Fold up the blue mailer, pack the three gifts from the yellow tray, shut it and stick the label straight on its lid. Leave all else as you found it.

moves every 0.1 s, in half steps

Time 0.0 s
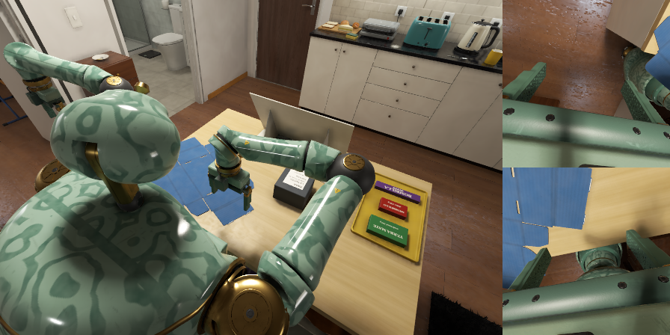C544 R486648367500600500584500446110e550587335 L332626433500600500584500446110e400588418

L500498498
R500494498e496486498 L500492498
R498478498e492458492 L498480498e496484496
R498460496e490438486 L498462496e494472492
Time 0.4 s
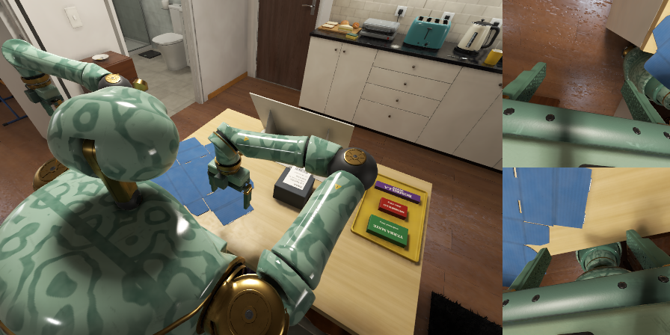C544 R486645367500600500584500446110e549583334 L332623433500600500584500446110e400586417

R498450496e488430482 L498450496e494462490
R500454498502500500500e488436484 L500454498e494458488
R500456500e490444486 L500458500e496462490
R502460500e490446488 L502460502e496464492
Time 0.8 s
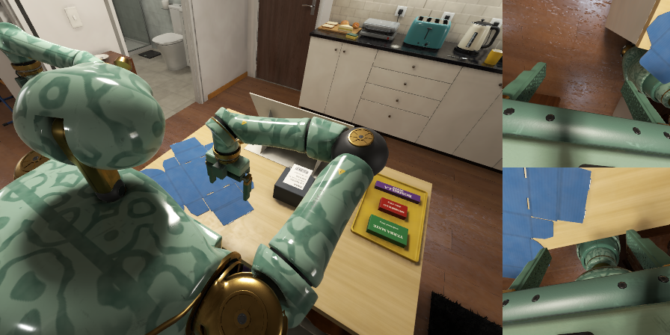C544 R486634367500600501584500446110e547569330 L331613433500600500585500447110e399577415

R502466500e490450490 L502466500e498470492
R502480500498500500500e492464494 L500480500e498482496
Re494484498 L500494500e502496496
Le500500500
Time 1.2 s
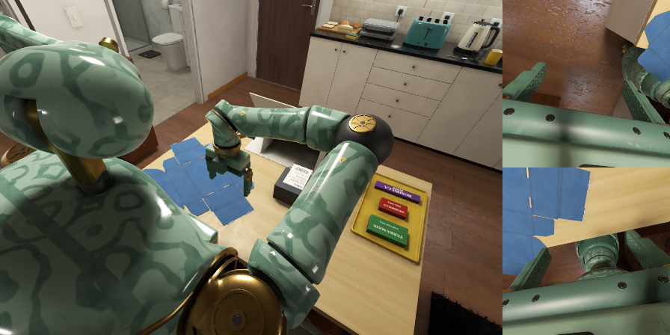C544 R486631367500600500584500446110e545561329 L331609433500600500585500447110e399574414

hold
hold
hold
hold
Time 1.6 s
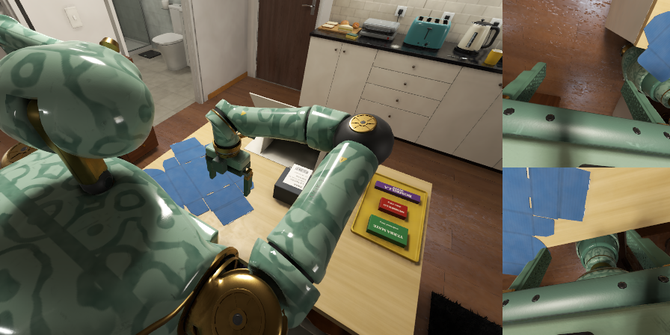C544 R486631367500600500584500446110e545561329 L332609433500600500584500446110e399573414

L500498502502500500500
L500494508504500502500
L500490512506500502500
L500488518508500504500
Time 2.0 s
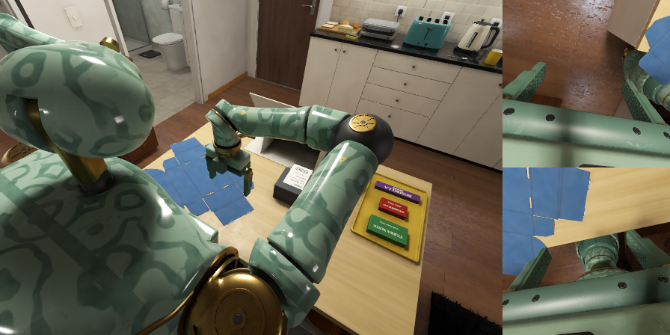C544 R486631367500600500584500446110e545561329 L332608435499600503584503447110e399573414

L499486524512500504500
L501482530514500506500
L503476536516500506500
L505472542520502506500
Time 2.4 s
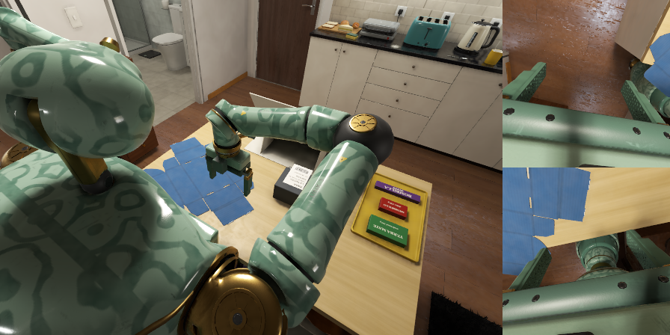C544 R486631367500600500584500446110e545561329 L332604443494599514584513447110e400575414

L507470546522504508500
L511464550524504509500e506518502
L517460556526506509500e506518502
L523456561526508509500e504514502
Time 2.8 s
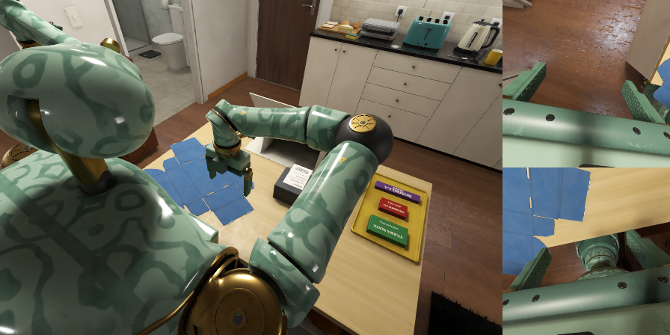C544 R486631367500600500584500446110e545561329 L335595455488594532581528448110e401578415

L533452563528510507500e504516502
L543450565530514507500e506518502
L553448569530516507500e506518502
L565446569530520505500e510520500
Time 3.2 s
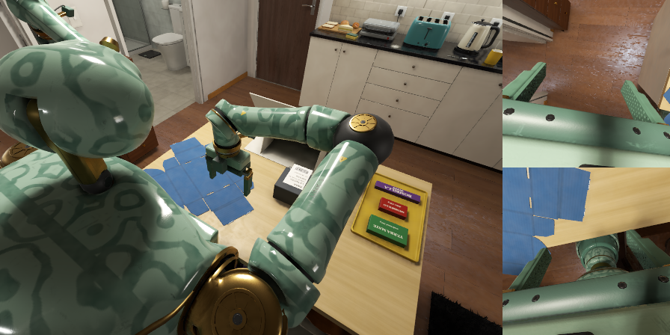C544 R486631367500600500584500446110e545561329 L345584470488585552573543447110e402581415

L579448568530524503500e512520500
L595450566528528501500e508524500
L611454560526532499500e508526500
L627462553522536498500e510524500
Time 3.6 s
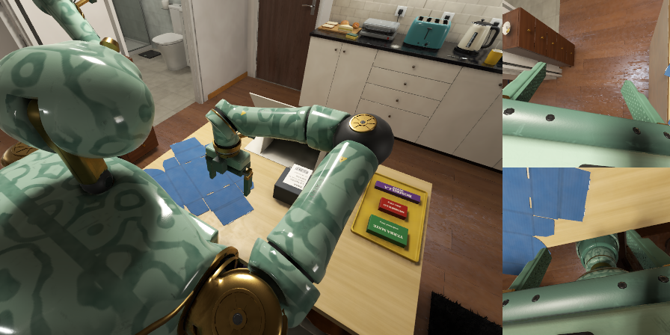C544 R486631367500600500584500446110e545561329 L367574484500573569560555442110e404586415

L643470545518542496500e512526498
L657482533514546494500e514530496
L670498520510548494500e512536496
L682516504502552498500e512538494
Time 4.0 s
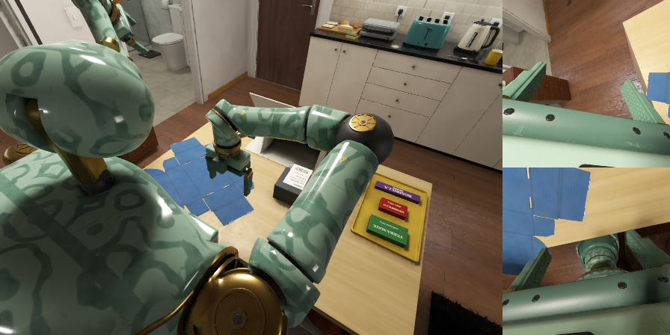C544 R486631367500600500584500446110e545561329 L402571491526567570539559429110e407592414

L692540486494554504500e514538494
L689568476490552514500e518540492
L660590479491542532500e520538490
L618600493499528550500e522534488
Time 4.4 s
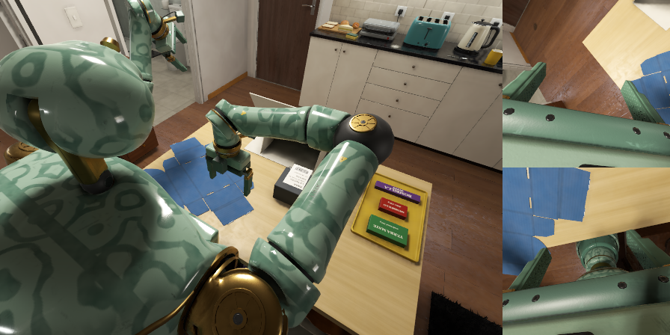C544 R486631367500600500584500446110e545561329 L440587488533577554502557418110e411600413

L574596512513514566500e522528490
L541580529528508581500e522526488
L523558539540508591500e524524489
L521532538548512597500e524524487
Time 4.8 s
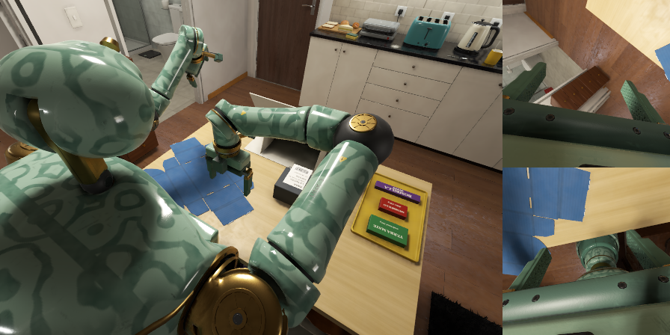C544 R486631367500600500584500446110e545561329 L449603495489570570458561432110e416605411

L527510535552516599500e522524486
L529490529554520603500e512524490
L516466522556518611500e492522496
L476428517561508621500e460516507
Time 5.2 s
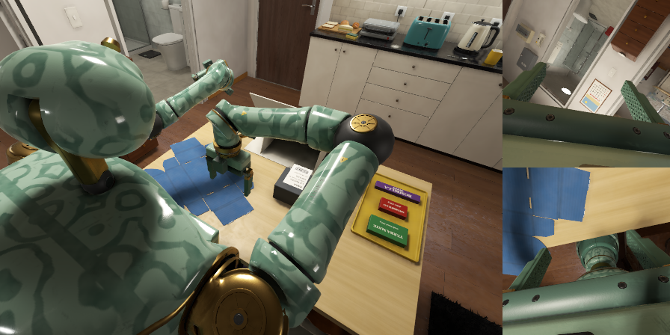C544 R486631367500600500584500446110e545561329 L454600500462515591413527459110e419610409

L432376507567492633500e422506516
L412334484569476636500e398490522
L429316454571464632500
L466326423573456628500
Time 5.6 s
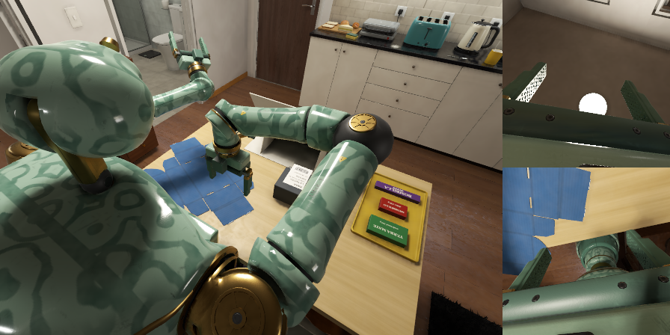C544 R486631367500600500584500446110e545561329 L439566495472434570428465439110e399608412

R500500498 L508356402573450628500
L542396391575442628500
L570444390579436630500
L590496408577434628500
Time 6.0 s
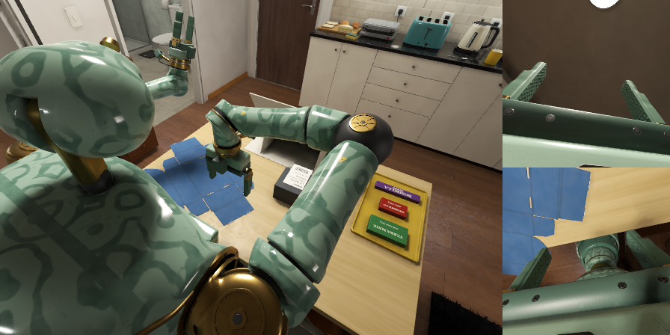C544 R486631367500600500584500446110e545561329 L450548472534409524501475403110e379601412

L589536446563440615500
L576550486542452595500e456476489
L560550513522460577500e474486493
L547546527509466562500e484486496
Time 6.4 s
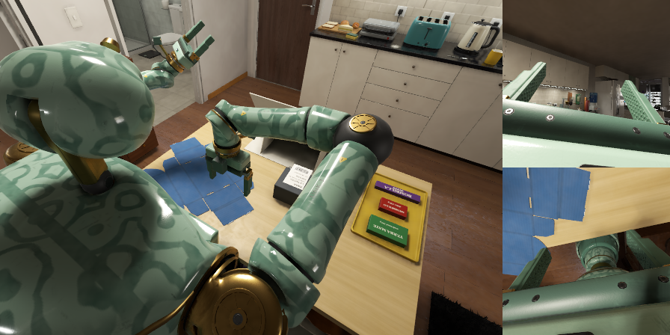C544 R486631367500600500584500446110e545561329 L465559471578441523538515409110e369596410

L537540535501470554500e492486498
L525538539495470548500e496488500
L513536540491468544500e496488500
L503534538491468542500e492484498
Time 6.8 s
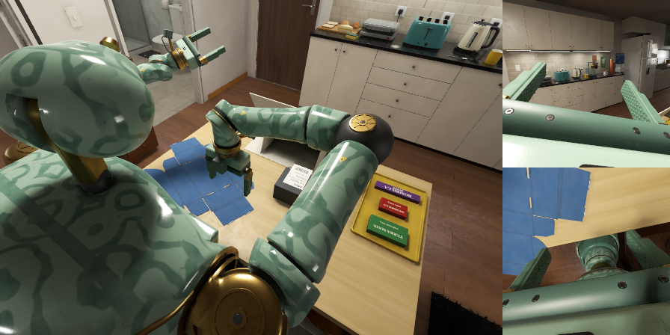C544 R486631367500600500584500446110e545561329 L470568480585471544551526418110e369594410

L493532538491468540500
L485530536491468536500
L477528534491468534500
L471524531491468534500
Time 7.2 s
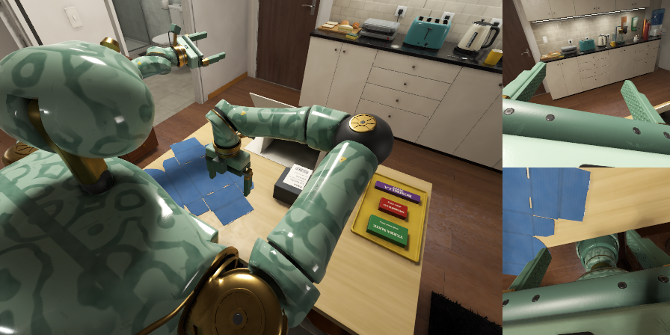C544 R486631367500600500584500446110e545561329 L466575488576497564561536430110e368591410

L463522527491468532500
L459524523489468530500e504498502
L458524521487470526500
L458526517487472524500
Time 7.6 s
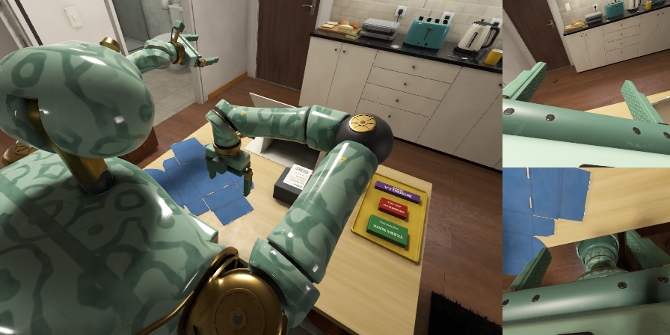C544 R486631367500600500584500446110e545561329 L458580493558517580567545441110e368589410

L456526511486472522500
L456530507484474522500
L458532503482474520500
L460536499480476518500
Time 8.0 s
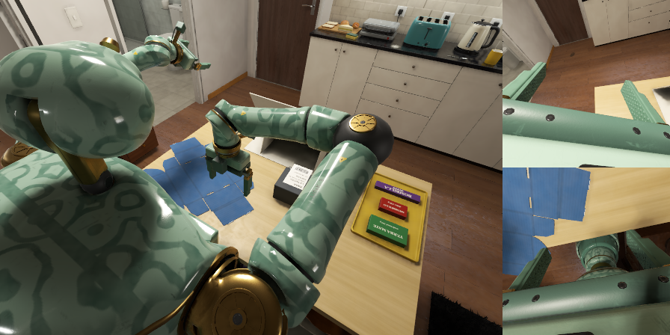C544 R486631367500600500584500446110e545561329 L448587495538535586571549449110e368587410

L464538495480478516500
L466536491480480514500
L468536487480482514500
L470534487480484514500
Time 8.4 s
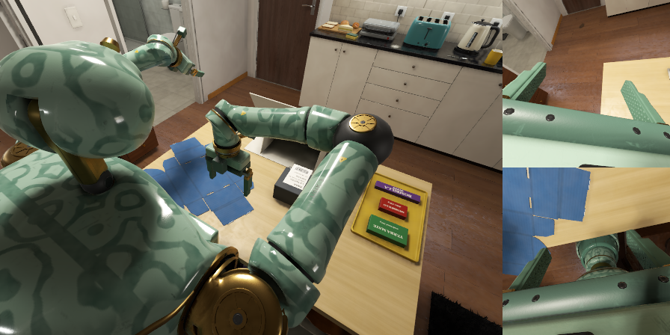C544 R486631367500600500584500446110e545561329 L441595493521551584573549452110e369586410

L472532485482484512500
L474528485482486512500
L478524486484488512500e504488500
L480522486486490510500
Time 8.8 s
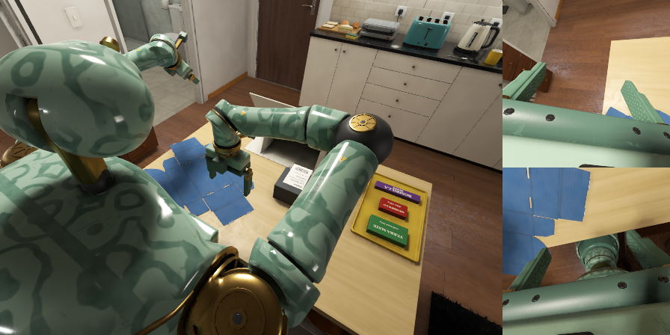C544 R486631367500600500584500446110e545561329 L435601490508562578574549453110e370585411

L482518486488490508500
L484514488490492506500
L488510492492494506500
L490508494494496506500
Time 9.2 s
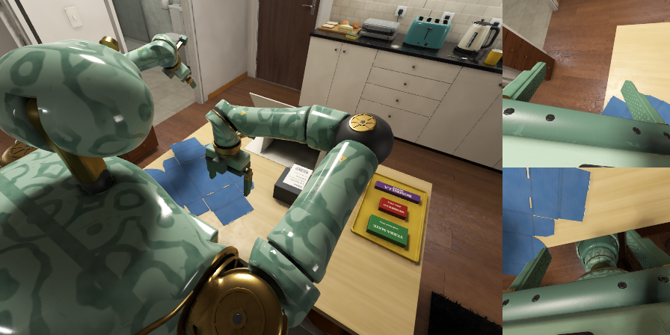C544 R486631367500600500584500446110e545561329 L432605488501568574574549454110e371584411

L494504494
hold
L498500498
hold
hold
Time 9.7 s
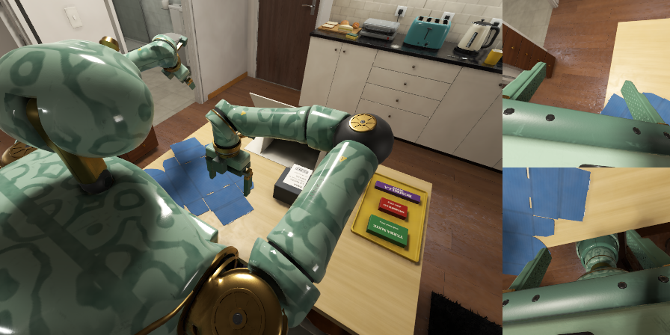C544 R486631367500600500584500446110e545561329 L432605487500568573574549453110e371584411

hold
hold
hold
L500496498
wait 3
R498500500
R494504498500504506500
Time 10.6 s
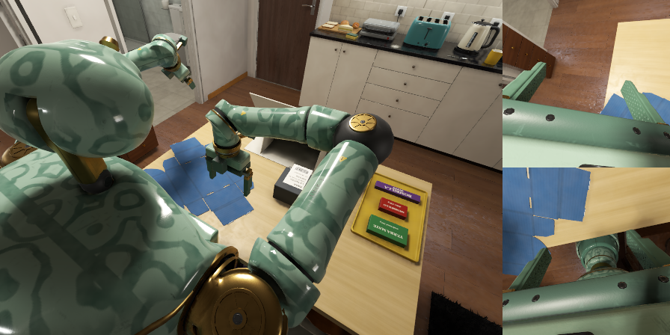C544 R486631367500600500584500446110e545561329 L432605487500568573574549453110e371584411

R486512496500508514500
R476518491498510520500e516524496
R466524489495516528500e520530494
R454526487495522538500e530546489
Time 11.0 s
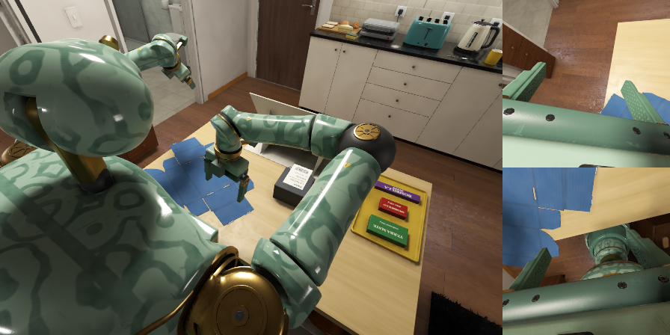C544 R481635365485599499579511439110e548567328 L432605487500568573574549453110e371584411

R446526487493528546500e532558487
R440522485487534552500e536566481
R434514483483542560500e537578475
R432506483477550564500e541586465
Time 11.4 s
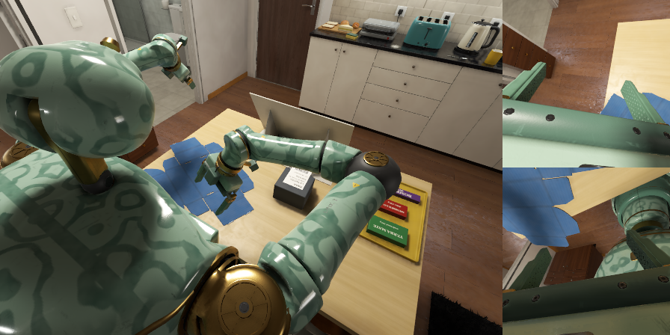C544 R468640362449586499552530420110e556581325 L432605487501568573574549453110e371584411

R438494489470556569500e537592457
R446484495464560573500e533594449
R460476503458564575500e529594441
R480474512452568577500e524594430
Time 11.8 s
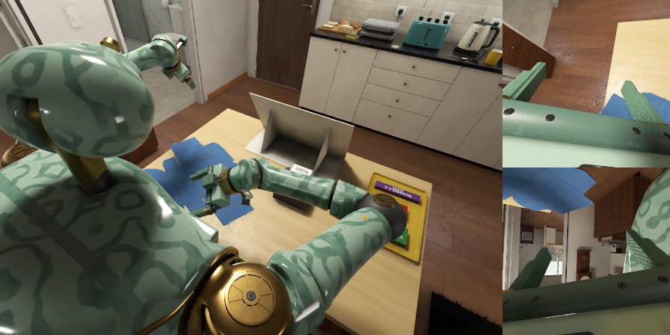C544 R456638361414550513496519402110e562600315 L432605487501568573574549453110e371584411

R502474518448570577500
R524480523444572577500
R544492523442570575500
R562506521444570573500e504566410
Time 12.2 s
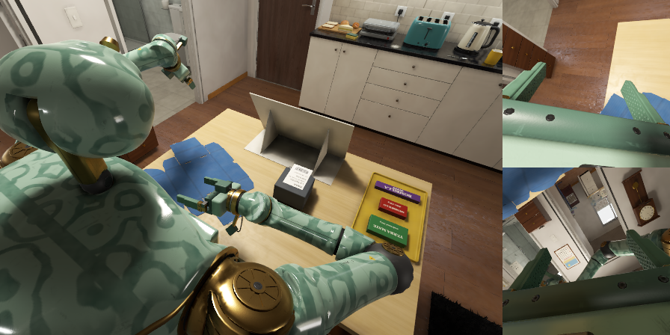C544 R460634366413512548451464421110e566617297 L432605487501568573574549453110e371584411

R576520516446568569500e500556412
R584530506449566565500e496546412
R590542496453564559500e492536416
R588550486459560551500e492526422
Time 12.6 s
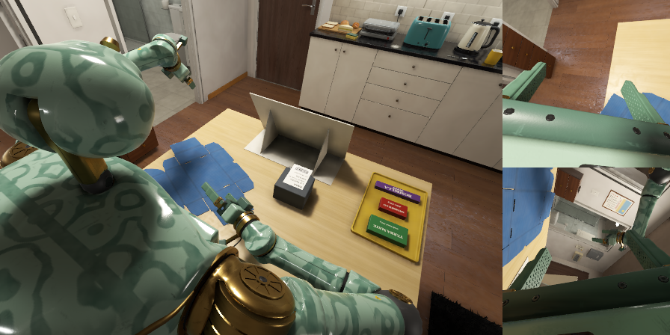C544 R478640368444502583453417470110e565627279 L432605487501568573574549453110e371584411

R585552476463554545500e492520430
R577550470469548539500e491512438
R567546467475544531500e493508450
R555538467479536524500e493504460
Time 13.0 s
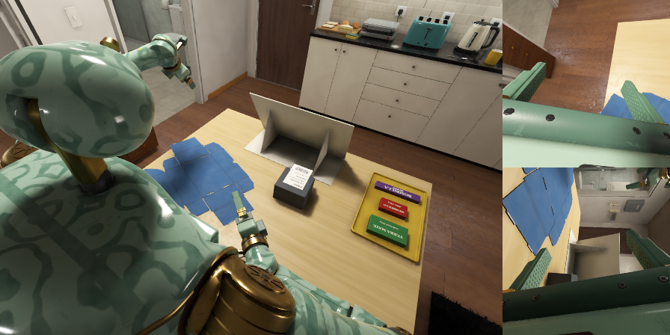C544 R495651362475511596477403505110e564629265 L432605487501568573574549453110e371584411

R543532471484528518500e495502468
R528522479490520512500
R516512486494512506500
hold
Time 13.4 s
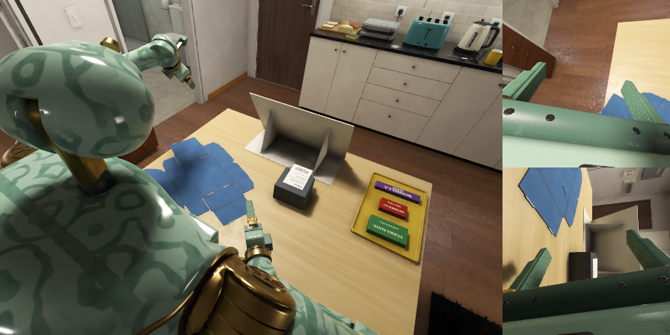C544 R502656357489518598488402517110e563629260 L432605487501568573574549453110e371584411

hold
R500500500
hold
hold
B500502499
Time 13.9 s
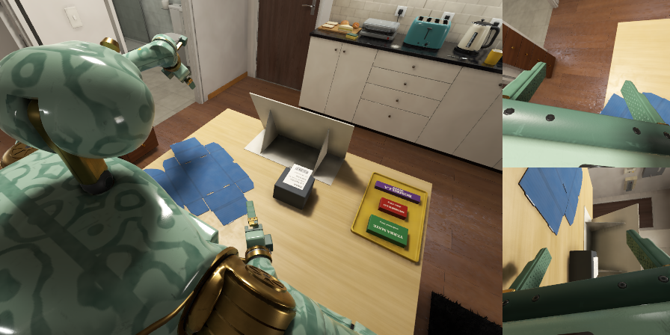C544 R502656357489518598488402517110e563630259 L432605487500568573574549453110e371584411

B499507498
B497512497
L494500500498498500500 B496517496
B495522494
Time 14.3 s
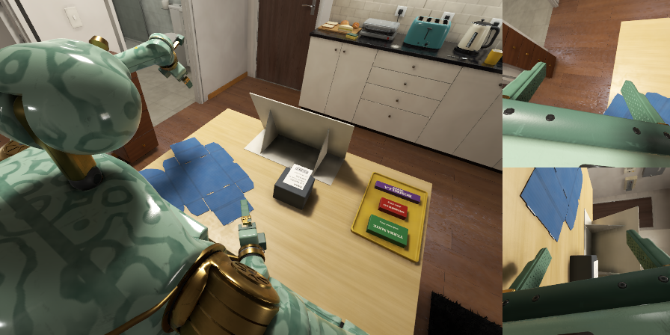C544 R497656358490518598488402517110e558629260 L428605489500569573573549453110e368584413

L500500500500500500500 B495527493
B494532492
B493536490
B492539489
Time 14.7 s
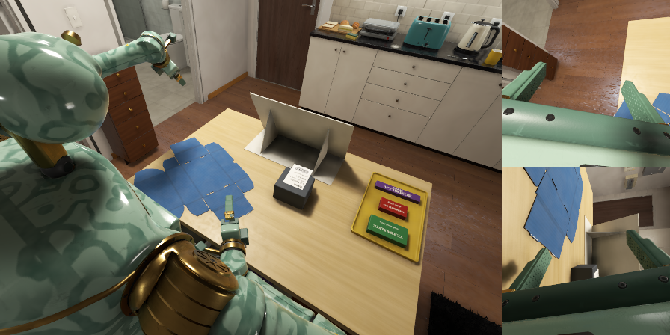C544 R485656362493518598489402518110e544629262 L420605495503569573572549451110e358584421

B492542489
B491545488
B490548487
B490550487
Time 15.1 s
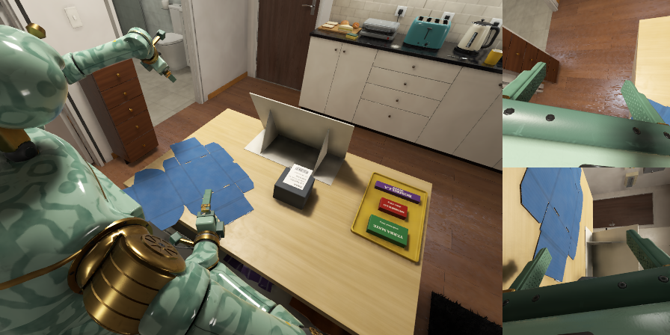C544 R469656368497518598490402518110e524630266 L408605503505569573570549448110e344584431

B490551487
R500500500 B490551487
B491551486
B491550486
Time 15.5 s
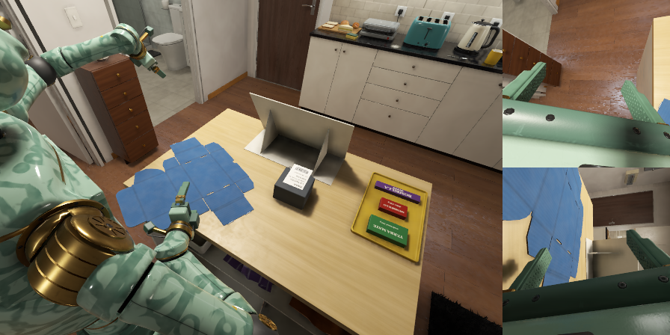C544 R451656376501518598490402518110e502630271 L396605513508569572568549445110e329584444

B490549487
B490548488
B491546488
B492543488
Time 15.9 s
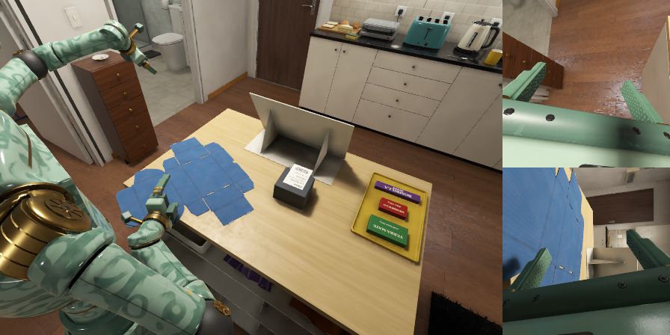C544 R434656383505518598491402519110e481630277 L384605523511569572566549443110e315584456

B492540489
B493536491
B494532492
B494527492
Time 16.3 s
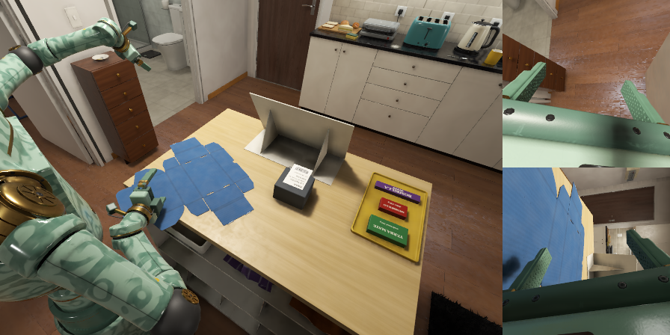C544 R422656389508518598491402519110e466630282 L377605530513569572564549441110e305584466

B495523494
B496518495
B498513496
B499508498
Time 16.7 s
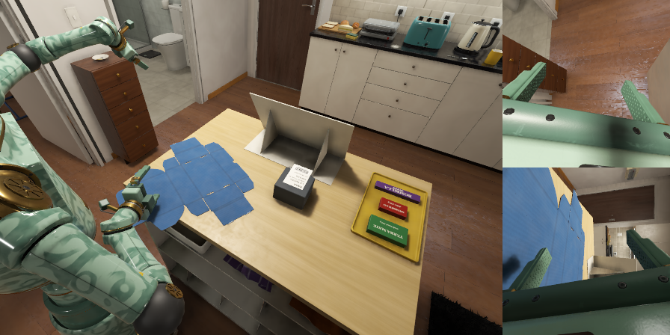C544 R417656392509518598492402519110e458630285 L373605534514569571563549440110e300584471

B499503499
B499503494
B498508484
B496514474
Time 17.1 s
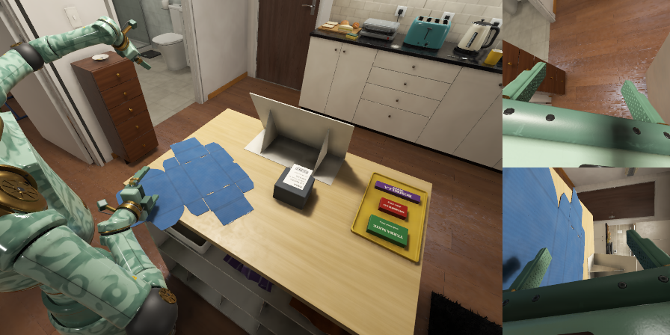C544 R416656391512518598493402519110e454630283 L378605534517569571561549438110e301584473

B495520465
B494525455
B493529447
B492533440
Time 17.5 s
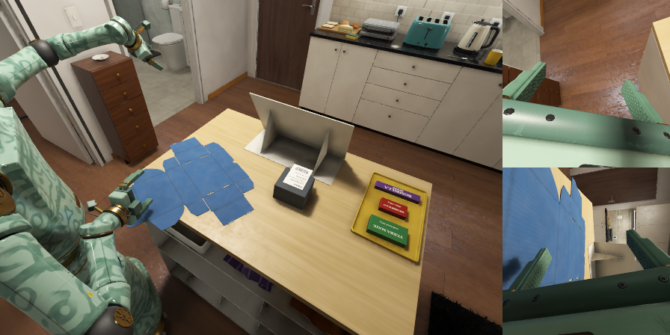C544 R412656386526518595495402520110e436629275 L395605533527569568551549430110e309584483

B491537434
B491541428
B491543425
B491544422
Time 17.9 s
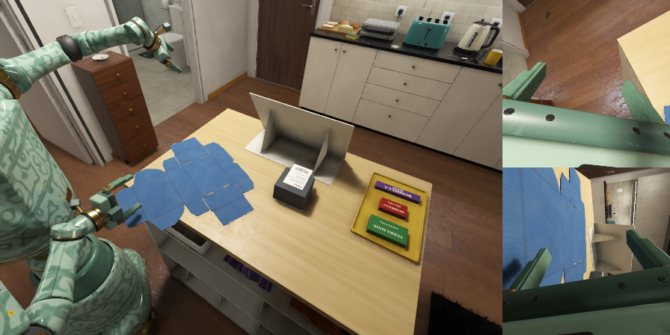C544 R405656380546518587500402521110e405629266 L420605528541569560535549420110e325584497

B490544421
B490544421
B491543423
B491542425
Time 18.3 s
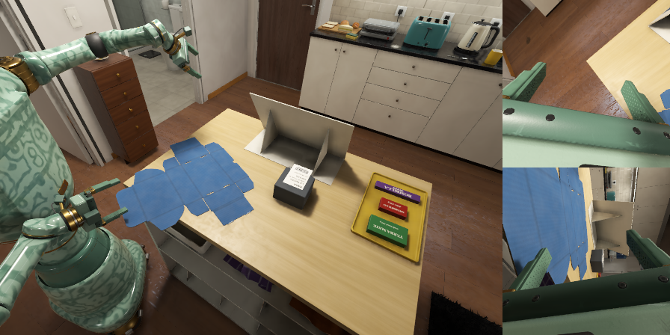C544 R396656375566518573505402520110e369629265 L446605515554569549515549414110e347584508

B491540429
B492537435
B492533441
B493529449
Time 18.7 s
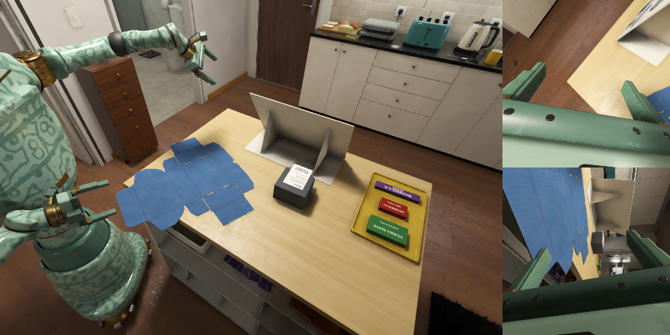C544 R389656373579518559509402519110e339630270 L465605501562569537498549413110e367584513

B494524457
B495519466
B496514475
B498508485
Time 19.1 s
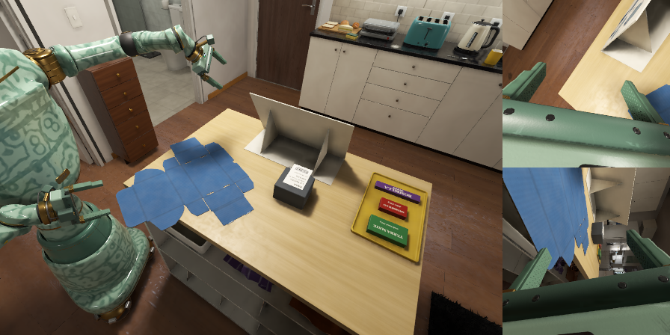C544 R385656373584518551510402518110e324630276 L472605492566569531490549414110e378584514

B499504493
B500507492
B501516483
B501525472
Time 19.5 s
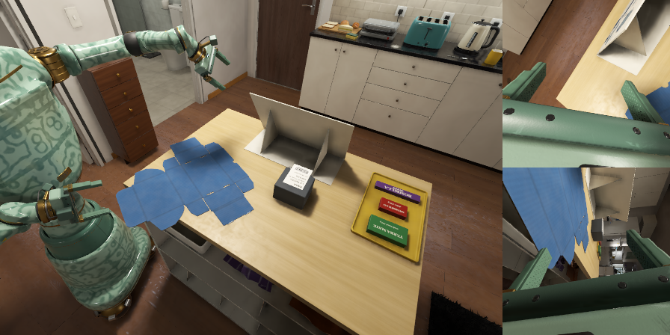C544 R384656374586518548511402517110e320629279 L477605489567568529486549414110e382584516

B501534462
B502541453
B502547447
B502550444
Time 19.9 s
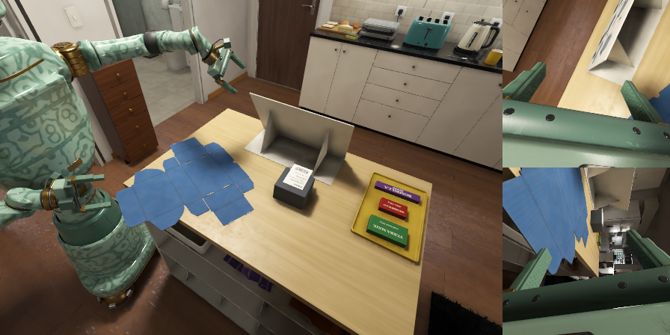C544 R383656381592518535514402516110e306629295 L492605481570569518474549417110e400584520

B503551442
B503550443
B502547447
B502542452
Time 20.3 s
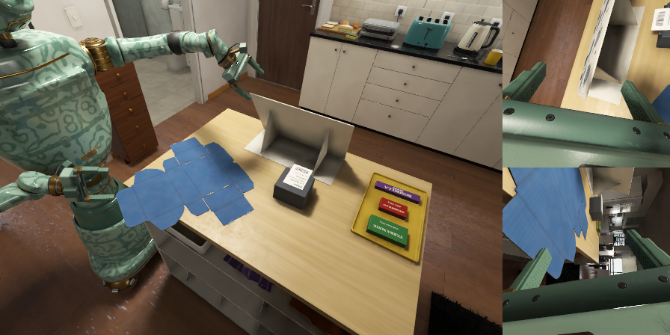C544 R383656388596518519516402513110e292630317 L507605469572569506460549423110e424584523

B502536460
B501527470
B500517481
hold
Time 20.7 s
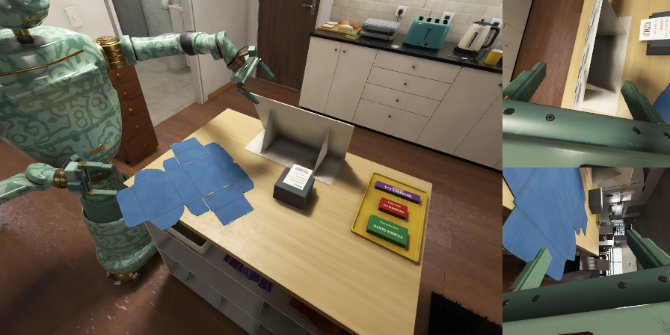C544 R384656391598519511517402512110e287630330 L514605462573569500454549426110e437584522

hold
hold
hold
hold
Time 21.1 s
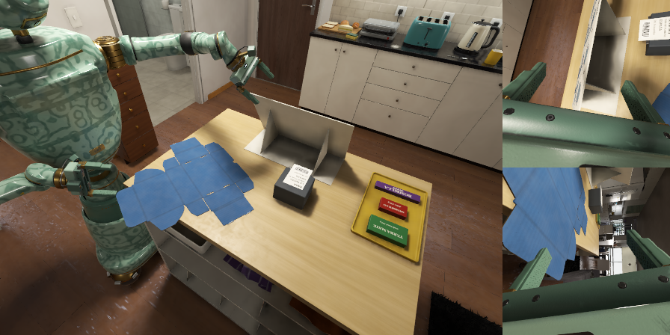C544 R384656391598518511517402512110e287630330 L514605462573569500454549426110e437584522

hold
hold
R472512497502500496464 L506506500500500500477
R446526495506500492460 L514514502500500500460
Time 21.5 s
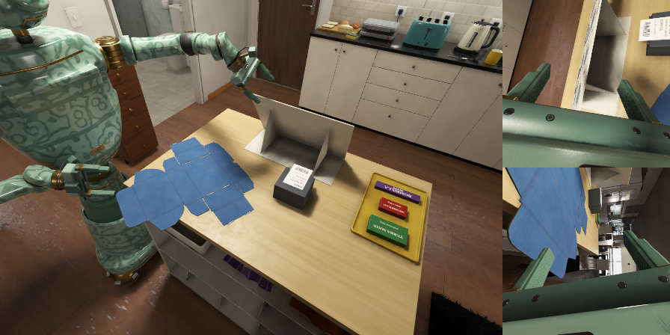C544 R380658391598516511515402511086e284629330 L515606462573569500454549426083e437584522

R442542495508500490460 L516518502500500500465
R454558497506500490471 L516518502500500500470
R474570499506500490500 L518520502
R494574502506500492500e514534520 L522522502500500498491
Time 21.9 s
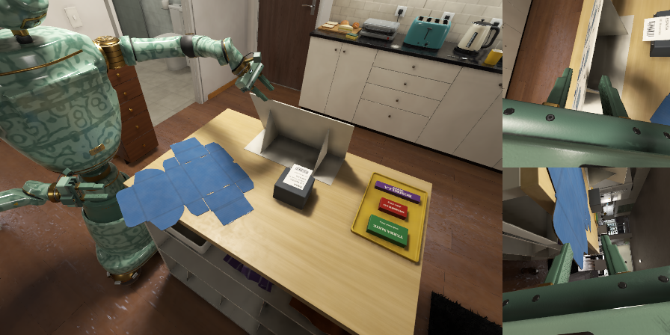C544 R372672390599509512508400505042e277631334 L519611463573569501454549426030e438586521

R518562502504500494500 L526524501
R538544503504500494500 L528526501
R548526505 L526526501
R552512507502500498497 L526524501
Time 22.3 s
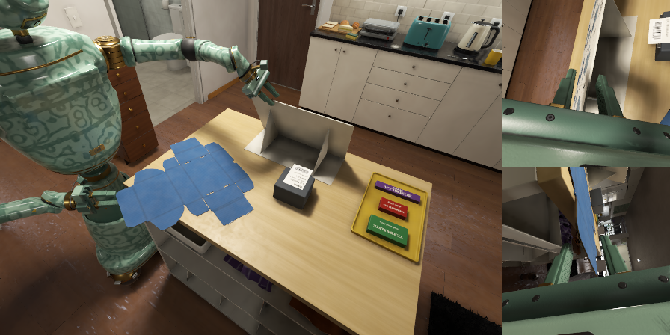C544 R380680391599504512504400503042e284639338 L525616463573569501454549426030e439589518

R556506507502500498497 L526524503
R552504507 L524522503
R530502505500500500500 L512512500
R508500500 L502502500
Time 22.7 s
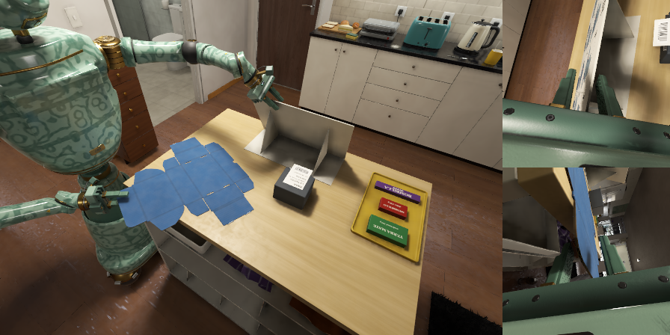C544 R389681392599503512503400502039e291643340 L529621463573569501454549426030e439590515

hold
R498498500500500500461 L498498502500498500470
R500500500 L500500500
L500500500500500500500
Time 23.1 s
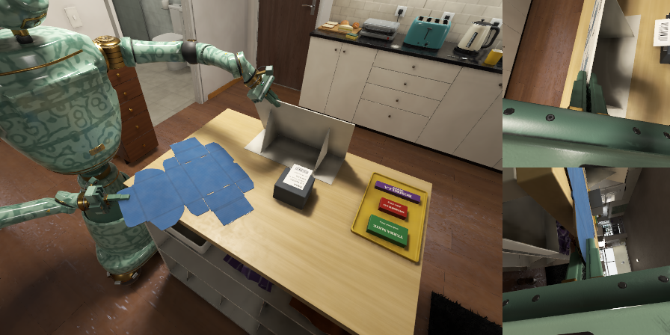C544 R389681392599502513502400502002e291643340 L529621463573569501455549426002e440590515

hold
hold
hold
R500500500500500504500
R500486500494502512500
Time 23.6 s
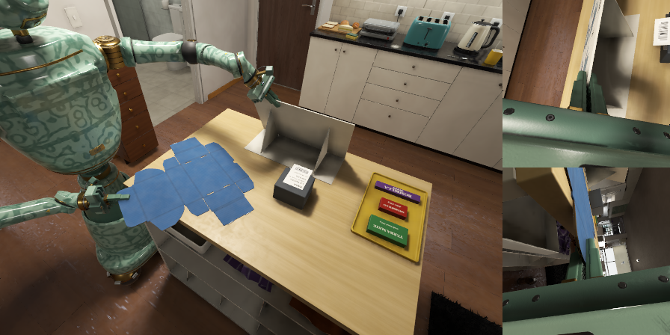C544 R389680392599504512504400503002e291643340 L529621463573569501454549426003e440590515

R502472500488502520500 L500496500
R502466502485500524500e503472474 L500484500
R502466502483500526500 L500468500
R502468504483498526500 L498450498
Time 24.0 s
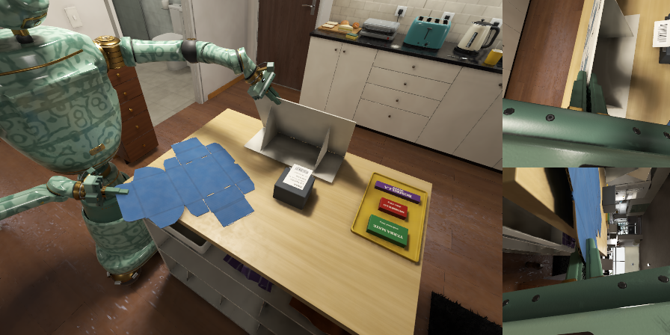C544 R390673392597523509522404515002e292638336 L529616463572570501454549426003e440589514

R502470504483498526500 L498438498
R504472504483498526500 L498430500
R504476504483498524500 L500428500
R502486504490498516500 L500430500
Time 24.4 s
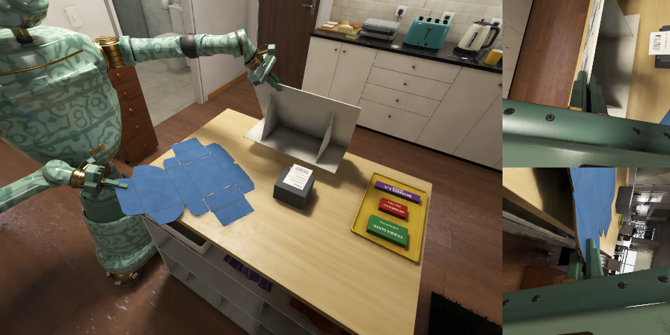C544 R391667393591540506537411526002e297634332 L529602463572570501454549426003e440584512

L500436500
L500460500
L500484500
hold
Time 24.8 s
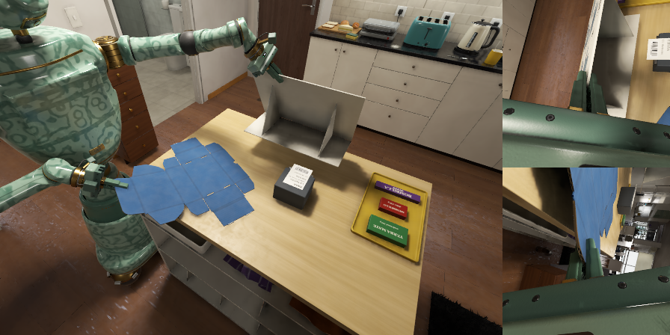C544 R391667393591541506538411526002e299634332 L529596463572569501454549426003e440581510

hold
R514500510500496504500 L498496500
R530500523500492504500
R541500533500488502500
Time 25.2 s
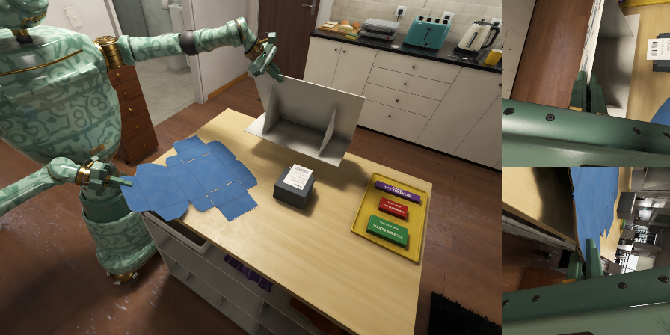C544 R395667396590542510538412528002e302635333 L529595463572569501454549426003e440581510

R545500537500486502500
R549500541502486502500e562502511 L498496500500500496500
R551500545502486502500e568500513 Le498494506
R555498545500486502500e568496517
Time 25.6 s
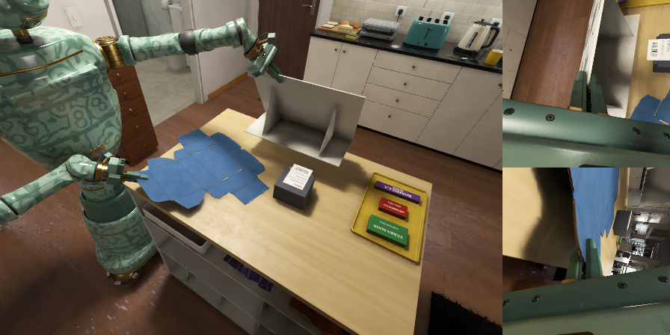C544 R407668405589542519535412531002e315636336 L529595463573569501455549426003e440580511

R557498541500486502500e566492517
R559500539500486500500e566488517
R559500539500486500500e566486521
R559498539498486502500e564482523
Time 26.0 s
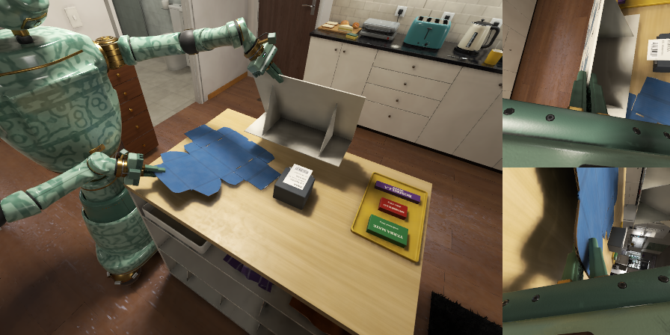C544 R421668414586542529531412535010e330634340 L529595463573569501454549426003e440580511

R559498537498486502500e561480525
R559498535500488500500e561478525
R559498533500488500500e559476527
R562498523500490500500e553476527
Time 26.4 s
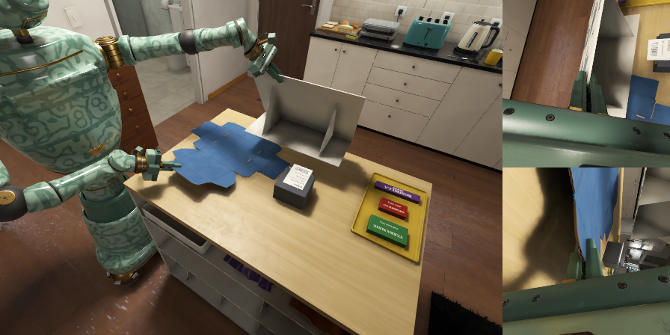C544 R434667422583542537528411537002e343630346 L529596463573569501454549426003e440580511

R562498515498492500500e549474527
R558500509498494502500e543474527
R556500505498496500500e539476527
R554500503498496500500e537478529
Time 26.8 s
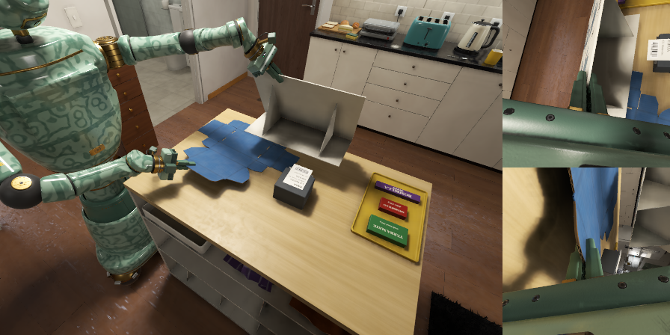C544 R448668424581542542526411538002e353624352 L529596463573569501455549426003e440580511

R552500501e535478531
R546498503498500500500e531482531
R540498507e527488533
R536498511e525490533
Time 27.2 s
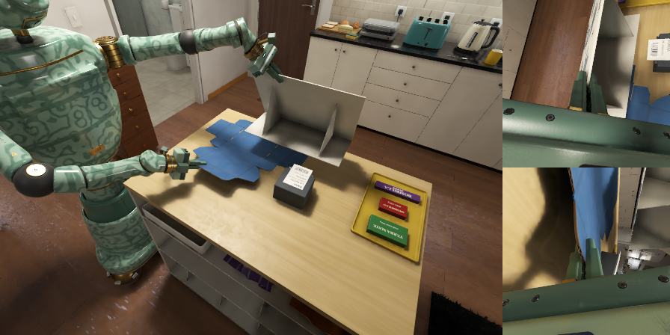C544 R458668426580542543525411539002e359621359 L529595463573569501454549426003e440580511

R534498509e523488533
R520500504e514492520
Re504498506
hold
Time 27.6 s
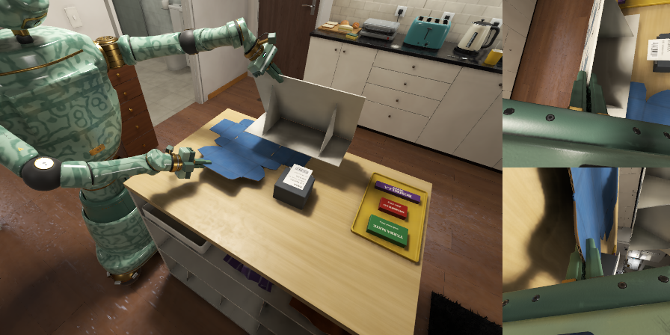C544 R461668427580542543526411539002e363619363 L529596463573569501454549426003e440580511

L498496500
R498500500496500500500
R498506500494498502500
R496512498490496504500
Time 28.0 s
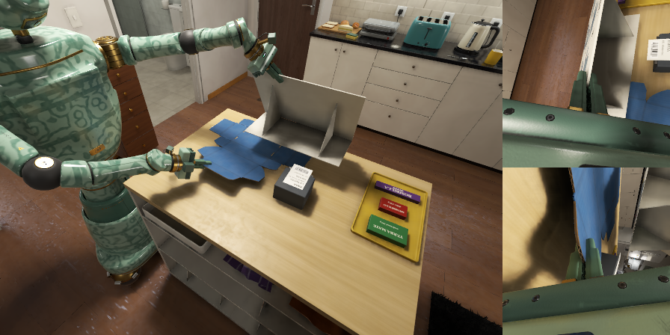C544 R461669426580543542526412541002e363619364 L529596463573569501454549426003e440580511

R494516498490494504500
R494514496492494504518
R496508498
hold
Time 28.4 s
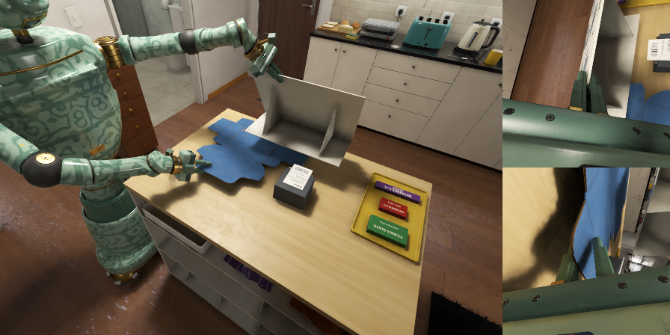C544 R461671426577547543526415545020e364616364 L529596463573569501454549426003e440580511

hold
R494498498
R472496485
R447494471500502502500
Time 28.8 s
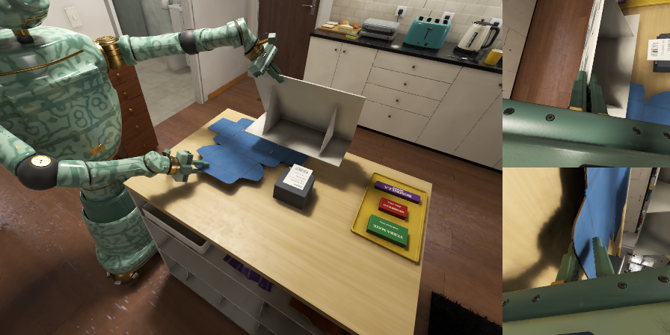C544 R457671424577547542527415546020e363616361 L529596463573569501454549426003e440580511

R431490460500508506500
R423486458502514512500e463478431
R417480454504522522500e467462435
R411478450505528530500e467458441
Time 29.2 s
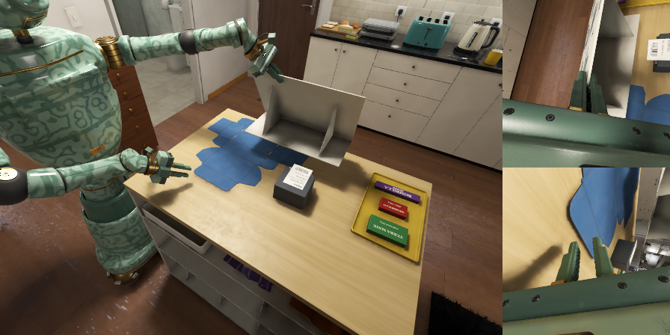C544 R440667414576556533543419539020e355612346 L529596463573569501454549426003e440580511

R409478450505532532500e467458447
R409478450505534532500 L492496496
R411478448505534532500 L467498469
R411476448505534534500 L439498439
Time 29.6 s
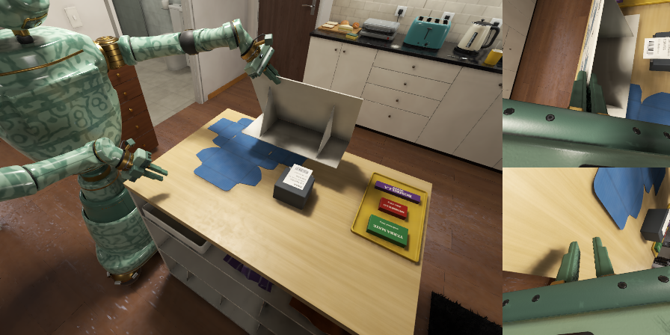C544 R420663403567572518569430521020e347604335 L524596459573569502455550426003e440580511

R409478448505534534500 L428496424
R409480448505536534494 L426496422
R409482448505538538500e474446477 L426498422
R409484448505540540494e474438477 L426498424
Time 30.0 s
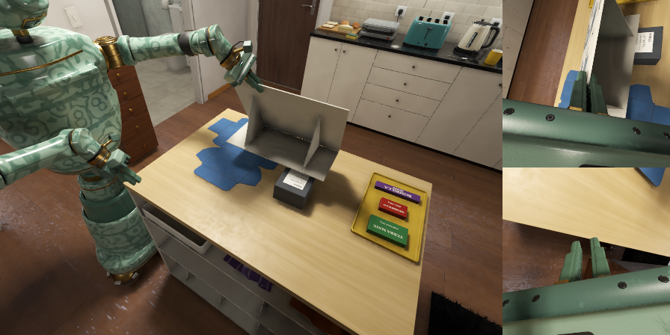C544 R400658391549587506587451497009e339594328 L508596442573569502455550426003e441579505

R407486448505540540500 L426498424
R407488448505542542500 L424498422498504498500e501486458
R407488448505542542500 L424496422e499480450
R407486448505542542491 L426496424e497482444
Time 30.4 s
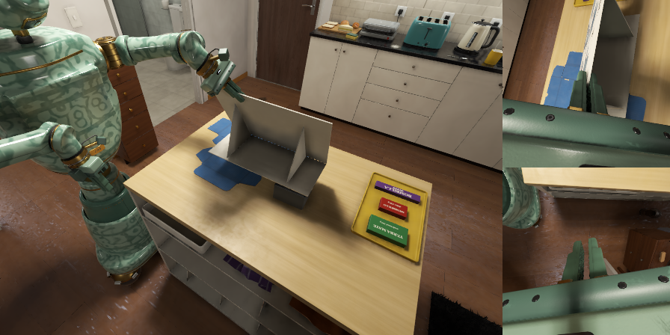C544 R380656380523597499592478467000e331583324 L492596426573569501454549426003e441576496

R407486448507542542500 L426496424e493480440
R415488450505540538500 L424498424
R447492471503524524500 L424498424
R478498492502508510500 L426500426
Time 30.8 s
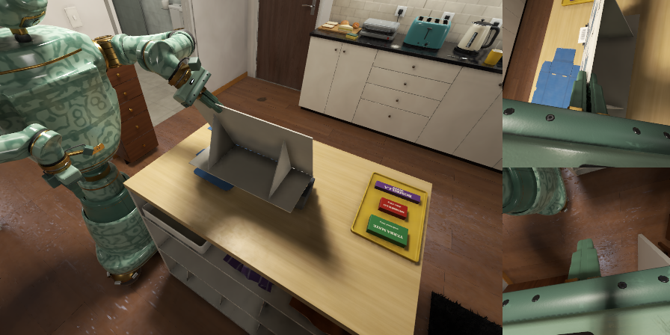C544 R366654372501600501585499447000e321577320 L476596409573569501454549426003e439572482

R498498498500502504500 L428498426
L428498426
L426496426
L424496426
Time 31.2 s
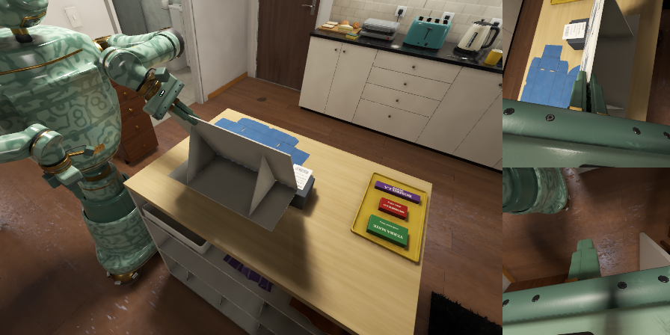C544 R366654372500600500584500446000e321577320 L460597393573569501454549426003e432567465

L426498426
L428500428
L433510433500504496500
L441526443
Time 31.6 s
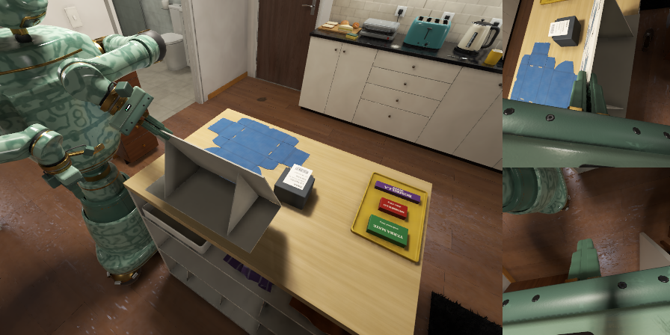C544 R366654372500600500584500446000e321577320 L445599377573568500453550427003e422565449

L461550463
L482568484e496546480
L496574498
L500568502
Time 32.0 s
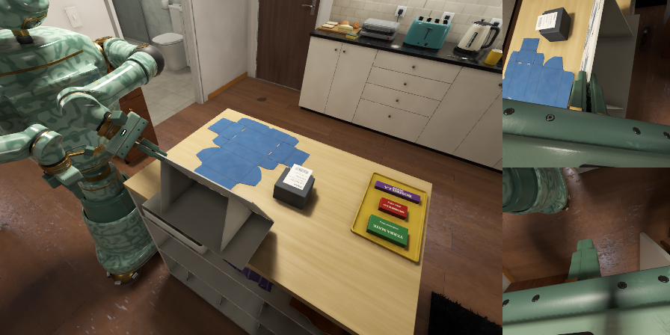C544 R366654372500600500584500446000e321577320 L442614373573568499453549427003e420574444

L500550502
L498536502500498502527
L498518502
hold
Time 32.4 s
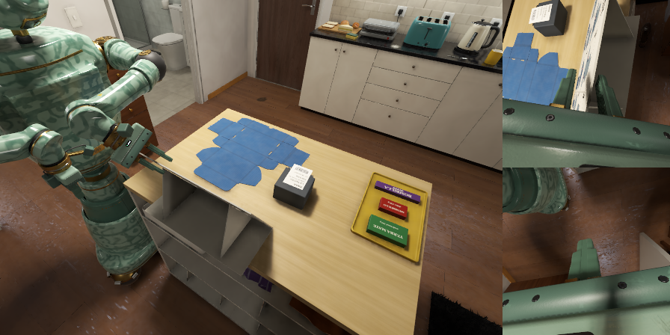C544 R366654372500600500584500446000e321577320 L442620373572569500453549426030e420578443

hold
L494494502
L466470501
L438444505502502500500
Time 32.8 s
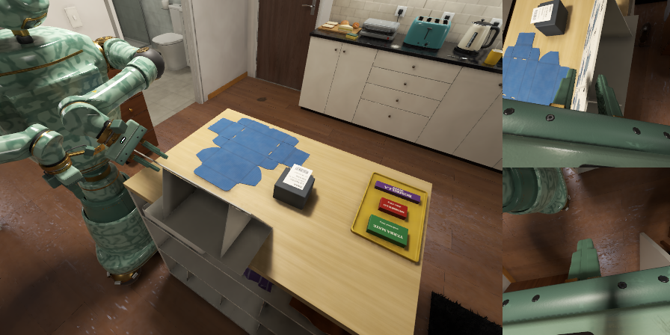C544 R366654372500600500584500446000e321577320 L437616374573569499453549427030e419576443

L432436521506512504500
L443444543510522512500
L472468569514534520500
L496490586517546524500
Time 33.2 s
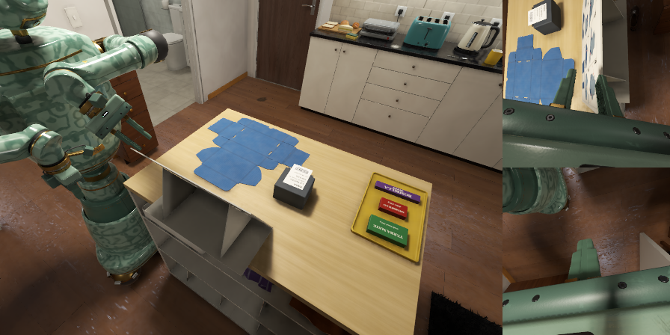C544 R366654372500600501584500446000e321577320 L427607384564576490434549443030e423565451

L506504590519550526500e574538604
L508508590521550526503
L508518586521550526500
L506534580521550526509
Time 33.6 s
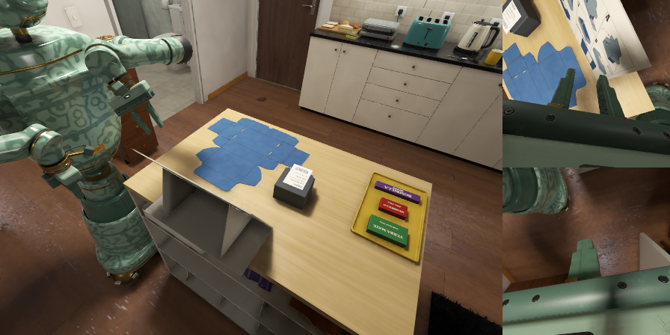C544 R366654372500600500584500446000e321577320 L429610403543588482410539480042e437575473

L507558566521548524500e526582573
L507580552519546524509e515598556
L505594540518544522500e503602544
L503596534518542520510e495596538
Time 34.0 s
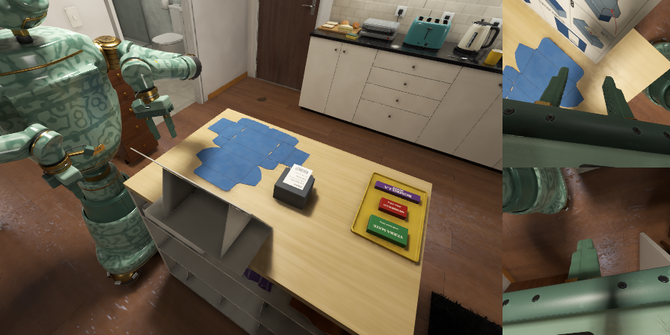C544 R366654372500600500584500446000e321577320 L430628414520597484404523518061e441595487

L501598534518540520500e487590532
L501598534516540520509
L503598534516540520500
L503590530514538520500
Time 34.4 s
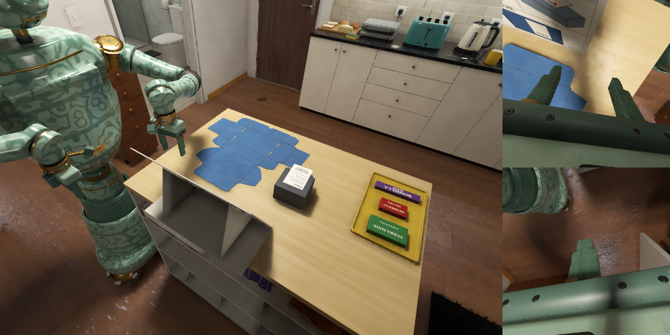C544 R366654372500600500584500446000e321577320 L431649421501600493412504548069e437613493

L500554518508524512500
L498516508
L498500502
hold
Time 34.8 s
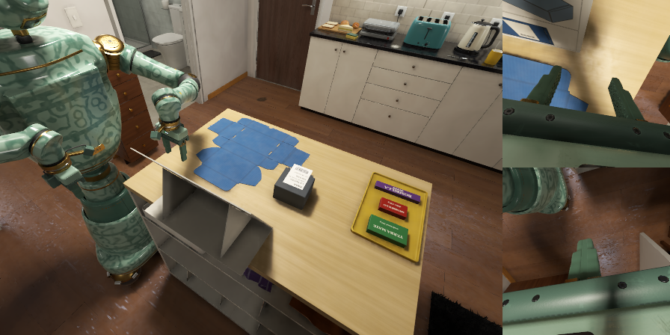C544 R366654372500600500584500446000e321577320 L431654423497600495416500554069e435618495

hold
B500502499
L500498500 B499504498
B497506497
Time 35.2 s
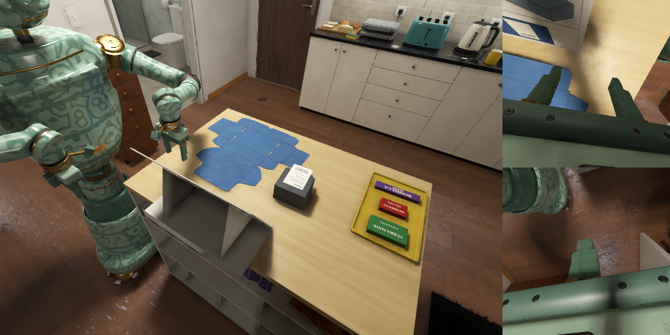C544 R366654373500600500584500446000e321577321 L431654423497600495416500554069e436618495

B496508496
B496511494
B495514493
B493516492
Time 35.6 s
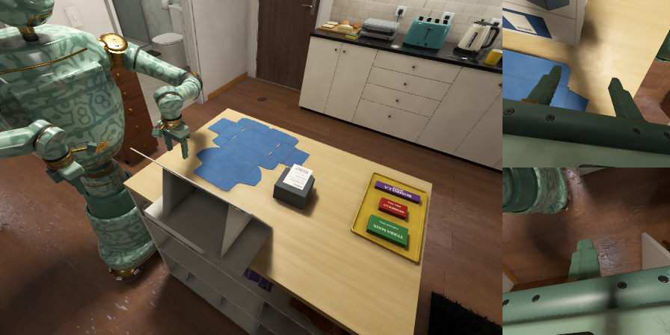C544 R366654378500600500583500444000e320577326 L432654427497600495417500556069e437618499

B492518490
B492521489
B491523488
B490525487
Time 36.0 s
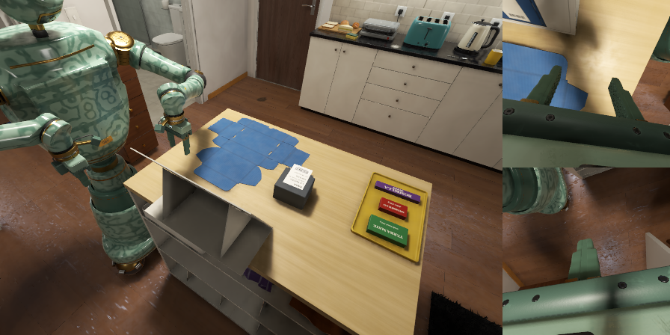C544 R365654386500600500581500442000e317577336 L433654433497600495419500559069e441618504

B489528486
B488530485
B487532484
B487534482
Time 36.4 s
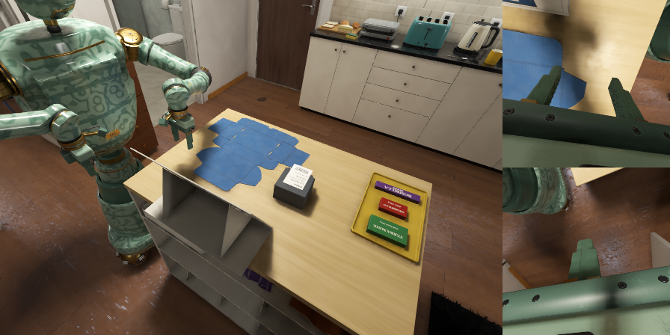C544 R365654398500600500578500438000e314577350 L434654442497600495422500562069e446618512

B486536481
B485538481
B485539480
B485541479
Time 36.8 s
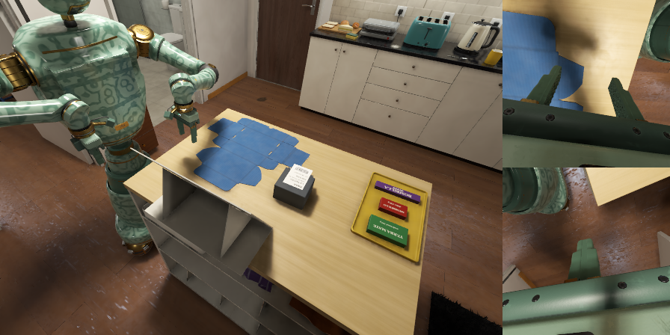C544 R365654414500600500574500433000e312577367 L437654453496600496426500567069e453618522

B484542478
B483544477
B482546477
B482547476
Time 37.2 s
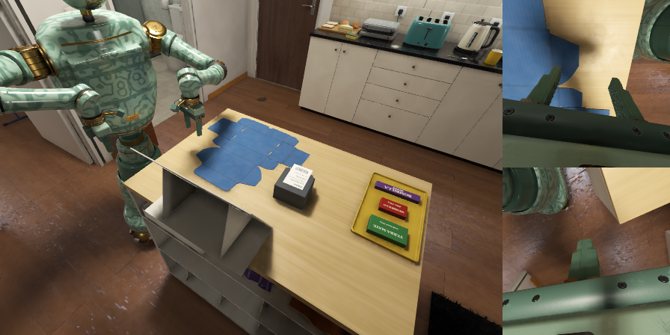C544 R367654431500600500569500428000e311577388 L441654465496600496431500572069e462618533

B482548475
B481549475
B481549475
B481550474
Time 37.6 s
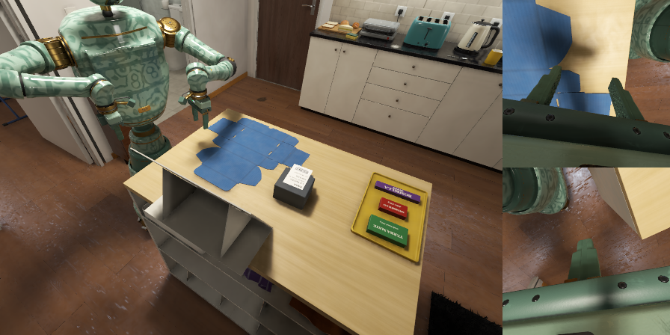C544 R370654450500600500564500423000e311577412 L447654478496600496437500577069e472618544

B480551474
B480552474
B480552473
B480553473
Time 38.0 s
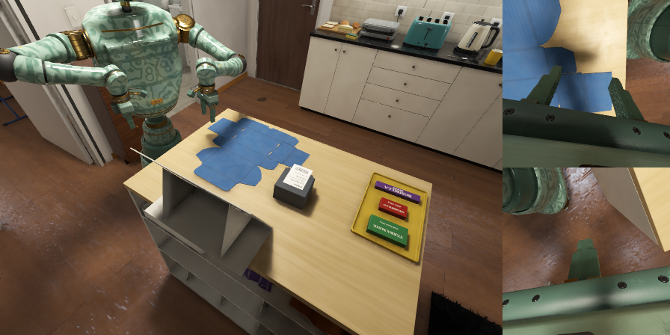C544 R375654470500600500557500418000e312577436 L454654491495600497443500582069e484618555

B480553473
B480553473
B480553473
B480552473
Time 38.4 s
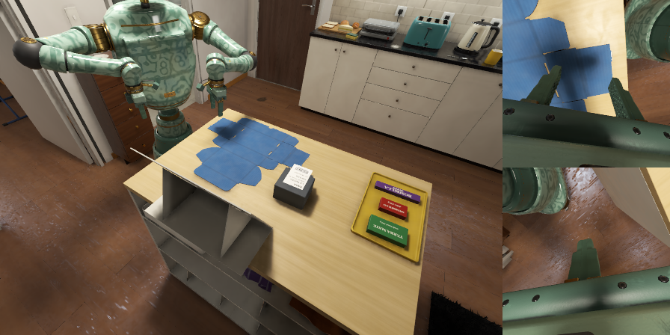C544 R381654489500600500550500413000e317577461 L462654504495600497450500587069e498618565

B480552473
B480552474
B480551474
B481550474
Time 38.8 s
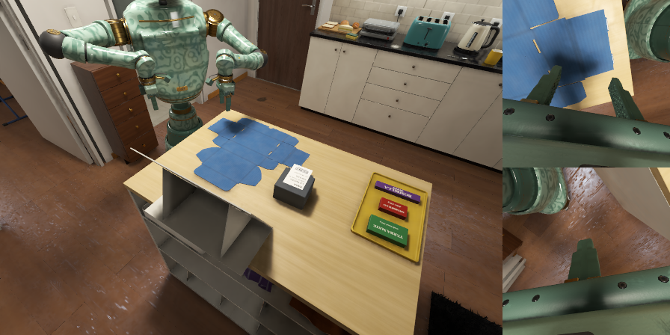C544 R389654508500600500543500410000e323577485 L471654516495600497457500590069e512618574

B481550474
B481549475
B482548476
B483546476
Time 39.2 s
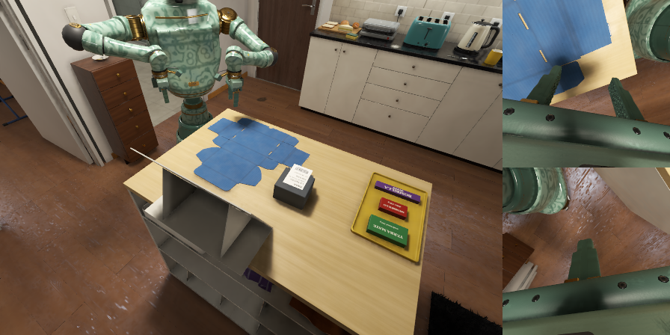C544 R398654525500600500536500407000e330577507 L481654527495600498464500593069e526618581

B483545477
B483544478
B483542478
B484541479
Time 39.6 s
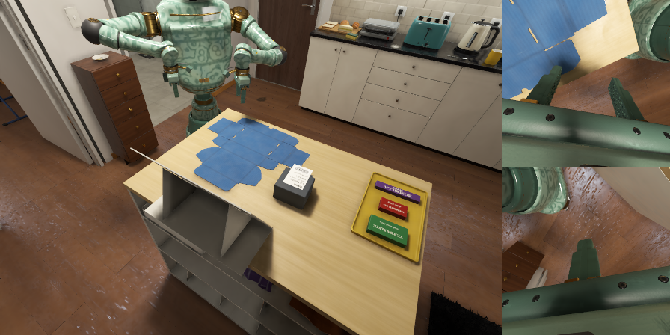C544 R407654539500600500529500404000e338577527 L490654536495600498471500596069e538618587

B485539480
B486537481
B486535482
B487533483
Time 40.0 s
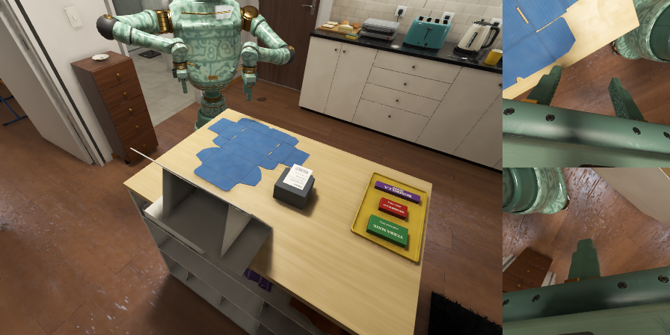C544 R416654551500600500524500403000e346577543 L498654542495600498477500597069e550618591

B488532483
B488530484
B489527486
B490525488
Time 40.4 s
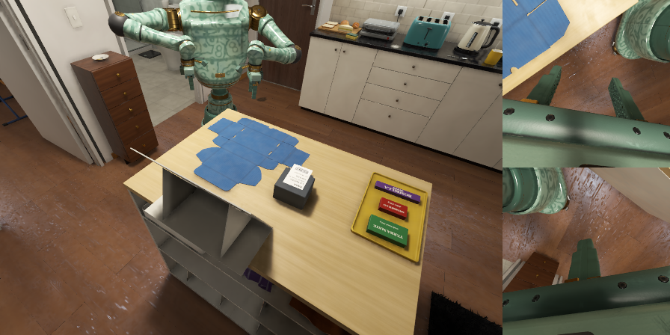C544 R423654560500600500519500402000e353577555 L504654548494600499481500598069e559618594

B491523489
B492520489
B493518490
B494516492
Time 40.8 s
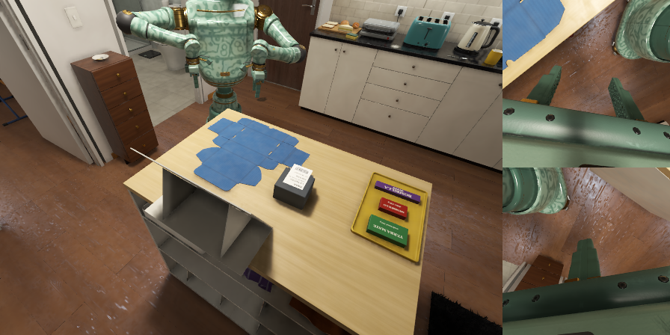C544 R428654566500600500516500401000e359577564 L509654551494600499484500599069e565618596

B495513494
B496510495
B496508496
B497506497
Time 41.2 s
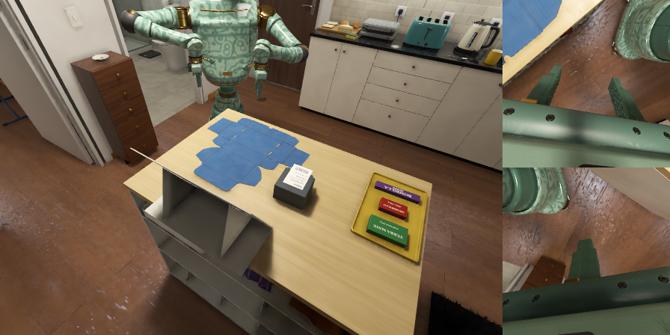C544 R431654568500600500515500401000e362577568 L511654553494600499486500599069e569618597

hold
B500502498
B502506495
B505512490
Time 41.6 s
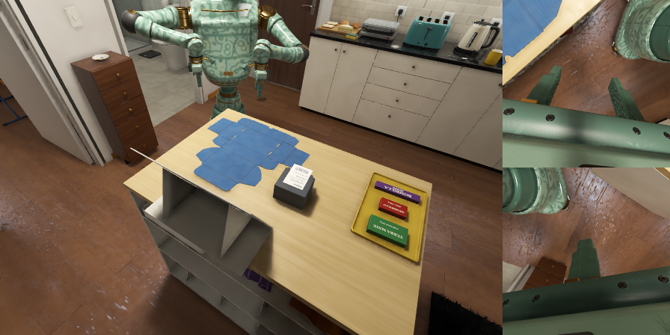C544 R431654569501600500514500401000e363577569 L512654552495600499487500599069e570618596

B508519484
B511526479
B514532474
B516538469
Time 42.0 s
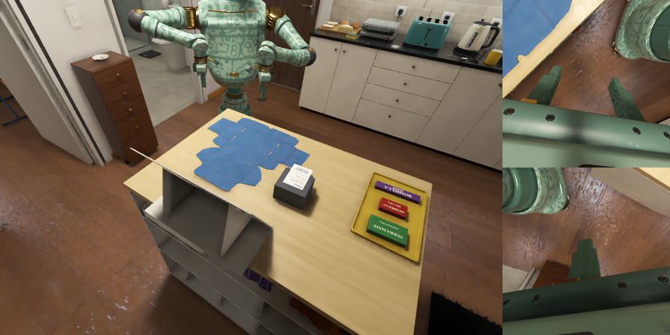C544 R438654567500600500507500400000e369577573 L517654545494600499494500600069e577618586

B518544464
B521549460
B523553457
B524557454
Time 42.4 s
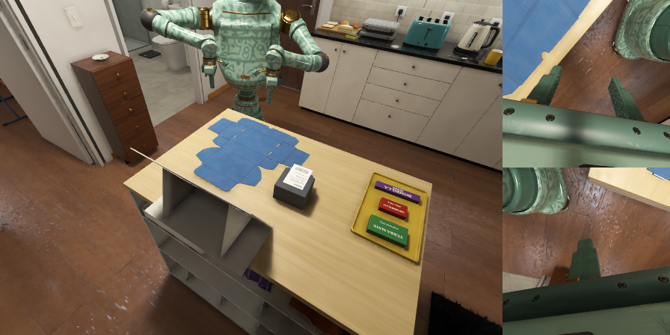C544 R451654564500600500494500400000e381577578 L526654532494600500506500600069e590618566

B526560451
B528562449
B528564448
B528565447
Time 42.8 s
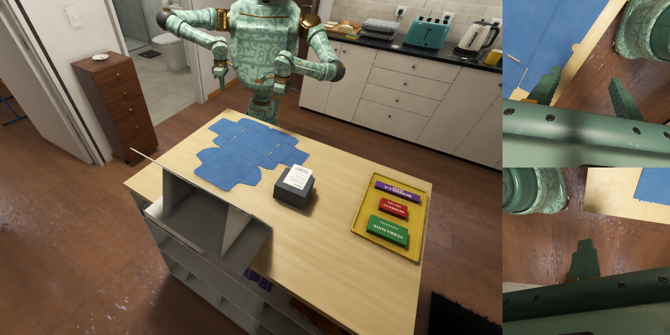C544 R465654558500600500478500402000e398577582 L534654514494600501522500598069e603618539

B529565447
B529564448
B527562449
B526560450
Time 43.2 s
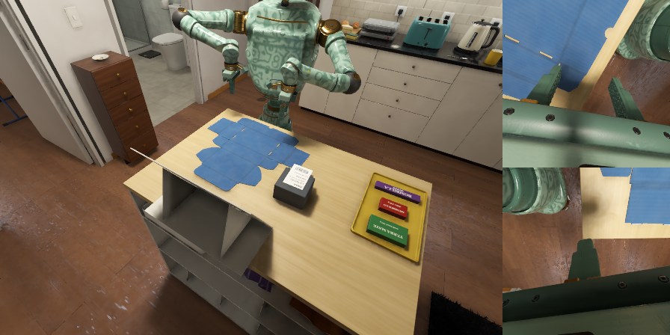C544 R478654549500600500463500407000e416577584 L540654495495600502537500593069e611618508

B525558453
B524555456
B522550459
B519545463
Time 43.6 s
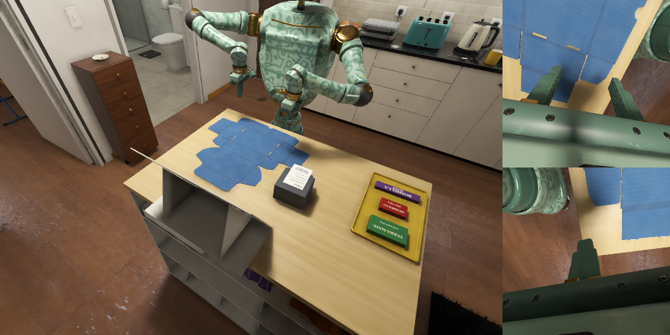C544 R488654541500600500451500413000e432577583 L542654479495600503549500587069e614618481

B517540467
B514535472
B511528477
B509522483
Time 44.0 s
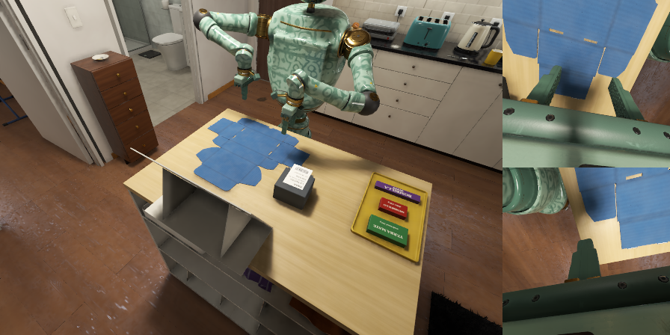C544 R494654535500600500444500417000e442577582 L542654469495600503556500583069e614618464

B506515488
B503508493
hold
hold
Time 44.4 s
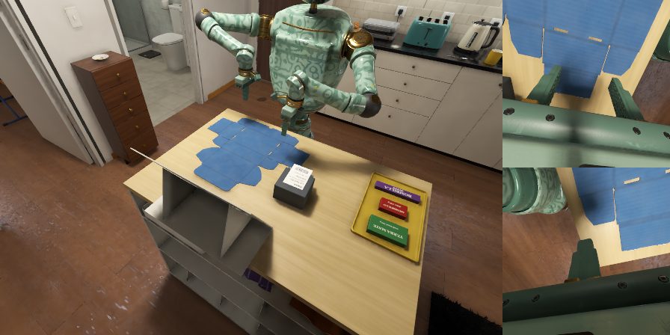C544 R495654534500600500443500418000e445577581 L542654467495600503557500582069e614618460

hold
hold
R522518490500502500500 L470516497504500506500
R544536481500504500500 L440532495508500510500
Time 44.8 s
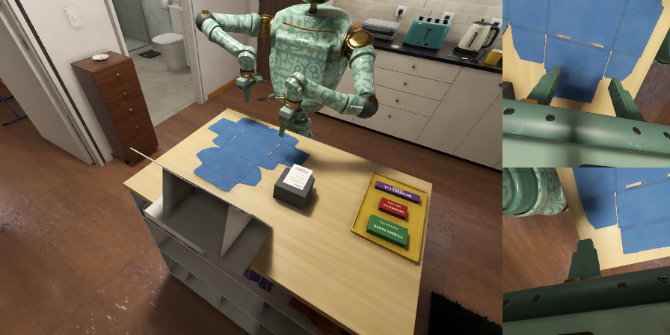C544 R498657533500600500442500419000e445578579 L538656467493600505557500582069e613619460

R553542477500504500500 L430538492508500512500
R553540477500506500500 L428536492508500512500
R552540479 L428536494508500514500
R552540479498504500500 L430536494508500514500
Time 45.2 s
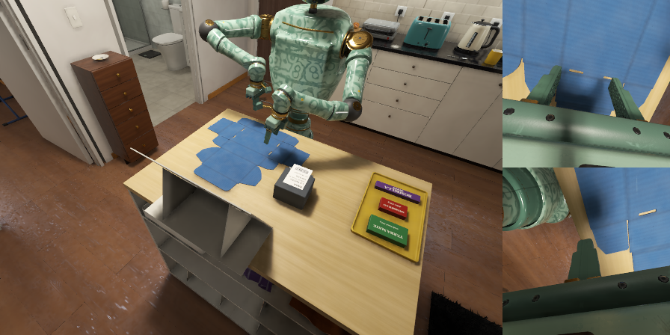C544 R509666527500600500439500420000e451583563 L522664465484598512558499582069e602627467

R553540477498506500500 L430536492508498514500
R551540477 L428538494506498514500
R546540479500504500500 L428536494506500514500
R540538485 L434536495506500514500
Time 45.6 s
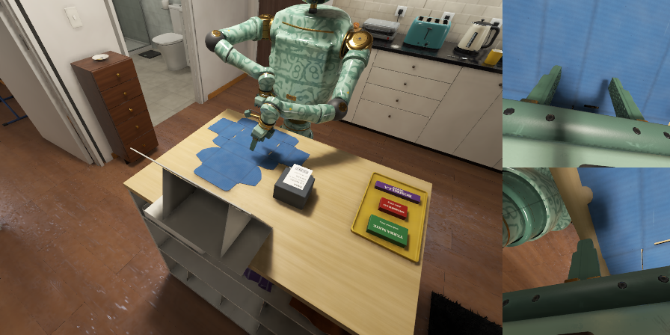C544 R520675523499600501436500423000e459591551 L507673463475595518558499582069e590631473

R526534491498502498500 L454534495504500510500
R510528496 L476534497
R502524500 L490530500
R502520502 L498526502
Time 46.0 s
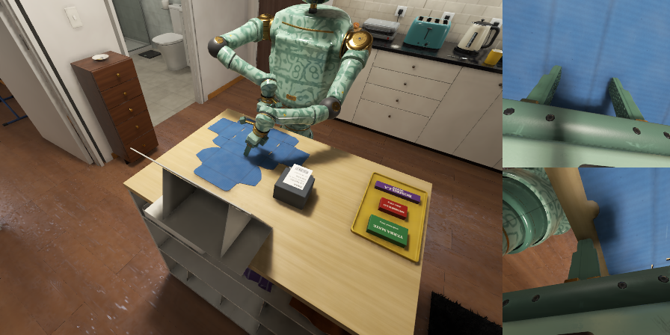C544 R522681522500600500436500423000e462596549 L502680463473594520558500582069e585632477

R502512502 L500514500500498502500
hold
hold
R496508496 L502512500
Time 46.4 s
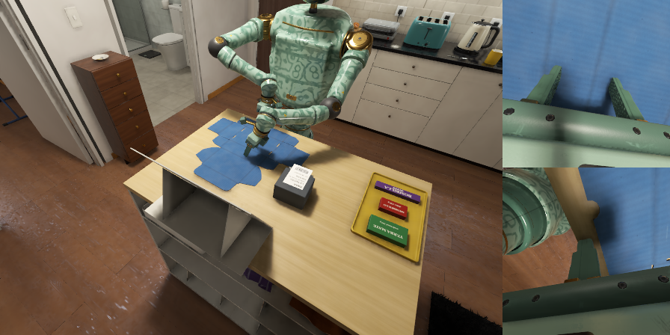C544 R522681522500600500436500423000e462597549 L502680463471594519557501582069e585632477

R492506490
R488506482
R484504478
R484504480
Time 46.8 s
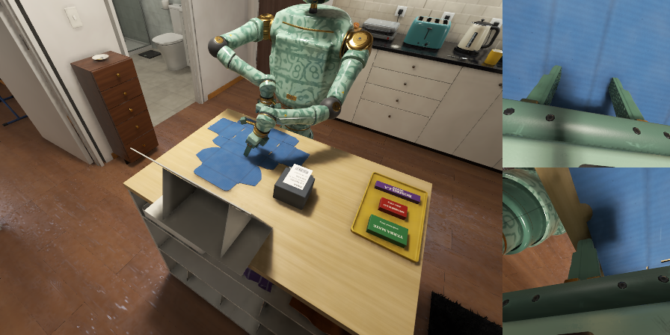C544 R520681520501600501436501423000e462597549 L502680463471594519557501582069e585632477

R490504486498500500500
R490502488490500490500
R490500488480500478500
R490500488477502473500 L500512500
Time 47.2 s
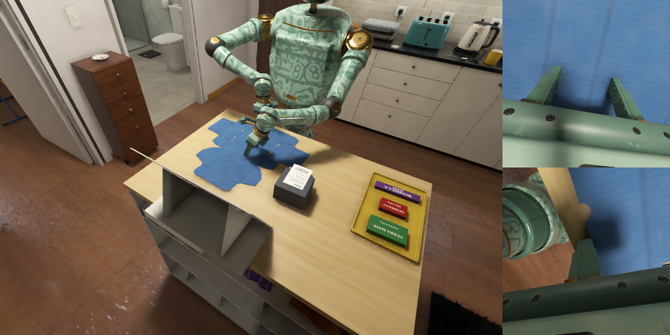C544 R520681519513599493436503423000e457599555 L502680463471594519557501582069e585632477

R492498488477502473500
R492498488477500475500
R492496488474496479500
R490490488472490493500
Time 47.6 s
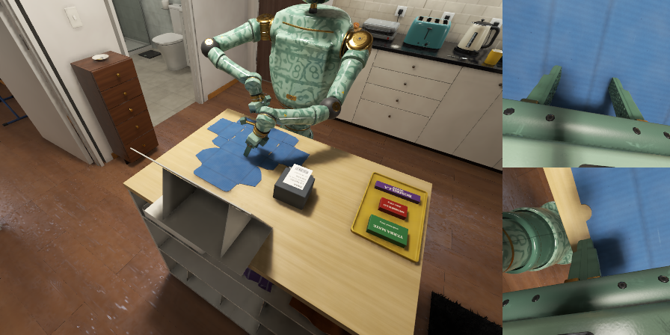C544 R520680519530593477439500421000e450605571 L502680462471594519557501582069e585632477

R490486488472486507500
R490480484474488517500
R486474480475492523500
R483466472480500522500
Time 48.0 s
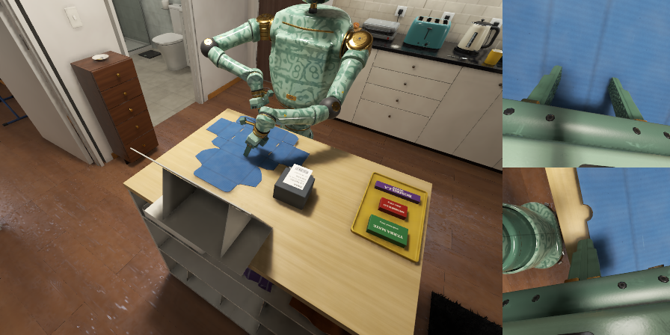C544 R518676517521591464447479418000e448606574 L501679462472594520557500582068e585632477

R479462462486506518500
R471464451494506512500
R465470445502504502500
R459482439508502494500
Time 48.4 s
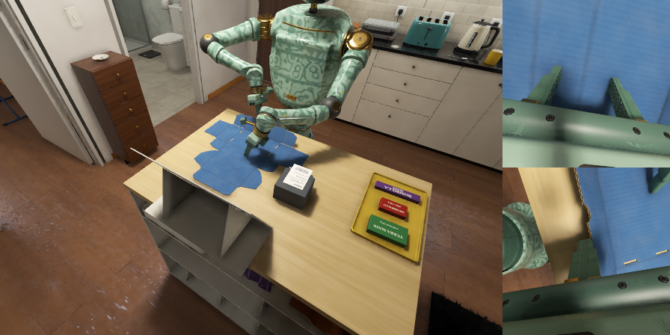C544 R513669508516591462445476420000e449600571 L502680462471594519557501582069e585632477

R457494439512502492500
R471498459510502494500
hold
R494498494
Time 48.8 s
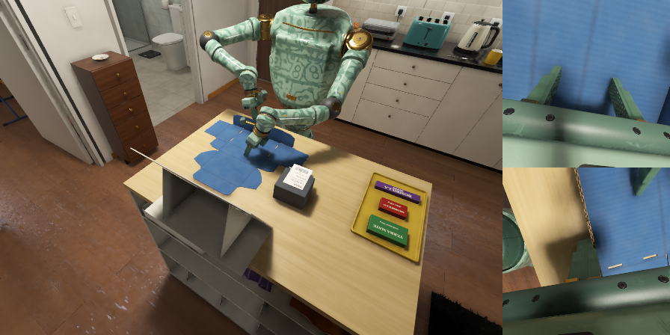C544 R508669502519593468444483419000e449597569 L502680462471594519557501582069e585632477

hold
R492500492
R481502474502496498500
R469508455506494496500
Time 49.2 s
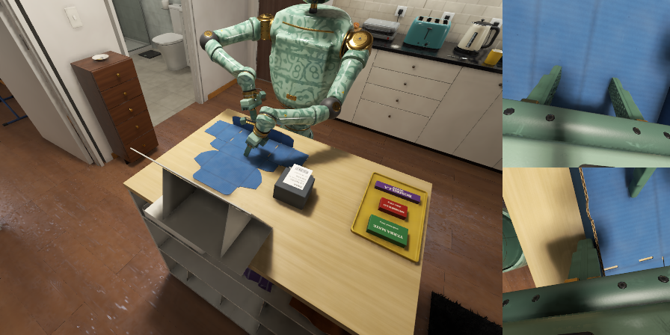C544 R506669499521593469445485417000e449597568 L502680462471594519557501582069e585632477

R467516451506496496500
R473524459506498496500
R481526472
R486526482
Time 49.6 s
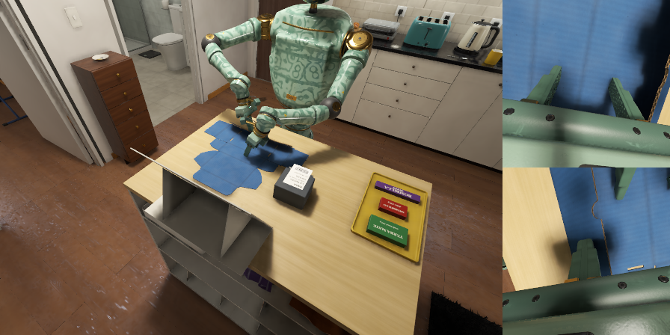C544 R502673492524593474447490416000e452599564 L502680462471594519557501582069e585632477

R488522488
hold
hold
hold
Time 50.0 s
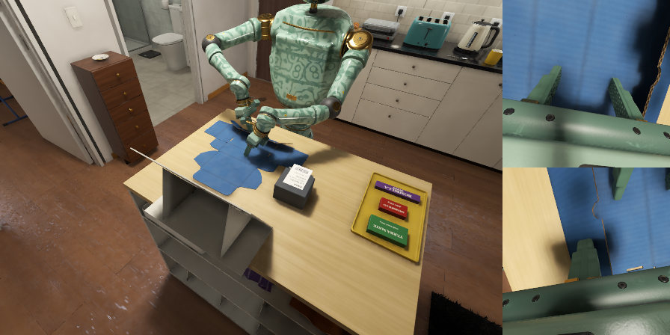C544 R502674492524593473446490416000e452599564 L502680463471594519557501582069e585632477

hold
hold
hold
hold
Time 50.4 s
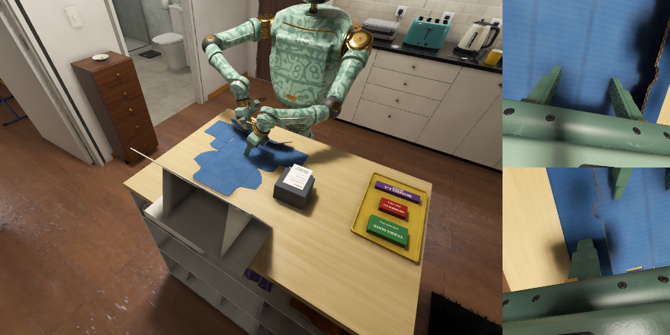C544 R502674492524593473446490416000e452600564 L502680463471594519557501582069e585632477

hold
hold
hold
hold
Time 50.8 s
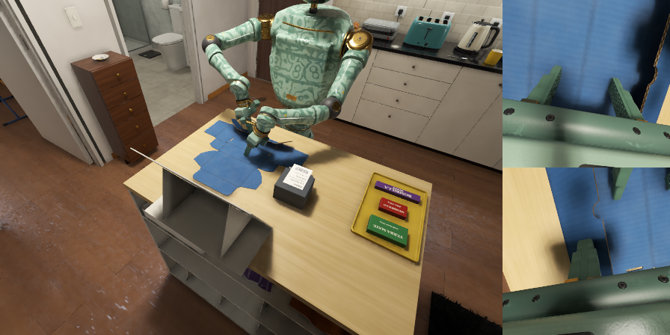C544 R502674492524593473446490416000e452600564 L502680463471594519557501582069e585632477

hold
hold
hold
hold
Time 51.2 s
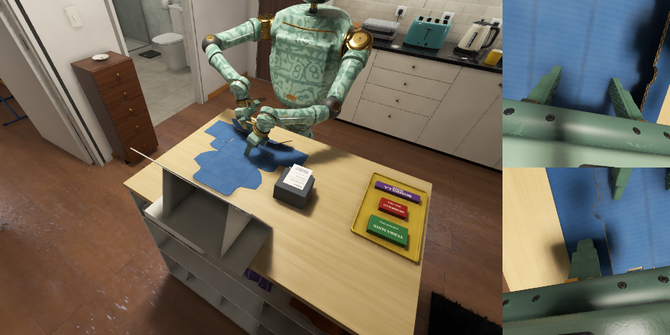C544 R502674492524593473446490416000e452600564 L502680463471594519557501582069e585632477

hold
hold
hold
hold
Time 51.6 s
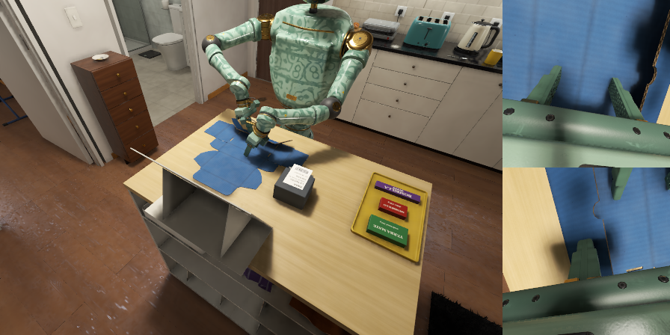C544 R502674492524593473446490416000e452600564 L502680463471594519557501582069e585632477

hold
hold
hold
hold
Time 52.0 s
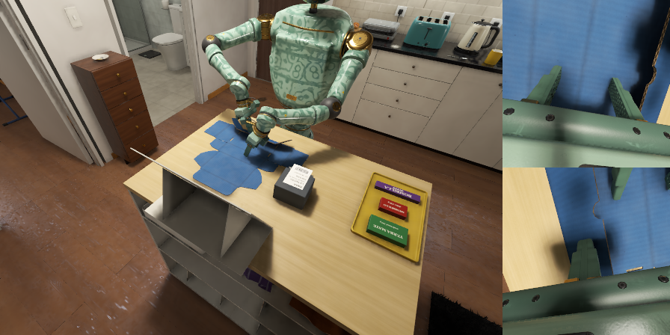C544 R501674492524593473446490416000e452600564 L502680463471594519557501582069e585632477

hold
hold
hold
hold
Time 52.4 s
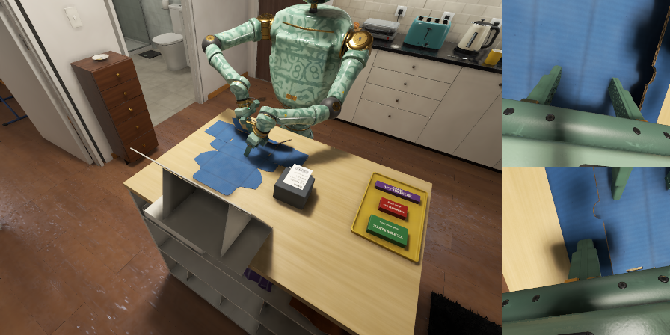C544 R501674492524593473446490416000e452600564 L502680463471594519557501582069e585632477

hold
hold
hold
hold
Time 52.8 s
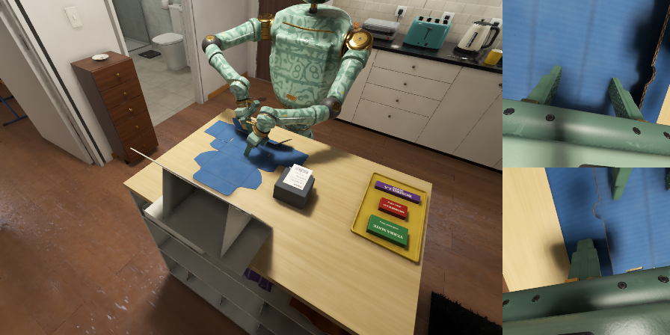C544 R501674492524593473446490416000e452600564 L502680463471594519557501582069e585632477

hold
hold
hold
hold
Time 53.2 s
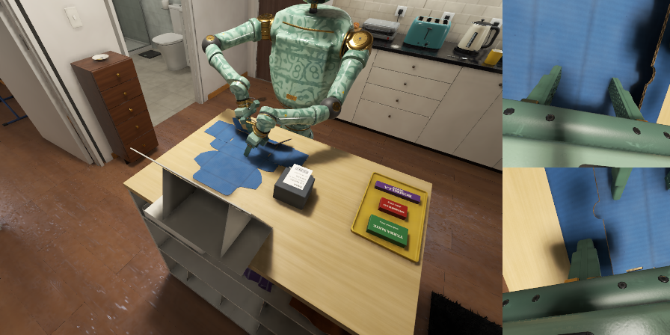C544 R501674491524593473446490416000e452600564 L502680463471594519557501582069e585632477

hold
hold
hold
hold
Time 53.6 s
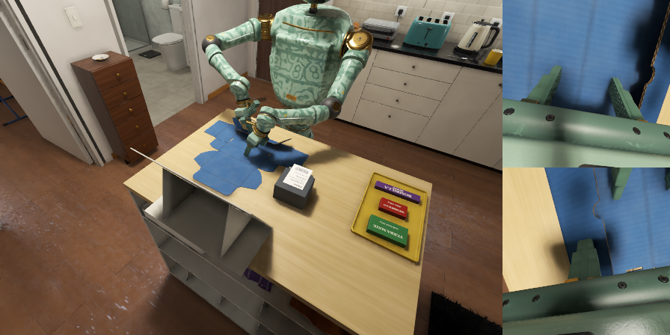C544 R501674491524593473446490416000e452600564 L502680463471594519557501582069e585632477

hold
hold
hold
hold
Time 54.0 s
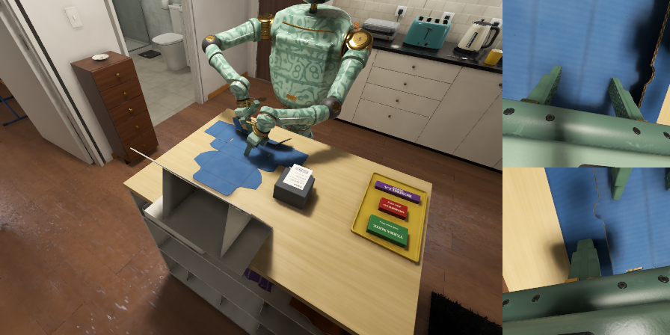C544 R501674491524593473446490416000e452600564 L502680463471594519557501582069e585632477

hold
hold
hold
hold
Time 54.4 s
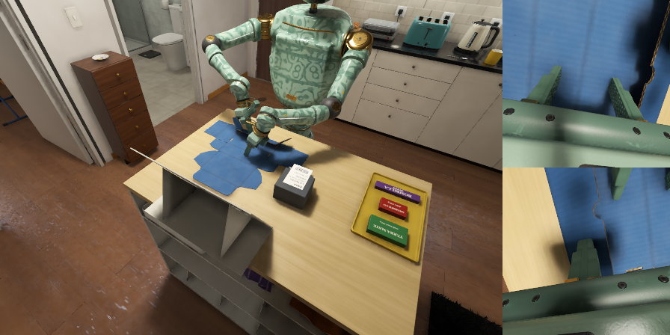C544 R501674491524593473446490416000e452600564 L502680463471594519557501582069e585632477

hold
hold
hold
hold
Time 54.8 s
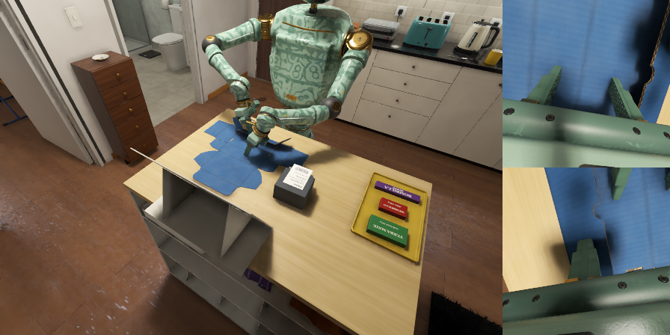C544 R501674491524593473446490416000e452600564 L502680463471594519557501582069e585632477

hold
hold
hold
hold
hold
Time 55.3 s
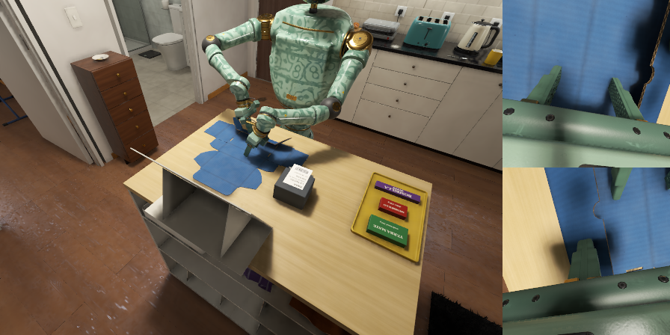C544 R501674491524593473446490416000e452600564 L502680463471594519557501582069e585632477

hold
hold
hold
R496504500
R504486514500500502500
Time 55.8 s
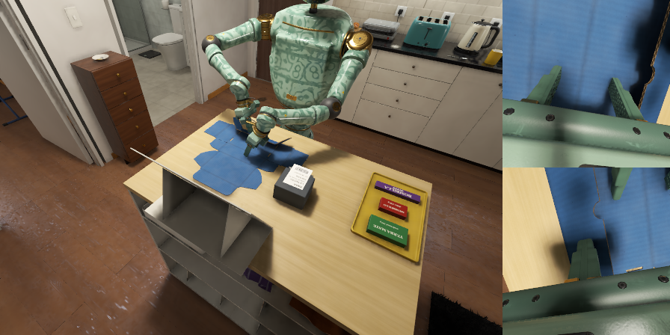C544 R502674492524593473446489416000e452600564 L502680463471594519557501582069e585632477

R513470532498498502500
R513470554
R509480568502500500500
R500496574510500498500
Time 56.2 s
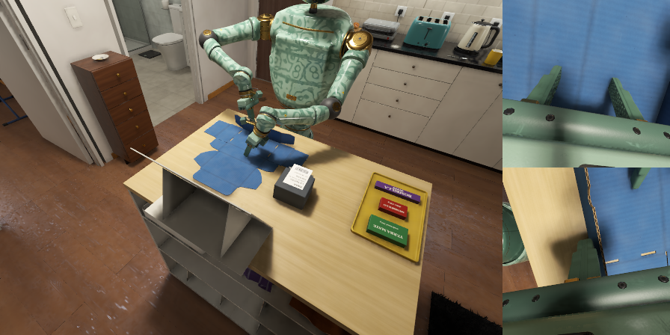C544 R504669504523594473447489416000e448596571 L502680463471594519557500582069e585632477

R492510574518500496510
R481514568514500492508
R469514559506500486515
R459510549496500480500
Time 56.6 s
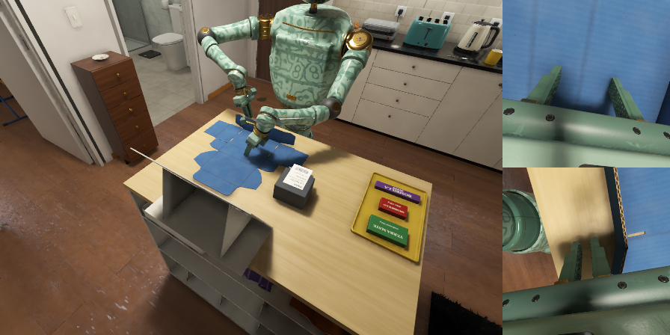C544 R499671518530593480446499416015e444596583 L502680463471594519557500582069e585632477

R453506541489500474510
R449504533485498472500
R448502521485500474500
R452500491490500484500
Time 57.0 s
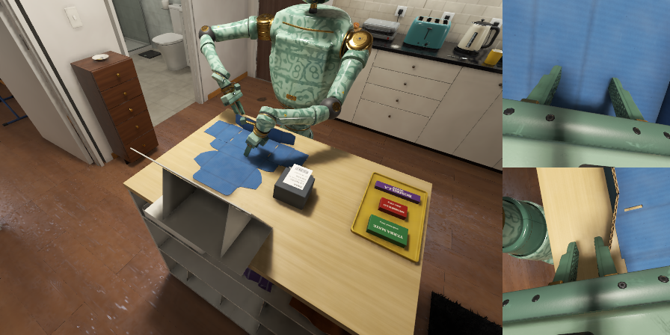C544 R488672524547583470446500416025e442599603 L502680463471594519557501582069e585632477

R461502459496500494518
R475502441e501504450
R491500438500500500514e501500444
R513500444
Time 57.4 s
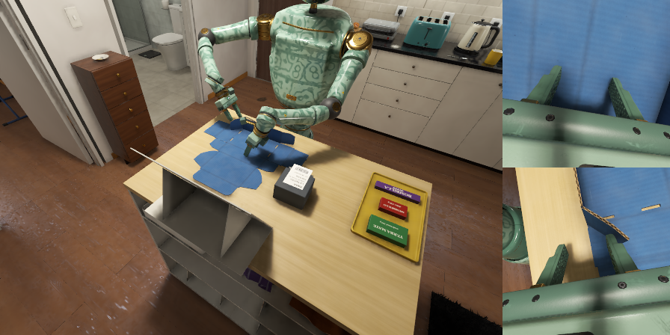C544 R484672512549582470447500415056e443601596 L502680463471594519557501582069e585632477

R531500453
R527500471
hold
R500500498
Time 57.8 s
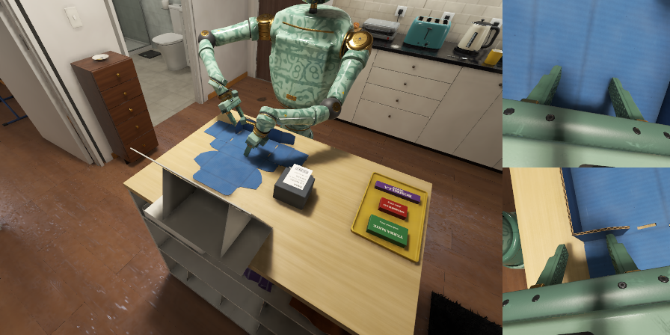C544 R488672507548582470447500416056e444601589 L502680463471594519557501582069e585632477

hold
R500502498500500500493
R516502492
R540500481500500500464
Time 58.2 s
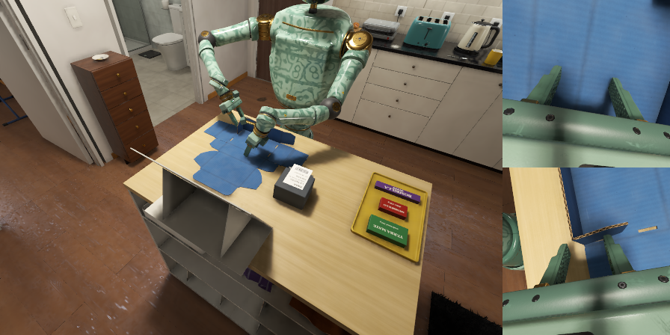C544 R491672506548582469446500416035e444601588 L502680463471594519557501582069e585632477

R547500477502502498500
R536500481504506496500
R518500490504508496500
R506500496502504498497
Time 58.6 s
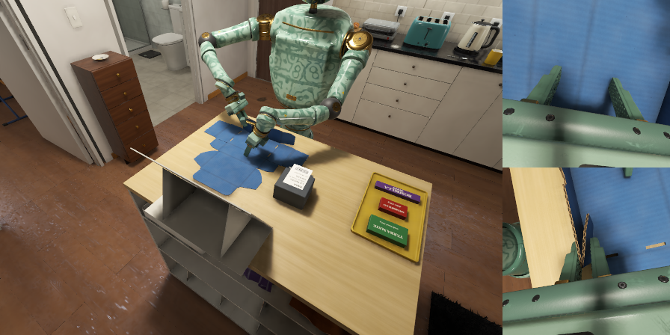C544 R497672503548582469443503418011e445602582 L502680463471594519557501582069e585632477

hold
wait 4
R500502498500500500503
hold
hold
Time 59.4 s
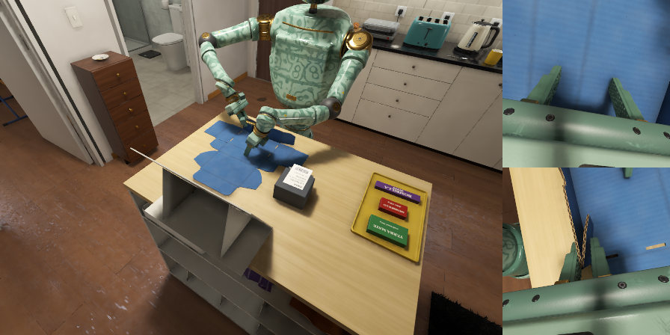C544 R497672503548582469443503418014e445602582 L502680463471594519557501582069e585632477

R500500498500500500497
hold
hold
L522482480502500500488
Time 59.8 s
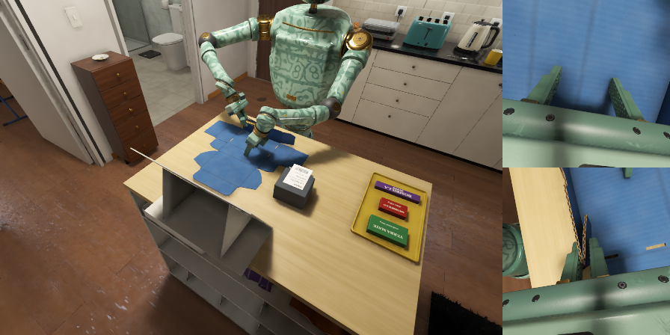C544 R497672503548582469443503418011e445602582 L502680463471594519557501582069e585632477

L549458461504500504480
R500500500 L577460470506498510500e579514476
L598482490508498512492e606532486
L608492498510498512500e620532495
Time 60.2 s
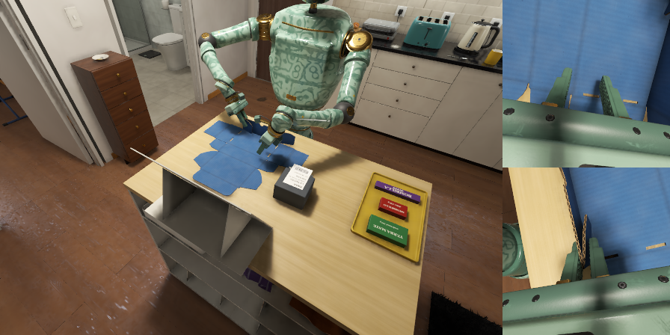C544 R497672503548582469443503418011e445602582 L517673457466591522556501583041e602635473

L610496500512498512491
L610496500512498514500
L608496502510498514494
L606496508510498512500
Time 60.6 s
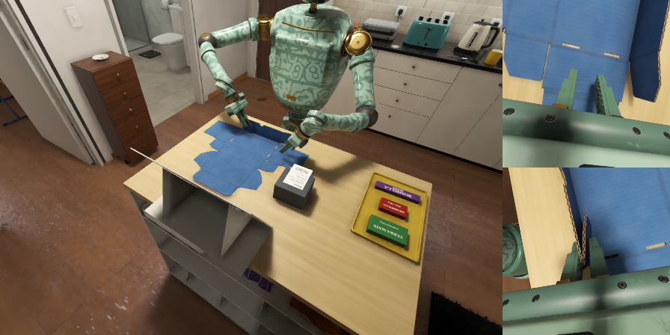C544 R497672503548582469443503418011e445602582 L541672457456585527554501584026e628639474

R500500500500500500494 L598498520510498510500
R500500500500500500494 L577498540e587498532
R500500502500500500494 L557498559
L547500569
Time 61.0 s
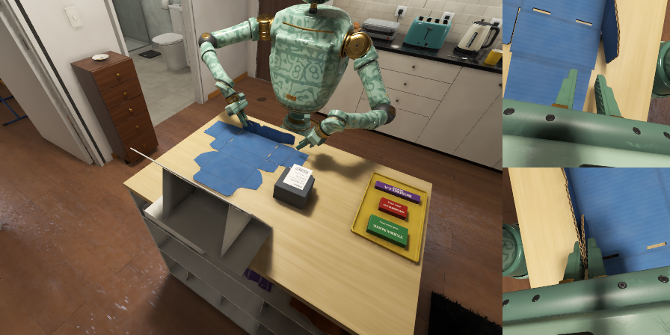C544 R497672503548582469443503418006e445602582 L558672465452582530553501585026e648639481

L540500571
L521500568
L495498564e508514520
R500500500 L467498541
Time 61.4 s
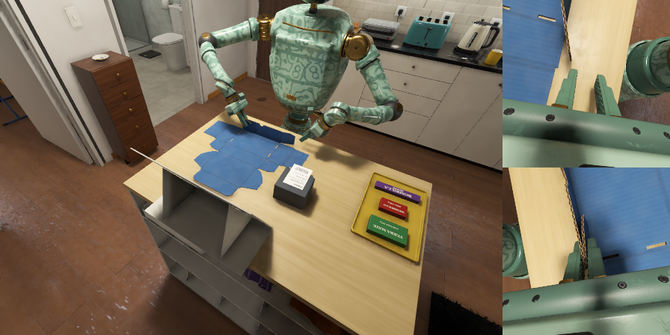C544 R497672503548582469443503418006e445602582 L562672480452582530553500585026e656639486

L452500511
L452500479
L459500457502500502521
L455498461500500502500
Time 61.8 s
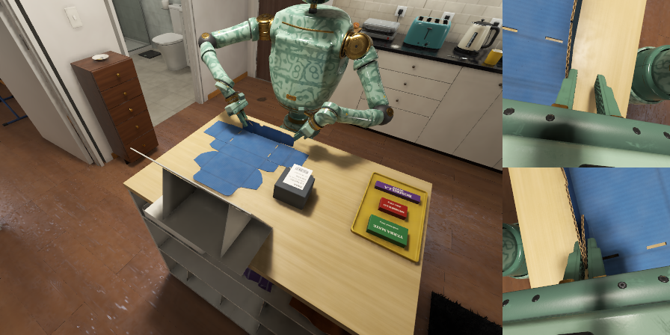C544 R497672503548582469443503418006e445602582 L552672477452582531553500585028e646642483

L444498477498500500529
L438498501
L440498521500500500483e442518501
L445498537
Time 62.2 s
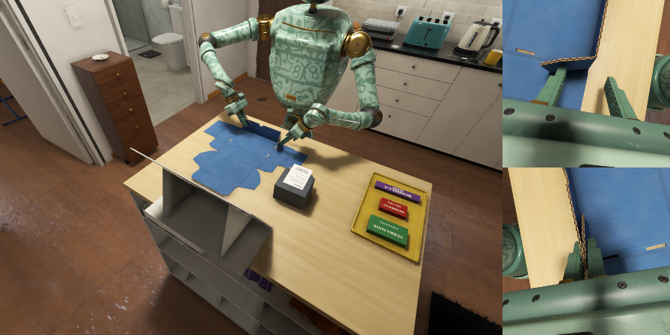C544 R497672503548582469443503418007e445602583 L539672475452582531554500584042e633644480

L453500541500500502460
L469498529502496500460
L484498514504492498500
L490498510504494500500
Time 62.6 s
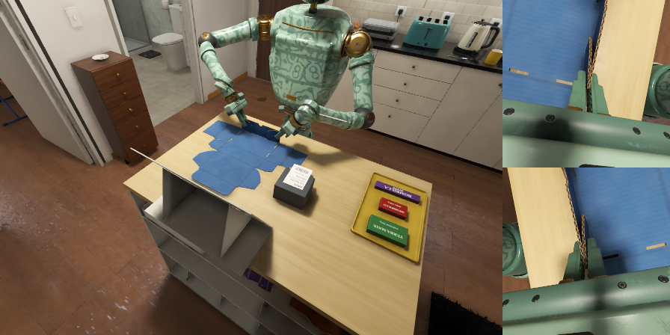C544 R496672503548582469443503418006e445602583 L533672480452583530551498586004e627646481

hold
hold
R528498517500502498500 L507498526502502502500
R543498537500504498500e496492514 L521498544502504502500
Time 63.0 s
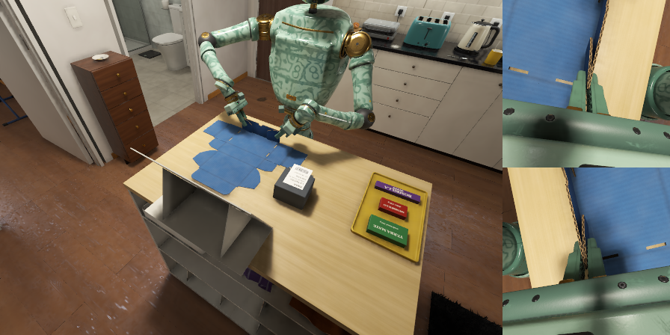C544 R497672505547583469442503419006e445601584 L534672482452583530550498587004e628646481

R549498547498504498500e496492518 L527498553502506502500
R547498543498502498516 L525500549504506502500
R531500525 L511500532504504502500
R512502508500500498500
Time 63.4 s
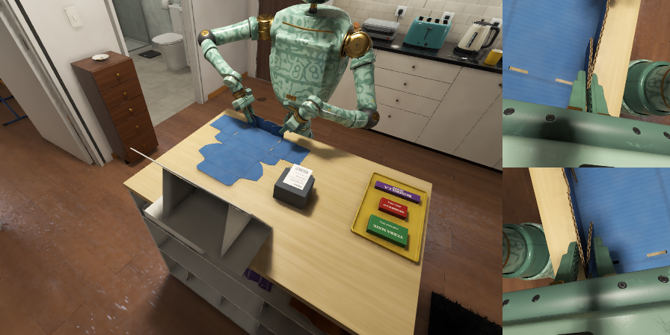C544 R505672513547582467440502420022e444600588 L539672491453582532553497585004e634647483

R502500502 L502500500
hold
hold
hold
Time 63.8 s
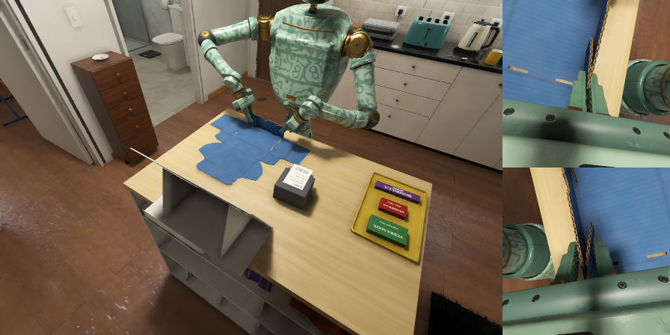C544 R505672513547582467440503420022e444600588 L539672491453582533553497584004e634647483

L500498500
hold
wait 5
L500500500500500500518
hold
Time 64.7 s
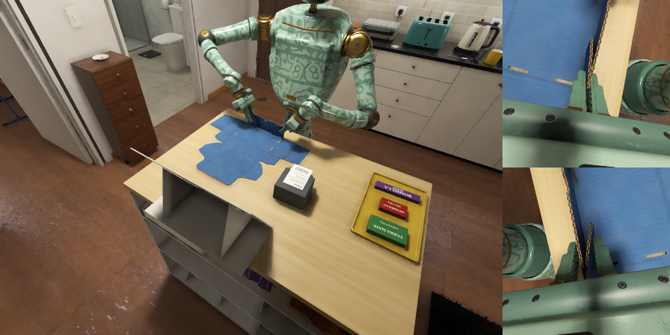C544 R505672513547582467440503420022e444600588 L539672491453582533553497585015e634647483

hold
R502498500500500500497
R498498500500500500520 L500498500500500502522
R484500496498496502500 L496498488498504504500
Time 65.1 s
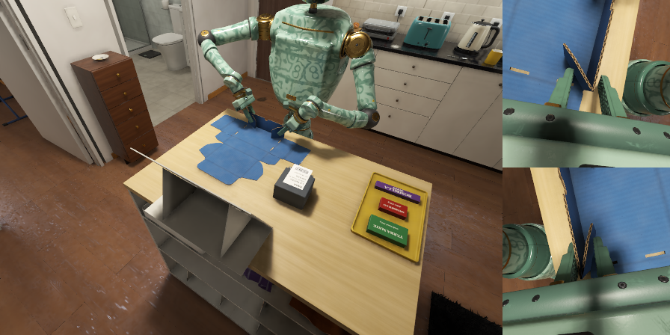C544 R505672513547582467440503420037e444600588 L539672490453582533553497585044e634647483

R470500495496494504513 L497500474496508504506
R454500507496494502500 L517500462496508502500e512494494
R441500523500498500492 L543500453498500498491e536486495
R431496531506510500500 L551496447502488492500e540476489
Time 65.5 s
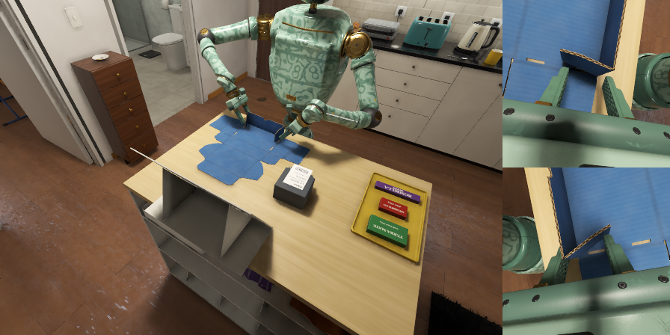C544 R495672515547582468443500418042e443600594 L543672482453582532556500583045e637645482

R427494526514522502488 L545494441504476486483e530472481
R438494509522530502500 L525494447506466478500
R452494491526538501487 L505492454509462474487
R460492483528542503500 L497490458509460474500
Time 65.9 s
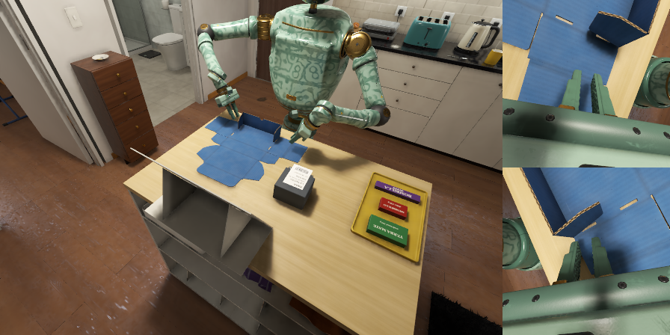C544 R482671517540587470426511434017e442595598 L549671471459587526535489593015e639639476

R464492483528542503491 L497492460507458474492
R464492481528542503500 L497492460507458474500
R462494479526542505494 L493494460507458474495
R465498475524542507500e505474456 L489500460505458476500
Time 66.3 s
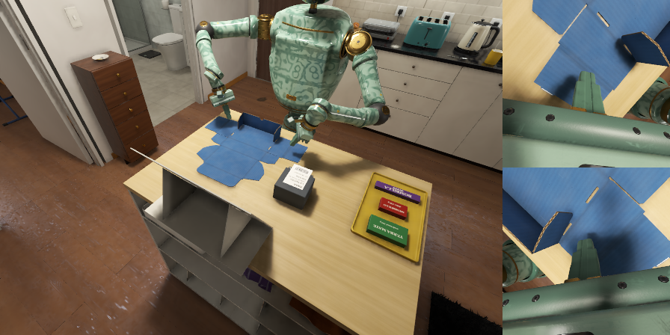C544 R474669513529593477409520464000e442591590 L548669462469593520501480598000e633633470

R467504473522544506500e509476448 L487504460500458478500
R469510469520544508500 L483508460496456478500
R469512467518544512500 L481512460494454480500
R469514465518546512500 L479514462494456480500e450496491
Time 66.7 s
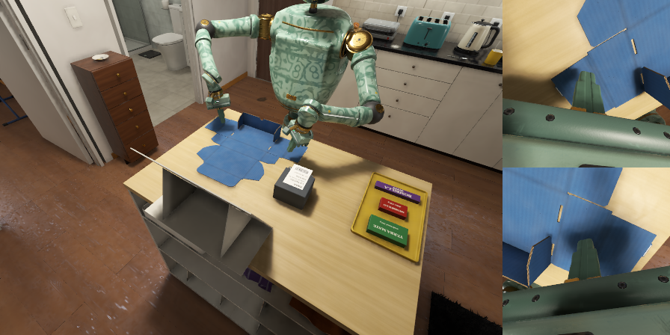C544 R466671506517597484401517499000e445587578 L544671453480597510465483592000e624630466

R469514465518546512500 L479512460496456480500e446494493
R469514465518544512500 L479514460494456480500
R469514465516544512500 L479514462494456480500
R475522469516540512500 L481520466494460482500
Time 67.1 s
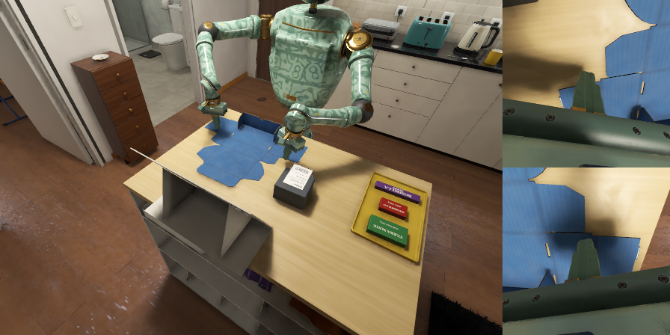C544 R459675498505600494407507535000e450586565 L539675444493600503434494575000e611627465

R479528474514534510500 L483528472494468486500
R488532486508520506500 L490532484496482492500
R498530496 L496530498
R502518502 L500518504
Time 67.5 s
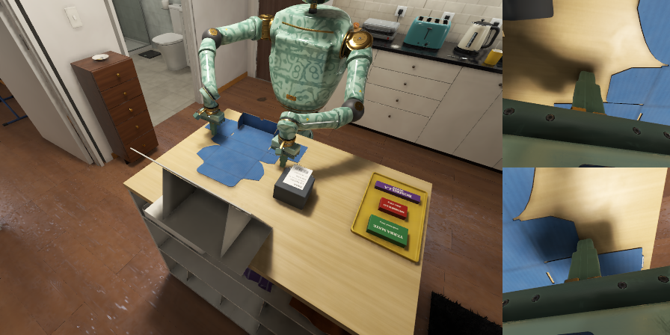C544 R456680494500600500413500550000e455590557 L537681440500600500423500564000e604627466

hold
R502514502
hold
R500512502 L500506504502498500500
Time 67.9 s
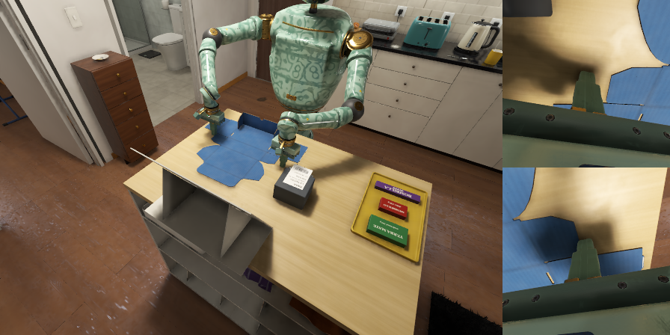C544 R456680494500600500414500550000e455590557 L537681440500600499423500564000e604627466

R488502500500490500500 L502498518502492500500
R476494499500482500500 L501490532500486500500
R476504499500486500500 L501496530500488500500
R490514502 L502510522
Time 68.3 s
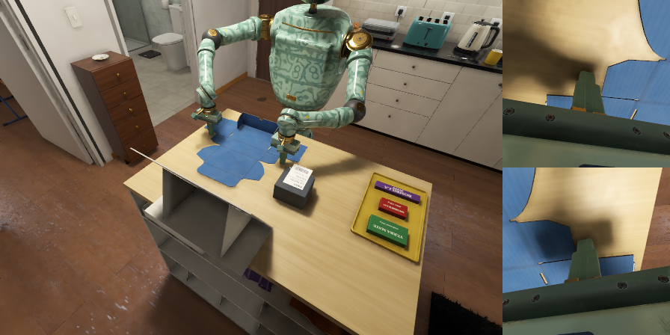C544 R452681494500600500410500543000e455591558 L537681444500600499418500558000e606628466

R498514502 L502512510
hold
hold
R506510498 L494506508
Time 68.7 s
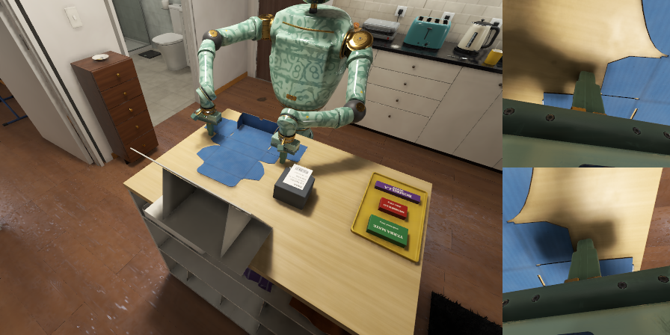C544 R452681494500600500409500543000e455592558 L537681445500600499418500557000e606629467

R512508494 L490506514
R516506490500498498500 L486504516
R522506486 L486504512502498500500
R522506488500498498500 L488504508
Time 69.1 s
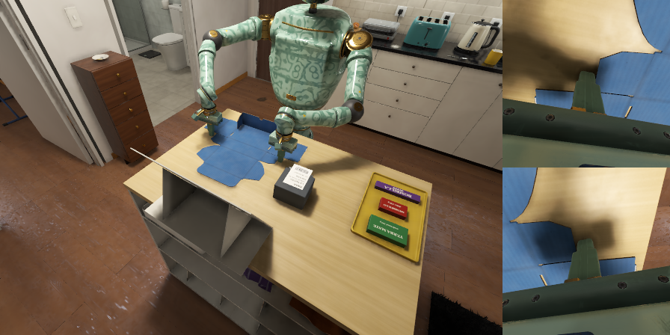C544 R454681493499600500409499542000e455592556 L535681448501600499418501557000e604629467

R514504492498498500500e504496494
R508504496482498510500e488482516
R508502496466500517500e471486543
R508500496460500519500e467500555
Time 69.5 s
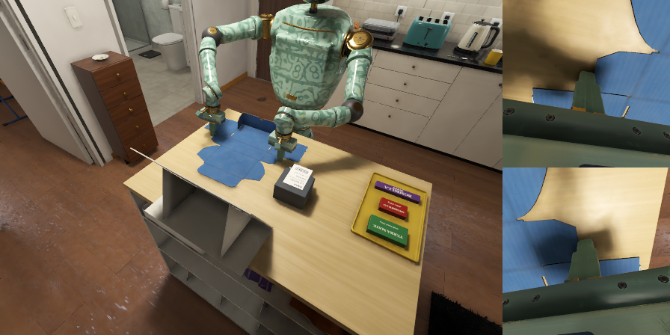C544 R455680492490599487409497542000e453589560 L535681448501600500417501556000e604629467

R510498496458500513500e467516563
R512492494462502495500
R516488494468504477500
R520484492477500463500
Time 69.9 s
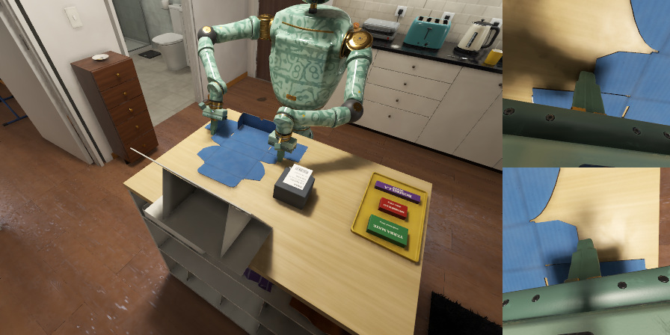C544 R455679492489592461411508545000e447592573 L535681448501600500417501556000e604629467

R526480489485492458500
R532474481497488462500
R545470475509488470500
R561472465524492483500
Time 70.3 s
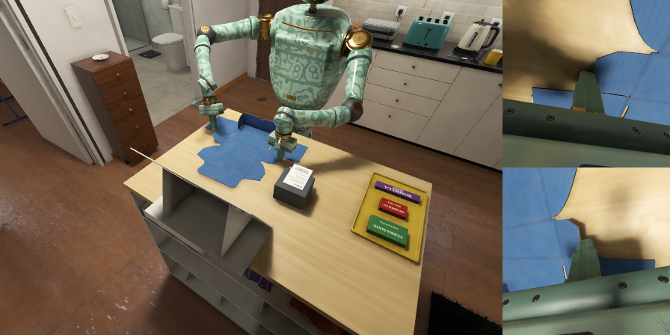C544 R458673490514590459414531540000e445592577 L535681448502600499417502556000e604629467

R573484462536498497500
R561494465540502509500
R553506469538502513500
R547522473530502509500e564500411
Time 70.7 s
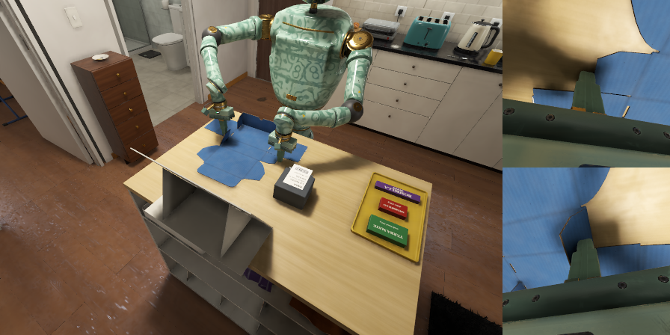C544 R472672482511598486413517547000e456589555 L535681448501600500417501556000e604629467

R538532479518502502500
R526534487508500498500
R512530494500500496500
R506516498 L492504504
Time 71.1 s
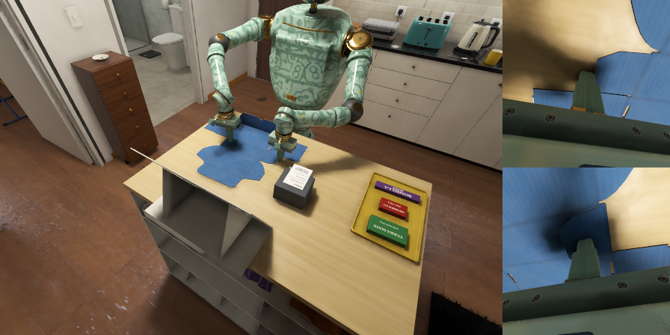C544 R478679479511599494414513549000e463593547 L535681448501600500417501556000e604629467

R502506500 L490504506496502504500
L490502506484502512500
L490500504470500521500
L490498506461500525500
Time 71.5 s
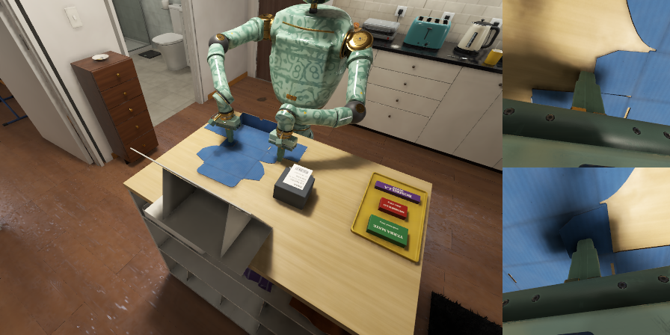C544 R478679479511599493414513549000e463593547 L534681448494599486417502556000e608631468

L492496506465500527500
L492492506483498534500
L490486506501496538500
L486482510517500538500
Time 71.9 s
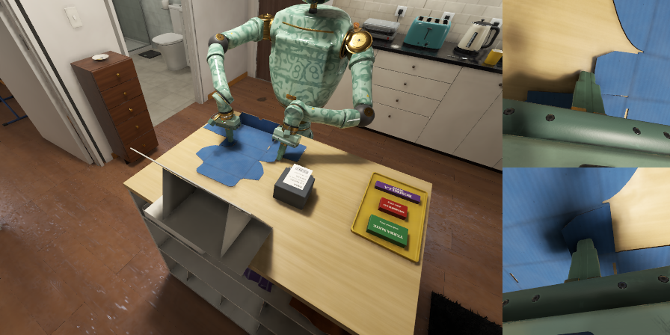C544 R478679479512599493414513549000e463593547 L533679449472592471416491554000e620635470

L482480512527506535500
L472474515532512523500
L462470521530512507500
L449472529524506487500
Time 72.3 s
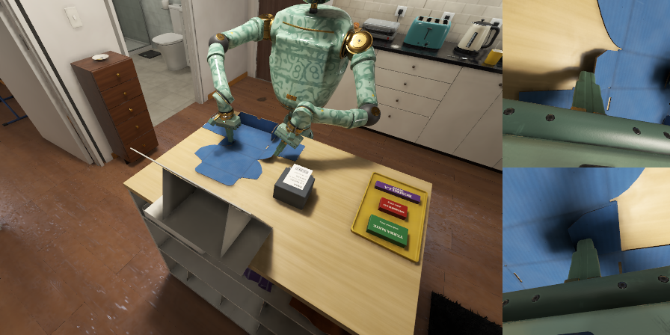C544 R478678479511599493414513549000e463593547 L529674452457590492422467554000e622633469

L443478533519500468500
R504510500500498498500 L435498539515498460500
R504512500 L441508531509498462500
L455518525507500472500
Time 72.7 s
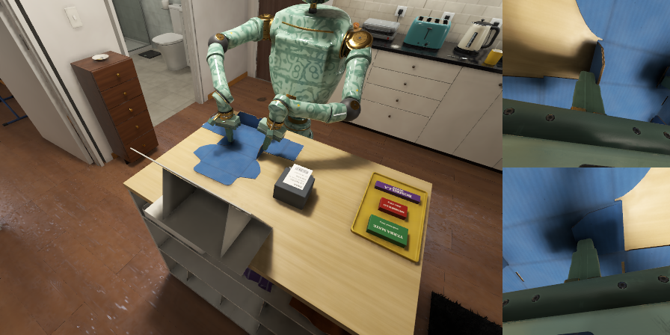C544 R478678479511599493414513549000e463593547 L517672458482598502415483550000e598626467

L464534521506500482500
L476536513506500494500
L488530506504500502500
L496518500502500504500
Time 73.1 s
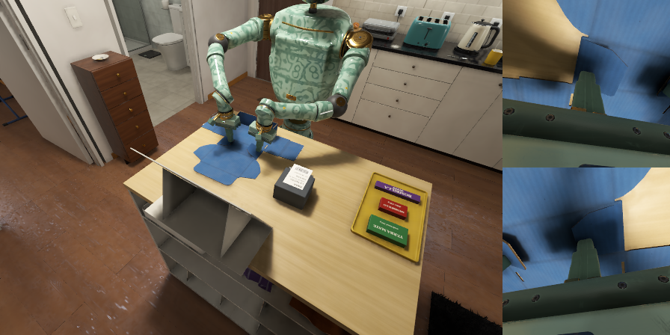C544 R478678479511599493414513549000e463593547 L511679462489599507414487549000e588626471

R502506500
R494484506504498506500
R486458512508498512500
R478434514508500514500
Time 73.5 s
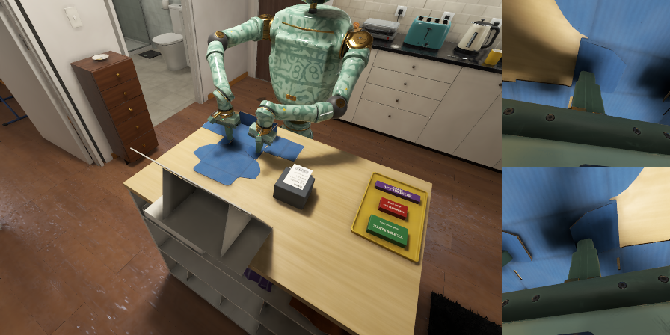C544 R476674480507600496413508549000e463589547 L511680462488599507414486549000e588627471

R472430515508500512535 L502500500
R468438507510500506500
R468452497512500500500
R482472496508500498500
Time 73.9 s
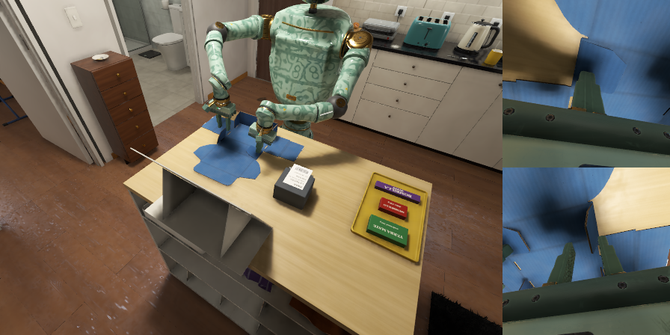C544 R470661482502600503413500549035e463582547 L511680462488599507414486549000e588627471

hold
R500498502502500500500
hold
hold
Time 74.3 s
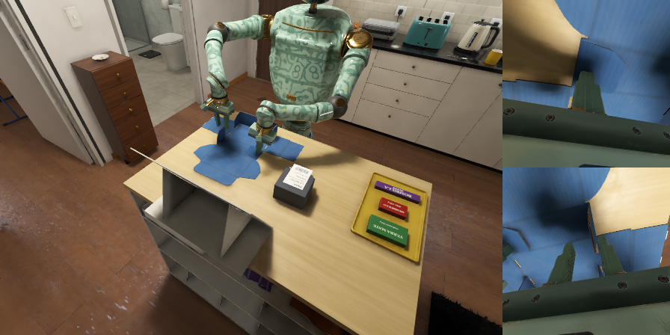C544 R469660481503600505413500549035e463581547 L511680461488599507414486549000e588627471

hold
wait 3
L502502502
hold
hold
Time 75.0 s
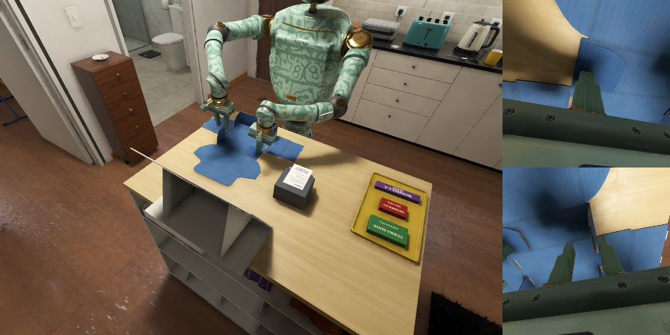C544 R469660481503600505413500549035e463581547 L511680462488599507414486549000e588627471

R482506498
R466516491
R472526491 L500502500
R486536498500500500497
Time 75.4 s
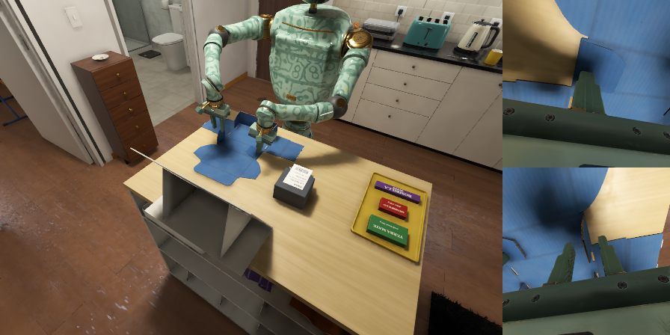C544 R464664480503600505413500549035e464586546 L511680462488599507414486549000e589627471

R496540500e508518494
R500540502e506518494
R500538502
R500538502498500500468 L500498500
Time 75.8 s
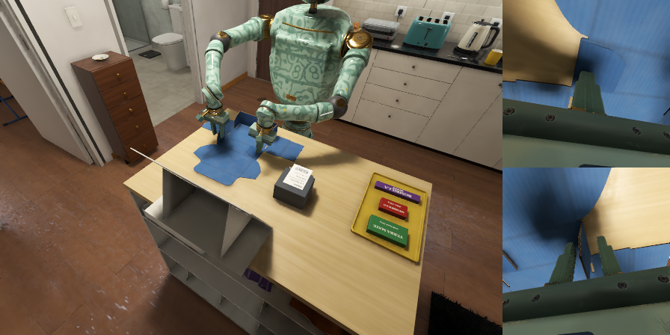C544 R463673480503600505413500549032e465591544 L511680462488599507414486549000e588627471

R502522500 L496480500496500494500
R500508502 L494458502492500490500
L498444498492500488500
L510440494494500488510
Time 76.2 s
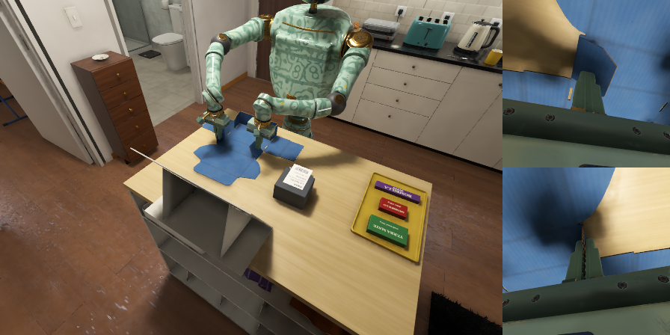C544 R464675480503600504413501549002e466592544 L510672461494600503413494549000e585622470

L522438498500500488500
L530438511504500488526
L537440529512500486500
R500506502498500502500 L543446535520500484500
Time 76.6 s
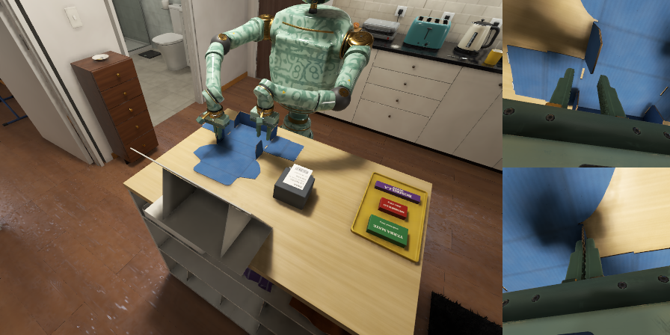C544 R464675480503600504413501549002e466592544 L517659464503600506413500549035e587614465

R508502500488500510500 L546466503526500485500
R518496496476500515500 L549486463530500483500
R528494495470500515500 L551494443532500483500
R530494497470500515500 L547496443530500485500
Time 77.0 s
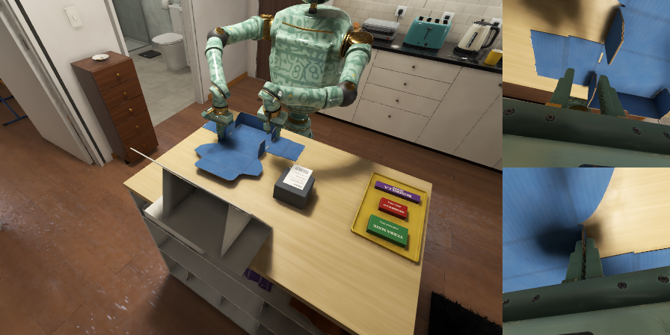C544 R466673480493599490413499549002e461586548 L527655459515595526413500549035e589607462

R530494499468500515500e479478526 L529498465518500490500
R530494499468500515500e479498526 L510498490
R530496497466500515500e484508520 L502498500
R528496497466500517500e490510512
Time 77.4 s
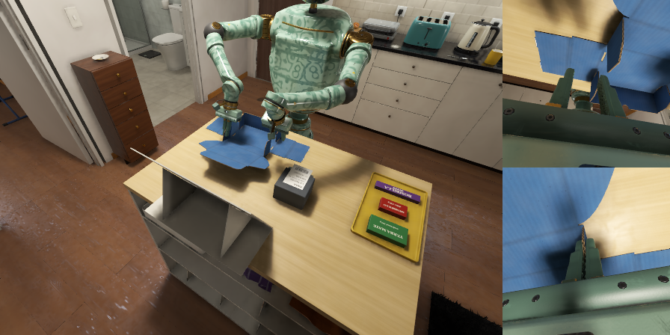C544 R472670479481593469413499549002e458583553 L531654455519592534413499549035e588605462

R530498497466500517500
R530500497466500515500
R530502499468500515500
R528502499470500515500 L500504502
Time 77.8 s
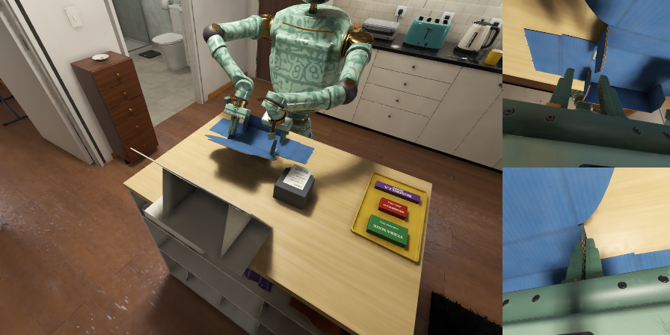C544 R479668479470580449413499549002e457585554 L531654454519592534413500549035e588605462

R518506496480500510500 L504524508
R508508496 L508542516500500500497e512538506
R504510496496500498500 L510552518
L512554518
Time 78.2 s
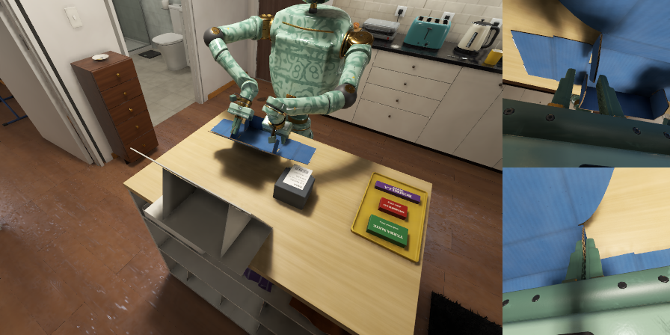C544 R481668479466575443413498549002e457588554 L533662457519592534413500549032e590612463

R502510498 L512552518
L510548516500500500468
L506530510
hold
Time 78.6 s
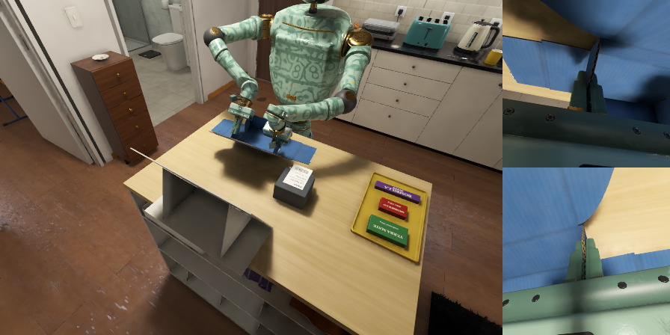C544 R481668479467574442412499548002e457588554 L534670461518592534413499549002e593617464

hold
hold
hold
R498510498500502498523
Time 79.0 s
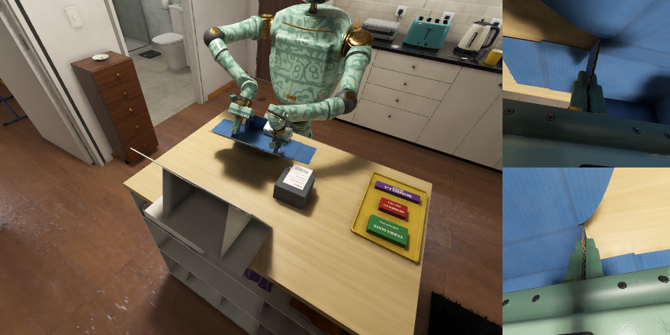C544 R481668479467574442412499548003e457588554 L534670461517592534413498549002e593617464

hold
R498504496498502500500
hold
R504494504
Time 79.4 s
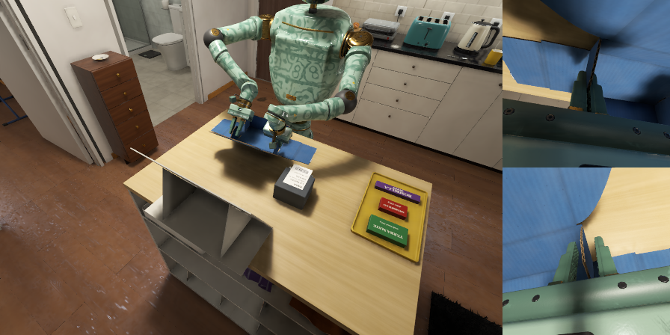C544 R481669479467574442413500549025e457589554 L534670461517592535413498549002e593617464

R510474518
R519454532e492464512
R525446541e492456514
R519450542502500500492
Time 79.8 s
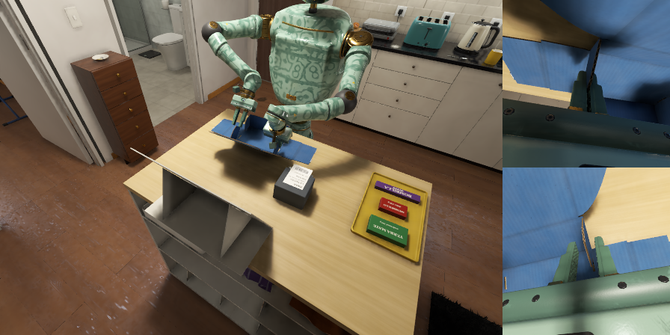C544 R485660486467574442413500549025e455583557 L534670461517592535413498549002e593617464

R491468544512500494500
R463486547522500488489 L510514500496500496500
R451494549526500487500 L510518502486500502500
R449496547528502485492 L512522506474500509500
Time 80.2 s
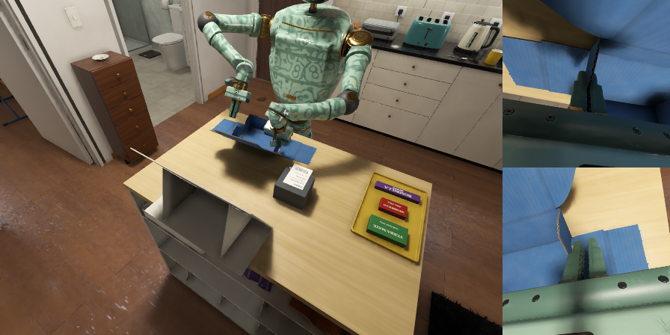C544 R477656497474585454413500549000e450576567 L534670462514595528413498549002e595618464

R449496547528502485500 L514526506468500513500e552536501
R449498545528500485500 L514528504470500511500e546536505
R451506545534500481500e485500544 L514530504472498511500
R453516545541500477500e489508528 L512532502470498511500
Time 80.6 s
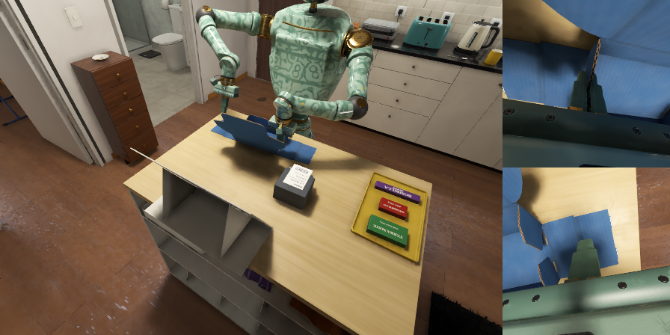C544 R467657508486596475413500549000e446573578 L535671464500600504413498550002e606624464

R455526547543498477500e496512508 L512534502470498511500
R453538545540496479500 L510536502472498511500
R455558537528494487500 L510538500474498511500
R459576527514490494500 L508540498474498509500
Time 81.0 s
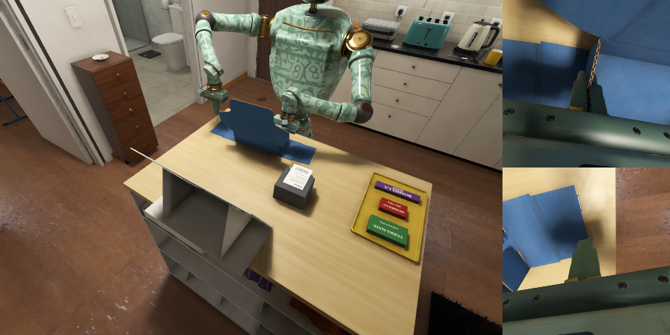C544 R457667517499600499411500546000e445578580 L536674465487597479413499549002e613629466

R470576517504490498500 L508540498474500509500
R480566508500494500500 L506538500478500510500
R490550502500496500500 L506532498488498506500
R496536498
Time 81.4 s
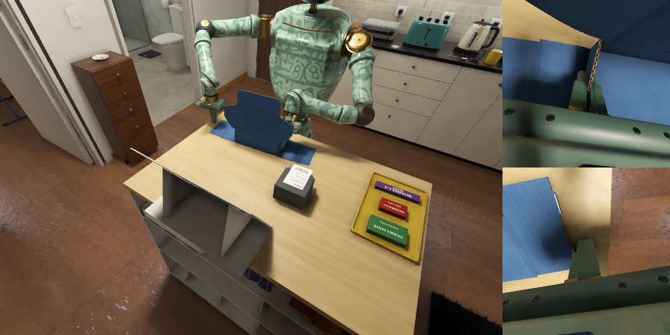C544 R454680519501600500409500541000e444587580 L537676465479591464413499549002e618634469

R500520498 L504522498
L504522498504500496500
R500504498500500500510 L500502498500500500500
R500502498500500500505
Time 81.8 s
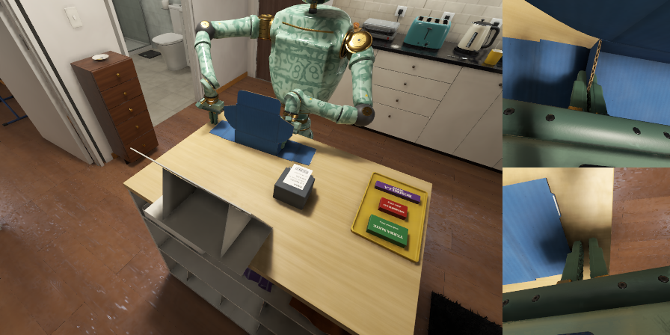C544 R454681519500600500409500541010e444588579 L537676465479591464413500549002e618634469

hold
hold
hold
R492498480500494500500
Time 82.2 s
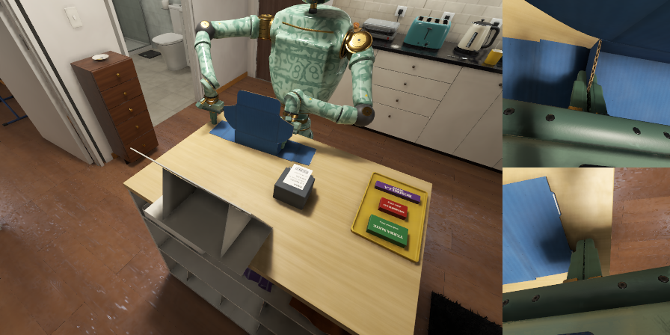C544 R453681519500600500409500541000e444588579 L537676465479591464413500549002e618634469

R487498464502488500500 L500504500
R495504468
R502508482
R510506490
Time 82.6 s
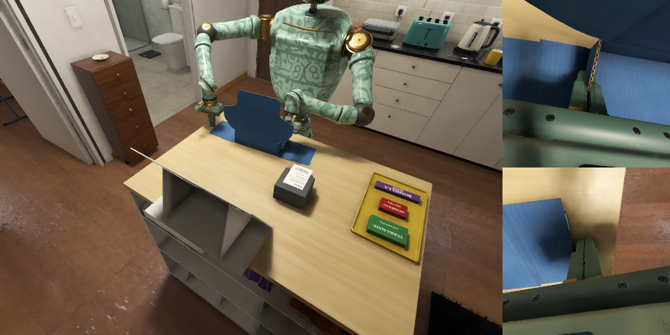C544 R452681513500600501407500537000e446589574 L537676465479591464413500549002e618634469

R514506488
R514506490
R510506494496500502500
R506504496482500508500
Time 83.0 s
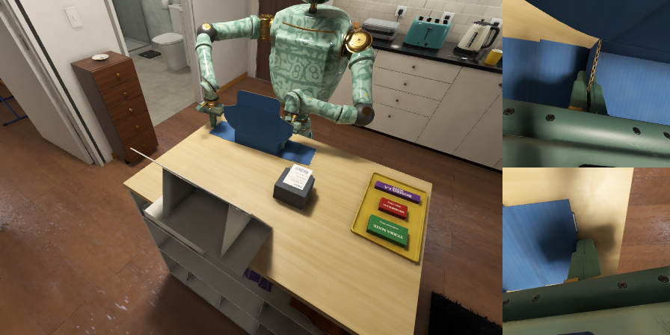C544 R454681512498600498407499536000e447589573 L537676465479591464413500549002e618634469

R506502496466500515500
R506500496458500517500
R508498496458500513500
R510490496466506497500
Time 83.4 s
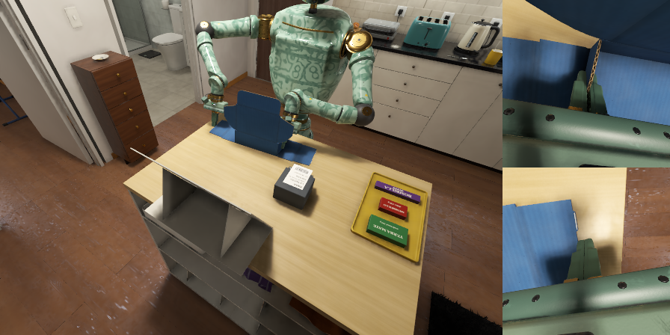C544 R454680512486594469407499538000e443590585 L537676465480591464413500549002e618634469

R510482496476510479500
R510476496491506466500
R510474496501496458500
R510476490505490454500
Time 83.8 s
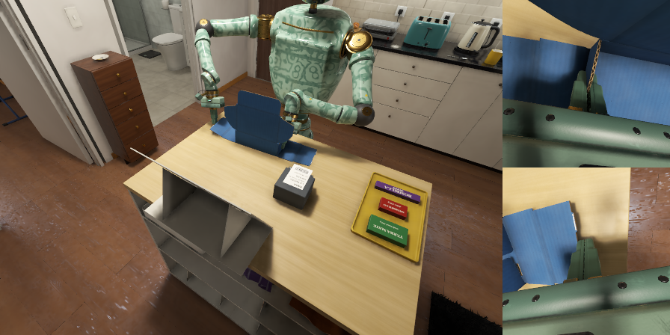C544 R456676511509593465411524539000e442589592 L537676465480591464413500548002e618634469

R514480490505488454500 L498504502
R520482488497486454500
R524484487489488456500
R530486485485492458500
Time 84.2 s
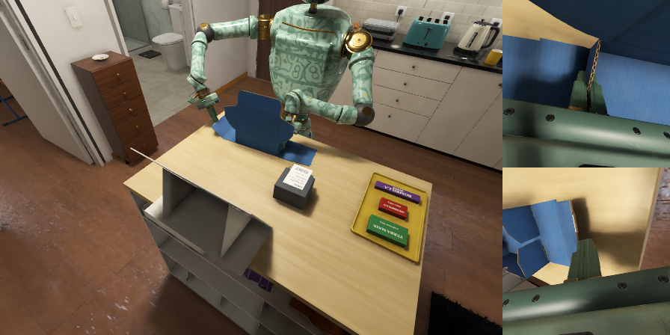C544 R458672510542584465420552530000e442594593 L537676464480591463412500548002e618634469

R536484481483494462515
R538474481485494470500
R536462481488496478540
R534460483490498482530
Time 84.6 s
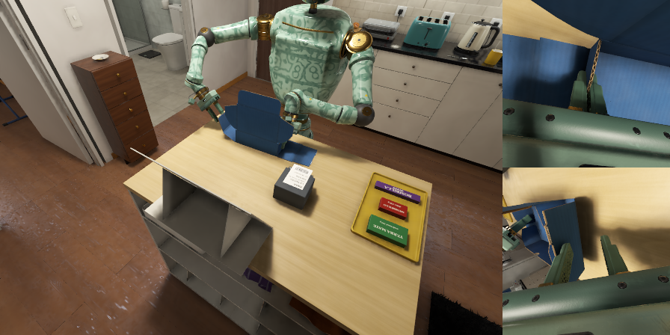C544 R466665506559570459432570521045e443599594 L537676465480591464413500549002e618634469

R542470481492498486500e504520502
R553482473494498490500e504520490
R561492471496498492500e504510478
R563496469
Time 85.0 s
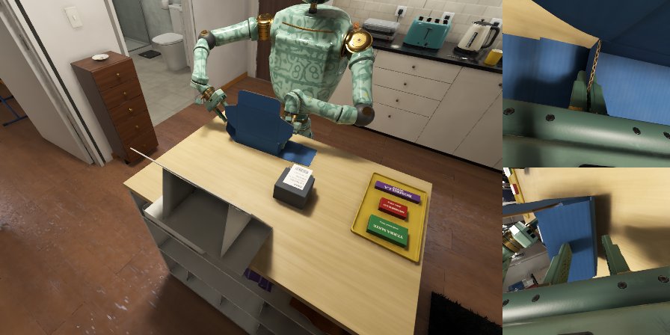C544 R477661500565563458437576518045e443602592 L537676465480591464413500549002e618634469

R559498473500500500500
R557500473504502508500
R553504475508502516500
R544508479513504526500
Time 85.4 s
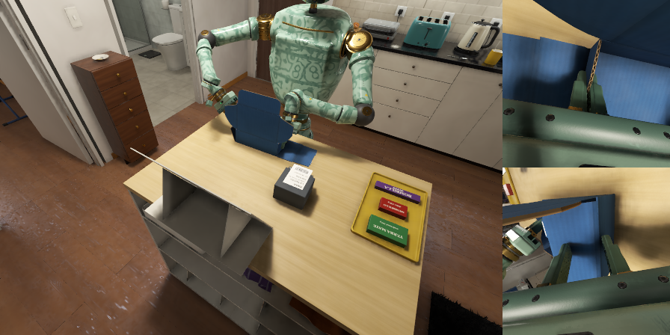C544 R489662494559570459432570522045e444600585 L537676465480591464413500549002e618634469

R532512485519506536500
R520516490519506540500e516422430
R512520496521506542500e526424425
R504524500521506542500e536432423
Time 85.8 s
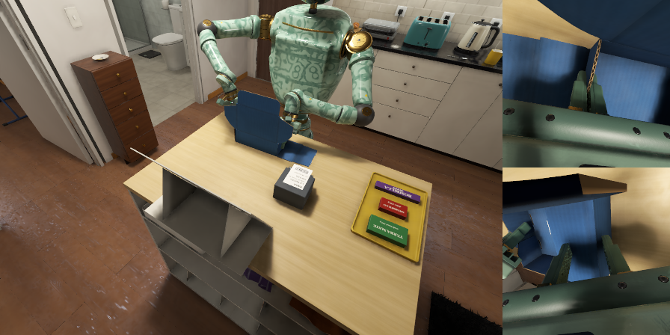C544 R493665493533589469416543534045e448585570 L537676465480591464413500549002e618634469

R500524500521506542500e546444421
R500524500521508542500e550468423
R498524500521508544497e552484427
R494522502521506544500e551496433
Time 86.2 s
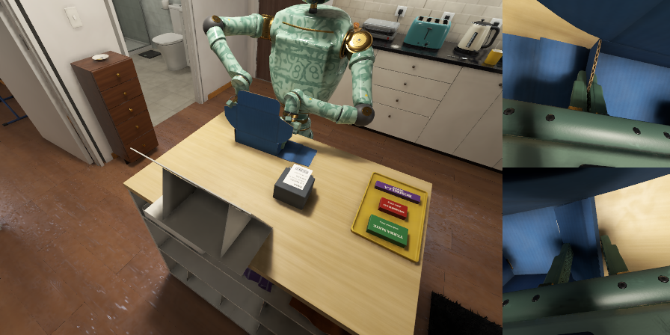C544 R493670493501598483410508543042e458577554 L537676465480591464413500549002e618634469

R490516504521506542494e553502437
R488510508521508542500e553506443
R484506508519508540491e551504451
R486502506511504524500
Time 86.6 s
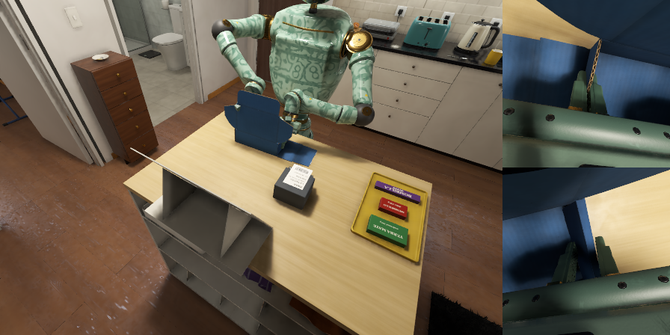C544 R491672494472596497415476546028e469577542 L537676465479591464413500549002e618634469

R488498506504500508491
R488498508502500502500
R490500508502500502492
hold
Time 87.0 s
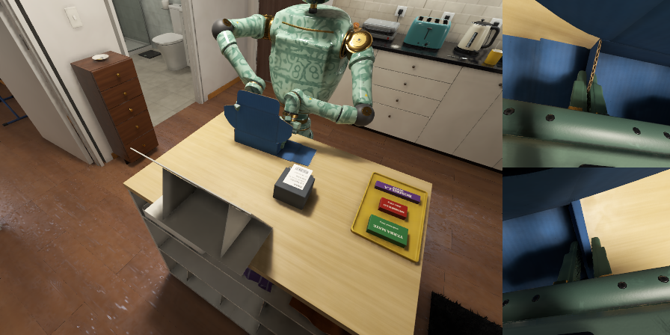C544 R489671495471596497415476546017e469577542 L536676465479591464413499550002e618634469

R494500502
hold
R494502502498500502500
R494502500482496504500e474516521
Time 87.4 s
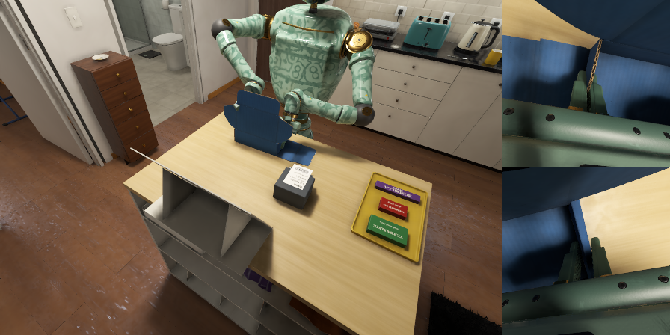C544 R489671494472596495414477546016e468577543 L536676465479591464413499550002e618634469

R492502496464494503500
R492502494454492503500
R494504492452492503500
R496508490452492503500
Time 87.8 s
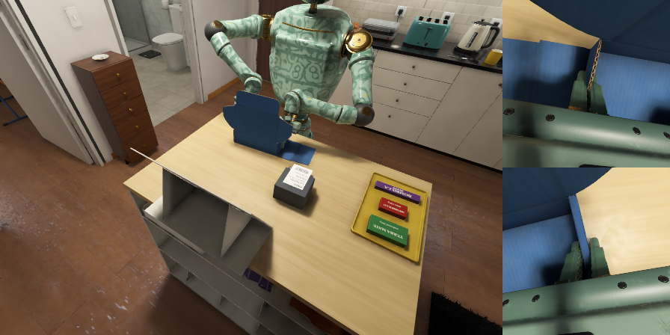C544 R488671492473588461411493546012e459581551 L536676465479591464413500550002e618634469

R496512488458492501500
R496508490474496499500
R498506496
hold
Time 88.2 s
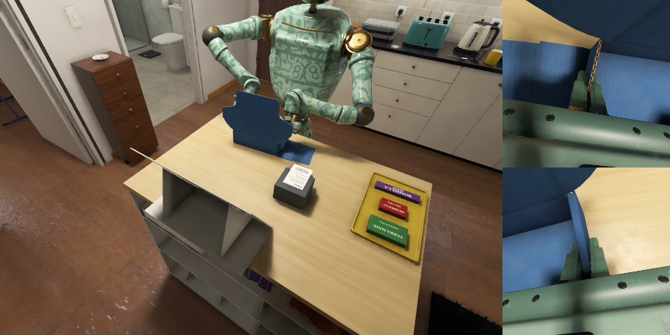C544 R488673491474581447410500544012e455588556 L536676465479591464413500550002e618634469

L500500500500500500500
hold
hold
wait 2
R500502498
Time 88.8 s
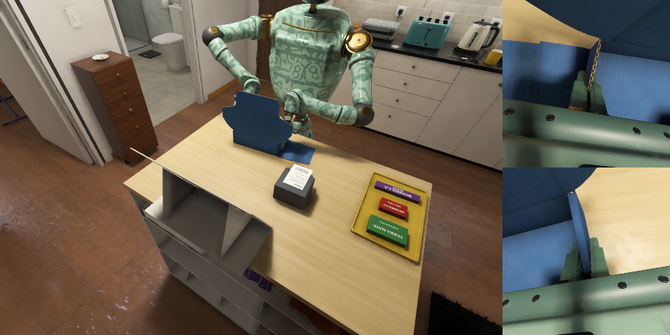C544 R488673491474581447410500544012e455588556 L536676465479591464413500550002e618634469

R496512490498500500500e498522504 L502502498
R492524484e498540506 L502504498
R492524486e500536504 L502504500502498502500
R494518490e502520500
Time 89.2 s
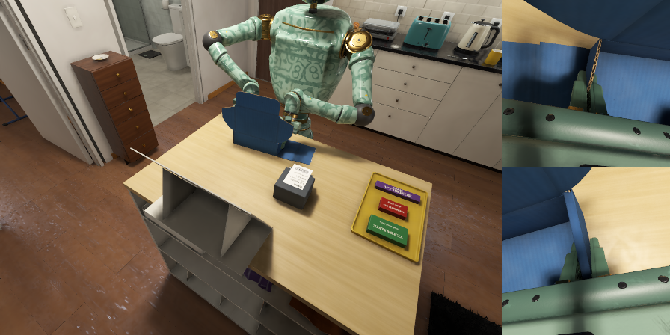C544 R487676488474580446410501544013e455593557 L537676465479591464413500549002e618634469

R496514494
L500504500
hold
R496512496498502502494
R496510496498502502494
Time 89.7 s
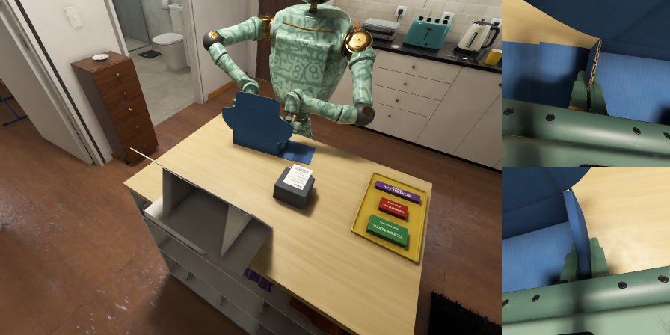C544 R487676488475580446410501544012e455593557 L537676465479591464413500549002e618634469

R496510496498502502494
R496510496500502504495
R496510496498502502495
R496510496498504502495
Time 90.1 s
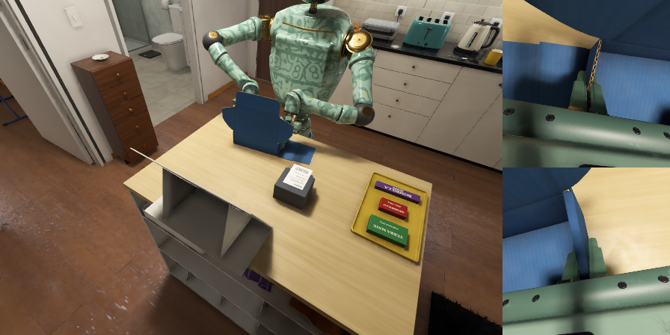C544 R487676488475580446410501543009e455593558 L537676465479591464413500549002e618634469

hold
hold
R498514496498498502510
R496516498500496504507
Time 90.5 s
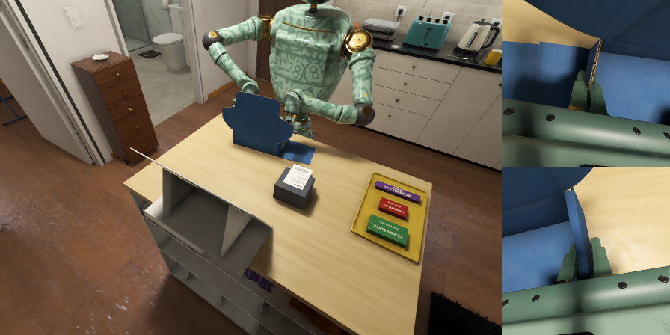C544 R487676488476581446409500541019e455593558 L537676465479591464413500549002e618634469

R492518502504504512500
R488516504504512518500
R490516500502512514500
R492516500500508510512
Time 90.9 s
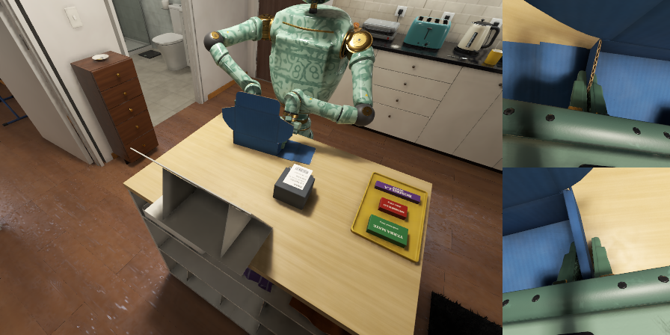C544 R486676489469581450411492544018e457593555 L537676465479591464413500549002e618634469

hold
R496518498498506508500
hold
R498520496
hold
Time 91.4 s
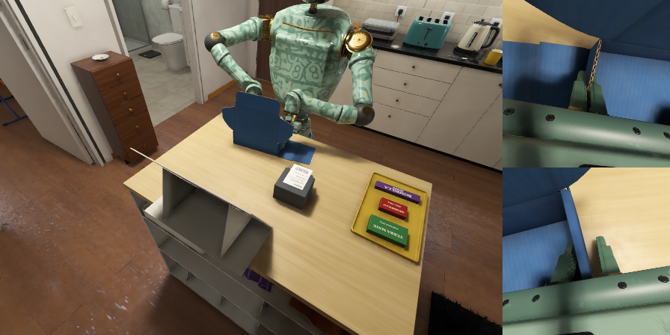C544 R485677489466581452412490545030e458593554 L537676465480591464413500549002e618634469

R498520496
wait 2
L500504500500502500522
hold
L498504500502500502500
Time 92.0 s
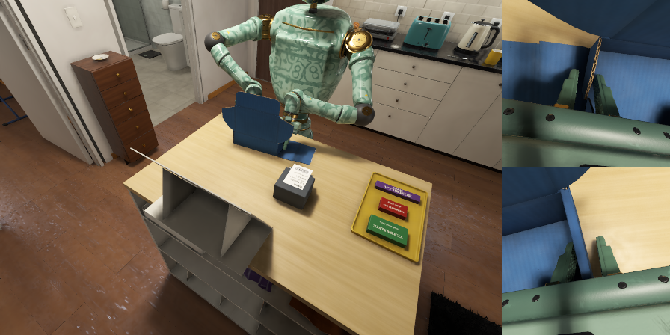C544 R485677489466581452411490545030e458593554 L537677465480591464413500550024e618634469

L498500498
L502486502
L508464512
R498512494494500502500 L512448518
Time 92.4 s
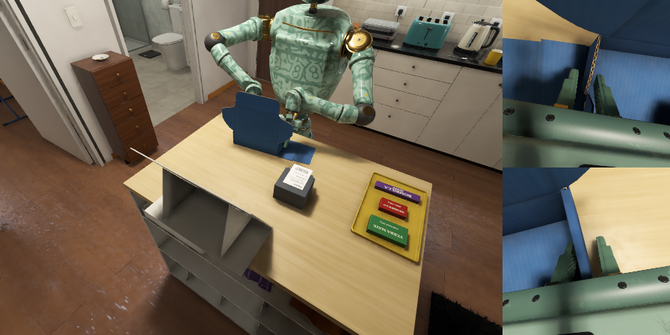C544 R485677489466581452411490545030e458593554 L538673467479591464413499549024e619633468

R500502492490494494500 L514442520
R500496488488492492500 L514442522
R494498484490492492500 L512440522
R496500486492494494500 L510454518
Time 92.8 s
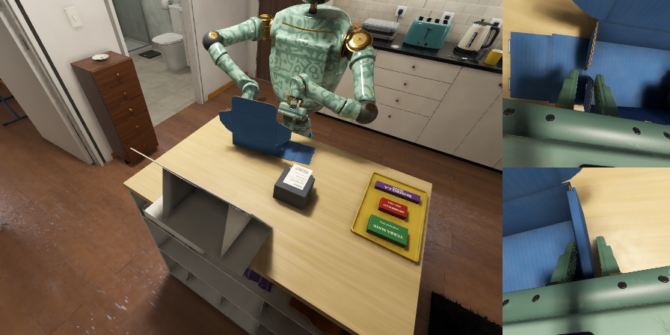C544 R486676487475581447409498540030e455593557 L541660471478591464413499549024e617628465

L504478508
hold
R498502500 L500502500
R498502500498500500470e502494496
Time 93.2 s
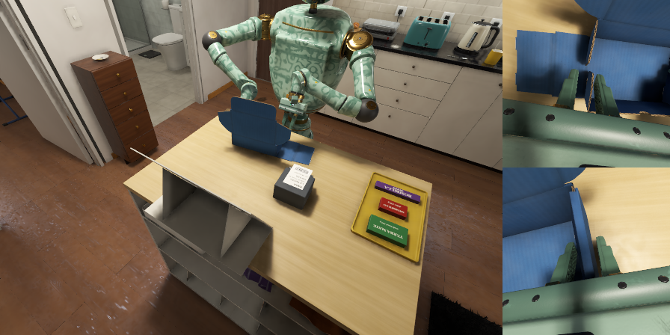C544 R486676486477580445408500539030e454593558 L541657472479591464413499549024e617626463

Re502496496
hold
hold
L520500486504500496494
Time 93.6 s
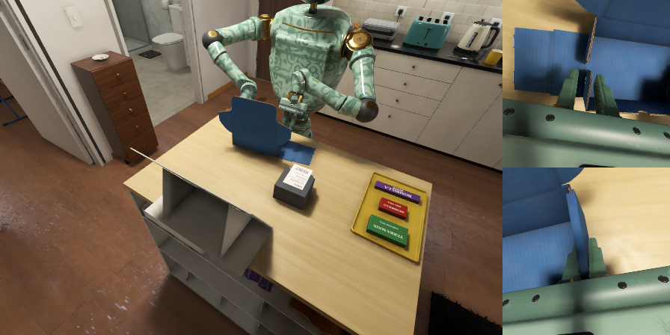C544 R486675486477580445408500539009e455592558 L541657473479591464413499549024e616626463

L555502461514500490500
R508502500498502502500 L579506442522500488494
R524502499498506502500 L587506438524500487500e592478502
R538502495498510500500 L587504438524500487496e584476506
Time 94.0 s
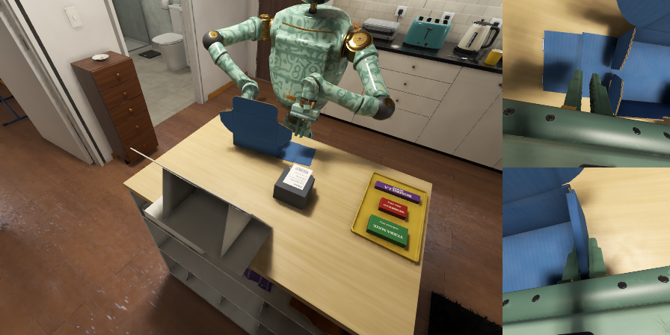C544 R488675486475580446409500541009e456593556 L556658462487597478413500550012e633621463

R540502495498512500500 L587506438522500486500e574472508
R540502495498512500500 L587508438522502486494e564474509
R540502497498510500500 L587512440522502486500
R532502497498508500500 L577532448518504488500
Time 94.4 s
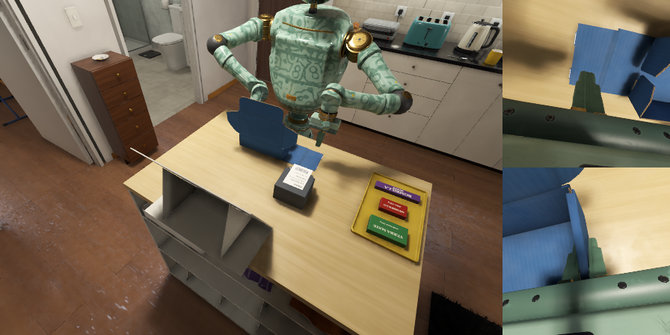C544 R496676485471580448413500549009e461595549 L575660448496600495414499550000e648616465

R516502498 L563560457510508492500
R504502500 L547576471504510496500
L532578483500510498500
L518564490498508500500
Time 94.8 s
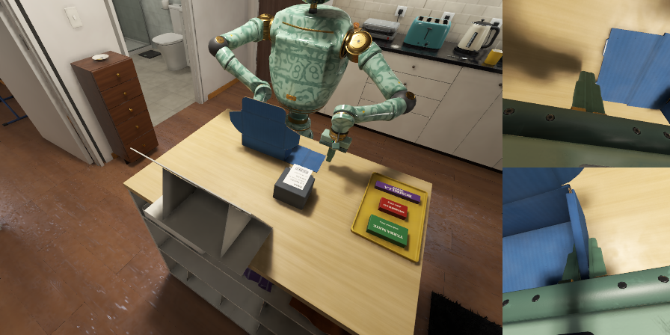C544 R498676485470580449414500550009e463595548 L586675441500600501417499556000e653619469

L506548498
L500530502
L498514502
hold
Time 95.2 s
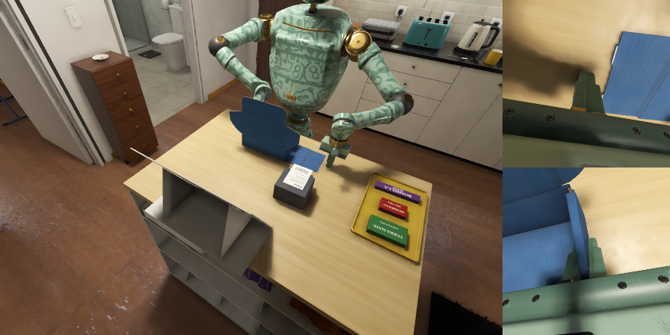C544 R498675485470580448414500550009e463596548 L587681440500600500418500557000e653622470

hold
L490508504
L482508508
L474508509
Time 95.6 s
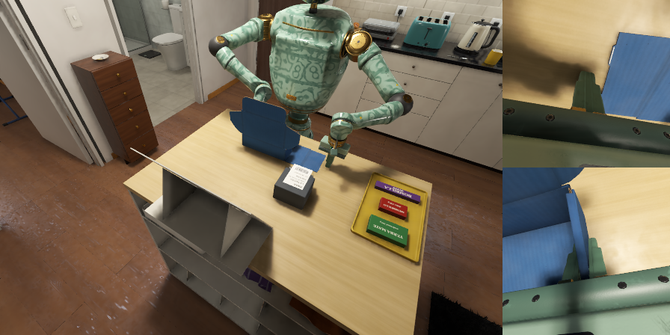C544 R498676485470580448413500550009e463595548 L586681441500600500418500557000e652622470

L474506509
R500500500500500500500 L500500498500500500510
L500500498500500500505
hold
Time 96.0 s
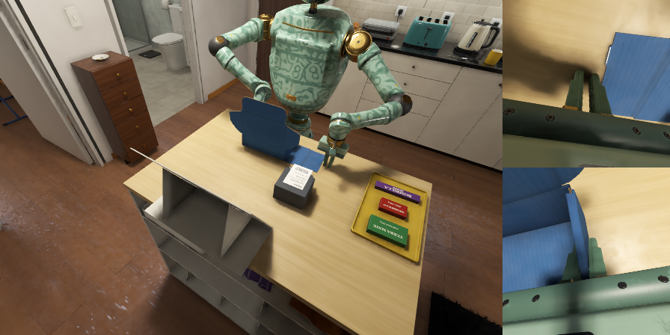C544 R498676485470580449414500550009e463595548 L586681441501600500418500557001e651622470

hold
hold
R500502500 L494496504
L488496506
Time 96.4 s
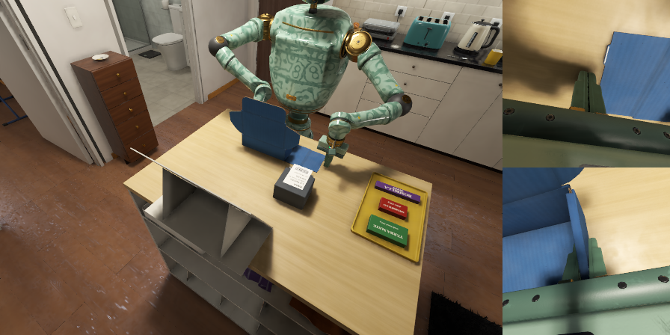C544 R498676485470580449414500550009e463595548 L585681441500600500418500557000e651622470

L490500504
L494506502
L494506504
L492504506
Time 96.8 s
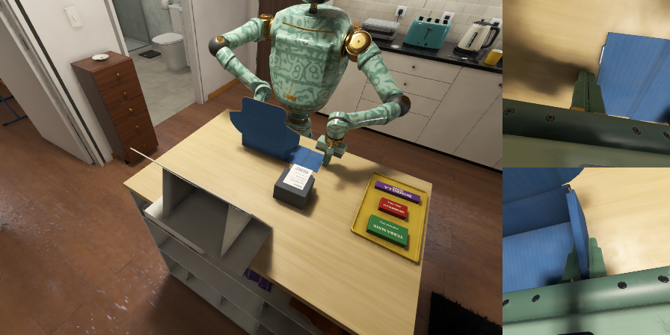C544 R498676485470580449414500550009e463595548 L584681442501600499418501557000e650623469

L490504508
L490504508498500504500
L492502506484500512500
L494502504470500519500
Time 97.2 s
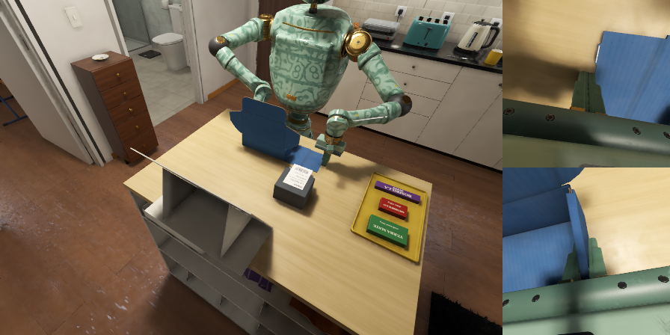C544 R498676485470580449414500550009e463595548 L583681442495599490418502557000e652623470

L496500504463500523500
L496498504465500525500
L496490504481494530500
L494482504503490532500
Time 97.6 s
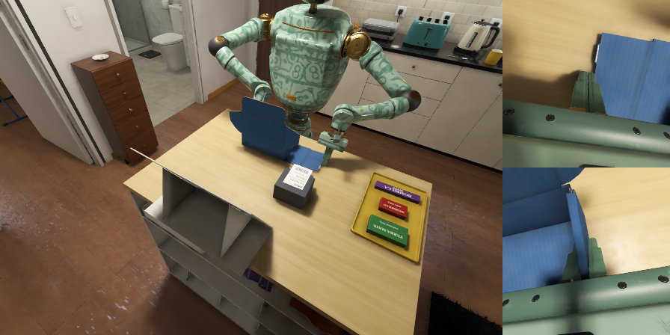C544 R498676485470580449413500550009e463595548 L582679443477593471416496554000e663621476

L492476504523496527500
L492476506536504521500
L490478506540510519500
L488480508540514521500
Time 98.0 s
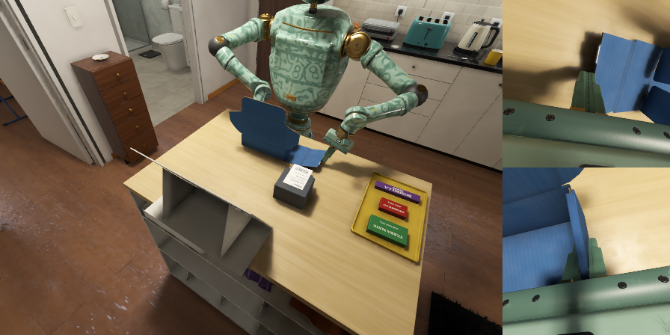C544 R498676485470580449414500550009e463595548 L581674443462592496420469552000e667615476

L484482510537514527500
L480486514531512533500
L472490517525508535500
L468488519521506534515
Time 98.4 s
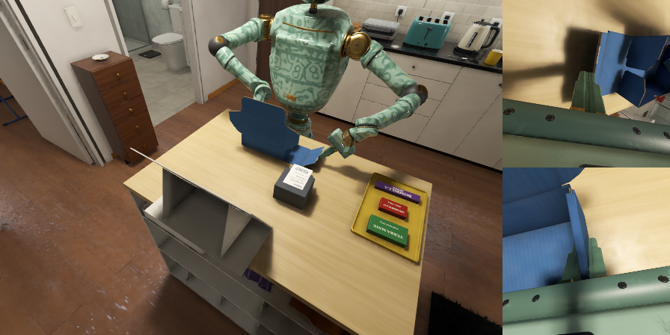C544 R498676485470580449414500550009e462595548 L577670446442579518435441548000e667615477

L466476521517506528500
L465466523514506520534
L466462521510504516500
L459472525508504514500
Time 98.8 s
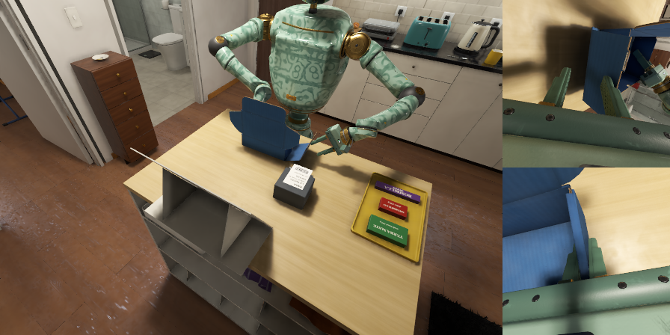C544 R498676485470580448413500550009e463595548 L569663450431567527447428544045e666617477

L449482529506502510500
L443490535504502506500
L441496535
L443498533
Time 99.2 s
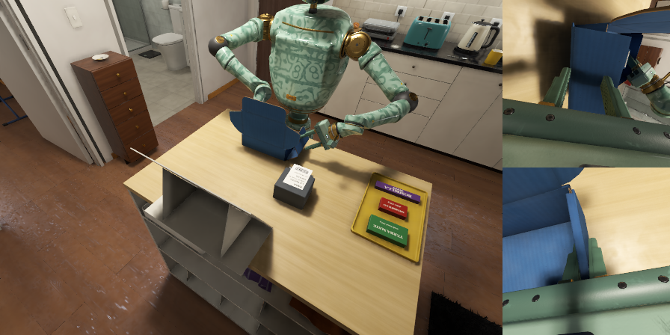C544 R498676485470580448413500550009e463595548 L557661457429564530450425543045e660622475

L447500531496498494500
L451502531492498486500
L459510529487496474500
L470512521481494466500e447504473
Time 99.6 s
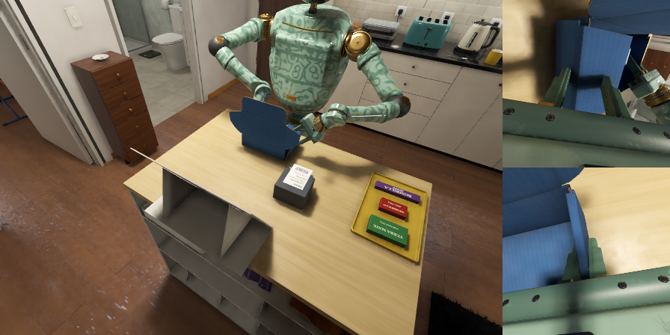C544 R498676485470580448413500550009e463595548 L547662463438575522439436547045e652625472

L482516512477494461500e443502473
L490520506477494459500e439498473
L496522502477494459500
L498524500477492459500
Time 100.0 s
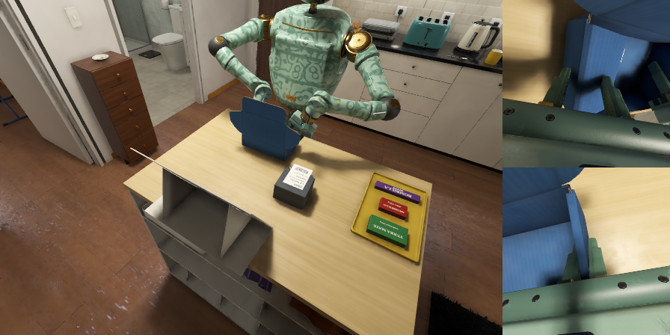C544 R498676485470580448413500550009e463596548 L545666464462593505422466552045e639625466

L500524500477492459500
L500524500477494457497
L504520498477494457500
L510516496477492459493
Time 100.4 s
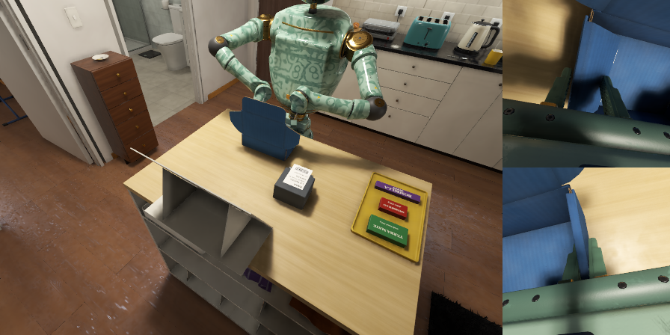C544 R498676485470580448413500550009e463596548 L545671464493599486414500550036e623622462

L514510492477492459500
L516504490477494461490
L514500490485496476500
L510498494496498492490
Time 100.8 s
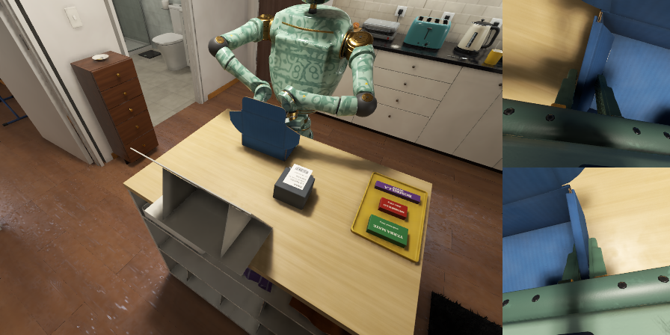C544 R498676485470580449414500550009e463596548 L548671462514595474414525545022e610617460

L512498494500500498490
L508500498500500498495
hold
L504500498
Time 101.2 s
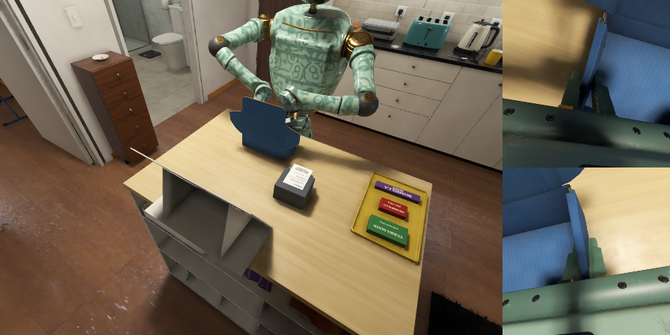C544 R498676485470580448414500550009e463596548 L549671462514596474415525546017e611616459

hold
hold
hold
L504502496498498500500
L502504494488502514500
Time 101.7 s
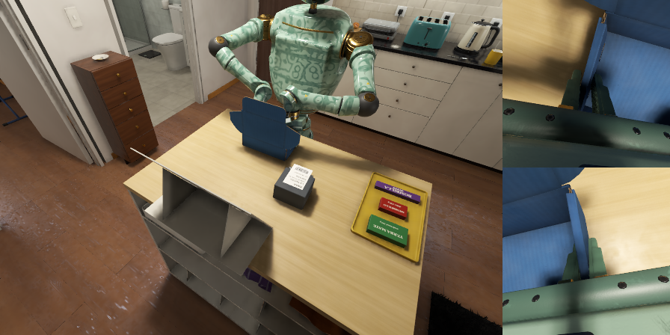C544 R498676485470580448413500550009e463596548 L549671462513596474414524546016e612617459

L498504492477506530500e550534513
L496504490471506537500
L496506490471506539500
L494510488473508539500
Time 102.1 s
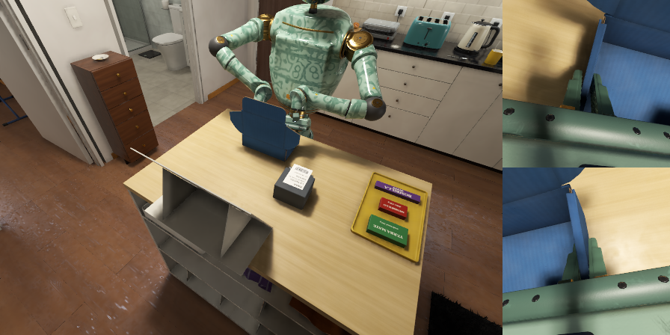C544 R498676485470580449414500550009e463596547 L548671461487590457412509547013e624624462

L492512486475508535500
L490520480483506524500
L488528478
L492520484
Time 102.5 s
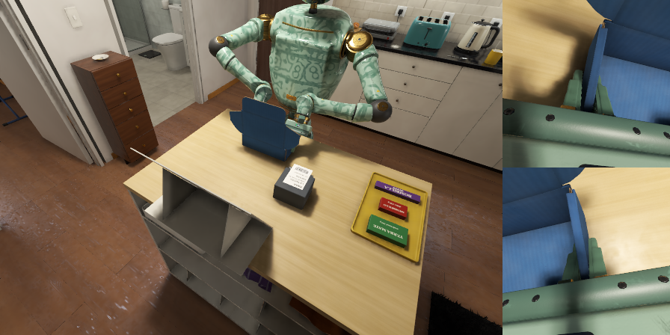C544 R498676485470580449414500551009e463596547 L545675457470580448414500550013e631627465

L498508494498500500500
R500500500500500500500 L502498502500500500500
hold
L500500500
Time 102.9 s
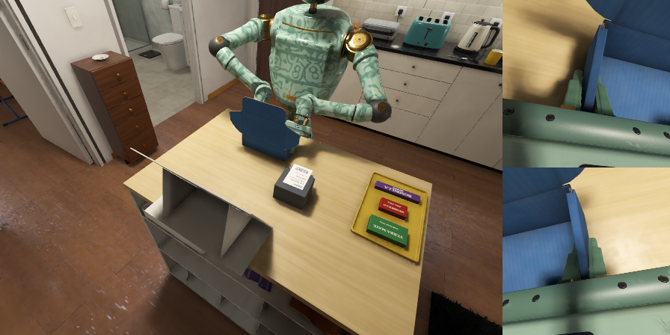C544 R498676485469580449414500551009e463596547 L545676457470580449414500550013e631627465

hold
hold
L500508494498500500500
R498502502500498498500 L498514490498500500487
L500514490
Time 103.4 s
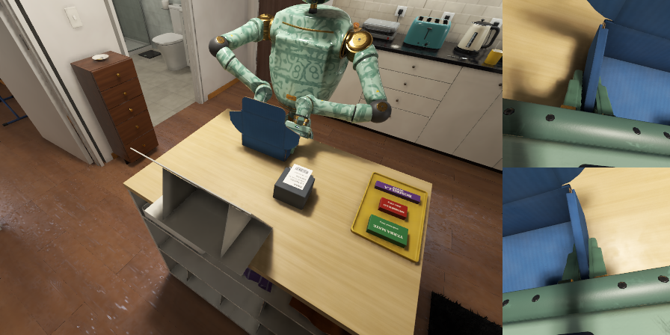C544 R498675485469580449414500551009e463596547 L545676457469580449414499551009e631627466

hold
hold
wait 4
R494510494498498500510 L500516492498498500510
R490516488500498502507 L500518494496496498507
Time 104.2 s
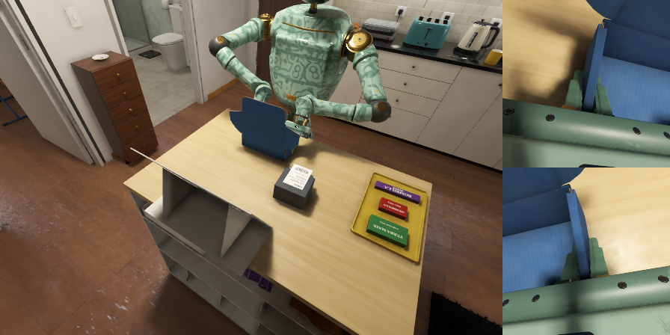C544 R498676485469580449414500551019e463596547 L545676457470580449414500551019e631628466

R486516490504506508500 L502518494492490492500
R480516496508514516500 L506516492488484486500
R480516498506512516500 L504516494490488488500
R482516496502508510513 L500516494492494494512
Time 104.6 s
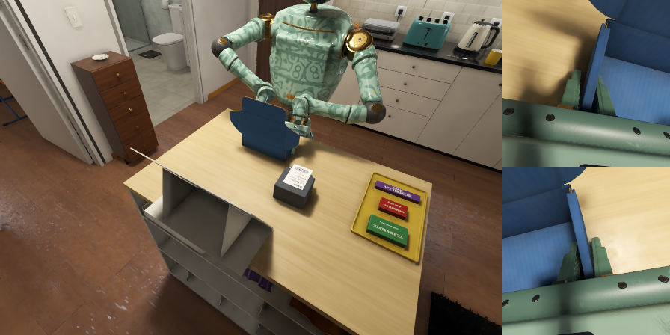C544 R498676484463580454416493554018e466596544 L546676456479580444411508545017e626630466

R486518496500506508500 L500518494492494496500
R490520494500504508500 L500520494
R492522494 L498520496
L496520496
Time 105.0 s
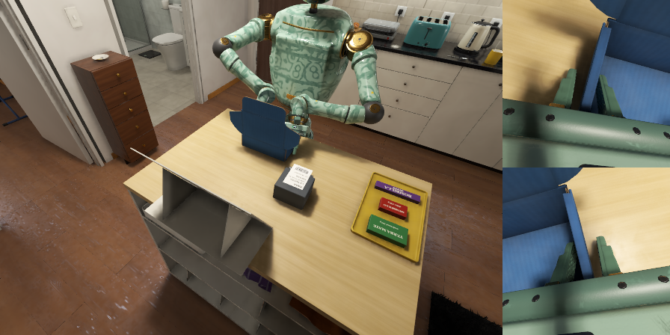C544 R497677485460580455418490556030e467596543 L546677456481580443411510544029e625630467

L496520496
R492520492 L496520496494496500500
hold
hold
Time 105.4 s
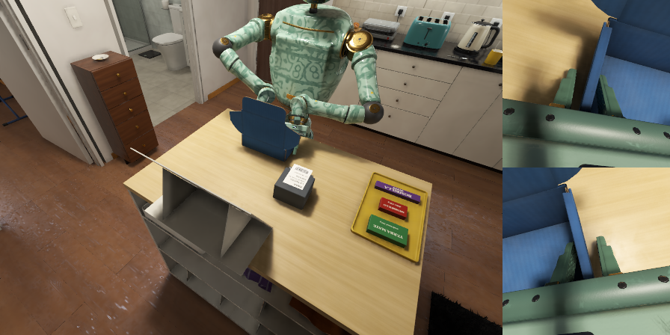C544 R497677485460581456418490556030e467596543 L546677456482580443411511544029e625631467

hold
hold
hold
hold
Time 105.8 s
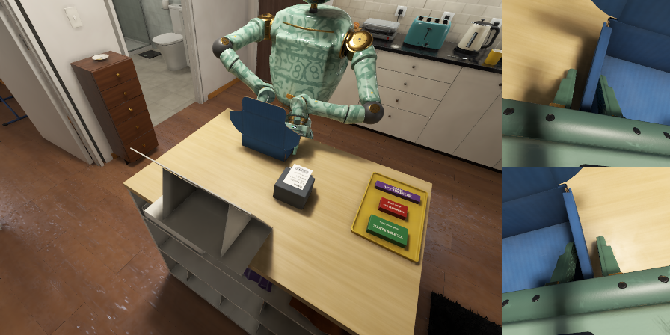C544 R497677485460581456418490556030e467596543 L546677456482580443411511543029e625631467

hold
R490520492498502504480
hold
hold
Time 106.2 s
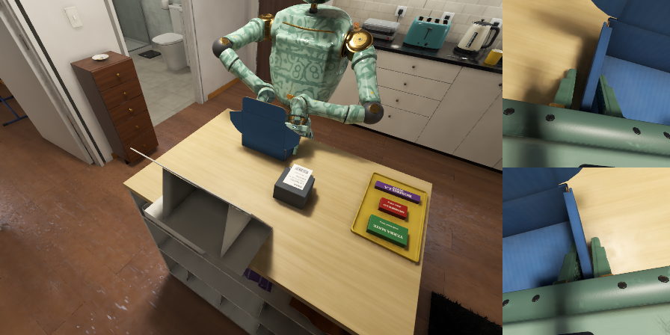C544 R497677485462581456417491555016e467596544 L546677456482580443411511543029e625631467

R490520492496504506500
hold
R490520494496504508494
hold
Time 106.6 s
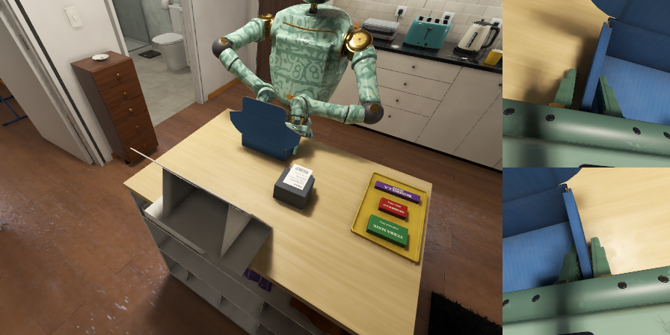C544 R497677485462581456417491556015e467596544 L546677456482580443411511543029e625631467

hold
R490520494498504508515
hold
hold
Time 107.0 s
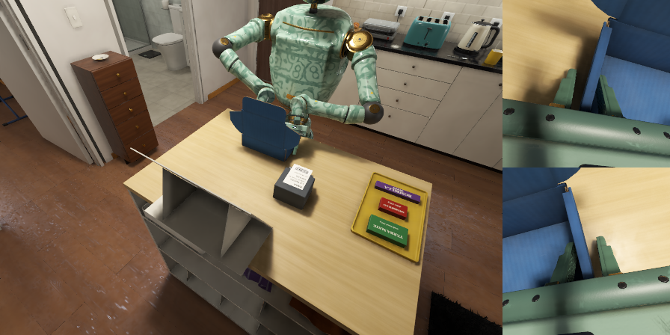C544 R497677485461581456418491556030e467597544 L546677456482580443411511543029e625631467

R490516492496502508500
hold
hold
R492518494
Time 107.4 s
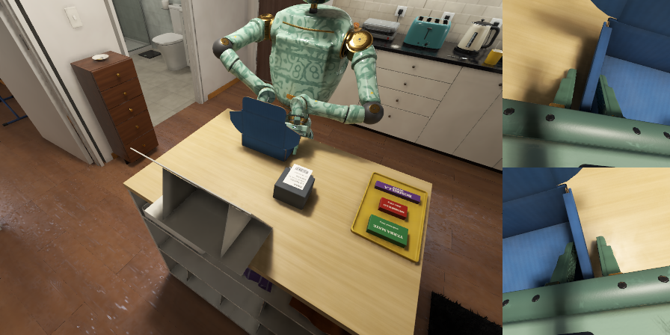C544 R497677485460580456418490556030e467597543 L546677456482580443411511543029e625631467

hold
hold
hold
R498498498494498498500 L496498504498502506500
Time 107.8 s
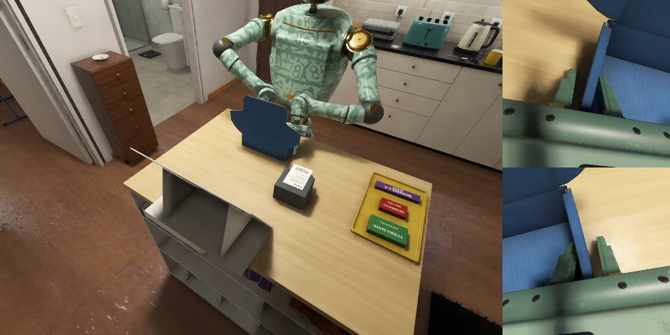C544 R497677484460580456418490556030e467597543 L546677456482581444411510544029e625631467

R506476504492492492500 L498476514502506512500e522486492
R517448524494492490500e474460521 L511450530504506512500
R529428547498494492500 L527430551506506506500
R535426555500496492500 L531426557508506502500
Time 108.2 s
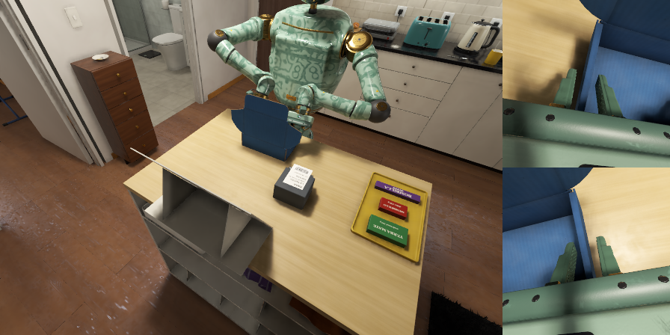C544 R501665491469582452414498551030e462589548 L549665465474582449413502549029e630627465

R527432553506494490500 L531432549510506498500
R499450544518482492500 L538450521514516488500
R471468537530472497500 L546466495519528476500
R457474535534466497500 L552472481521534472500
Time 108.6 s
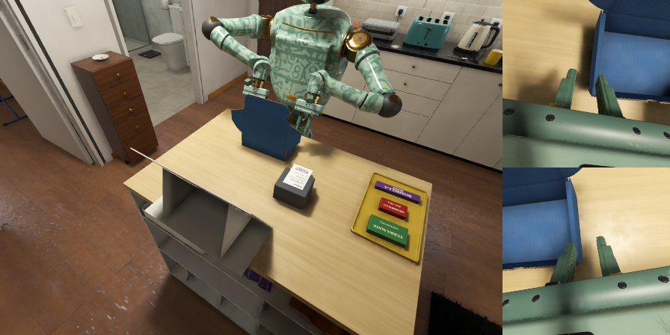C544 R500655501479590461407495537030e456579556 L558655468477590463422505562029e636619462

R455474535536464497500 L553474477521536470500
R455474535536464497500 L552474479521536470500
R453474531534464497500 L553474475521534472508
R448482515522458496500 L557484455514530480500
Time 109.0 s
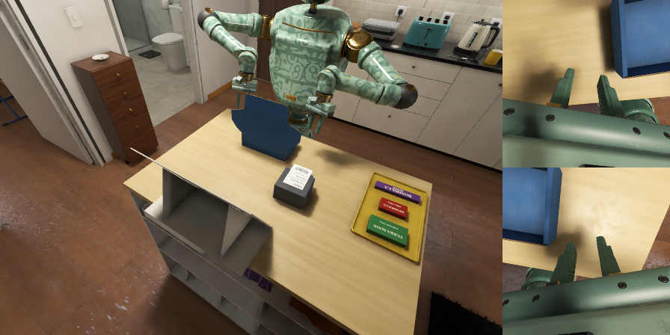C544 R489650507490597480401491508030e450573568 L570650462488597481442509581037e645608461

R444492499510452496500 L561494433508528490511
R440498493504452498500 L566500425506526494500
R440496489502452498500 L566502423504524494508
R440496489502450498500 L564502423504524494500
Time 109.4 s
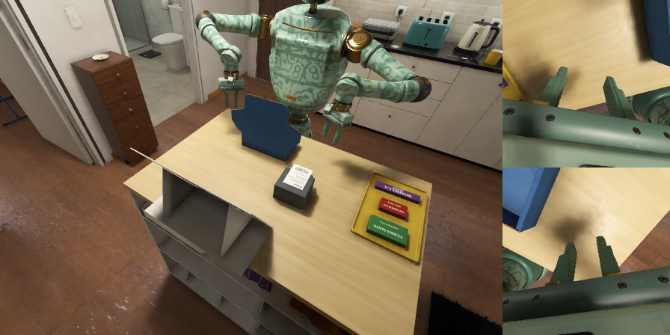C544 R476649506499598481405494471030e446578578 L584650445491599487459508591053e658603466

R438496491502450498500 L564500423504524494508
R438496491502450498500 L564500425502524494500
R440496491502450498500 L564502425502524494507
R440498491502452498500 L564502425502526494500
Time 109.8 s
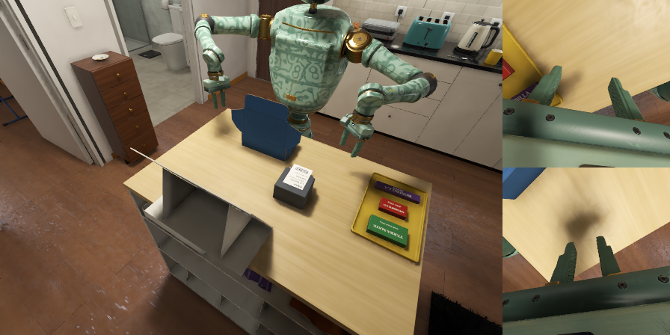C544 R463648504507599485422496437030e444582581 L598651429493599492477506597068e664601469

R440498489502452498500 L564500423502526494508
R440496489500450498500 L564500425504524494500
R440496491500450498500 L564502425502524494508
R440496491502450500500 L562502425502524494500
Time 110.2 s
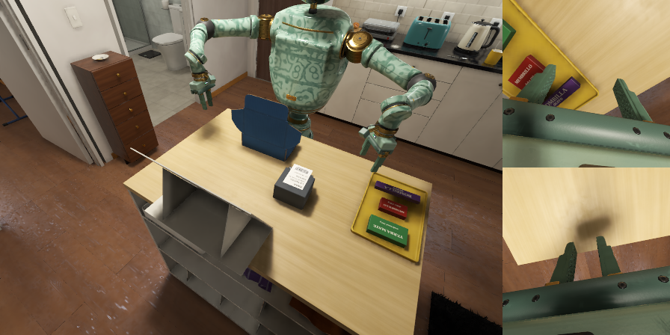C544 R449647501514598490451498413030e444585579 L612651412496600497496503600084e663601468

R440496491502450500500 L562502425502524494507
R440496489502452498500 L564500423502524494500
R444498491502456500500 L560500429502524494500
R466498495500472500500 L535500457500516494500
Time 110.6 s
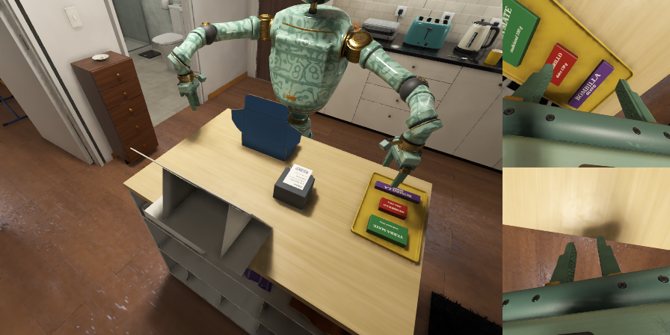C544 R437646499518598497483500402030e447588571 L625651397499600501514499599091e654603463

hold
R498498502
R500498502500500502500
hold
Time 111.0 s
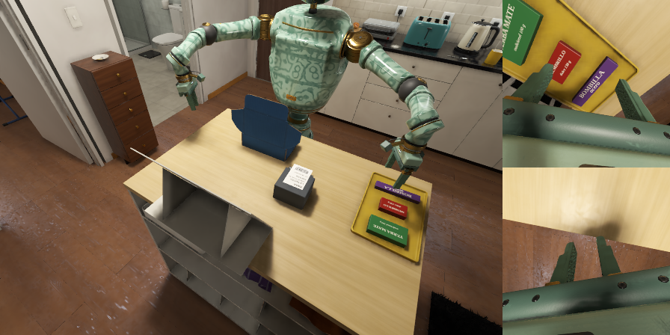C544 R437646499518598498485500401030e448588569 L625651396500600500515500599091e653603463

hold
R500500500
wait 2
L498500500
B499504497
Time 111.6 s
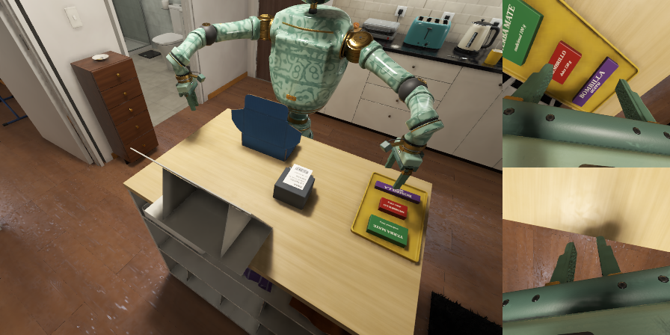C544 R437646499517598498485500401030e448588569 L625651396500600500515500599091e652603463

B497510492
B495516487
B494522483
B492529478
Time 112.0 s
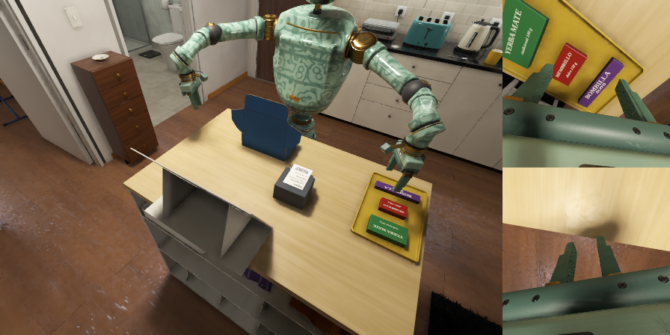C544 R440646502517598497481500402030e454588572 L625651392500600500518500598091e655603458

B490534473
B489539470
B489542468
B488545465
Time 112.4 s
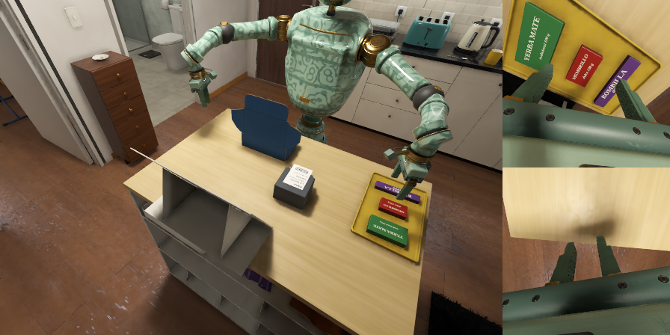C544 R450646508517598495472500404030e470588577 L624651382500600500527500596091e660603445

B487547464
B487547463
B488546464
B488545466
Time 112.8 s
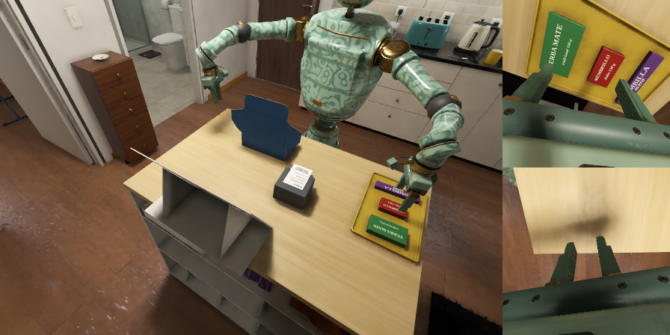C544 R463646515516598493462500408030e491588581 L622651371500600500538500593091e664603429

B488542468
B489538470
B491534473
B492529478
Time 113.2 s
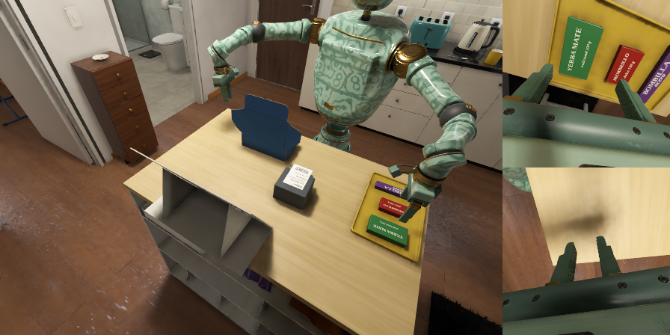C544 R475646520516598492453500412030e508588583 L619651361500600500546500589091e667603416

B493523483
B495516487
B498509492
hold
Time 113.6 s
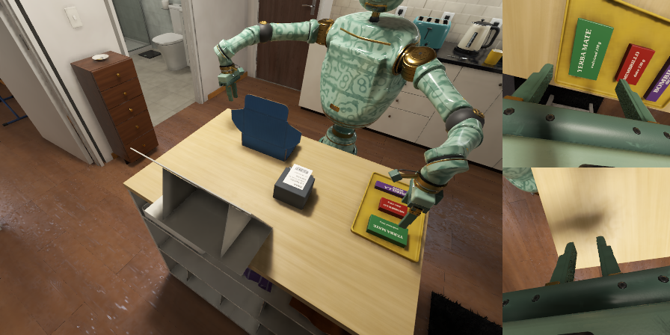C544 R480646521515598491450500414030e516588583 L618651357500600500550500587091e667603409

hold
hold
hold
hold
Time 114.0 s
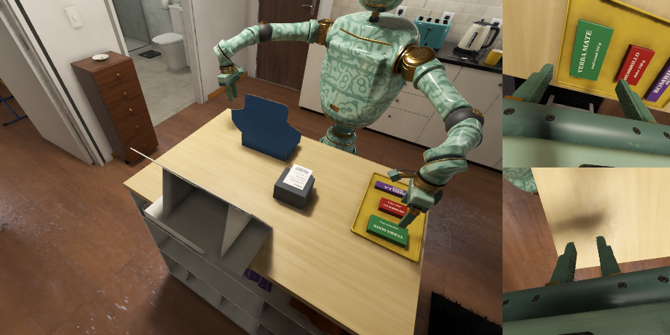C544 R479646522515598491450500414030e516588583 L618651357500600500550500587091e667603409

hold
L498532504
L498564506
L498574506
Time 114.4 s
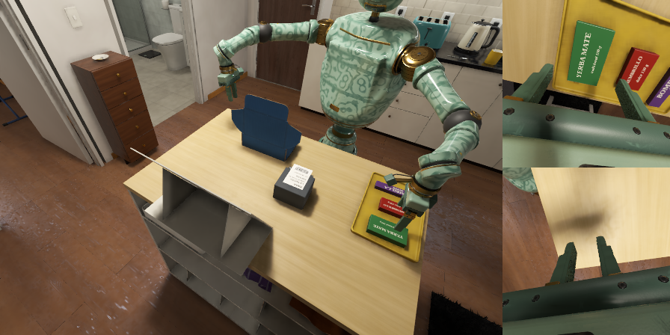C544 R479646522515598491450500414030e516588583 L617658358500600500550500587091e667606410

L498570506
L498562506500500500500
L500556504
L502552500
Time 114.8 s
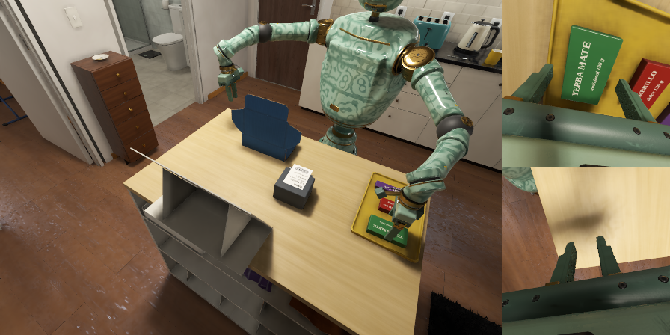C544 R479646522515598491450500414030e516588583 L617672359500600500550500587091e665611411

L500546500
L502526500
hold
hold
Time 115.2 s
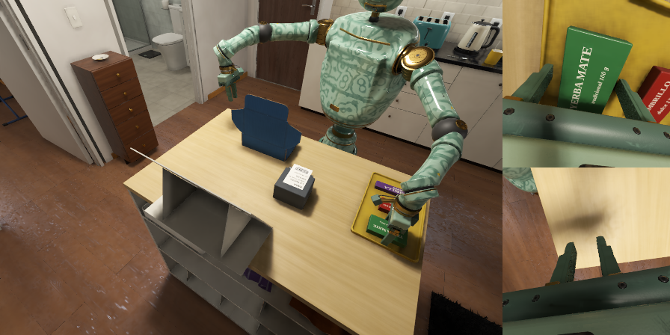C544 R479646522515598491450500414030e516588583 L617679359500600500550500587091e664614412

L500498502500500500468
hold
hold
hold
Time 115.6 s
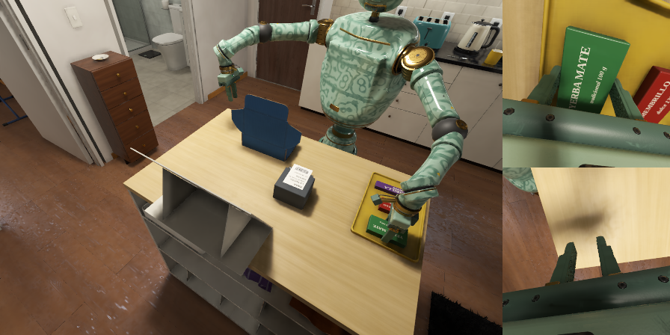C544 R479646522515598491450500414030e516588583 L617679359500600500550500587068e664614412

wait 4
L500496500
L500478500
L500456500
L500436500
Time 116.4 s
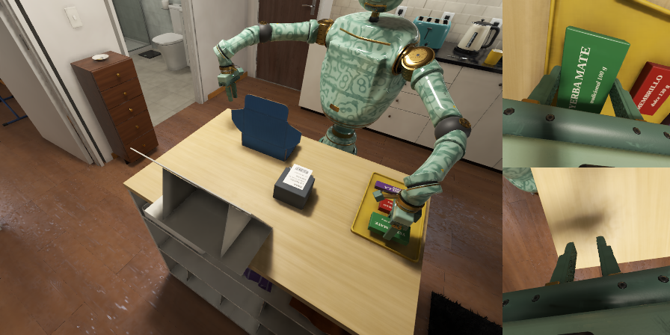C544 R479646521515598491450500414030e516588583 L616673359500600500550500587068e665612412

L502426506
L497424530
L495430556
L488442574
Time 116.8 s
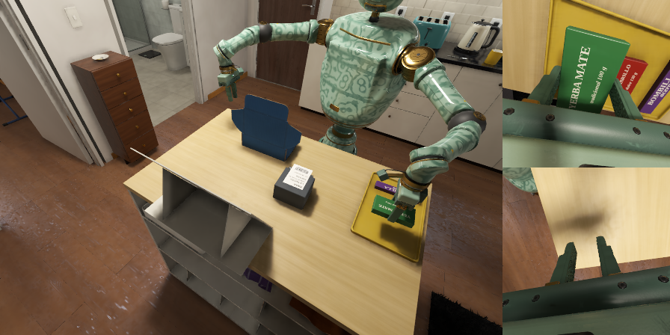C544 R479646522515598491450500414030e516588583 L615657367500600499550501587068e672606411

L480454584
L468474587
L458490587
L454498587
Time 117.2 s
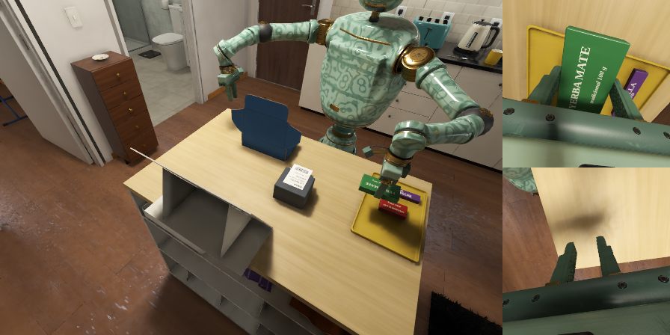C544 R479646522515598491450500414030e516589583 L608652385500600499550501587068e676603411

L454498589
L454498589
L454498589
L454500589
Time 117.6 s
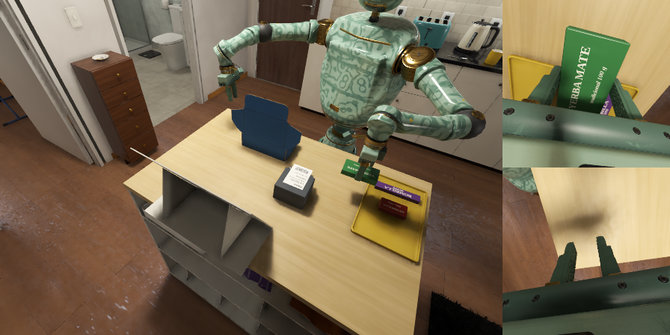C544 R479646522515598491450500414030e516588583 L598652404500600499550500587068e671605410

L454500589
L454498587
L456498587
L456498587
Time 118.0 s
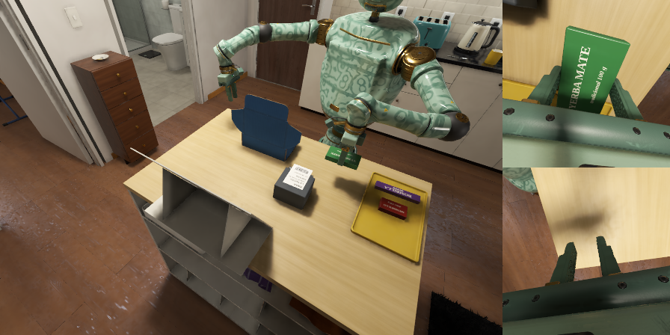C544 R479646522515598491450500414030e516588583 L588652423500600500550500587068e660607410

L454498587
L454498587
L452498585500502500500
L446500579
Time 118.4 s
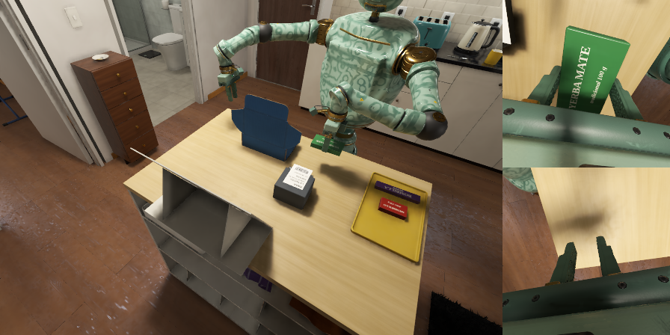C544 R479646522515598491450500414030e516588583 L577652442500600499550500586068e644608412

L438500573
L431500565e415510536
L423502558
L419502552
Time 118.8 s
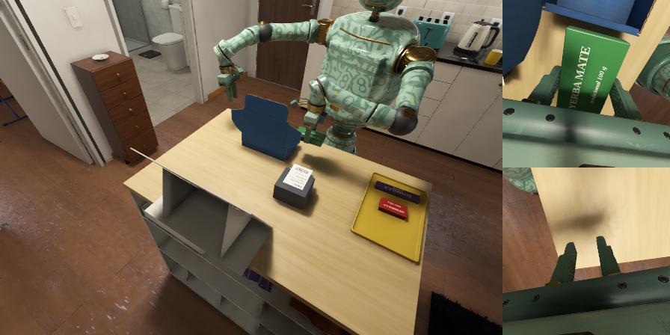C544 R479646522515598491450500414030e516588583 L561653456501600500550500586068e625609420

L417502548
L417504548
L415502548
L417502548e430506570
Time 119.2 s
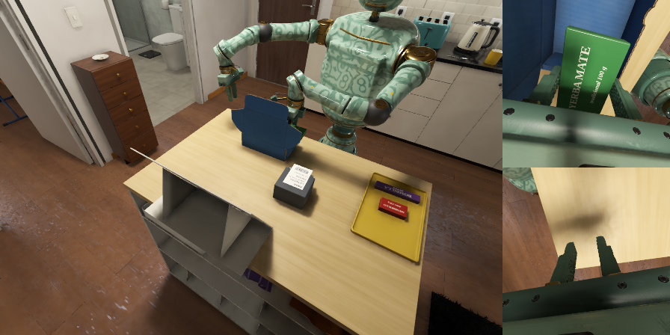C544 R479646522515598491450500414030e516588583 L543654466501600500550500586068e608609433

L417502546
L417504546
L423502544
L453500527
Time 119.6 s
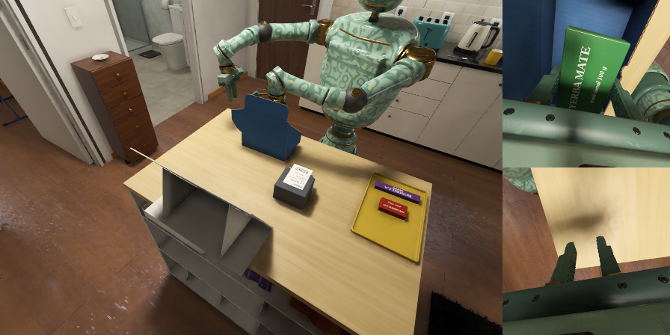C544 R479646522515598491450500414030e516589583 L526655476501600500550499586068e594608451

L484498508
hold
hold
hold
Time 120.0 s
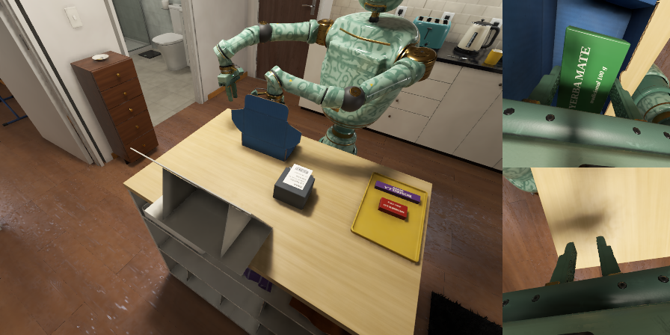C544 R479646521515598491450500414030e516589583 L525655476500600500550500586068e593607453

hold
hold
L504498500
hold
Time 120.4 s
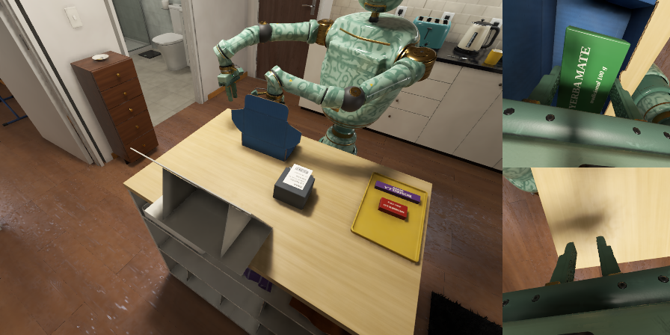C544 R479646522515598491450500414030e516589583 L525655476500600500550500586068e593607453

hold
hold
L500528500
L500556500
L502566500
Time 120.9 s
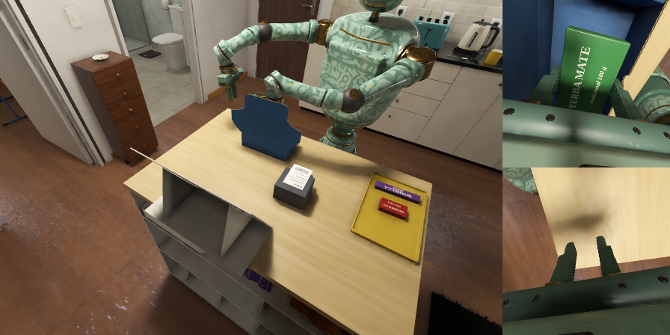C544 R479646522515598491450500414030e516589583 L525661476501600500550500586068e593611454

L502566500
L502562502
L502556502
L500542500
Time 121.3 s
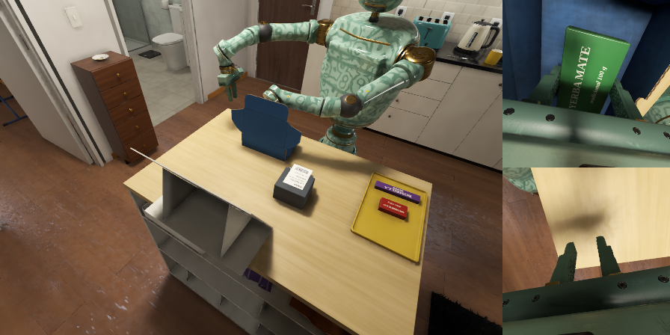C544 R479646522515598491450500414030e516589583 L525675476500600500550500586068e594617457

L500528500500500500511
L502514500
hold
hold
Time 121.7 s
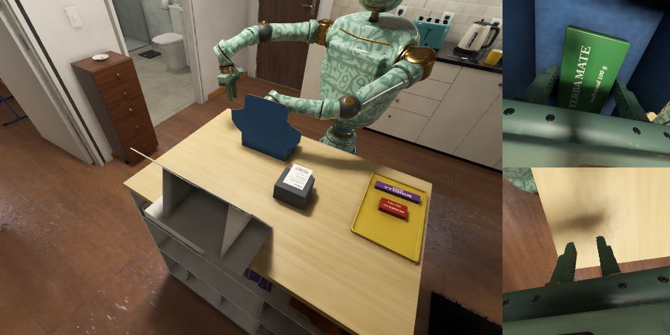C544 R479646522515598491450500414030e516589583 L525679476501600500550500586079e595619458

hold
hold
L500492500
L500460500
L502426500
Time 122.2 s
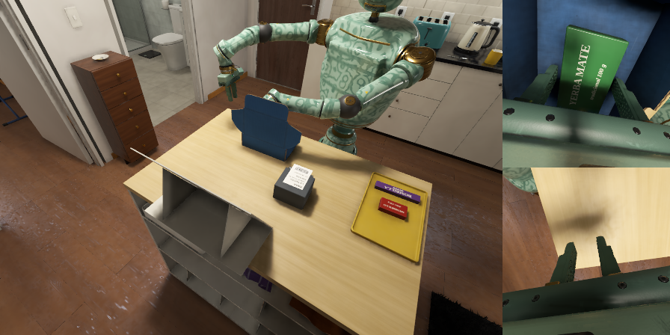C544 R479647522515598491450500414030e516589583 L525676476500600500550500586079e594618457

L504412500
L508412496
L530426487
L555442475
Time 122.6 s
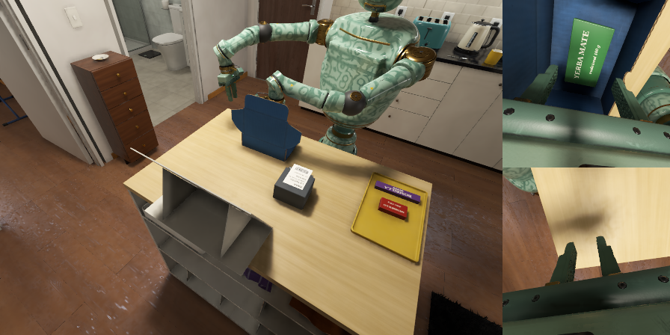C544 R479647522515598491450500414030e516589583 L528658475500600500550500586079e595611450

L571464464
L577478460
L581490460
L581496458
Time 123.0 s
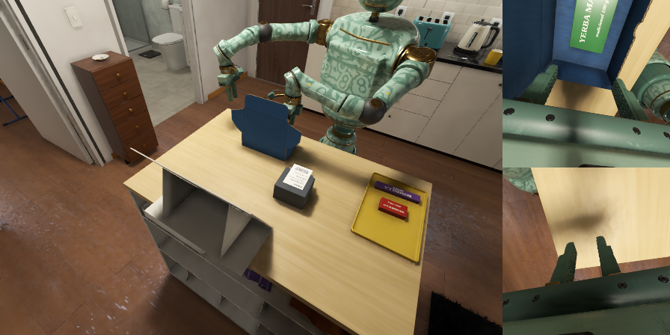C544 R479646522515598491450500414030e516589583 L544652467499600500550501586079e607610434

L583500456
L583500456
L581500458
L581498458e577502458
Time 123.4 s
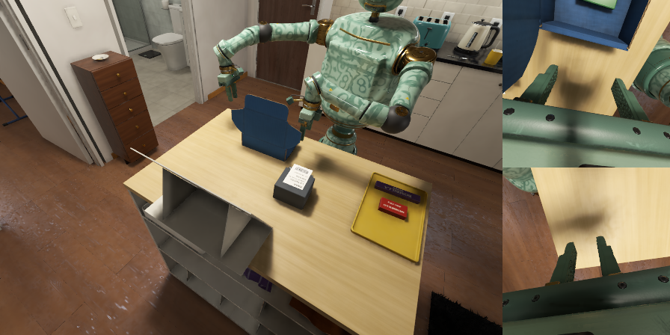C544 R479646522515598491450500414030e516589583 L561652457499600500550501586079e623609421

L581498456
L581500454
L573504446
L563504435
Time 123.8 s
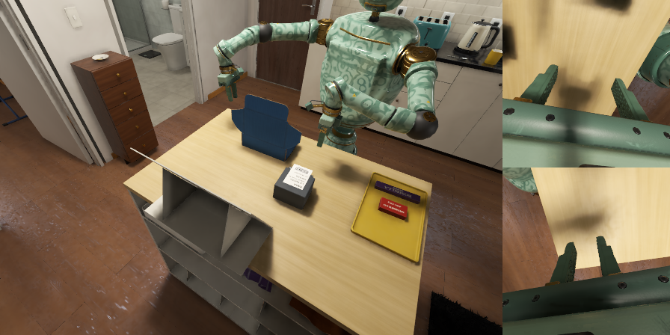C544 R479646522515598491450500414030e516588583 L578652447500600500550500586079e641609413

L560504431
L560502431500498500500e582498488
L560502431
L560504431
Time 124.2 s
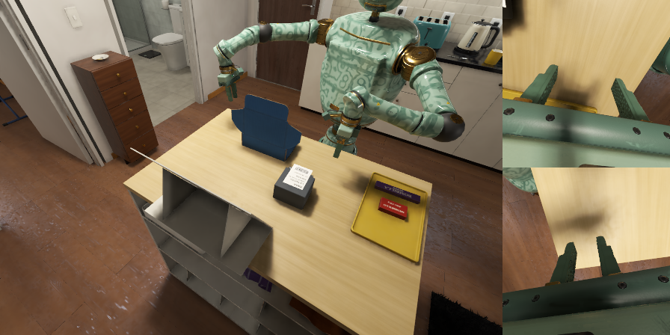C544 R479646522515598491450500414030e516588583 L591653432500600500550500587079e659608410

L560504431
L560504431
L560502431
L558502431500498500500
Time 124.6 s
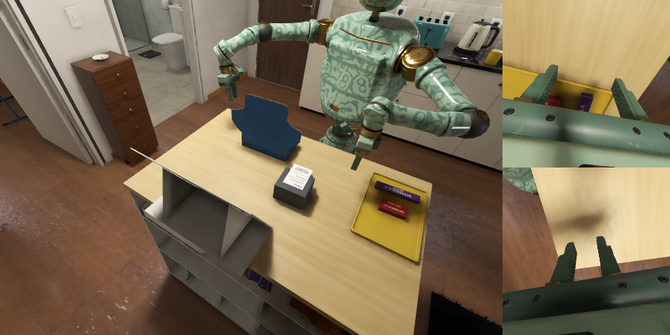C544 R479646522515598491450500414030e516588583 L604654417500600500550500587079e676604411

L558502431
L560504431
L560504431
L558502431
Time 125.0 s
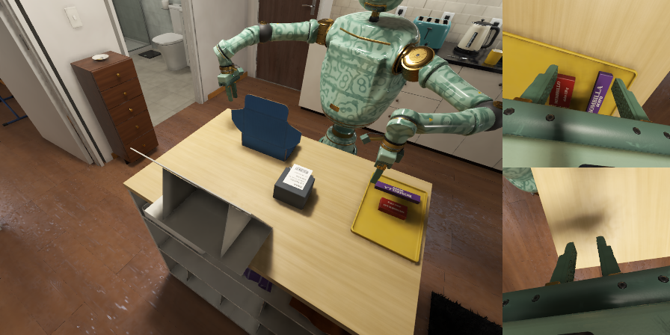C544 R479646522515598491450500414030e516588583 L616655401500600501549500587079e688598413

L558502431
L558502431498498500497
L560502431
L555502437
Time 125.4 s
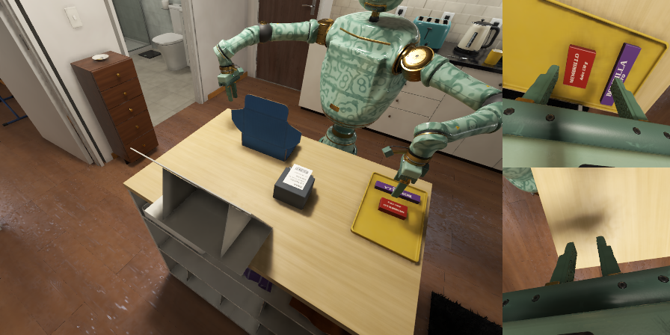C544 R479646522515598491450500414030e516588583 L629656386500600500549500587076e695592415

L533500463
L510500488
hold
hold
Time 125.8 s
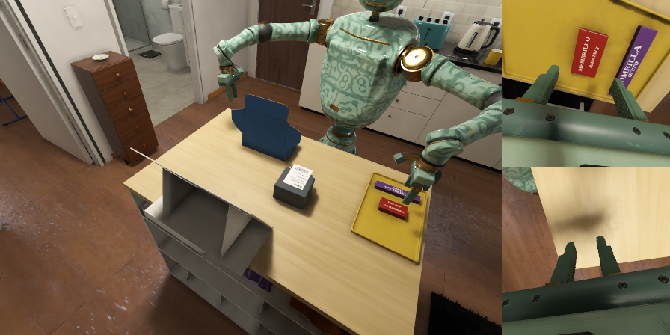C544 R479646522515598491450500414030e516588583 L633656381500600500549500587076e696591416

hold
hold
L496534504
L492570506
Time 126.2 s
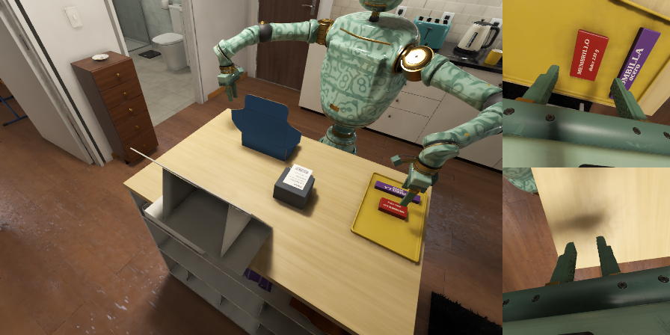C544 R479646522515598491450500414030e516588583 L633661382500600500549500587076e695592416

L492576506
L496566502
L500560502
L500554502
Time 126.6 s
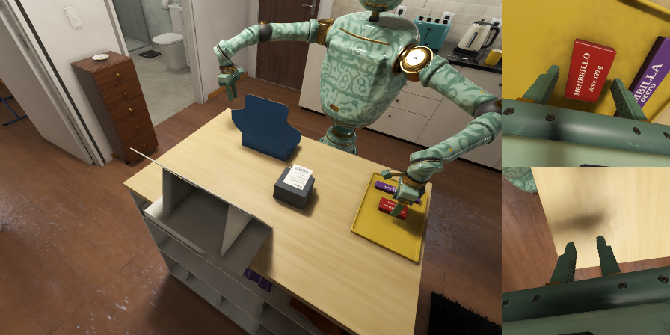C544 R479646522515598491450500414030e516588583 L632676382500600500549499587076e692598415

L500532502
hold
L502498500
L502498500500500500469
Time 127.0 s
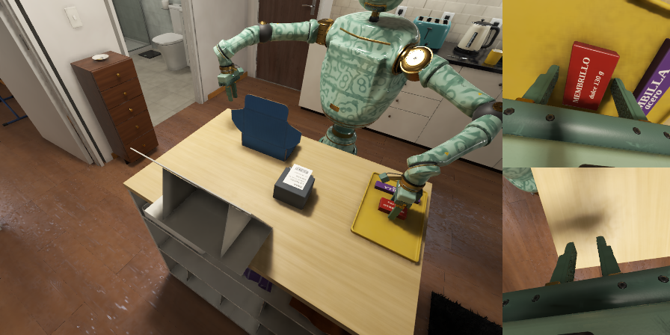C544 R479646522515598491450500414030e516588583 L632679382500600500549500587073e691600415

hold
hold
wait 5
L500496500
L500478500
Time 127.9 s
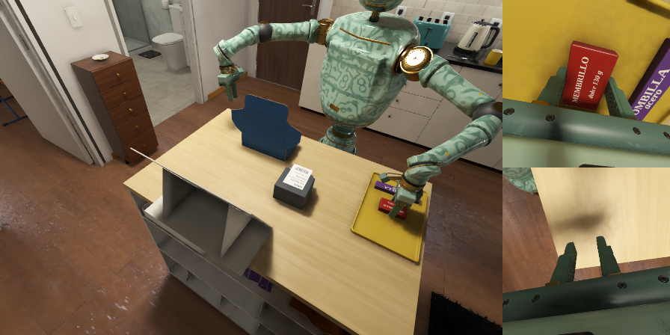C544 R479646522515598491450500414030e516588583 L632678382500600500549500587054e691600415

L500456500
L500436502
L500424506
L493420524
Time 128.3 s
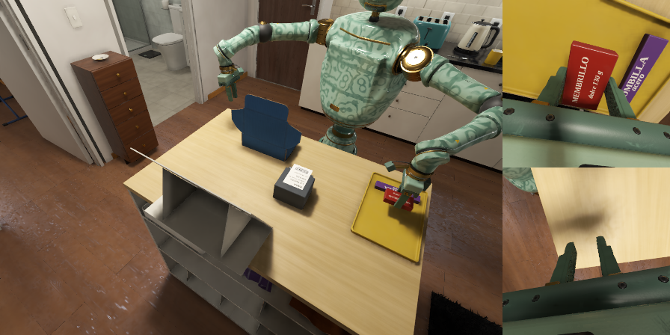C544 R479646522515598491450500414030e516588583 L631664383500600500548500587054e694595415

L481424546
L467440563
L454456571
L442478573
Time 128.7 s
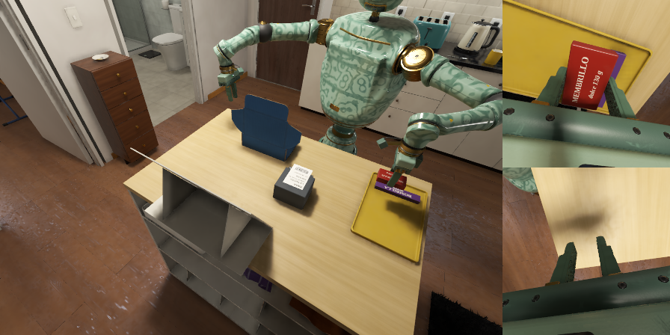C544 R479646522515598491450500414030e516588583 L623652397500600499548501587054e694593415

L436492573
L434498575
L434500575
L434500575502502500500
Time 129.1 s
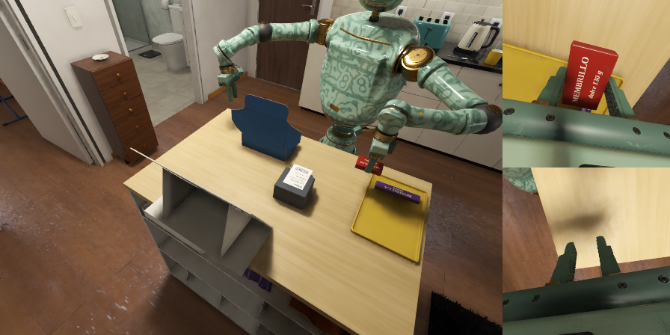C544 R479646522515598491450500414030e516588583 L609652413500600500549500587054e683601412

L434498575
L434498573
L434498573
L434498573500502500500
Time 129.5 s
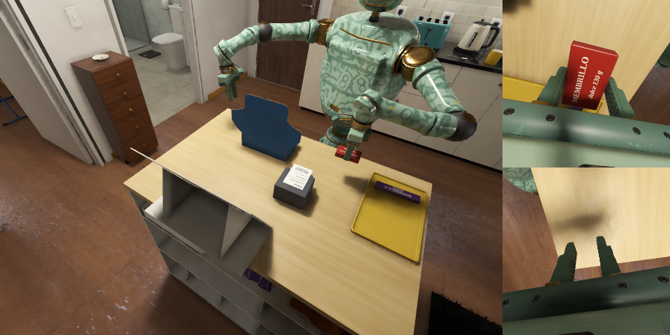C544 R479646522515598491450500414030e516588583 L594652428500600500549500587054e666607410

L434498573
L434498573
L434498573
L432500569
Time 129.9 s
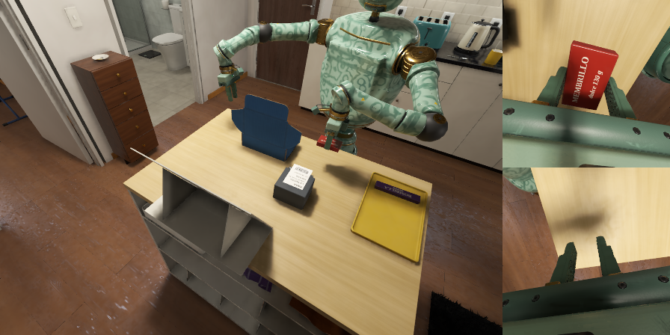C544 R479646522515598491450500414030e516588583 L579652444501600500550500587054e646610412

L427500562
L423500558
L421502554500502502500e415510542
L419502550e417512548
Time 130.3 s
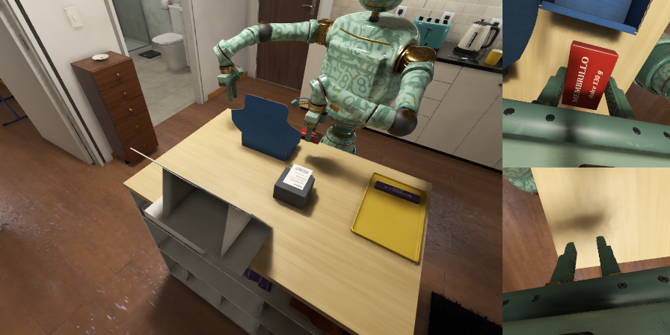C544 R479646522515598491450500414030e516588583 L562653457501600500550500586054e626611420

L417502548e421508554
L415502548
L417502548
L417504548
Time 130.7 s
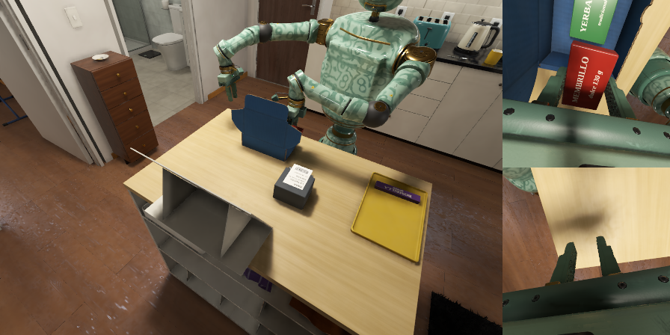C544 R479647522515598491450500414030e516588583 L543654467501600500550499586054e608611433

L417504546
L415502546
L421500544
L453500527
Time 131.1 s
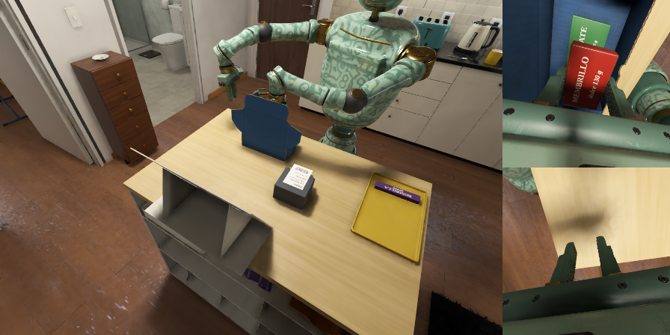C544 R479647522515598491450500414030e516588583 L526655477501600500550499586054e594608451

L486500508
hold
hold
hold
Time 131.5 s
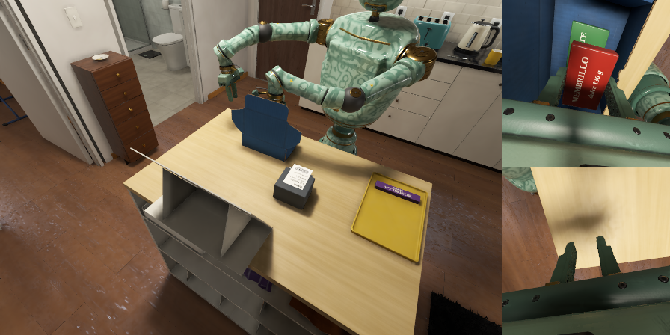C544 R479646521515598491450500414030e516588583 L526655477500600500550500586054e593608453

hold
L500522500
L502546500
L502556500
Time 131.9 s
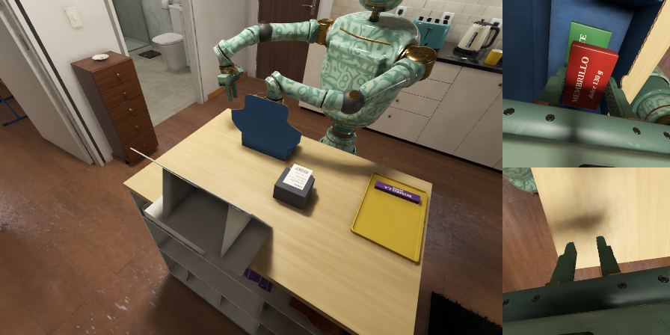C544 R479647522515598491450500414030e516588583 L525662477500600500550500586054e594611454

L500554500
L500546500
L502538502
L502530500
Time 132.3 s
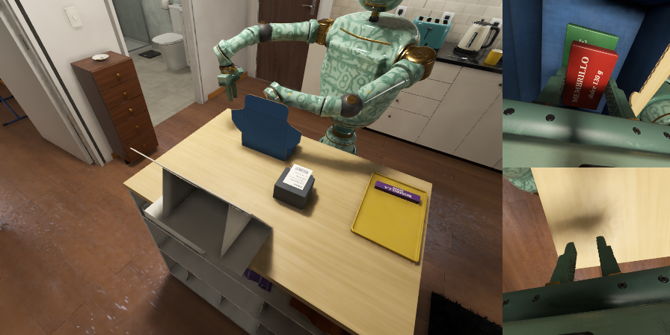C544 R479646522515598491450500414030e516588583 L525672477500600500550500586054e595616456

L502522500500500500510
L500510500
hold
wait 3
L502492500
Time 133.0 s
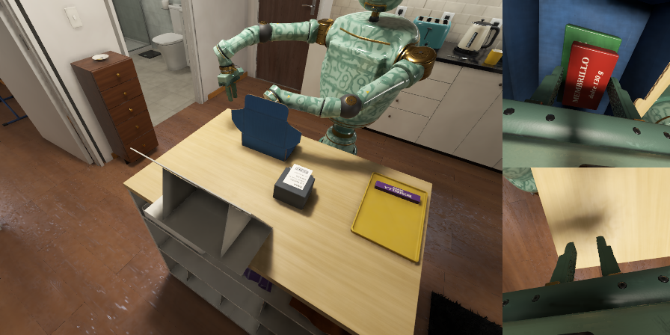C544 R479646522515598491450500414030e516588583 L525674477500600500550499586064e595617457

L502458500
L504422498
L518412492
L536422485
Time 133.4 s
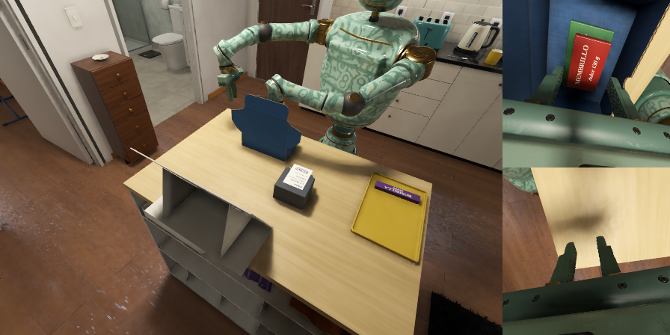C544 R479646522515598491450500414030e516588583 L527661476500600500550500586064e595612452

L561446471
L577468462
L585484456e560504425
L587492456e566506429
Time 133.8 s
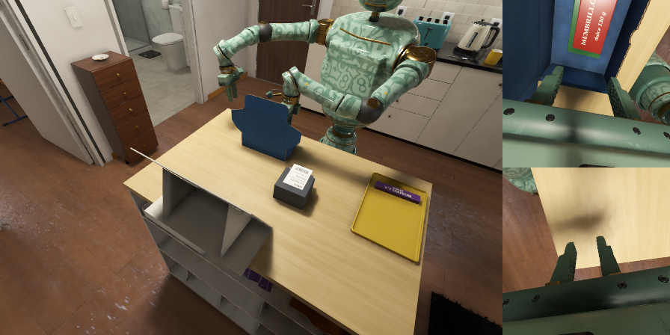C544 R479647522515598491450500414030e516588583 L542652469499600500550501586064e606611436

L587498456e569502435
L587500454e573500440
L589500454e577500446
L587500454e581498450
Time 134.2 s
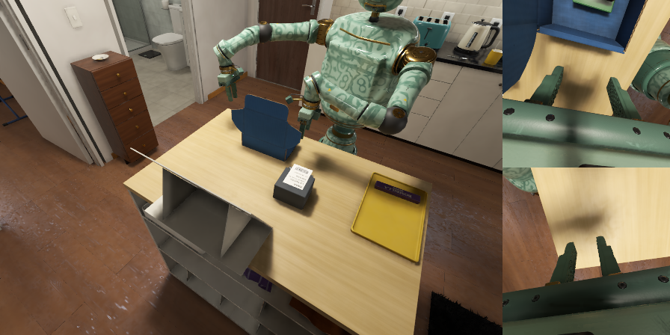C544 R479647522515598491450500414030e516589583 L561652459499600500550501586064e622612422

L587500454e583496456
L587500452e587496462
L585502450e591496468
L583504446500500498497e595494474
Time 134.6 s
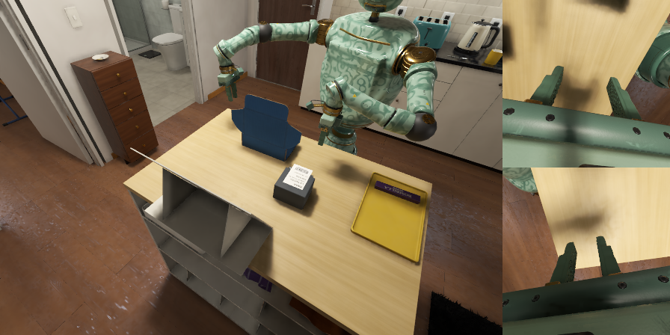C544 R479646522515598491450500414030e516589583 L579652448499600500550500586064e642611414

L581504444e598492480
L581502444500498498500e600488486
L583504446
L581504444
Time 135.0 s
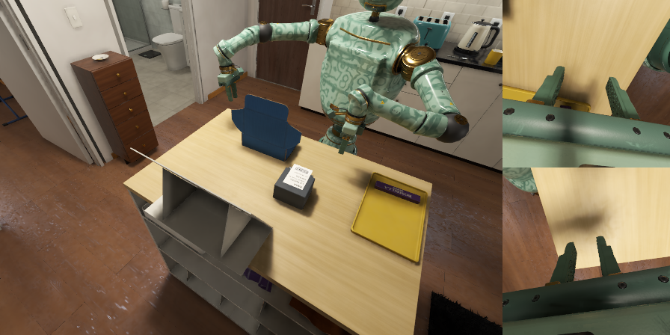C544 R479646522515598491450500414030e516588583 L597653436500600500550500587061e664609411

L579504444
L581504444500500500497
L581502446
L581502446
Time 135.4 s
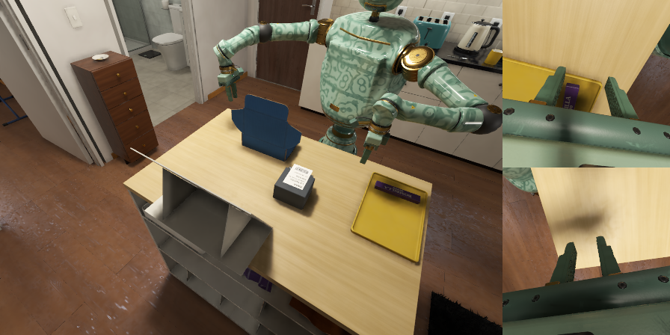C544 R479646522515598491450500414030e516588583 L614654424500600500550500587058e686600413

L579504444
L579504444500498500500
L579502444
L581502444498500500497
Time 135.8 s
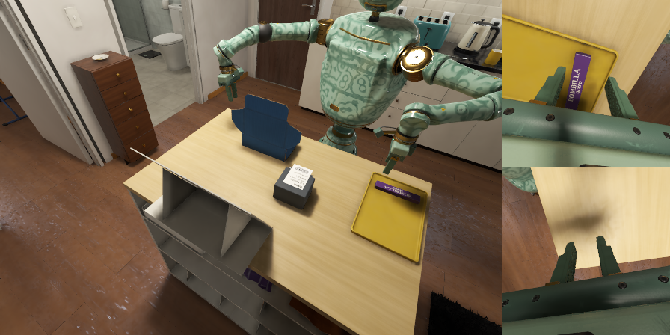C544 R479646522515598491450500414030e516588583 L632655411500600501549500587058e702584419

L581502444
L575502450
L547500469
hold
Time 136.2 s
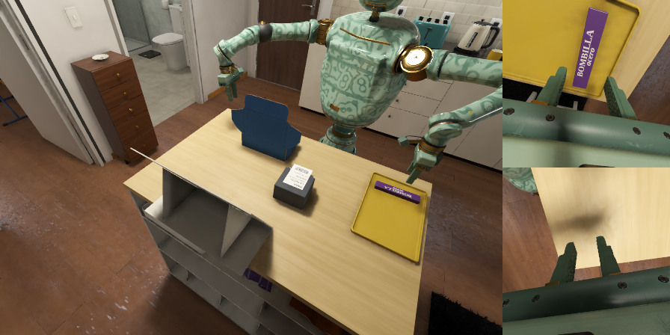C544 R479646522515598491450500414030e516588583 L646656401500600500549500587055e709573425

L500500500
hold
hold
hold
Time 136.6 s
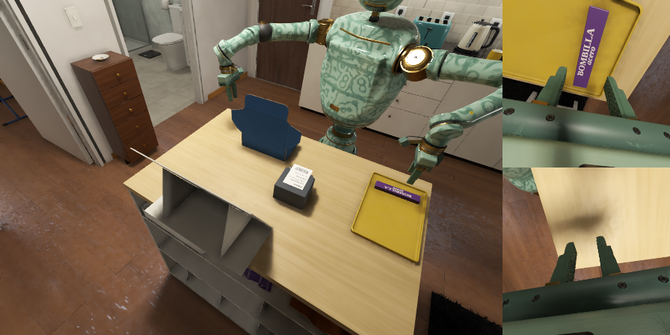C544 R479646522515598491450500414030e516588583 L646656401500600500549500587055e709573425

L494534504
L488570506
L492578506
L496568504
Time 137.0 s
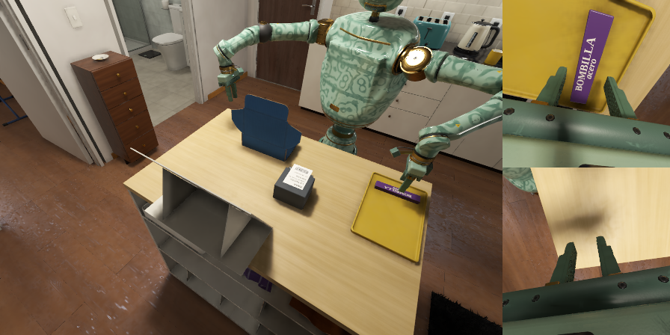C544 R479647521515598491450500414030e516588583 L645670402500600500549500587055e706579422

L498560502
L500552502
L502532502
hold
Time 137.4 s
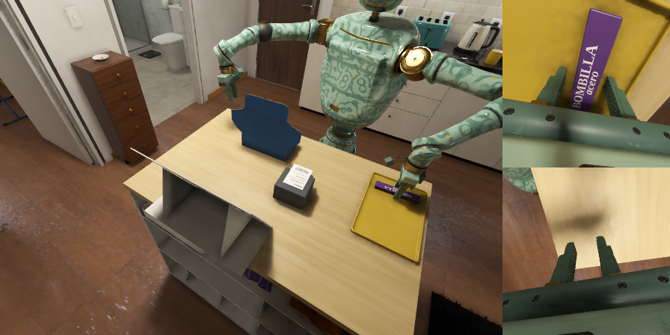C544 R479646521515598491450500414030e516588583 L644679402500600500549500587055e703585420

hold
L500498500500500500469
hold
hold
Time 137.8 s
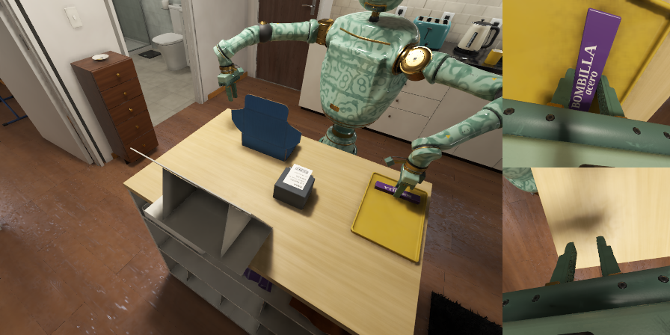C544 R479646522515598491450500414030e516588583 L644679402500600500549500587033e703585420

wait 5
L500496500
L500478500
L500456502
L500438502
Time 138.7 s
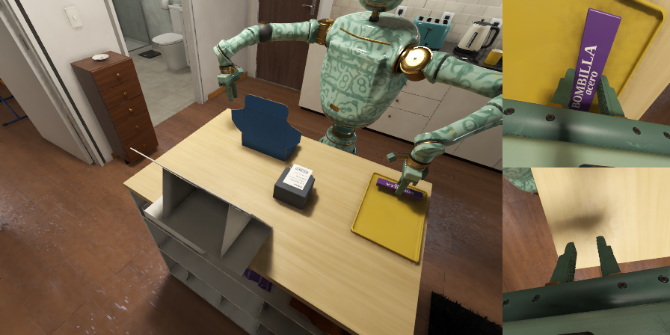C544 R479646522515598491450500414030e516588583 L644672402500600500549500587033e704582421

L498426504e516474514
L488420518e518482514
L471422531e506490506
L451440545
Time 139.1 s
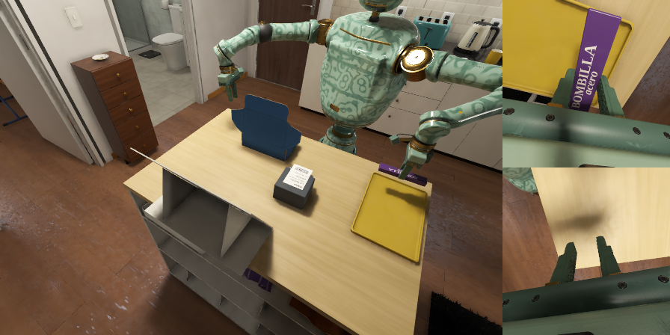C544 R479646522515598491450500414030e516588583 L640656407500600499549501587033e707577423

L437462553
L425480552
L421494552502500500500
L421500552
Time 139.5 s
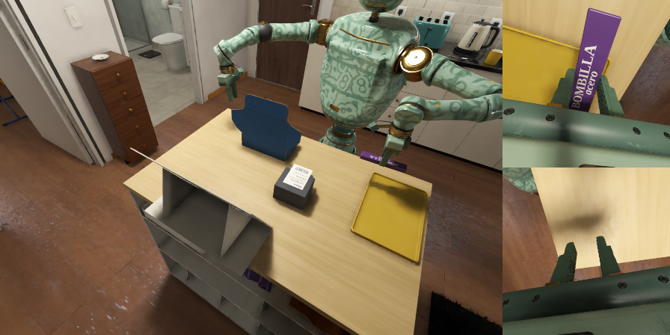C544 R479646522515598491450500414030e516589583 L624652418500600500549500587033e698589417

L419500554
L419500554e411566476
L419500552500502500500
L421500552
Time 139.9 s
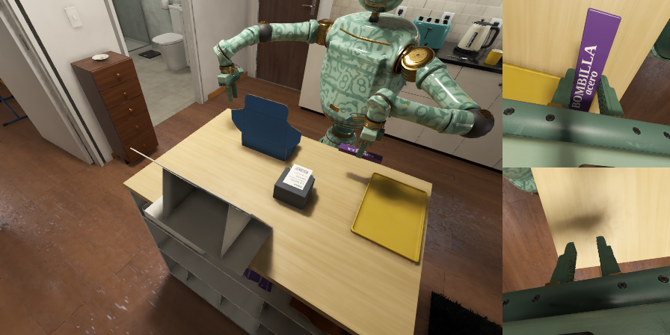C544 R479646522515598491450500414030e516589583 L606652429500600500550500587033e678604411

L421500552
L421500552
L421498552
L421498552
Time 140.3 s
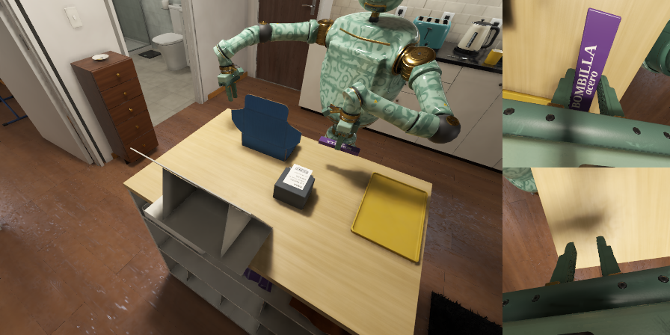C544 R479646522515598491450500414030e516589583 L588652441500600500550500587033e655610411

L421500552
L421500552e407514528
L421500550e411514534
L421502548e413508538
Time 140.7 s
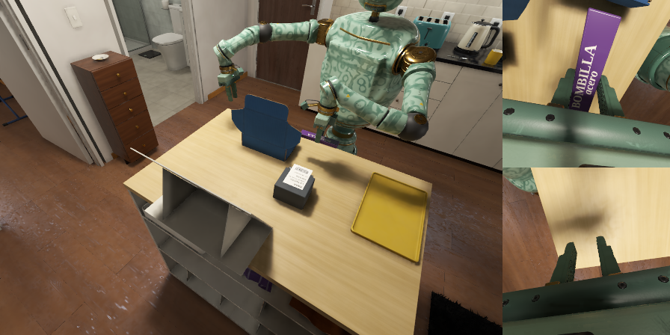C544 R479646522515598491450500414030e516588583 L570652452501600500550500587033e634612417

L419504548e417506542
L419504546e421506548
L419504546e425504552
L419504546e427504558
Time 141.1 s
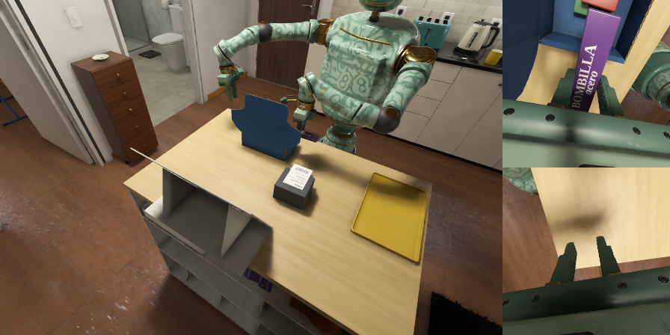C544 R479646522515598491450500414030e516588583 L552654462501600500550500587033e616613427

L419502548e429502564
L419502546e432500569
L419504546
L419506546500502502500
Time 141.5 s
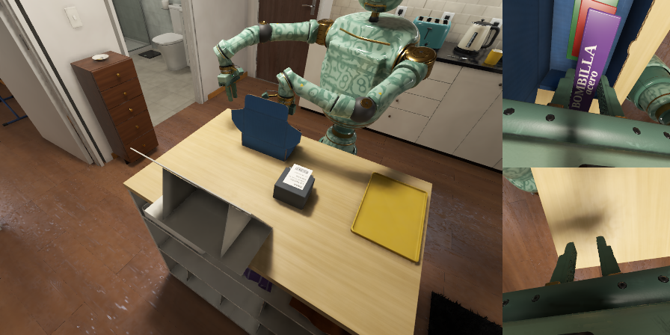C544 R479646522515598491450500414030e516589583 L534654472501600500550499587033e601612443

L423504542
L453502527
L486500508
hold
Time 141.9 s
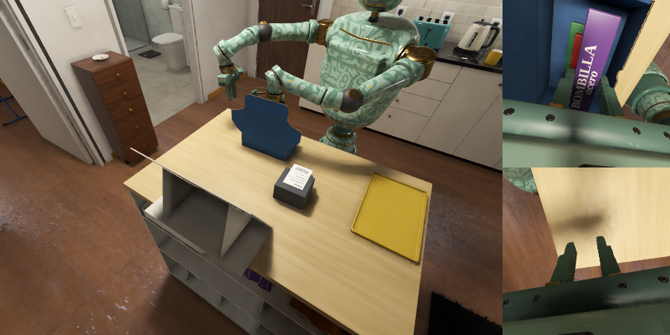C544 R479646522515598491450500414030e516588583 L525655477500600500551500586033e593610454

hold
hold
hold
L502524500
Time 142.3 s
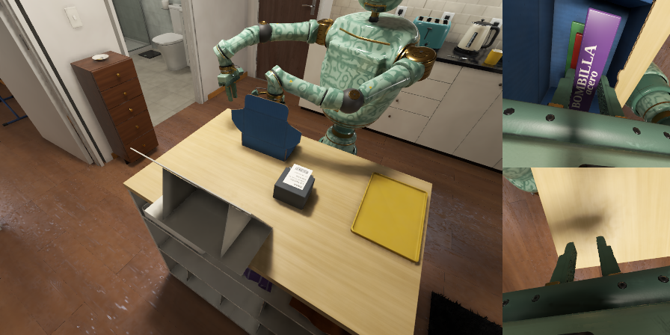C544 R479646522515598491450500414030e516589583 L525655477500600500551500586033e593610454

L502550500
L500554500
L500546500
L502534500
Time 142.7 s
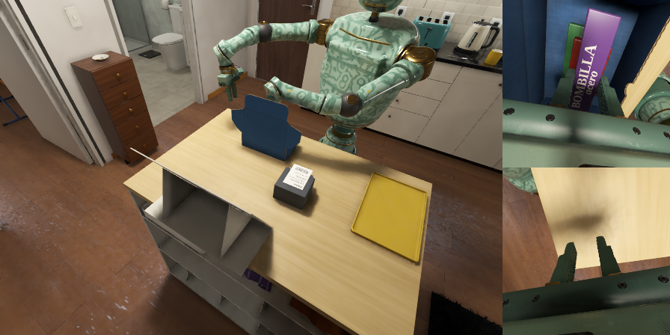C544 R479647522515598491450500414030e516589583 L525667477501600500551500586033e594615456

L502524500500500500510
L502512500
hold
hold
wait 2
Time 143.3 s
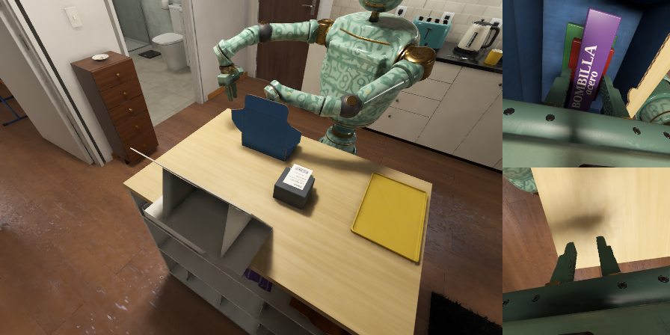C544 R479646522515598491450500414030e516588583 L525669477501600500551499586043e595617457

L500494500
L500474500
L500452500
L500442500
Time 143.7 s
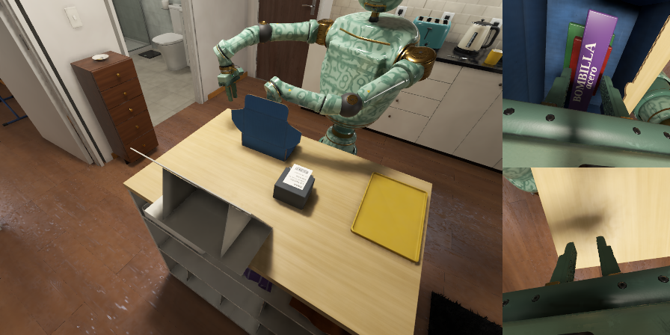C544 R479646522515598491450500414030e516589583 L525664477500600500550500586043e594615456

L502444500
L502464500
hold
hold
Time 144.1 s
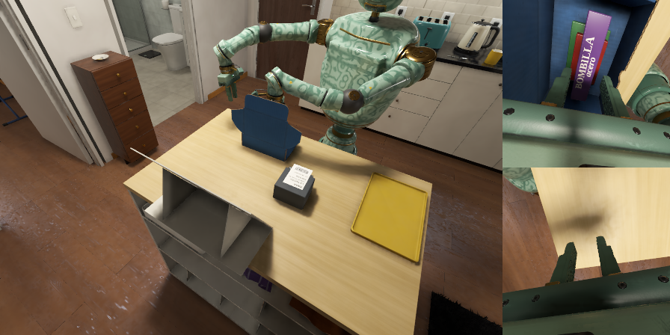C544 R479646522515598491450500414030e516589583 L525656477500600500550500586043e593611454

hold
R516498510494510494500 L538480491500500500492
R530498519486520486497 L576462480500498500487
R536496521484524484500 L593462466
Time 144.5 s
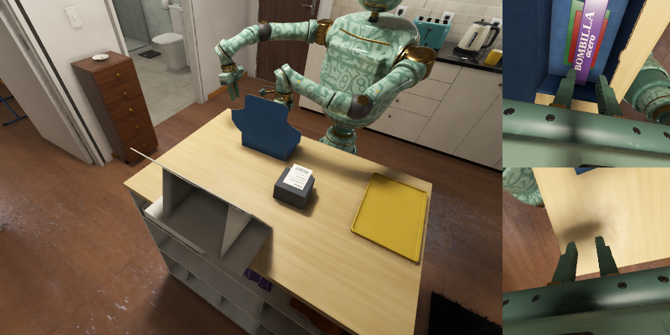C544 R483646524520596483442498419027e516589589 L536651474500600500550500587030e598611446

R534496521484524482500 L593472458
R532500521484524482500 L591484450
R534500521484524482500 L589492444e576500430
R534498523484522484500 L589494442e579504438
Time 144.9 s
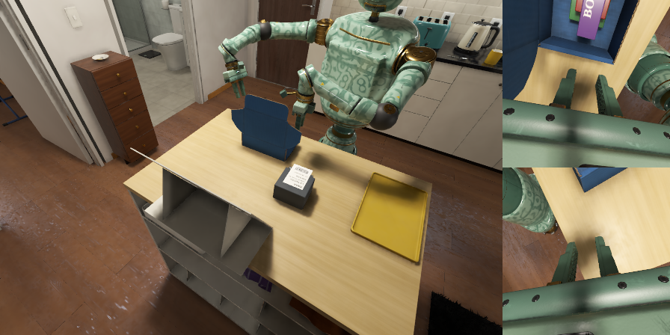C544 R490646529528590468428498431027e517591602 L555648463499600500550500587030e613610428

R534498523482522484500 L587496442500502498500
R534498521482524482500 L579498442504506502500
R532498521484522484500 L567496441510510508500
R520498512492514490500 L547496449516514514500
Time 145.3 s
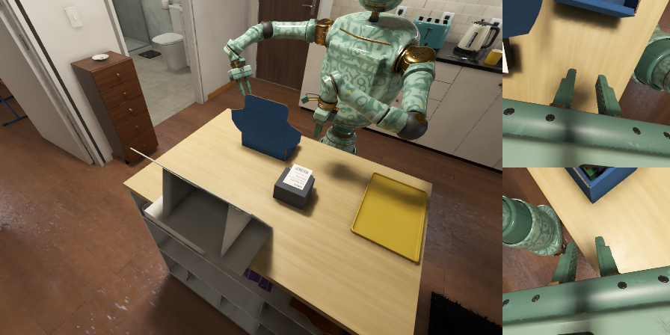C544 R497646533531582453417499444027e522594616 L571647450494600505555499584030e633612417

R506498504498504496500 L525498457520518518500
R500500500 L511500462520522518500e560542501
L503498466520522520497
L501498470520520522500
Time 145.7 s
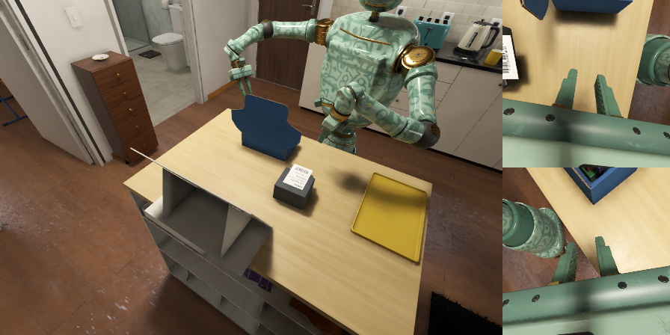C544 R497646533532582452417500445027e522594617 L573647442482596522568496573027e648620416

L501498472520520522500
L501498472520520520500
L499498472520520522500
L499498472520520522500
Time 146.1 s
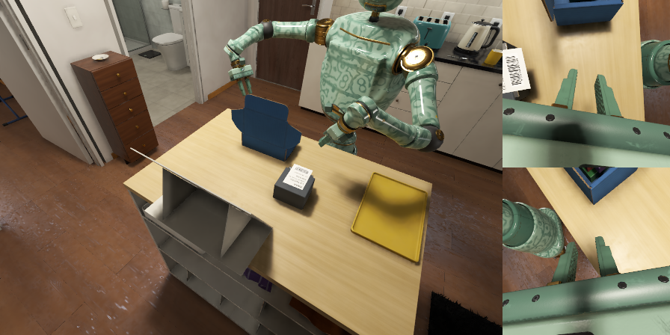C544 R497646533532582453417500445027e522594617 L573646436471587540579498561027e655626418

L499498474518518520500
L500498484510510512500
hold
L500498500500500502500
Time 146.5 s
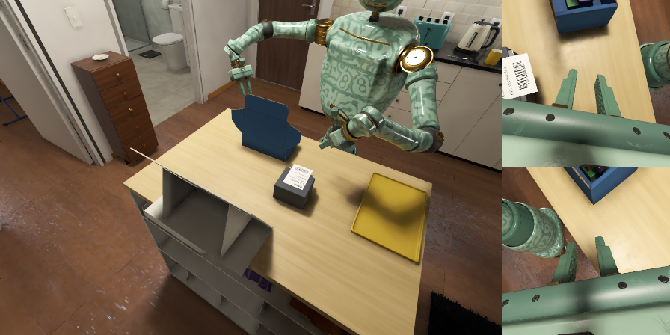C544 R497646533532582453417500445027e522594617 L573646433468582548583500556027e656628419

hold
hold
hold
B500495505
B501486514
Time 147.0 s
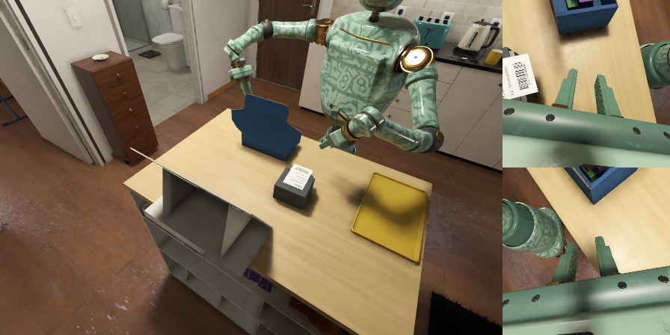C544 R497646533532582453417500444027e521594617 L573646433467582548583500556027e657628420

B503476524
B504466533
B505458541
B506453547
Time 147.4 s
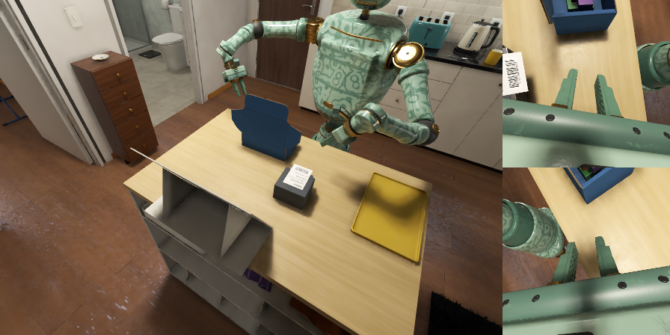C544 R489646530537582456423500436027e505594616 L575646438463582544577500564027e659628433

B507448552
B508444555
L498500502 B508443556
B507445555
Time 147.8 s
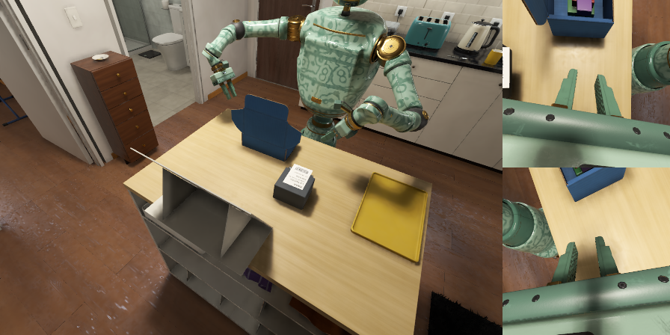C544 R477646523543582463434500424027e479594610 L576646446456582537565500576027e661628455

B507448552
B506452547
B505459540
B504467533
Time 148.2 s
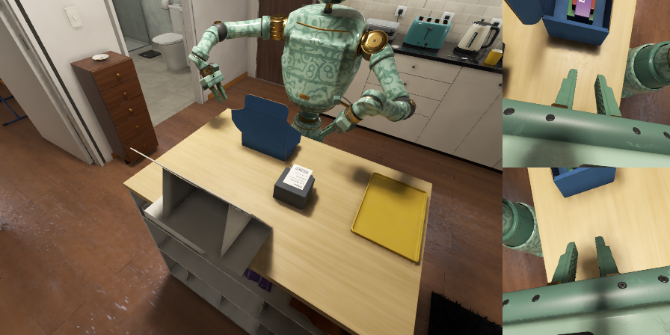C544 R467646515548582469446500416027e457594602 L576646454451582531554500584027e659628475

B503476524
B502486513
hold
hold
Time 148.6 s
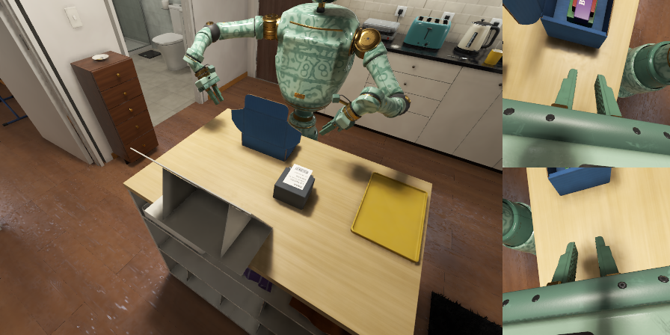C544 R464646512550582472450500413027e449594598 L576646456450582528550500587027e658628481

hold
hold
hold
R510498488492500490500 L488490486506500514505
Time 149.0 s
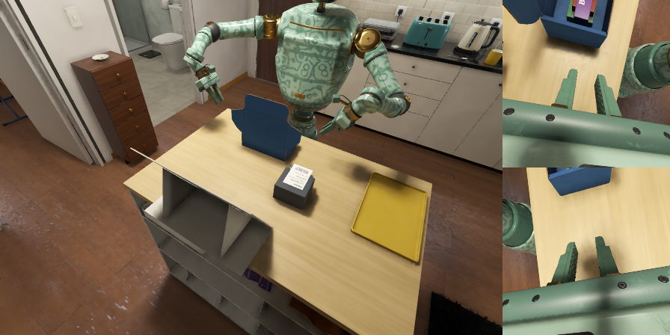C544 R464646512550582472450500413027e450594599 L576646456450582528550500587027e658628481

R521496474486500482500 L475482471513500528512
R523498466484500478500 L469480465515502532500
R523498466482500478500 L469478465513502532506
R523496470482500478500 L469476465513500532500
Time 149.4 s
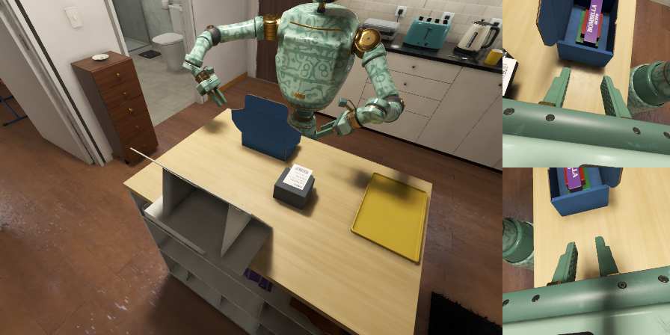C544 R469646506561570463450498413027e450598596 L570642449434565537551503586045e651631480

R523494470482500478500 L469476465515500532505
R523496468482500478500e508538482 L465478461513500530500
R523498468484500478500e512546482 L457478457511500526500
R519498464484502478500e514546478 L445482467506500514500
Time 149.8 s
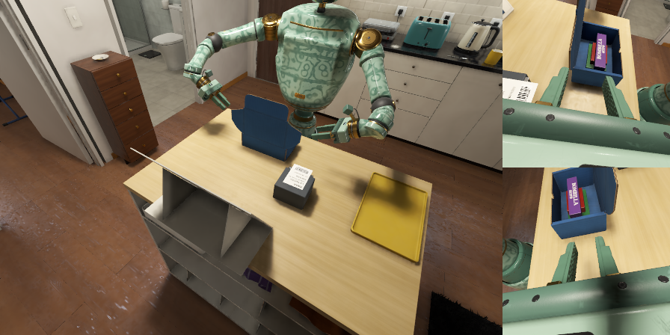C544 R474645499572553456450496413027e452606592 L562637440422544544551505586050e640630477

R513496458484506480500e517544474 L436486481502498504492
R499496456490512486500e517536474 L434494507500498500500
R487496454496516494500e515526476 L435498531498498500486
R481496452498518498500e513518474 L435500541
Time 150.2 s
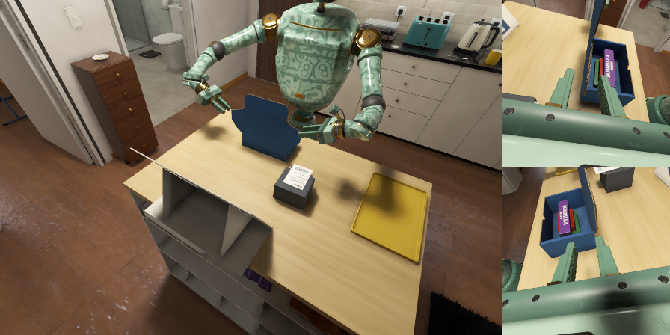C544 R474644489574542447443495418027e456614586 L548635441421542544550505586036e629629476

R481496452498520500500e513518476 L435500541500500500494
R481496450500520500500e515516474 L435500541
R485498452500518500509e515514472 L439500541500500500470
R507498458e513510470 L467498529
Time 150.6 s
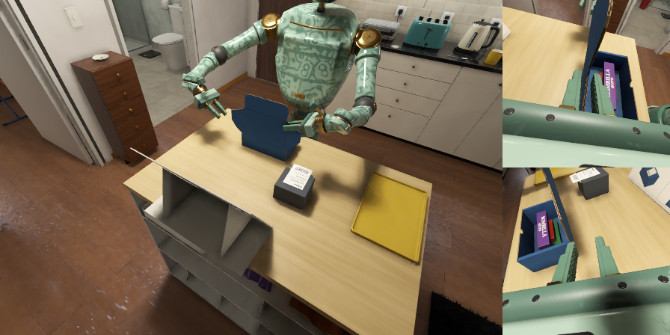C544 R470644478566541437433495426032e459617580 L533636449421542544550505586003e621632479

R527498467500500502500 L496498518
R524496481 L506498508
L504498504
hold
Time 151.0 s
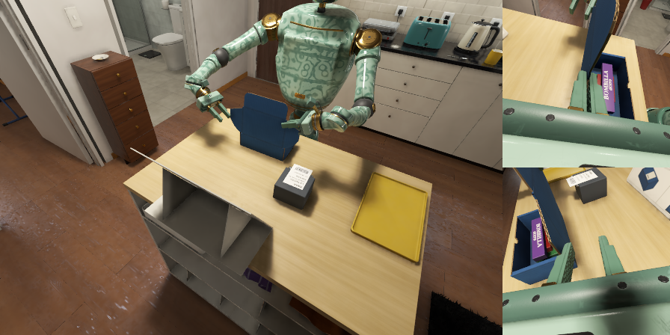C544 R474644473566541437433495426036e461618576 L533636451420542544550505586002e622633480

R500498502
hold
hold
R516500514500492500515
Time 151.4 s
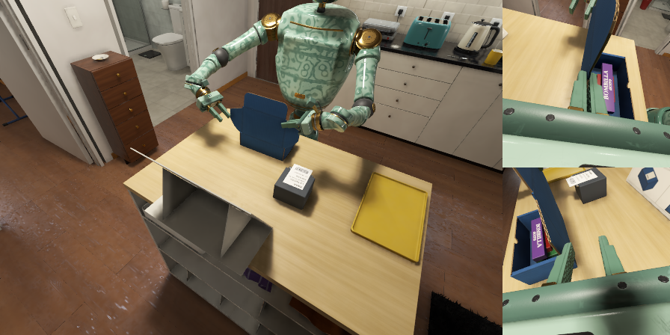C544 R474644473566541437433495426036e461618576 L533636452421542544550505586002e622633480

R531500525500486500527
R542502523500482500500
R546502515500480500500
R550500507500482500500
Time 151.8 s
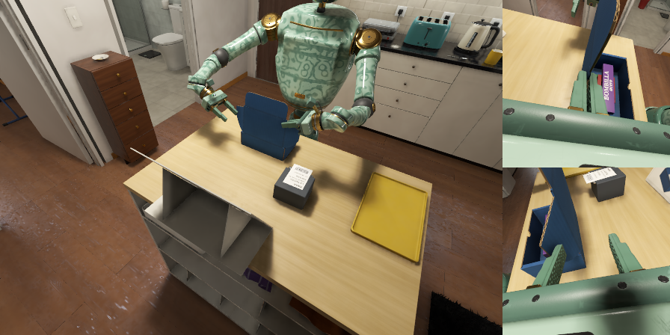C544 R481644478573541446442495418063e461619577 L533636452421542545551505586002e622633480

R552500501500486500500
R552500493500490500500
R548500485500492500493
R545498477
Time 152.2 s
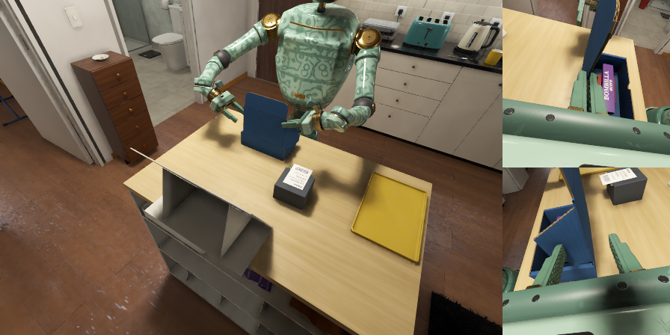C544 R492644477578542453450495413056e463620573 L533636452421542544551505586002e622633480

R539498471500500500471
R537498471
R531498473e511494476 L498498504500500500526
R518498482e504494484
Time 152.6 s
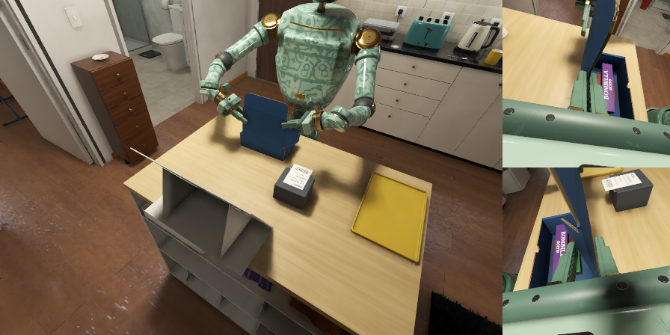C544 R499644471578542453451495413027e466620568 L533636451421542543550505587002e622633480

hold
hold
L506500498
L532506481498498500500
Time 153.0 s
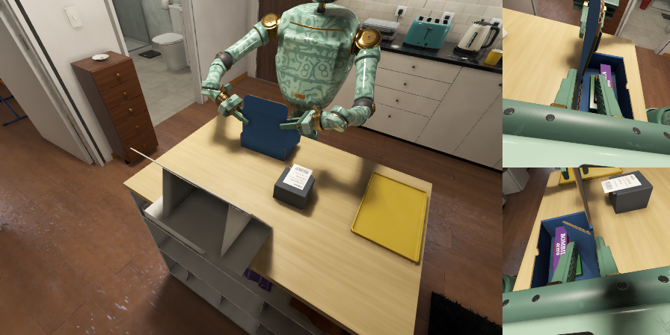C544 R500644470578542453450495413027e466620567 L533636452421542544550505586028e622633480

L561510461500494500500
L575510452500492500500
R500500500500500502490 L575512452500492502500
R500500500500498502500 L563514451500490502500
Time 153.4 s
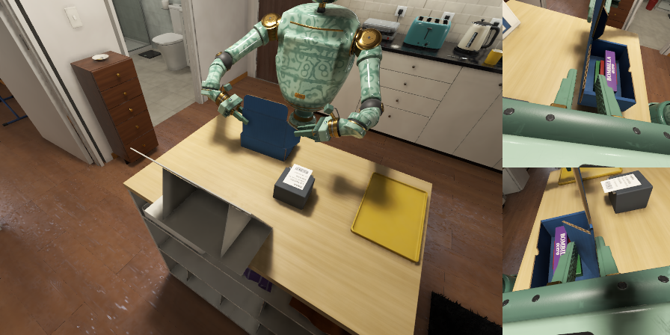C544 R500644470578542453450495413019e466620567 L548638442418542539545505589028e632633479

R500500502500498500490 L547518451500486500500e518502502
R500498502500496500500 L517522454500478500500
R500500502500496500495 L485524466500474500508
R498500502500496500495 L462516487
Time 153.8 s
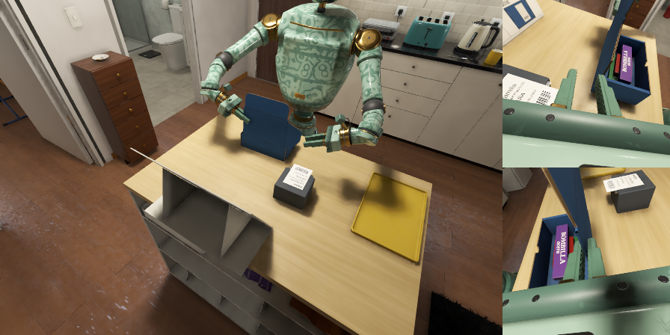C544 R500644470579542455453495412006e466619566 L552643432413541527532505595033e633635480

L452508509500496500500
L466502511
hold
hold
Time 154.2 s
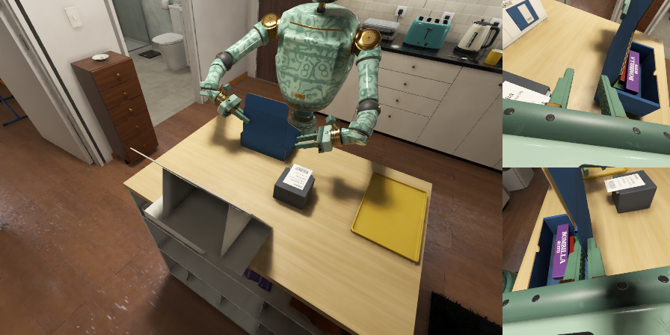C544 R499644470579542456454495411006e466619566 L546644433413541526530505595036e629635481

hold
hold
hold
L504500518500506500516
L505500538500512500528
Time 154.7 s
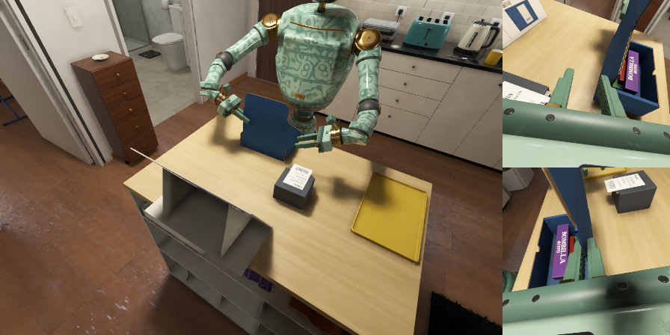C544 R499644470579542456454495411006e466619566 L546644435413541527532505595036e630636481

L499500544500516498500
L489500544500518498500
R500500500500500500500 L479500544500516500500
L473500541500514500500
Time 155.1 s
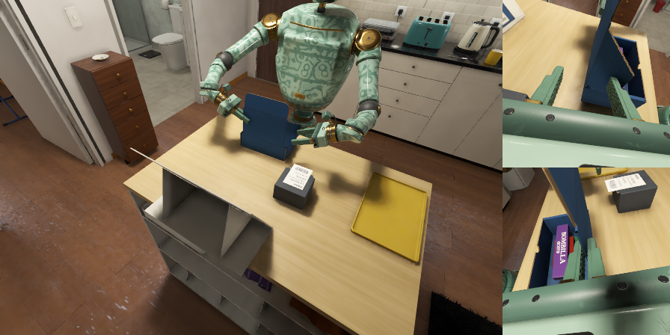C544 R499644470580542457454495411006e466619566 L545644444417542537543505590064e630637482

L469500537500512500500
L465500531500508500494
L461498525
L460498519500500500477
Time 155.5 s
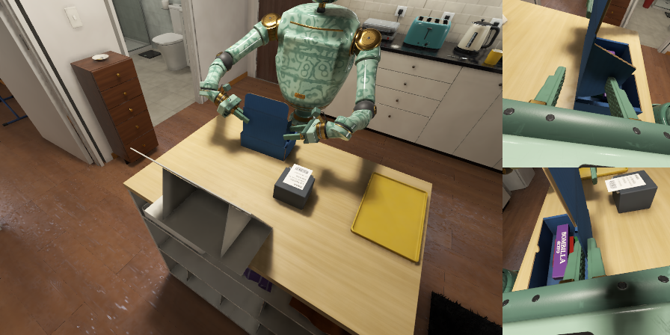C544 R499644470580542457454495411006e466619566 L538644450420542542549505587058e625637483

L458498515
L460498511500500500465
L474500507500504500500
L490498504498508500500
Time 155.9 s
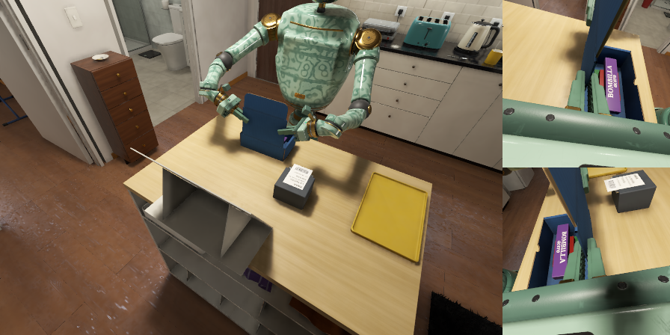C544 R499644470579542456454495411006e466619566 L531644453421543544551505586006e620636482

hold
hold
hold
R508500498500500500510
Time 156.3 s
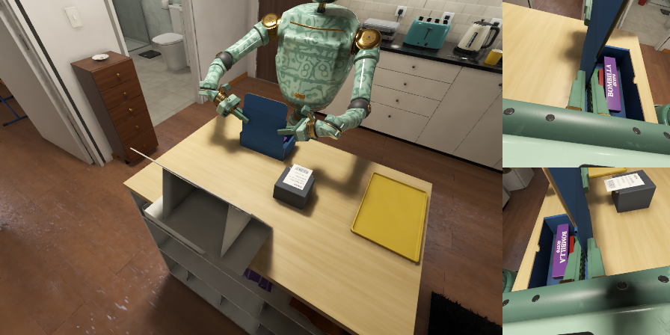C544 R498644470579542456454495412006e466619566 L530644453422543545552505585005e619635482

hold
hold
hold
R482498512500502500500
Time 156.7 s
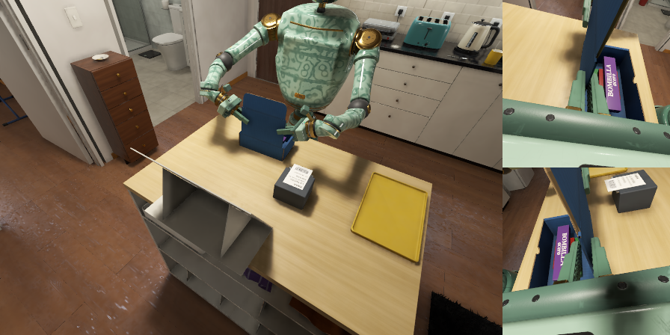C544 R499644470579542456454495411016e466619566 L530644453422543545552505585005e619635482

R449498531500506500500
R427486532502508504515
R428468516506504512500
R444446489510502522531
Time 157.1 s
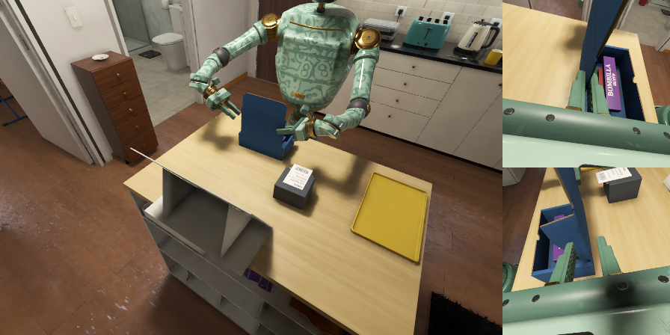C544 R485640475575548454451494413046e462616570 L529644453422543545552505585005e619635482

R463430465511502530500
R477422451511502534518
R489422448511502532500
R513432450509502524500
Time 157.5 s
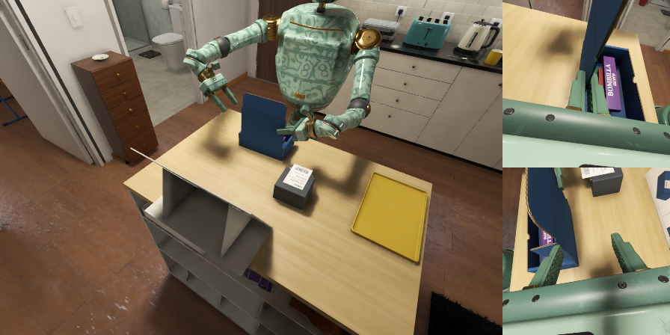C544 R481623464561567458451490413070e464599558 L530644453422543545552505585005e619635482

R547452455506502514500e529454457
R571466460e525470467
R577470464
R568474481496500502500
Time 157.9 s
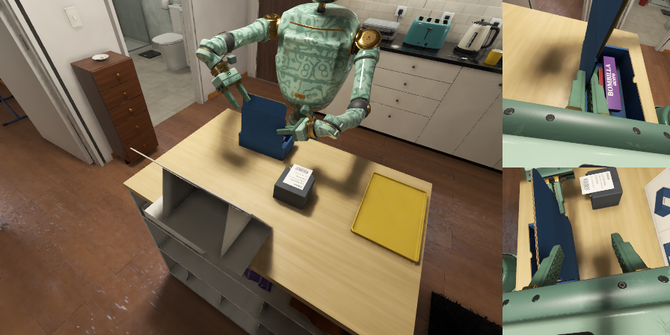C544 R495616456558571459451490413070e471592549 L530644453422543545552505585005e619635482

R554484511494500502500
R539498537
R529514545500500498500
R523530539508498494500 L500498500502500500500
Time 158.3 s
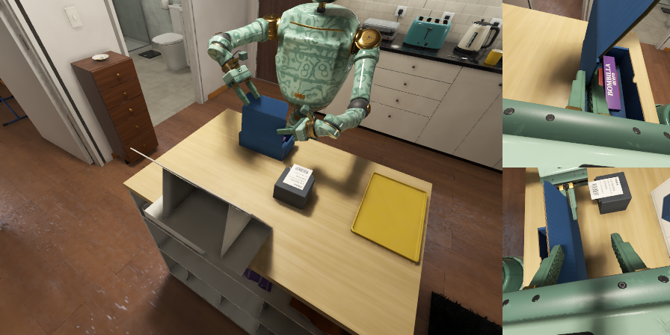C544 R503616462557570457450488414069e466594555 L530644453422543545553507585005e619635482

R519542530520498488500
R514546520528498485497
R508542512532498485500
R508540512530500485495
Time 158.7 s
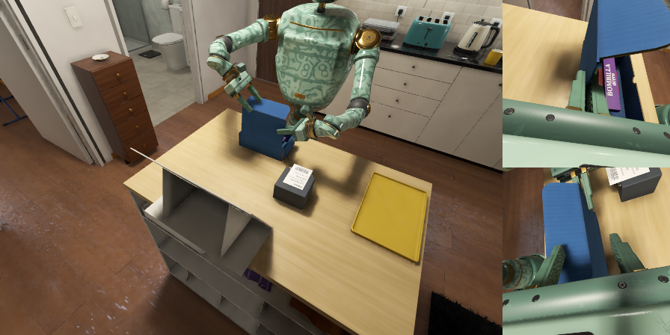C544 R506624466566570473451513414061e467596554 L530644453422543546553506585005e618635482

R510536516528500485500
R510534518528500485496
R508536514528500487500e527522477
R504538508522500488495e531532475
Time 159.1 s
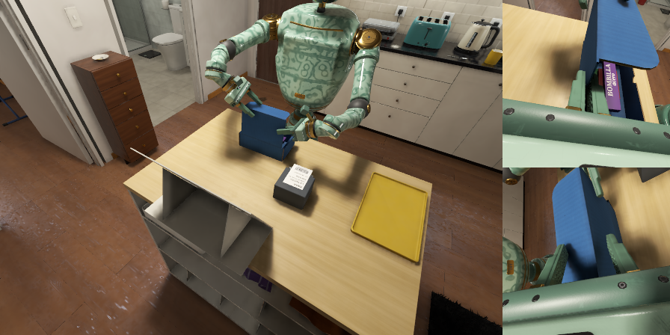C544 R507631469574566487454536419052e472600549 L530644453422543546553506585005e618635482

R502540502516498492500e532530481
R500534502510500496500e520520484 L502498500502498500511
Re508512494
hold
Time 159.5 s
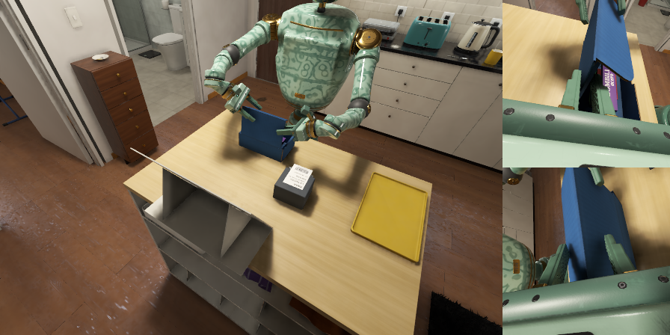C544 R507636470577564491455543421052e476604546 L530644453422543545552505585016e619635482

L498500500500500500500
L514500492500498500500
L542502481500494500500
L565502471500494498505
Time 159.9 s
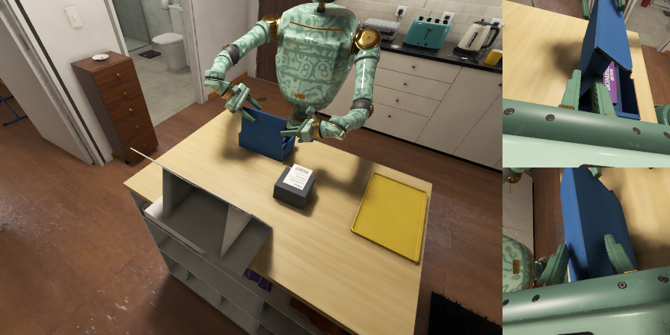C544 R507636470576564491455543421052e476604546 L536645450421543543550505587016e622636482

L575506468498496494500
L562514481492498484516
L536526509487500470500
L515532530483500462515e518500500
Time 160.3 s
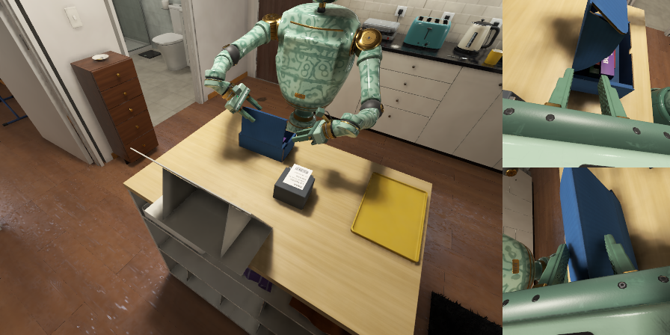C544 R507636470576564491455542421052e476604546 L547649449428558538549504587050e632635480

L509534536481500460500
L509536538481500460515
L509534536481500460500
L503534534483500464507
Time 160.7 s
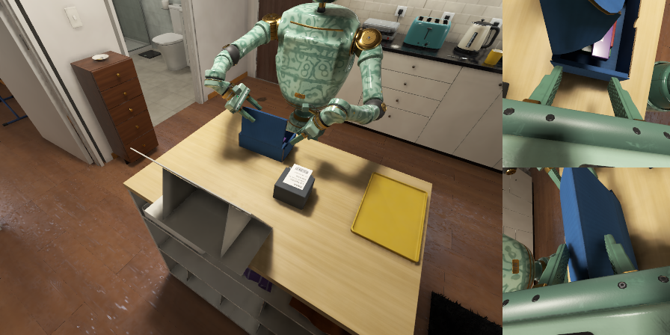C544 R507636470576564491455542421052e476604546 L549656457449582527549501587074e634634480

L493534532487500472500
L489534524492500482500
L494532512498500492500
L500524504
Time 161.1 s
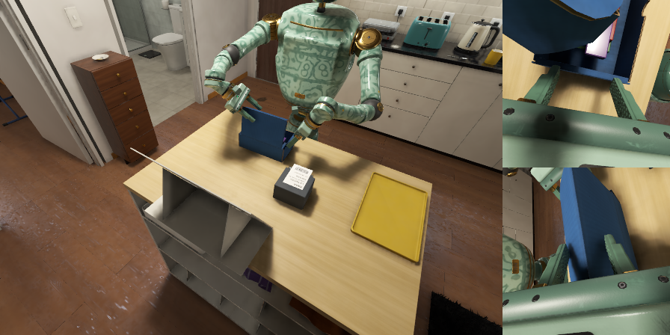C544 R507636470576564491455542421052e476604546 L547664461459588523549500587073e631635480

L500510500
hold
hold
hold
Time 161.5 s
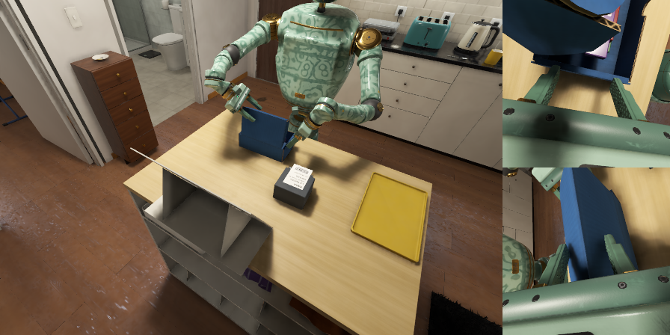C544 R507636470576564491455542421053e476604546 L547664461459588523549500587073e631635480

hold
R498504500498500502500
R502504504488500508500
R504506512476500513500
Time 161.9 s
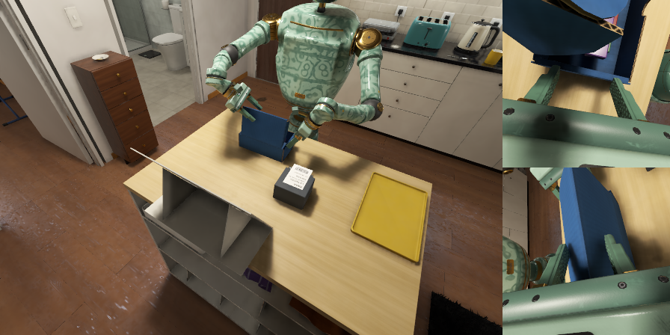C544 R508636471574566487453536419053e474605548 L547664461458588523549500587073e631635480

R506508516470498517500
R506510518470500517500
R506514520470500517500
R508518522468500517500
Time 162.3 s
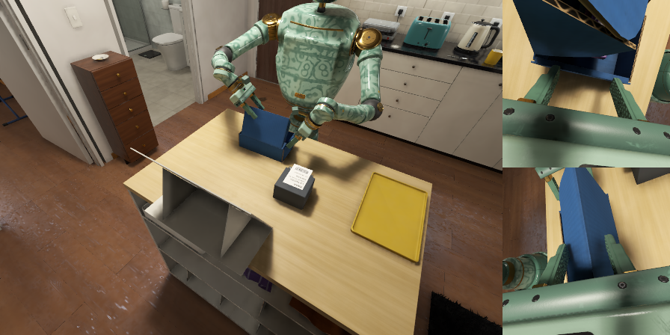C544 R510638475565570471451510414053e466611560 L547664461458588523549500587073e631635480

R510522522468500519500
R510526522470498519500
R510528522470498517500e485526552
R508528520470500517500
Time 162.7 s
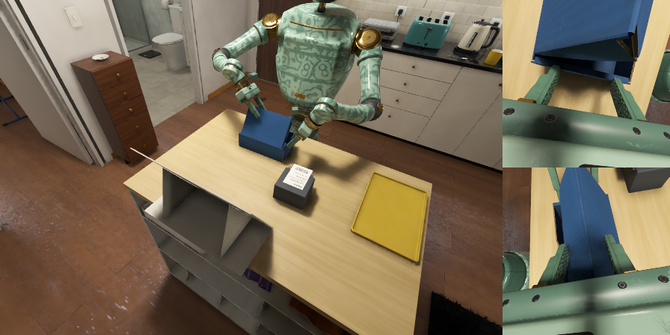C544 R513642480556569455451484414053e462617572 L547664461458588523549500587073e631635480

R506530518470500519500
R506530516468500519500
R506530516468500517500
R506532514470500517500
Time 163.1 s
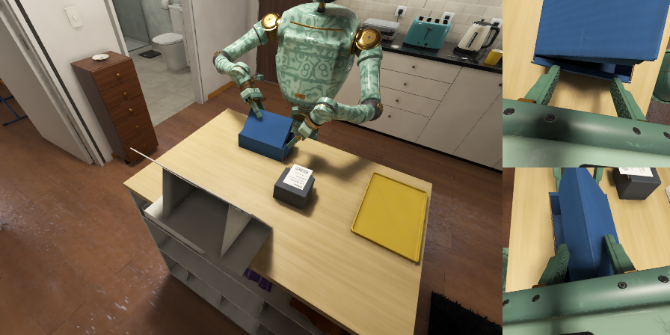C544 R515648484547563439455458421053e461624582 L547664461458588523549501587073e631635481

R506534512474500517500
R506534510480502514500
R504528508496500504500
R502522504514500492500 L500506500500502498500
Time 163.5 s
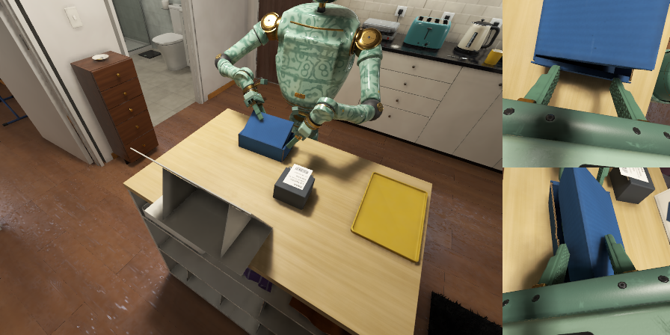C544 R517654487544560433458448426053e463629589 L547664461458588523549501587073e631635481

R498518500526500487500
R498516498530500485500
R498514498532500483500
R500512500532500483520
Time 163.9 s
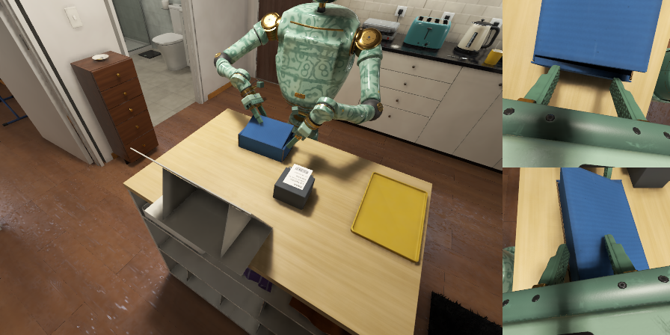C544 R517656487552567447453470417052e462626584 L547664461459588522549501587073e631635481

R504516508530500485500
R508520516524500487526 L502504500
R508528516516500492500 L504492496
R506532512512500496500 L508480488
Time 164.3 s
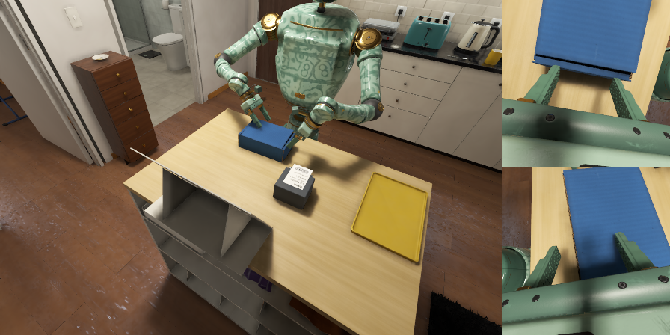C544 R518661490557570457451487414080e463625581 L548663460459588523550500587073e631635480

R504522506 L508470484
R502506502502500498500 L510472486498498500495
R502496502 L510478480482494504500e514504502
R502492500 L511486472464492509494
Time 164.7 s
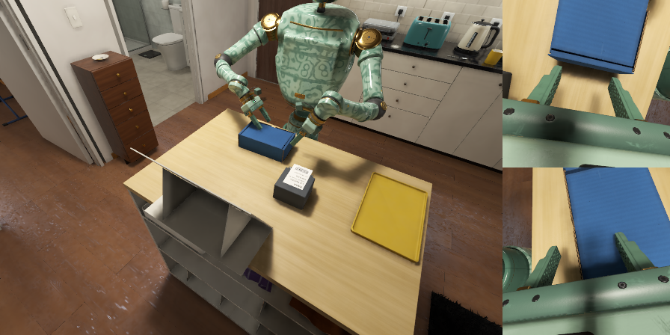C544 R518662490558570458451490414080e463626581 L550658455457589513547510588063e633632479

R500488500 L511490468456490511500
R498486500502500502500 L511488468454488511494
R486472494506500506500 L511488468454488511500
R472456487510500512485 L511490466454488511495
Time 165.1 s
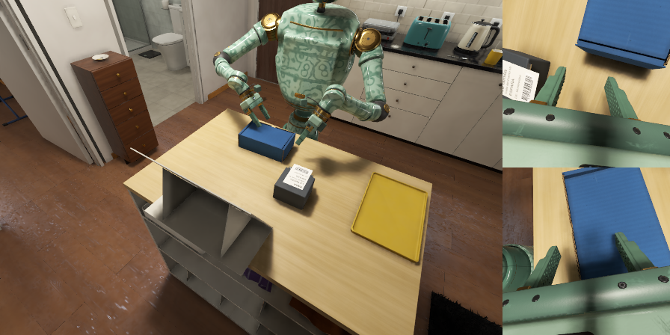C544 R516657489556573461451491413078e462623580 L552655448450584478537543582052e640638483

R456452491514502518500 L511490466454488511500
R442454501518502522468 L513490468454488511494e523530535
R430464516522500522500 L513490468454488509500e523530537
R423472528523500525465 L511490468452488509495
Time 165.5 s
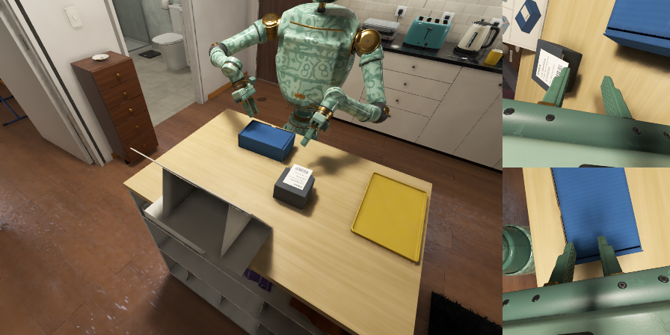C544 R503648490543586471451495413018e459611575 L555653441447567447526572565041e646644490

R419476534525502525500 L511490468452488511500
R425478534523502525500 L511490468454490511494
R454486521516500514500 L511490468454490511500
R484496508 L511490468454488511495
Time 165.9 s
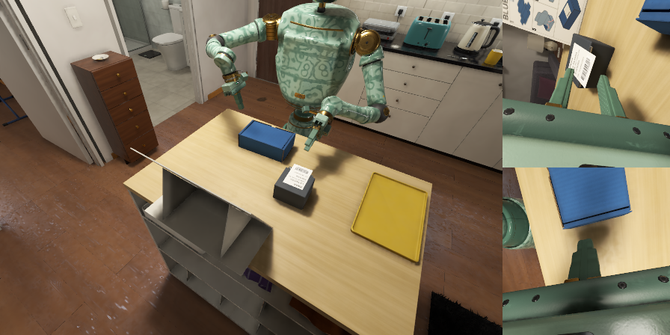C544 R490645496531594483451500413000e456602575 L557650434448539424515592537030e651648497

L511490468454488511500
R500500502500500502500 L511492472456488511500
L506496484472494505500
L502500496490498502500
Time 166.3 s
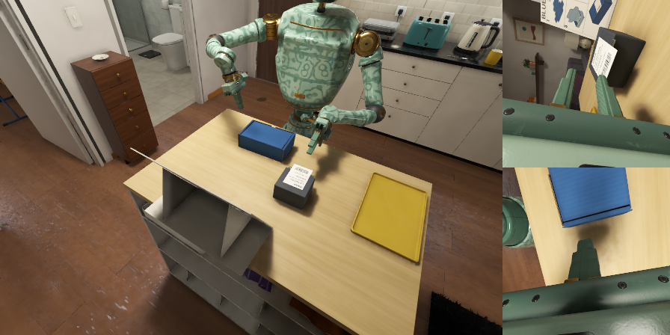C544 R490645496530594483451500413000e456602575 L558648429451516414508599514030e651652503

hold
hold
L496528492
L492554486500500500497
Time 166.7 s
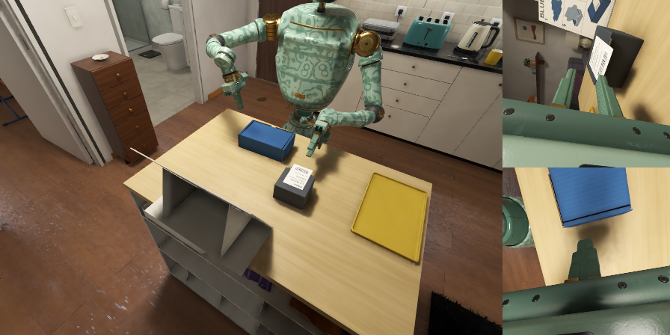C544 R490645496530594483451500413000e456602575 L558653427452516414508599513029e650653504

L488556482
L486546478
L487528476
L487512476
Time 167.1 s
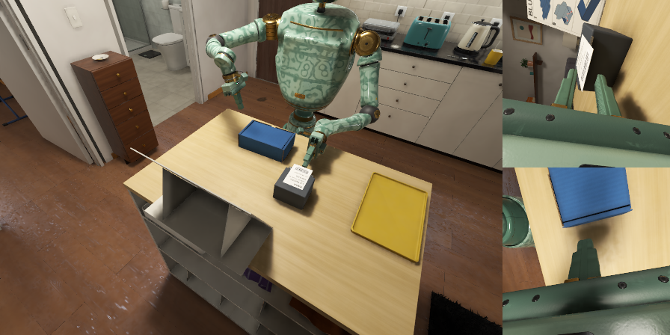C544 R490645496530594483451500413000e456602575 L555661422452515414508599513027e645654505

L487504476
L487502474
L487502474
L488502478
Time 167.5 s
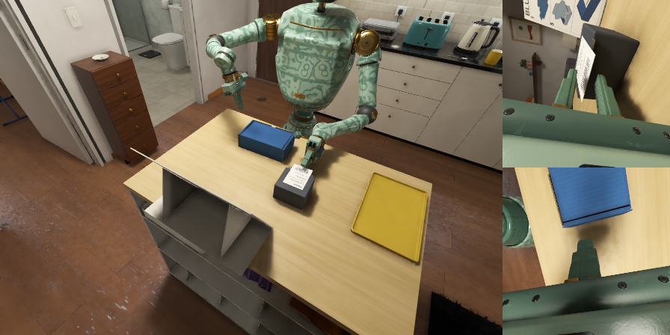C544 R490645496530594483451500413000e456602575 L552662416452516414508599513027e641653501

L492500488
hold
hold
L500498500500500500473
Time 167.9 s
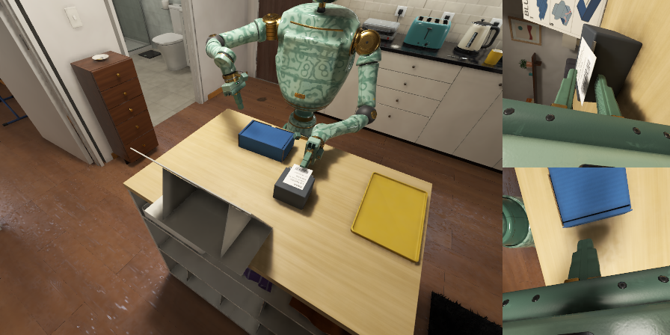C544 R490645496530594483451500413000e456602575 L551662415452516414508599514027e639653500

L500500500
hold
hold
hold
hold
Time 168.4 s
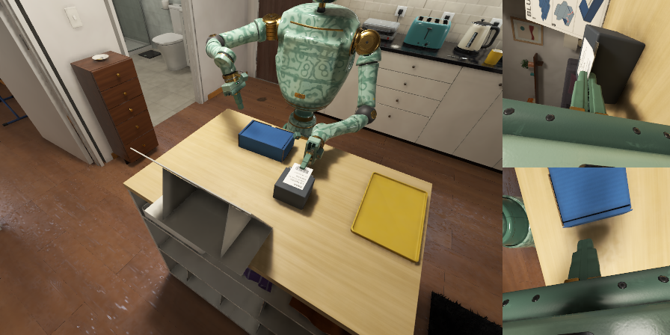C544 R490645496530594483451500413000e456602575 L551661415452514414507599512000e639653500

L502504502
L504490506
L508472512
L512452522
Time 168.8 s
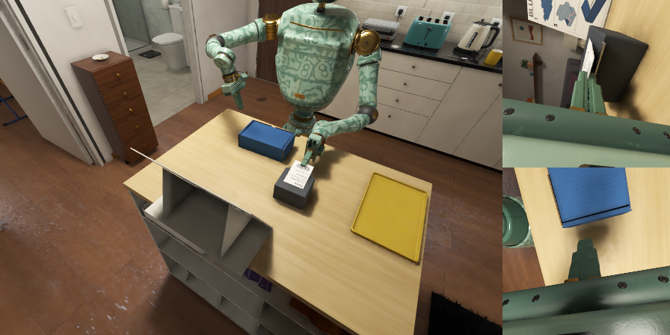C544 R490645496530594483451500413000e456602575 L552657417452516414508599513000e641652500

R502498502 L511442530
L497450548
L483464568
L466478583e477524532
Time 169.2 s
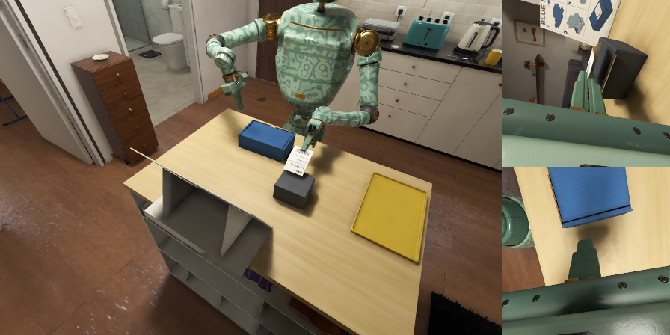C544 R490645496530594483451500413000e456602575 L550648429452516414508599514000e643653502

L454490593e463528541
L450498595e453530551
L450500595500498500500e451528555
L450498595
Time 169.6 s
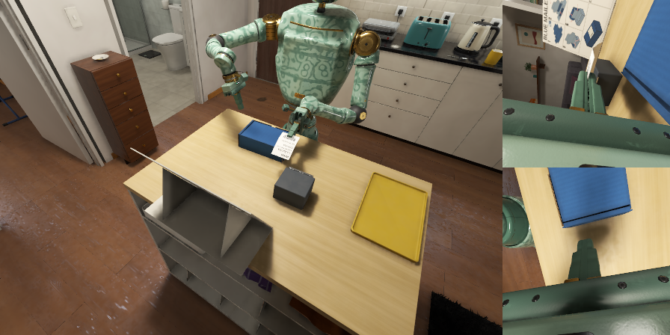C544 R490645496530594483451500413000e456602575 L539647450452516414508599514000e634659512

L450498595
L452500595
L452498595
L452498593
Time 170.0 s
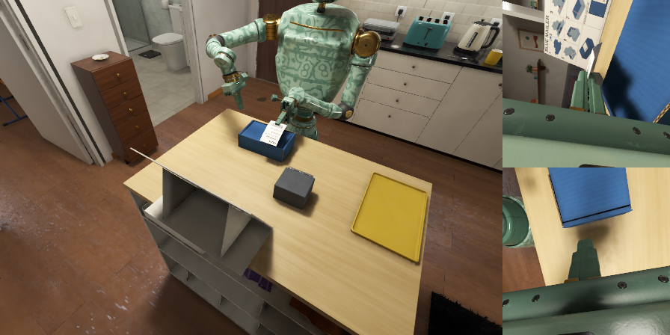C544 R490645496530594483451500413000e456602575 L529647470453516413508599514000e623663526

L454498587
L473498553
L492500518
hold
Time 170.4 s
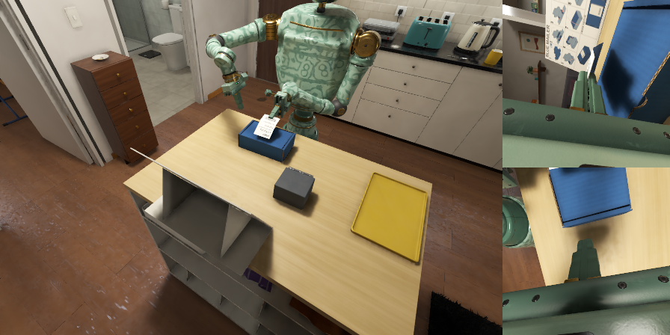C544 R490645496530594483451500413000e456602575 L524647480453516413508599514000e617663534

hold
hold
hold
R523506462504500506500 L502516500498498500500e504500494
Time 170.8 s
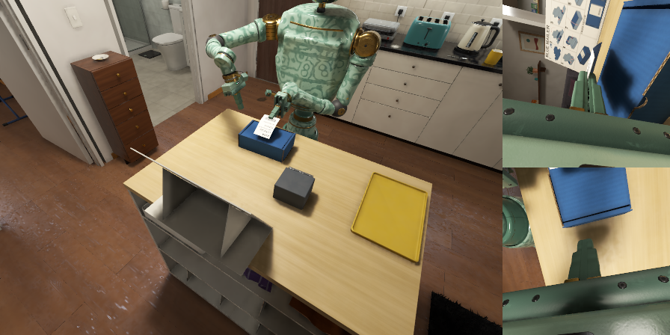C544 R490645495529594483450500413000e456602575 L524647480453516413508599514000e617663534

R546514425506498512500 L502534498
R558516409508498514500 L504536498
R556516413508498516500 L506530504
R554520421508498518500 L506526510
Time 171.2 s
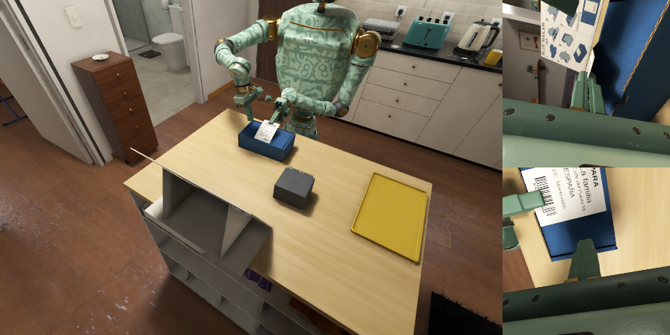C544 R502649476519598490452501412000e468601553 L524655480453515413508599513000e620664533

R554524429508500518500 L504524510
R553532447510500520500 L504514506
R547536465510500522500
R537536477508500520500
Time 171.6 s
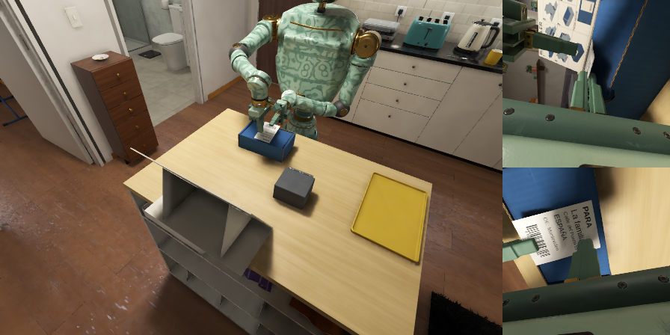C544 R513656466505600498452501412000e487600537 L525658481453515413508599513000e621664534

R526536485504500514500
R514532492502500508500
R506526498 L500500500500500500512
R502516502
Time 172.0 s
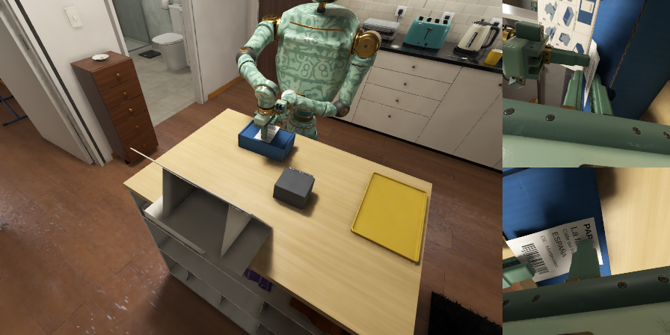C544 R515662464500600500452500412000e495602533 L525658481453515413508599513012e621664534

R500504502 L500498500
hold
L502498502
L508498514
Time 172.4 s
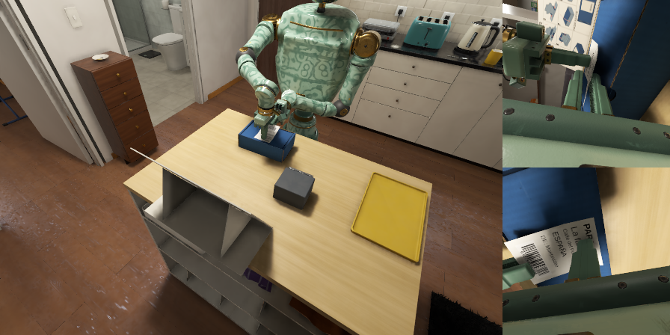C544 R515663464500600500452500412000e495603533 L525657481453515413508599513012e621664534

L517494524
L538486519
L558482505502498500500
L573478478504498498500e560502489
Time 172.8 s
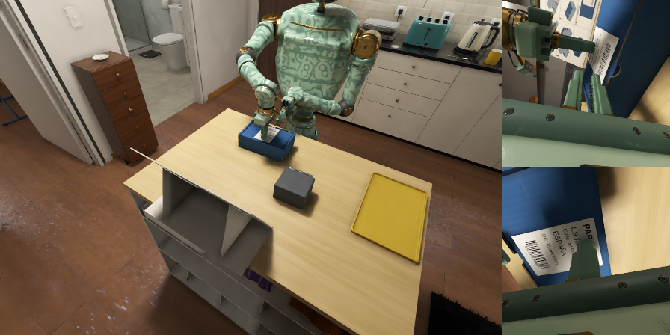C544 R515663464500600500452500412000e495603533 L535655484454517413508599515012e628665537

R500500502500500500510 L579474452506500496500e563498471
R506484512500500500508 L577476434512500494500e557494467
R511470524500500500513 L574478426516498492500e543492465
R521476542 L574478426518498490500e535488461
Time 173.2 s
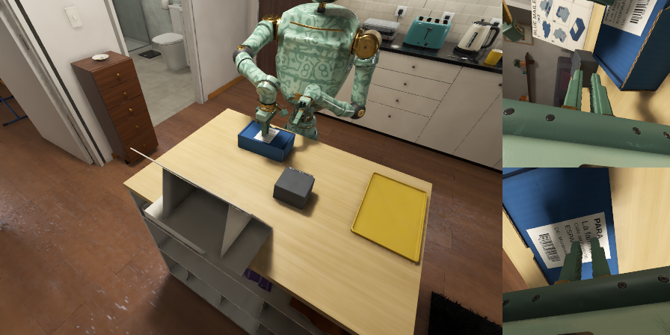C544 R517659468500600499452499412022e491601535 L552650469455528415513596524012e640664530

R529494555502500500514 L572478426518500490500
R525508549 L572478426518500490500
R517518532 L568480431518498490500
R510524516 L541488459512498494500
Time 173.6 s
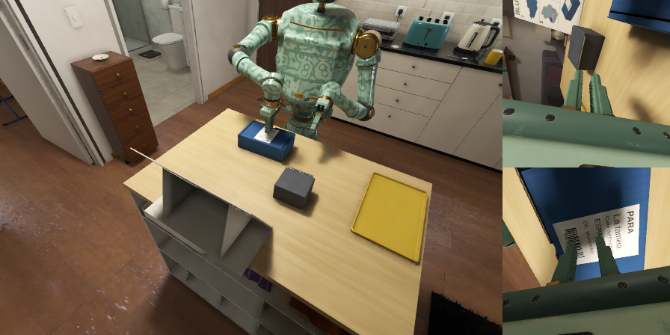C544 R522661477500600500452500412028e485602539 L566645454457541420519591537012e647661520

R504524506 L512496486
R500514502
R500508502
hold
hold
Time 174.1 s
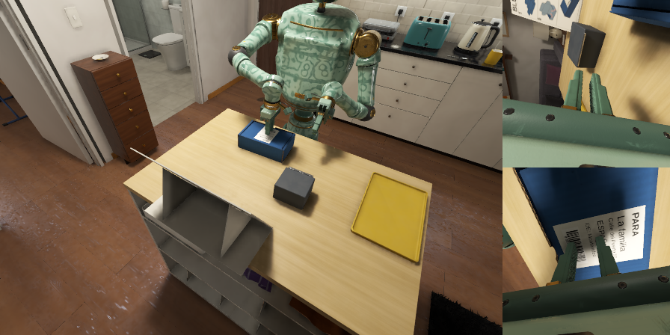C544 R522663477500600499452499412028e485603539 L567645454458542420520591537012e647660519

hold
R500482502 L496504516514484512514
R498454504 L491508532529468525527
R484434512498506496500 L487508540535462531500
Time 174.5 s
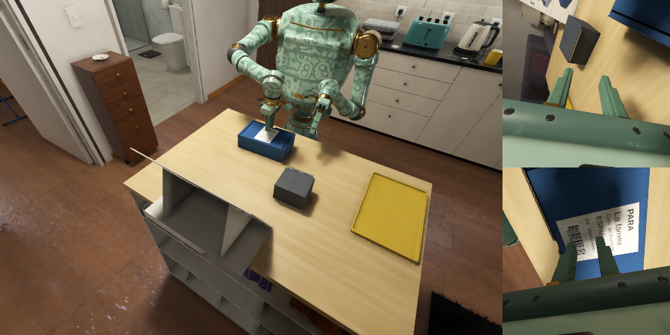C544 R522657477500600500452500412028e485601539 L566646458464549420502586552039e639663526

R476436519496512494500 L489508540533464529500
R482460514 L493506524520478518500e453502529
L498502508508492506500e502498484
R496496502500502498500 L502502500504496502514e513496472
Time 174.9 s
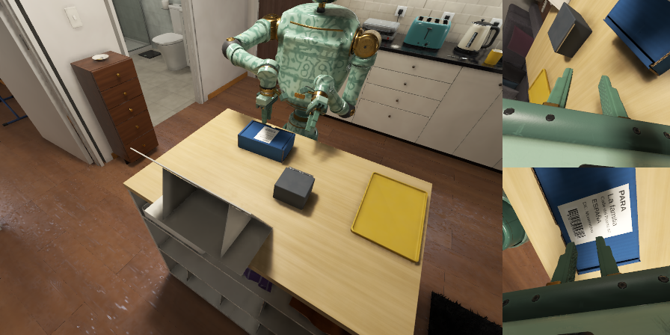C544 R518650479503600498448500415028e479596542 L565648462469555422484577561052e628665533

R469480523496514494500 L496504514514484512500e474498511
R443468543492526490500 L489506532526472523500e439500545
R453474535494520492500 L489502526520478516500e464498519
R484492514498508496500 L498500508e507498474
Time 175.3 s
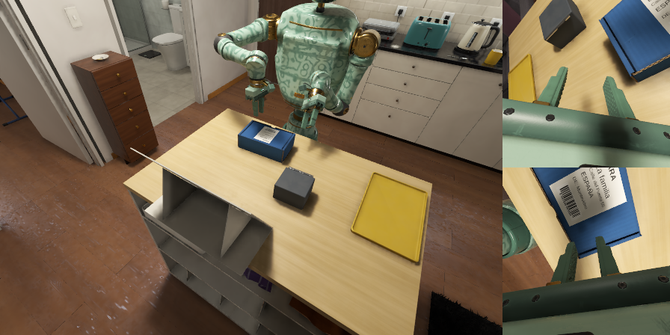C544 R509645486508599493437499423028e469594551 L563648466474561426467567567053e621664537

R504500498 Le529498451
R494496504500504498500 L504504502506496504514e517498464
R459478529494516492500 L494504520518480514500
R439468545490524490500 L489506532526472521500e447498543
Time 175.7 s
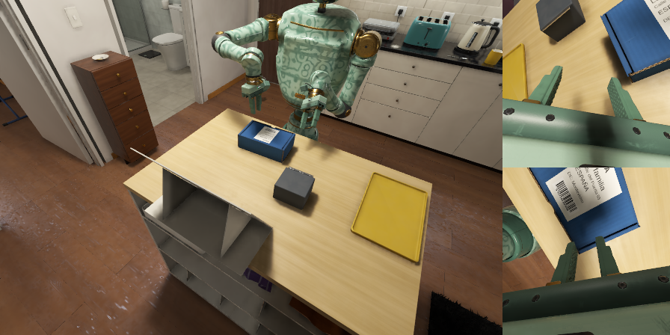C544 R505642489511599489431500428028e465594556 L563650468476566429456557569067e622664532

R459478531494518492500 L491504524518482514500e478496508
Le515498468
R506500496 L506502494500500500514e527498453
R482488514498508496500 L500502508510490508500e500498484
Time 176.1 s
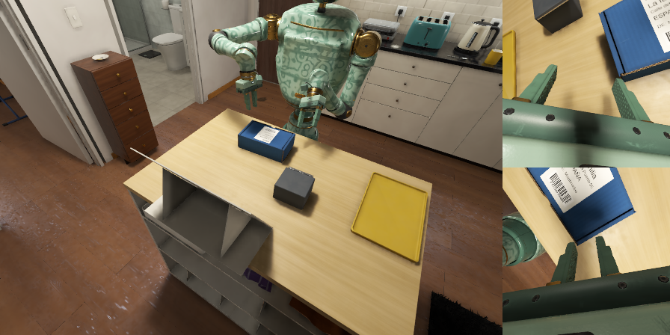C544 R502641492513598487427501432028e461593562 L563650470477569431449551569081e622663529

R445470541492522490500 L491504528524474521500e459498533
R445470543492522490500 L489504530524474521500e463498529
R476486521 L496502516e496498486
R500498500500502500500 Le519498458
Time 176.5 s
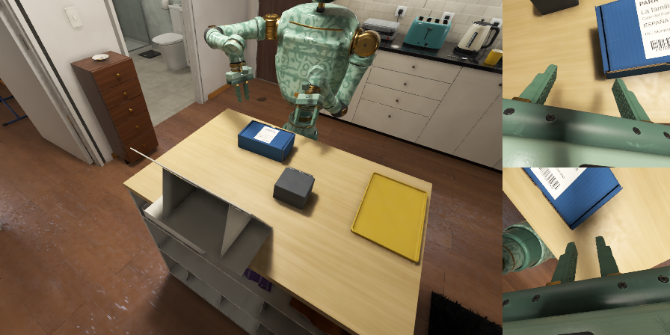C544 R493636498516597481419502441028e455592574 L561651474478574437434536566081e618663531

R496496502500504500500 L502502498504496502513e515496464
R463480527496518492500 L490506520518482514500e478498514
R441468545492526488500 L483506536526472523500e459498543
R457478533494518492500 L487504526518482514500e482498510
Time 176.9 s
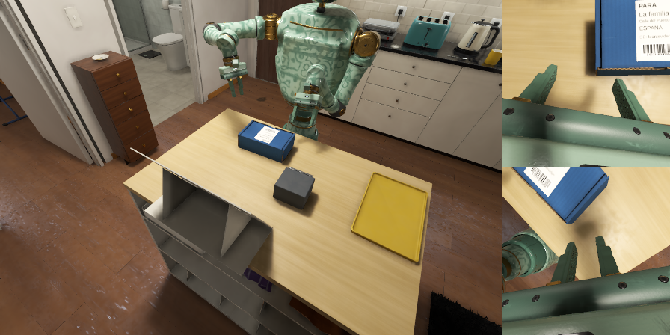C544 R485632504518595475412504452028e452591583 L559652479477579444423520560093e615663531

Le513496466
R504500496500500500500 Le525496449
R500498500500500500500 L500500500502500500500e523492448
R472486521496512494500 L470500521506494504500e486492480
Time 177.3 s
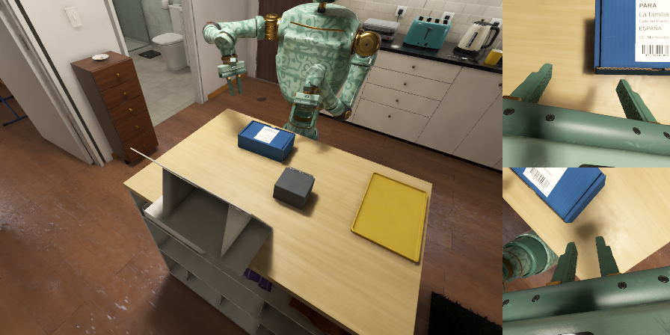C544 R484631504519595474411505454028e451591586 L558653479477580445422519559094e619661522

R439468543490526488500 L433504541512486510500e446492519
R419462552488534486500 L411506552514484512500e427490532
R415462552488536484500 L409506554514486512500e433484523
R415462544488536484500 L417520546512488512500e456486503
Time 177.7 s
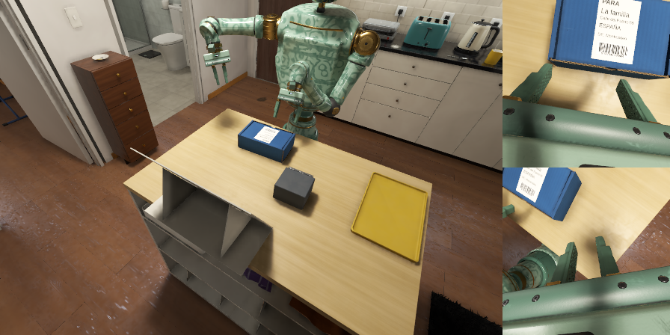C544 R466623515521589460403513477028e449589605 L539655490476583450414506551094e605659527

R413462540488536484500 L429534538510490510500e478488488
R409466538490534486500 L454560521504494508500
R405466536488534486500 L480580504498498506500
R407468532488536484500 L492572484492500508500
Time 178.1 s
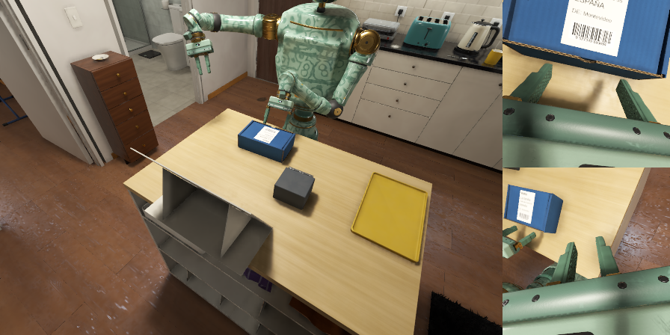C544 R446615524519583447403524502028e451587619 L530669493474583450412501547094e607658520

R407468532488536484500 L491544472486502510500
R405468532488536486500 L483520464482504512500e527484441
R403468534488536486500 L479506458478504514500e519480442
R405468532488536486500 L477500451480504512500e511480450
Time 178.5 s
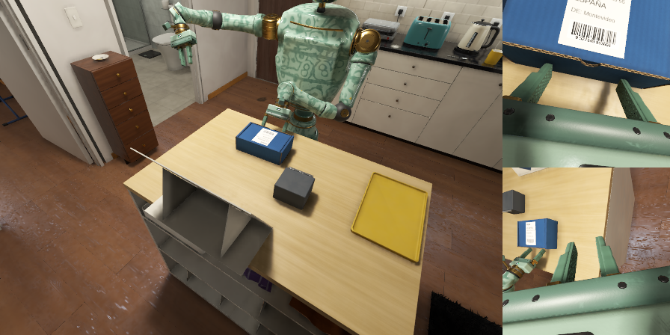C544 R425608531513575436410537525028e453586626 L526673485467572439412500548094e612655509

R407468532488536486500 L477498451484504510500e507478458
R405468532490536486500 L475498451488504508500e501476462
R409470530490536486500 L473500451494506504500
R440480519492524490500 L473500447
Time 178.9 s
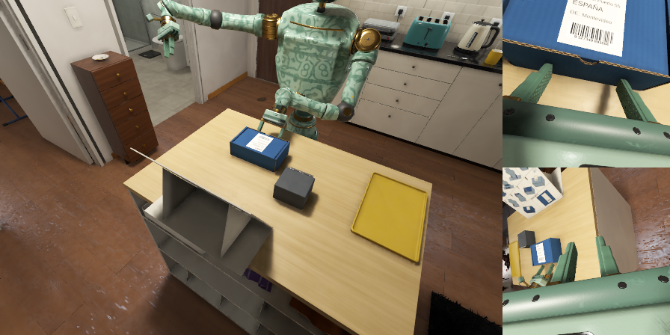C544 R405602538504569428424549543028e453586626 L520673474462566435414501551094e612650500

R476492507 L471498445502504500500
R498498500 L469498447
L469496445500502502500e479468470
L467498443
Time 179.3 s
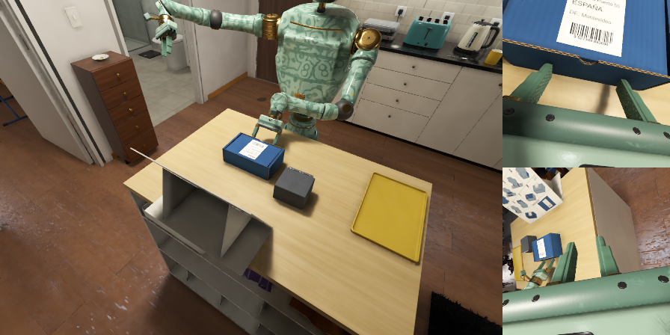C544 R404601538503569427425550544028e452586625 L513672462461566436415500552094e607644494

L467496443
L492474484500502500500
L523448535
L553440551504500498500e534520505
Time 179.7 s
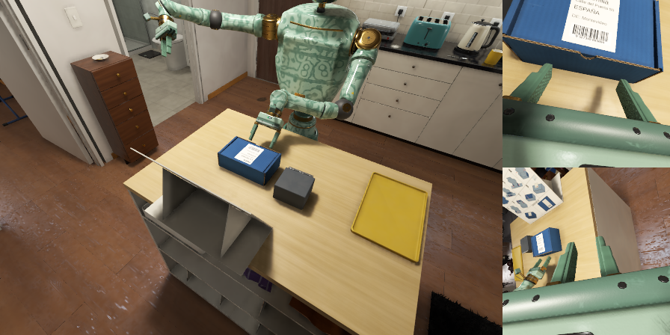C544 R404601538503569427425550544028e452586625 L514665462460567437415500553094e606641493

L571446542508498496497
L586460522512498492500
L596472508514498488500
L600476502516498488500e554518503
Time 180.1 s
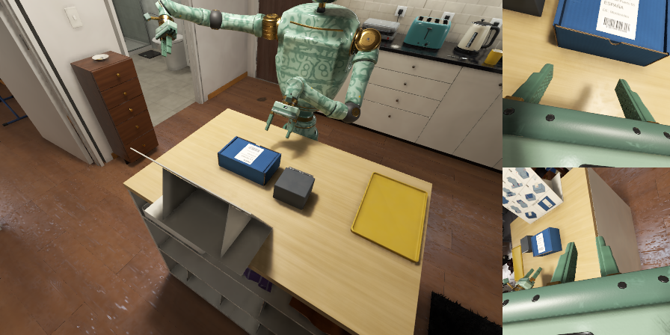C544 R404601538503569427425550544028e452586625 L533657466465574443415500552091e616646494

L602476502518498488496e552514503
L602476500518498488500
L602476500516498488500
L602476500516498488500e546502497
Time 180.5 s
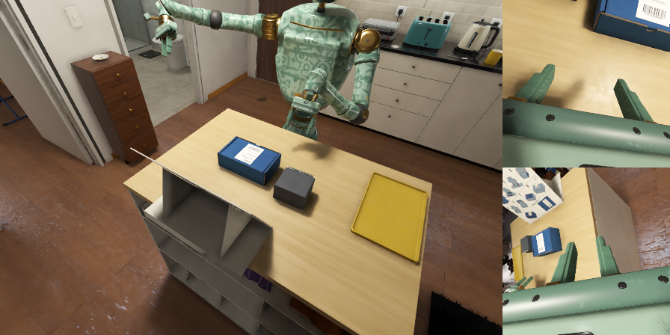C544 R404601538503569427425550544028e452586625 L555652466471583453415499552087e627649495

L600476500516498488495e573464454
L602476498518498486500e602422422
L604476498518498486500e616396423
L604476500518496488500e619390445
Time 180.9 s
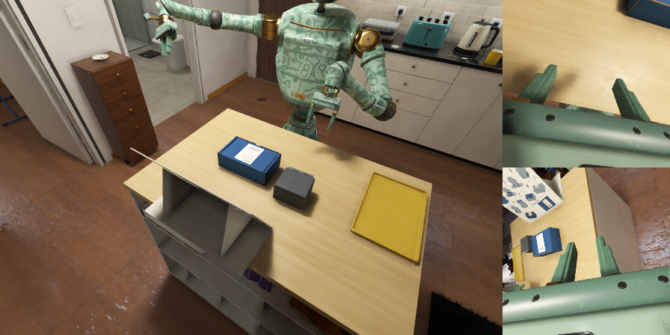C544 R404601538503569427425550544028e452586625 L576646466478590463414500551082e647636483

L602476500518496488500e609406474
L570482502514498492500
L528494503506500496497
hold
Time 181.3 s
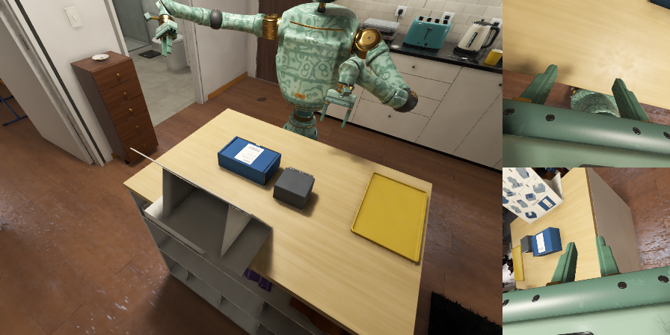C544 R404601538503569427425549544028e452586625 L588644467483594470413500550079e662623480

hold
hold
L502498500
hold
hold
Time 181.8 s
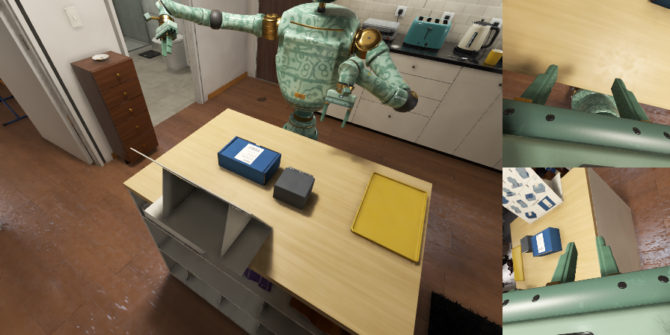C544 R404601538503569427425549544028e453586625 L588644466483594470413500550079e662623480

hold
B500498501
B499495503
B498491506
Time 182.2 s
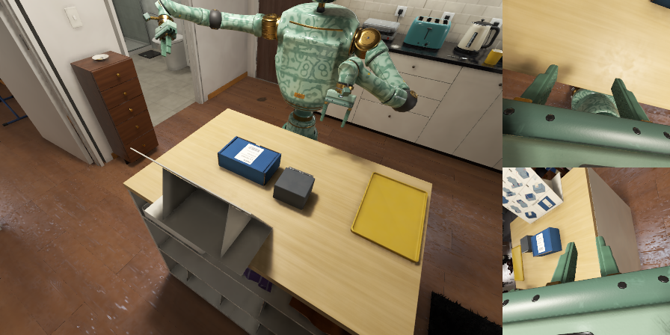C544 R403601538503569427425549543028e452586625 L588644467483594470413500549079e662623481

B498486508
B497482510
B496479512
B496475514
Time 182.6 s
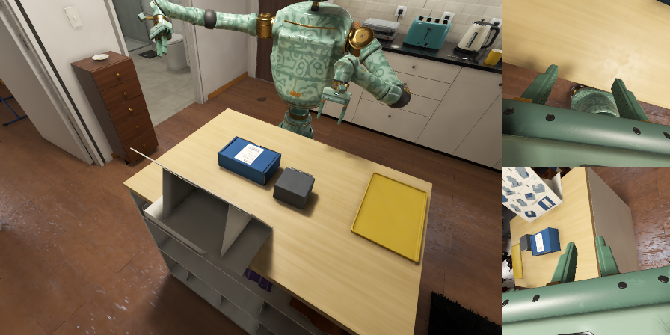C544 R398601537506569428423549541028e445586626 L585644473484594469411500547079e659623488

B495471516
B495468518
B495465520
B494461522
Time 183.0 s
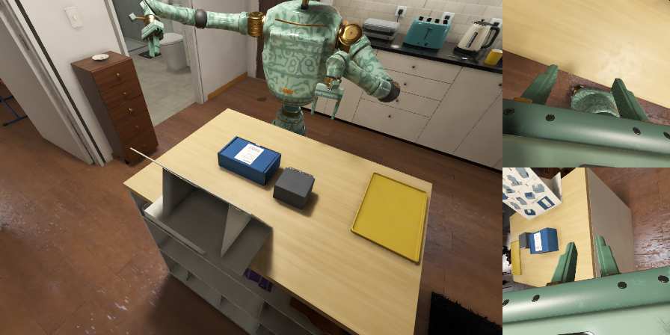C544 R390601535510569428421549536028e431586627 L580644482486594469409500541079e653623501

B493459524
B493457525
B493454526
B493452527
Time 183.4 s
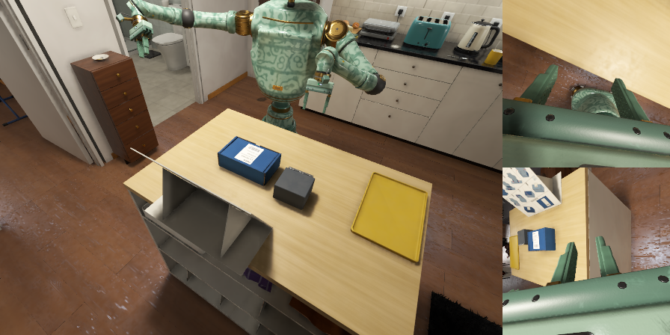C544 R379601532516569429418549530028e414586627 L572644494488594467406500534079e645623518

B492452527
B492451528
B492450529
B492449529
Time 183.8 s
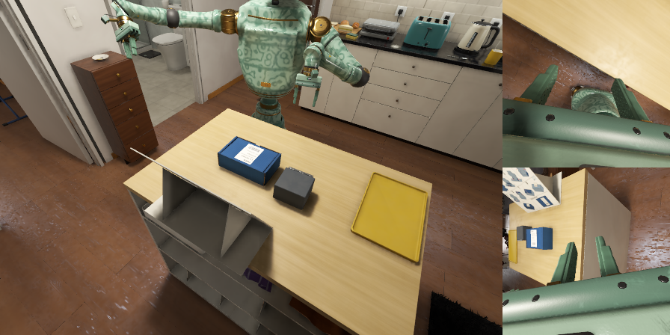C544 R367601528522569431416549523028e393586625 L563644507491594467403500526079e633623537

B492449528
B492450528
B493451528
B493452527
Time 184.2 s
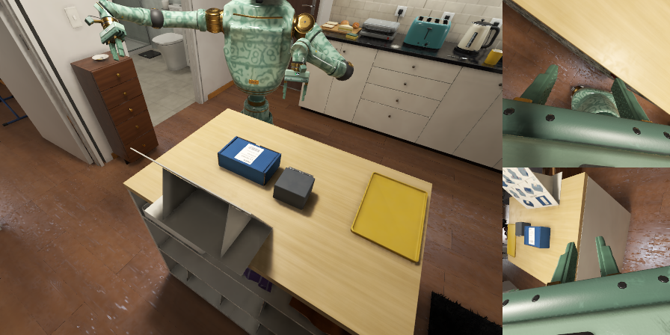C544 R354601523528569433414549515028e373586622 L552644518494594466402500517079e619623554

B493453527
B493455526
B493457524
B493460523
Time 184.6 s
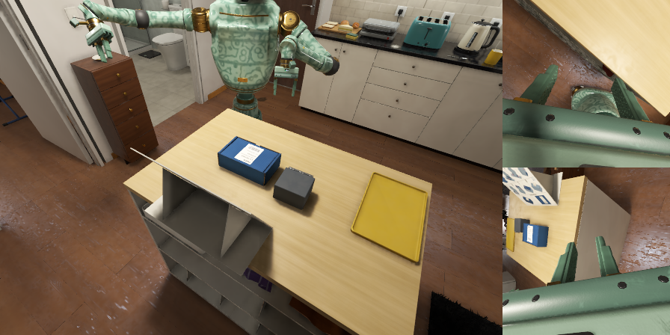C544 R344601517533569435414549509028e355586617 L541644528497594466400500510079e605623569

B494463521
B495465519
B495468518
B495472516
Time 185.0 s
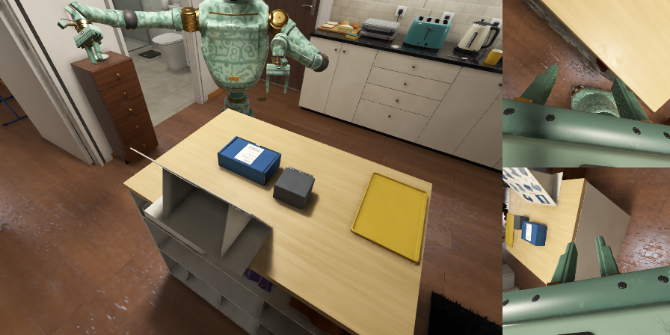C544 R337602512537569437413550504028e341586613 L533644535499594466400500504079e594623580

B496476514
B497480512
B497484509
B498488507
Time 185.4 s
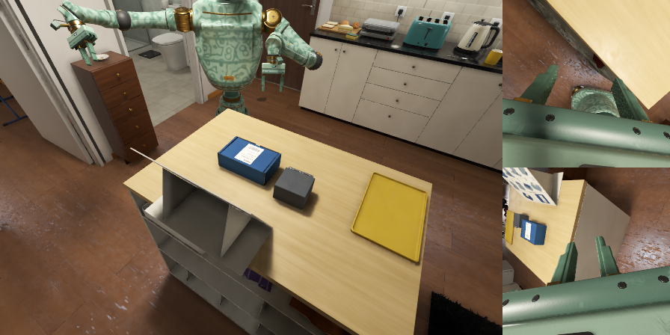C544 R333602509539569438413550501028e333586609 L528644538500594465400500501079e587623586

B498492505
B499496502
B501496503
B503492510
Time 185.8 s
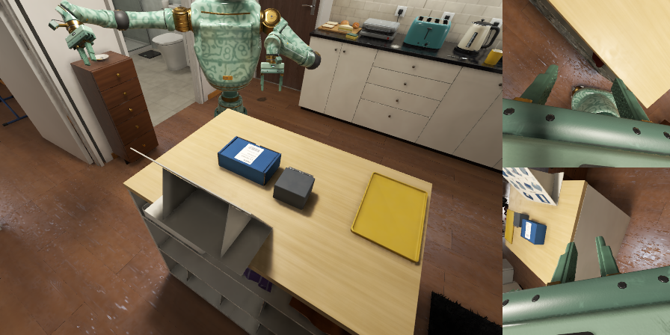C544 R333601508539569439413549499028e330586608 L527644539500594465400500499079e585623588

B505485519
B507477528
B510470538
B513464546
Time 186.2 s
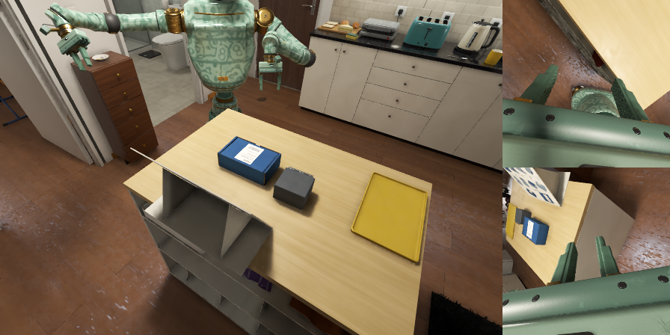C544 R335601492545569443414549491028e324586594 L526643542504594466401500489079e580623595

B515458553
B517452560
B519447566
B520444571
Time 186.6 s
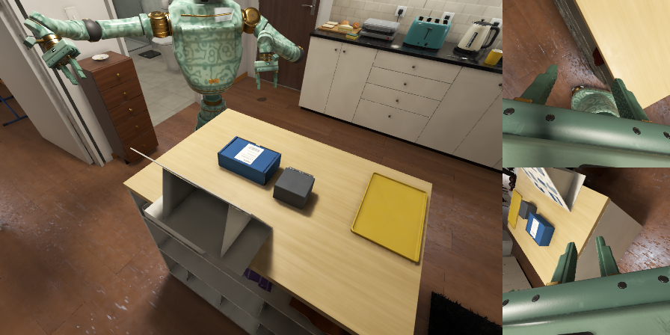C544 R344601461555569452417549475028e315586560 L522643546510594467404500471079e566623608

B522441575
B523439577
B524437580
B524437580
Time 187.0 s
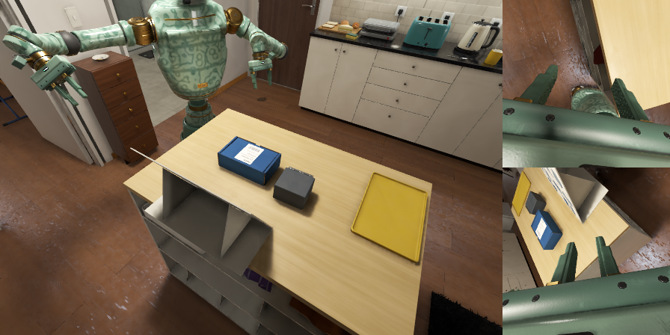C544 R364601425565569467425549456028e312586516 L517644550518594470414500449079e545623620

L500500500 B524437579
B523438577
B522441575
B521444571
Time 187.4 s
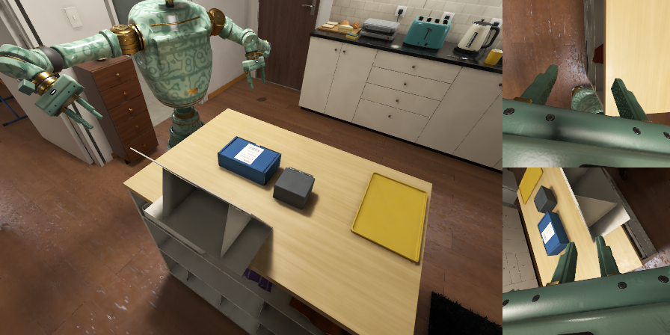C544 R391602395571569483438550440028e320586471 L510643553524594475428500430079e521623628

B519447566
B517452561
B515458554
B513463546
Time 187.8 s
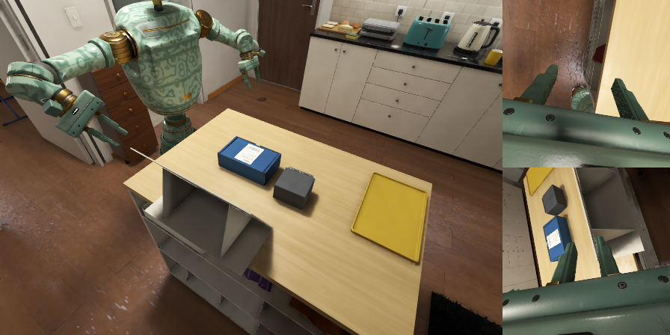C544 R416602378573569496449550430028e333586438 L505644554528594480442500419079e502623630

B510469538
B508477529
B505484520
B502491510
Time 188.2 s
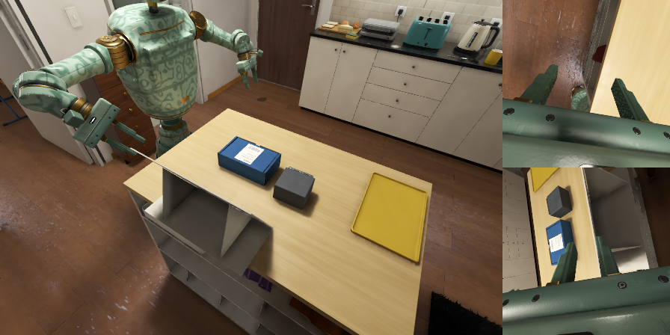C544 R428602371573569502455550426028e342586422 L503644554530594483448500414079e492623629

hold
hold
hold
hold
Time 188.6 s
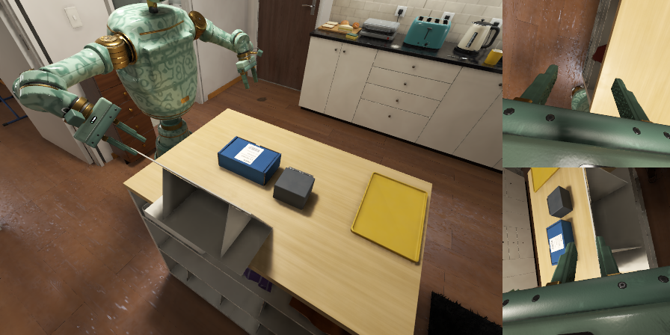C544 R428601371573569502455549426028e342586421 L503644554530594482449500414079e491623629

hold
hold
hold
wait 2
R516538504500502500500
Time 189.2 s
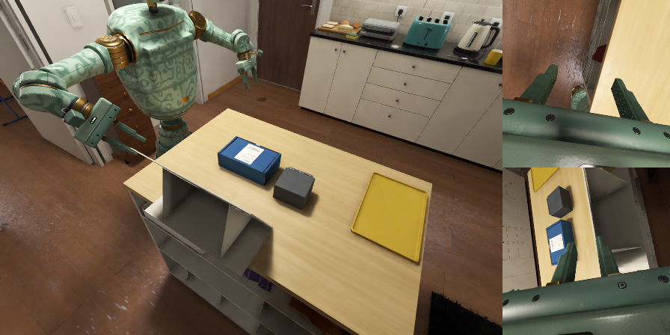C544 R428601371573569502455549426028e342586422 L503644554530594482448500414079e491623629

R534574507500504500500
R542572505500504500500
R540552503
R538542503
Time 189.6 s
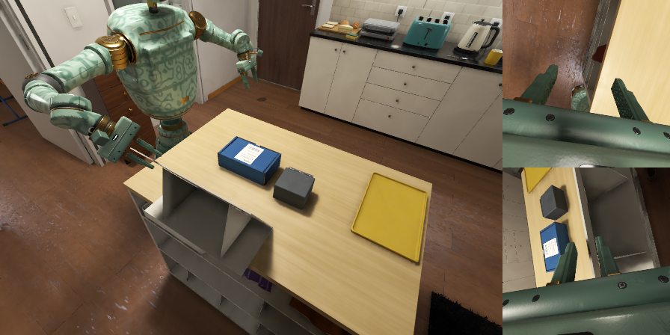C544 R437616372573569500453549427028e344589421 L503644554530594482448500414079e491623629

R536536501
R522520500
R506506500
hold
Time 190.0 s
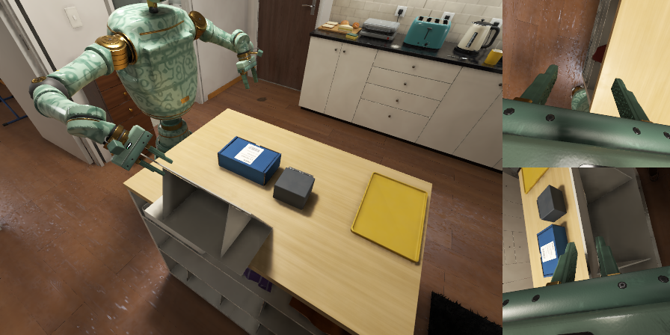C544 R442621372573569500453549427028e348590420 L503644554530594482448500414079e491623629

R498498502500500500472
R500498500
hold
hold
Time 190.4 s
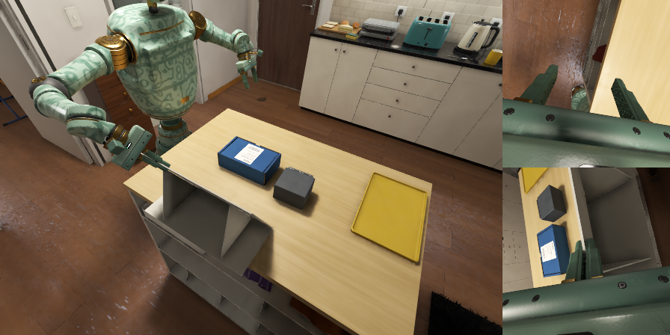C544 R442621372572569500453549427003e348591420 L503644554530594482448500414079e491623629

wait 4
R498494502
R498480502
R500464500
R502446500
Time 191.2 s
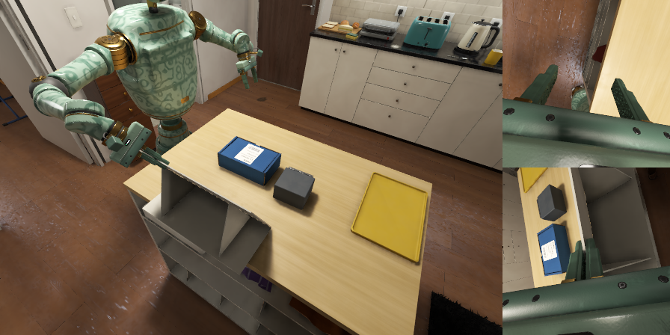C544 R441617372571570500452549427003e349590420 L503644554530594482448500414079e491623629

R500434500
R500428502
R502428500
R502430500
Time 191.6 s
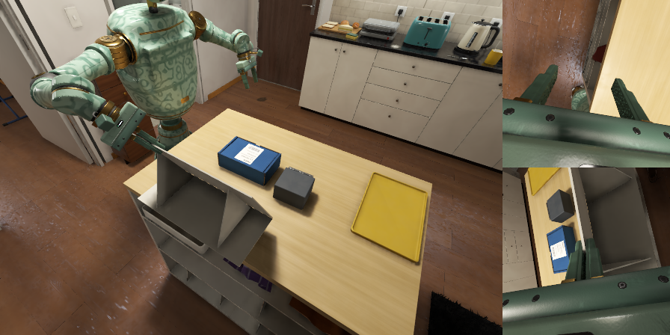C544 R441603372571570500452549427003e352586419 L503644554530594482448500414079e491623629

R502434500
R500458500
R500484500
hold
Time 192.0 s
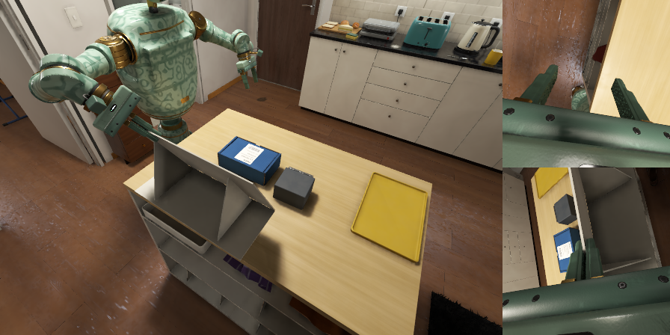C544 R442594372572569500453549427003e354584419 L503644554530594482448500414079e491623629

hold
R527498531
R555496559498500496500e498498500
R564496571
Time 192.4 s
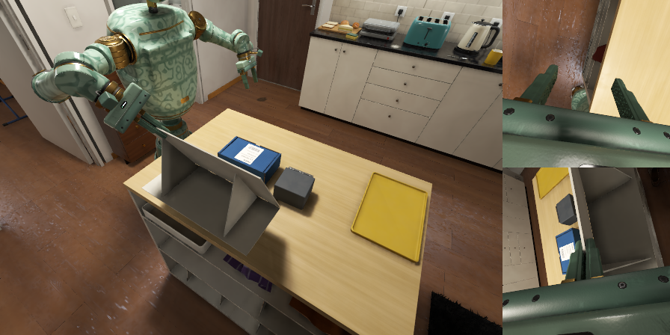C544 R448594378572569499452549427003e354584419 L503644554530594483448500414079e491623629

R563496569
R563498567
R563498567
R563496569
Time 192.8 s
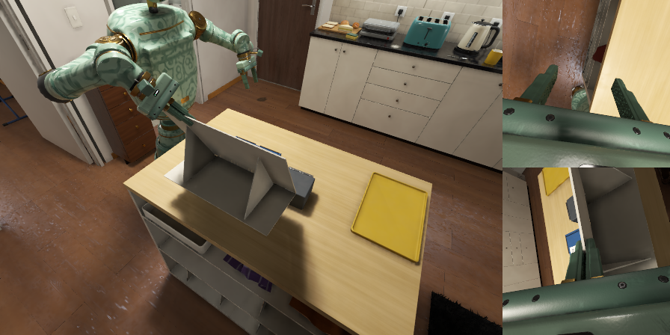C544 R462594392572569499452549427003e360584418 L503644554530594483448500414079e491623629

R563496569
R563496569
R563496567
R563496567
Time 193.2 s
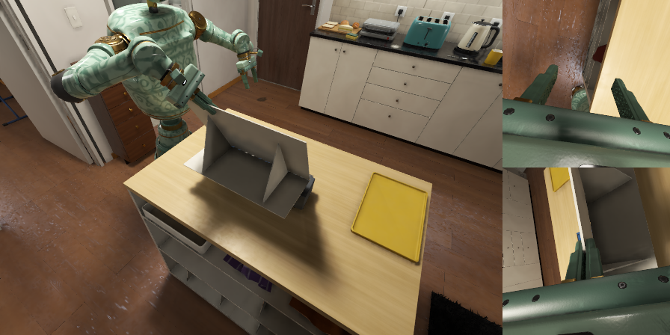C544 R476594407572569499453549427003e370583418 L503644554530594483448500414079e491623629

R563496567e552488505
R563498569
R561496567
R561496567
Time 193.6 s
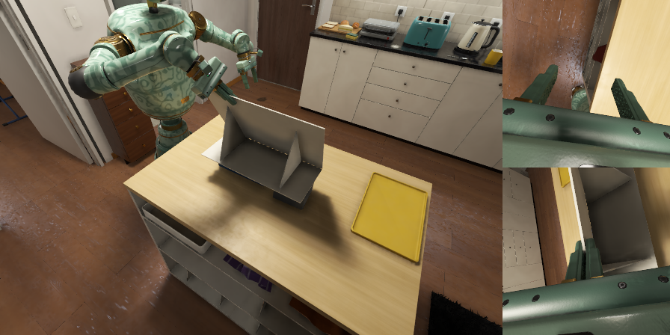C544 R490594422573569499453549427003e382581420 L503644554530594483448500414079e491623629

R561496567500498498500
R563498567
R563496567
R563496567
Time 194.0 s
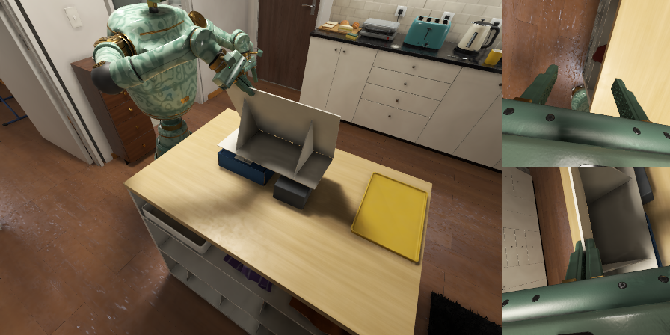C544 R504594437572569499453549426003e397579425 L503644554530594483448500414079e491623629

R561498567500498498500
R561498567
R561496565
R561498565e563486547
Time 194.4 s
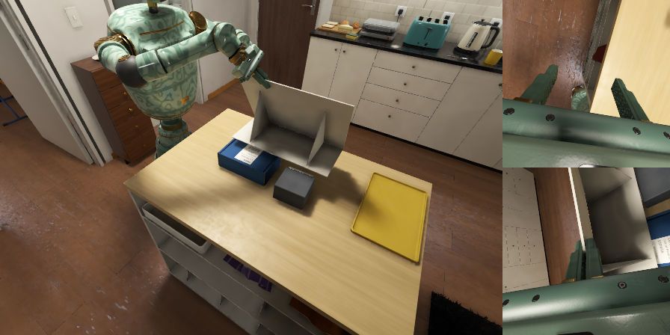C544 R518594451572569500453549426003e412578434 L503644554530594483449500414079e491623629

R557504563
R541526545
R523550527
R508564508
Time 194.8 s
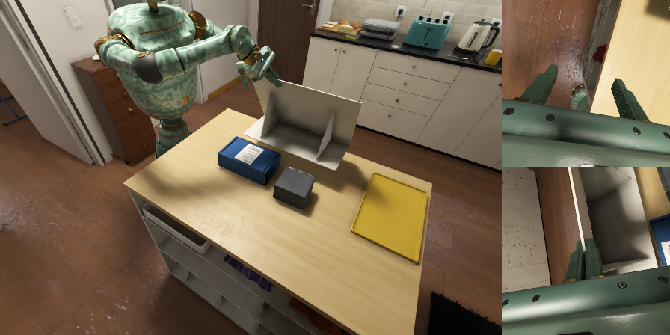C544 R528601462573568500454549426003e421579441 L503644554530594482448500414079e491623629

R500568502
R496566500
R496562502
R498548500
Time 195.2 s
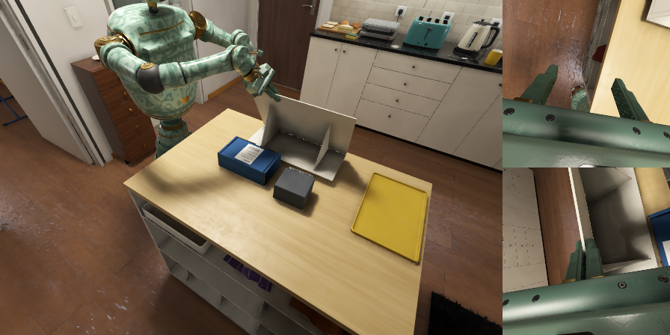C544 R529616462573568500454549426003e420587440 L503644554530594482448500414079e491623629

R498534500
R498516500
R498504500500500500527
hold
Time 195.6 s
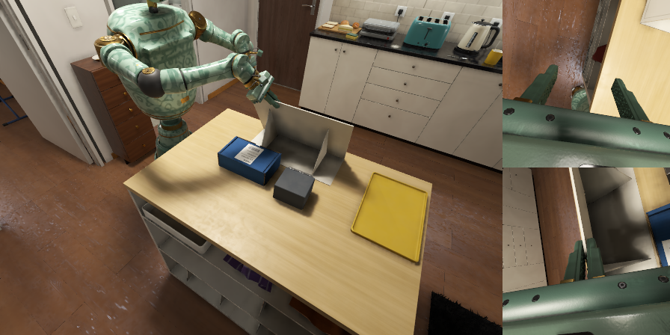C544 R529620462573569500454549426020e420590440 L503644554530594482448500414079e491623629

hold
hold
R496496500
R478480502
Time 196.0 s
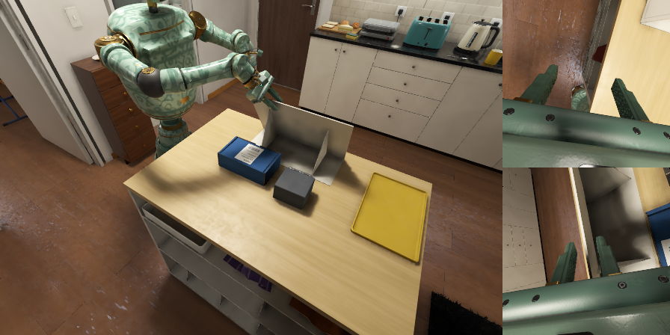C544 R528620462572569500454549426030e420590440 L503644554530594482448500414079e491623629

R460462501
R450454499e463470469
R446456497500500500506
R438460497
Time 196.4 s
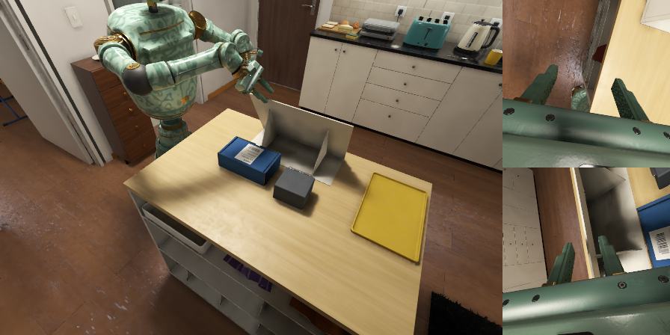C544 R517610461573568500454549426036e413585434 L503644554530594482448500414079e491623629

R426466494502498502511
R414478490
R406486488500500500511
R402490488
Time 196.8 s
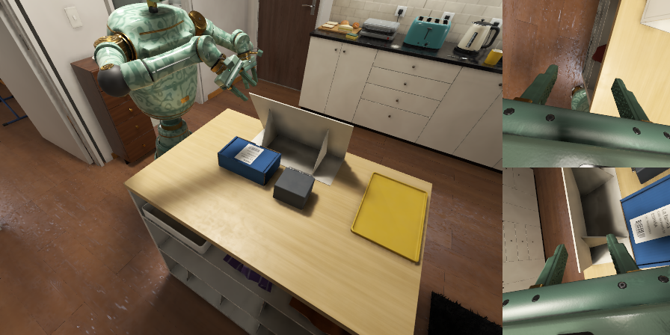C544 R498606459573568500454550426058e398582425 L503644554530594482448500414079e491623629

R402492488500500502511
R402494488
R402492488500500502511
R404492488
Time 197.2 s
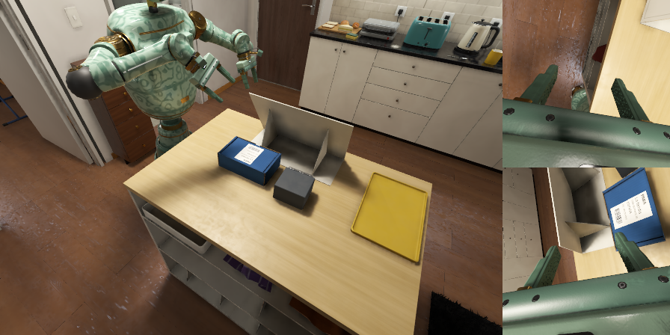C544 R477604457573568500454549426080e379581419 L503644554530594482448500414079e491623629

R410494488
R444496493
R480498498
hold
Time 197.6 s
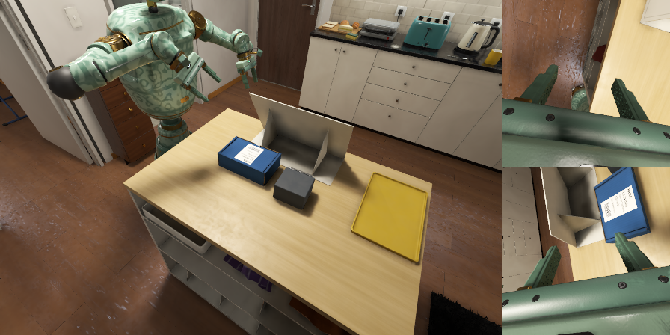C544 R467604455573568500454549426080e367581418 L503644554530594482448500414079e491623629

hold
hold
hold
hold
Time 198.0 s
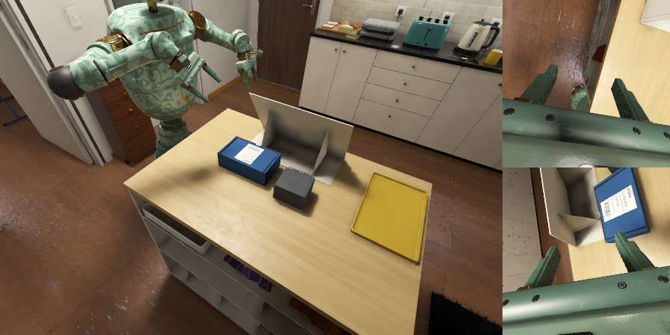C544 R467604455573569500454549426080e367581418 L503644554530594482448500414079e491623629

hold
hold
hold
hold
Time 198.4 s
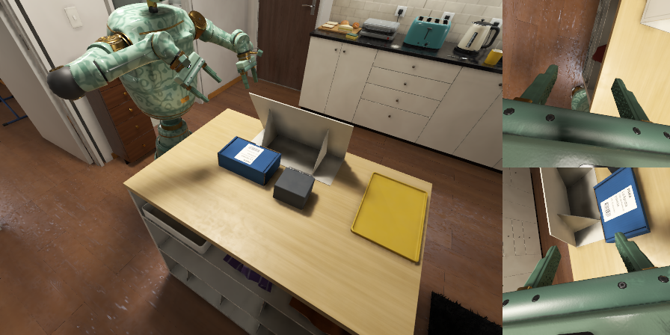C544 R467604455573569500454549426080e367581418 L503644554530594482448500414079e491623629

hold
hold
hold
hold
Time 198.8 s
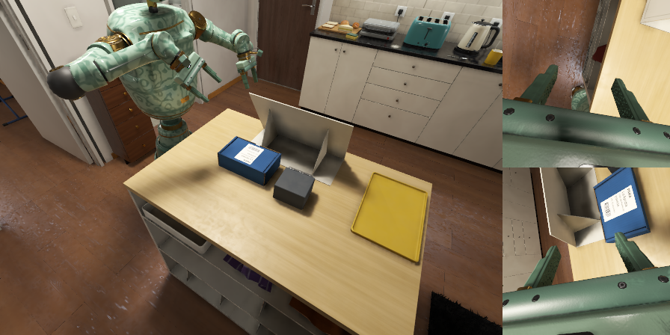C544 R467604455573569500454549426080e367581418 L503644554530594482448500414079e491623629

done
